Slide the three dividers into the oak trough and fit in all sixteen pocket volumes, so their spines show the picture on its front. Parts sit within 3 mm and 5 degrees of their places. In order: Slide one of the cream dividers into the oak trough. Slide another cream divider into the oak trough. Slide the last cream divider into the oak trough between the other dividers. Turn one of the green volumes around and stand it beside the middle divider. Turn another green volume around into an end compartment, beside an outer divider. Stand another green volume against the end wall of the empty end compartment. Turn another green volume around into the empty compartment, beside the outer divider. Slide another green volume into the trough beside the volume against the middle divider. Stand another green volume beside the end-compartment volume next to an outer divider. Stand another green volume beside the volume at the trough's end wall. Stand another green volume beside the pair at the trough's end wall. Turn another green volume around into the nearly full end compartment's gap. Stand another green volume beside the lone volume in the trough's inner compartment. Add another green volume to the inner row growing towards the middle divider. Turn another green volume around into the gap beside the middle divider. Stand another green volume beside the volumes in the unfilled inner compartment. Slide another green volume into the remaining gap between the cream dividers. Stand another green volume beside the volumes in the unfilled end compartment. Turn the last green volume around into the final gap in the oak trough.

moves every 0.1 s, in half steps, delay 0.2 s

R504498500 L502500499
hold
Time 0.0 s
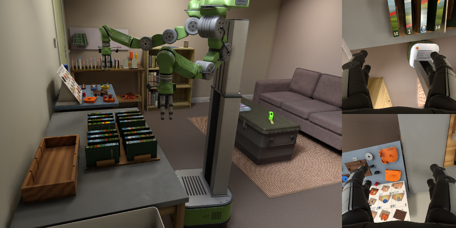C521 R384581687500600500516500401126t518426647i518574647m482574647r482426647e460534679 L496599511500600500484500599126t518574647i518426647m482426647r482574647e547558565

Re498496501 L503498501e496514495
Re498496501 L503498501e493524494
Le494518496
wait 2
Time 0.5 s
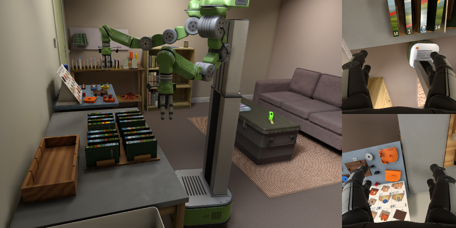C521 R384581687500600500516500401126t518426647i518574647m482574647r482426647e460534679 L496599511500600500484500599126t518574647i518426647m482426647r482574647e547560565

hold
hold
B499501498
B497505492
B494511483
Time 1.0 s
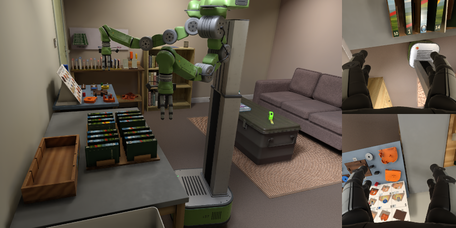C521 R384581687500600500516500401126t518426647i518574647m482574647r482426647e460534679 L496599511500600500484500599126t518574647i518426647m482426647r482574647e546561565

B490517474
B486523465
B482529456
B480534448
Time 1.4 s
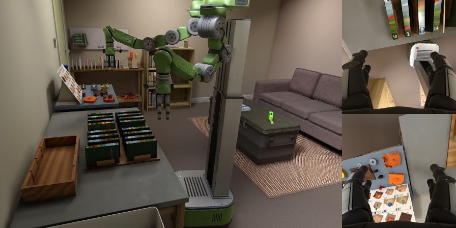C521 R392582694500600500510500400126t518426647i518574647m482574647r482426647e465535680 L493599511500600500490500599126t518574647i518426647m482426647r482574647e547561562

B478538441
B476542435
B474546429
B473550424
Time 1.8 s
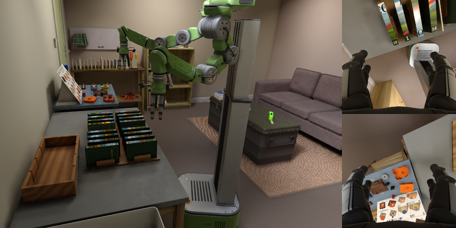C521 R417581706500600500494500400126t518426647i518574647m482574647r482426647e485535681 L488599510500600500506500600126t518574647i518426647m482426647r482574647e548561553

B472552421
B471554419
B471554417
B471554418
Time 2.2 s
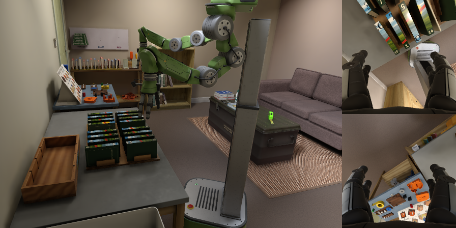C521 R453581718500600500471500404126t518426647i518574647m482574647r482426647e513534678 L477599511500600500529500596126t518574647i518426647m482426647r482574647e546561539

B471553419
B471552421
B473550424
B475546429
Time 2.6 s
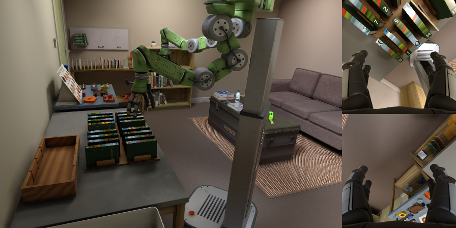C521 R494581721500600500449500414126t518426647i518574647m482574647r482426647e543534668 L468599514500600500551500586126t518574647i518426647m482426647r482574647e541561524

B476542434
B478538441
B480534448
B483529456
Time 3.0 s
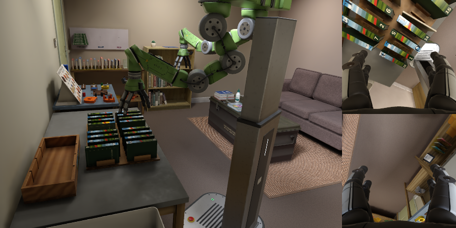C521 R525581716500600500434500425126t518426647i518574647m482574647r482426647e567534653 L460599517500600500566500575126t518574647i518426647m482426647r482574647e533561513

B486523464
B490517473
B493511482
hold
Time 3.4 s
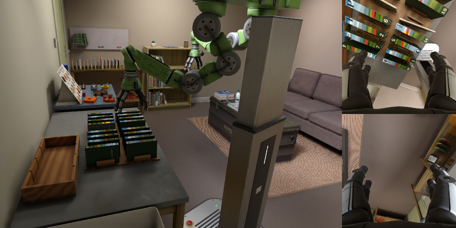C521 R549581708500600500424500436126t518426647i518574647m482574647r482426647e579534641 L455599521500600500576500565126t518574647i518426647m482426647r482574647e528561507

B499501498
B500501499
B499502497
B498502496
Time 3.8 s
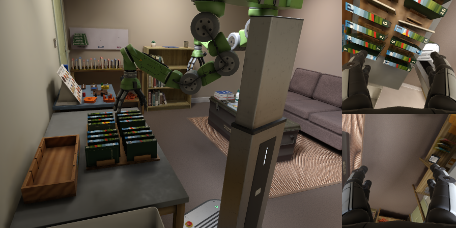C521 R552581707500600500422500437126t518426647i518574647m482574647r482426647e582534638 L455599522500600500578500563126t518574647i518426647m482426647r482574647e526561506

B498503495
B497505494
B497506492
B496506491
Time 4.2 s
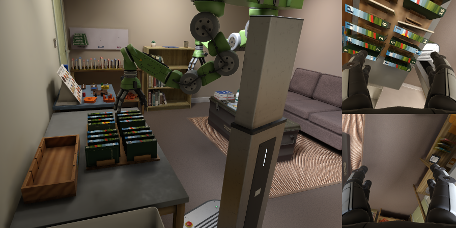C521 R555581706500600500421500438126t518426647i518574647m482574647r482426647e583535637 L455599523500600500579500562126t518574647i518426647m482426647r482574647e526561505

B496506490
B496506490
B496507489
B495508488
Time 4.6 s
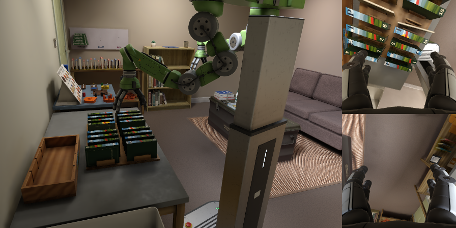C521 R559581704500600500420500441126t518426647i518574647m482574647r482426647e585534634 L454599524500600500580500560126t518574647i518426647m482426647r482574647e525561504

B495508487
B495508486
B495509486
R501498497 B494509486
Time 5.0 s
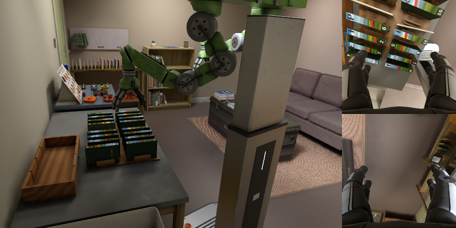C521 R564581702500600500417500444126t518426647i518574647m482574647r482426647e588534630 L453599525500600500582500557126t518574647i518426647m482426647r482574647e523561503

B494509486
B494509485
B494509485
B494509485
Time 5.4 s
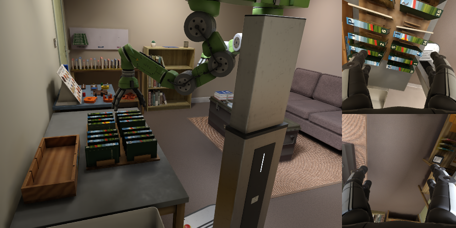C521 R570581698500600500415500447126t518426647i518574647m482574647r482426647e591534626 L451599526500600500585500553126t518574647i518426647m482426647r482574647e521561501

B494509486
B495509486
B495509487
B495509487
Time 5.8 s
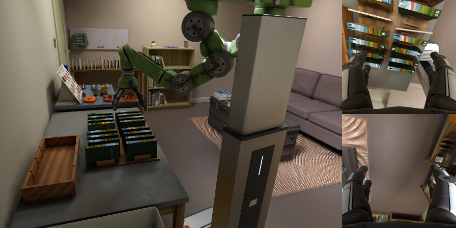C521 R577581694500600500413500451126t518426647i518574647m482574647r482426647e595534621 L451599528500600500587500549126t518574647i518426647m482426647r482574647e518561500

B495508488
B495507488
B496507489
B496506490
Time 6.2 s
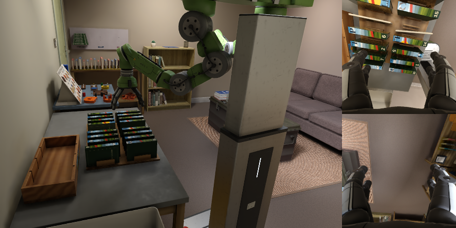C521 R582581691500600500411500454126t518426647i518574647m482574647r482426647e597534617 L449599529500600500589500546126t518574647i518426647m482426647r482574647e516561499

B496505491
B497505492
B498505493
B498504495
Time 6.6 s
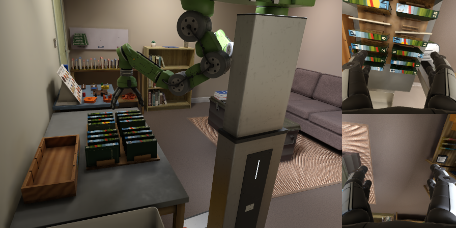C521 R586581688500600500410500457126t518426647i518574647m482574647r482426647e599534613 L449599530500600500590500543126t518574647i518426647m482426647r482574647e515561498

B498502496
B498501497
B499501498
hold
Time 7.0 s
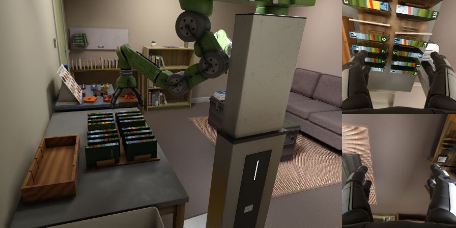C521 R588581686500600500409500458126t518426647i518574647m482574647r482426647e600534612 L448599531500600500591500542126t518574647i518426647m482426647r482574647e514561497

hold
hold
hold
hold
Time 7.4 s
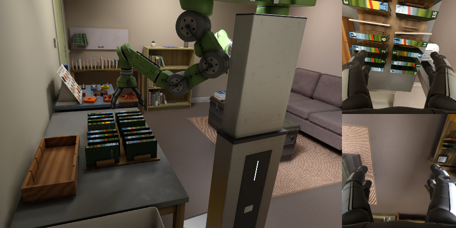C521 R589581686500600500409500458126t518426647i518574647m482574647r482426647e600534611 L449599531500600500591500542126t518574647i518426647m482426647r482574647e513561497

hold
hold
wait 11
R500500496 L501502497
R500510496e498510501 L501512497e498512501
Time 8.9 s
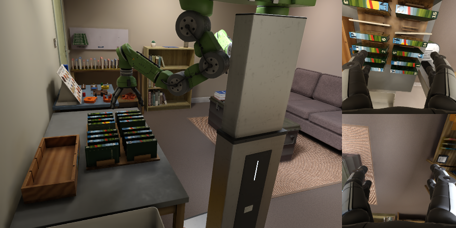C521 R588581686500600500409500458126t518426647i518574647m482574647r482426647e600534611 L448599531500600500591500542126t518574647i518426647m482426647r482574647e514561497

R501526497e499526503 L499526498e496528502
R501542497e499540503 L499542498e496544502
R501550497e500544500 L502552499e498550501
R501552497e500544500 L502554499e500550500
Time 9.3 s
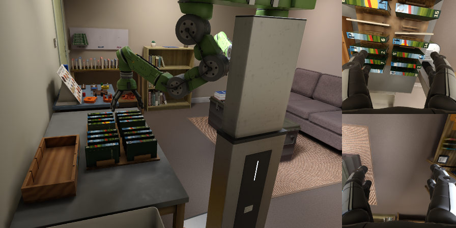C521 R588586686500600500409500458126t518426647i518574647m482574647r482426647e600537611 L448603531500600500591500542126t518574647i518426647m482426647r482574647e513564497

R501546497e500542500 L499546498e498546501
R502540495e500540500 L501542497e498544501
R500530496e498534501 L501532497e498536501
R501516497e499524503 L501518497e496522502
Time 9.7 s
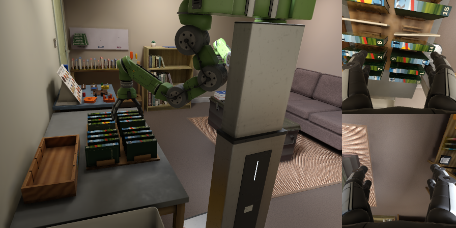C521 R588597686500600500409500458126t518426647i518574647m482574647r482426647e600547611 L448614531500600500591500542126t518574647i518426647m482426647r482574647e514575497

R501502497
hold
hold
L501500497
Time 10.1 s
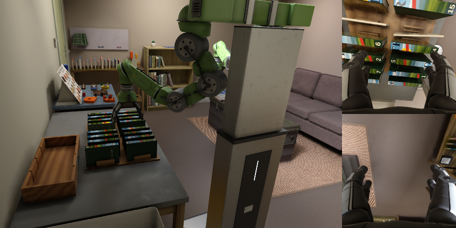C521 R588600686500600500409500458126t518426647i518574647m482574647r482426647e600553611 L448617531500600500591500542126t518574647i518426647m482426647r482574647e514580497

hold
Lt500503499i500497499m500497499r500503499
Lt500511494i500489495m500489495r500511495
Lt500520487i500480488m500480488r500520488
Lt500523483i500476484m500476484r500524484
Lt500516486i500481486m500481486r500519486
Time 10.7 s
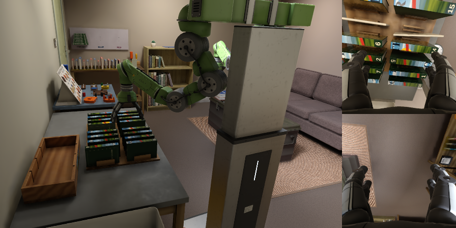C521 R588600686500600500409500458126t518426647i518574647m482574647r482426647e600553611 L448618531500600500591500542126t518578645i518422645m482422645r482578645e514580497

hold
hold
hold
L497500499t500498502i500501501m500501501r500499501
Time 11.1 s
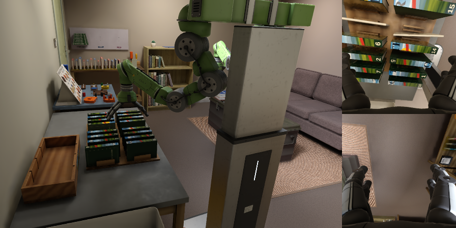C521 R588600686500600500409500458126t518426647i518574647m482574647r482426647e600553611 L448618531500600500591500542126t518600628i518399630m482399630r482601630e514580497

L489500500504500500500t500494505i500506504m500506504r500494504
L474500505511502504500e486502504
L456500510518504507500t500496504i500505503m500505503r500495503e482500503
L435498515526506510500t500499501i500501501m500501501r500499501
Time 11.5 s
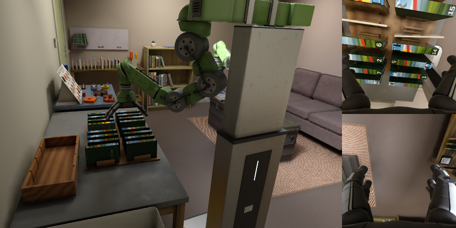C521 R588600686500600500409500458126t518426647i518574647m482574647r482426647e600553611 L447618531500600502591499542126t518597631i518401631m482401631r482599631e513580497

L417498521532508512500t500495504i500507505m500507505r500493505
L407500523534508514500t500498501i500501501m500501501r500499501
L407502523535506515500t500495503i500506504m500506504r500494504
L414508522533506516500t500502498i500499498m500499498r500501498
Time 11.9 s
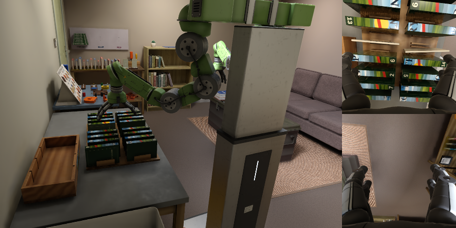C521 R589600686500600500409500458126t518426647i518574647m482574647r482426647e600553611 L432618536494597522593498537126t518592634i518406635m482406635r482594635e506581498

L426518519531506515500
L446532512523504512500
L468544507514502507500
L486538504507500506500
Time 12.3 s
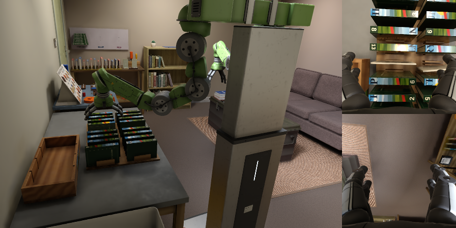C521 R588600686500600500409500458126t518426647i518574647m482574647r482426647e600553611 L414621542487589543595499532126t518593633i518407634m482407634r482593634e496585498

L496524500
L502510499501500502500
hold
hold
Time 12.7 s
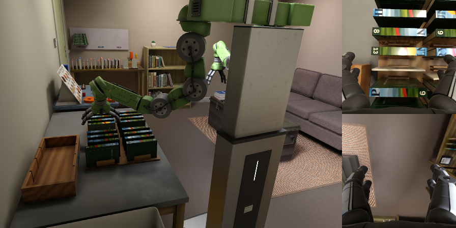C521 R588600686500600500409500458126t518426647i518574647m482574647r482426647e600553611 L411627543484587547595500532126t518593633i518407634m482407634r482593634e495588498

hold
hold
hold
L501498497
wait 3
L503510497
L503522497
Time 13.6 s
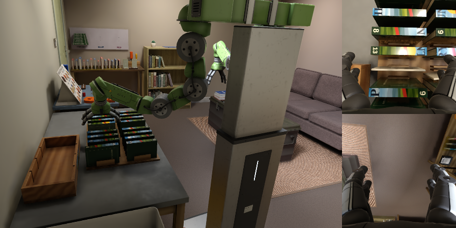C521 R588600686500600500409500458126t518426647i518574647m482574647r482426647e600553611 L411628543484587547595500532126t518593633i518407634m482407634r482593634e495588498

L503536497
L501544497
L501540497
L502528499
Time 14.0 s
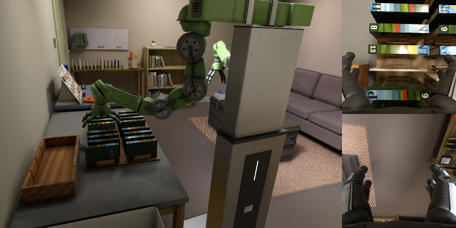C521 R588600686500600500409500458126t518426647i518574647m482574647r482426647e600553611 L411632542485587547595500531126t518593633i518407634m482407634r482593634e496589498

L502514499
hold
hold
Lm500503502r500497502
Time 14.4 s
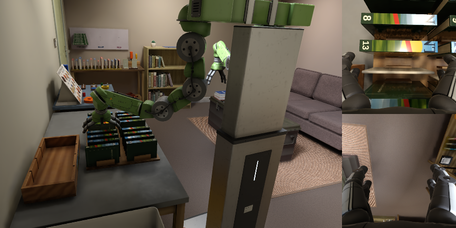C521 R588600686500600500409500458126t518426647i518574647m482574647r482426647e600553611 L411639542485587547595500531126t518593633i518407634m482407634r482593634e496591497

hold
Lm500508504r500492504
Lm500508504r500492504
Lm500508504r500492504
Lm500508504r500492504
hold
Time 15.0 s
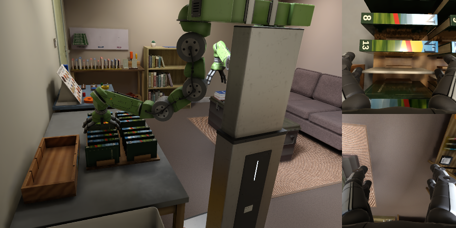C521 R588600686500600500409500458126t518426647i518574647m482574647r482426647e600553611 L411639542484587547595500532126t518593633i518407634m482413637r482587637e496591497

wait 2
L502492499
L502478499
L499450498
L498426496
L492408491
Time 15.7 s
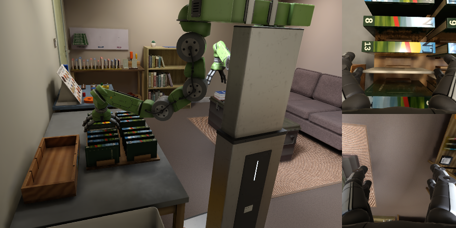C521 R588600686500600500409500458126t518426647i518574647m482574647r482426647e600553611 L411636542484587547595500532126t518593633i518407634m482414638r482586638e497590497

L486406482
L469416468
L453430453e446466491
L436458438e436468484
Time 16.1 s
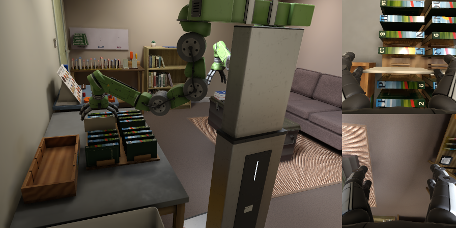C521 R588600686500600500409500458126t518426647i518574647m482574647r482426647e600553611 L409617540484587547595500532126t518593633i518407634m482414638r482586638e493585498

L424482426e430468478
Re498496501 L416494417e423468473
L412498414
L416498417
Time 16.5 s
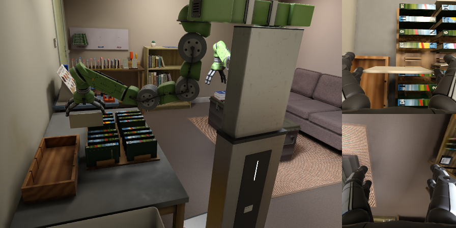C521 R588600686500600500409500458126t518426647i518574647m482574647r482426647e600553611 L394610526485587547595499531126t518593633i518407634m482414638r482586638e480577494

L425500422498500501500
L439512435
L453526451499500503500
L469544470
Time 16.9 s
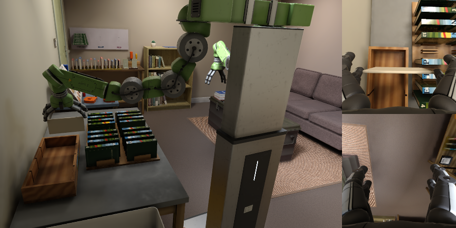C521 R588600686500600500409500458126t518426647i518574647m482574647r482426647e600553611 L376610509486587548595499531126t518593633i518407634m482414638r482586638e463568487

L483550481
L494542492
L501524497
L504510498
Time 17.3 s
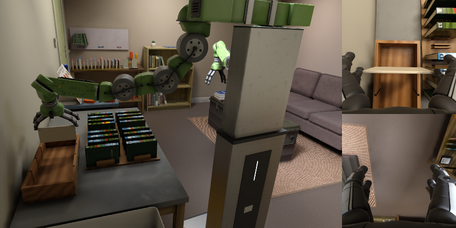C521 R588600686500600500409500458126t518426647i518574647m482574647r482426647e600553611 L370619503486587548595499530126t518593633i518407634m482414638r482586638e456564483

hold
L502498499
hold
hold
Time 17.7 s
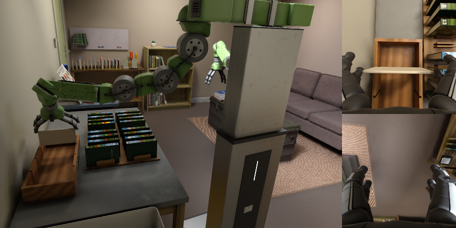C521 R588600686500600500409500458126t518426647i518574647m482574647r482426647e600553611 L370622503485587547595500531126t518593633i518407634m482414638r482586638e456566483

L504496498
L503496497
L503502497
L503510497
L504518498
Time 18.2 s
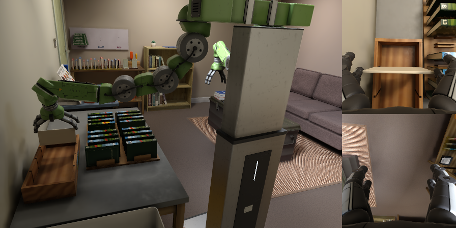C521 R588600686500600500409500458126t518426647i518574647m482574647r482426647e600553611 L370621503485587547595500531126t518593633i518407634m482414638r482586638e456565483

L502520499
L502512499
hold
hold
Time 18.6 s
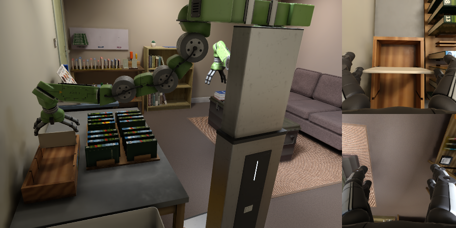C521 R588600686500600500409500458126t518426647i518574647m482574647r482426647e600553611 L370625503485587547595500531126t518593633i518407634m482414638r482586638e456566483

hold
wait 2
L504496500
hold
hold
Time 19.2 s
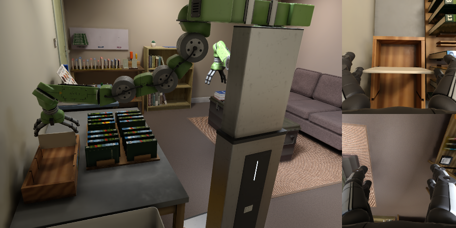C521 R588600686500600500409500458126t518426647i518574647m482574647r482426647e600553611 L369626503485587547595500531126t518593633i518407634m482414638r482586638e455566483

hold
L504508498
L504522498
L504536498
L504542498
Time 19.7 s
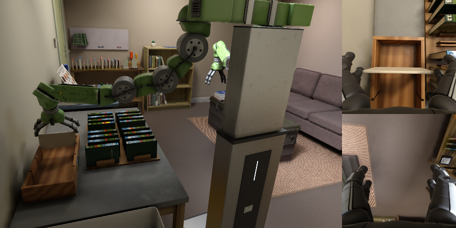C521 R588600686500600500409500458126t518426647i518574647m482574647r482426647e600553611 L370626503485587547595500531126t518593633i518407634m482414638r482586638e456567483

L504536498
L504524498
L504516498
L502508499
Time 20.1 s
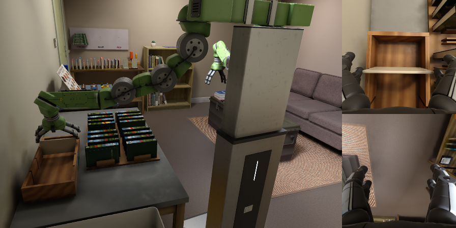C521 R588600686500600500409500458126t518426647i518574647m482574647r482426647e600553611 L370635503485587547595500531126t518593633i518407634m482413637r482586638e455568483

L502502499
hold
hold
hold
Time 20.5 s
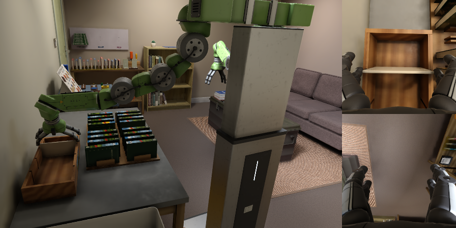C521 R588600686500600500409500458126t518426647i518574647m482574647r482426647e600553611 L370638503485587547595500531126t518593633i518407634m482413637r482586638e454568483

Li500501500m500504502r500497502
Li500501500m500500501r500500501
Li500498499m500499499r500501499
Lt500499501i500497499
L504488498
L504474500
L510454502i500499499m500497499r500502499
L519442509499500498500t500501500m500495498r500505498
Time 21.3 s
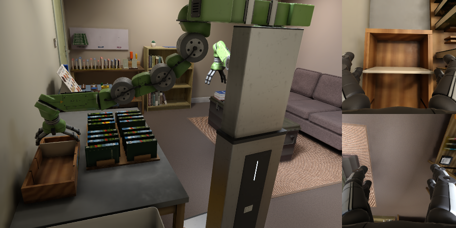C521 R588600686500600500409500458126t518426647i518574647m482574647r482426647e600553611 L370637503485587547595500531126t518593633i518406634m482412637r482587637e455568483

L541450524494500496500t500501499m500495497r500506497e535526520
L564470538489498496500t500501499m500497498
L591488554486498493500m500498499r500503498
L606496563485498491500m500498499
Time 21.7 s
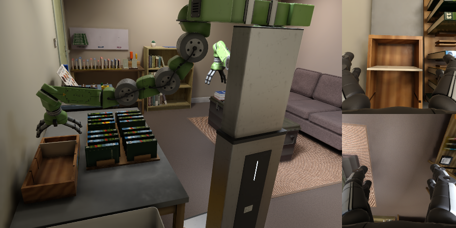C521 R588600686500600500409500458126t518426647i518574647m482574647r482426647e600553611 L374627505485588545595500531126t518593634i518406633m482408635r482591635e460571485

L615498570483496490500i500499500
L618498571481496491500i500499500
L617500569481496491500i500501500
L617500569483496490500i500501500
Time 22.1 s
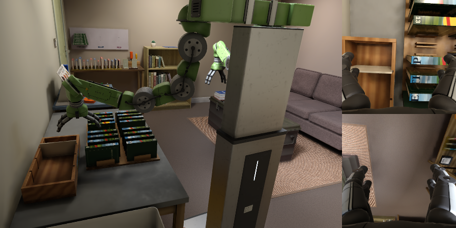C521 R588600686500600500409500458126t518426647i518574647m482574647r482426647e600553611 L395626517488593534594499534126t518594633i518405633m482406634r482593634e478581493

L618500571482496488500e573510523
L618500571480498489500e563510520
Re501496502 L617502569481496491500e559500516
L615502568483496490500e552490510
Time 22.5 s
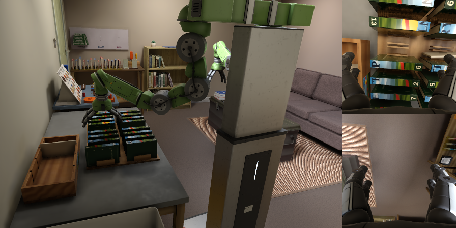C521 R588600686500600500409500458126t518426647i518574647m482574647r482426647e600553611 L420625532492598520593499538126t518594633i518406634m482406634r482593634e496584499

L608502564483496490500
L595502557483498492500
L570512541489498494500
L546520526494498496500
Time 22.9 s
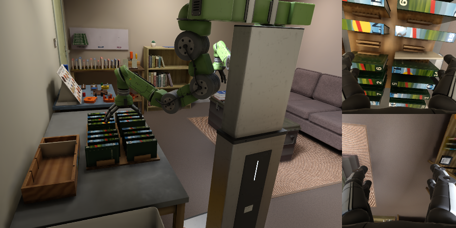C521 R588600686500600500409500458126t518426647i518574647m482574647r482426647e600552611 L444625546497600506591500541126t518594633i518406634m482406634r482593634e508583501

L524522511
L508518503
hold
hold
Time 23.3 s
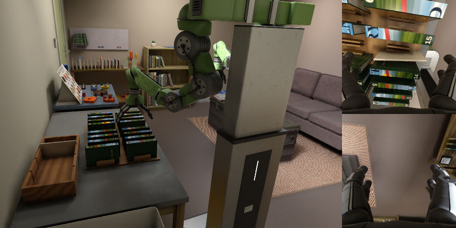C521 R588600686500600500409500458126t518426647i518574647m482574647r482426647e600553611 L455628552499600500591501542126t518594633i518406634m482406634r482593634e512582502

L502500499
hold
hold
hold
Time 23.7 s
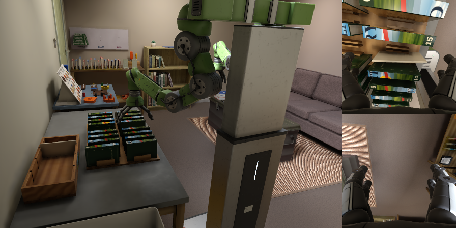C521 R588600686500600500409500458126t518426647i518574647m482574647r482426647e600553611 L455630552500600500591500542126t518594633i518406634m482406634r482593634e512583502

L498500496
hold
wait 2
L502512499499500498500
L504526498
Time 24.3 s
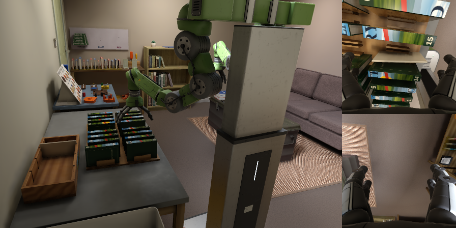C521 R588600686500600500409500458126t518426647i518574647m482574647r482426647e600553611 L455630552500600500591500542126t518594633i518406634m482406634r482593634e512583502

L504538498
L504546498
L501542497
L499530498e500520500
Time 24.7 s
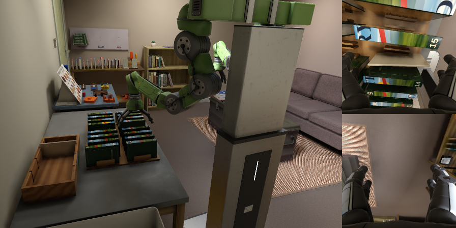C521 R588600686500600500409500458126t518426647i518574647m482574647r482426647e600553611 L455636552501600500591499542126t518594633i518406634m482406634r482593634e512585502

L499514498
L501504497
hold
hold
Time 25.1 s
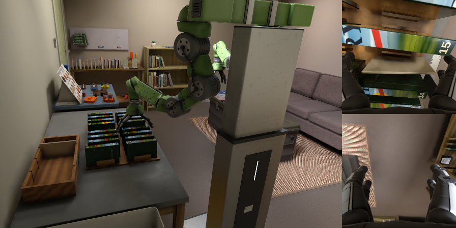C521 R588600686500600500409500458126t518426647i518574647m482574647r482426647e600554611 L455642552501600500591499542126t518594633i518406634m482406634r482593634e512588501

Lm500503503r500497503
hold
Lm500508505r500492505
Lm500508505r500492505
Lm500508504r500492504
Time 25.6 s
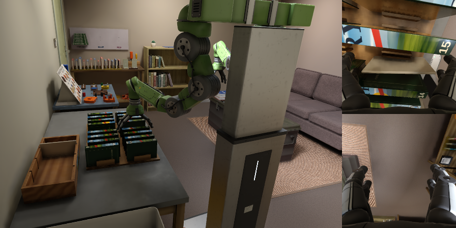C521 R588600686500600500409500458126t518426647i518574647m482574647r482426647e600553611 L455642552501600500591500542126t518594633i518406634m482408635r482592635e513588501

Lm500508504r500492504
Lm500508504r500492504
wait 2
L501490497
L501474497
L500444500
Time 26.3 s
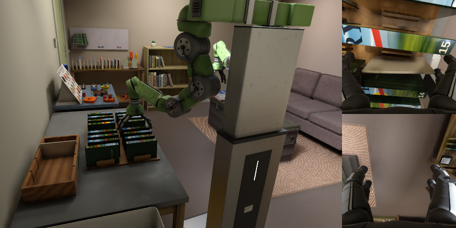C521 R588600686500600500409500458126t518426647i518574647m482574647r482426647e600553611 L455642552501600500591499542126t518594633i518406634m482413638r482587638e513588501

L499418498
L497402493
L491402484
L477416466
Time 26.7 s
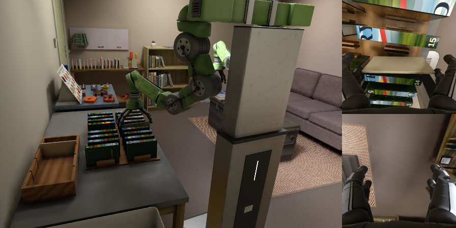C521 R588600686500600500409500458126t518426647i518574647m482574647r482426647e600553611 L455631552500600500591500542126t518594633i518406634m482413638r482587638e512584502

L464440448499502498500
Re498496501 L448468426e481488495
L435488410498504501500e477502492
L428498398498504501500e469506489
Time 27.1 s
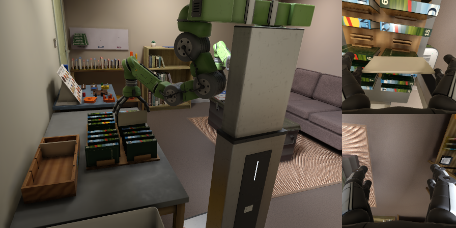C521 R589600686500600500409500458126t518426647i518574647m482574647r482426647e600553611 L451614546501600500591499541126t518594633i518406634m482413638r482587638e510574502

L424500391500504500500
L421498388
L420498386498504501500e447488484
L419500385e441482480
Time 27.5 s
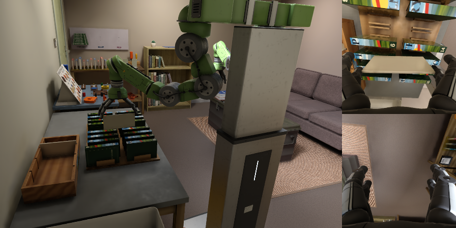C521 R588600686500600500409500458126t518426647i518574647m482574647r482426647e600554611 L436613525501600501592499539126t518594633i518406634m482413638r482587638e504574499

L419500385499504503500e437480475
L420500386499504503500e433484470
L421498388499504503500e428486466
Re499500503 L421498388499504503500e422490462
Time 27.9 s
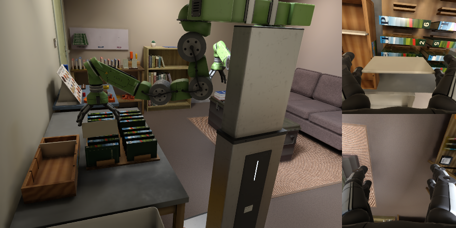C521 R588600686500600500409500458126t518426647i518574647m482574647r482426647e600553611 L418613501502600501593498536126t518594633i518406634m482413638r482587638e491571495

Re499494503 L419496389e420488456
L423496392499504503500
L428500398
L441508414497502503500
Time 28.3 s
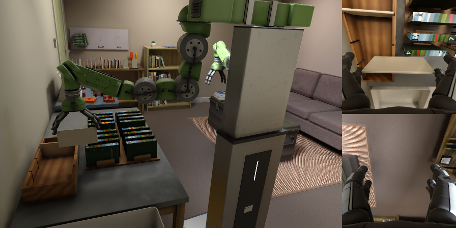C521 R588600686500600500409500458126t518426647i518574647m482574647r482426647e600553611 L401613478502600501594498534126t518594633i518406634m482413638r482587638e474567486

L453520433497502503500
L467540455
L480552474
L493544488499502503500
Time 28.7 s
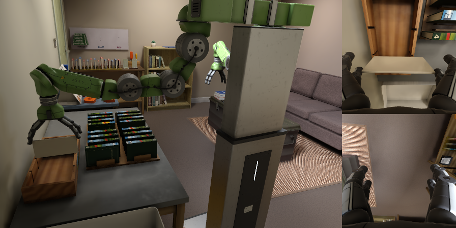C521 R588600686500600500409500458126t518426647i518574647m482574647r482426647e600553611 L387615459502600501595498532126t518594633i518406634m482413638r482587638e461562477

L498526496
L500510500
L501504502499500503500
L502500499
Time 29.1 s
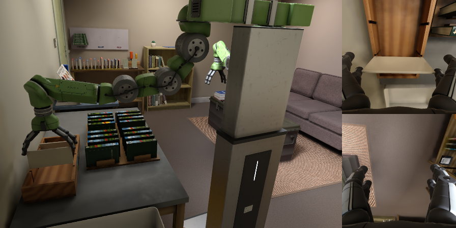C521 R588600686500600500409500458126t518426647i518574647m482574647r482426647e600553611 L384624455502600501595498531126t518594633i518406634m482413638r482587638e458564475

hold
hold
hold
L504496500
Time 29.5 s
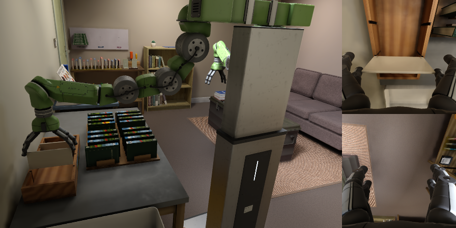C521 R588600686500600500409500458126t518426647i518574647m482574647r482426647e600553611 L384625455501600500595499531126t518594633i518406634m482413638r482587638e459564475

hold
hold
hold
L504496498
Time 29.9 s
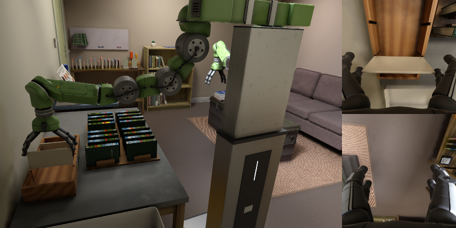C521 R588600686500600500409500458126t518426647i518574647m482574647r482426647e600553611 L384625455501600500595499531126t518594633i518406634m482413638r482587638e459565475

hold
L504502498
L504512500
L504518500
L502520499
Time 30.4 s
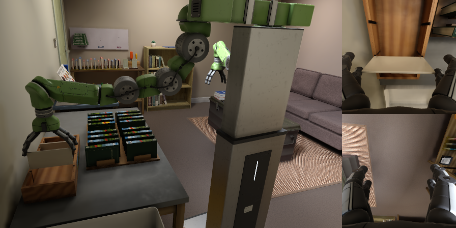C521 R588600686500600500409500458126t518426647i518574647m482574647r482426647e600553611 L385625455501600500595499531126t518594633i518406634m482413638r482587638e459565475

L502512499
hold
hold
hold
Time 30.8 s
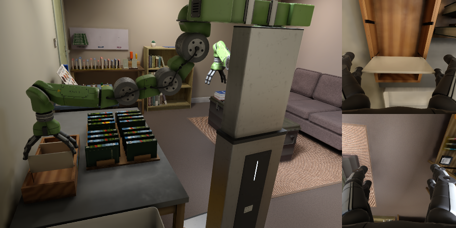C521 R588600686500600500409500458126t518426647i518574647m482574647r482426647e600553611 L385629455501600500595499531126t518594633i518406634m482413638r482587638e459566475

L504510498
L502524499
L504538498498500501500
L502542499
L504536498
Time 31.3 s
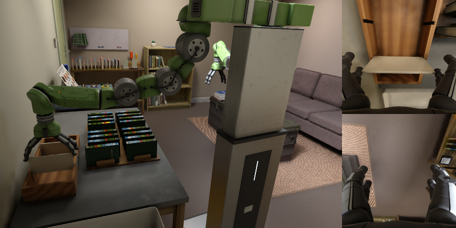C521 R588600686500600500409500458126t518426647i518574647m482574647r482426647e600553611 L385632455501600500595499531126t518594633i518406634m482413638r482587638e459567475

L502522499
L504514498
L502508499
L504504498
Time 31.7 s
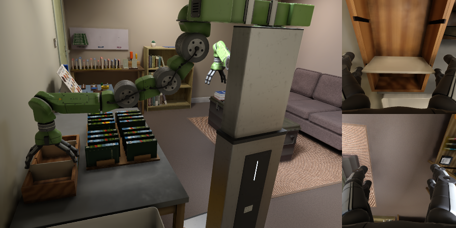C521 R588600686500600500409500458126t518426647i518574647m482574647r482426647e600553611 L385639455501600499595500531126t518594633i518406634m482413638r482587638e459569475

L502500499
hold
hold
Li500501500m500506503r500495503
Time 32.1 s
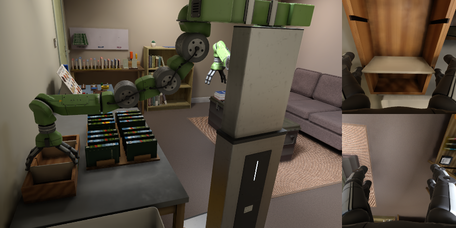C521 R588600686500600500409500458126t518426647i518574647m482574647r482426647e600553611 L385641455500600499595500531126t518594633i518406634m482413638r482587638e459569475

Li500501500m500502501r500498501
Li500499500m500499500r500501500
Lt500502499i500496498m500498499r500501499
L502488499t500502498m500498498r500501498
L503474501t500500499i500499499m500499499r500501499
L505448507t500499501m500496497r500504497
L509430516m500495496r500506496
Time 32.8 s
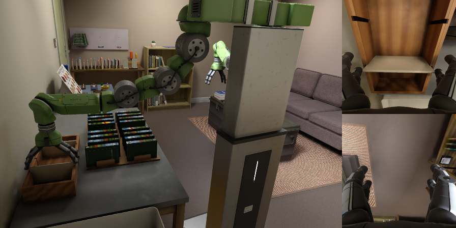C521 R588600686500600500409500458126t518426647i518574647m482574647r482426647e600553611 L385639455500600499595500531126t518595631i518405633m482411637r482588637e459569475

L516434541503500501500r500505497e515502520
L521454569i500499500m500497498e521514532
L529474597504500500500
L533490616
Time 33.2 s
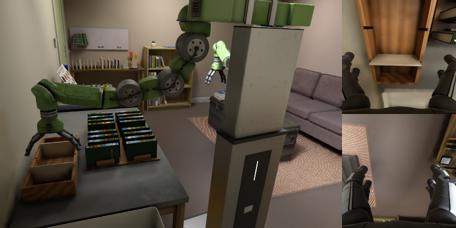C521 R588600686500600500409500458126t518426647i518574647m482574647r482426647e600553611 L387627462499600500595501531126t518594633i518406633m482407634r482594633e462568478

L538500627506500499500
L539500629
L539500629506500499500
L539500629507500501500
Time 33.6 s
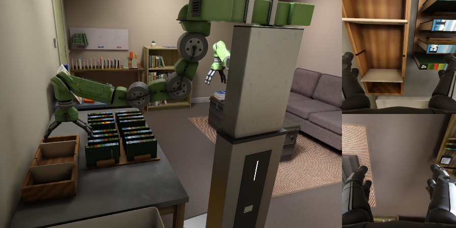C521 R588600686500600500409500458126t518426647i518574647m482574647r482426647e600553611 L393625486498600503595501531126t518594633i518405633m482405633r482595633e470573488

L538500627
L538498627504500500500
L536498628506500499500
L536500628507500501500e518504542
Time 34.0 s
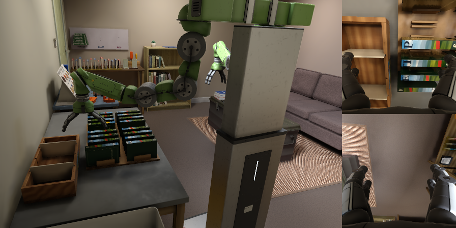C521 R588600686500600500409500458126t518426647i518574647m482574647r482426647e600553611 L401625514497600505595501531126t518594633i518405633m482405633r482595633e478575498

L536500628507500501500e515504544
L538500627507500501500e509502546
L538498627e507496547
L538498627504500500500e504492550
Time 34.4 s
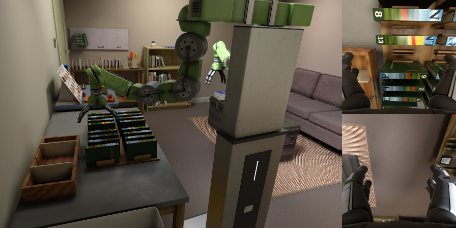C521 R588600686500600500409500458126t518426647i518574647m482574647r482426647e600553611 L409625542496600509595500531126t518594633i518405633m482405633r482595633e482576507

L535498626507500501500e501490552
Re499496503 L535498626507500501500e498490555
L535498626507500501500
L536498628507500501500
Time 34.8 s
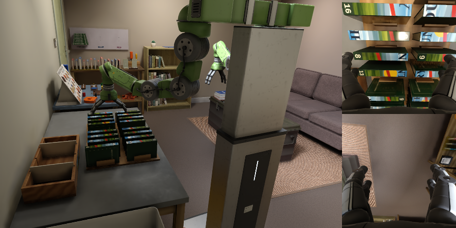C521 R588600686500600500409500458126t518426647i518574647m482574647r482426647e600553611 L417625570496599512595500532126t518594633i518405633m482405633r482595633e483574517

L537498626505500502500
L536498624506500504500
L532498615
L529500601507500501500
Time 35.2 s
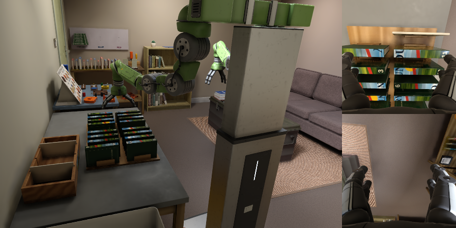C521 R588600686500600500409500458126t518426647i518574647m482574647r482426647e600553611 L425625597495599515595500532126t518594633i518405633m482405633r482595633e483570531

L520506572
L513516545
L506518519
L502514504
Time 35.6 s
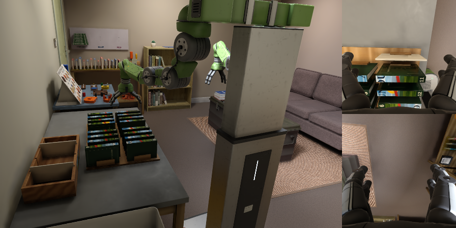C521 R588600686500600500409500458126t518426647i518574647m482574647r482426647e600553611 L430627617494598518595500532126t518594633i518405633m482405633r482595633e482564544

hold
hold
hold
hold
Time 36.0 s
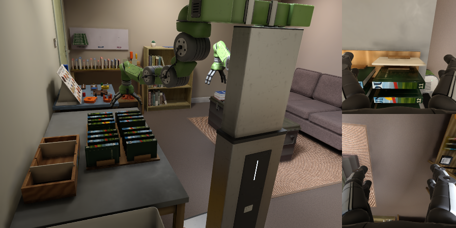C521 R588600686500600500409500458126t518426647i518574647m482574647r482426647e600553611 L431629619494598518595500532126t518594633i518405633m482405633r482595633e482563546

hold
L500500496
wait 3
L505510496501500502500
L506522498
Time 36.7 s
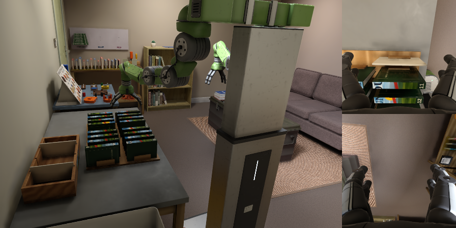C521 R588600686500600500409500458126t518426647i518574647m482574647r482426647e600553611 L431630619494598519595500532126t518594633i518405633m482405633r482595633e482564545

L506536498
L501542497
L501540497
L501528497
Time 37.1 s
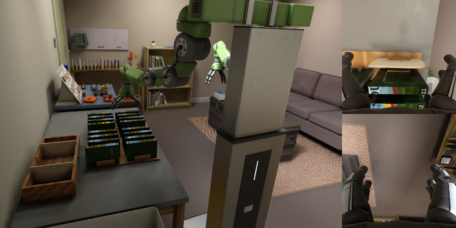C521 R588600686500600500409500458126t518426647i518574647m482574647r482426647e600553611 L431636619493598519595500532126t518594633i518405633m482405633r482595633e482565545

L503514497
hold
hold
hold
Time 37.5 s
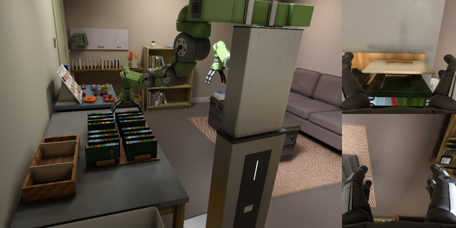C521 R588600686500600500409500458126t518426647i518574647m482574647r482426647e600553611 L431641619493598519595500532126t518594633i518405633m482405633r482595633e482567546

L501498497m500502503r500497503
Lm500508505r500492505
Lm500508505
Lm500508505r500492505
Lm500508504r500492504
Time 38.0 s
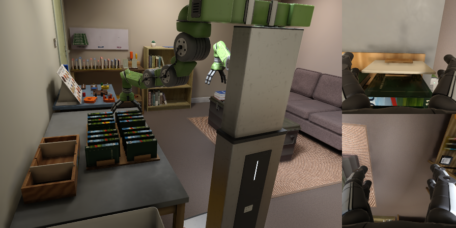C521 R588600686500600500409500458126t518426647i518574647m482574647r482426647e600553611 L431641619493598519595500532126t518594633i518405633m482407635r482592635e482567546

Lm500508504r500492504
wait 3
L501490497
L501476497
L501446497
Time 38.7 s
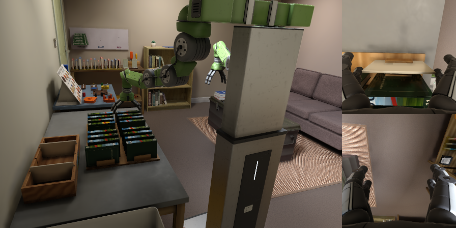C521 R588600686500600500409500458126t518426647i518574647m482574647r482426647e600553611 L431641619493598519595500532126t518594633i518405633m482413638r482587638e482567546

L499418494
L495402483e500480491
L491400469e493484488
Re498494501 L482414449e492486477
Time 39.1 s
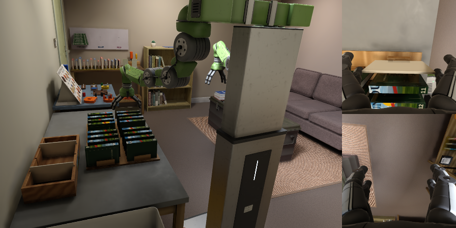C521 R588600686500600500409500458126t518426647i518574647m482574647r482426647e600553611 L431631618493598519595500532126t518594633i518405633m482413638r482587638e483565544

L473434427
L465464404
L458486388
L455498376
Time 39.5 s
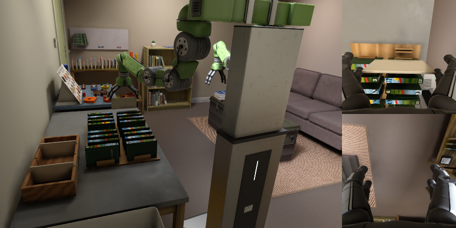C521 R589600686500600500409500458126t518426647i518574647m482574647r482426647e600553611 L427613609493598520595500532126t518594633i518405633m482413638r482587638e482563538

L453498372
L452498370
L452500370
L452500370
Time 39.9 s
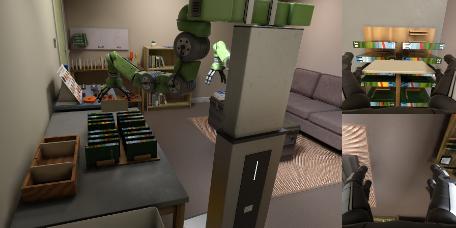C521 R588600686500600500409500458126t518426647i518574647m482574647r482426647e600553611 L418611584493598520595500532126t518594633i518405633m482413638r482587638e481567525

L454500374e483508451
L454498374e480506454
L455500371e477502453
L454498374e474496455
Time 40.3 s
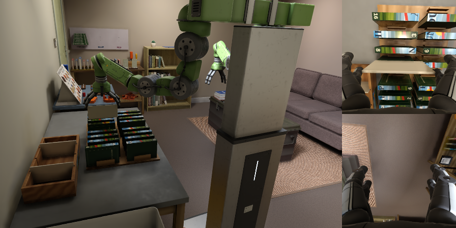C521 R588600686500600500409500458126t518426647i518574647m482574647r482426647e600553611 L407611557493598520595500532126t518594633i518405633m482413638r482587638e479569513

Re498496501 L454498374e470496456
L454498374498502501500
L455498376
L457498375
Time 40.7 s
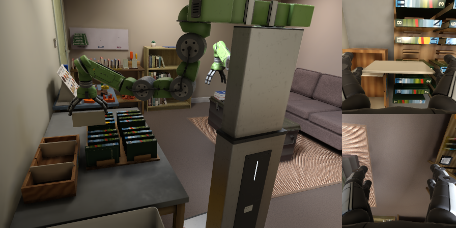C521 R588600686500600500409500458126t518426647i518574647m482574647r482426647e600553611 L397612530494598519595500532126t518594633i518405633m482413638r482587638e474570502

L455498376
L456498379
L460498389
L468508407
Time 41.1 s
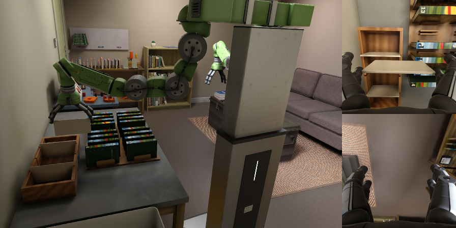C521 R588600686500600500409500458126t518426647i518574647m482574647r482426647e600553611 L386612503494598520595500531126t518594633i518405633m482413638r482587638e466566492

L474522426
L484540453
L493550473
L500542489
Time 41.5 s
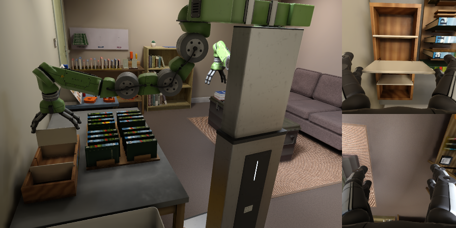C521 R588600686500600500409500458126t518426647i518574647m482574647r482426647e600553611 L378615482494598520595500531126t518594633i518405633m482413638r482587638e458562482

L501524497
L500510500
L503502501500500500500
hold
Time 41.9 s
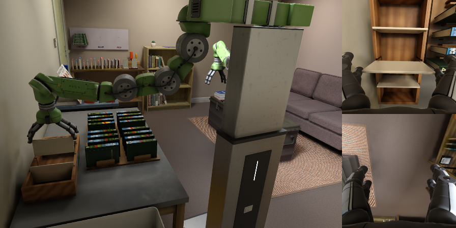C521 R588600686500600500409500458126t518426647i518574647m482574647r482426647e600553611 L377623479494598519595500531126t518594633i518405633m482413638r482587638e457564480

hold
hold
L502496499
hold
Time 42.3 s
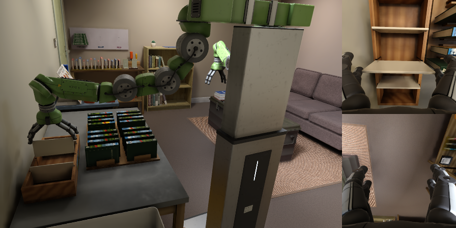C521 R588600686500600500409500458126t518426647i518574647m482574647r482426647e600553611 L377624479494598519595500531126t518594633i518405633m482413638r482587638e457564480

L504496500
L506500499
L504506500
L502512499
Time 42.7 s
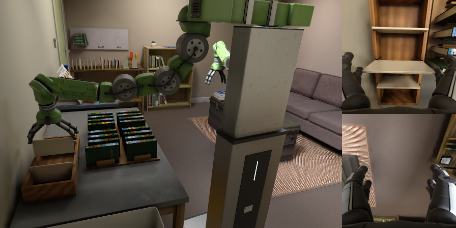C521 R588600686500600500409500458126t518426647i518574647m482574647r482426647e600553611 L377624479494598519595500531126t518594633i518405633m482413638r482587638e457564480

L502518499
L504516498
hold
hold
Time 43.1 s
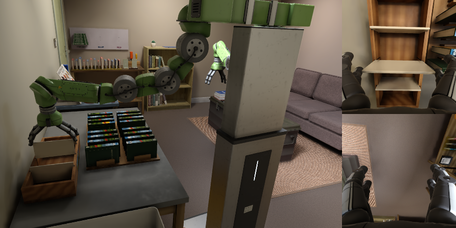C521 R588600686500600500409500458126t518426647i518574647m482574647r482426647e600553611 L377627479494598519595500531126t518594633i518405633m482413638r482587638e457565480

hold
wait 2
L503496501
hold
hold
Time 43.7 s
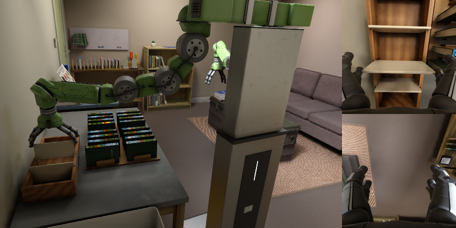C521 R588600686500600500409500458126t518426647i518574647m482574647r482426647e600553611 L377628479494598519595500531126t518594633i518405633m482413638r482587638e457566480

L504498500
hold
L502500499
L502510499
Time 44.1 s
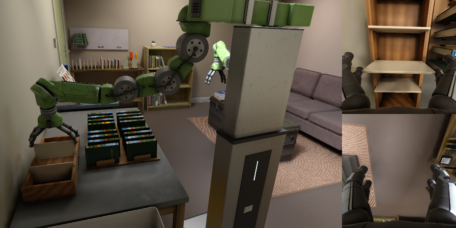C521 R588600686500600500409500458126t518426647i518574647m482574647r482426647e600553611 L377628479494598519595500531126t518594633i518405633m482413638r482587638e457566481

L502522499
L504536498
L504544498
L504538498
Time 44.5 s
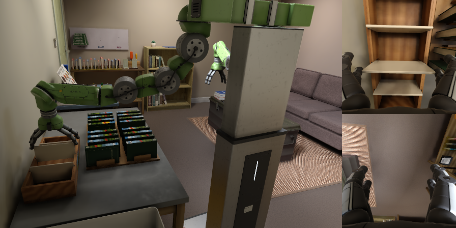C521 R588600686500600500409500458126t518426647i518574647m482574647r482426647e600553611 L377631479494598519595500531126t518594633i518405633m482413638r482587638e457566481

L504524498
L504514498
L502510499
L502504499
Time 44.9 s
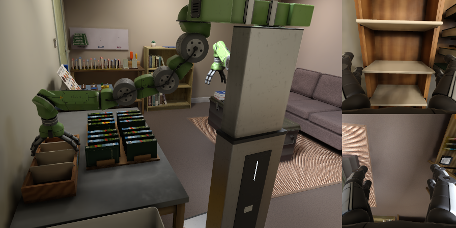C521 R588600686500600500409500458126t518426647i518574647m482574647r482426647e600553611 L377639479494598519595500531126t518594633i518405633m482412638r482587638e457568480

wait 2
Lm500504502r500497502
Lm500500501r500500501
Lt500498501i500502501m500501500r500499500
Li500504502
L504492498i500505502m500501500
L504484498m500501501r500499501
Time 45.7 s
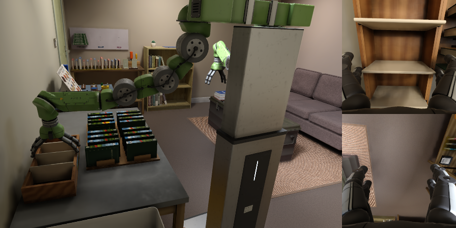C521 R588600686500600500409500458126t518426647i518574647m482574647r482426647e600553611 L377640479494598519595500531126t518594633i518405634m482411638r482588638e457568480

L503462503501502502500i500501501r500499501e506502504
L507438506499506503500e507500506
L516432517497516503500t500500501i500499500m500496497r500504497e510502513
L527444532495532504500
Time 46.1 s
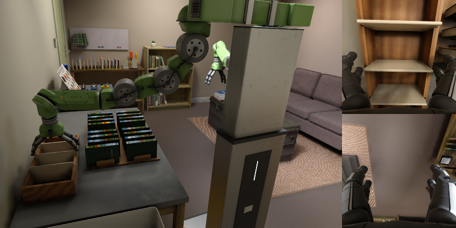C521 R588600686500600500409500458126t518426647i518574647m482574647r482426647e600553611 L377637479493598519595501530126t518592634i518410636m482412638r482587638e458569481

L539466551494548507500i500499499r500504497
L551486567492564508500
L559498577492574508500
L561500580492576508500
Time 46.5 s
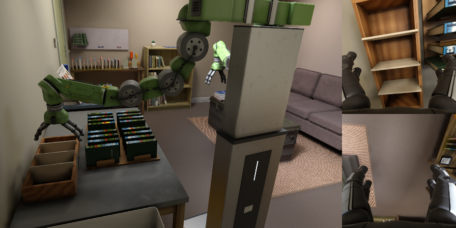C521 R588600686500600500409500458126t518426647i518574647m482574647r482426647e600553611 L382625486493598517599506509126t518592635i518409636m482409635r482591636e463571485

L561498580492578508500
L561500580492578508500
L562500582492578508500
L562500582492578506500
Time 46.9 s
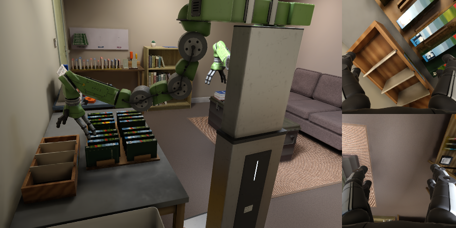C521 R588600686500600500409500458126t518426647i518574647m482574647r482426647e600553611 L395625502495599514589511455126t518592635i518408635m482408635r482591635e474579493

L562500582493580505500
L562500582493580505500e534520529
L561500580493578503500e531518530
L558500579493576503500e527514527
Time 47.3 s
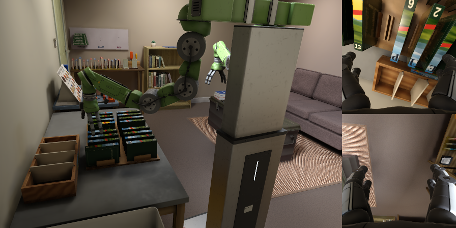C521 R588600686500600500409500458126t518426647i518574647m482574647r482426647e600553611 L408625520496599510549511413126t518592635i518408635m482408635r482591635e483584500

Re499496503 L558500579494578502500e524512529
L561500580494578502500
L561498580494578501500
L559498581494578501500
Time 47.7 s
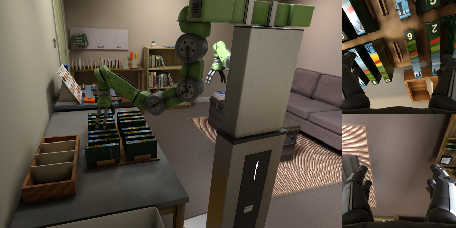C521 R588600686500600500409500458126t518426647i518574647m482574647r482426647e600553611 L421625537497600506492506400126t518592635i518408635m482408635r482591635e490587505

L558500579496576500500e516488528
Re500490500 L558500579497576499500e516482528
Re500496500 L556498574497574499500e513484529
L553500566497568499500e507494532
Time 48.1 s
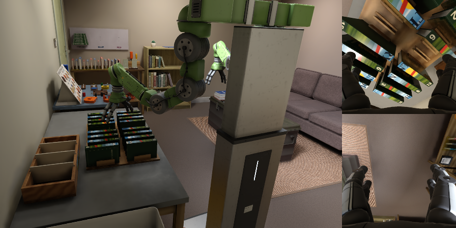C521 R588600686500600500409500458126t518426647i518574647m482574647r482426647e600553611 L433625555498600503439501421126t518592635i518408635m482408635r482591635e495587511

L541504554497554499500e505494526
L529514537497536499500e502498519
L515518520499520498500e500504511
L507518506e502508504
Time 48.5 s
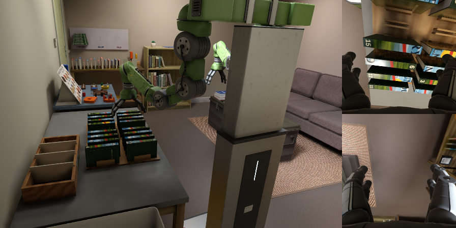C521 R588600686500600500409500458126t518426647i518574647m482574647r482426647e600553611 L444625569500600500408500460126t518592635i518408635m482408635r482591635e497585517

L502510499e500504500
hold
hold
hold
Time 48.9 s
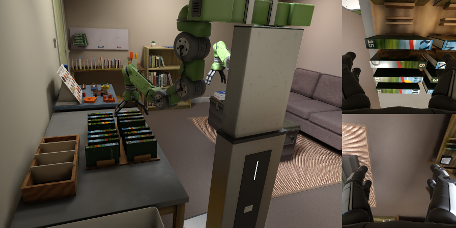C521 R588600686500600500409500458126t518426647i518574647m482574647r482426647e600553611 L447629572500600499405500468126t518592635i518408635m482408635r482591635e498586518

hold
hold
L498500496
hold
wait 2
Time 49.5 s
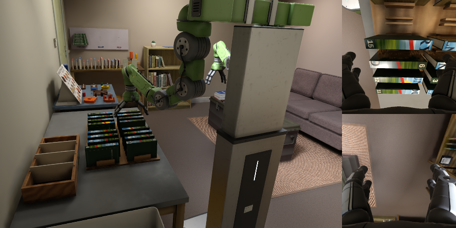C521 R588600686500600500409500458126t518426647i518574647m482574647r482426647e600553611 L446629572500600500405500468126t518592635i518408635m482408635r482591635e498586518

Lt500498501i500502501m500502501r500498501
Lt500493504i500509505m500509505r500492505
Lt500497503i500502502m500503502r500498502
Lt500497501i500504502m500504502r500496502
Lt500489505i500516507m500516507r500485507
Lt500497501i500502501m500501501r500498501
Lt500494503i500508504m500507503r500492504
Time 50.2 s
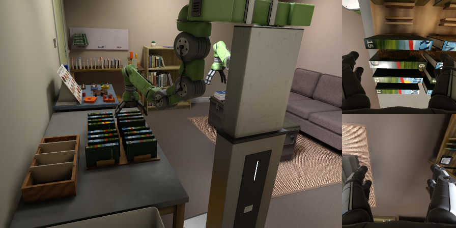C521 R588600686500600500409500458126t518426647i518574647m482574647r482426647e600553611 L446629572500600500405500468126t518588638i518412638m482413638r482587638e498586518

Lt500503500i500495499m500495499r500504499
L502506499501502502500t500505498i500493497m500493497r500507497
L504518498
L504528500
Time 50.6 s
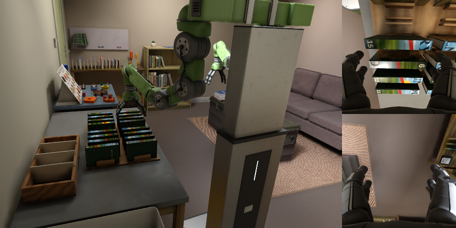C521 R588600686500600500409500458126t518426647i518574647m482574647r482426647e600553611 L446629572500600500405500468126t518581641i518420642m482420642r482580642e498586518

L502534499
L501528497
L501512497
L499502498
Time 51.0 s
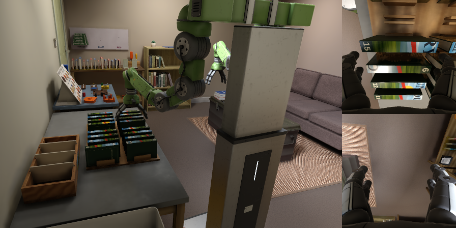C521 R588600686500600500409500458126t518426647i518574647m482574647r482426647e600553611 L447635572500600500405500469126t518587638i518413638m482413638r482587638e499589517

hold
hold
Lm500507505r500493505
Lm500516507r500484507
Lm500516507r500484507
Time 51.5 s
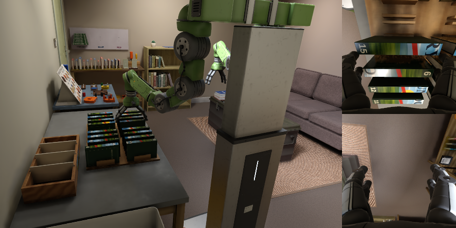C521 R588600686500600500409500458126t518426647i518574647m482574647r482426647e600553611 L447637572500600500405500469126t518587638i518413638m482413638r482587638e499589517

Lm500517507r500483507
Lm500517506r500483506
hold
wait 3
L502490499
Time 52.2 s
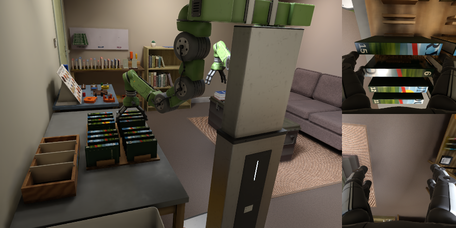C521 R588600686500600500409500458126t518426647i518574647m482574647r482426647e600553611 L447637572500600500405500469126t518587638i518413638m482419642r482581642e499589517

L502476499
L501448497
L501422497
L498404494502496499500
Re499498503 L493402490500492500500e491426504
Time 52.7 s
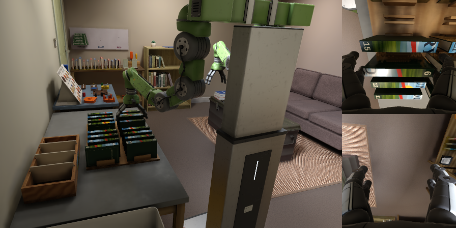C521 R588600686500600500409500458126t518426647i518574647m482574647r482426647e600553611 L447632572500600500405500469126t518587638i518413638m482419642r482581642e499587517

Re497498503 L487414480500482500500e493420499
Re500496504 L478430468500470500500e492428492
Re499496503 L466456456500456500500e490450487
L456480443500444500500
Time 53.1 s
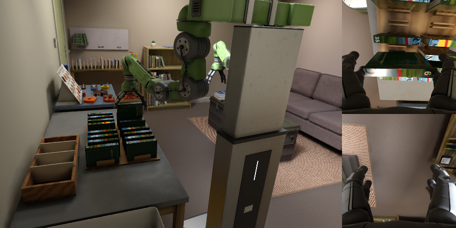C521 R588600686500600500409500458126t518426647i518574647m482574647r482426647e600553611 L445613570499600500407500462126t518587638i518413638m482419642r482581642e498574518

L448494431500434500500
L443498424500426500500
L442498423500424500500
L440496421500424500500
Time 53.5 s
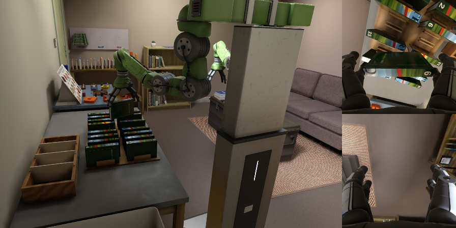C521 R588600686500600500409500458126t518426647i518574647m482574647r482426647e600553611 L436607559500600500429500429126t518587638i518413638m482419642r482581642e495566513

L440496421500424500500
L442496423500424500500
L442498423499422503500
L442498423499422503500
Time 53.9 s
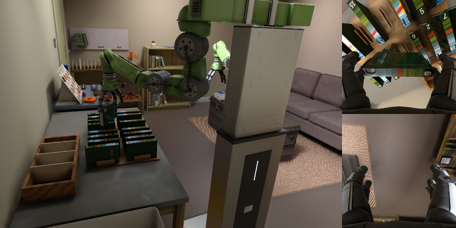C521 R588600686500600500409500458126t518426647i518574647m482574647r482426647e600553611 L423607543501600500479501402126t518587638i518413638m482419642r482581642e490563509

L442496423499424503500
L441496423498424501500e456488480
L441496423498424501500
L442498423501424502500
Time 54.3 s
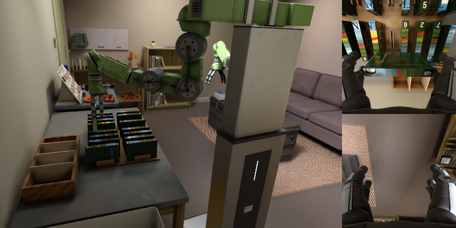C521 R588600686500600500409500458126t518426647i518574647m482574647r482426647e600553611 L410607526501600500536500407126t518587638i518413638m482419642r482581642e482559504

Re498494501 L442496423499424503500e452486475
L442496423499424503500
L442496423499424503500
Re498496501 L443496424499424503500e446486471
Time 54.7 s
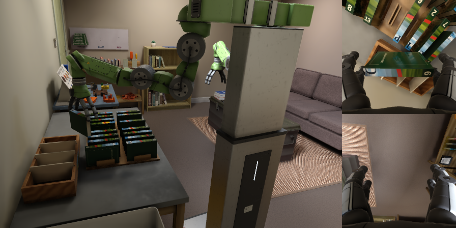C521 R588600686500600500409500458126t518426647i518574647m482574647r482426647e600554611 L397608510501600501581499442126t518587638i518413638m482419642r482581642e472556499

Re498496501 L445496428499428503500e445494474
L450496435499434503500e449488474
L459496446499444503500e458482479
Re499498503 L468496457499456503500e467488484
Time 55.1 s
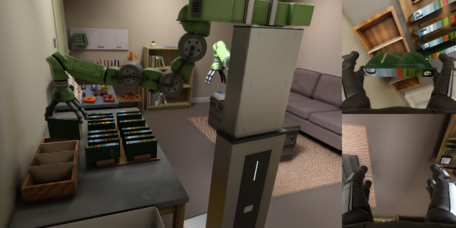C521 R588600686500600500409500458126t518426647i518574647m482574647r482426647e600553611 L384607494501600501600499494126t518587638i518413638m482419642r482581642e460552493

Re498494501 L482498473499472503500e478500490
Re498492501 L491502484498484501500e488506497
L498506494498494501500
L499504498
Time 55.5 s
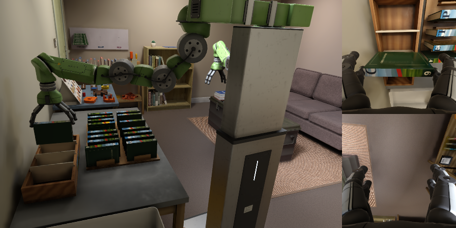C521 R588600686500600500409500458126t518426647i518574647m482574647r482426647e600554611 L376608484500600501596499528126t518587638i518413638m482419642r482581642e453549488

hold
hold
L504496500
hold
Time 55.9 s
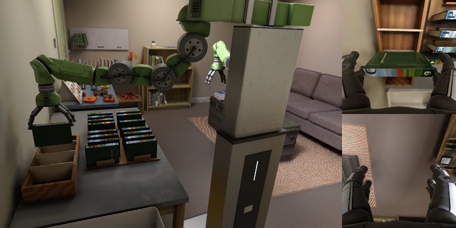C521 R588600686500600500409500458126t518426647i518574647m482574647r482426647e600553611 L375609483500600500595500531126t518587638i518413638m482419642r482581642e452550488

L504500500
L506512499
L509528500
L506542499
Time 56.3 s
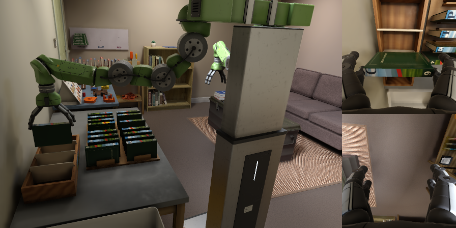C521 R588600686500600500409500458126t518426647i518574647m482574647r482426647e600553611 L375610484500600500595500531126t518587638i518413638m482419642r482581642e452551488

L504548498
L504546498
L504536498
L504518498
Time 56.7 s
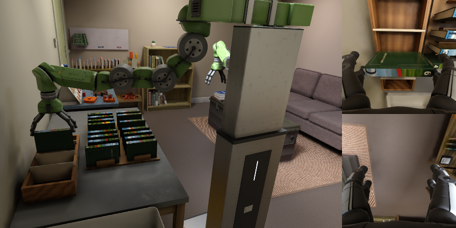C521 R588600686500600500409500458126t518426647i518574647m482574647r482426647e600553611 L376618484500600500595500531126t518587638i518413638m482419642r482581642e453555488

L504504498
hold
hold
hold
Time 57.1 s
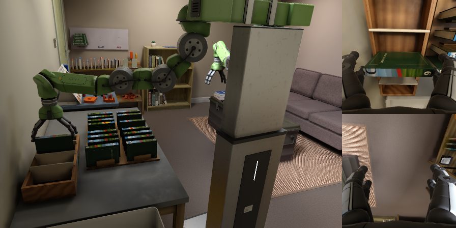C521 R588600686500600500409500458126t518426647i518574647m482574647r482426647e600553611 L376624483500600500595500531126t518587638i518413638m482419642r482581642e453557488

hold
L504494500
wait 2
L504496500
hold
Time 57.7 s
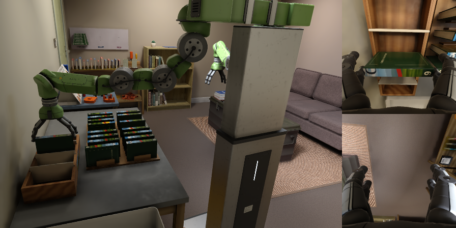C521 R588600686500600500409500458126t518426647i518574647m482574647r482426647e600553611 L376624484500600500595500531126t518587638i518413638m482419642r482581642e453558488

hold
L503508497500502500500
L502522495
L503536492
L503542492
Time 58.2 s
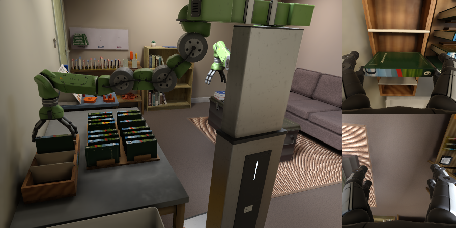C521 R588600686500600500409500458126t518426647i518574647m482574647r482426647e600553611 L376625484500600500595500530126t518587638i518413638m482419642r482581642e453558488

L504534494
L505522496499502503500
L506514498
L504508500
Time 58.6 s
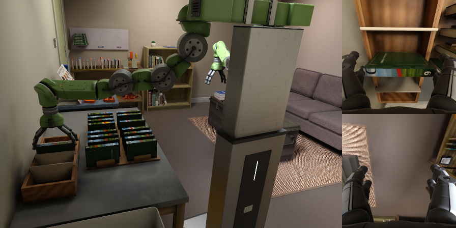C521 R588600686500600500409500458126t518426647i518574647m482574647r482426647e600553611 L376633482501600500595499530126t518587638i518413638m482419642r482581642e453560487

L502500499
hold
L504498498
hold
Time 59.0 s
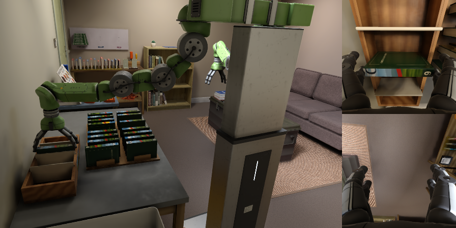C521 R588600686500600500409500458126t518426647i518574647m482574647r482426647e600553611 L376636482500600500596500529126t518587638i518413638m482419642r482581642e453562487

hold
hold
Lm500508503r500492503
Lm500500501r500500501
Lt500501499i500499499m500499499r500501499
Lt500502499i500498499m500499499r500501499
Lt500501499i500499499
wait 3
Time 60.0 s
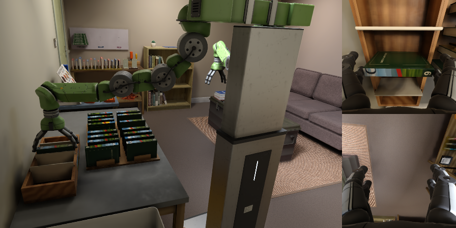C521 R588600686500600500409500458126t518426647i518574647m482574647r482426647e600553611 L376636482500600500596500529126t518588637i518411637m482417640r482583640e453562487

L502494499
L502484499
L503466501
L506446504500504500500m500499500
L509442511500518500500m500497498r500503498
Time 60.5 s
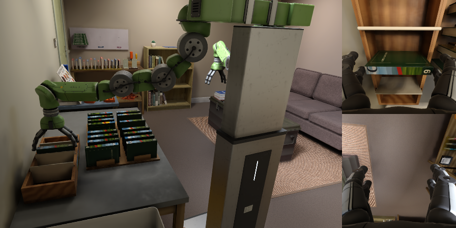C521 R588600686500600500409500458126t518426647i518574647m482574647r482426647e600553611 L376634482500600500596500529126t518588637i518412637m482417640r482583640e453561487

L517460523499532498500m500496498r500504498
L521480534497548497500r500504498
L524492546497564497500m500497499
L529498551496572495500r500502499e519524529
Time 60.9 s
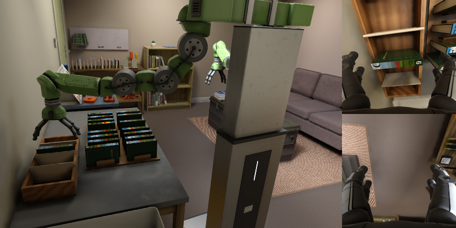C521 R588600686500600500409500458126t518426647i518574647m482574647r482426647e600553611 L378625486500600499599500512126t518588637i518412637m482414639r482586639e455560489

L530498554496576495500e520524531
Re498496501 L530498554497576493500e517522530
L530496554497578493500
L532500554497576493500
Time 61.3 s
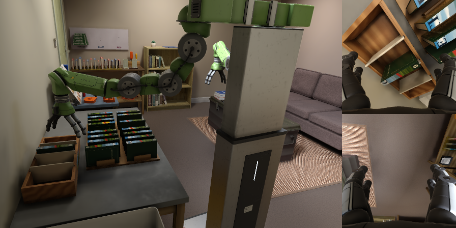C521 R588600686500600500409500458126t518426647i518574647m482574647r482426647e600554611 L384624497501600495591497459126t518588637i518411637m482411638r482588638e460565495

L529498553497576493500
L530498554499576492500
L530498554498576490500
L530498554498578490500
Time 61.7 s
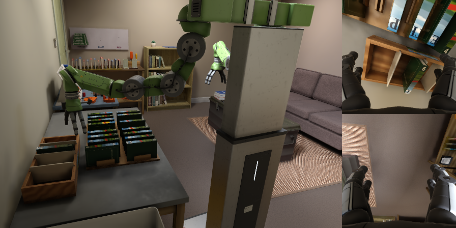C521 R588600686500600500409500458126t518426647i518574647m482574647r482426647e600553611 L390624509502600492554492416126t518588637i518411637m482411638r482588638e464569501

L530498554500576489500
L530500554500576489500
L529498553499576487500
L531498552499576487500
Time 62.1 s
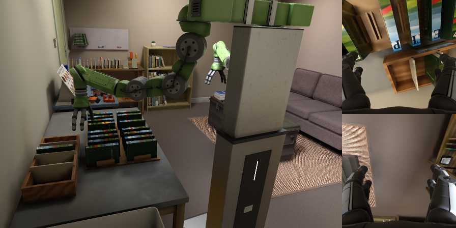C521 R588600686500600500409500458126t518426647i518574647m482574647r482426647e600553611 L396624521504599489499489401126t518588637i518411637m482411638r482588638e468571507

L530498554499576487500
Re499494503 L530500554499576487500e506512530
L528498555501576487500
L529498551500572485500
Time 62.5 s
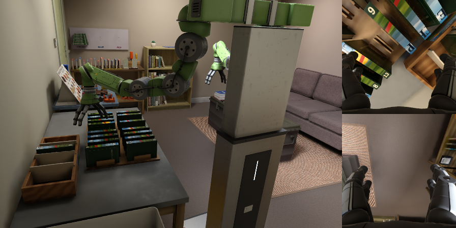C521 R588600686500600500409500458126t518426647i518574647m482574647r482426647e600553611 L403624532505599484444490418126t518588637i518411637m482411638r482588638e471572512

L526498545501566487500
L522504536502552488500
L515514524501534493500
L508518514500520496500
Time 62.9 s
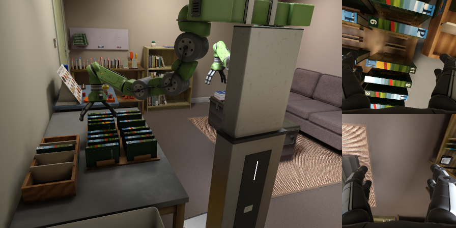C521 R588600686500600500409500458126t518426647i518574647m482574647r482426647e600553611 L408624543506598482410497456126t518588637i518411637m482411638r482588638e472574518

L504516505
L502510499500502500500
hold
L504500498
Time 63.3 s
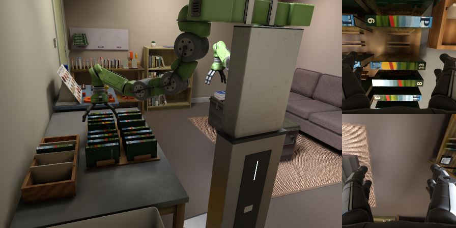C521 R588600686500600500409500458126t518426647i518574647m482574647r482426647e600553611 L409628546506598481405500469126t518588637i518411637m482411638r482588638e473575520

hold
hold
L498506496512500503500t500506495i500494496m500494495r500506495
L495516493523500508500i500493496m500493495r500507495
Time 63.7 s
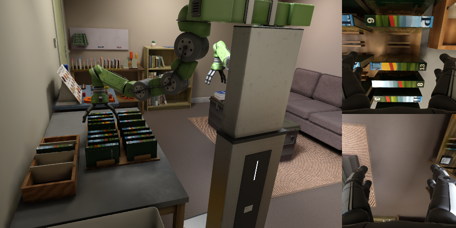C521 R588600686500600500409500458126t518426647i518574647m482574647r482426647e600553611 L410628546506598481405500469126t518588637i518411637m482411638r482588638e473576520

L492520491526500509500t500505496r500506496
L492520491526500509500
L498516494
L501514497505500502500
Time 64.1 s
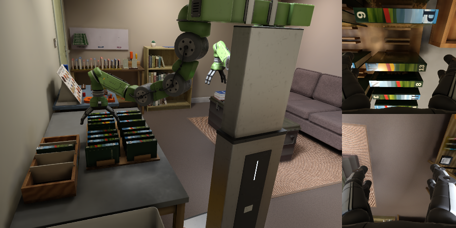C521 R588600686500600500409500458126t518426647i518574647m482574647r482426647e600553611 L408632545502600495405500469126t518594632i518405633m482405633r482594633e476580516

L500514500
L502514499
L502508499
hold
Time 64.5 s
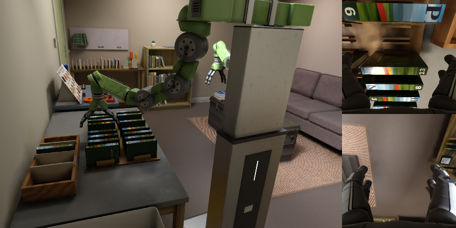C521 R588600686500600500409500458126t518426647i518574647m482574647r482426647e600553611 L407636545500600500405500469126t518595632i518405633m482405633r482595633e477583513

L504498498
L506498499
L509500500
L509500500
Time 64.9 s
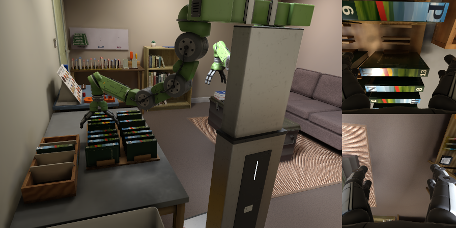C521 R588600686500600500409500458126t518426647i518574647m482574647r482426647e600553611 L408637545500600500405500469126t518595632i518405633m482405633r482595633e477584513

L509500500
L507496501
L502484499
L499472498
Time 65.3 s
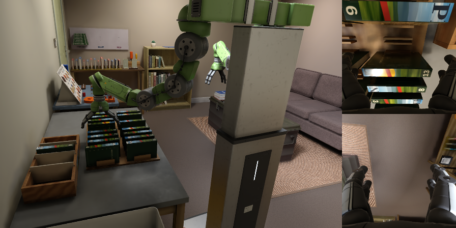C521 R588600686500600500409500458126t518426647i518574647m482574647r482426647e600553611 L409637546500600500405500469126t518595632i518405633m482405633r482595633e479584513

L500470500490500498500
L504474500480498494500
L506476504474500491500
L506480504476500491500
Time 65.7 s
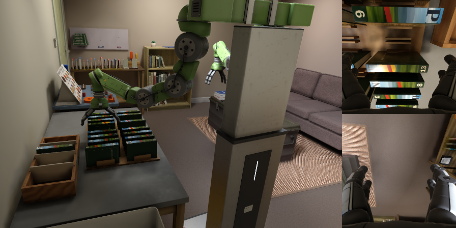C521 R588600686500600500409500458126t518426647i518574647m482574647r482426647e600553611 L409632546501600495405500469126t518595632i518405633m482405633r482595633e478582514

L503486501484500494500
hold
hold
L504498498
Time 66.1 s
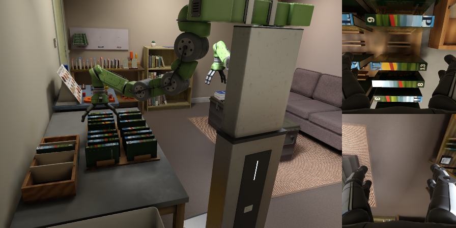C521 R588600686500600500409500458126t518426647i518574647m482574647r482426647e600553611 L410629546506598481405500468126t518595632i518405633m482405633r482595633e473576520

Lt500498502i500502500m500503501r500497502
Lt500496504i500504502m500505503r500495504
Li500504502m500505503
Lt500496503i500505503m500504503r500496502
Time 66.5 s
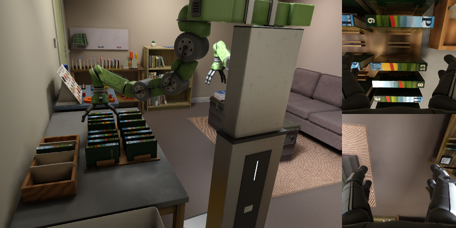C521 R588600686500600500409500458126t518426647i518574647m482574647r482426647e600553611 L410629546506598481405500468126t518593633i518406634m482406634r482594634e473576520

Lt500499501i500501501m500501501r500496502
Lt500496502i500505503m500506503r500492504
Lt500499501i500501501m500501501r500500501
Lt500497501i500504502m500504502r500497501
L502500499t500501500i500500501m500499499r500503498
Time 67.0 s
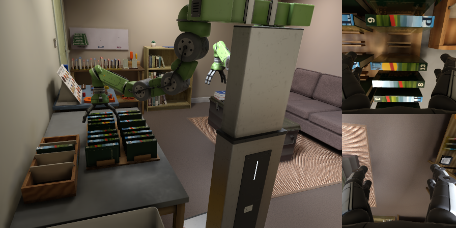C521 R588600686500600500409500458126t518426647i518574647m482574647r482426647e600553611 L410629546506598481405500468126t518589637i518410636m482411637r482587638e473576520

L502510499m500499500
L503522497t500501500i500499500
L503530497m500499500
L501532497
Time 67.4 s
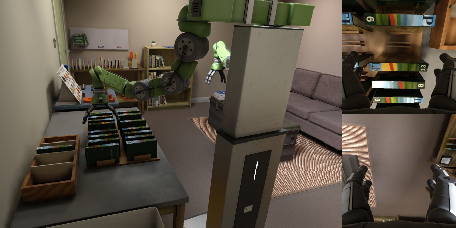C521 R588600686500600500409500458126t518426647i518574647m482574647r482426647e600553611 L410630546506598481405500468126t518589637i518412638m482412638r482587638e473576520

L502522499
hold
hold
hold
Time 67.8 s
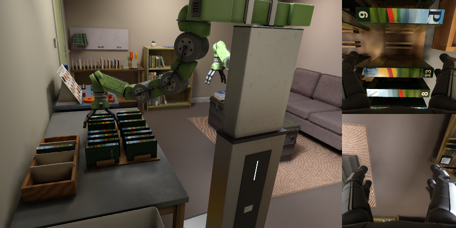C521 R588600686500600500409500458126t518426647i518574647m482574647r482426647e600553611 L410636546507598481405500468126t518589638i518412638m482412638r482588637e474578520

Lm500507505r500495505
Lm500516508r500484508
Lm500516508
Lm500517507r500483507
Lr500483507
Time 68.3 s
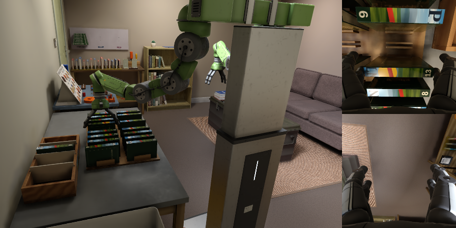C521 R588600686500600500409500458126t518426647i518574647m482574647r482426647e600553611 L410636546506598481405500468126t518588638i518412638m482418642r482583641e474579520

Lm500516506r500483506
hold
hold
Lr500484506
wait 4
L501500497
hold
hold
hold
L502492499
L502478499
L502448499
L501422497501498502500
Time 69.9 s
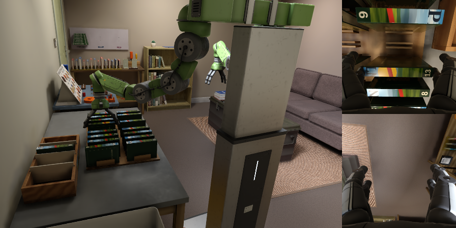C521 R588600686500600500409500458126t518426647i518574647m482574647r482426647e600553611 L410636546506598481405500468126t518588638i518412638m482419642r482581642e474578520

L498404494501492502500
Re499496503 L494402492502486504500e489432500
Re499496503 L490412487502474506500e489424496
Re499496503 L485428480502462506500e488428492
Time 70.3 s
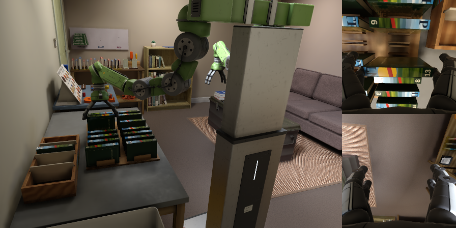C521 R588600686500600500409500458126t518426647i518574647m482574647r482426647e600553611 L410622546506598482406499466126t518588638i518412638m482419642r482581642e473572520

Re499496503 L478454475504448509500e486446489
L472480471503438512500
L468494466505432511500
L468496466505428511500
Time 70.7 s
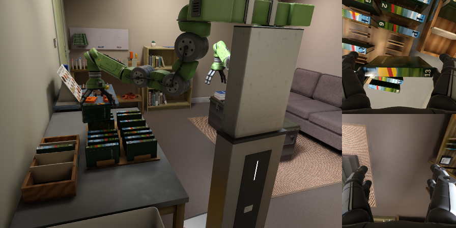C521 R588600686500600500409500458126t518426647i518574647m482574647r482426647e600553611 L406607542505599486419496442126t518588638i518412638m482419642r482581642e471558517

L468496466507426510500
L470498465507426510500
L470496465507426510500
L468496466508426508500e485498480
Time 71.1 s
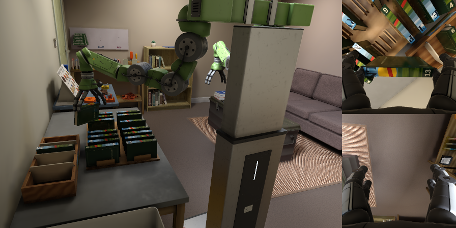C521 R588600686500600500409500458126t518426647i518574647m482574647r482426647e600553611 L399606536504600492460494409126t518588638i518412638m482419642r482581642e468555513

L468496466508426508500e482496479
L468498466507426506500e483490481
L468496466508426503500e482486479
L470496465510426502500e480494480
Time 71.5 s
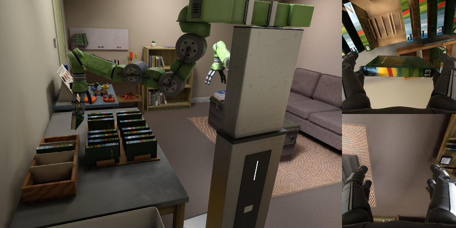C521 R588600686500600500409500458126t518426647i518574647m482574647r482426647e600554611 L391607529501600498515498401126t518588638i518412638m482419642r482581642e464554509

Re499496503 L470496465510426502500e480500480
L470496465509426500500e479494481
Re497494499 L469496468511426500500e477496482
L470496467510426498500e480494478
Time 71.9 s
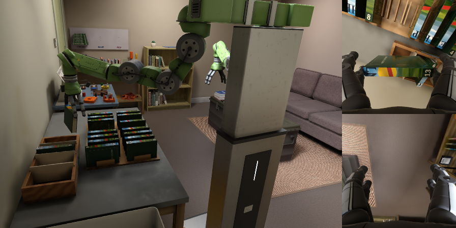C521 R588600686500600500409500458126t518426647i518574647m482574647r482426647e600554611 L384607522499600505565504424126t518588638i518412638m482419642r482581642e460552504

L470496465510426498500e480490478
Re498496501 L468496466512428497500e476494480
L471496469511432495500e476492480
L475496472510438493500e479486483
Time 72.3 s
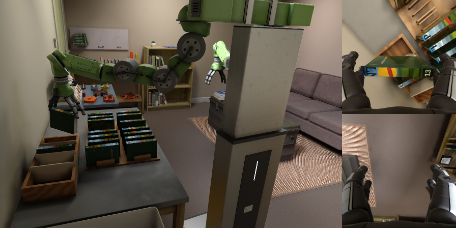C521 R588600686500600500409500458126t518426647i518574647m482574647r482426647e600554611 L376607515497599512595506470126t518588638i518412638m482419642r482581642e455550499

L479496476508448494500e485488485
Re499496503 L485496480507458497500e486498489
L492500486504472498500e493504494
Re498494501 L496504491502484499500e495508498
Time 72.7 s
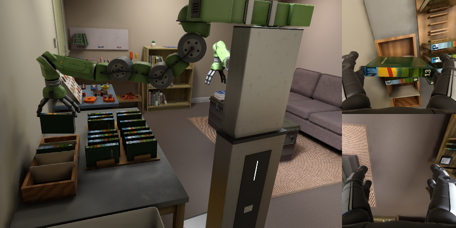C521 R588600686500600500409500458126t518426647i518574647m482574647r482426647e600554611 L370607509495598518599502517126t518588638i518412638m482419642r482581642e450547495

L500506496
L502504499
hold
hold
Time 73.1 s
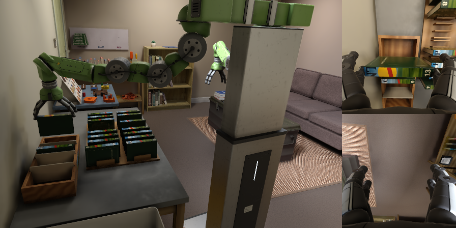C521 R588600686500600500409500458126t518426647i518574647m482574647r482426647e600553611 L368608507494598519595500531126t518588638i518412638m482419642r482581642e449549494

hold
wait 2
L506494498
hold
hold
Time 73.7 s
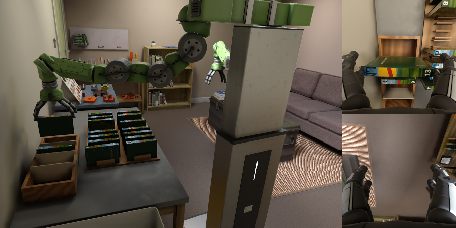C521 R588600686500600500409500458126t518426647i518574647m482574647r482426647e600553611 L368608507494598519595500530126t518588638i518412638m482419642r482581642e449549494

hold
L504514500500498500500
L504532500
L506546498
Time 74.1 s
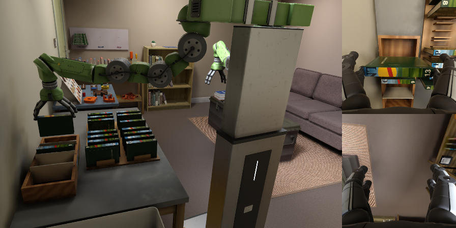C521 R588600686500600500409500458126t518426647i518574647m482574647r482426647e600553611 L368608507494598519595500531126t518588638i518412638m482419642r482581642e449549494

L503548497
L504546498
L504534498
L504518498
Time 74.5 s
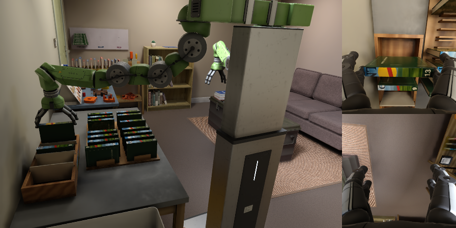C521 R588600686500600500409500458126t518426647i518574647m482574647r482426647e600553611 L368618507494598519595500531126t518588638i518412638m482419642r482581642e449553494

hold
hold
hold
L506508498
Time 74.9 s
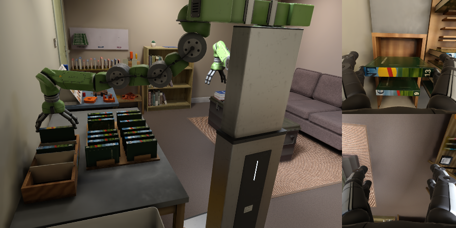C521 R588600686500600500409500458126t518426647i518574647m482574647r482426647e600553611 L368623507494598519595500531126t518588638i518412638m482419642r482581642e449555494

L506522498498502501500
L507536495
L504540494
L504534494
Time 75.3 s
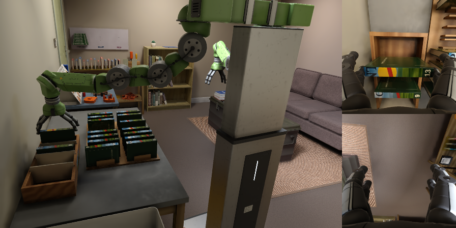C521 R588600686500600500409500458126t518426647i518574647m482574647r482426647e600553611 L368627507494598518595500530126t518588638i518412638m482419642r482581642e449556494

L505522496501500502500
L506514498
L504508498
hold
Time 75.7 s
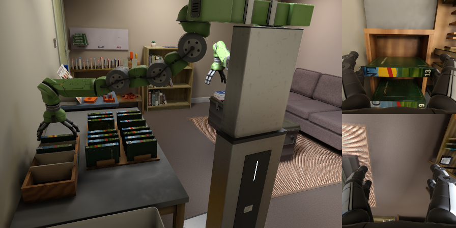C521 R588600686500600500409500458126t518426647i518574647m482574647r482426647e600553611 L369634506494598519595500530126t518588638i518412638m482419642r482581642e449558493

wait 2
L504498500m500508503r500492503
Lm500500501r500500501
Lm500499500r500501500
hold
L504494498r500499500
L504486498
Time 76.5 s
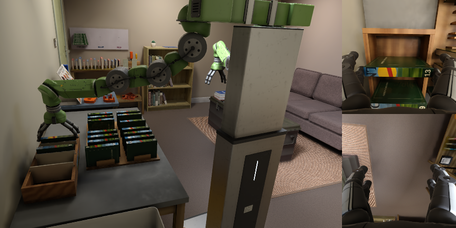C521 R588600686500600500409500458126t518426647i518574647m482574647r482426647e600553611 L369635506494598519595500530126t518588638i518412638m482416641r482583641e449558493

L502474499m500502500
L502464499r500499500
L504456498m500498498r500501499
L504454498t500499500i500501500m500496497r500503498
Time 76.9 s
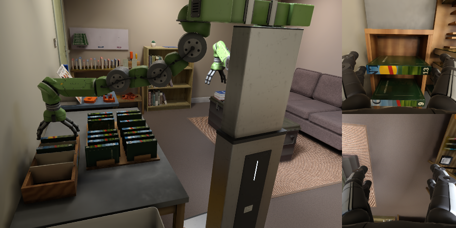C521 R588600686500600500409500458126t518426647i518574647m482574647r482426647e600553611 L369632506494598519595501530126t518588638i518412638m482418642r482582641e449558493

L504462500t500499501i500501501m500496498r500504498
L504470500t500499501
L504482498r500502499
Li500501500
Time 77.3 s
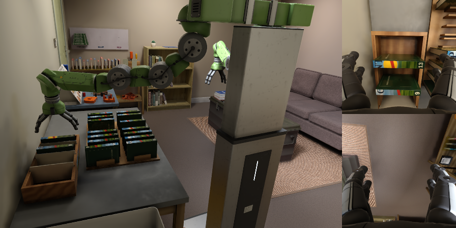C521 R588600686500600500409500458126t518426647i518574647m482574647r482426647e600553611 L369623506493598519595501530126t518588638i518412638m482414639r482585640e450556493

hold
Lr500501500
hold
B497500500
B486501500
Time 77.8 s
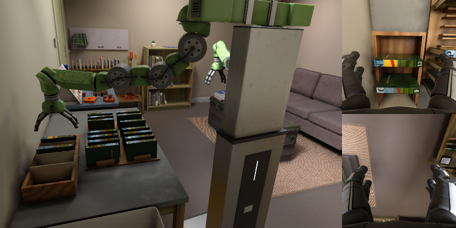C521 R588600686500600500409500458126t518426647i518574647m482574647r482426647e600553611 L369622506494598519595500530126t518587639i518413639m482414639r482586639e450555493

B471503500
B458504499
B448505499
B441505500
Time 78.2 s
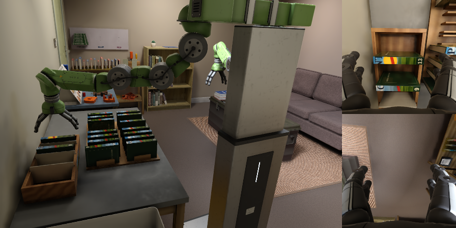C521 R589601682500600499409500458126t518426647i518574647m482574647r482426647e602554606 L370623502494598518595500530126t518587639i518413638m482414639r482587639e452555487

B440506500
B443505499
B451505499
B462503500
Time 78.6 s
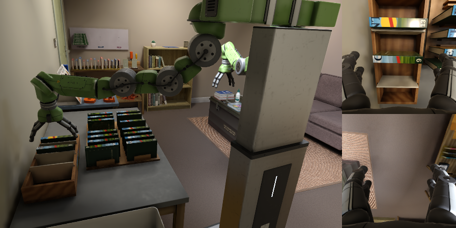C521 R598599660500600500409500459126t518426647i518574647m482574647r482426647e610554583 L378622480494598519595500530126t518587639i518413638m482414639r482587639e460555465

B475502500
hold
hold
hold
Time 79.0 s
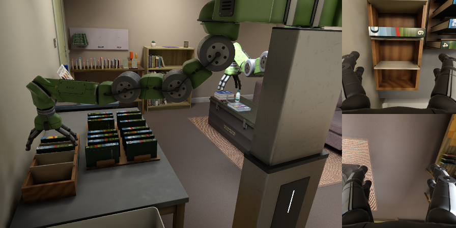C521 R605599640500600500409500459126t518426647i518574647m482574647r482426647e616553567 L385622461494598519595500530126t518587639i518413638m482414639r482587639e465555449

hold
hold
hold
hold
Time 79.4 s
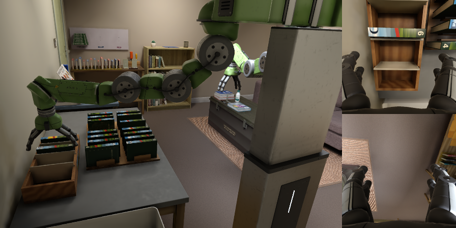C521 R604601642500600499409500459126t518426647i518574647m482574647r482426647e616553567 L384622463494598518595500530126t518587639i518413638m482414639r482587639e465555449

hold
hold
hold
L508498503m500499499r500500499
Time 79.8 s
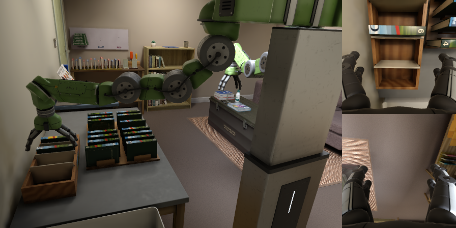C521 R605599641500600500409500459126t518426647i518574647m482574647r482426647e616554566 L384622461494598519595501530126t518587639i518413638m482414639r482587639e466555449

L516496506
L537496521497500499500
L558496538i500499500
L582498558495500498500r500501500
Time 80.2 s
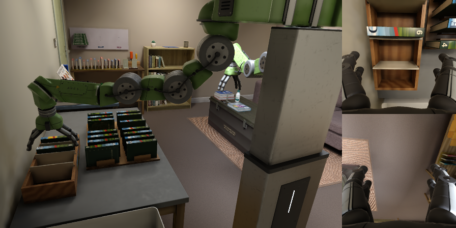C521 R604600641500600500409500459126t518426647i518574647m482574647r482426647e616553566 L385622463494598519595501530126t518587639i518413638m482413638r482587638e467556449

L599498573492500497500
L610498579492498497500
L613498580494498496500
L613498580493500494500e578524529
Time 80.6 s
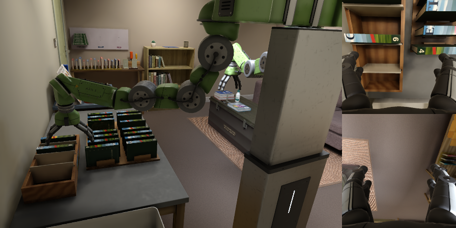C521 R604600641500600500409500459126t518426647i518574647m482574647r482426647e616553566 L401622474494599515595501530126t518587639i518412638m482413638r482588638e482565455

L611500580493500494500e573522527
L611500580493500494500
L611500580493500494500
L611500580493500494500
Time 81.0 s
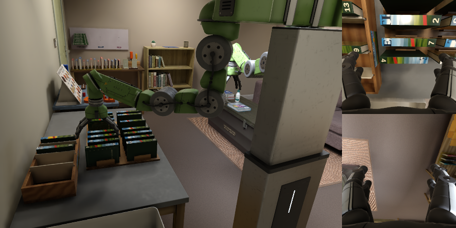C521 R605600641500600500409500459126t518426647i518574647m482574647r482426647e616553566 L425622491496599509595501531126t518587639i518412638m482413638r482588638e500571460

L610500579494500496500
L602502574494500496500
L591508565494500496500e531502517
L569524549496500495500e519512514
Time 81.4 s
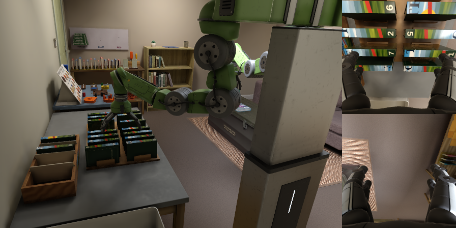C521 R605600641500600500409500459126t518426647i518574647m482574647r482426647e616553566 L449622508498600504595501531126t518587639i518412638m482413638r482588638e514571463

Re499498503 L544536531e510520509
L520534515499500498500
L508524503
L502512499
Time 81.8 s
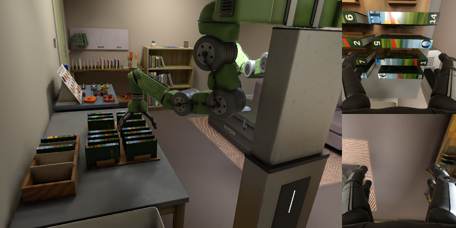C521 R605600641500600500409500459126t518426647i518574647m482574647r482426647e616554566 L464626518500600500595501531126t518587639i518412638m482413638r482588638e520573465

L501502497
hold
hold
hold
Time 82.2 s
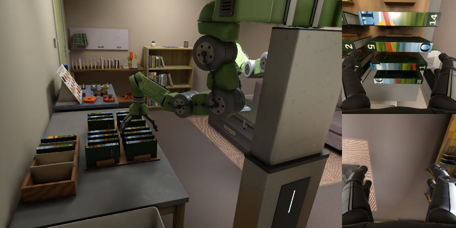C521 R605600641500600500409500459126t518426647i518574647m482574647r482426647e616554566 L465629519500600499595500531126t518587639i518412638m482413638r482588638e520574465

hold
L499500498
L497500497
hold
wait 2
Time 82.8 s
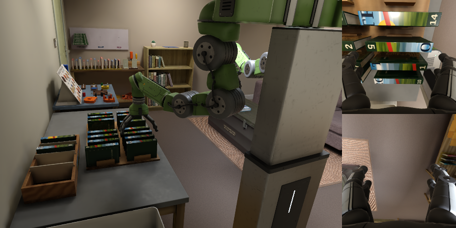C521 R605600641500600500409500459126t518426647i518574647m482574647r482426647e616554566 L464630519500600500595500531126t518587639i518412638m482413638r482588638e520574466

L504512494502498499500
L507524491
L507534491
L503532497
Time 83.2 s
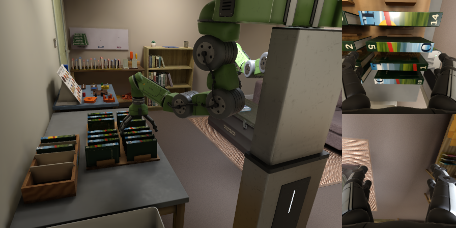C521 R605600641500600500409500459126t518426647i518574647m482574647r482426647e616554566 L464631519500600500595500532126t518587639i518412638m482413638r482588638e520575465

L501522497
hold
hold
hold
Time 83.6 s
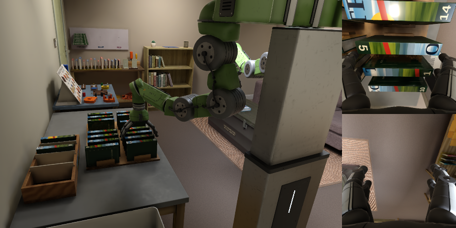C521 R605600641500600500409500459126t518426647i518574647m482574647r482426647e616554566 L465637518500600500595500532126t518587639i518412638m482413638r482588638e521577464

Lm500506505r500493505
Lm500516508r500484508
Lm500516507r500484507
Lm500517507r500483507
Lm500517507
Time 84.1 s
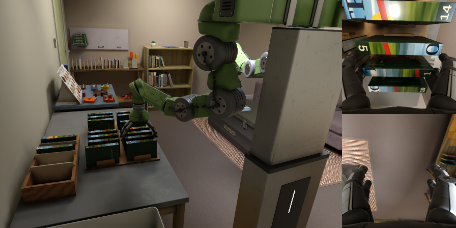C521 R605600641500600500409500459126t518426647i518574647m482574647r482426647e616554566 L465637518500600500595500532126t518587639i518412638m482417641r482583642e521577464

Lr500483507
Lm500517506r500483506
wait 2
L499492498
L499478498
L499450498
L501422497
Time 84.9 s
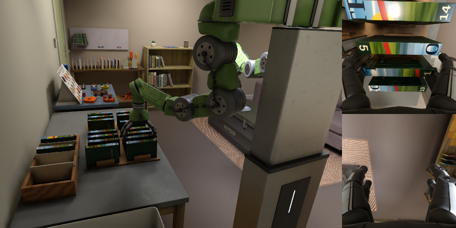C521 R605600641500600500409500459126t518426647i518574647m482574647r482426647e616554566 L465636518500600500595500532126t518587639i518412638m482419642r482581642e521577464

L499404494e491470508
L493402488e483478512
L479414476e480482509
L464432463e477478503
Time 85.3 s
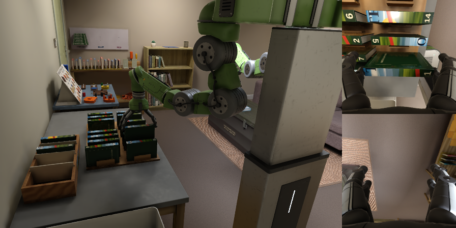C521 R605600641500600500409500459126t518426647i518574647m482574647r482426647e616554566 L465620517500600501595500532126t518587639i518412638m482419642r482581642e521572464

L449458444e475482498
L436480428e470492491
Re498498501 L425496413e462502488
L418498407e457498486
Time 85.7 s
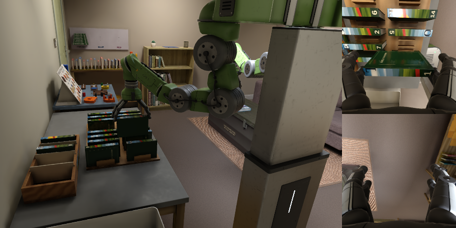C521 R605600641500600500409500459126t518426647i518574647m482574647r482426647e616553566 L456608508500600501595500532126t518587639i518412638m482419642r482581642e516568464

L415498404e452496484
L412498403e447490484
L411498401e442484482
L414496402e440480478
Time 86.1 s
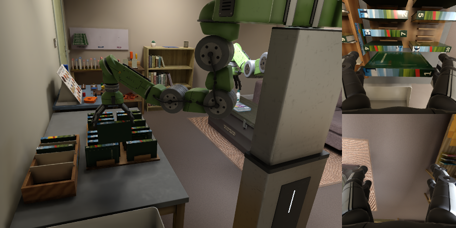C521 R605600641500600500409500459126t518426647i518574647m482574647r482426647e616554566 L438608489501600501595499532126t518587639i518412638m482419642r482581642e508567461

Re500496500 L414498402e433488477
L414496402
L414496402499502503500
L415498404
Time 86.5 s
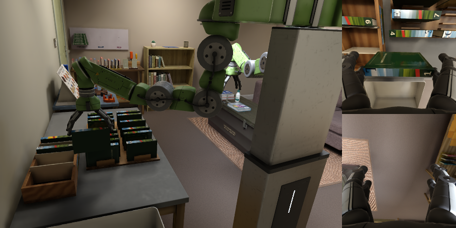C521 R605600641500600500409500459126t518426647i518574647m482574647r482426647e616554566 L419608468501600501595498532126t518587639i518412638m482419642r482581642e494564456

L419496409
L427494416
L439496430
L453496446
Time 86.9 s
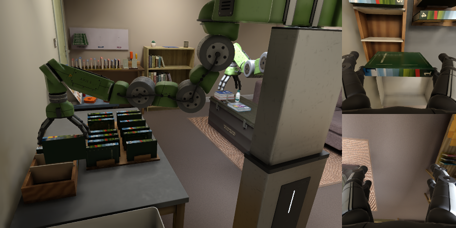C521 R604600641500600500409500459126t518426647i518574647m482574647r482426647e616553566 L401608448502600501595498531126t518587639i518412638m482419642r482581642e478559449

L470500465497500503500
L483502481
L492506492
L499504498
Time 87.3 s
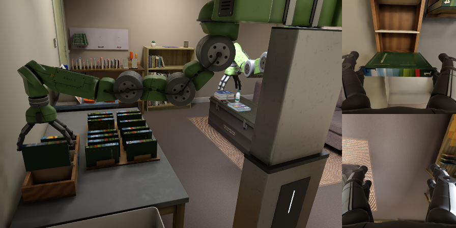C521 R604600641500600500409500459126t518426647i518574647m482574647r482426647e616553566 L391608438501600500595499531126t518587639i518412638m482419642r482581642e468553443

L502502499
hold
hold
hold
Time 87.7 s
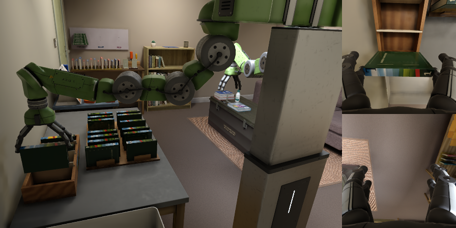C521 R604600641500600500409500459126t518426647i518574647m482574647r482426647e616553566 L390610437500600500595500531126t518587639i518412638m482419642r482581642e467553443

hold
hold
L504494500e501506502
L505494502
hold
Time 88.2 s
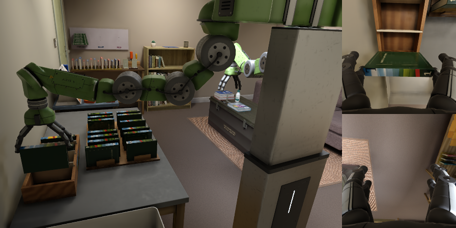C521 R604600641500600500409500459126t518426647i518574647m482574647r482426647e616553566 L390610437500600500595500531126t518587639i518412638m482419642r482581642e467553443

hold
hold
hold
L506496493
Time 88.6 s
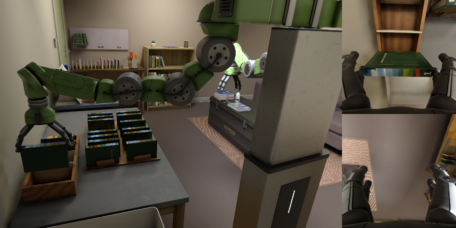C521 R604600641500600500409500459126t518426647i518574647m482574647r482426647e616554567 L390610438500600500595500531126t518587639i518412638m482419642r482581642e467554443

L509498490
L508512492
L506528498
L504542498
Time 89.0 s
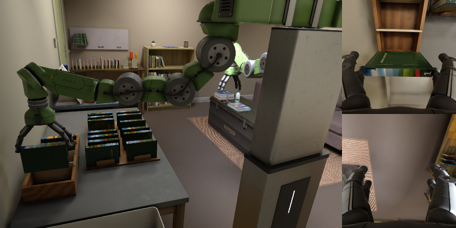C521 R604600641500600500409500459126t518426647i518574647m482574647r482426647e616554567 L391610437500600500595500531126t518587639i518412638m482419642r482581642e468555442

L502548499
L504546498
L504534498
L504518498
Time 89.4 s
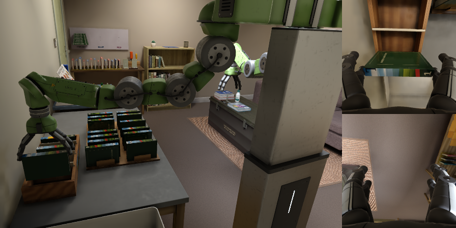C521 R604600641500600500409500459126t518426647i518574647m482574647r482426647e616554567 L391619436500600500595500531126t518587639i518412638m482419642r482581642e468558442

hold
hold
L504498500
L504500500
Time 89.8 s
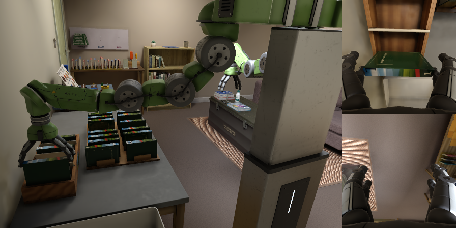C521 R604600641500600500409500459126t518426647i518574647m482574647r482426647e616554567 L391624436500600500595500531126t518587639i518412638m482419642r482581642e468560442

L504510498
L503522497
L504534494501502502500
L504540494
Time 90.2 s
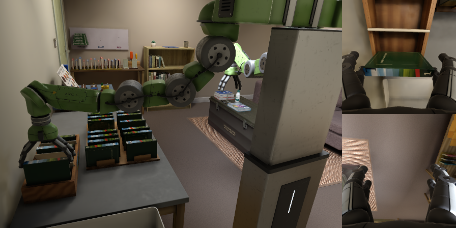C521 R604600641500600500409500459126t518426647i518574647m482574647r482426647e616554567 L391625436500600500595500531126t518587639i518412638m482419642r482581642e468561442

L505536496
L504524498
L504514498
L502506499
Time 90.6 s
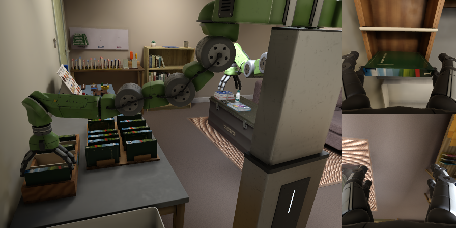C521 R604600641500600500409500459126t518426647i518574647m482574647r482426647e616554567 L391633435500600500595500530126t518587639i518412638m482419642r482581642e469564442

L502502499
hold
hold
L504500500m500508504r500492504
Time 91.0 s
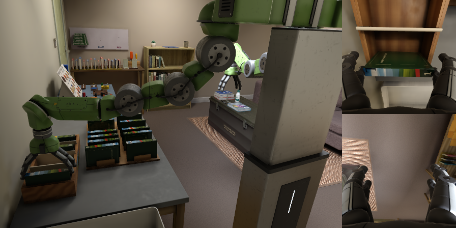C521 R604600641500600500409500459126t518426647i518574647m482574647r482426647e616554567 L391636435500600500595500530126t518587639i518412638m482419642r482581642e468564442

Lm500500501r500500501
Lt500501499i500499499m500499499r500501499
L504498498t500502498i500498498m500500499r500501499
L504490498i500498499m500500499
L502476499i500499500
L505454502500502500500
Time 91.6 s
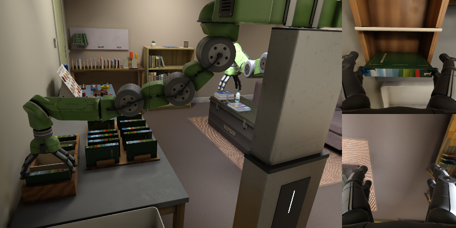C521 R604600641500600500409500459126t518426647i518574647m482574647r482426647e616554566 L392636435500600500595500530126t518588637i518411637m482416640r482583641e468564442

L511440510500510500500t500500501i500501501m500498499r500503498
L524450525499524498500t500499501i500502501m500497499
L535470540497540499500r500503498e526524524
L547488554497558497500m500498499r500502499e540536531
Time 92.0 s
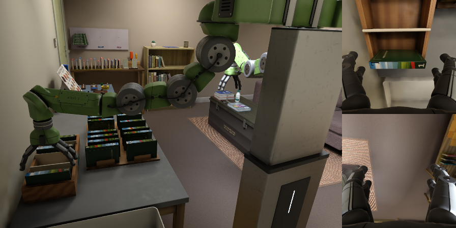C521 R604600641500600500409500459126t518426647i518574647m482574647r482426647e616554567 L393627437499600500597501525126t518589637i518411638m482416640r482585640e470563442

L555496568496570495500e546538535
L560498574496574495500e547536538
L564500577498578494500e546536537
L565500574497578493500
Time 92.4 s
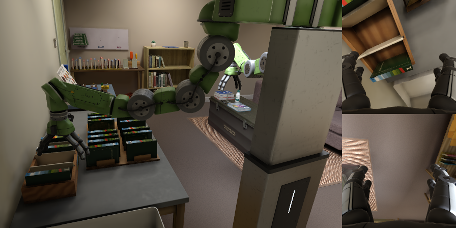C521 R604600641500600500409500459126t518426647i518574647m482574647r482426647e616553566 L403624449500600497598499481126t518588638i518412638m482413639r482587639e478570448

L563500575497578493500
L564500577496580491500
L565500579498580490500
L564500577498578490500
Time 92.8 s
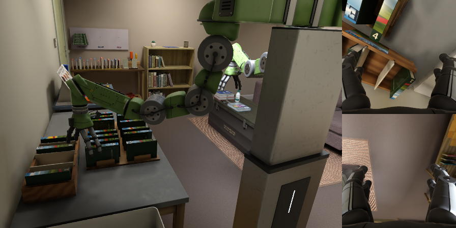C521 R605600641500600500409500459126t518426647i518574647m482574647r482426647e616553566 L416624465501600493572495431126t518588638i518412638m482413639r482587638e489577455

L563500575498578490500
Re496496502 L561500576499578487500e533490527
Re499496503 L562500578499578487500e531478526
Re499496503 L563500575499576487500e531478526
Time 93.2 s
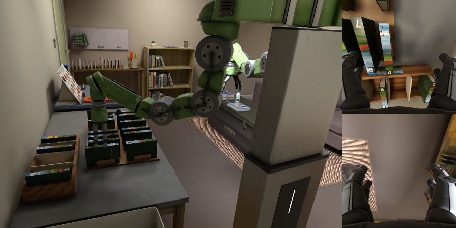C521 R605600641500600500409500459126t518426647i518574647m482574647r482426647e616553566 L430624482502599490521489403126t518588638i518412638m482413639r482587638e498580461

L563500575499576487500e526482526
Re500494500 L562498573501576487500e523484527
Re500498500 L562500573501576487500e521482528
Re498502501 L560500574500576485500e517480530
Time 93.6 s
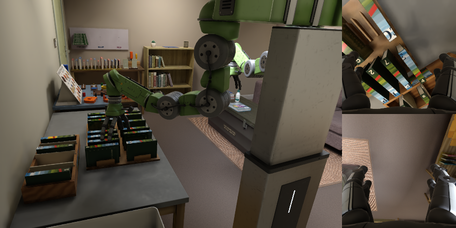C521 R605600641500600500409500459126t518426647i518574647m482574647r482426647e616553566 L443624498504599486463488408126t518588638i518412638m482413639r482587638e505576467

L560498574500574485500e512484534
Re497496503 L555498568501568487500e510484533
L549502557501560487500
L535510541502544488500
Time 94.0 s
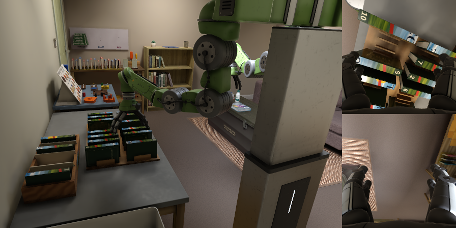C521 R605600641500600500409500459126t518426647i518574647m482574647r482426647e616554566 L456624514505598483419494442126t518588638i518412638m482413639r482587638e510573472

L522516525501528493500
L512518512501514497500
L505514502
L501508497
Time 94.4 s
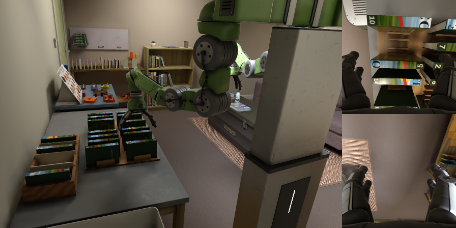C521 R605600641500600500409500459126t518426647i518574647m482574647r482426647e616554566 L463627523506598481405500468126t518588638i518412638m482413639r482587638e511572477

hold
hold
hold
hold
hold
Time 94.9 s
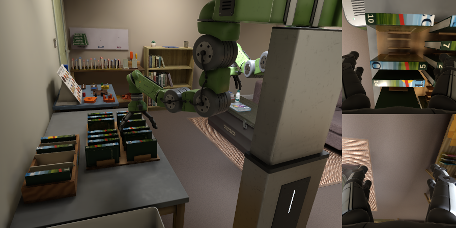C521 R605600641500600500409500459126t518426647i518574647m482574647r482426647e616554566 L463629523506598481405500468126t518588638i518412638m482413639r482587638e511574477

L498500496
hold
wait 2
L503510497
L504522494
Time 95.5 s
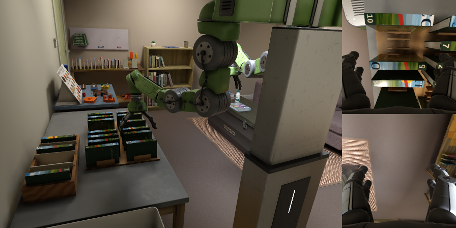C521 R605600641500600500409500459126t518426647i518574647m482574647r482426647e616554566 L463629522506598481405500468126t518588638i518412638m482413639r482587638e511574477

L502532495
L500532496
L501520497
hold
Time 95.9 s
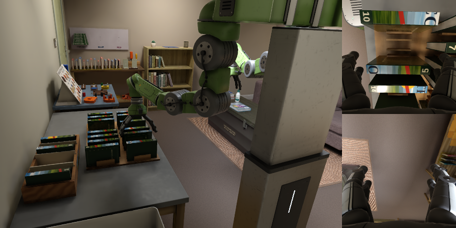C521 R605600641500600500409500459126t518426647i518574647m482574647r482426647e616554566 L463634522506598481405500468126t518588638i518412638m482413639r482587638e512576477

hold
hold
Lm500507505r500493505
Lm500516507r500484507
Lm500516507r500484507
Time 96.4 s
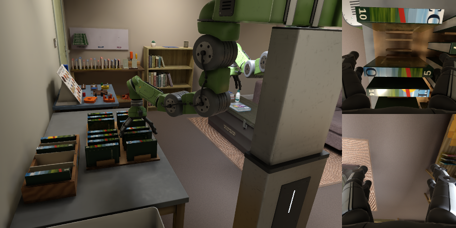C521 R605600641500600500409500459126t518426647i518574647m482574647r482426647e616554566 L464636522506598481405500468126t518588638i518412638m482413639r482587638e512578476

Lm500517507r500483507
Lm500517506r500483506
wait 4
L499490498
L499478498
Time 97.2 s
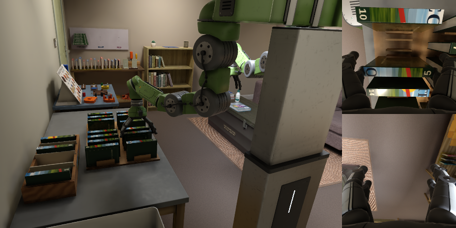C521 R605600641500600500409500459126t518426647i518574647m482574647r482426647e616554566 L464636522506598481405500468126t518588638i518412638m482419642r482581642e512578476

L502450499
L501424497501498502500
L495404493501494502500
L488402488501486502500
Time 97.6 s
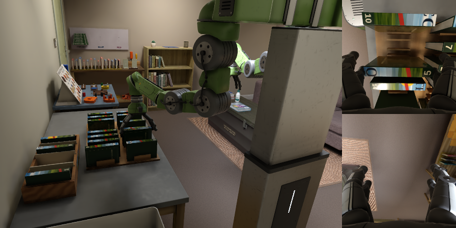C521 R605600641500600500409500459126t518426647i518574647m482574647r482426647e616554566 L463629522506598481405500468126t518588638i518412638m482419642r482581642e512575476

L476414480502474506500
L466434471503462507500
L453458462502448510500
L445482454503438512500
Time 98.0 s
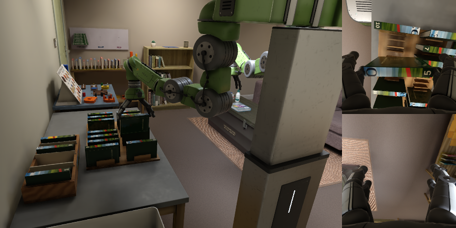C521 R605600641500600500409500459126t518426647i518574647m482574647r482426647e616554566 L460610519505599484411497455126t518588638i518412638m482419642r482581642e511563476

L438494448505430511500
L436496447507428512500
L435498445507428512500
L437498445505426511500
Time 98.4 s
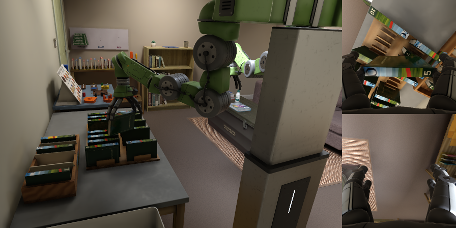C521 R605600641500600500409500459126t518426647i518574647m482574647r482426647e616554566 L447607510505599489442494419126t518588638i518412638m482419642r482581642e507559472

L436498447506426508500
L436498447508426508500
L436496447508426508500
L438496446508426508500
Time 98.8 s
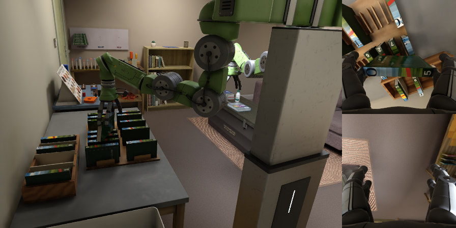C521 R605600641500600500409500459126t518426647i518574647m482574647r482426647e616554566 L433607499503600496494496400126t518588638i518412638m482419642r482581642e500557468

L438498446509428505500e462494482
L436498447509426505500e457496482
Re499496503 L436496447508426503500e456496480
Re498492501 L436496447510426502500e454500479
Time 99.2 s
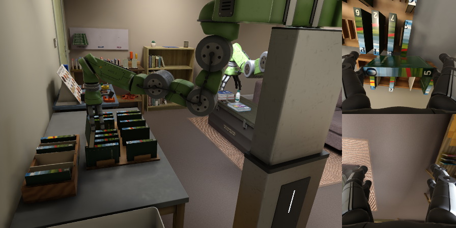C521 R605600641500600500409500459126t518426647i518574647m482574647r482426647e616554566 L418607488500600503548502412126t518588638i518412638m482419642r482581642e492555463

L436496447511426500500e451494478
Re498496501 L438498446510426498500e450496476
L438496446510428498500e450488476
Re500496500 L438496448510428498500e449490474
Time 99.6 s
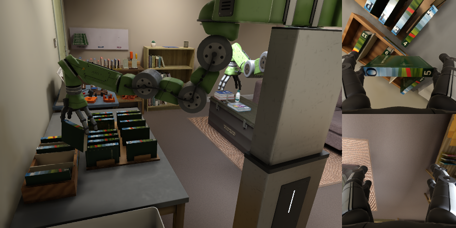C521 R604600641500600500409500459126t518426647i518574647m482574647r482426647e616554566 L404607477498600509587506452126t518588638i518412638m482419642r482581642e482553458

L442496451512432497500e454484474
Re498496501 L446496456511438495500e455486476
L456496464509448496500e463484479
L467496473506460498500e472480486
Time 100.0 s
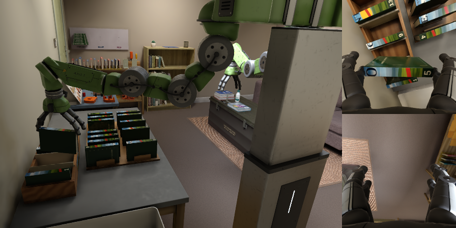C521 R604600641500600500409500459126t518426647i518574647m482574647r482426647e616554566 L390607466496599516600504502126t518588638i518412638m482419642r482581642e471550452

L479500483504474498500e481484491
Re499496503 L489502490502484499500e488494497
L498506496
L502504499501498502500
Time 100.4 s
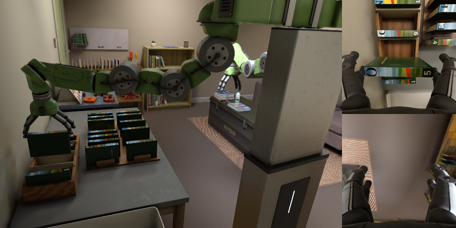C521 R604600641500600500409500459126t518426647i518574647m482574647r482426647e616554566 L383608461495598518596500529126t518588638i518412638m482419642r482581642e464546449

hold
hold
hold
hold
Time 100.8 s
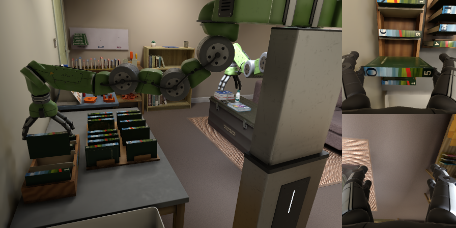C521 R604600641500600500409500459126t518426647i518574647m482574647r482426647e616554566 L382609461494598519595500531126t518588638i518412638m482419642r482581642e464547448

hold
hold
L506496499
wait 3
L506510498
L507526495
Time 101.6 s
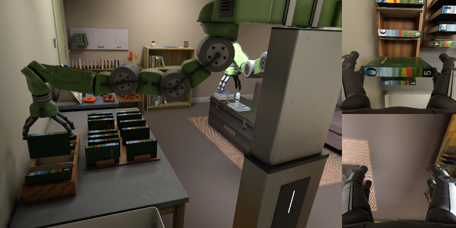C521 R604600641500600500409500459126t518426647i518574647m482574647r482426647e616554566 L383609461494598519595500531126t518588638i518412638m482419642r482581642e464547448

L507542495
L505546496
L506546498
L504534498
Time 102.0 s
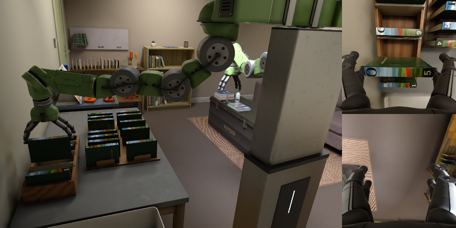C521 R604600641500600500409500459126t518426647i518574647m482574647r482426647e616554566 L383614460494598519595500531126t518588638i518412638m482419642r482581642e464550448

L504518498
hold
hold
hold
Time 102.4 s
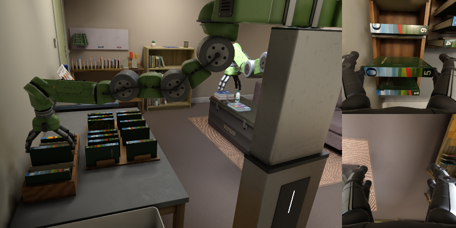C521 R604600641500600500409500459126t518426647i518574647m482574647r482426647e616554566 L383623460494598519595500531126t518588638i518412638m482419642r482581642e464553448

L504508498
L503522497
L504536494
L504542494
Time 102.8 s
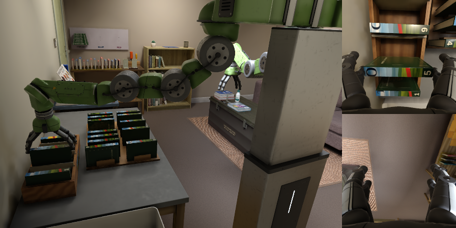C521 R604600641500600500409500459126t518426647i518574647m482574647r482426647e616554566 L383624460494598519595500531126t518588638i518412638m482419642r482581642e464554448

L507536495
L505522496
L503512497
L504508498
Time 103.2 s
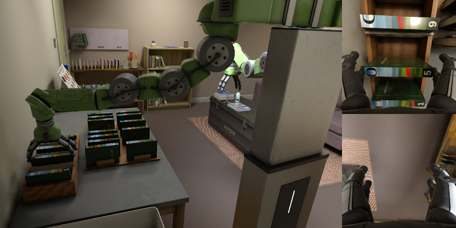C521 R604600641500600500409500459126t518426647i518574647m482574647r482426647e616554566 L384633459494598519595500531126t518588638i518412638m482419642r482581642e464556447

hold
hold
hold
L504498498500502500500m500512505r500488505
Lm500504502r500496502
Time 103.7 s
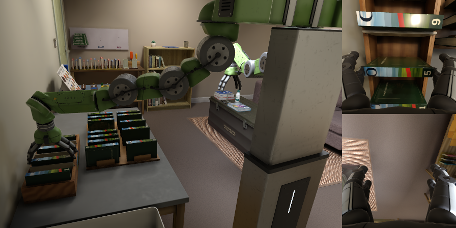C521 R604600641500600500409500459126t518426647i518574647m482574647r482426647e616554566 L384635459494598519595500531126t518588638i518412638m482419642r482581642e463557447

Lm500499500r500501500
Lt500502499i500498499m500499499r500501499
Li500498498m500499499r500501499
Lt500501499
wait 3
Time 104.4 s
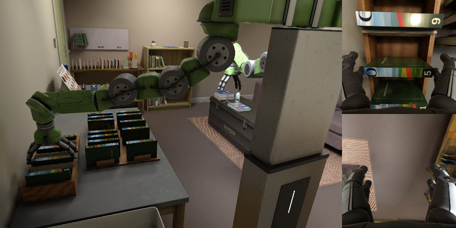C521 R604600641500600500409500459126t518426647i518574647m482574647r482426647e616554566 L384635459494598519595500530126t518589637i518411637m482417640r482584640e463556447

hold
L504496500
L504488500
L504476500
L510458502m500499499r500501499
L518450507m500497498r500503498
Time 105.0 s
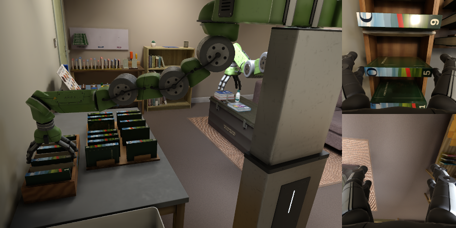C521 R604600641500600500409500459126t518426647i518574647m482574647r482426647e616554566 L384634459494598519595500530126t518589637i518410636m482417640r482584640e463556447

L539462520497500499500i500501501m500496498r500504498
L565482535495500498500t500499501e558542523
Re498494501 L591494550494498496500m500498499r500502499e580556529
L609496560494498496500r500501499
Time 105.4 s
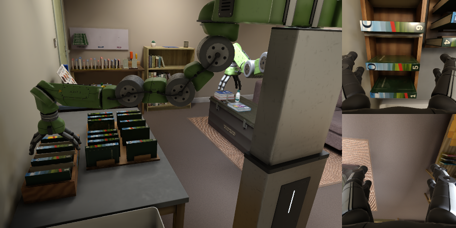C521 R604600641500600500409500459126t518426647i518574647m482574647r482426647e616554566 L389626462494598517595500530126t518589637i518411637m482414639r482587639e469558449

L617500565494500496500m500499499
L618500566492500497500
L620500566491500495500
L620500566493500494500
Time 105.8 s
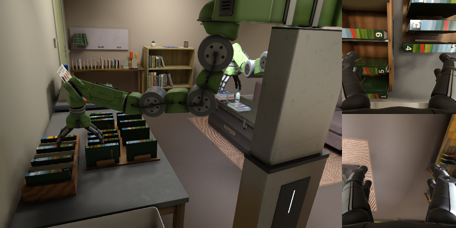C521 R605600641500600500409500459126t518426647i518574647m482574647r482426647e616553566 L412625474495599513595501531126t518588638i518411637m482412638r482588638e489569454

L617502565493500494500
L618502566493500494500
L618502566493500494500e570510505
L617502565493500494500e562516502
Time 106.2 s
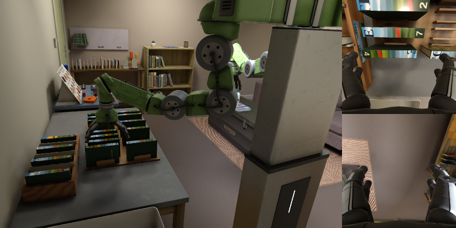C521 R605600641500600500409500459126t518426647i518574647m482574647r482426647e616553566 L437625488496600507595501532126t518588638i518411637m482412637r482588637e509573457

Re499498503 L609502560493500494500e550518500
L595504553496500495500e537510499
L571514537496500495500e524508500
L547522523
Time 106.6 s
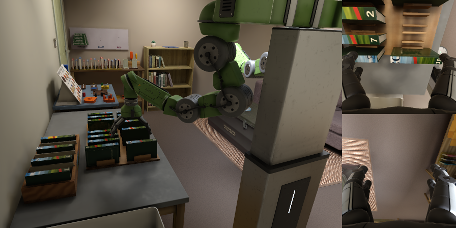C521 R605600641500600500409500459126t518426647i518574647m482574647r482426647e616554567 L460625501498600501595501532126t518588638i518411637m482412637r482588637e523575457

L523522512
L508516503
L502510499
hold
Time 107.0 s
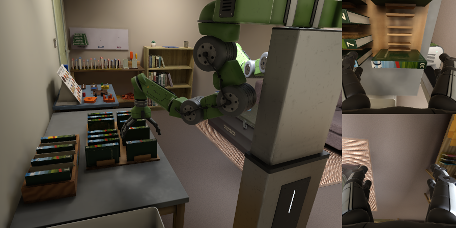C521 R605600641500600500409500459126t518426647i518574647m482574647r482426647e616554567 L469629506500600499595501532126t518588638i518411637m482412637r482588637e528577457

hold
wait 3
L497500497
hold
hold
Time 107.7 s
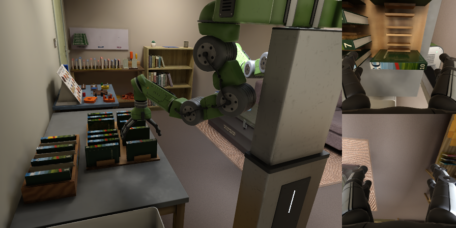C521 R605600641500600500409500459126t518426647i518574647m482574647r482426647e616554567 L469630506500600500595500532126t518588638i518411637m482412637r482588637e528578457

L501500497
hold
L501502497
L505510496
L506522493
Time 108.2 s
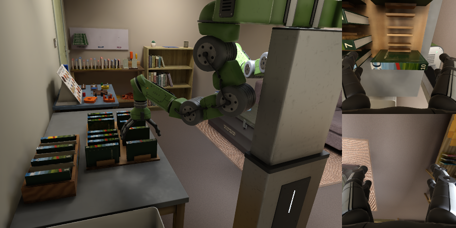C521 R605600641500600500409500459126t518426647i518574647m482574647r482426647e616554567 L469630506500600500595500532126t518588638i518411637m482412637r482588637e527578457

L504532494
L501534497
L499522498
hold
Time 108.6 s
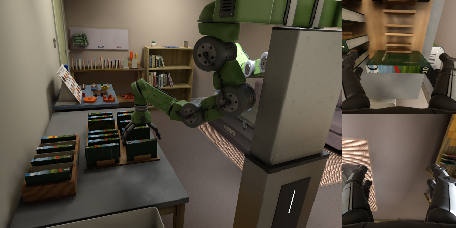C521 R605600641500600500409500459126t518426647i518574647m482574647r482426647e616554567 L469635505500600500595500532126t518588638i518411637m482412637r482588637e528579456

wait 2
Lm500505505r500495505
Lm500516507r500484507
Lm500516507r500484507
Lm500517507r500483507
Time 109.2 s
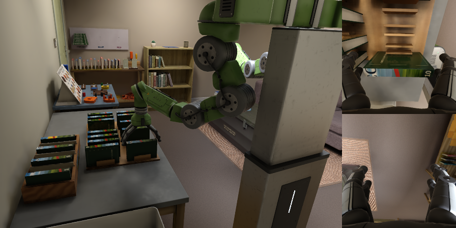C521 R605600641500600500409500459126t518426647i518574647m482574647r482426647e616554567 L469637505500600500595500532126t518588638i518411637m482412638r482588638e528581456

Lm500517506r500483506
hold
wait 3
L501482497
L501462497
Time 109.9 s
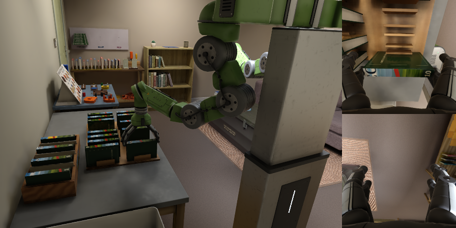C521 R605600641500600500409500459126t518426647i518574647m482574647r482426647e616554567 L469637505500600500595500532126t518588638i518411637m482419641r482581642e528581456

L502436499
L502416499e489470509
L501404497e486474513
L499406498e482476514
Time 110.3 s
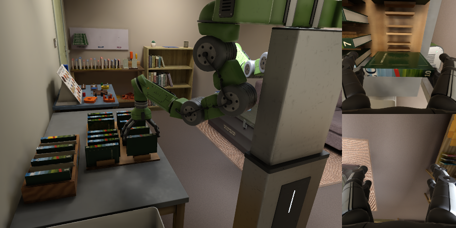C521 R605600641500600500409500459126t518426647i518574647m482574647r482426647e616554567 L469627505500600500595500532126t518588638i518411637m482419641r482581642e528577456

L497426499e482480514
L499450498e485482511
L499474498e491488508
Le493494505
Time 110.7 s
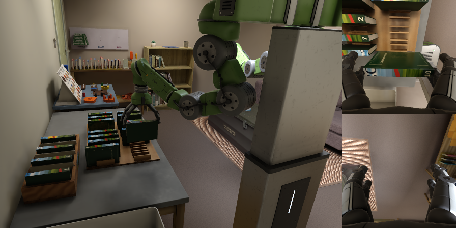C521 R605600641500600500409500459126t518426647i518574647m482574647r482426647e616553566 L469610505500600500595500532126t518588638i518411637m482419641r482581642e526573458

hold
hold
hold
B506500500
B516499501
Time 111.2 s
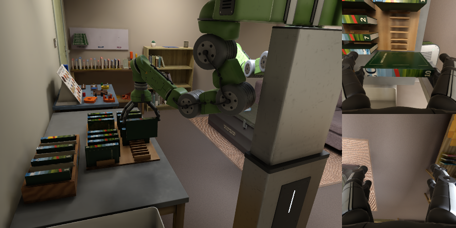C521 R605600641500600500409500459126t518426647i518574647m482574647r482426647e616553566 L469608505500600500595500532126t518588638i518411637m482419641r482581642e525571459

B527497501
B536496501
B543496501
B547496501
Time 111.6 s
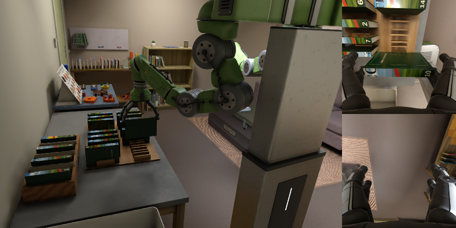C521 R603599645500600500409500459126t518426647i518574647m482574647r482426647e614553572 L467608509500600500595500532126t518588638i518411637m482419641r482581642e523571464

B547496501
B543496502
B536496502
B527497501
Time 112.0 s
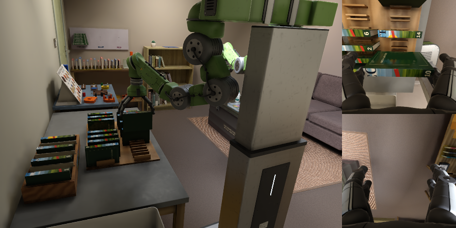C521 R595601666500600499409500458126t518426647i518574647m482574647r482426647e607553591 L460609530500600499595500532126t518588638i518411637m482419641r482581642e517571482

B517499500
B507500500
hold
hold
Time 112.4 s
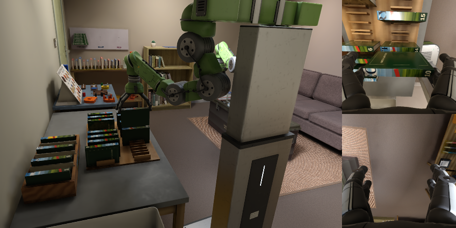C521 R590601678500600499409500458126t518426647i518574647m482574647r482426647e603554602 L456608541500600500595500532126t518588638i518411637m482419641r482581642e513571493

hold
hold
hold
hold
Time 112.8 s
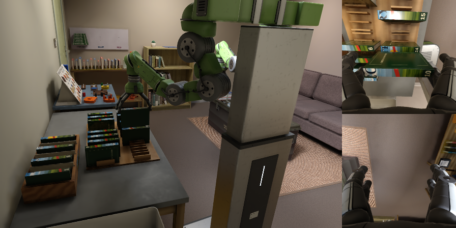C521 R591599677500600500409500458126t518426647i518574647m482574647r482426647e603553602 L456608539500600500595500532126t518588638i518411637m482419641r482581642e513571494

hold
hold
hold
L498496496
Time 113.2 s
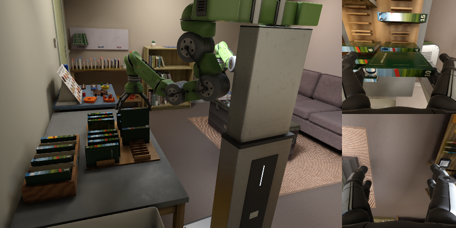C521 R590600678500600500409500458126t518426647i518574647m482574647r482426647e603553603 L456608541500600500595500532126t518588638i518411637m482419641r482581642e513571494

L493494494
L481494486
L465494476
L444496461
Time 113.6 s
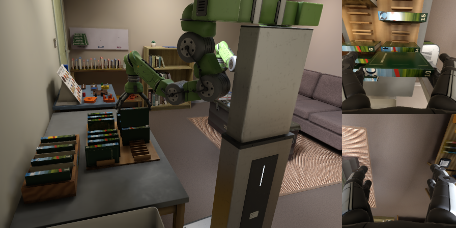C521 R591600677500600500409500458126t518426647i518574647m482574647r482426647e603553603 L456608540500600500595500532126t518588638i518411637m482419641r482581642e512571494

L423498448
L406498438
L396498432
L390498428e424484500
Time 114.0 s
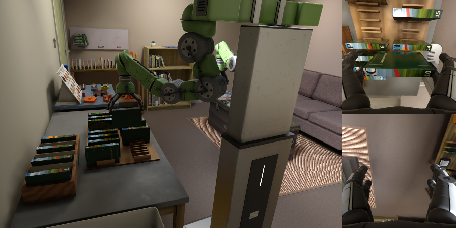C521 R591600677500600500409500458126t518426647i518574647m482574647r482426647e603553603 L444607533501600500595499532126t518588638i518411637m482419641r482581642e506570495

Re500496500 L388498427501502502500e421470495
L387496425e417470490
Re498500501 L389496424e410482489
L387496425
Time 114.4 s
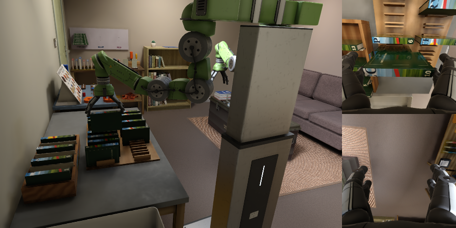C521 R590600677500600500409500458126t518426647i518574647m482574647r482426647e603553603 L421608518501600500595498532126t518588638i518411637m482419641r482581642e490566495

L388496427
L394496431499502503500
L402496436
L418496446
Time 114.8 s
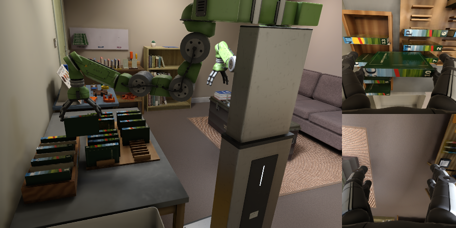C521 R590600677500600500409500458126t518426647i518574647m482574647r482426647e603553603 L396608503502600501595498532126t518588638i518411637m482419641r482581642e470561491

L436494458
L457498471
L476502484
L491506493
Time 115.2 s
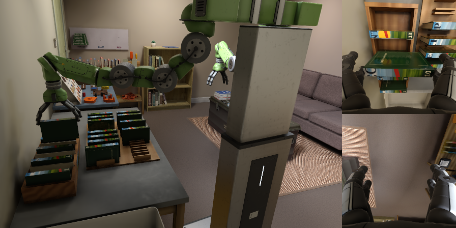C521 R590600677500600500409500458126t518426647i518574647m482574647r482426647e603553603 L378608491502600501595498531126t518588638i518411637m482419641r482581642e454551487

L499506498
hold
hold
hold
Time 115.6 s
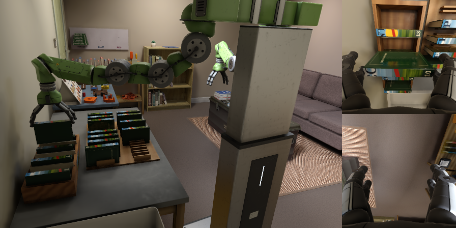C521 R590600677500600500409500458126t518426647i518574647m482574647r482426647e603553603 L374609489501600500595499531126t518588638i518411637m482419641r482581642e451549486

hold
hold
hold
L506494499
hold
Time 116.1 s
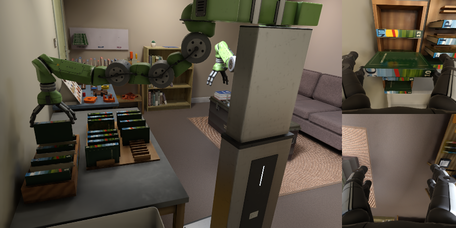C521 R590600677500600500409500458126t518426647i518574647m482574647r482426647e603553603 L374609489501600500595499531126t518588638i518411637m482419641r482581642e451550486

L504496500
hold
hold
L504514498499502503500
L505532496
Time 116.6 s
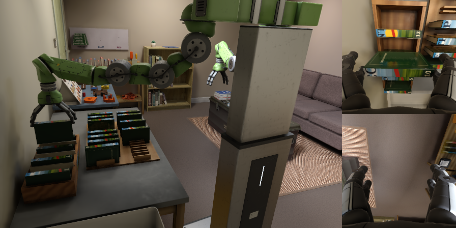C521 R590600677500600500409500458126t518426647i518574647m482574647r482426647e603553603 L374609489500600500595499531126t518588638i518411637m482419641r482581642e451550486

L505548496
L503548497
L504546498
L504536498
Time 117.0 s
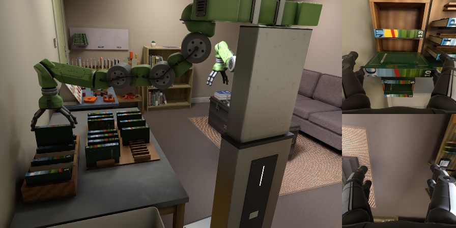C521 R590600677500600500409500458126t518426647i518574647m482574647r482426647e603553603 L374616489500600500595500530126t518588638i518411637m482419641r482581642e452553486

L504518498
hold
hold
hold
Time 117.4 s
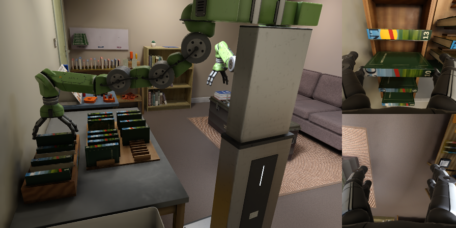C521 R590600677500600500409500458126t518426647i518574647m482574647r482426647e603553603 L374624489500600500595500530126t518588638i518411637m482419641r482581642e452556486

L504510498
L503524497500498500500
L504536494
L504540494
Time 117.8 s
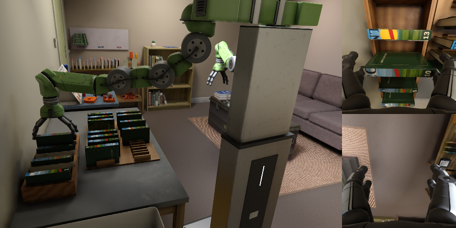C521 R590600677500600500409500458126t518426647i518574647m482574647r482426647e603553603 L374625489499600500595501530126t518588638i518411637m482419641r482581642e452557486

L505534496
L506524498
L504514498
L504508498
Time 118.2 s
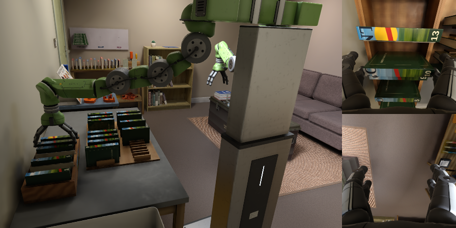C521 R590600677500600500409500458126t518426647i518574647m482574647r482426647e603553603 L374634488500600500595500531126t518588638i518411637m482419641r482581642e451558485

L504502498
hold
hold
Lm500508503r500492503
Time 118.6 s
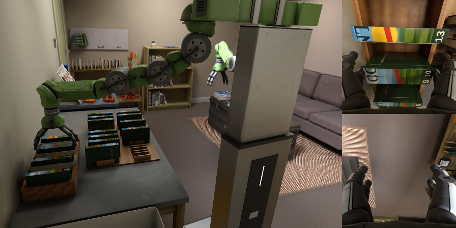C521 R590600677500600500409500458126t518426647i518574647m482574647r482426647e603553603 L374636488500600500595500531126t518588638i518411637m482419641r482581641e450558485

Lm500500501r500500501
Lt500501499i500499499m500499499r500501499
L504496498
L504488498t500501499i500499500
L504474500i500500501e504506500
L511454504i500501501e511512504
L520442511i500501500m500498499r500502499
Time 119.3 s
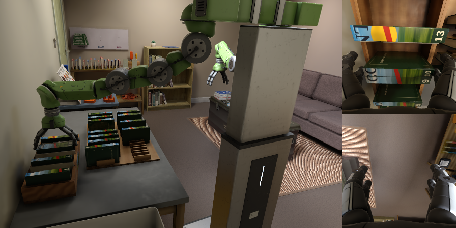C521 R590600677500600500409500458126t518426647i518574647m482574647r482426647e603553603 L374636488500600500595500531126t518589637i518410637m482417640r482583640e451558485

L539454525i500501500m500497499r500503499
L563476540m500496498r500505498
L588490558m500496498
L604496568501500497500t500499501
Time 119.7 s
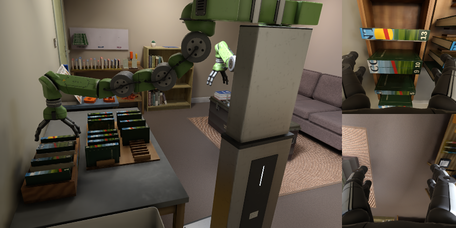C521 R590600677500600500409500458126t518426647i518574647m482574647r482426647e603553602 L378626490499600500595501531126t518589637i518411637m482416640r482584640e456563487

L613500575m500498499r500502499
L613500575
L616500576
L616500576m500499500
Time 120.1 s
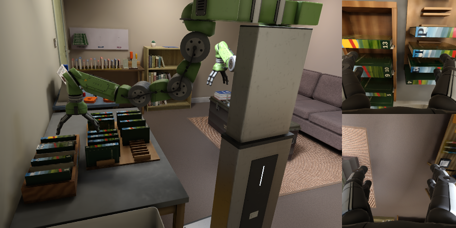C521 R590600677500600500409500458126t518426647i518574647m482574647r482426647e603553603 L398625504499600500595501531126t518589637i518411637m482413638r482587638e475574491

L614502577501498497500e580520513
L614502577
L613502575
L611502574
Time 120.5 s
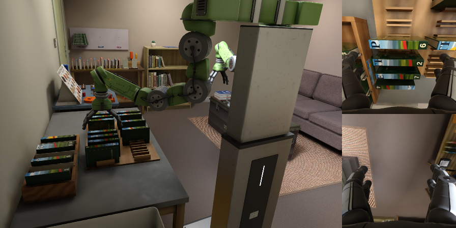C521 R590600677500600500409500458126t518426647i518574647m482574647r482426647e603553603 L423625520498600500595501531126t518588638i518411637m482412638r482588638e495579494

L604502568
L592504562
L568512547
L545520528e513510501
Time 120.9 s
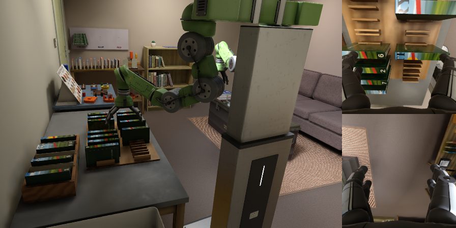C521 R591600677500600500409500458126t518426647i518574647m482574647r482426647e603553603 L446625536499600500595501532126t518588638i518411637m482411638r482588638e510579494

L523522514e505514502
L508518503
hold
L501502497
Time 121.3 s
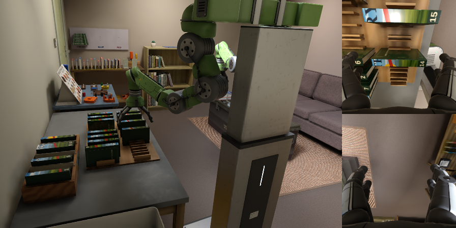C521 R591600677500600500409500458126t518426647i518574647m482574647r482426647e603554603 L456627543499600500595501532126t518588638i518411637m482412638r482588638e514581493

hold
hold
hold
hold
L499500498
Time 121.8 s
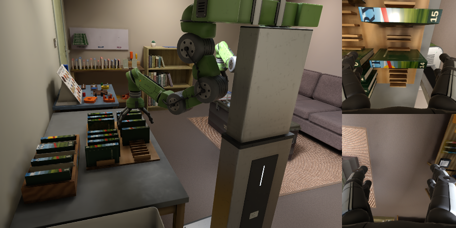C521 R591600677500600500409500458126t518426647i518574647m482574647r482426647e603554603 L457629543500600500595500532126t518588638i518411637m482412638r482588638e514581493

L497502497
hold
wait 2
L502510499
L504524498
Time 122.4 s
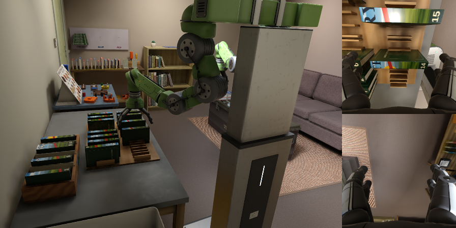C521 R590600677500600500409500458126t518426647i518574647m482574647r482426647e603554603 L456629543500600500595500532126t518588638i518411637m482412638r482588638e514582493

L502532499
L499532498
L501522497
L501508497
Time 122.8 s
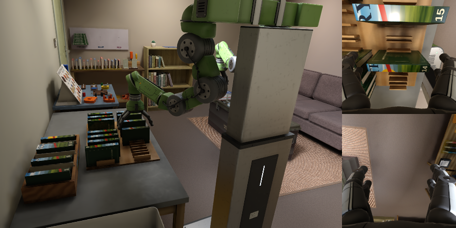C521 R591600677500600500409500458126t518426647i518574647m482574647r482426647e603554603 L457634543500600500595500532126t518588638i518411637m482411638r482588638e514583493

hold
hold
Lm500507505r500493505
Lm500516508r500484508
Lm500516507r500484507
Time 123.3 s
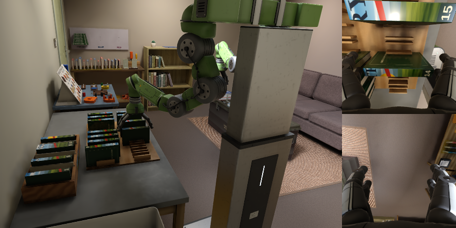C521 R590600677500600500409500458126t518426647i518574647m482574647r482426647e603554603 L457637543500600500595500532126t518588638i518411637m482412638r482588638e515585493

Lm500517507r500483507
Lm500517506r500483506
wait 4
L501484497
L501462497
L500434500
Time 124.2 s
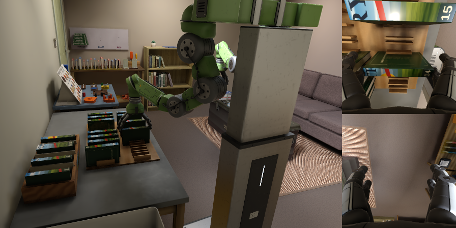C521 R590600677500600500409500458126t518426647i518574647m482574647r482426647e603554603 L457637543500600500595500532126t518588638i518411637m482419642r482581642e515584493

L500414500
L501404497
L501406497e486452513
L499426498e484466513
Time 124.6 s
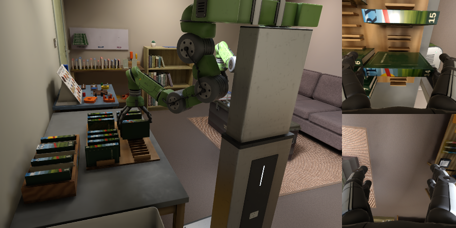C521 R590600677500600500409500458126t518426647i518574647m482574647r482426647e603554603 L457625543500600501595500532126t518588638i518411637m482419642r482581642e514579493

L499448498e486478513
L499474498e491488508
Le493494505
hold
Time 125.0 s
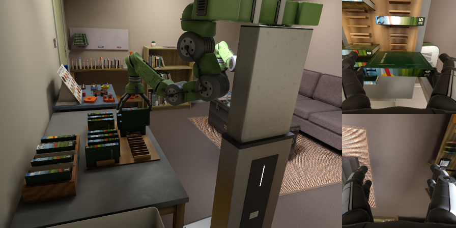C521 R591600677500600500409500458126t518426647i518574647m482574647r482426647e603553603 L457609543500600501595500532126t518588638i518411637m482419642r482581642e512571495

hold
B501500500
B507499500
B518498500
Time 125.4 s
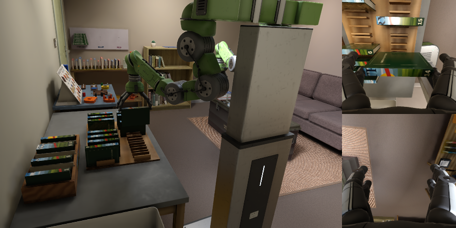C521 R590600677500600500409500458126t518426647i518574647m482574647r482426647e603553602 L456608543500600500595500532126t518588638i518411637m482419642r482581642e512571495

B529496500
B538495500
B543494501
B542494501
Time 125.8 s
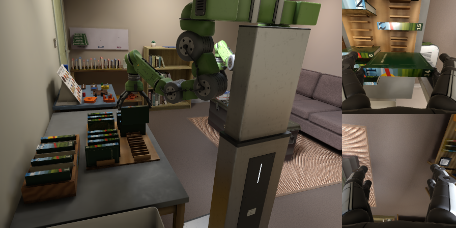C521 R589599682500600500409500458126t518426647i518574647m482574647r482426647e601552609 L455607548500600501595500532126t518588638i518411637m482419642r482581642e510571502

B536495500
L504494489500498500500 B526496500
B514498500
hold
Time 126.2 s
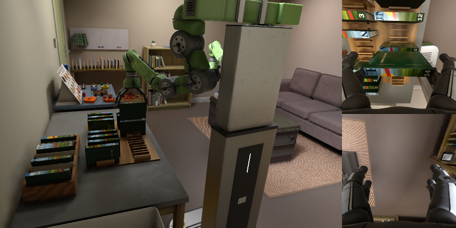C521 R582601702500600499409500458126t518426647i518574647m482574647r482426647e595553626 L449609568500600500595500532126t518588638i518411637m482419642r482581642e505571518

hold
hold
hold
hold
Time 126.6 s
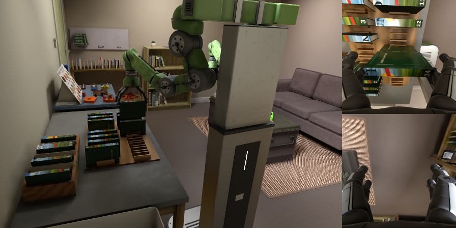C521 R582600704500600500409500458126t518426647i518574647m482574647r482426647e595553629 L449608569500600500595500533126t518588638i518411637m482419642r482581642e504570521

hold
hold
hold
hold
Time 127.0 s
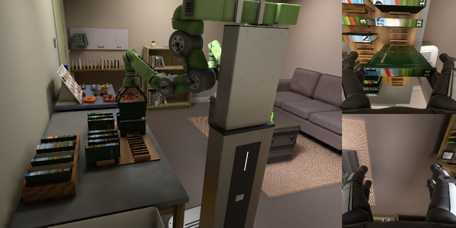C521 R582600704500600500409500458126t518426647i518574647m482574647r482426647e594552629 L448608570500600500595500533126t518588638i518411637m482419642r482581642e503571522

hold
L498496496
L493496494
L478496485
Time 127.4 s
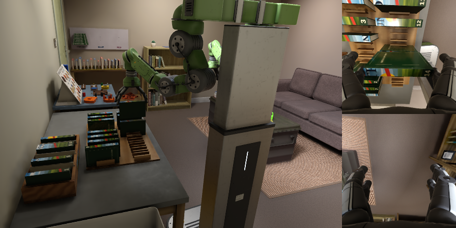C521 R582600704500600500409500458126t518426647i518574647m482574647r482426647e594553629 L448608570500600500595500533126t518588638i518411637m482419642r482581642e504570522

L464496472
L444496457
L425498443
L407498431
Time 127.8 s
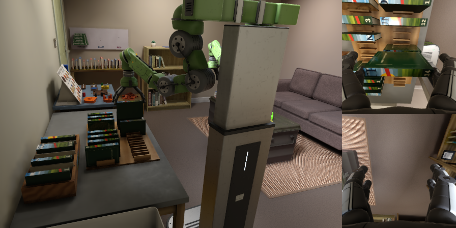C521 R582600704500600500409500458126t518426647i518574647m482574647r482426647e594553629 L444607567500600500595500533126t518588638i518411637m482419642r482581642e502570522

L395498424
L391496419501502502500e427484497
Re498496501 L389496420e426470491
L388496418499502503500e421470489
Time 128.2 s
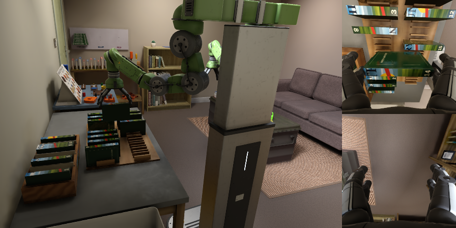C521 R582600704500600500409500458126t518426647i518574647m482574647r482426647e594553629 L425607553501600500595499533126t518588638i518411637m482419642r482581642e491569522

Re499498503 L390498417e411482486
Re499494503 L391496419e408486483
L391496419
L394496422
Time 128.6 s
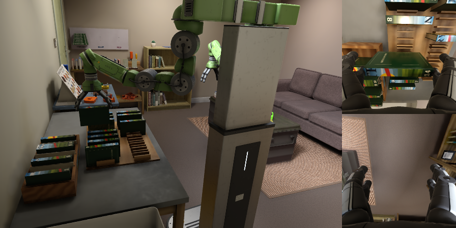C521 R582600704500600500409500458126t518426647i518574647m482574647r482426647e594553629 L401608537502600500595498531126t518588638i518411637m482419642r482581642e473564520

L401494427
L416494438500502504500
L435496452
L458498468
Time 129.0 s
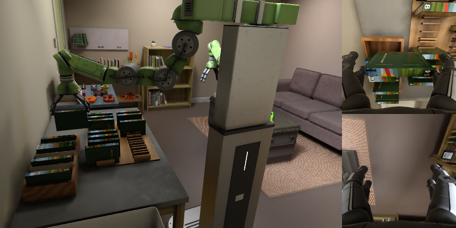C521 R582600704500600500409500458126t518426647i518574647m482574647r482426647e594553629 L378608520502600500595498531126t518588638i518411637m482419642r482581642e453557514

L475502483
L488504492
L498506496
L502502499
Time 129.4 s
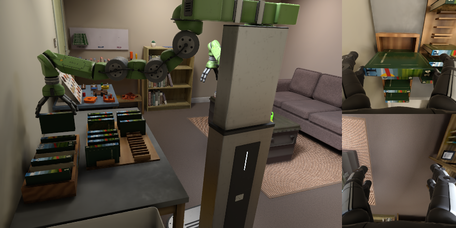C521 R582600704500600500409500458126t518426647i518574647m482574647r482426647e594553629 L367608513501600501595499530126t518588638i518411637m482419642r482581642e444550511

hold
hold
hold
hold
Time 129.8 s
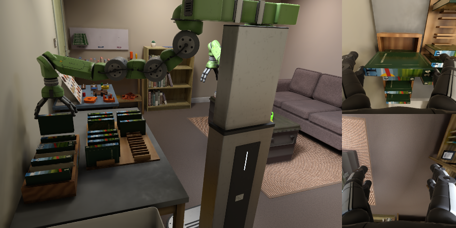C521 R582600704500600500409500458126t518426647i518574647m482574647r482426647e594553629 L366610512500600500595500530126t518588638i518411637m482419642r482581642e443550511

hold
L506494499
hold
L506494499
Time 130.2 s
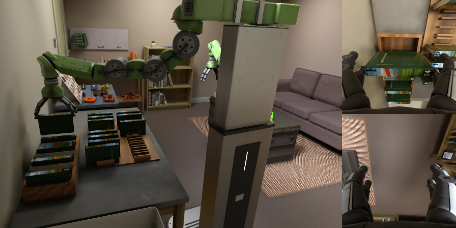C521 R582600704500600500409500458126t518426647i518574647m482574647r482426647e594553629 L366610512500600500595500530126t518588638i518411637m482419642r482581642e443550511

hold
hold
hold
L504514500
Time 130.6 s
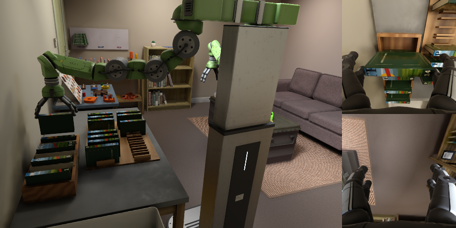C521 R582600704500600500409500458126t518426647i518574647m482574647r482426647e594553629 L366609512500600500595500530126t518588638i518411637m482419642r482581642e444551511

L504532500
L504546498
L503548497498500501500
L504546498
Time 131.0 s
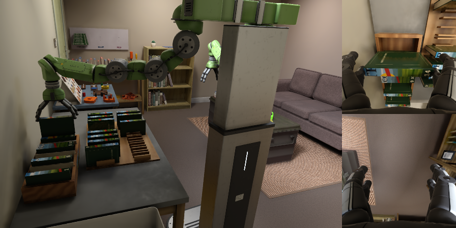C521 R582600704500600500409500458126t518426647i518574647m482574647r482426647e594553629 L366614513500600500595500530126t518588638i518411637m482419642r482581642e444552511

L504536500
L504518498
hold
hold
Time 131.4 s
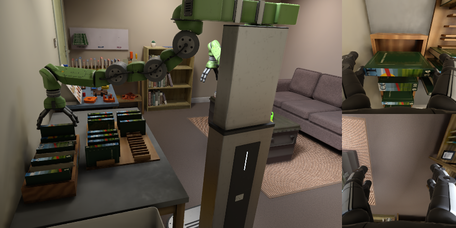C521 R582600704500600500409500458126t518426647i518574647m482574647r482426647e594553629 L367624512500600500595500530126t518588638i518411637m482419642r482581642e444556511

hold
L504508498
L505522496
L506534493
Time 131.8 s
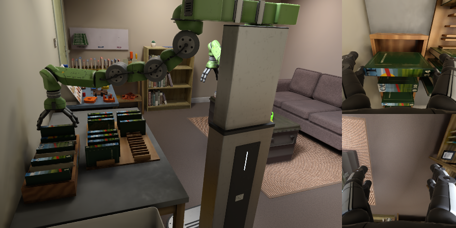C521 R582600704500600500409500458126t518426647i518574647m482574647r482426647e594553629 L366624512500600500595500530126t518588638i518411637m482419642r482581642e444556511

L506540493
L507534495
L504522498
L504512498
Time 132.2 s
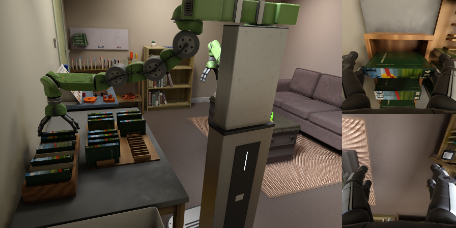C521 R582600704500600500409500458126t518426647i518574647m482574647r482426647e594553629 L367633511500600500595500530126t518588638i518411637m482419642r482581642e444558511

L504508498
hold
hold
hold
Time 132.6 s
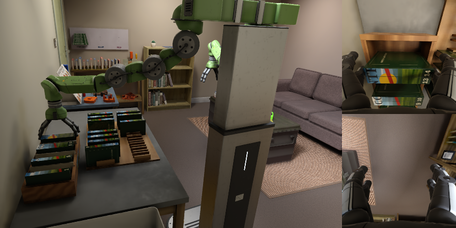C521 R582600704500600500409500458126t518426647i518574647m482574647r482426647e594553629 L367636511500600500595500530126t518588638i518411637m482419642r482581642e443558510

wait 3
L504498498
hold
hold
L504500500m500508503r500492503
Lm500500501r500500501
Lt500501499i500499499m500499499r500501499
L504498498t500502498i500498498m500499499r500501499
L504488498t500501500i500499500
L504476498i500500501e506506499
L511456500i500501501e512514502
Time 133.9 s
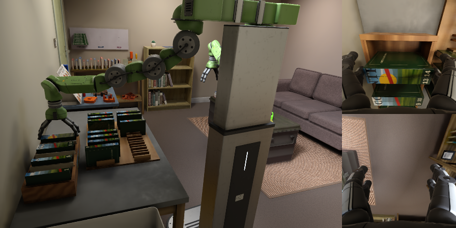C521 R582600704500600500409500458126t518426647i518574647m482574647r482426647e594553629 L367636511500600499595500530126t518589637i518411637m482416640r482583641e443558511

L520444502502498499500t500499500m500497498r500504498
L544454505m500496498
L572476506m500496498r500505498
L601490511r500503498
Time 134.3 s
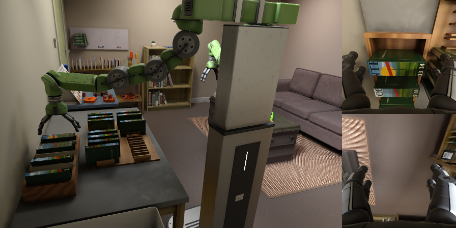C521 R582600704500600500409500458126t518426647i518574647m482574647r482426647e594552629 L369628511500600500595500531126t518589638i518411637m482416640r482583640e446561510

L619494514m500498499
L630498513
L632500513
L623500512
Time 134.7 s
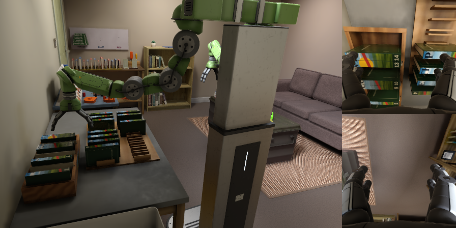C521 R582600704500600500409500458126t518426647i518574647m482574647r482426647e594552629 L388625513499600500595501531126t518589637i518411637m482412638r482588638e465573511

L608502512
R501498497 L578512510
L550520505
L524522500
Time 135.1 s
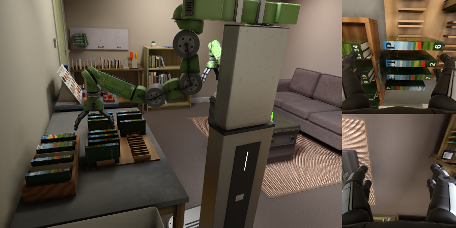C521 R582600704500600500409500458126t518426647i518574647m482574647r482426647e594552629 L413625516499600500595501531126t518589637i518411637m482412638r482588637e489580511

L508516499
L502510499
hold
hold
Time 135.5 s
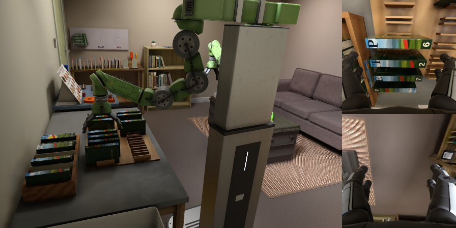C521 R582600704500600500409500458126t518426647i518574647m482574647r482426647e594552629 L420629516500600500595500531126t518589637i518411637m482412638r482588637e495582511

hold
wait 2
L499500498
hold
hold
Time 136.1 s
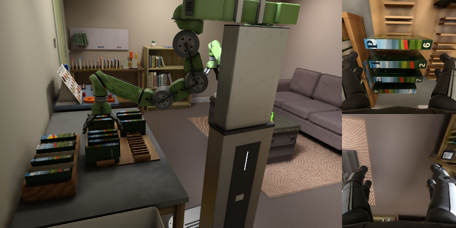C521 R582600704500600500409500458126t518426647i518574647m482574647r482426647e594552629 L420629517500600500595500531126t518589637i518411637m482412638r482588637e495583511

hold
L501510497501498502500e500512500
Re499500503 L499524498e503520501
L500534500
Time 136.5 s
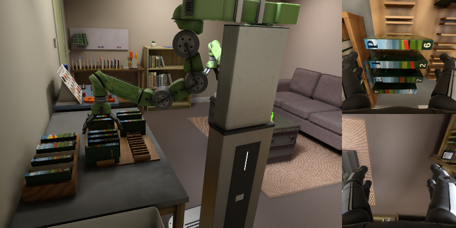C521 R582600704500600500409500458126t518426647i518574647m482574647r482426647e594552629 L420629517500600500595500531126t518589637i518411637m482412638r482588637e495583511

L500532500498500501500
L501524497
hold
hold
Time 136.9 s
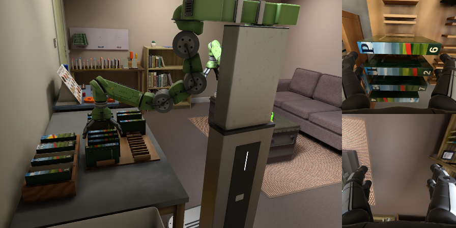C521 R582600704500600500409500458126t518426647i518574647m482574647r482426647e594553629 L420637517500600500595500532126t518589637i518411637m482412638r482588637e496586511

L504498498
Lm500505505r500495505
Lm500516507r500484507
Lm500516507r500484507
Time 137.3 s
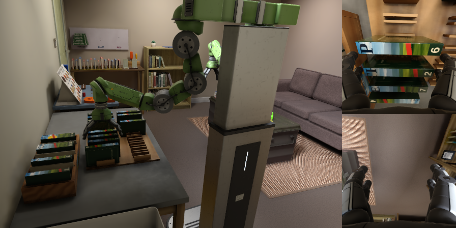C521 R582600704500600500409500458126t518426647i518574647m482574647r482426647e594553629 L420637517500600500595501532126t518589637i518411637m482412638r482588637e496587511

Lm500516507r500483507
Lm500517506r500483506
hold
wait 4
L502488499
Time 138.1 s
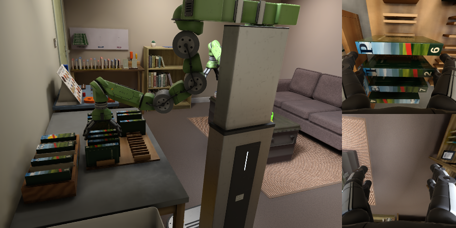C521 R582600704500600500409500458126t518426647i518574647m482574647r482426647e594553629 L420637517500600500595500532126t518589637i518411637m482419642r482581642e496587511

L502474499
L499444498
L498416494
L495400483
Re498496501 L491400469e478430494
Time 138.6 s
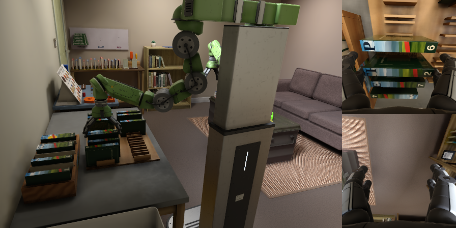C521 R582600704500600500409500458126t518426647i518574647m482574647r482426647e594553629 L420631517500600500595501532126t518589637i518411637m482419642r482581642e495584511

Re498496501 L481414447e471432489
L471436423e461450480
L461464401e451470471
L455486386e449476463
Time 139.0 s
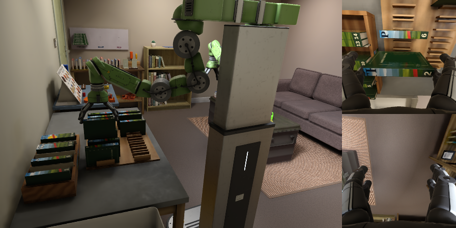C521 R582600704500600500409500458126t518426647i518574647m482574647r482426647e594552629 L418613512499600500595501532126t518589637i518411637m482419642r482581642e491572510

Re500498500 L453498377500502500500e446476456
L451498373
L451498373
L451496373
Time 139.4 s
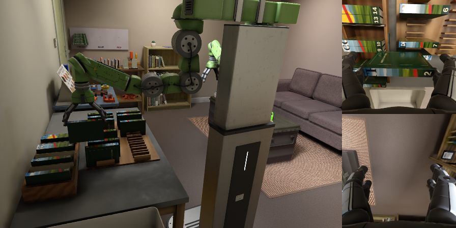C521 R582600704500600500409500458126t518426647i518574647m482574647r482426647e594552629 L407607487500600501595499531126t518589637i518411637m482419642r482581642e480565502

L453498377
L456496384
L464496402
L473496422
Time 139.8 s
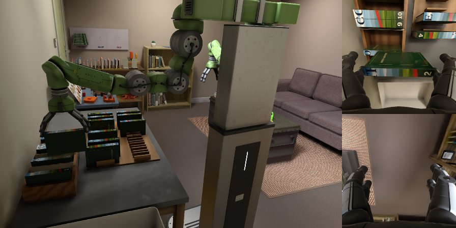C521 R582600704500600500409500458126t518426647i518574647m482574647r482426647e594552629 L397607461501600501595499531126t518589637i518411637m482419642r482581642e466560488

L482500449
L489504470
L496508486498502501500
L500506496
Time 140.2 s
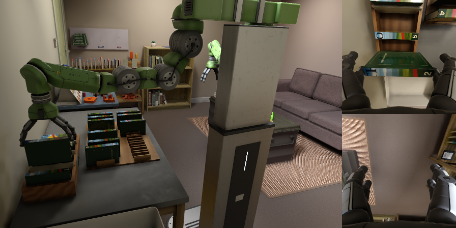C521 R582600704500600500409500458126t518426647i518574647m482574647r482426647e594552629 L390607443501600501595499531126t518589637i518411637m482419642r482581642e458554478

hold
hold
L502498499
hold
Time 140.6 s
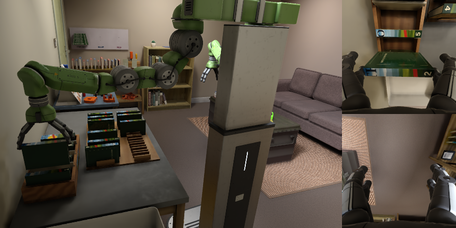C521 R582600704500600500409500458126t518426647i518574647m482574647r482426647e594552629 L389609442501600501595499530126t518589637i518411637m482419642r482581642e457554477

L502500499
L502512499498498501500
L504530498
L506546498498498501500
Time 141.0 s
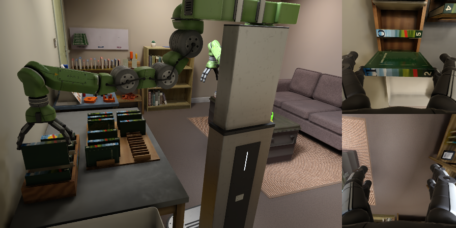C521 R582600704500600500409500458126t518426647i518574647m482574647r482426647e594552629 L389610442500600500595500530126t518589637i518411637m482419642r482581642e457554477

L503550497e503530503
L504546498e503526501
Re499500503 L504534498e500520500
L502516499
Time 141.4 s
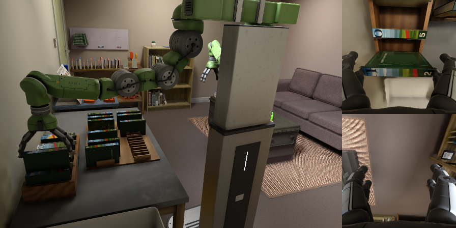C521 R582600704500600500409500458126t518426647i518574647m482574647r482426647e594552629 L389619442500600499595500532126t518589637i518411637m482419642r482581642e457559478

L502504499
hold
hold
hold
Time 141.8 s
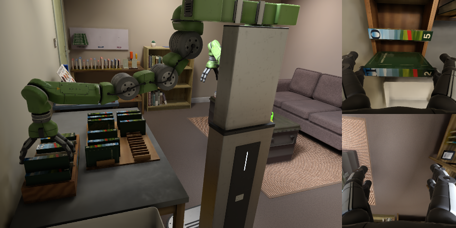C521 R582600704500600500409500458126t518426647i518574647m482574647r482426647e594553629 L389624441500600499595500532126t518589637i518411637m482419642r482581642e457562478

L504496498
hold
L504496500
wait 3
L503508497
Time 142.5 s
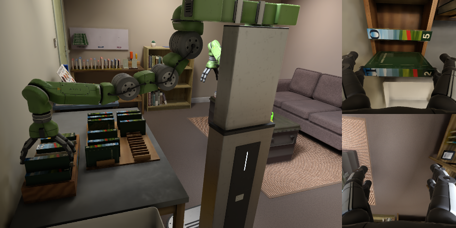C521 R582600704500600500409500458126t518426647i518574647m482574647r482426647e594553629 L389624442500600499595500532126t518589637i518411637m482419642r482581642e458562478

L502522495502500499500
L504536494
L504540494
L505536496
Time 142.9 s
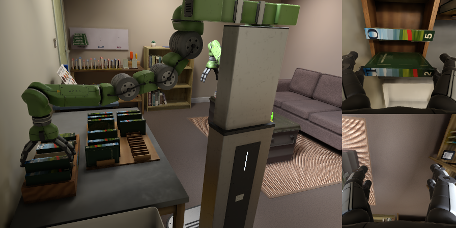C521 R582600704500600500409500458126t518426647i518574647m482574647r482426647e594553629 L389628441500600500595500532126t518589637i518411637m482419642r482581642e457562478

L503524497
L503514497
L502508499
hold
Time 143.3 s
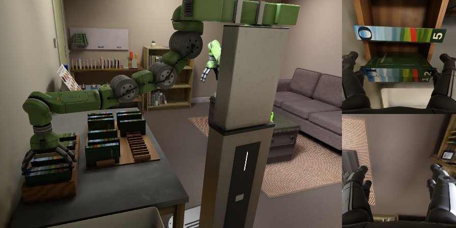C521 R582600704500600500409500458126t518426647i518574647m482574647r482426647e594553629 L389635440500600500595500532126t518589637i518411637m482419642r482581642e457564477

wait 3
L504500498m500512505r500488505
Lm500504502r500496502
Lm500499500r500501500
L502496499
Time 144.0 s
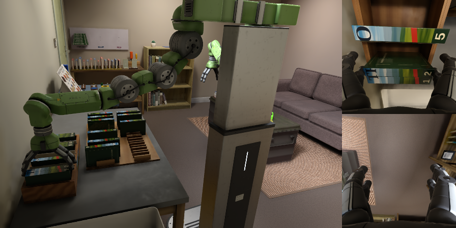C521 R582600704500600500409500458126t518426647i518574647m482574647r482426647e594553629 L389636440500600500595500532126t518589637i518411637m482419642r482581641e457564477

L502488499
L503476501m500501500r500499500
L503458507m500501500
L503444518
L507454541m500496497r500504498
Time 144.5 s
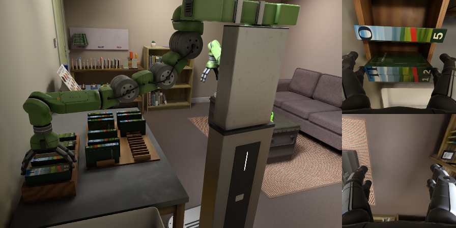C521 R582600704500600500409500458126t518426647i518574647m482574647r482426647e594553629 L389634440500600500595500532126t518589637i518411637m482417641r482582641e457564477

L508474569m500495497r500505497
L508490599m500495497r500505497
L508498619r500504498
L509500627m500498499e526528565
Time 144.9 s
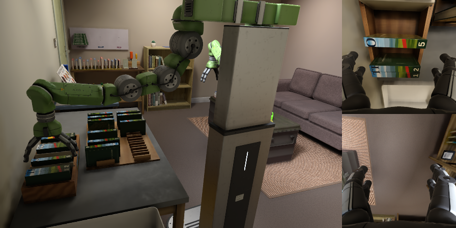C521 R582600704500600500409500458126t518426647i518574647m482574647r482426647e594553629 L390625449500600500595500532126t518589637i518411637m482415639r482584640e460565482

L510500629e524526561
L510500633
L510500633
L510500633
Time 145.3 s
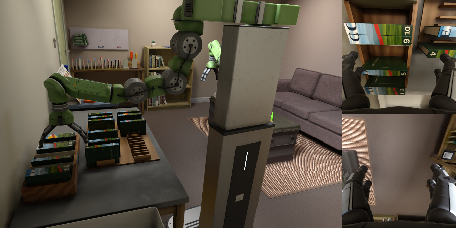C521 R582600704500600500409500458126t518426647i518574647m482574647r482426647e594553629 L392625476500600499595500532126t518589637i518411637m482412638r482588638e466571496

L509498631
L510500633
L509500631
L509498631e500498550
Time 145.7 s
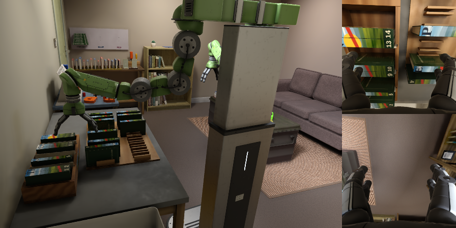C521 R582600704500600500409500458126t518426647i518574647m482574647r482426647e594553629 L394625504500600499595500532126t518589637i518411637m482412638r482589638e470572508

L508498629e496498552
L509498631
L509498631
L509498631
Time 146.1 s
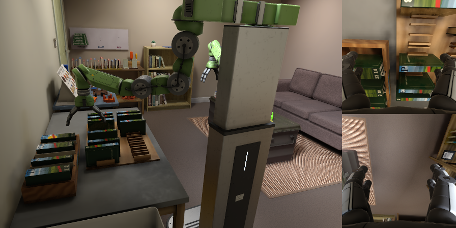C521 R582600704500600500409500458126t518426647i518574647m482574647r482426647e594553629 L396625533500600499595500532126t518589637i518411637m482412638r482588638e471572519

L509498627
L508498619
L508500603
L507508576
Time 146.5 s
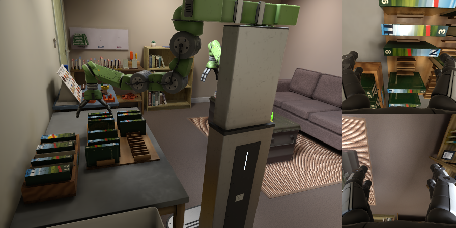C521 R582600704500600500409500458126t518426647i518574647m482574647r482426647e594553629 L397625558501600499595500532126t518589637i518411637m482412638r482588638e468567531

L505516546
L502516521
L502514506
hold
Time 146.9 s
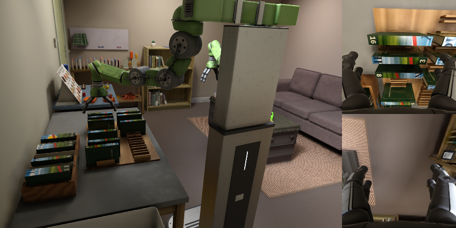C521 R582600704500600500409500458126t518426647i518574647m482574647r482426647e594553629 L399627579501600500595499532126t518589637i518411637m482412638r482588638e465564540

hold
hold
L501512497501500502500
L501524497
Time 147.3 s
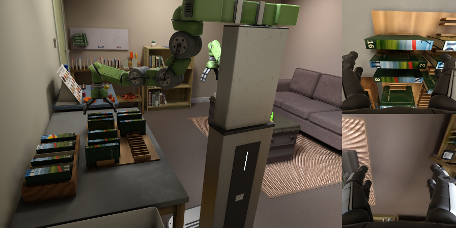C521 R582600704500600500409500458126t518426647i518574647m482574647r482426647e594553629 L399629580501600500595499532126t518589637i518411637m482412638r482588638e465565540

L503534497
L501534497
L501522497
hold
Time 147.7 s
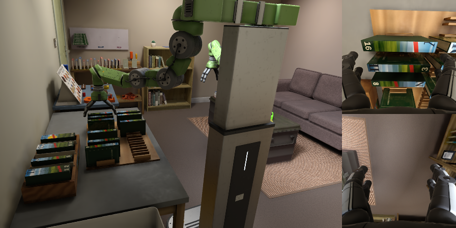C521 R582600704500600500409500458126t518426647i518574647m482574647r482426647e594553629 L399634580500600500595500532126t518589637i518411637m482412638r482588638e466567540

hold
hold
Lm500506505r500493505
Lm500516507r500484507
Lm500516507r500484507
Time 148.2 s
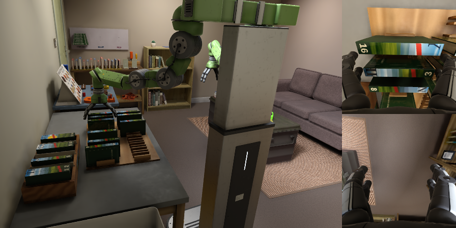C521 R582600704500600500409500458126t518426647i518574647m482574647r482426647e594553629 L398637579500600500595500532126t518589637i518411637m482412638r482588638e465568540

Lm500517506r500483506
Lm500517506r500483506
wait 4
L504488498
L504474498
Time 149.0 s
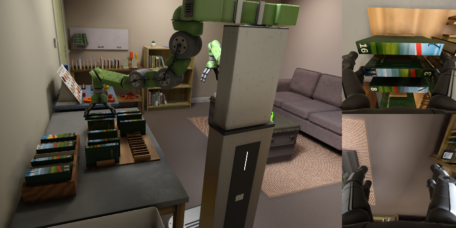C521 R582600704500600500409500458126t518426647i518574647m482574647r482426647e594553629 L398637579500600500595500532126t518589637i518411637m482419641r482581642e465568540

L502444499e499486503
L501416497e497476503
L500398491
L501398482
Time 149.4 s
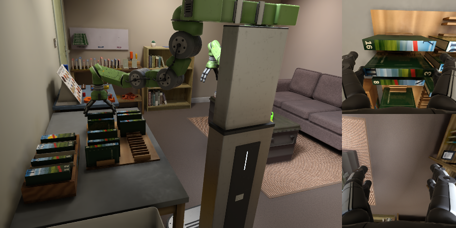C521 R582600704500600500409500458126t518426647i518574647m482574647r482426647e594553629 L398629579500600501595500532126t518589637i518411637m482419641r482581642e466567540

L499412461
L496432441
L495462413
L493484389
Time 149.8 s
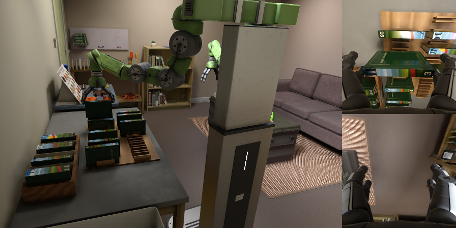C521 R582600704500600500409500458126t518426647i518574647m482574647r482426647e594553629 L398610574499600501595501532126t518589637i518411637m482419642r482581642e466559538

L493496374
L492498366e507516445
Re499496503 L491498364e501518447
L491498364
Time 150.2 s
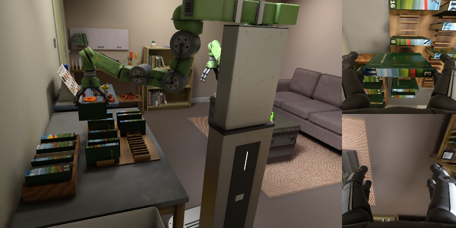C521 R582600704500600500409500458126t518426647i518574647m482574647r482426647e594553629 L396607550499600501595500531126t518589637i518411637m482419642r482581642e468560527

L492496366
L494498365
L493496363
L492496362497502499500
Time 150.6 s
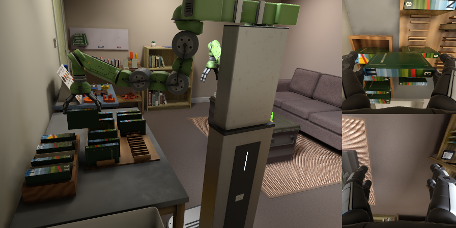C521 R582600704500600500409500458126t518426647i518574647m482574647r482426647e594553629 L394607521500600501595500532126t518589637i518411637m482419642r482581642e469562515

Re500496500 L491498364e480504448
L492498366498500501500
L492496366
L492496366
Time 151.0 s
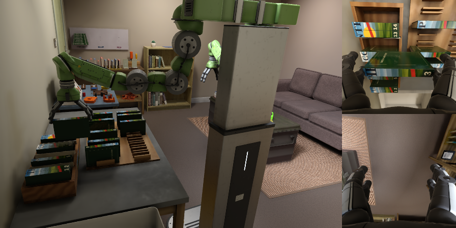C521 R582600704500600500409500458126t518426647i518574647m482574647r482426647e594553629 L391607492500600501595499531126t518589637i518411637m482419642r482581642e466563504

L494496370
L493496379498500501500
L495496398
L495496419
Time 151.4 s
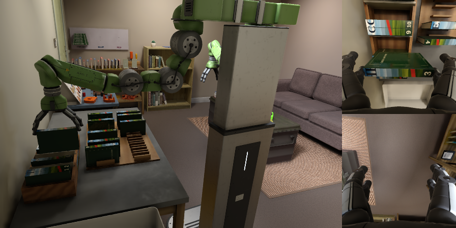C521 R582600704500600500409500458126t518426647i518574647m482574647r482426647e594552629 L389607464500600501595499531126t518589637i518411637m482419642r482581642e461560490

Re498498501 L497500447e486498473
L500502470
L501506487
L501506497
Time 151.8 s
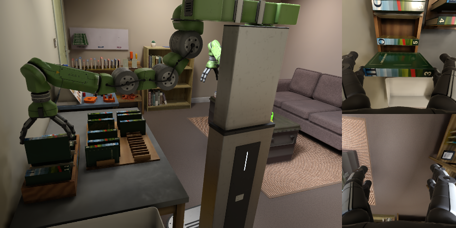C521 R582600704500600500409500458126t518426647i518574647m482574647r482426647e594552629 L388608448500600501595499531126t518589637i518411637m482419642r482581642e456557481

L502502499
hold
hold
hold
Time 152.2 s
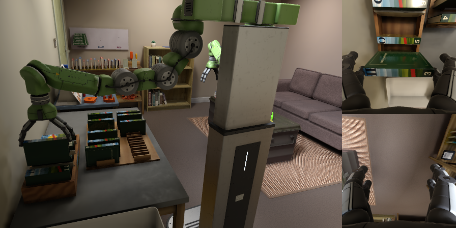C521 R582600704500600500409500458126t518426647i518574647m482574647r482426647e594552629 L387609447500600500595500531126t518589637i518411637m482419642r482581642e456558480

L502514499
L502532499
L504546498
L503548497
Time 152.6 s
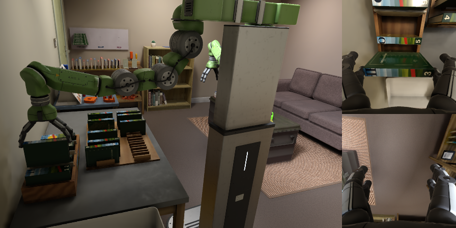C521 R582600704500600500409500458126t518426647i518574647m482574647r482426647e594552629 L387612447500600500595500531126t518589637i518411637m482419642r482581642e456558480

L504546498
L504536498
L504518498
L504502498
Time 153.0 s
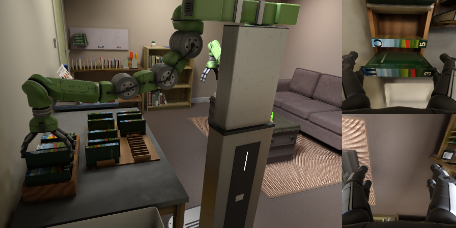C521 R582600704500600500409500458126t518426647i518574647m482574647r482426647e594552629 L387622447500600500595500531126t518589637i518411637m482419642r482581642e457562480

hold
hold
L504510498
L504524498498502501500
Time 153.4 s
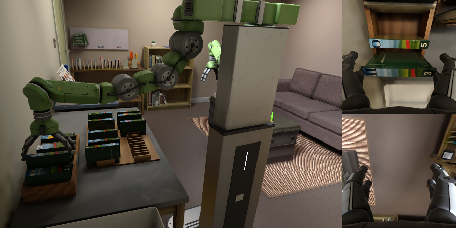C521 R582600704500600500409500458126t518426647i518574647m482574647r482426647e594552629 L388624447500600500595500531126t518589637i518411637m482419642r482581642e457564480

L505538496
L505544496500500500500
L505536496
L503524497
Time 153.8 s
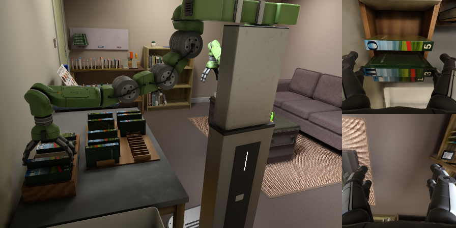C521 R582600704500600500409500458126t518426647i518574647m482574647r482426647e594552629 L388630446500600500595500530126t518589637i518411637m482419642r482581642e457565480

L503514497
L504508498
L504502500
L503500501
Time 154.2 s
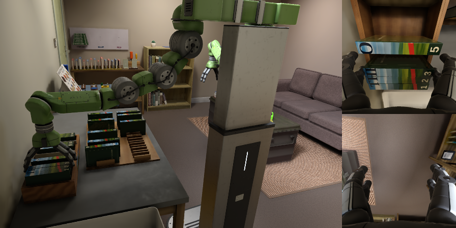C521 R582600704500600500409500458126t518426647i518574647m482574647r482426647e594552629 L388636446500600500595500530126t518589637i518411637m482419641r482581642e457567480

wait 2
L502500499m500508503r500492503
Lm500500501r500500501
Lm500499500r500501500
hold
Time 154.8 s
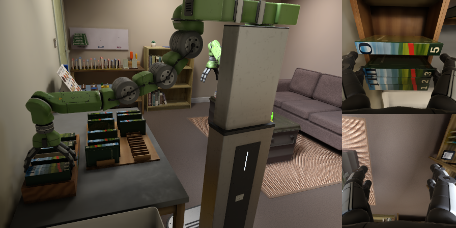C521 R582600704500600500409500458126t518426647i518574647m482574647r482426647e594552629 L388636446500600500595500530126t518589637i518411637m482419641r482582641e457567480

L504490498m500501500r500498500
L504478500
L504456500500504500500
L506442504500510500500m500501500
L513452510500524500500m500497498r500503498
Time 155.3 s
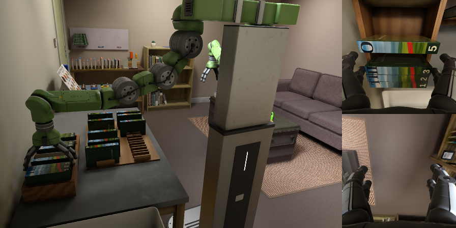C521 R582600704500600500409500458126t518426647i518574647m482574647r482426647e594552629 L388633446500600500595500530126t518589637i518411637m482418641r482582641e457567480

L520472515500540500500m500495497r500505498
L527488521502556499500m500495497r500505497
L533496525501568497500m500496498r500504498
L537500530501574497500e530538524
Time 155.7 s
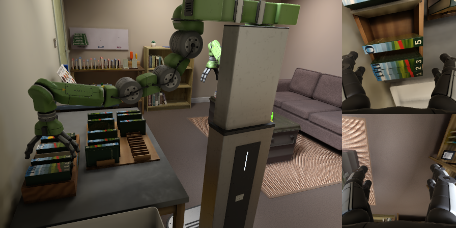C521 R582600704500600500409500458126t518426647i518574647m482574647r482426647e594552629 L391625448499600499600501508126t518589637i518411637m482415639r482585639e460567482

L538500532502576499500r500502499e532538523
L538500532502576499500e531532521
L537498530499578498500e529526522
Re500496500 L537500530501578497500e528528520
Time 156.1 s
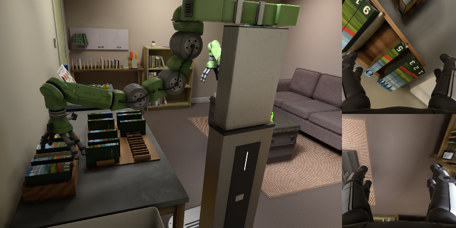C521 R582600704500600500409500458126t518426647i518574647m482574647r482426647e594553629 L398625455500600500589500454126t518589637i518411637m482412638r482588638e467575486

L535498531502578499500
L535498531502578499500
L537500530501576497500
L537500530501576497500
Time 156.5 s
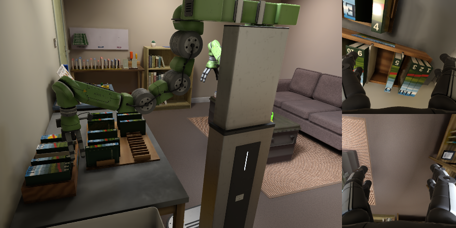C521 R582600704500600500409500458126t518426647i518574647m482574647r482426647e594552629 L406625462500600500549500413126t518589637i518411637m482412638r482588637e474581491

L537500530502578499500
Re499498498 L535498531502578499500e536502522
L535500531500576500500e536496523
Re500496500 L537500530500576500500e540492522
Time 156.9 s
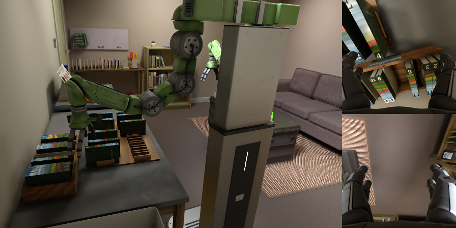C521 R582600704500600500409500458126t518426647i518574647m482574647r482426647e594553629 L413625468500600500493500400126t518589637i518411637m482412638r482588637e481585495

Re500500500 L537500530502578499500e539492520
L537500530501578497500e537498519
Re500498500 L535498531499576498500e537498519
L532500528502570499500e534500518
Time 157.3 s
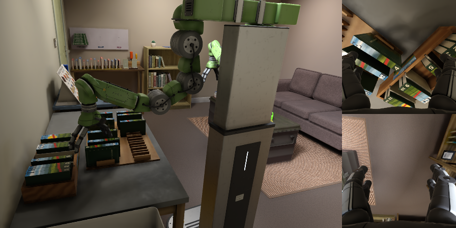C521 R582600704500600500409500458126t518426647i518574647m482574647r482426647e594553629 L421625475500600500439500420126t518589637i518411637m482412638r482588637e490584500

L529502522502562499500e530500513
L522510515502544499500e524504511
L513518510500528500500e517508508
L506520504500514500500
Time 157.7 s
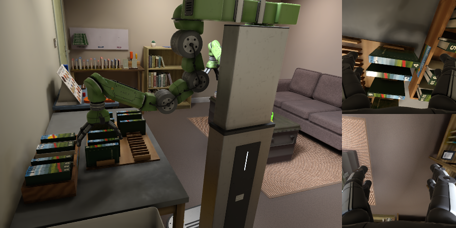C521 R582600704500600500409500458126t518426647i518574647m482574647r482426647e594552629 L427625481500600499409500459126t518589637i518411637m482412638r482588637e497584503

L503516501
hold
hold
hold
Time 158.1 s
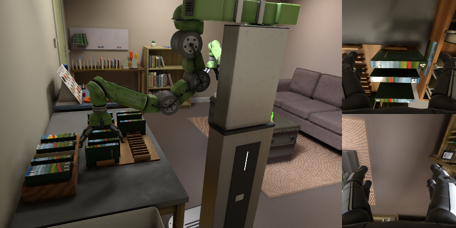C521 R582600704500600500409500458126t518426647i518574647m482574647r482426647e594552629 L429629482500600500406500467126t518589637i518411637m482412638r482588637e500586504

L502500499
hold
hold
L499502498
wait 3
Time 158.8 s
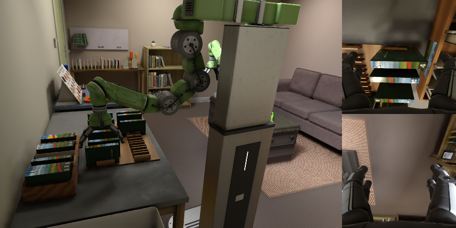C521 R582600704500600500409500458126t518426647i518574647m482574647r482426647e594552629 L428629482500600500406500467126t518589637i518411637m482412638r482588637e500586504

L502510499
L502524499
L502532499
L501532497
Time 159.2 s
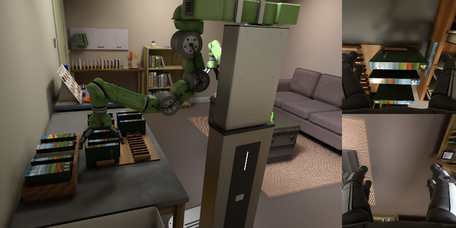C521 R582600704500600500409500458126t518426647i518574647m482574647r482426647e594552629 L428631482500600500406500467126t518589637i518411637m482412638r482588637e500587504

L501522497
hold
hold
hold
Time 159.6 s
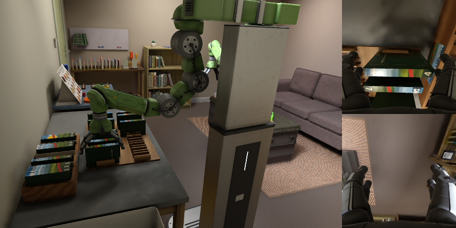C521 R582600704500600500409500458126t518426647i518574647m482574647r482426647e594552629 L428637482500600500406500467126t518589637i518411637m482412638r482588637e500589505

Lm500505505r500495505
Lm500516507r500484507
Lm500516507r500484507
Lm500517507r500483507
Lm500517506r500483506
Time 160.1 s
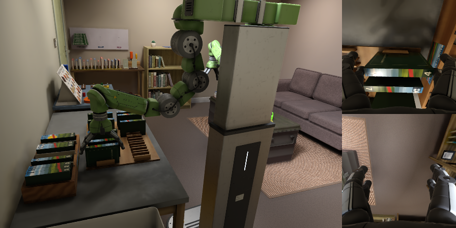C521 R582600704500600500409500458126t518426647i518574647m482574647r482426647e594552629 L428637482500600500406500467126t518589637i518411637m482418642r482582641e501590505

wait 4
L502490499
L502476499
L499446498
L499418498502498499500
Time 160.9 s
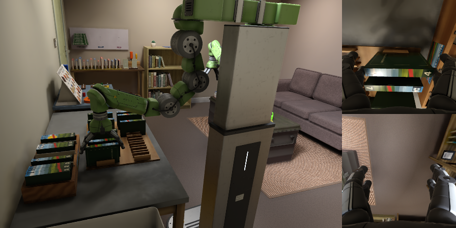C521 R582600704500600500409500458126t518426647i518574647m482574647r482426647e594552629 L428636482500600500406500467126t518589637i518411637m482419642r482581641e501589505

L496400495502492499500
L494402492500484500500
L486416489500468500500
L479436483502454499500
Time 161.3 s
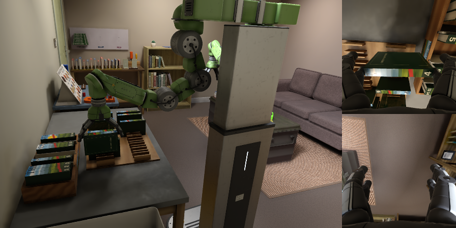C521 R582600704500600500409500458126t518426647i518574647m482574647r482426647e594552629 L428618482500600500407500463126t518589637i518411637m482419642r482581641e498581504

L473464477502442499500
L467486475500432500500
L465496474498424501500
L464498472498420501500
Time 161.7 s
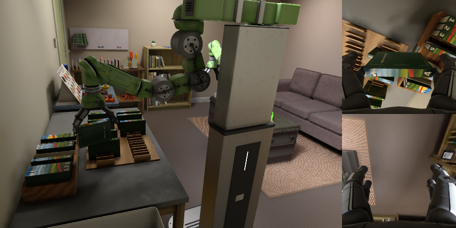C521 R582600704500600500409500458126t518426647i518574647m482574647r482426647e594552629 L423607478501600501427501432126t518589637i518411637m482419642r482581641e493570501

L466498471500420500500
L466498471501420502500
L464498472499420503500
L464496472498420501500
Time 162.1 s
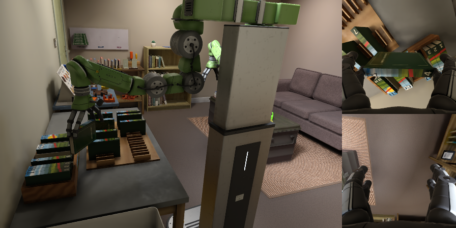C521 R582600704500600500409500458126t518426647i518574647m482574647r482426647e594552629 L415607472501600501477501403126t518589637i518411637m482419642r482581641e485564498

L464496472498420501500
L464496472499420503500
L467498473499422503500
L467496473499422503500e466482482
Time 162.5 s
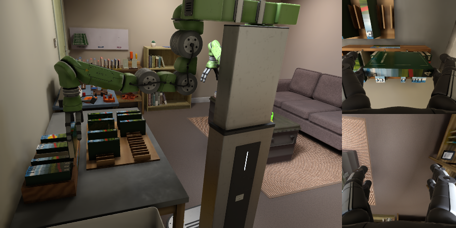C521 R582600704500600500409500458126t518426647i518574647m482574647r482426647e594552629 L406608467501600500536500407126t518589637i518411637m482419642r482581641e477559494

L464496472499420503500e464484483
L464496472498420501500e463482481
Re502498499 L467496473498422501500e463492481
L467498473499422503500e465494480
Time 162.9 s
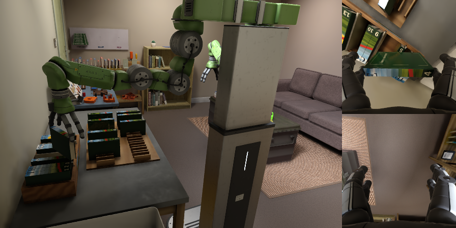C521 R582600704500600500409500458126t518426647i518574647m482574647r482426647e594553629 L398608461501600501582500443126t518589637i518411637m482419642r482581641e470555490

Re500498500 L467496473499424503500e466494482
L470496476499428503500e469490483
Re497498499 L476496480499440503500e473494488
L482498484498454501500e478496490
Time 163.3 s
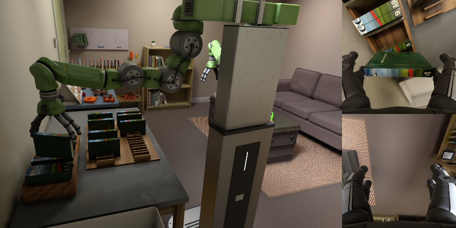C521 R582600704500600500409500458126t518426647i518574647m482574647r482426647e594553629 L390608455501600501600499497126t518589637i518411637m482419642r482581641e461552486

L486498489498468501500e484496494
L493504494501482502500
L498506496501492502500
L503506497
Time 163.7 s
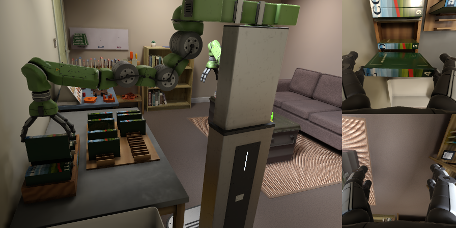C521 R582600704500600500409500458126t518426647i518574647m482574647r482426647e594553629 L386608452501600500596499528126t518589637i518411637m482419642r482581641e456550483

L504502498498500501500
hold
hold
hold
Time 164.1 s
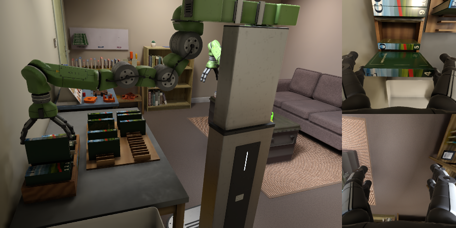C521 R582600704500600500409500458126t518426647i518574647m482574647r482426647e594553629 L386610452500600500595500531126t518589637i518411637m482419642r482581641e456551483

hold
hold
L504494498
hold
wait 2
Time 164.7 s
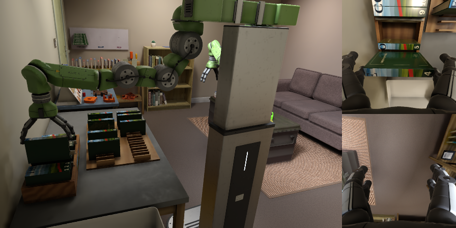C521 R582600704500600500409500458126t518426647i518574647m482574647r482426647e594553629 L386609452500600500595500530126t518589637i518411637m482419642r482581641e456551483

L504510500500498500500
L504524500
L504524498497498499500
L503518497496500500500
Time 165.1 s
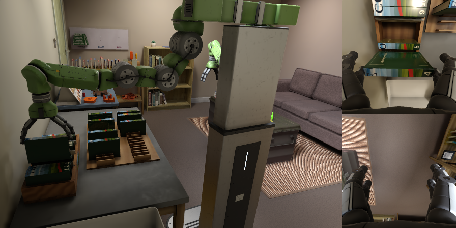C521 R582600704500600500409500458126t518426647i518574647m482574647r482426647e594553629 L386610452500600500595500531126t518589637i518411637m482419642r482581641e457551483

L503518497
L504524498
L504526498
L503528501
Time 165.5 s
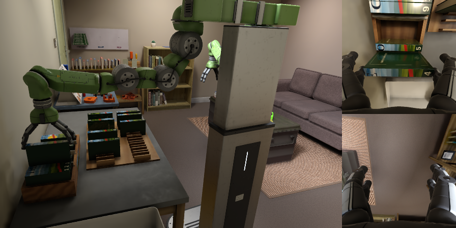C521 R582600704500600500409500458126t518426647i518574647m482574647r482426647e594553629 L386616452500600498595500531126t518589637i518411637m482419642r482581641e457554483

L502526499
L504524498
L502512499
hold
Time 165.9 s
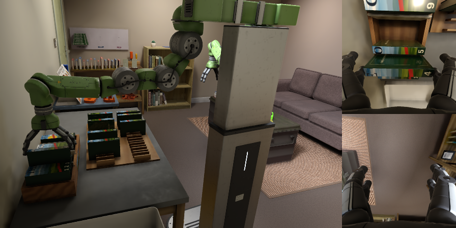C521 R582600704500600500409500458126t518426647i518574647m482574647r482426647e594553629 L386622452501600498595500531126t518589637i518411637m482419642r482581641e457557483

L502496499
hold
L504498498
L504508498
L503522497503500501500
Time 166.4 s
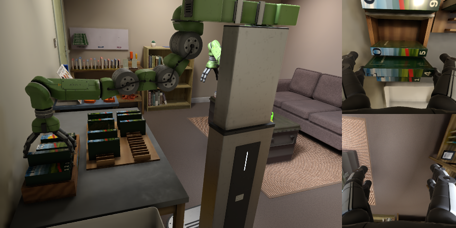C521 R582600704500600500409500458126t518426647i518574647m482574647r482426647e594553629 L386624452500600498595500531126t518589637i518411637m482419642r482581641e457558483

L503536497
L504542498
L502536499
L502522499500500500500
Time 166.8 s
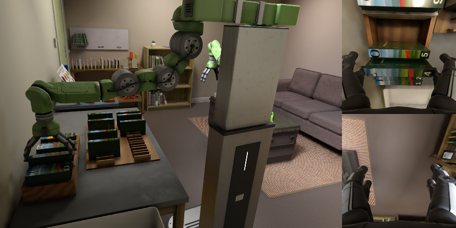C521 R582600704500600500409500458126t518426647i518574647m482574647r482426647e594553629 L386629451500600500595500531126t518589637i518411637m482419642r482581641e456559483

L502512499
L504510500
hold
hold
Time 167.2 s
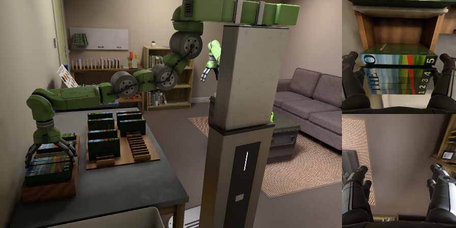C521 R582600704500600500409500458126t518426647i518574647m482574647r482426647e594553629 L386636451501600500595500531126t518589637i518411637m482419642r482581641e456561482

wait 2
L502500499m500508503r500492503
Lm500500501r500500501
Lm500499500r500501500
L502498499
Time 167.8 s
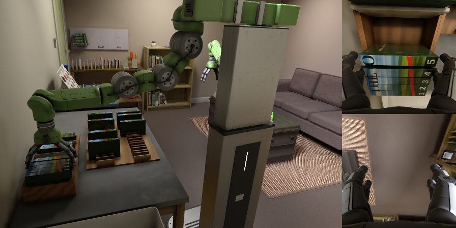C521 R582600704500600500409500458126t518426647i518574647m482574647r482426647e594553629 L386636451500600500595500531126t518589637i518411637m482419641r482582641e456562482

L502490499m500501500
L503476501r500498500
L505456507
L509444516r500499500
L517454539m500496497r500504498
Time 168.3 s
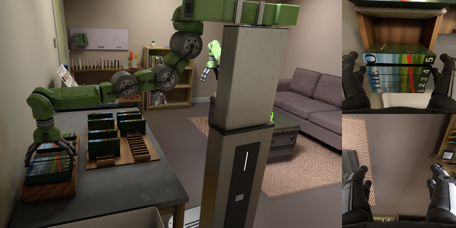C521 R582600704500600500409500458126t518426647i518574647m482574647r482426647e594553629 L386633452500600500595500531126t518589637i518411637m482418641r482582641e456561483

L527474567m500495497r500505497
L536490593m500495497r500505497e547530554
L544496612m500496498r500504498e555538561
Re501494502 L549500623e559530561
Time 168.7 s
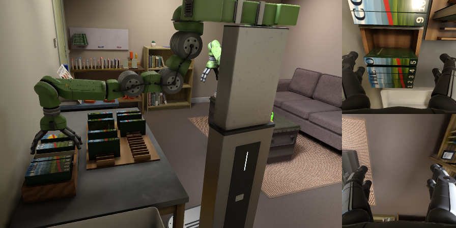C521 R582600704500600500409500458126t518426647i518574647m482574647r482426647e594553629 L390625462500600499595501531126t518589637i518411637m482415639r482585639e461561488

L550502625
L550502625
L548500625
L548500625502498499500
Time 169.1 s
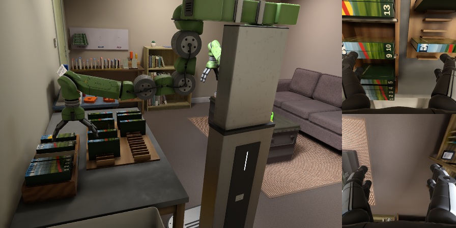C521 R582600704500600500409500458126t518426647i518574647m482574647r482426647e594552629 L400625488500600499595501531126t518589637i518411637m482412638r482588637e474568501

L547500623
L544500616
L540504603
L530512574
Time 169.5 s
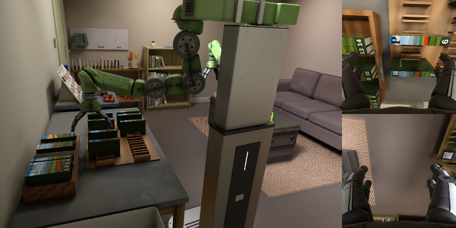C521 R582600704500600500409500458126t518426647i518574647m482574647r482426647e594553629 L410625514499600499595501532126t518589637i518411637m482412638r482588637e486569510

L520520546
L510520522
L503516507
L500510500
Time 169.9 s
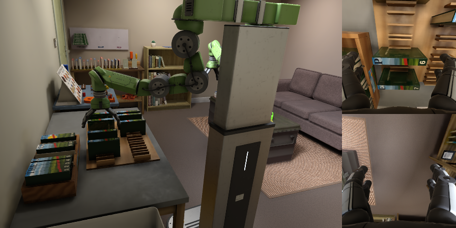C521 R582600704500600500409500458126t518426647i518574647m482574647r482426647e594553629 L415627529500600499595501532126t518589637i518411637m482412638r482588637e491569515

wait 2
L502498499
L502500499
L502510499
L502522499
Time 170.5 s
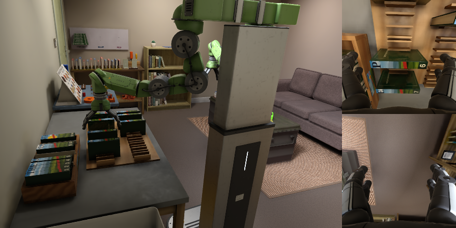C521 R582600704500600500409500458126t518426647i518574647m482574647r482426647e594553629 L415629529500600500595500532126t518589637i518411637m482412638r482588637e491570515

L501532497
L501534497
L501524497
hold
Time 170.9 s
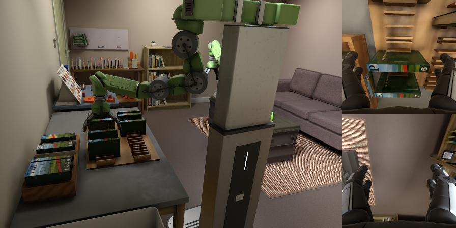C521 R582600704500600500409500458126t518426647i518574647m482574647r482426647e594553629 L415634529500600500595500532126t518589637i518411637m482412638r482588637e491572515

hold
hold
Lm500506505r500495505
L502498499m500516507r500484507
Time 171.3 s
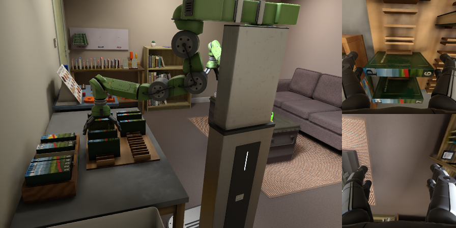C521 R582600704500600500409500458126t518426647i518574647m482574647r482426647e594553629 L415637529500600500595500532126t518589637i518411637m482412638r482588637e491573515

Lm500516507r500484507
Lm500517507r500483507
Lm500517506r500483506
hold
hold
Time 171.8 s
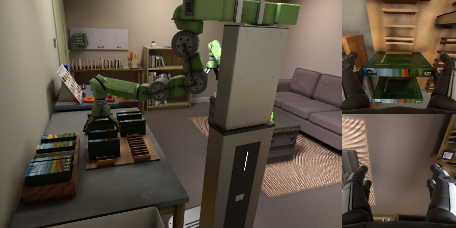C521 R582600704500600500409500458126t518426647i518574647m482574647r482426647e594553629 L415637529500600500595500532126t518589637i518411637m482419642r482581642e491573515

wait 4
L499500498
hold
hold
hold
L502492499
L502478499
L501450497e498488501
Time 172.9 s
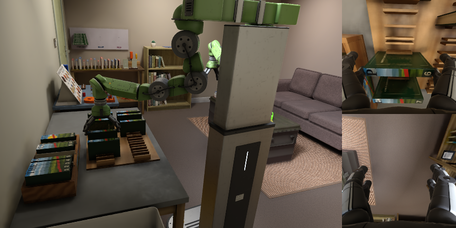C521 R582600704500600500409500458126t518426647i518574647m482574647r482426647e594553629 L415637529500600500595500532126t518589637i518411637m482420642r482581641e491573515

L499424494e494484501
L494406487e487478499
L490402476e479476496
L480412459e471468493
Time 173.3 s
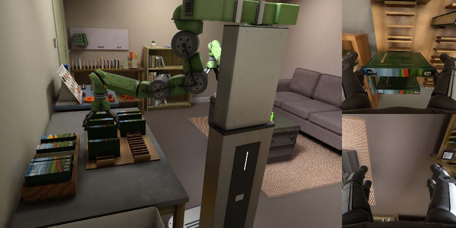C521 R582600704500600500409500458126t518426647i518574647m482574647r482426647e594553629 L415628529500600500595500532126t518589637i518411637m482420642r482581641e491571515

Re500494500 L469430439e464460487
L458456418502502499500
L451480401
L446494390
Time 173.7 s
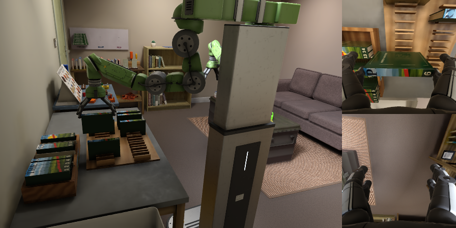C521 R582600704500600500409500458126t518426647i518574647m482574647r482426647e594552629 L411610521500600500595500532126t518589637i518411637m482420642r482581641e486564513

L444498385498500501500
L443498383
L444496385
L446496390
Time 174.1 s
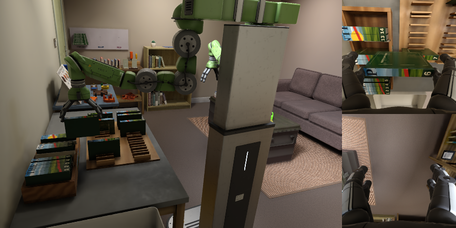C521 R582600704500600500409500458126t518426647i518574647m482574647r482426647e594552629 L399607499501600501595499531126t518589637i518411637m482420642r482581641e474561505

L451498401e443484453
Re499502503 L460498417e452488460
L470498435
L480498459
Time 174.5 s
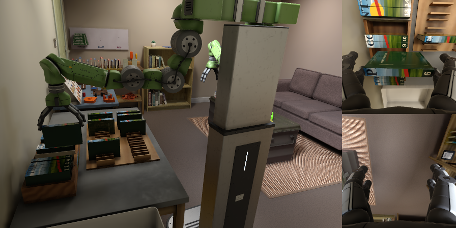C521 R582600704500600500409500458126t518426647i518574647m482574647r482426647e594553629 L387607476501600501595499531126t518589637i518411637m482420642r482581641e460556495

L490506476
L496506491
L500504496
hold
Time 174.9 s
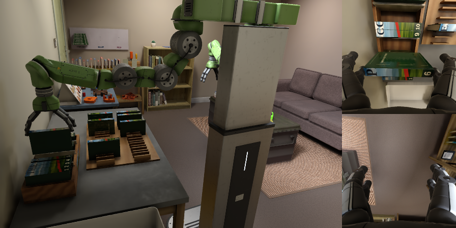C521 R582600704500600500409500458126t518426647i518574647m482574647r482426647e594553629 L382608466501600501595499531126t518589637i518411637m482420642r482581641e455554489

L502500499
hold
hold
L504498500
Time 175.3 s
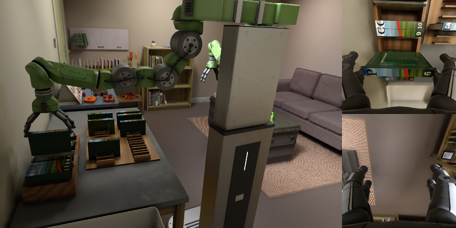C521 R582600704500600500409500458126t518426647i518574647m482574647r482426647e594553629 L381609465500600501595500531126t518589637i518411637m482420642r482581641e454555489

hold
L504506500
L502520499498500501500
L504538498
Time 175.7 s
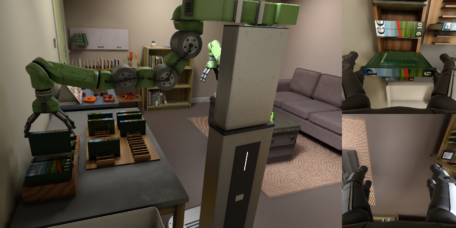C521 R582600704500600500409500458126t518426647i518574647m482574647r482426647e594553629 L381610465500600500595500531126t518589637i518411637m482420642r482581641e455555489

L504548498
L504548498
L504542498
L504528498
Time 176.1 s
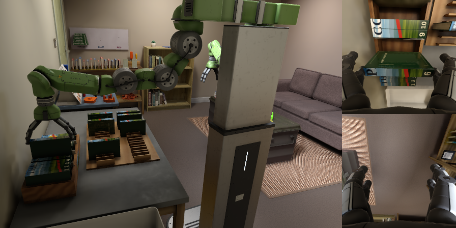C521 R582600704500600500409500458126t518426647i518574647m482574647r482426647e594553629 L382619465500600500595500531126t518589637i518411637m482420642r482581641e455559489

L504512498
hold
hold
hold
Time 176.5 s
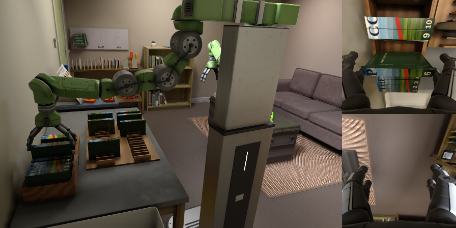C521 R582600704500600500409500458126t518426647i518574647m482574647r482426647e594553629 L382624465500600500595500531126t518589637i518411637m482420642r482581641e455561489

hold
L504496500
hold
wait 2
L503510497
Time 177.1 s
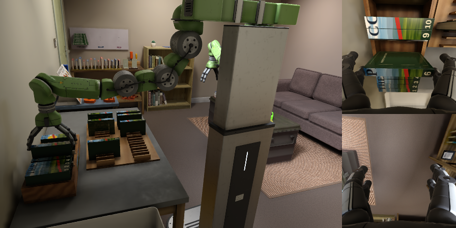C521 R582600704500600500409500458126t518426647i518574647m482574647r482426647e594553629 L382624465500600500595500531126t518589637i518411637m482420642r482581641e456562489

L502524495
L502536495
L501540493
L504536494
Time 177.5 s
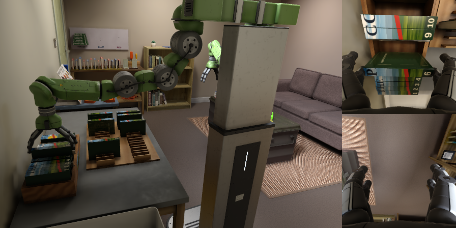C521 R582600704500600500409500458126t518426647i518574647m482574647r482426647e594553629 L382628465500600500595500531126t518589637i518411637m482420642r482581641e455562489

L505526496
L504514498
L502508499
hold
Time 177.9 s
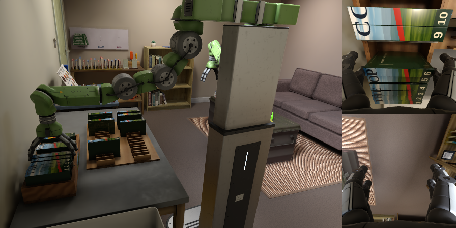C521 R582600704500600500409500458126t518426647i518574647m482574647r482426647e594553629 L382635464500600500595500531126t518589637i518411637m482420642r482581641e455565489

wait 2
Lm500512505r500488505
Lm500504502r500496502
Lm500499500r500501500
hold
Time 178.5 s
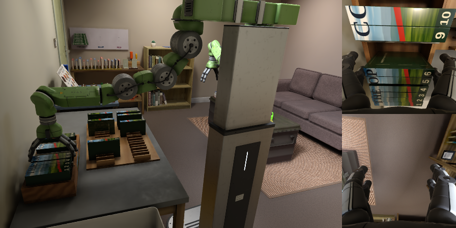C521 R582600704500600500409500458126t518426647i518574647m482574647r482426647e594553629 L382636464500600500595500531126t518589637i518411637m482418641r482582641e455565489

L504488498
L504474500m500501500r500499500
L509454505
L517444514m500498498r500502498
L536456532m500495497r500504497e534516522
Re501496502 L558478553m500495497r500505497e555534535
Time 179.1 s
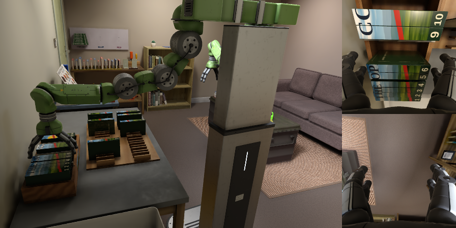C521 R582600704500600500409500458126t518426647i518574647m482574647r482426647e594553629 L382631464500600500595501531126t518589637i518411637m482418641r482582641e456564489

Re498498501 L580492574m500496498r500504498e576542545
Re496498502 L593498588m500497499r500503499e590540552
L600500596m500498499e597536552
L600500596503498497500
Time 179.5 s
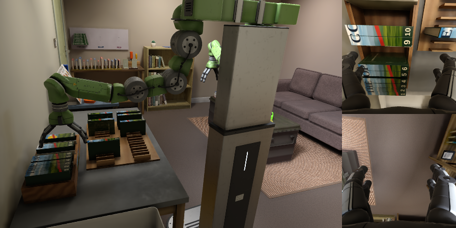C521 R582600704500600500409500458126t518426647i518574647m482574647r482426647e594552629 L393625475499600499595501531126t518589637i518411637m482414638r482587638e468570496

L595500588
L584504579
L563512560
L541520539
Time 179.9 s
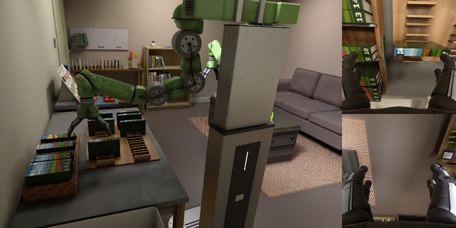C521 R582600704500600500409500458126t518426647i518574647m482574647r482426647e594552629 L414625495499600499595501532126t518589637i518411637m482412637r482588637e490576506

L521522519
L509518505
L502510499
hold
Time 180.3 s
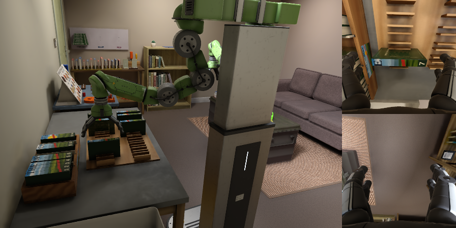C521 R582600704500600500409500458126t518426647i518574647m482574647r482426647e594552629 L424628504500600500595500532126t518589637i518411637m482412637r482588637e500578509

hold
hold
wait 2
L499502498
hold
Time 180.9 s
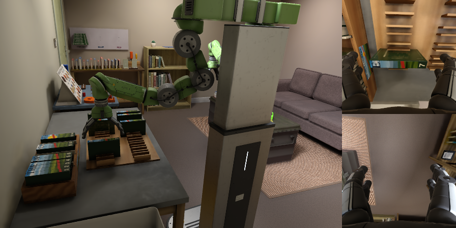C521 R582600704500600500409500458126t518426647i518574647m482574647r482426647e594552629 L424629504500600500595500532126t518589637i518411637m482412637r482588637e500578509

hold
hold
L502510499
L502524499498500501500
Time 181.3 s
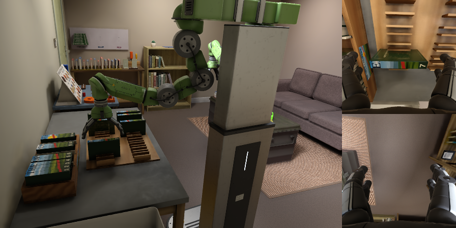C521 R582600704500600500409500458126t518426647i518574647m482574647r482426647e594552629 L424629504500600500595500532126t518589637i518411637m482412637r482588637e500579509

L502532499
L500534500
L499522498
L501508497
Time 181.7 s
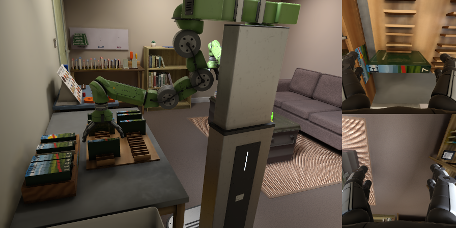C521 R582600704500600500409500458126t518426647i518574647m482574647r482426647e594552629 L424634504500600499595500532126t518589637i518411637m482412637r482588637e500580509

L501498497501500502500
L502498499
Lm500505505r500495505
Lm500516507r500484507
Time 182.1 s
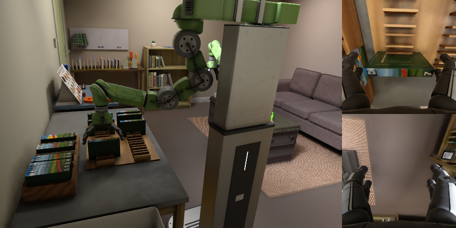C521 R582600704500600500409500458126t518426647i518574647m482574647r482426647e594552629 L424637504500600500595500532126t518589637i518411637m482412637r482588637e500582509

Lm500516507r500484507
Lm500517507r500483507
Lm500517506r500483506
hold
hold
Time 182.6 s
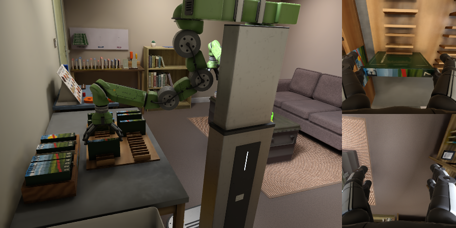C521 R582600704500600500409500458126t518426647i518574647m482574647r482426647e594552629 L424637504499600500595501532126t518589637i518411637m482419642r482581642e501582509

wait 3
L501492497
L501478497
L501452497
L499428498
L492410492
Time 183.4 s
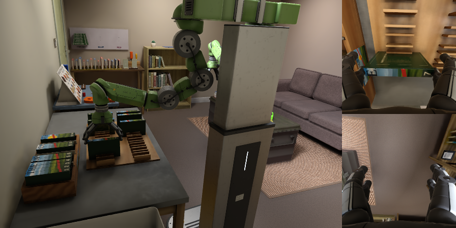C521 R582600704500600500409500458126t518426647i518574647m482574647r482426647e594552629 L424635504499600500595501532126t518589637i518411637m482419642r482581642e501581509

L485406485
L468412472
L450428461e434462487
L433454446e421472478
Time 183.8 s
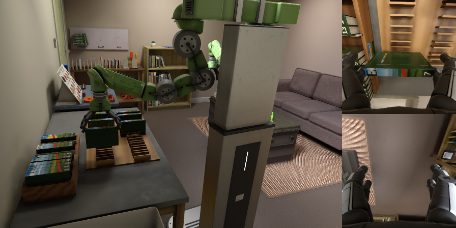C521 R582600704500600500409500458126t518426647i518574647m482574647r482426647e594552629 L422618503499600500595501532126t518589637i518411637m482419642r482581642e497573508

L419480435e414476472
Re499496503 L410492428500502500500e405480467
L406498425
L407496427
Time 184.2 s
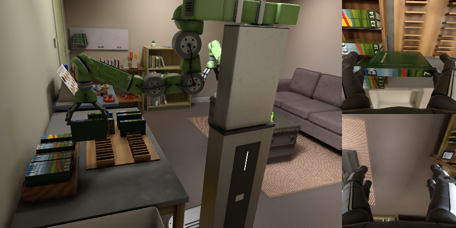C521 R582600704500600500409500458126t518426647i518574647m482574647r482426647e594553629 L408607492500600500595500532126t518589637i518411637m482419642r482581642e481565504

L416498432
L433496446
L449498459
L468502472
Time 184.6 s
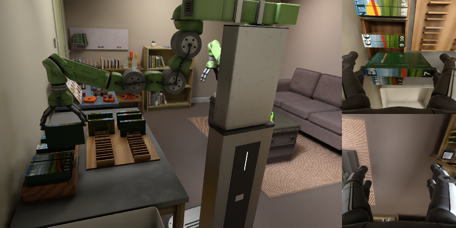C521 R581600704500600500409500458126t518426647i518574647m482574647r482426647e594552629 L388607477502600501595498531126t518589637i518411637m482419642r482581642e461559495

L484506483
L494508492
L499506498
hold
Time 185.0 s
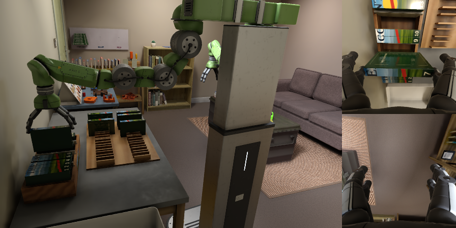C521 R582600704500600500409500458126t518426647i518574647m482574647r482426647e594552629 L380608471501600500595499531126t518589637i518411637m482419642r482581642e454555491

L502500499
hold
hold
hold
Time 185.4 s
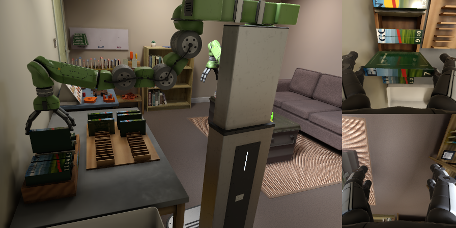C521 R582600704500600500409500458126t518426647i518574647m482574647r482426647e594552629 L380609471500600500595500531126t518589637i518411637m482419642r482581642e453556491

hold
L504496500
hold
L504496500
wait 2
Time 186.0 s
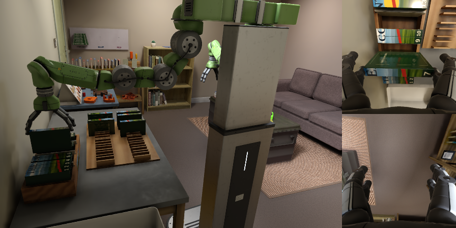C521 R582600704500600500409500458126t518426647i518574647m482574647r482426647e594552629 L380609471500600500595500531126t518589637i518411637m482419642r482581642e454556492

hold
L502512499
L502530499
L504546498
L504550498
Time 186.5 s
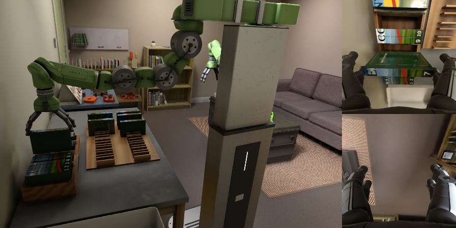C521 R582600704500600500409500458126t518426647i518574647m482574647r482426647e594552629 L380611471500600500595500531126t518589637i518411637m482419642r482581642e454556492

L504546498
L504536498
L504518498
hold
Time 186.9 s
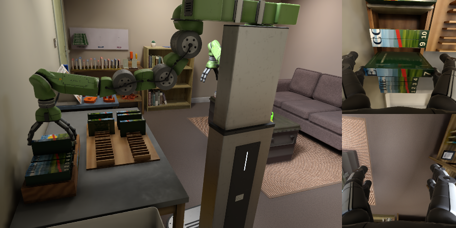C521 R582600704500600500409500458126t518426647i518574647m482574647r482426647e594552629 L380622471500600500595500531126t518589637i518411637m482419642r482581642e454561492

hold
hold
Re498498501 L502510499e498512501
L503524497
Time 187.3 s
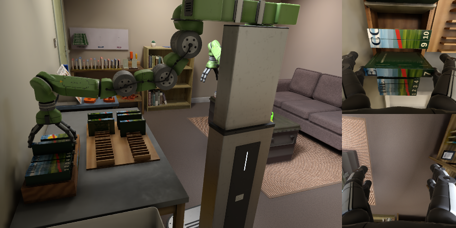C521 R582600704500600500409500458126t518426647i518574647m482574647r482426647e594552629 L380624471500600500595500531126t518589637i518411637m482419642r482581642e454562492

L504538494
L504544494
L505536496
L505522496
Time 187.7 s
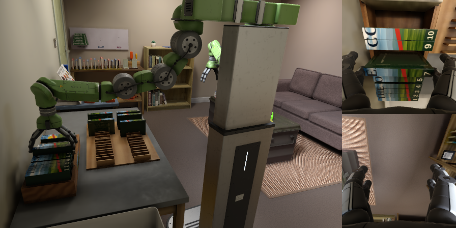C521 R582600704500600500409500458126t518426647i518574647m482574647r482426647e594553629 L380630470500600500595500531126t518589637i518411637m482419642r482581642e454565491

L504514498
L503508501
L502502499
hold
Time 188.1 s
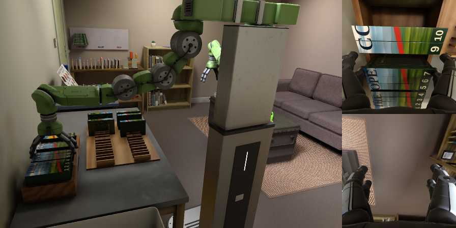C521 R582600704500600500409500458126t518426647i518574647m482574647r482426647e594552629 L380636469500600500595500531126t518589637i518411637m482419642r482581642e454567491

hold
L503500501500500500500
hold
hold
L504500498m500512505r500488505
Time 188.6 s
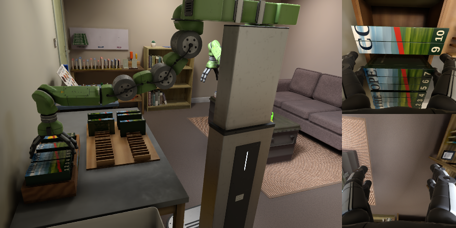C521 R582600704500600500409500458126t518426647i518574647m482574647r482426647e594552629 L380636469499600500595501531126t518589637i518411637m482419642r482581642e454567491

Lm500504502r500496502
Lm500499500r500501500
L502498499
L502490499m500501500
L503478501r500499500
L503456503500504500500
L506442508500510500500
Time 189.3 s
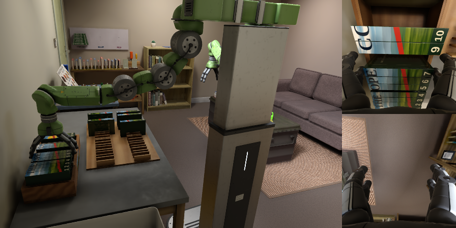C521 R582600704500600500409500458126t518426647i518574647m482574647r482426647e594553629 L380636469500600500595500531126t518589637i518411637m482417641r482583641e454567491

L510452522500524500500m500497498r500504498
L513474540500540500500m500495497r500505497
L518490557500558500500m500495497r500505497
L521496567502570499500m500496498
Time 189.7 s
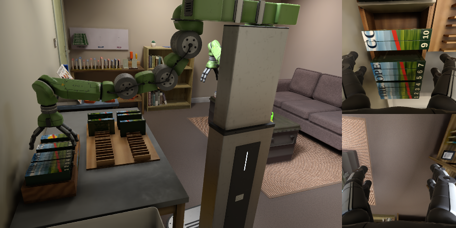C521 R582600704500600500409500458126t518426647i518574647m482574647r482426647e594552629 L381626472499600499597501522126t518589637i518411637m482418641r482582641e456565493

L523498573501574497500m500497499r500502499
L524498575499576498500
L524500575499578498500
L524498575502578499500e519526533
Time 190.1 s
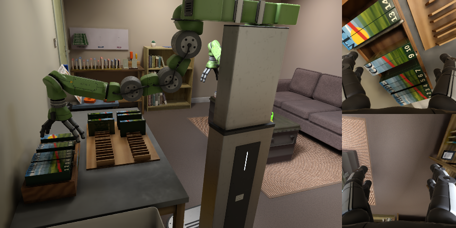C521 R582600704500600500409500458126t518426647i518574647m482574647r482426647e594552629 L384625484499600500598501481126t518589637i518411637m482413638r482587638e461570500

L523498577502578499500
L523498577501578497500
L522498576501578497500
L524500575502578499500
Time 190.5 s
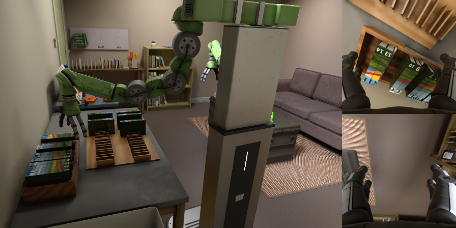C521 R582600704500600500409500458126t518426647i518574647m482574647r482426647e594553629 L389625500499600500572500430126t518589637i518411637m482412637r482588638e466576507

L525500577502576499500
L524498575502576499500
L522498576502578499500
L522498576500578500500
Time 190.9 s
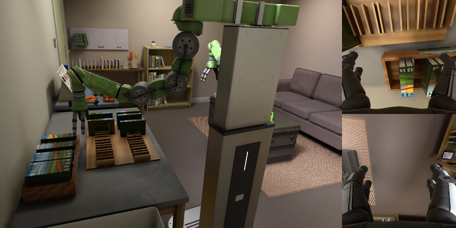C521 R582600704500600500409500458126t518426647i518574647m482574647r482426647e594553629 L394625519500600500514500401126t518589637i518411637m482412637r482588638e470579513

L524500575499578498500
L524500575501578497500
L522498576502576499500
Re498494501 L523498573500576500500e503514532
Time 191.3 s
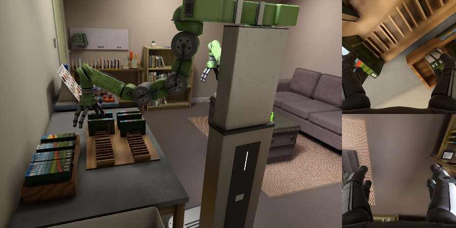C521 R582600704500600500409500458126t518426647i518574647m482574647r482426647e594553629 L399625535500600499457499410126t518589637i518411637m482412637r482588638e473581520

L521498569500570500500
L517500560502562499500
L514510542502544499500
L509516526502528499500
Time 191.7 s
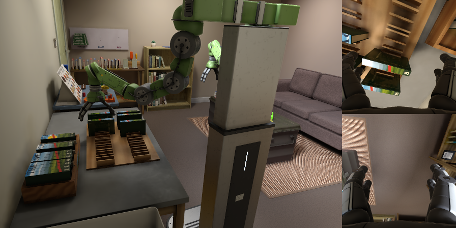C521 R582600704500600500409500458126t518426647i518574647m482574647r482426647e594553629 L404625552500600499415499447126t518589637i518411637m482412638r482588638e474583526

L507518510502514499500
L503512503
L502506499
hold
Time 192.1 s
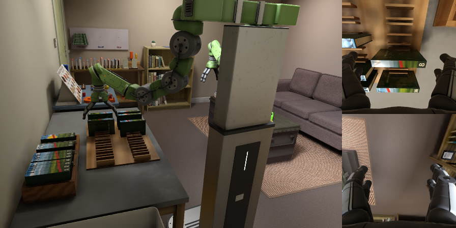C521 R582600704500600500409500458126t518426647i518574647m482574647r482426647e594553629 L406628558501600500405500469126t518589637i518411637m482412638r482588638e474584529

hold
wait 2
L501500497
hold
hold
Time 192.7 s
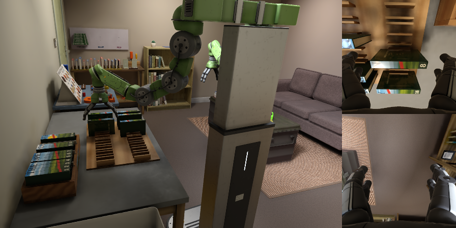C521 R582600704500600500409500458126t518426647i518574647m482574647r482426647e594553629 L406629558500600500405500469126t518589637i518411637m482412638r482588638e475585528

hold
L502510499501500502500
L500522500
L502532499
L501532497
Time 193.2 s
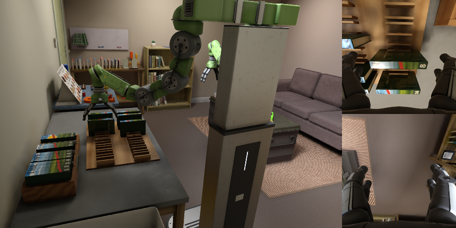C521 R582600704500600500409500458126t518426647i518574647m482574647r482426647e594553629 L406630558500600500405500469126t518589637i518411637m482412638r482588638e475585528

L501522497
hold
hold
hold
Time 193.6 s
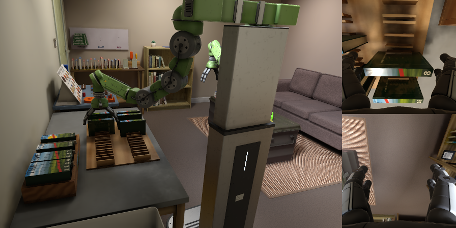C521 R582600704500600500409500458126t518426647i518574647m482574647r482426647e594553629 L405637558500600500405500469126t518589637i518411637m482412638r482588638e476587528

Lm500506505r500494505
Lm500516507r500484507
Lm500516507r500484507
Lm500517507r500483507
Lm500517506r500483506
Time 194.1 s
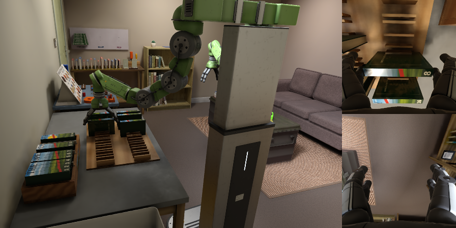C521 R582600704500600500409500458126t518426647i518574647m482574647r482426647e594553629 L405637558500600500405500469126t518589637i518411637m482418641r482581642e476587528

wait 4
L502488499
L502474499
L502446499
L501418497500496500500
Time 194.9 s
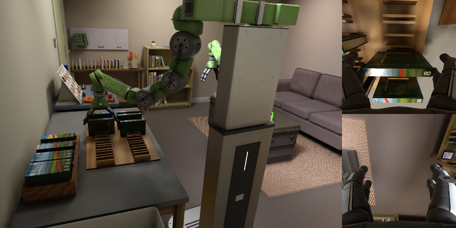C521 R582600704500600500409500458126t518426647i518574647m482574647r482426647e594553629 L405635558500600500405500469126t518589637i518411637m482419641r482581642e476587528

L498400490500490500500
Re498494501 L497400482500482500500e485436500
Re500494500 L493414468500468500500e491430493
Re496494502 L487434455500454500500e492434486
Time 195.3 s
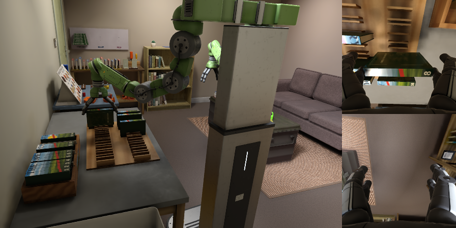C521 R582600704500600500409500458126t518426647i518574647m482574647r482426647e594553629 L405619557499600500407499464126t518589637i518411637m482419641r482580642e474581528

Re501496502 L483462442499440498500e495442478
Re501496502 L479484433500430500500e496456476
L480496428500424500500
L479498426500422500500
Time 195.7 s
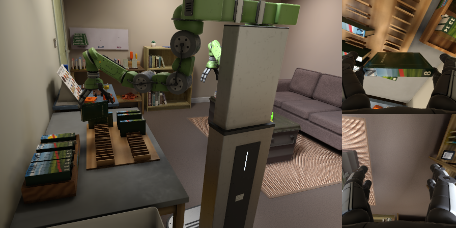C521 R582600704500600500409500458126t518426647i518574647m482574647r482426647e594553629 L402607547500600500426500432126t518589637i518411637m482419641r482580642e472568525

L478498424500420500500
L478496424500420500500
L478496424500420500500
L478496424499420503500
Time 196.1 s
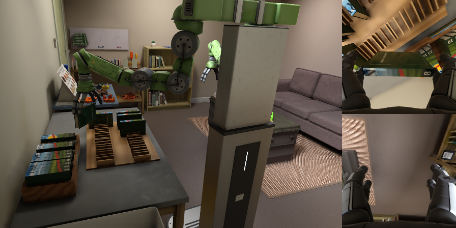C521 R582600704500600500409500458126t518426647i518574647m482574647r482426647e594553629 L397607532500600500477500403126t518589637i518411637m482419641r482580642e471563519

L479498426499422503500
L479496426500422500500
L481496426500422500500
L479496426498420501500
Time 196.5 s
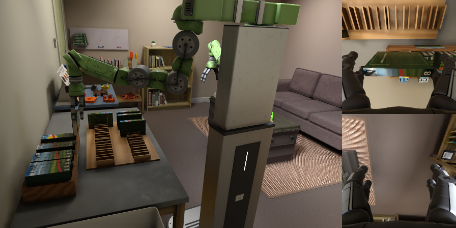C521 R582600704500600500409500458126t518426647i518574647m482574647r482426647e594553629 L391607516500600500535500407126t518589637i518411637m482419641r482580642e468559513

L479498426498420501500e477490473
L479496426499420503500e476492469
L481498426499420503500e476486469
L481496426498422501500e475480467
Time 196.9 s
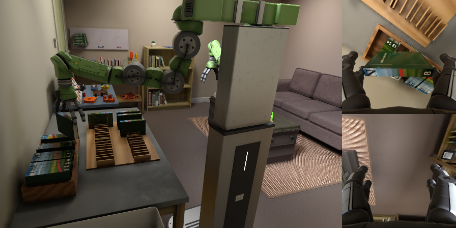C521 R582600704500600500409500458126t518426647i518574647m482574647r482426647e594553629 L387607502501600500578500437126t518589637i518411637m482419641r482580642e463555506

Re498496501 L482496427498424501500e473490468
L482496434499428503500e474490470
L485496445499440503500e481490476
Re498498501 L488496457498454501500e482500479
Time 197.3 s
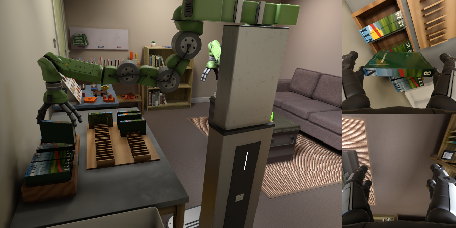C521 R582600704500600500409500458126t518426647i518574647m482574647r482426647e594553629 L381607484501600500600499497126t518589637i518411637m482419641r482580642e457552499

L494500470500470500500
L497504484501482502500
L502506490498490501500
L503506497
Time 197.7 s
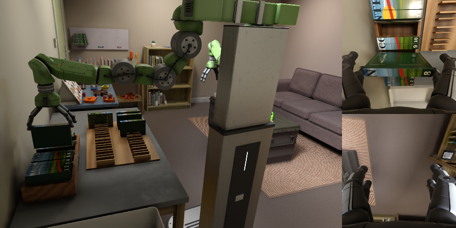C521 R582600704500600500409500458126t518426647i518574647m482574647r482426647e594553629 L378608476500600501596499528126t518589637i518411637m482419641r482580642e453550494

hold
hold
hold
hold
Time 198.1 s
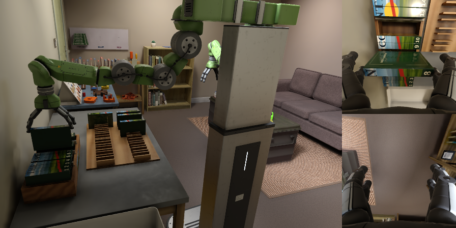C521 R582600704500600500409500458126t518426647i518574647m482574647r482426647e594553629 L378609476500600500595500531126t518589637i518411637m482419641r482580642e453551494

hold
L504496500
hold
hold
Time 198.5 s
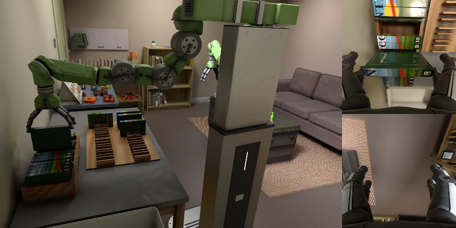C521 R582600704500600500409500458126t518426647i518574647m482574647r482426647e594553629 L378609476500600500595500531126t518589637i518411637m482419641r482580642e453551494

hold
L504510498501500502500
L503524497
L505524496498500501500
L503514497496500500500
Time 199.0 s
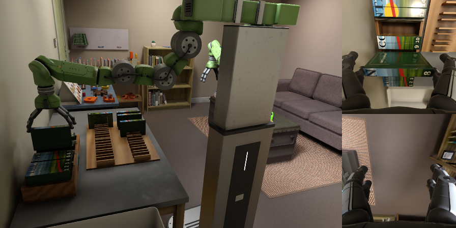C521 R582600704500600500409500458126t518426647i518574647m482574647r482426647e594553629 L378610476500600500595500531126t518589637i518411637m482419641r482580642e453552494

L504518498
L504524498
L504526498
L502528499
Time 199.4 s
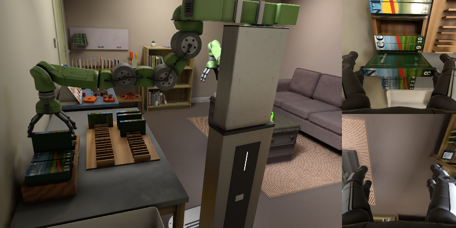C521 R582600704500600500409500458126t518426647i518574647m482574647r482426647e594553629 L378615475500600498595500531126t518589637i518411637m482419641r482580642e453555494

L502526499
L504524498
L504512498
hold
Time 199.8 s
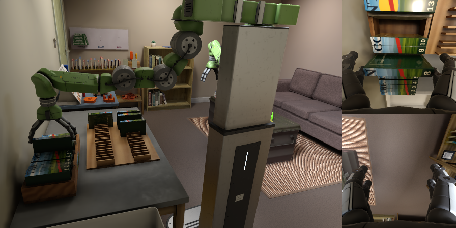C521 R582600704500600500409500458126t518426647i518574647m482574647r482426647e594553629 L378622475500600498595500531126t518589637i518411637m482419641r482580642e453557494

L503496501
hold
hold
hold
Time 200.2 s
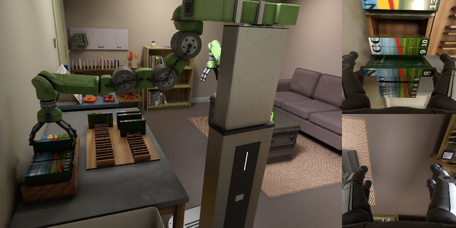C521 R582600704500600500409500458126t518426647i518574647m482574647r482426647e594553629 L378624475500600498595500531126t518589637i518411637m482419641r482580642e454558494

L503510497502498499500
L503524497504498500500
L503536497503500501500
L504540498
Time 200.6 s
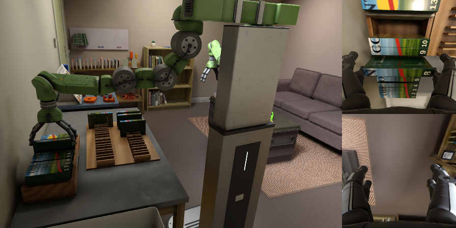C521 R582600704500600500409500458126t518426647i518574647m482574647r482426647e594553629 L378625475500600499595500531126t518589637i518411637m482419641r482580642e453558494

L503536501
L503524501
L502514499
L502508499
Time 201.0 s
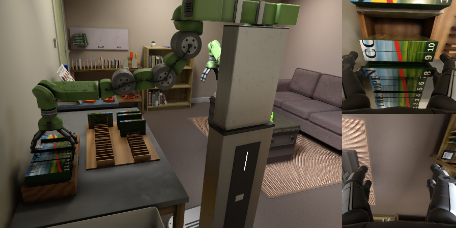C521 R582600704500600500409500458126t518426647i518574647m482574647r482426647e594553629 L378634475500600500595500531126t518589637i518411637m482419641r482580642e453561493

hold
hold
hold
L504500498m500512505r500488505
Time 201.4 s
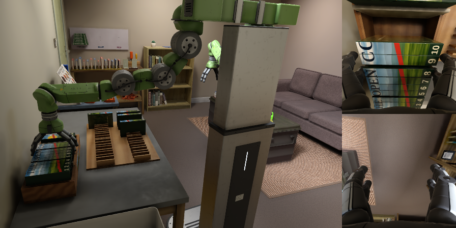C521 R582600704500600500409500458126t518426647i518574647m482574647r482426647e594553629 L378636475500600500595500531126t518589637i518411637m482419641r482581642e453562493

Lm500504502r500496502
Lm500499500r500501500
L503498501
L502488499m500501500
L503476501r500499500
L505456507
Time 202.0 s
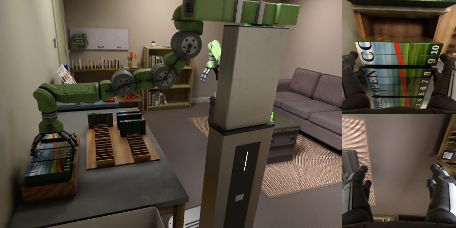C521 R582600704500600500409500458126t518426647i518574647m482574647r482426647e594553629 L378636475500600500595500531126t518589637i518411637m482416640r482583641e453562494

L510442518
L522454541m500497498r500504497e523506523
L533474566m500495497r500505497
L542490593m500495497r500506497
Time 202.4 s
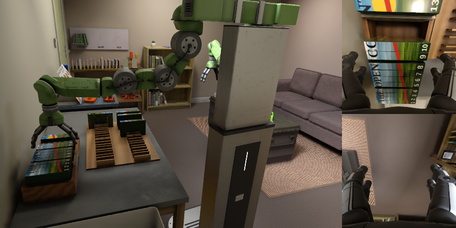C521 R582600704500600500409500458126t518426647i518574647m482574647r482426647e594553629 L379627478500600500595500531126t518589637i518411637m482418641r482581641e454560495

L549498612m500496498
L555500622
L556500624r500501499
L556498624m500499500
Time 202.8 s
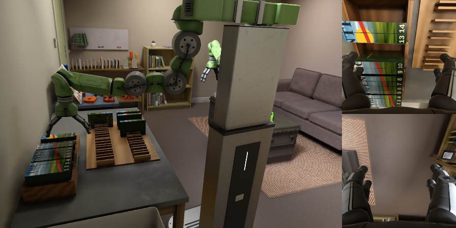C521 R582600704500600500409500458126t518426647i518574647m482574647r482426647e594553629 L389625499499600499595501531126t518589637i518411637m482413638r482588638e464565504

L556500624
L557500626
L556500624e535506540
L554500625e530506539
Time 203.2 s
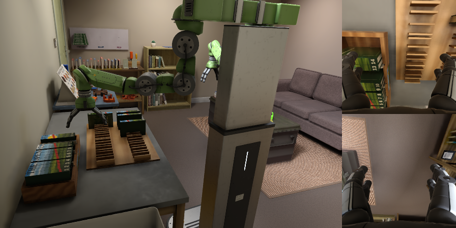C521 R582600704500600500409500458126t518426647i518574647m482574647r482426647e594553629 L400625525499600499595501531126t518589637i518411637m482411637r482588637e476567514

L554502625
L554500625
L556500624
L556500624
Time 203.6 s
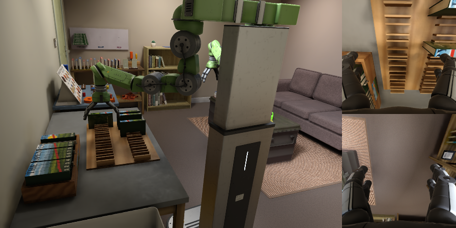C521 R582600704500600500409500458126t518426647i518574647m482574647r482426647e594553629 L412625552500600499595501531126t518589637i518411637m482411638r482588637e483568522

L553500623
L553500623
L553498621
L549498614503498501500
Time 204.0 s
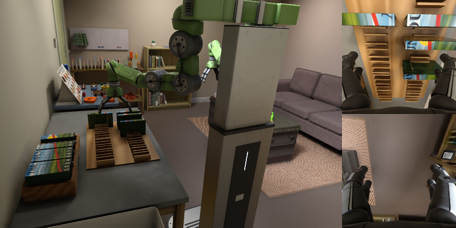C521 R582600704500600500409500458126t518426647i518574647m482574647r482426647e594553629 L424625578500600499595500531126t518589637i518411637m482411638r482588637e486566531

L546500600
L534510573
Re499494503 L522516545e496508530
L511518519
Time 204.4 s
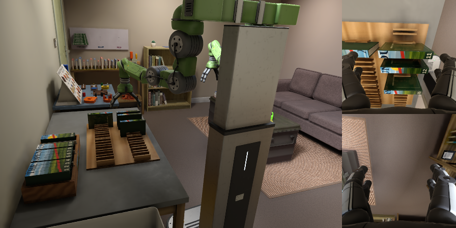C521 R582600704500600500409500458126t518426647i518574647m482574647r482426647e594553629 L434625602500600500595501532126t518589637i518411637m482411638r482588637e486563543

L502514506
L499508498
hold
L501500497
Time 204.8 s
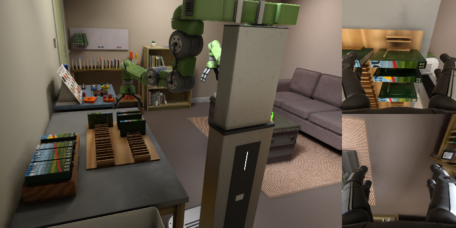C521 R582600704500600500409500458126t518426647i518574647m482574647r482426647e594553629 L436629606500600500595500532126t518589637i518411637m482411638r482588637e486564547

hold
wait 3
L498500496
hold
hold
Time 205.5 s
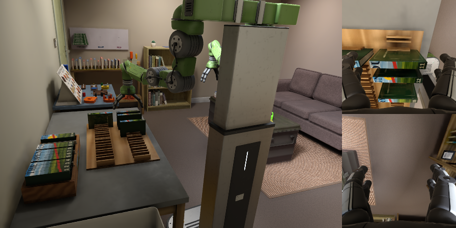C521 R582600704500600500409500458126t518426647i518574647m482574647r482426647e594553629 L436629606500600500595500532126t518589637i518411637m482411638r482588637e486565547

L501498497
hold
L501504497
L501516497
L501528497499502498500
L501534497
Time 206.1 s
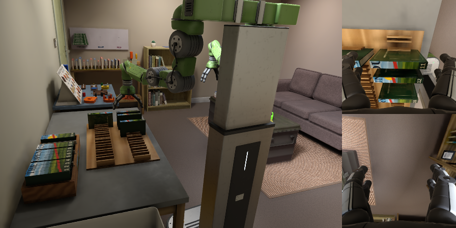C521 R582600704500600500409500458126t518426647i518574647m482574647r482426647e594553629 L436630606500600500595500532126t518589637i518411637m482411638r482588637e486565547

L501528497500500500500
L501514497
hold
L501498497
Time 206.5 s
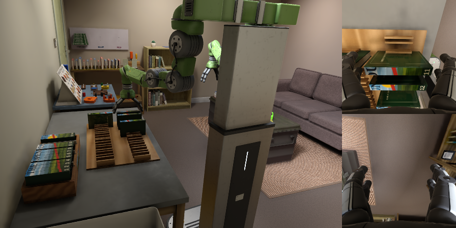C521 R582600704500600500409500458126t518426647i518574647m482574647r482426647e594553629 L436636606501600500595499531126t518589637i518411637m482411638r482588637e486567547

hold
Lm500507505r500495505
Lm500516507r500484507
Lm500516507r500484507
Lm500517506r500483506
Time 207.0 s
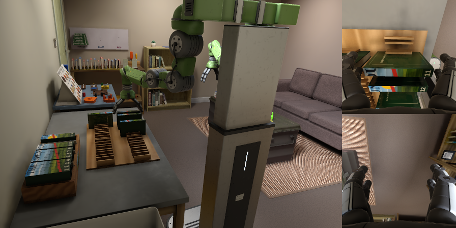C521 R582600704500600500409500458126t518426647i518574647m482574647r482426647e594553629 L436637606500600500595500531126t518589637i518411637m482413638r482588638e486567547

Lm500517506r500483506
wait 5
L501488497
L501474497
L499446498
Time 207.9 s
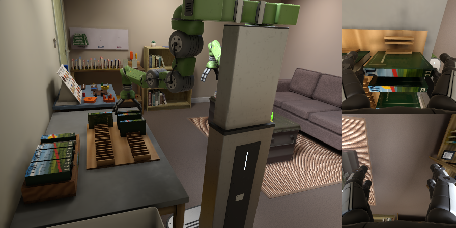C521 R582600704500600500409500458126t518426647i518574647m482574647r482426647e594553629 L436637606500600500595500531126t518589637i518411637m482420642r482581641e486567547

L501420497
L499402492
L495402485
L485414470
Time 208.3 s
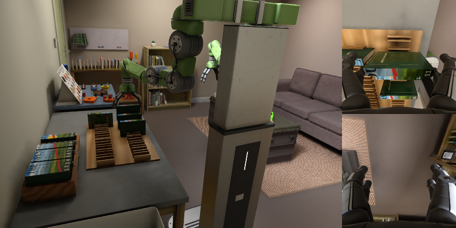C521 R582600704500600500409500458126t518426647i518574647m482574647r482426647e594553629 L435624606500600500595500531126t518589637i518411637m482420642r482581641e486563547

L474434450
L462462427
L452484410e487506464
L443496394
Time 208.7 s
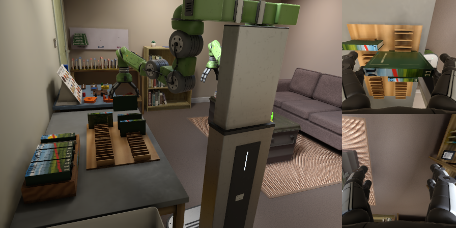C521 R582600704500600500409500458126t518426647i518574647m482574647r482426647e594553629 L431608598500600501595500531126t518589637i518411637m482420642r482581641e485555544

L437498386
L436498384
L438498383
L437498381
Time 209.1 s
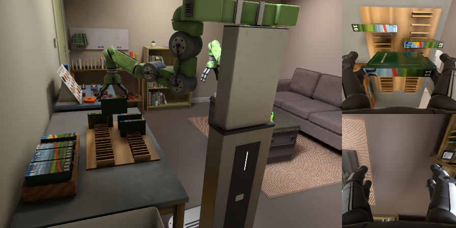C521 R582600704500600500409500458126t518426647i518574647m482574647r482426647e594553629 L418607576500600500595499531126t518589637i518411637m482420642r482581641e483557534

L436498384
Re498494501 L436498384e461508465
L436498384
L436496382
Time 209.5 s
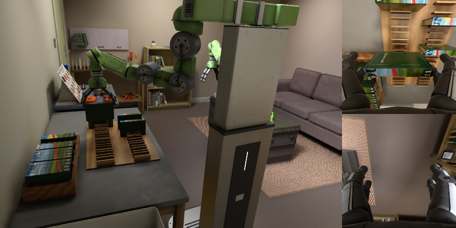C521 R582600704500600500409500458126t518426647i518574647m482574647r482426647e594553629 L404607551501600501595499531126t518589637i518411637m482420642r482581641e477557526

L438498383
L438498383499502503500
L439496385
L441496390
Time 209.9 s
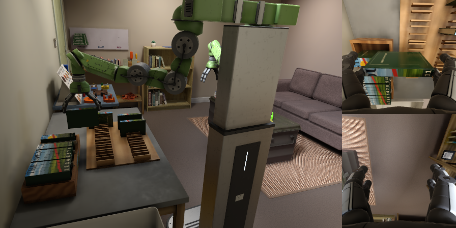C521 R582600704500600500409500458126t518426647i518574647m482574647r482426647e594553629 L390608526501600500595499531126t518589637i518411637m482420642r482581641e467557517

L445496398
L452496414
L464496433
L477500458
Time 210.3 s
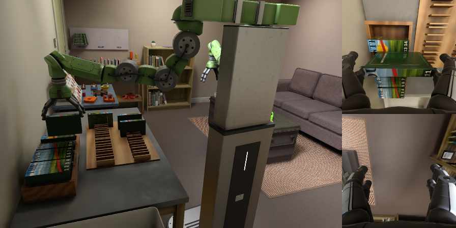C521 R582600704500600500409500458126t518426647i518574647m482574647r482426647e594553629 L377607503501600501595499530126t518589637i518411637m482420642r482581641e455553507

L487502475
Re498496501 L495504489e492508497
L501504497
hold
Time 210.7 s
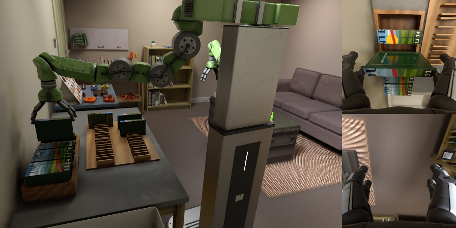C521 R582600704500600500409500458126t518426647i518574647m482574647r482426647e594553629 L372608494500600500595500530126t518589637i518411637m482420642r482581641e449550502

hold
hold
L504498498
hold
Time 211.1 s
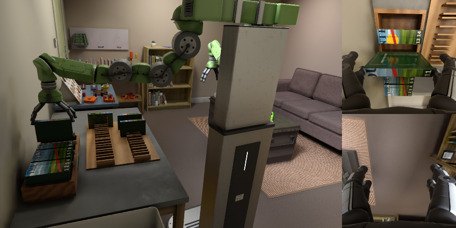C521 R582600704500600500409500458126t518426647i518574647m482574647r482426647e594553629 L372609494500600500595500530126t518589637i518411637m482420642r482581641e449551502

hold
L504496500
hold
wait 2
L506514499
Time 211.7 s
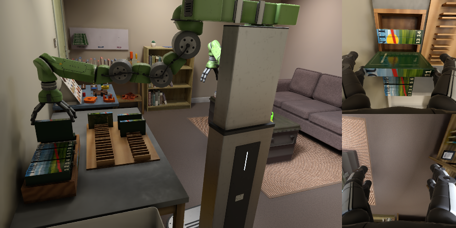C521 R582600704500600500409500458126t518426647i518574647m482574647r482426647e594553629 L372609494500600500595500530126t518589637i518411637m482420642r482581641e449551502

L506530499
L506546498
L503548497500500500500
L504546498
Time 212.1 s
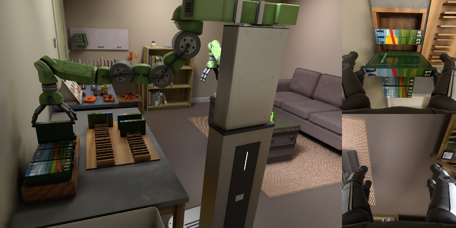C521 R582600704500600500409500458126t518426647i518574647m482574647r482426647e594553629 L372613494500600500595500530126t518589637i518411637m482420642r482581641e449553502

L502534499
L504518498
L504504498
hold
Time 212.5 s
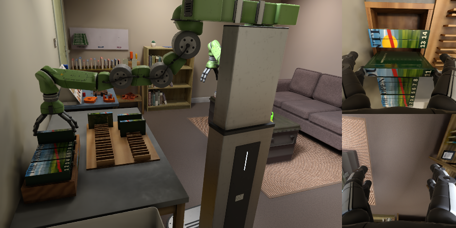C521 R582600704500600500409500458126t518426647i518574647m482574647r482426647e594553629 L372623494500600500595500530126t518589637i518411637m482420642r482581641e449557502

hold
hold
hold
L502496499
L502494499
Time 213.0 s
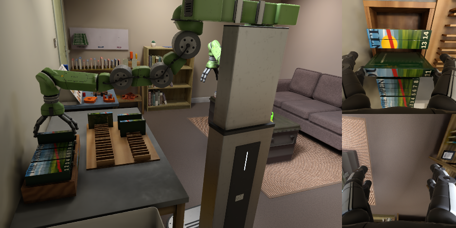C521 R582600704500600500409500458126t518426647i518574647m482574647r482426647e594553629 L372624494500600500595500531126t518589637i518411637m482420642r482581641e449558502

hold
hold
hold
L504510498
L504524498
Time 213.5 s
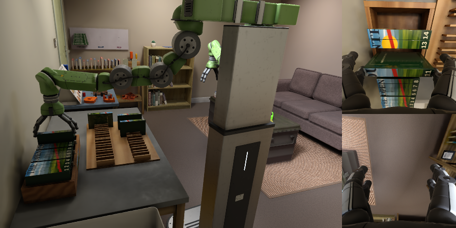C521 R582600704500600500409500458126t518426647i518574647m482574647r482426647e594553629 L372624494500600500595500531126t518589637i518411637m482420642r482581641e449558502

L503536497
L504542494
L504536494
L503524497
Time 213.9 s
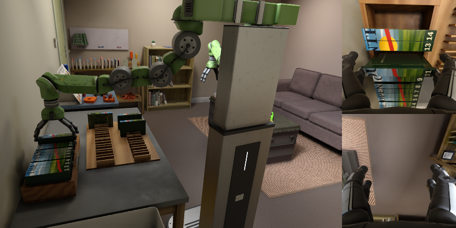C521 R582600704500600500409500458126t518426647i518574647m482574647r482426647e594553629 L373630493500600500595500531126t518589637i518411637m482420642r482581641e449559502

L504514498
L504508500
hold
hold
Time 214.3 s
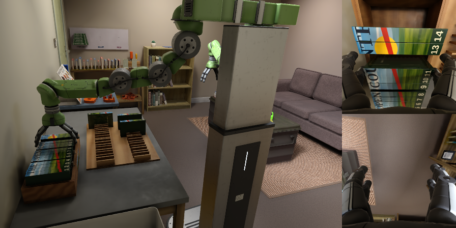C521 R582600704500600500409500458126t518426647i518574647m482574647r482426647e594553629 L373636493500600500595500531126t518589637i518411637m482420642r482581641e449561502

hold
L502500499m500512505r500488505
Lm500504502r500496502
Lm500499500r500501500
L504498498
L504490498m500501500
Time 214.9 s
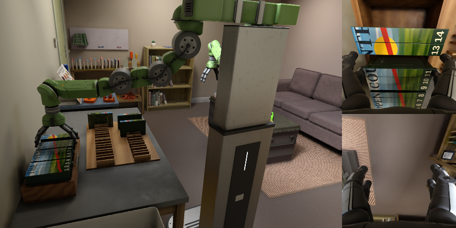C521 R582600704500600500409500458126t518426647i518574647m482574647r482426647e594553629 L373636493500600500595500531126t518589637i518411637m482418641r482582641e449561502

L504478500
L506456504
L512442512r500499500
L524452531m500498498r500502498
L538472553m500495497r500504497e534520529
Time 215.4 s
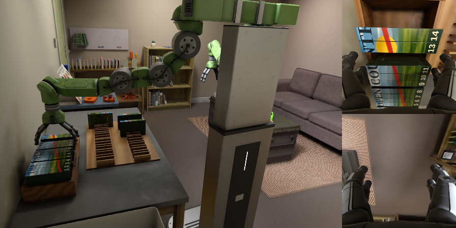C521 R582600704500600500409500458126t518426647i518574647m482574647r482426647e594553629 L373632493500600500595500530126t518589637i518411637m482419641r482583641e450561502

L554488579m500494497r500505497e547534538
L566496596m500495498r500504498
L571500604r500503499
L573502608
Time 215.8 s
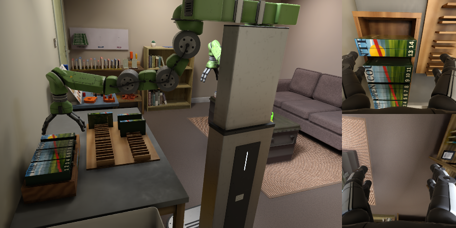C521 R582600704500600500409500458126t518426647i518574647m482574647r482426647e594552629 L380625504499600500595501531126t518589637i518411637m482415639r482585639e458564507

L573500608501498497500
L575500607m500499500
L576500609
L574500610
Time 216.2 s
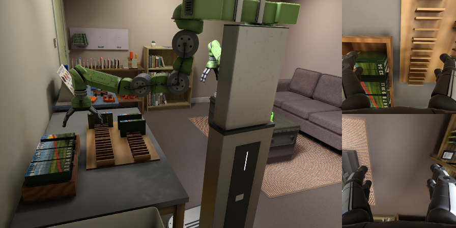C521 R582600704500600500409500458126t518426647i518574647m482574647r482426647e594552629 L395625527499600500595501531126t518589637i518411637m482412638r482588638e472569516

L574500610
L574500610
L574500610502500499500e533506531
L573500608
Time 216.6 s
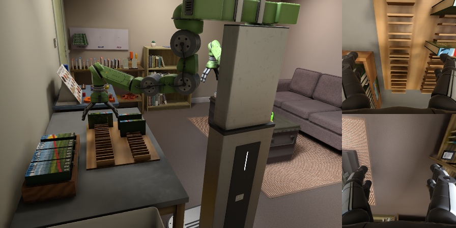C521 R582600704500600500409500458126t518426647i518574647m482574647r482426647e594552629 L411625550500600500595500531126t518589637i518411637m482411638r482588638e483570523

L573500608
L571500604
L564500597
L556502585
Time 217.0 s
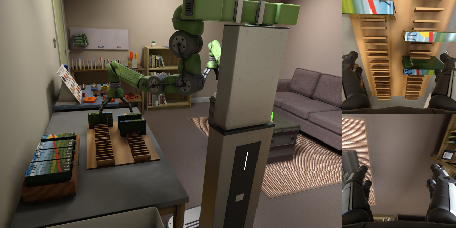C521 R582600704500600500409500458126t518426647i518574647m482574647r482426647e594553629 L427625573500600500595500531126t518589637i518411637m482411638r482588638e490570529

L542510560
L527518536
L513518514
L503514503
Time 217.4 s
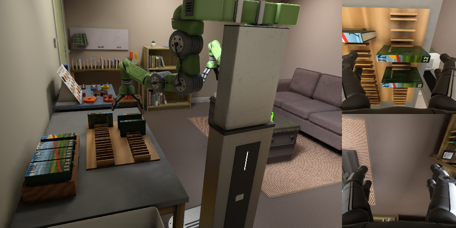C521 R582600704500600500409500458126t518426647i518574647m482574647r482426647e594553629 L439626591500600500595500532126t518589637i518411637m482411638r482588638e492569536

L499506498
L501502497
hold
hold
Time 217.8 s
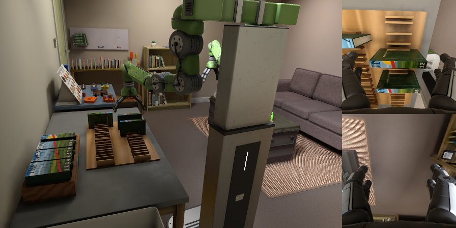C521 R582600704500600500409500458126t518426647i518574647m482574647r482426647e594553629 L440629593500600500595500531126t518589637i518411637m482411638r482588638e493570537

hold
hold
L499500498
L498500496
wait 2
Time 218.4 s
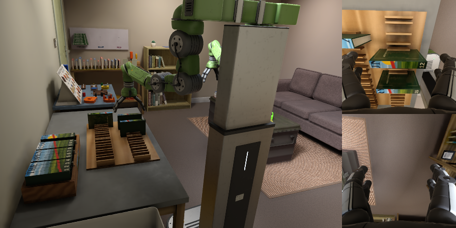C521 R582600704500600500409500458126t518426647i518574647m482574647r482426647e594553629 L440629593500600500595500531126t518589637i518411637m482411638r482588638e493570536

hold
L500510500
L500524500499498503500
L501534497
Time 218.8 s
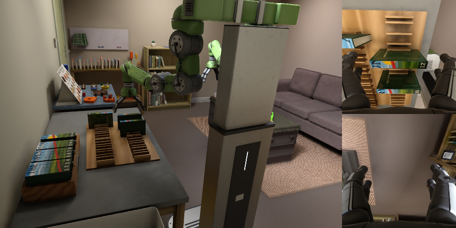C521 R582600704500600500409500458126t518426647i518574647m482574647r482426647e594553629 L440629593500600500595500531126t518589637i518411637m482411638r482588638e493570536

L501534497
L501522497
hold
hold
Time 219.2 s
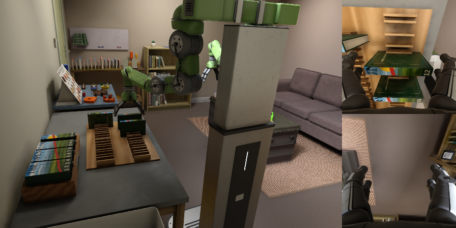C521 R582600704500600500409500458126t518426647i518574647m482574647r482426647e594553629 L440637593499600499595501532126t518589637i518411637m482411638r482588638e493573536

hold
Lm500508505r500494505
Lm500516507r500484507
Lm500516507r500484507
Lm500517506r500483506
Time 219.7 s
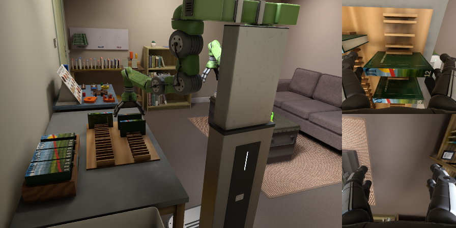C521 R582600704500600500409500458126t518426647i518574647m482574647r482426647e594553629 L440637593499600500595501532126t518589637i518411637m482415640r482586640e493573536

Lm500517506r500483506
hold
Lm500516506
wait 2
L499490498
L499476498
L499448498
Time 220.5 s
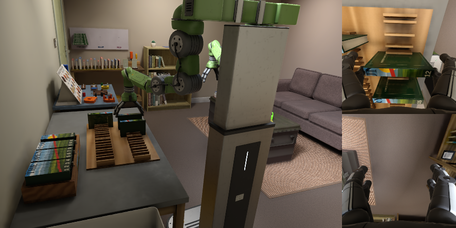C521 R582600704500600500409500458126t518426647i518574647m482574647r482426647e594553629 L440637593499600500595501532126t518589637i518411637m482419642r482581642e493573536

L500422496e493474505
L494404487
L485402476
L473412457499500498500
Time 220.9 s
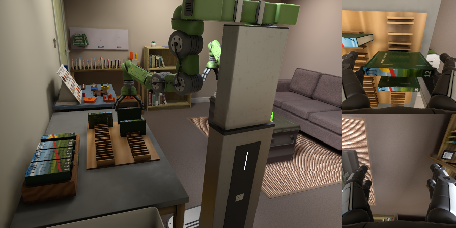C521 R582600704500600500409500458126t518426647i518574647m482574647r482426647e594553629 L439625593499600500595501532126t518589637i518411637m482419642r482581642e493570536

L459430441e478472490
L444458422e475496483
Re499498503 L433482407e471506478
L429494398
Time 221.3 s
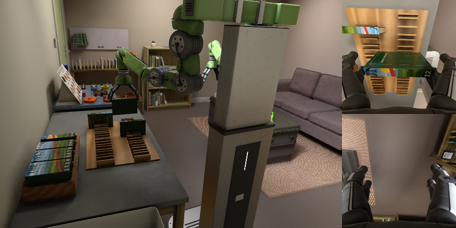C521 R582600704500600500409500458126t518426647i518574647m482574647r482426647e594553629 L432608583499600500595500532126t518589637i518411637m482419642r482581642e491562534

L426496395
L424500391498502501500
L425498393
L424498391
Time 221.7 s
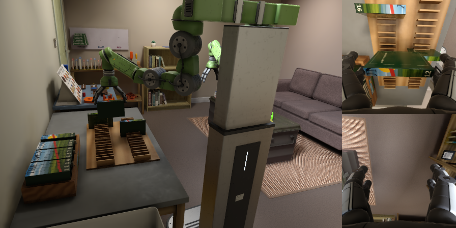C521 R582600704500600500409500458126t518426647i518574647m482574647r482426647e594553629 L416607562500600500595500532126t518589637i518411637m482419642r482581642e484563528

L425498393
L425498393500500500500
L425496393
L425496393
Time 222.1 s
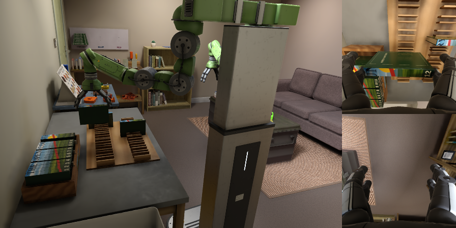C521 R582600704500600500409500458126t518426647i518574647m482574647r482426647e594553629 L400607539500600500595500531126t518589637i518411637m482419642r482581642e474562522

L425496393
Re498494501 L430496399e436488462
L435496406
L447496423
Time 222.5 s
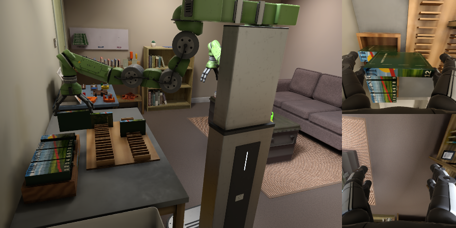C521 R582600704500600500409500458126t518426647i518574647m482574647r482426647e594553629 L383607516501600501595498531126t518589637i518411637m482419642r482581642e461558513

L458496440499502503500
L473498462
L484502479
L497506493
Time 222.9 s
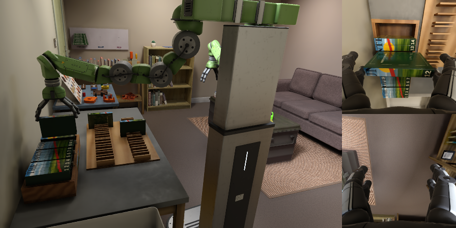C521 R582600704500600500409500458126t518426647i518574647m482574647r482426647e594553629 L372608501501600501595499531126t518589637i518411637m482419642r482581642e449554506

L499504498
L502502499
hold
hold
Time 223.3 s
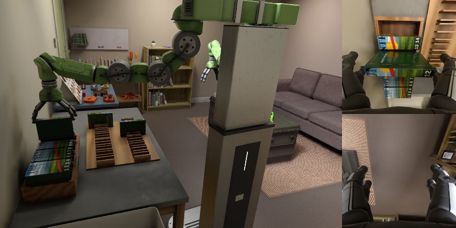C521 R582600704500600500409500458126t518426647i518574647m482574647r482426647e594553629 L370609499500600501595499530126t518589637i518411637m482419642r482581642e447553504

hold
hold
hold
L505494502
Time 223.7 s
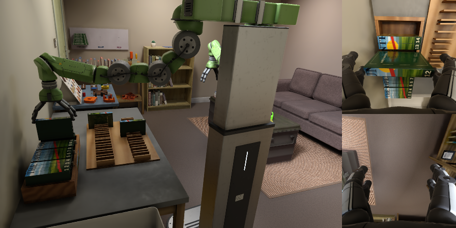C521 R582600704500600500409500458126t518426647i518574647m482574647r482426647e594553629 L370609499500600501595500530126t518589637i518411637m482419642r482581642e447553504

hold
hold
hold
L504508498498498501500
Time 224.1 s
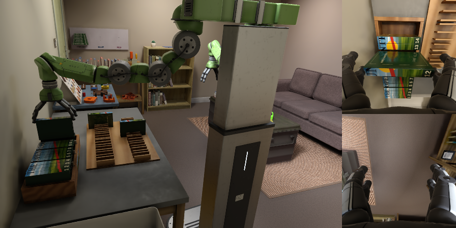C521 R582600704500600500409500458126t518426647i518574647m482574647r482426647e594553629 L371609499500600501595500530126t518589637i518411637m482419642r482581642e447553505

L504520498
L506522498496498502500
L505516496
L504518498497500499500
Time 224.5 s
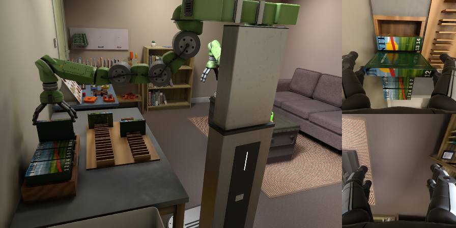C521 R582600704500600500409500458126t518426647i518574647m482574647r482426647e594553629 L371612499500600500595500531126t518589637i518411637m482419642r482581642e448555505

L504522498
L504526498
L504526498
L502526499
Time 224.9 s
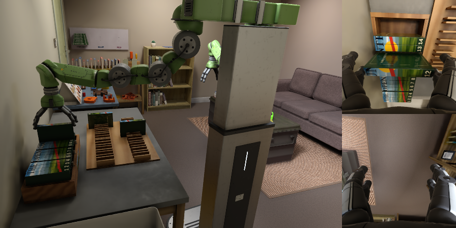C521 R582600704500600500409500458126t518426647i518574647m482574647r482426647e594553629 L371618499501600498595500532126t518589637i518411637m482419642r482581642e448557505

L502522499
L504512500
hold
hold
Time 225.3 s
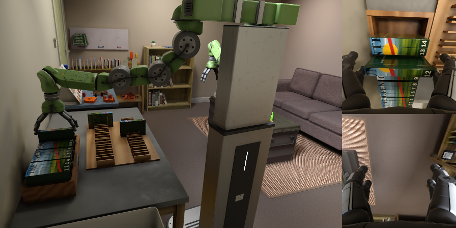C521 R582600704500600500409500458126t518426647i518574647m482574647r482426647e594553629 L371624499501600498595500532126t518589637i518411637m482419642r482581642e448559505

L504496498
hold
hold
L503508497501500502500
L503522497503500503500
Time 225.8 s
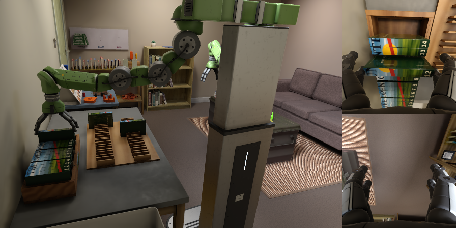C521 R582600704500600500409500458126t518426647i518574647m482574647r482426647e594553629 L371624499500600498595500532126t518589637i518411637m482419642r482581642e448560505

L504536498
L502542499
L502536499
L502524499
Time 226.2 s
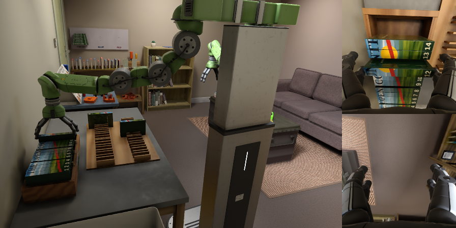C521 R582600704500600500409500458126t518426647i518574647m482574647r482426647e594553629 L371630499499600500595501532126t518589637i518411637m482419642r482581642e448561505

L504514498
L504506498
L503500501
hold
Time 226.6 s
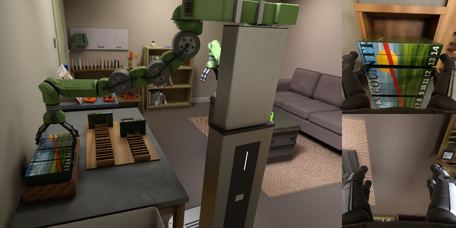C521 R582600704500600500409500458126t518426647i518574647m482574647r482426647e594553629 L371636498499600499595501532126t518589637i518411637m482419642r482581642e448563504

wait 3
L504498498m500512505r500488505
Lm500504502r500496502
Lm500499500r500501500
hold
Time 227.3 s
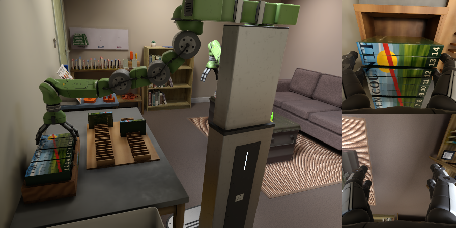C521 R582600704500600500409500458126t518426647i518574647m482574647r482426647e594553629 L371636499499600499595501532126t518589637i518411637m482418641r482582641e448563505

L502490499
L504478498m500501500r500499500
L508458503
L515444509
L530452524m500496498r500504498e525514513
L549472542m500495497r500505497
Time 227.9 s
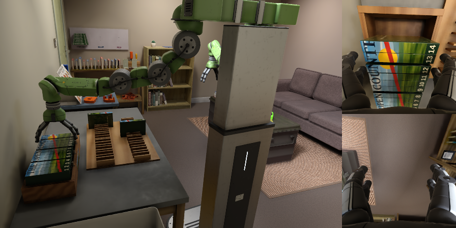C521 R582600704500600500409500458126t518426647i518574647m482574647r482426647e594553629 L371632499499600499595501532126t518589637i518411637m482418641r482582641e449563505

L570490561m500495497r500505497
L585496574r500504498
L595500583501500497500m500498499
L598500586
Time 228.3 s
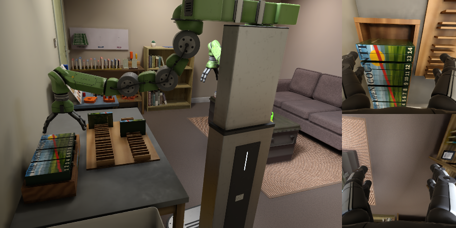C521 R582600704500600500409500458126t518426647i518574647m482574647r482426647e594553629 L380625507498600499595502532126t518589637i518411637m482414639r482586639e458568509

L598500586
L598500584e576522524
L596500585e570520522
L597502587
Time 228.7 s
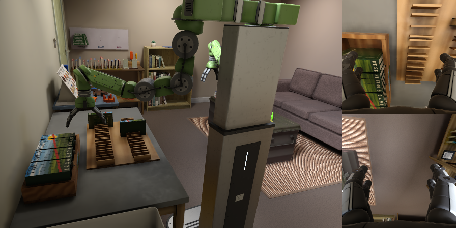C521 R582600704500600500409500458126t518426647i518574647m482574647r482426647e594553629 L400625525498600499595502532126t518589637i518411637m482412638r482589638e477575515

L598502586
L598502586
L597500587
L596502585
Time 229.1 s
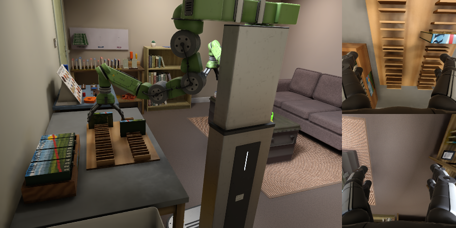C521 R582600704500600500409500458126t518426647i518574647m482574647r482426647e594552629 L421625543498600499595502532126t518589637i518411637m482412638r482589638e493578518

L587502576
L574504566
L554512549e516506502
L534522529e507512501
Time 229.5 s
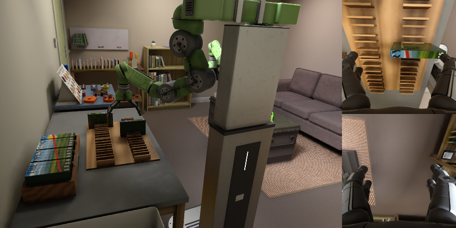C521 R582600704500600500409500458126t518426647i518574647m482574647r482426647e594552629 L440624561499600499595502532126t518589637i518411637m482412638r482589638e504577519

Re499498503 L516522513e503514501
L506514504
L502508499502500499500
hold
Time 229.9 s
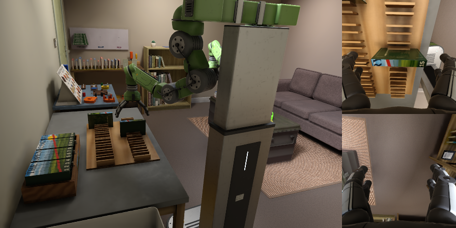C521 R582600704500600500409500458126t518426647i518574647m482574647r482426647e594553629 L449628568499600499595501532126t518589637i518411637m482412638r482589638e507578519

hold
hold
hold
hold
L498502496
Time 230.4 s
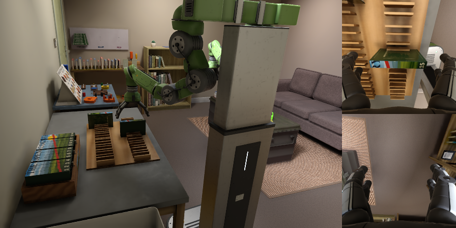C521 R582600704500600500409500458126t518426647i518574647m482574647r482426647e594553629 L449629569500600500595500532126t518589637i518411637m482412638r482589638e507579519

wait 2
L499498498
hold
L501500497
L501512497
L501524497
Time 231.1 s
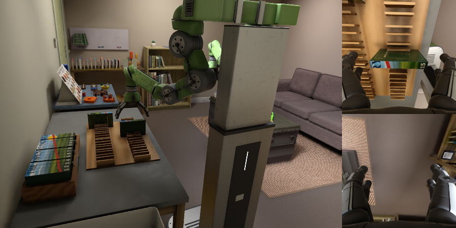C521 R582600704500600500409500458126t518426647i518574647m482574647r482426647e594553629 L448629568500600500595500532126t518589637i518411637m482412638r482589638e507579519

L499532498
L499534498
L501522497
hold
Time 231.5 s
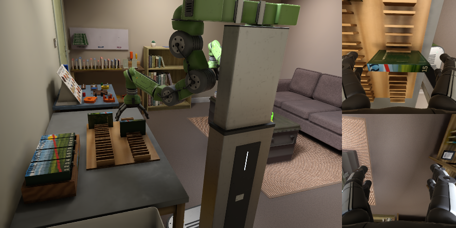C521 R582600704500600500409500458126t518426647i518574647m482574647r482426647e594553629 L449634568500600500595500532126t518589637i518411637m482412638r482589638e507581519

hold
hold
L499500498m500506505r500493505
Lm500516507r500484507
Lm500516507r500484507
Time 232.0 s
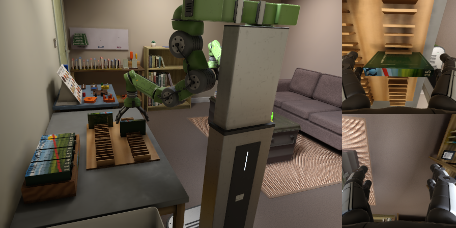C521 R582600704500600500409500458126t518426647i518574647m482574647r482426647e594553629 L449637568500600500595500532126t518589637i518411637m482412638r482589638e508582518

Lm500517506r500483506
Lm500517506r500483506
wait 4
L502490499
L501478497
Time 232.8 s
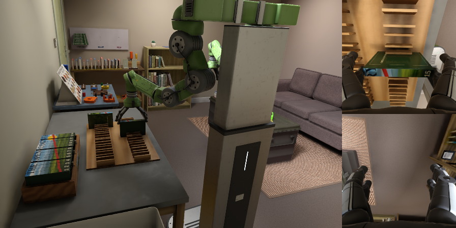C521 R582600704500600500409500458126t518426647i518574647m482574647r482426647e594553629 L448637568500600500595500532126t518589637i518411637m482419641r482581642e507582518

L499450498
L498426496
L492408492
L481404486e476460515
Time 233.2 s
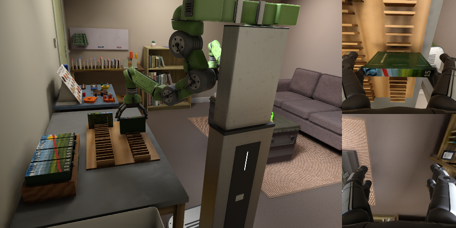C521 R582600704500600500409500458126t518426647i518574647m482574647r482426647e594553629 L448630568500600500595500532126t518589637i518411637m482419642r482581642e507580519

L464412477499500498500e466468517
L444430466e455472517
L423456453
L410480443
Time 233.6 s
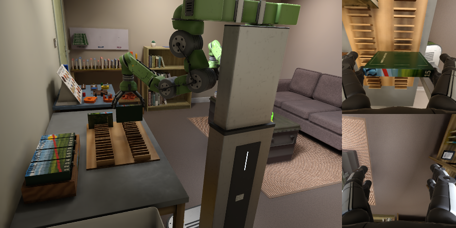C521 R582600704500600500409500458126t518426647i518574647m482574647r482426647e594552629 L443611565500600500595500532126t518589637i518411637m482419642r482581642e503572520

L400494436
L394498432e426488501
Re498498501 L392498431e425476498
L394498431
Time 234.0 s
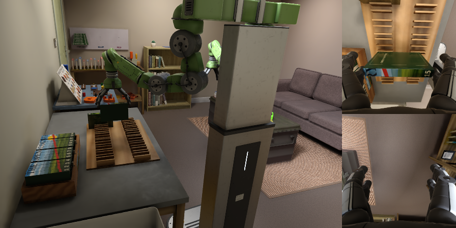C521 R582600704500600500409500458126t518426647i518574647m482574647r482426647e594552629 L423607553501600500595499532126t518589637i518411637m482419642r482581642e491569522

L394496431
L392496431
L392498431
L393498433500502504500
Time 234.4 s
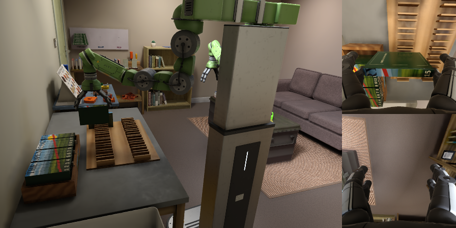C521 R582600704500600500409500458126t518426647i518574647m482574647r482426647e594552629 L399607539501600500595499532126t518589637i518411637m482419642r482581642e474564521

Re498498501 L399496437e413472481
Re501498502 L409496441e420468480
L427496453
L443496464
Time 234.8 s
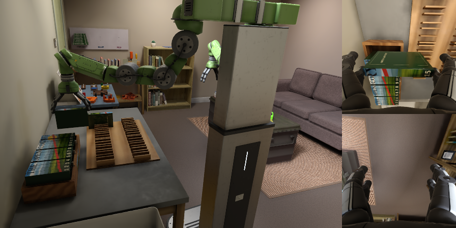C521 R582600704500600500409500458126t518426647i518574647m482574647r482426647e594553629 L377607525501600500595498531126t518589637i518411637m482419642r482581642e454557517

L464500477
L479504487
L493508494
L499506498
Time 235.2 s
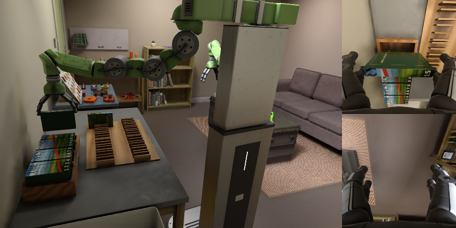C521 R582600704500600500409500458126t518426647i518574647m482574647r482426647e594553629 L365608518501600500595499531126t518589637i518411637m482419642r482581642e443549514

hold
hold
hold
hold
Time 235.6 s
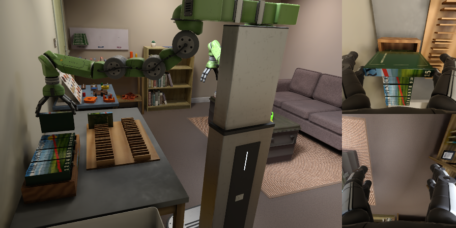C521 R582600704500600500409500458126t518426647i518574647m482574647r482426647e594553629 L364609518500600500595500531126t518589637i518411637m482419642r482581642e442549514

hold
L504496500
L507494501
hold
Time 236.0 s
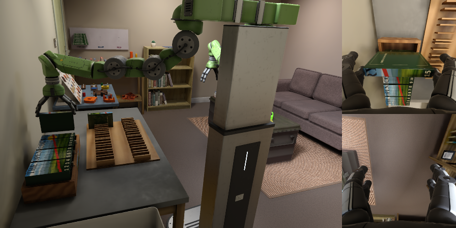C521 R582600704500600500409500458126t518426647i518574647m482574647r482426647e594553629 L364609518500600500595500531126t518589637i518411637m482419642r482581642e442549514

hold
hold
L503512497499502498500
L503530497
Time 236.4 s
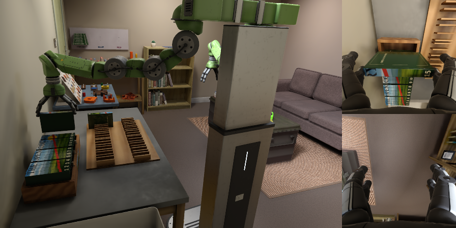C521 R582600704500600500409500458126t518426647i518574647m482574647r482426647e594553629 L365609518500600500595500531126t518589637i518411637m482419642r482581642e443550514

L503544497
L504548498
L504546498
L504536498
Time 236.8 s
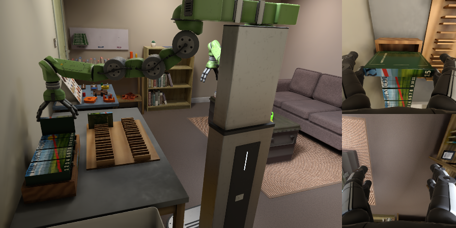C521 R582600704500600500409500458126t518426647i518574647m482574647r482426647e594553629 L365617518501600500595499530126t518589637i518411637m482419642r482581642e442551514

L504518498
hold
hold
hold
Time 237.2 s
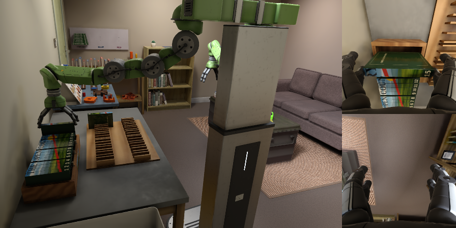C521 R582600704500600500409500458126t518426647i518574647m482574647r482426647e594553629 L365624517501600500595499530126t518589637i518411637m482419642r482581642e441553514

L506508498501500502500
L506522498
L507536495
L504540494
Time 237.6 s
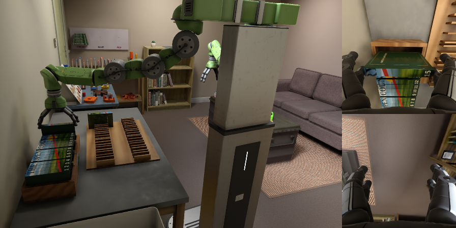C521 R582600704500600500409500458126t518426647i518574647m482574647r482426647e594553629 L365626517500600500595500530126t518589637i518411637m482419642r482581642e442554513

L505534496
L505522496
L506514498
L504508498
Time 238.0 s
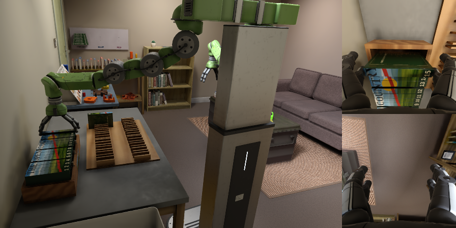C521 R582600704500600500409500458126t518426647i518574647m482574647r482426647e594553629 L365634517500600500595500530126t518589637i518411637m482419642r482581642e441555513

hold
hold
hold
L504498500m500512505r500488505
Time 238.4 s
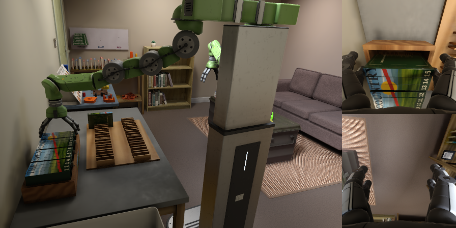C521 R582600704500600500409500458126t518426647i518574647m482574647r482426647e594553629 L365636516500600500595500530126t518589637i518411637m482419641r482581642e440554513

L504498500500498500500m500504502r500496502
Lm500499500r500501500
L506496499
L506488498
L504476498500502500500m500501500r500499500
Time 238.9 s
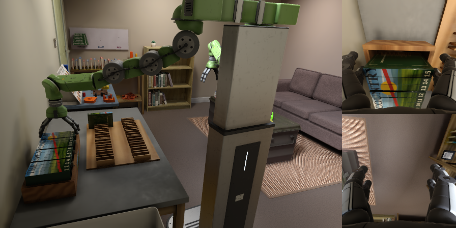C521 R582600704500600500409500458126t518426647i518574647m482574647r482426647e594553629 L365636517500600500595500531126t518589637i518411637m482417641r482583641e440554513

L505454502500504500500
L508440508500510500500r500499500e513508505
L514450518500524500500m500496498r500504498
L519470529497540499500m500495497r500505497
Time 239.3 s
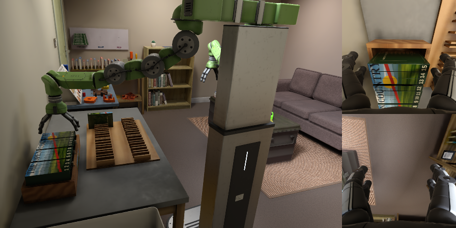C521 R582600704500600500409500458126t518426647i518574647m482574647r482426647e594553629 L365629517500600500596500529126t518589637i518411637m482418641r482582641e442555513

L523486542497558497500m500495497r500505497
L527494552496568495500r500504498
L529498557496574495500m500498499
L529498557496576495500
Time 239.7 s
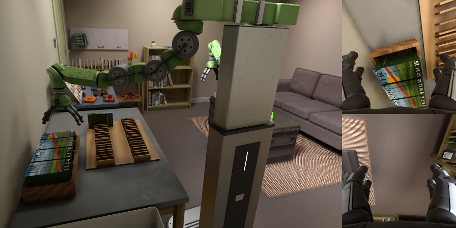C521 R582600704500600500409500458126t518426647i518574647m482574647r482426647e594553629 L369624524500600498600500495126t518589637i518411637m482413638r482586638e445559516

L529498557498578494500
L531498556497578493500
L532498558497578493500
L530498559497578493500
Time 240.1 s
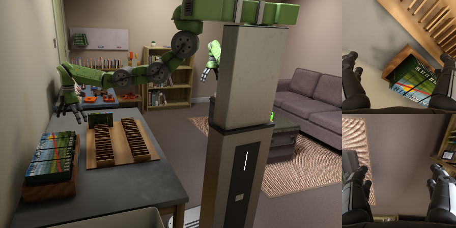C521 R582600704500600500409500458126t518426647i518574647m482574647r482426647e594553629 L375624537501600495581496441126t518589637i518411637m482412638r482588638e449563523

L529498557498576490500
L531498556498576490500e508508534
Re499498503 L529498557498576490500e508508534
L529498557500576489500
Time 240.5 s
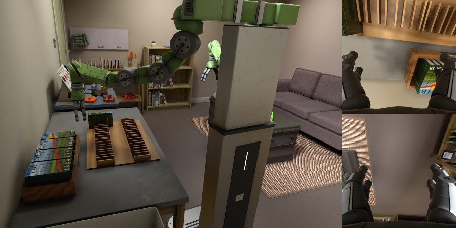C521 R582600704500600500409500458126t518426647i518574647m482574647r482426647e594553629 L381624549503599491535490407126t518589637i518411637m482412638r482588638e452565530

L529494557500576489500
L531498556499578487500
L529498557499578487500
L529498557499576487500
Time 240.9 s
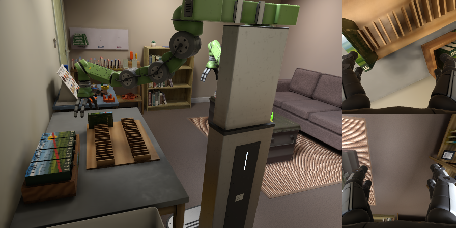C521 R582600704500600500409500458126t518426647i518574647m482574647r482426647e594553629 L387624562504599487478488403126t518589637i518411637m482412638r482588638e455566537

L531498556501576487500
L530498554501574487500
L527498552501568487500
L524500544501560487500
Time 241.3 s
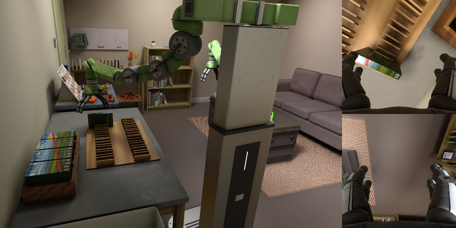C521 R582600704500600500409500458126t518426647i518574647m482574647r482426647e594553629 L393624574506598483428492431126t518589637i518411637m482412638r482588638e456565544

L518506531500546491500
L512516519500528496500
L508518509501514497500
L504514500
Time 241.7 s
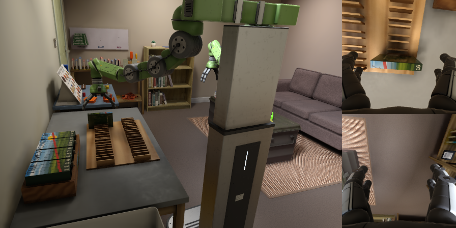C521 R582600704500600500409500458126t518426647i518574647m482574647r482426647e594553629 L397626583506598481406499465126t518589637i518411637m482412638r482588638e457562551

hold
L503500497
hold
hold
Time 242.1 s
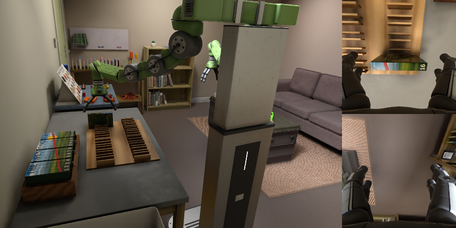C521 R582600704500600500409500458126t518426647i518574647m482574647r482426647e594553629 L397628584507598481405500468126t518589637i518411637m482412638r482588638e457562552

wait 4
L503498497
hold
hold
L503496497
L503502497
L503516497
L504528498
L504534498
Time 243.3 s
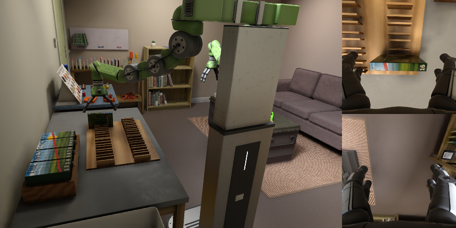C521 R582600704500600500409500458126t518426647i518574647m482574647r482426647e594553629 L397629583506598481405500468126t518589637i518411637m482412638r482588638e457562551

L504526498
L503512497503500501500
hold
hold
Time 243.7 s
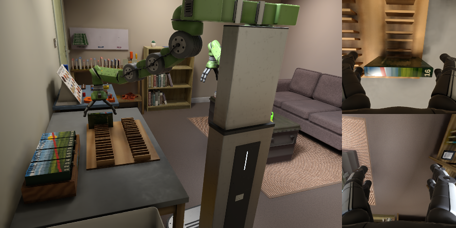C521 R582600704500600500409500458126t518426647i518574647m482574647r482426647e594553629 L397636584507598481405500468126t518589637i518411637m482412638r482588638e456562552

hold
Lm500506505r500493505
Lm500516507r500484507
Lm500516507r500484507
Lm500517506r500483506
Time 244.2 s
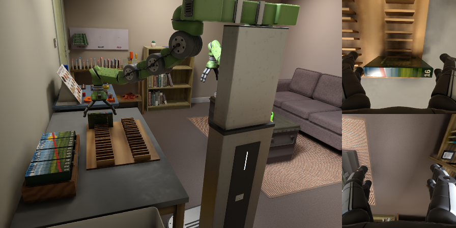C521 R582600704500600500409500458126t518426647i518574647m482574647r482426647e594553629 L397636583506598482405500468126t518589637i518411637m482412638r482587639e457562551

Lm500517506r500483506
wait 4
L504488498
L504476498
L504448498
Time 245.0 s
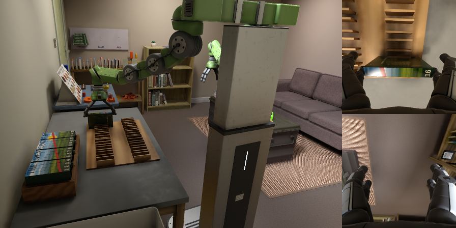C521 R582600704500600500409500458126t518426647i518574647m482574647r482426647e594553629 L397636583506598482405500468126t518589637i518411637m482419641r482581642e457562551

L503422497
L501404493501494502500
L499400487499484503500e495474498
L493410479500472504500e491474493
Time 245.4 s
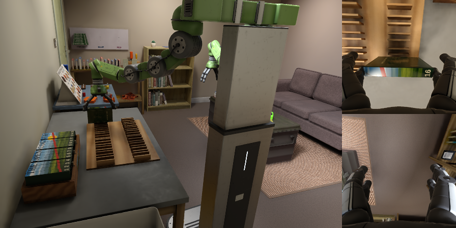C521 R582600704500600500409500458126t518426647i518574647m482574647r482426647e594553629 L397624583506598482405500468126t518589637i518411637m482419641r482581642e458563551

Re496492502 L487426471501462508500e488474488
L483454461504448509500
L480480454505438511500
L476492449505432511500
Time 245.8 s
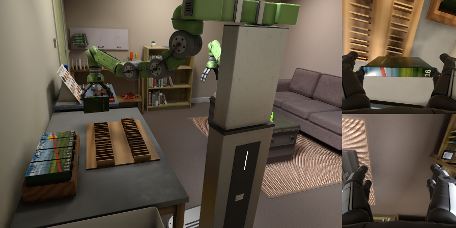C521 R582600704500600500409500458126t518426647i518574647m482574647r482426647e594553629 L395607579505599484415496447126t518589637i518411637m482419641r482581642e457559549

L475496448505428511500
L475496448507426510500
L477498447507426510500
L475496448506426508500
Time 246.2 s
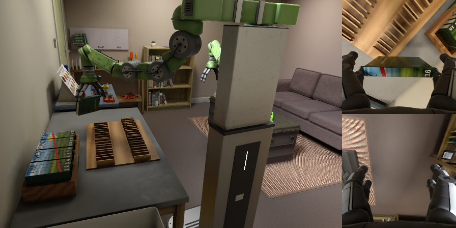C521 R582600704500600500409500458126t518426647i518574647m482574647r482426647e594553629 L389606569504599490454493412126t518589637i518411637m482419641r482581642e455558542

L475496448508426508500
L475496448508426508500
L477496447509428505500e493502468
L478496449508428503500e489498470
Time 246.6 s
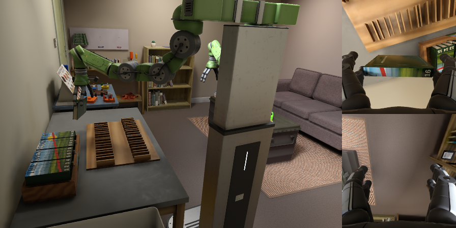C521 R582600704500600500409500458126t518426647i518574647m482574647r482426647e594553629 L383606558501600497508497400126t518589637i518411637m482419641r482581642e453558534

L476496449510426502500e489496470
L475496448510426502500
L475496448509426500500
L475496448511426500500
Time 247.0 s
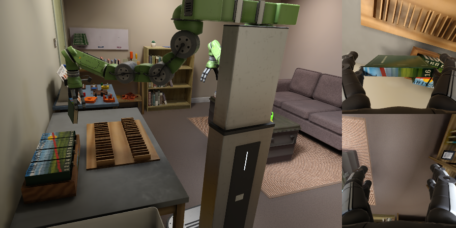C521 R582600704500600500409500458126t518426647i518574647m482574647r482426647e594553629 L377606547499600504559504419126t518589637i518411637m482419641r482581642e451557527

L477496447510426498500
L477498447509426496500
L476494449511428495500
L479496452511432495500
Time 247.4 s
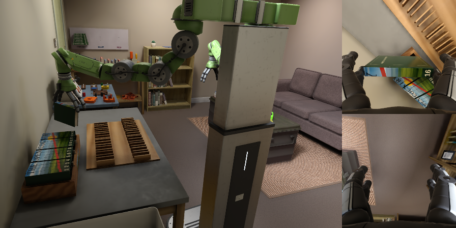C521 R582600704500600500409500458126t518426647i518574647m482574647r482426647e594553629 L371606536497599511593507463126t518589637i518411637m482419641r482581642e449554520

L481496456511436495500
L484498463509448496500e489488479
L487496471507460497500e490490482
L494500481503474497500e493494490
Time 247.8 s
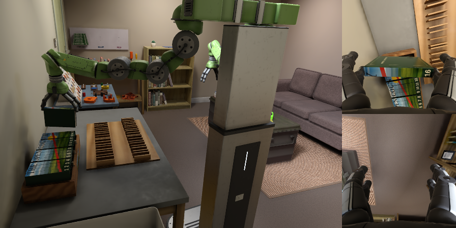C521 R582600704500600500409500458126t518426647i518574647m482574647r482426647e594553629 L365606527495598517599503513126t518589637i518411637m482419641r482581642e446550513

L497502488502484499500e496498495
L502506495e497502499
L503504497500498500500e498502501
Le497502503
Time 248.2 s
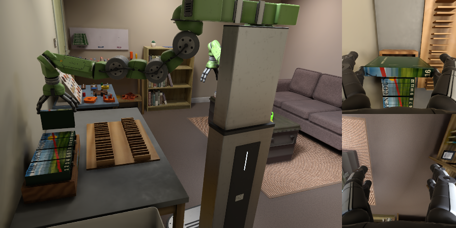C521 R582600704500600500409500458126t518426647i518574647m482574647r482426647e594553629 L363607523494598519595500530126t518589637i518411637m482419641r482581642e444549511

hold
hold
hold
hold
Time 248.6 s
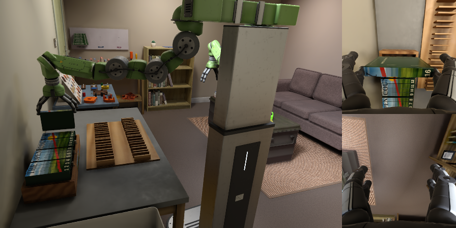C521 R582600704500600500409500458126t518426647i518574647m482574647r482426647e594553629 L363608523494598519595500531126t518589637i518411637m482419641r482581642e444549510

hold
L504496500
hold
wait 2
L503510501
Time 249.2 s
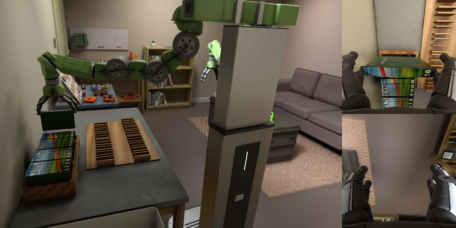C521 R582600704500600500409500458126t518426647i518574647m482574647r482426647e594553629 L363608523494598519595500530126t518589637i518411637m482419641r482581642e444549510

L503522501500498500500
L505522496497498499500
L505516491496500500500
L506518493
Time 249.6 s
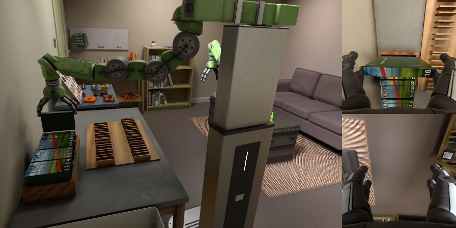C521 R582600704500600500409500458126t518426647i518574647m482574647r482426647e594553629 L363611524494598519595500531126t518589637i518411637m482419641r482581642e444550511

L506522498
L504524498
L504526498
L502526499
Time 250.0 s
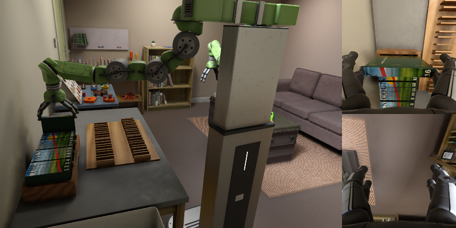C521 R582600704500600500409500458126t518426647i518574647m482574647r482426647e594553629 L363616522494598517595500531126t518589637i518411637m482419641r482581642e444553511

L504524498500500500500
L504512498
L504502498
hold
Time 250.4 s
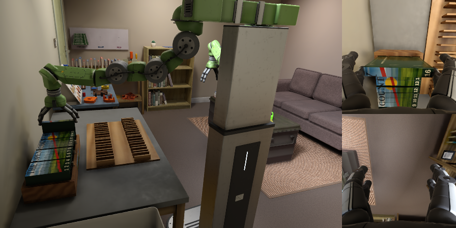C521 R582600704500600500409500458126t518426647i518574647m482574647r482426647e594553629 L363622523494598517595500531126t518589637i518411637m482419641r482581642e444554511

hold
L504508498
L506522498503500501500
L506536498
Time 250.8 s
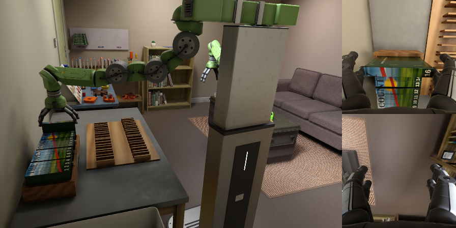C521 R582600704500600500409500458126t518426647i518574647m482574647r482426647e594553629 L363623522494598517595500531126t518589637i518411637m482419641r482581642e444555511

L503540501
L503534501
L503522501
L504514500
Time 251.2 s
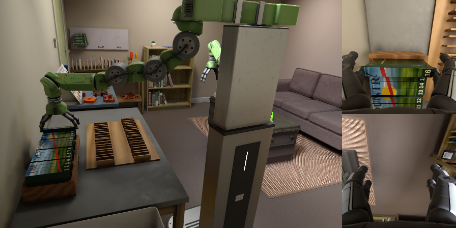C521 R582600704500600500409500458126t518426647i518574647m482574647r482426647e594553629 L363631523494598518595500531126t518589637i518411637m482419641r482581642e444557510

L504506498
L504502498
hold
hold
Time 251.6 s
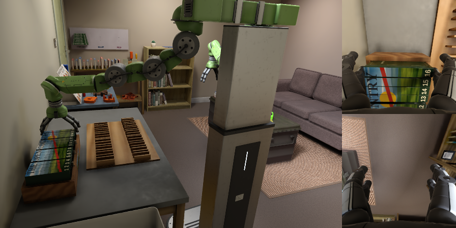C521 R582600704500600500409500458126t518426647i518574647m482574647r482426647e594553629 L363635523494598518595500531126t518589637i518411637m482419641r482581642e443557510

Lm500512505r500488505
Lm500504502r500496502
Lm500499500r500501500
Lt500502499i500498499m500499499r500501499
Lt500503498i500497498m500499499r500501499
Lt500504497i500496497m500498498r500502498
Lt500502498m500497498
hold
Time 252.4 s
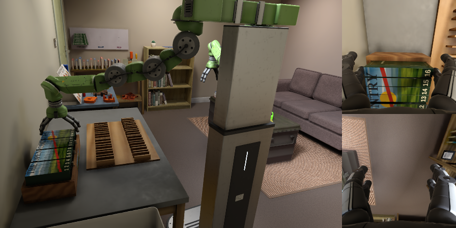C521 R582600704500600500409500458126t518426647i518574647m482574647r482426647e594553629 L363635523494598518595500531126t518591636i518409636m482417640r482583640e443557510

Lm500495497r500505497
Li500501500m500495497r500506496
Lm500495497r500506496
L504488498
L504472500r500502499
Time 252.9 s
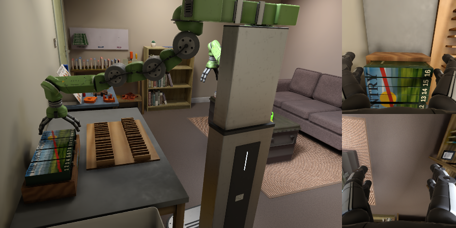C521 R582600704500600500409500458126t518426647i518574647m482574647r482426647e594553629 L363635523494598518595500531126t518592634i518407634m482412637r482588637e443557510

L509442507m500499499
L518418516m500499499e520500511
L537420536495500498500
L558436558492500497500
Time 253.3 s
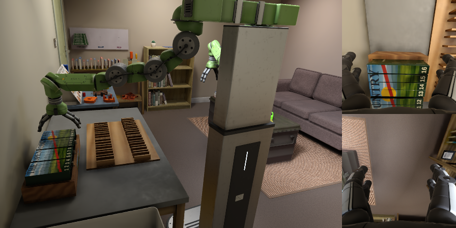C521 R582600704500600500409500458126t518426647i518574647m482574647r482426647e594553629 L364629523494598518595500531126t518592634i518408635m482409635r482592635e445557511

L577462582489500494500
L588484597486500493500
L593496604486500493500
L591498600487500495500
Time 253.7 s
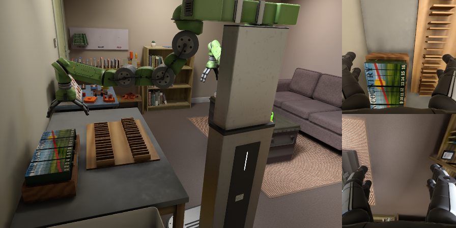C521 R582600704500600500409500458126t518426647i518574647m482574647r482426647e594553629 L374616534495599513595501531126t518592634i518408635m482408635r482592635e454560517

L578498584489500494500e543508544
L564500566491502495500e529506536
L540498542494502496500e515502524
L521500519
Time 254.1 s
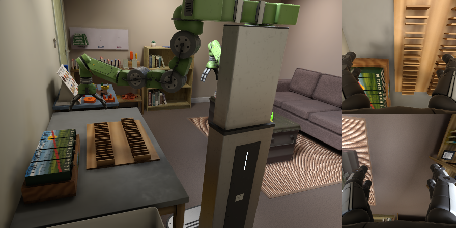C521 R582600704500600500409500458126t518426647i518574647m482574647r482426647e594553629 L393615555498600503595501531126t518592634i518408635m482408635r482592635e467563527

L507500506
hold
L502498499
hold
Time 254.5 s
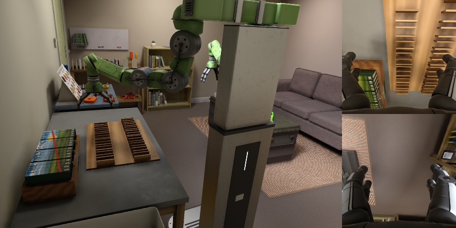C521 R582600704500600500409500458126t518426647i518574647m482574647r482426647e594553629 L398616560500600500595500531126t518592634i518408635m482408635r482592635e469564530

hold
hold
hold
hold
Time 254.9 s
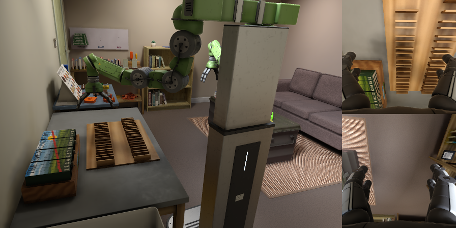C521 R582600704500600500409500458126t518426647i518574647m482574647r482426647e594553629 L398616560500600500595500531126t518592634i518408635m482408635r482592635e469564530

hold
hold
hold
hold
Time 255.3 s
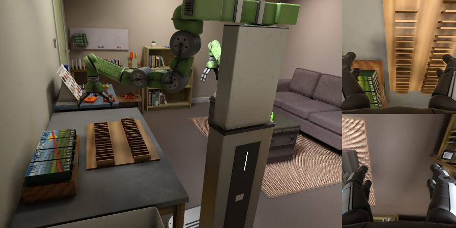C521 R582600704500600500409500458126t518426647i518574647m482574647r482426647e594553629 L398616561500600500595500531126t518592634i518408635m482408635r482592635e469564530

done
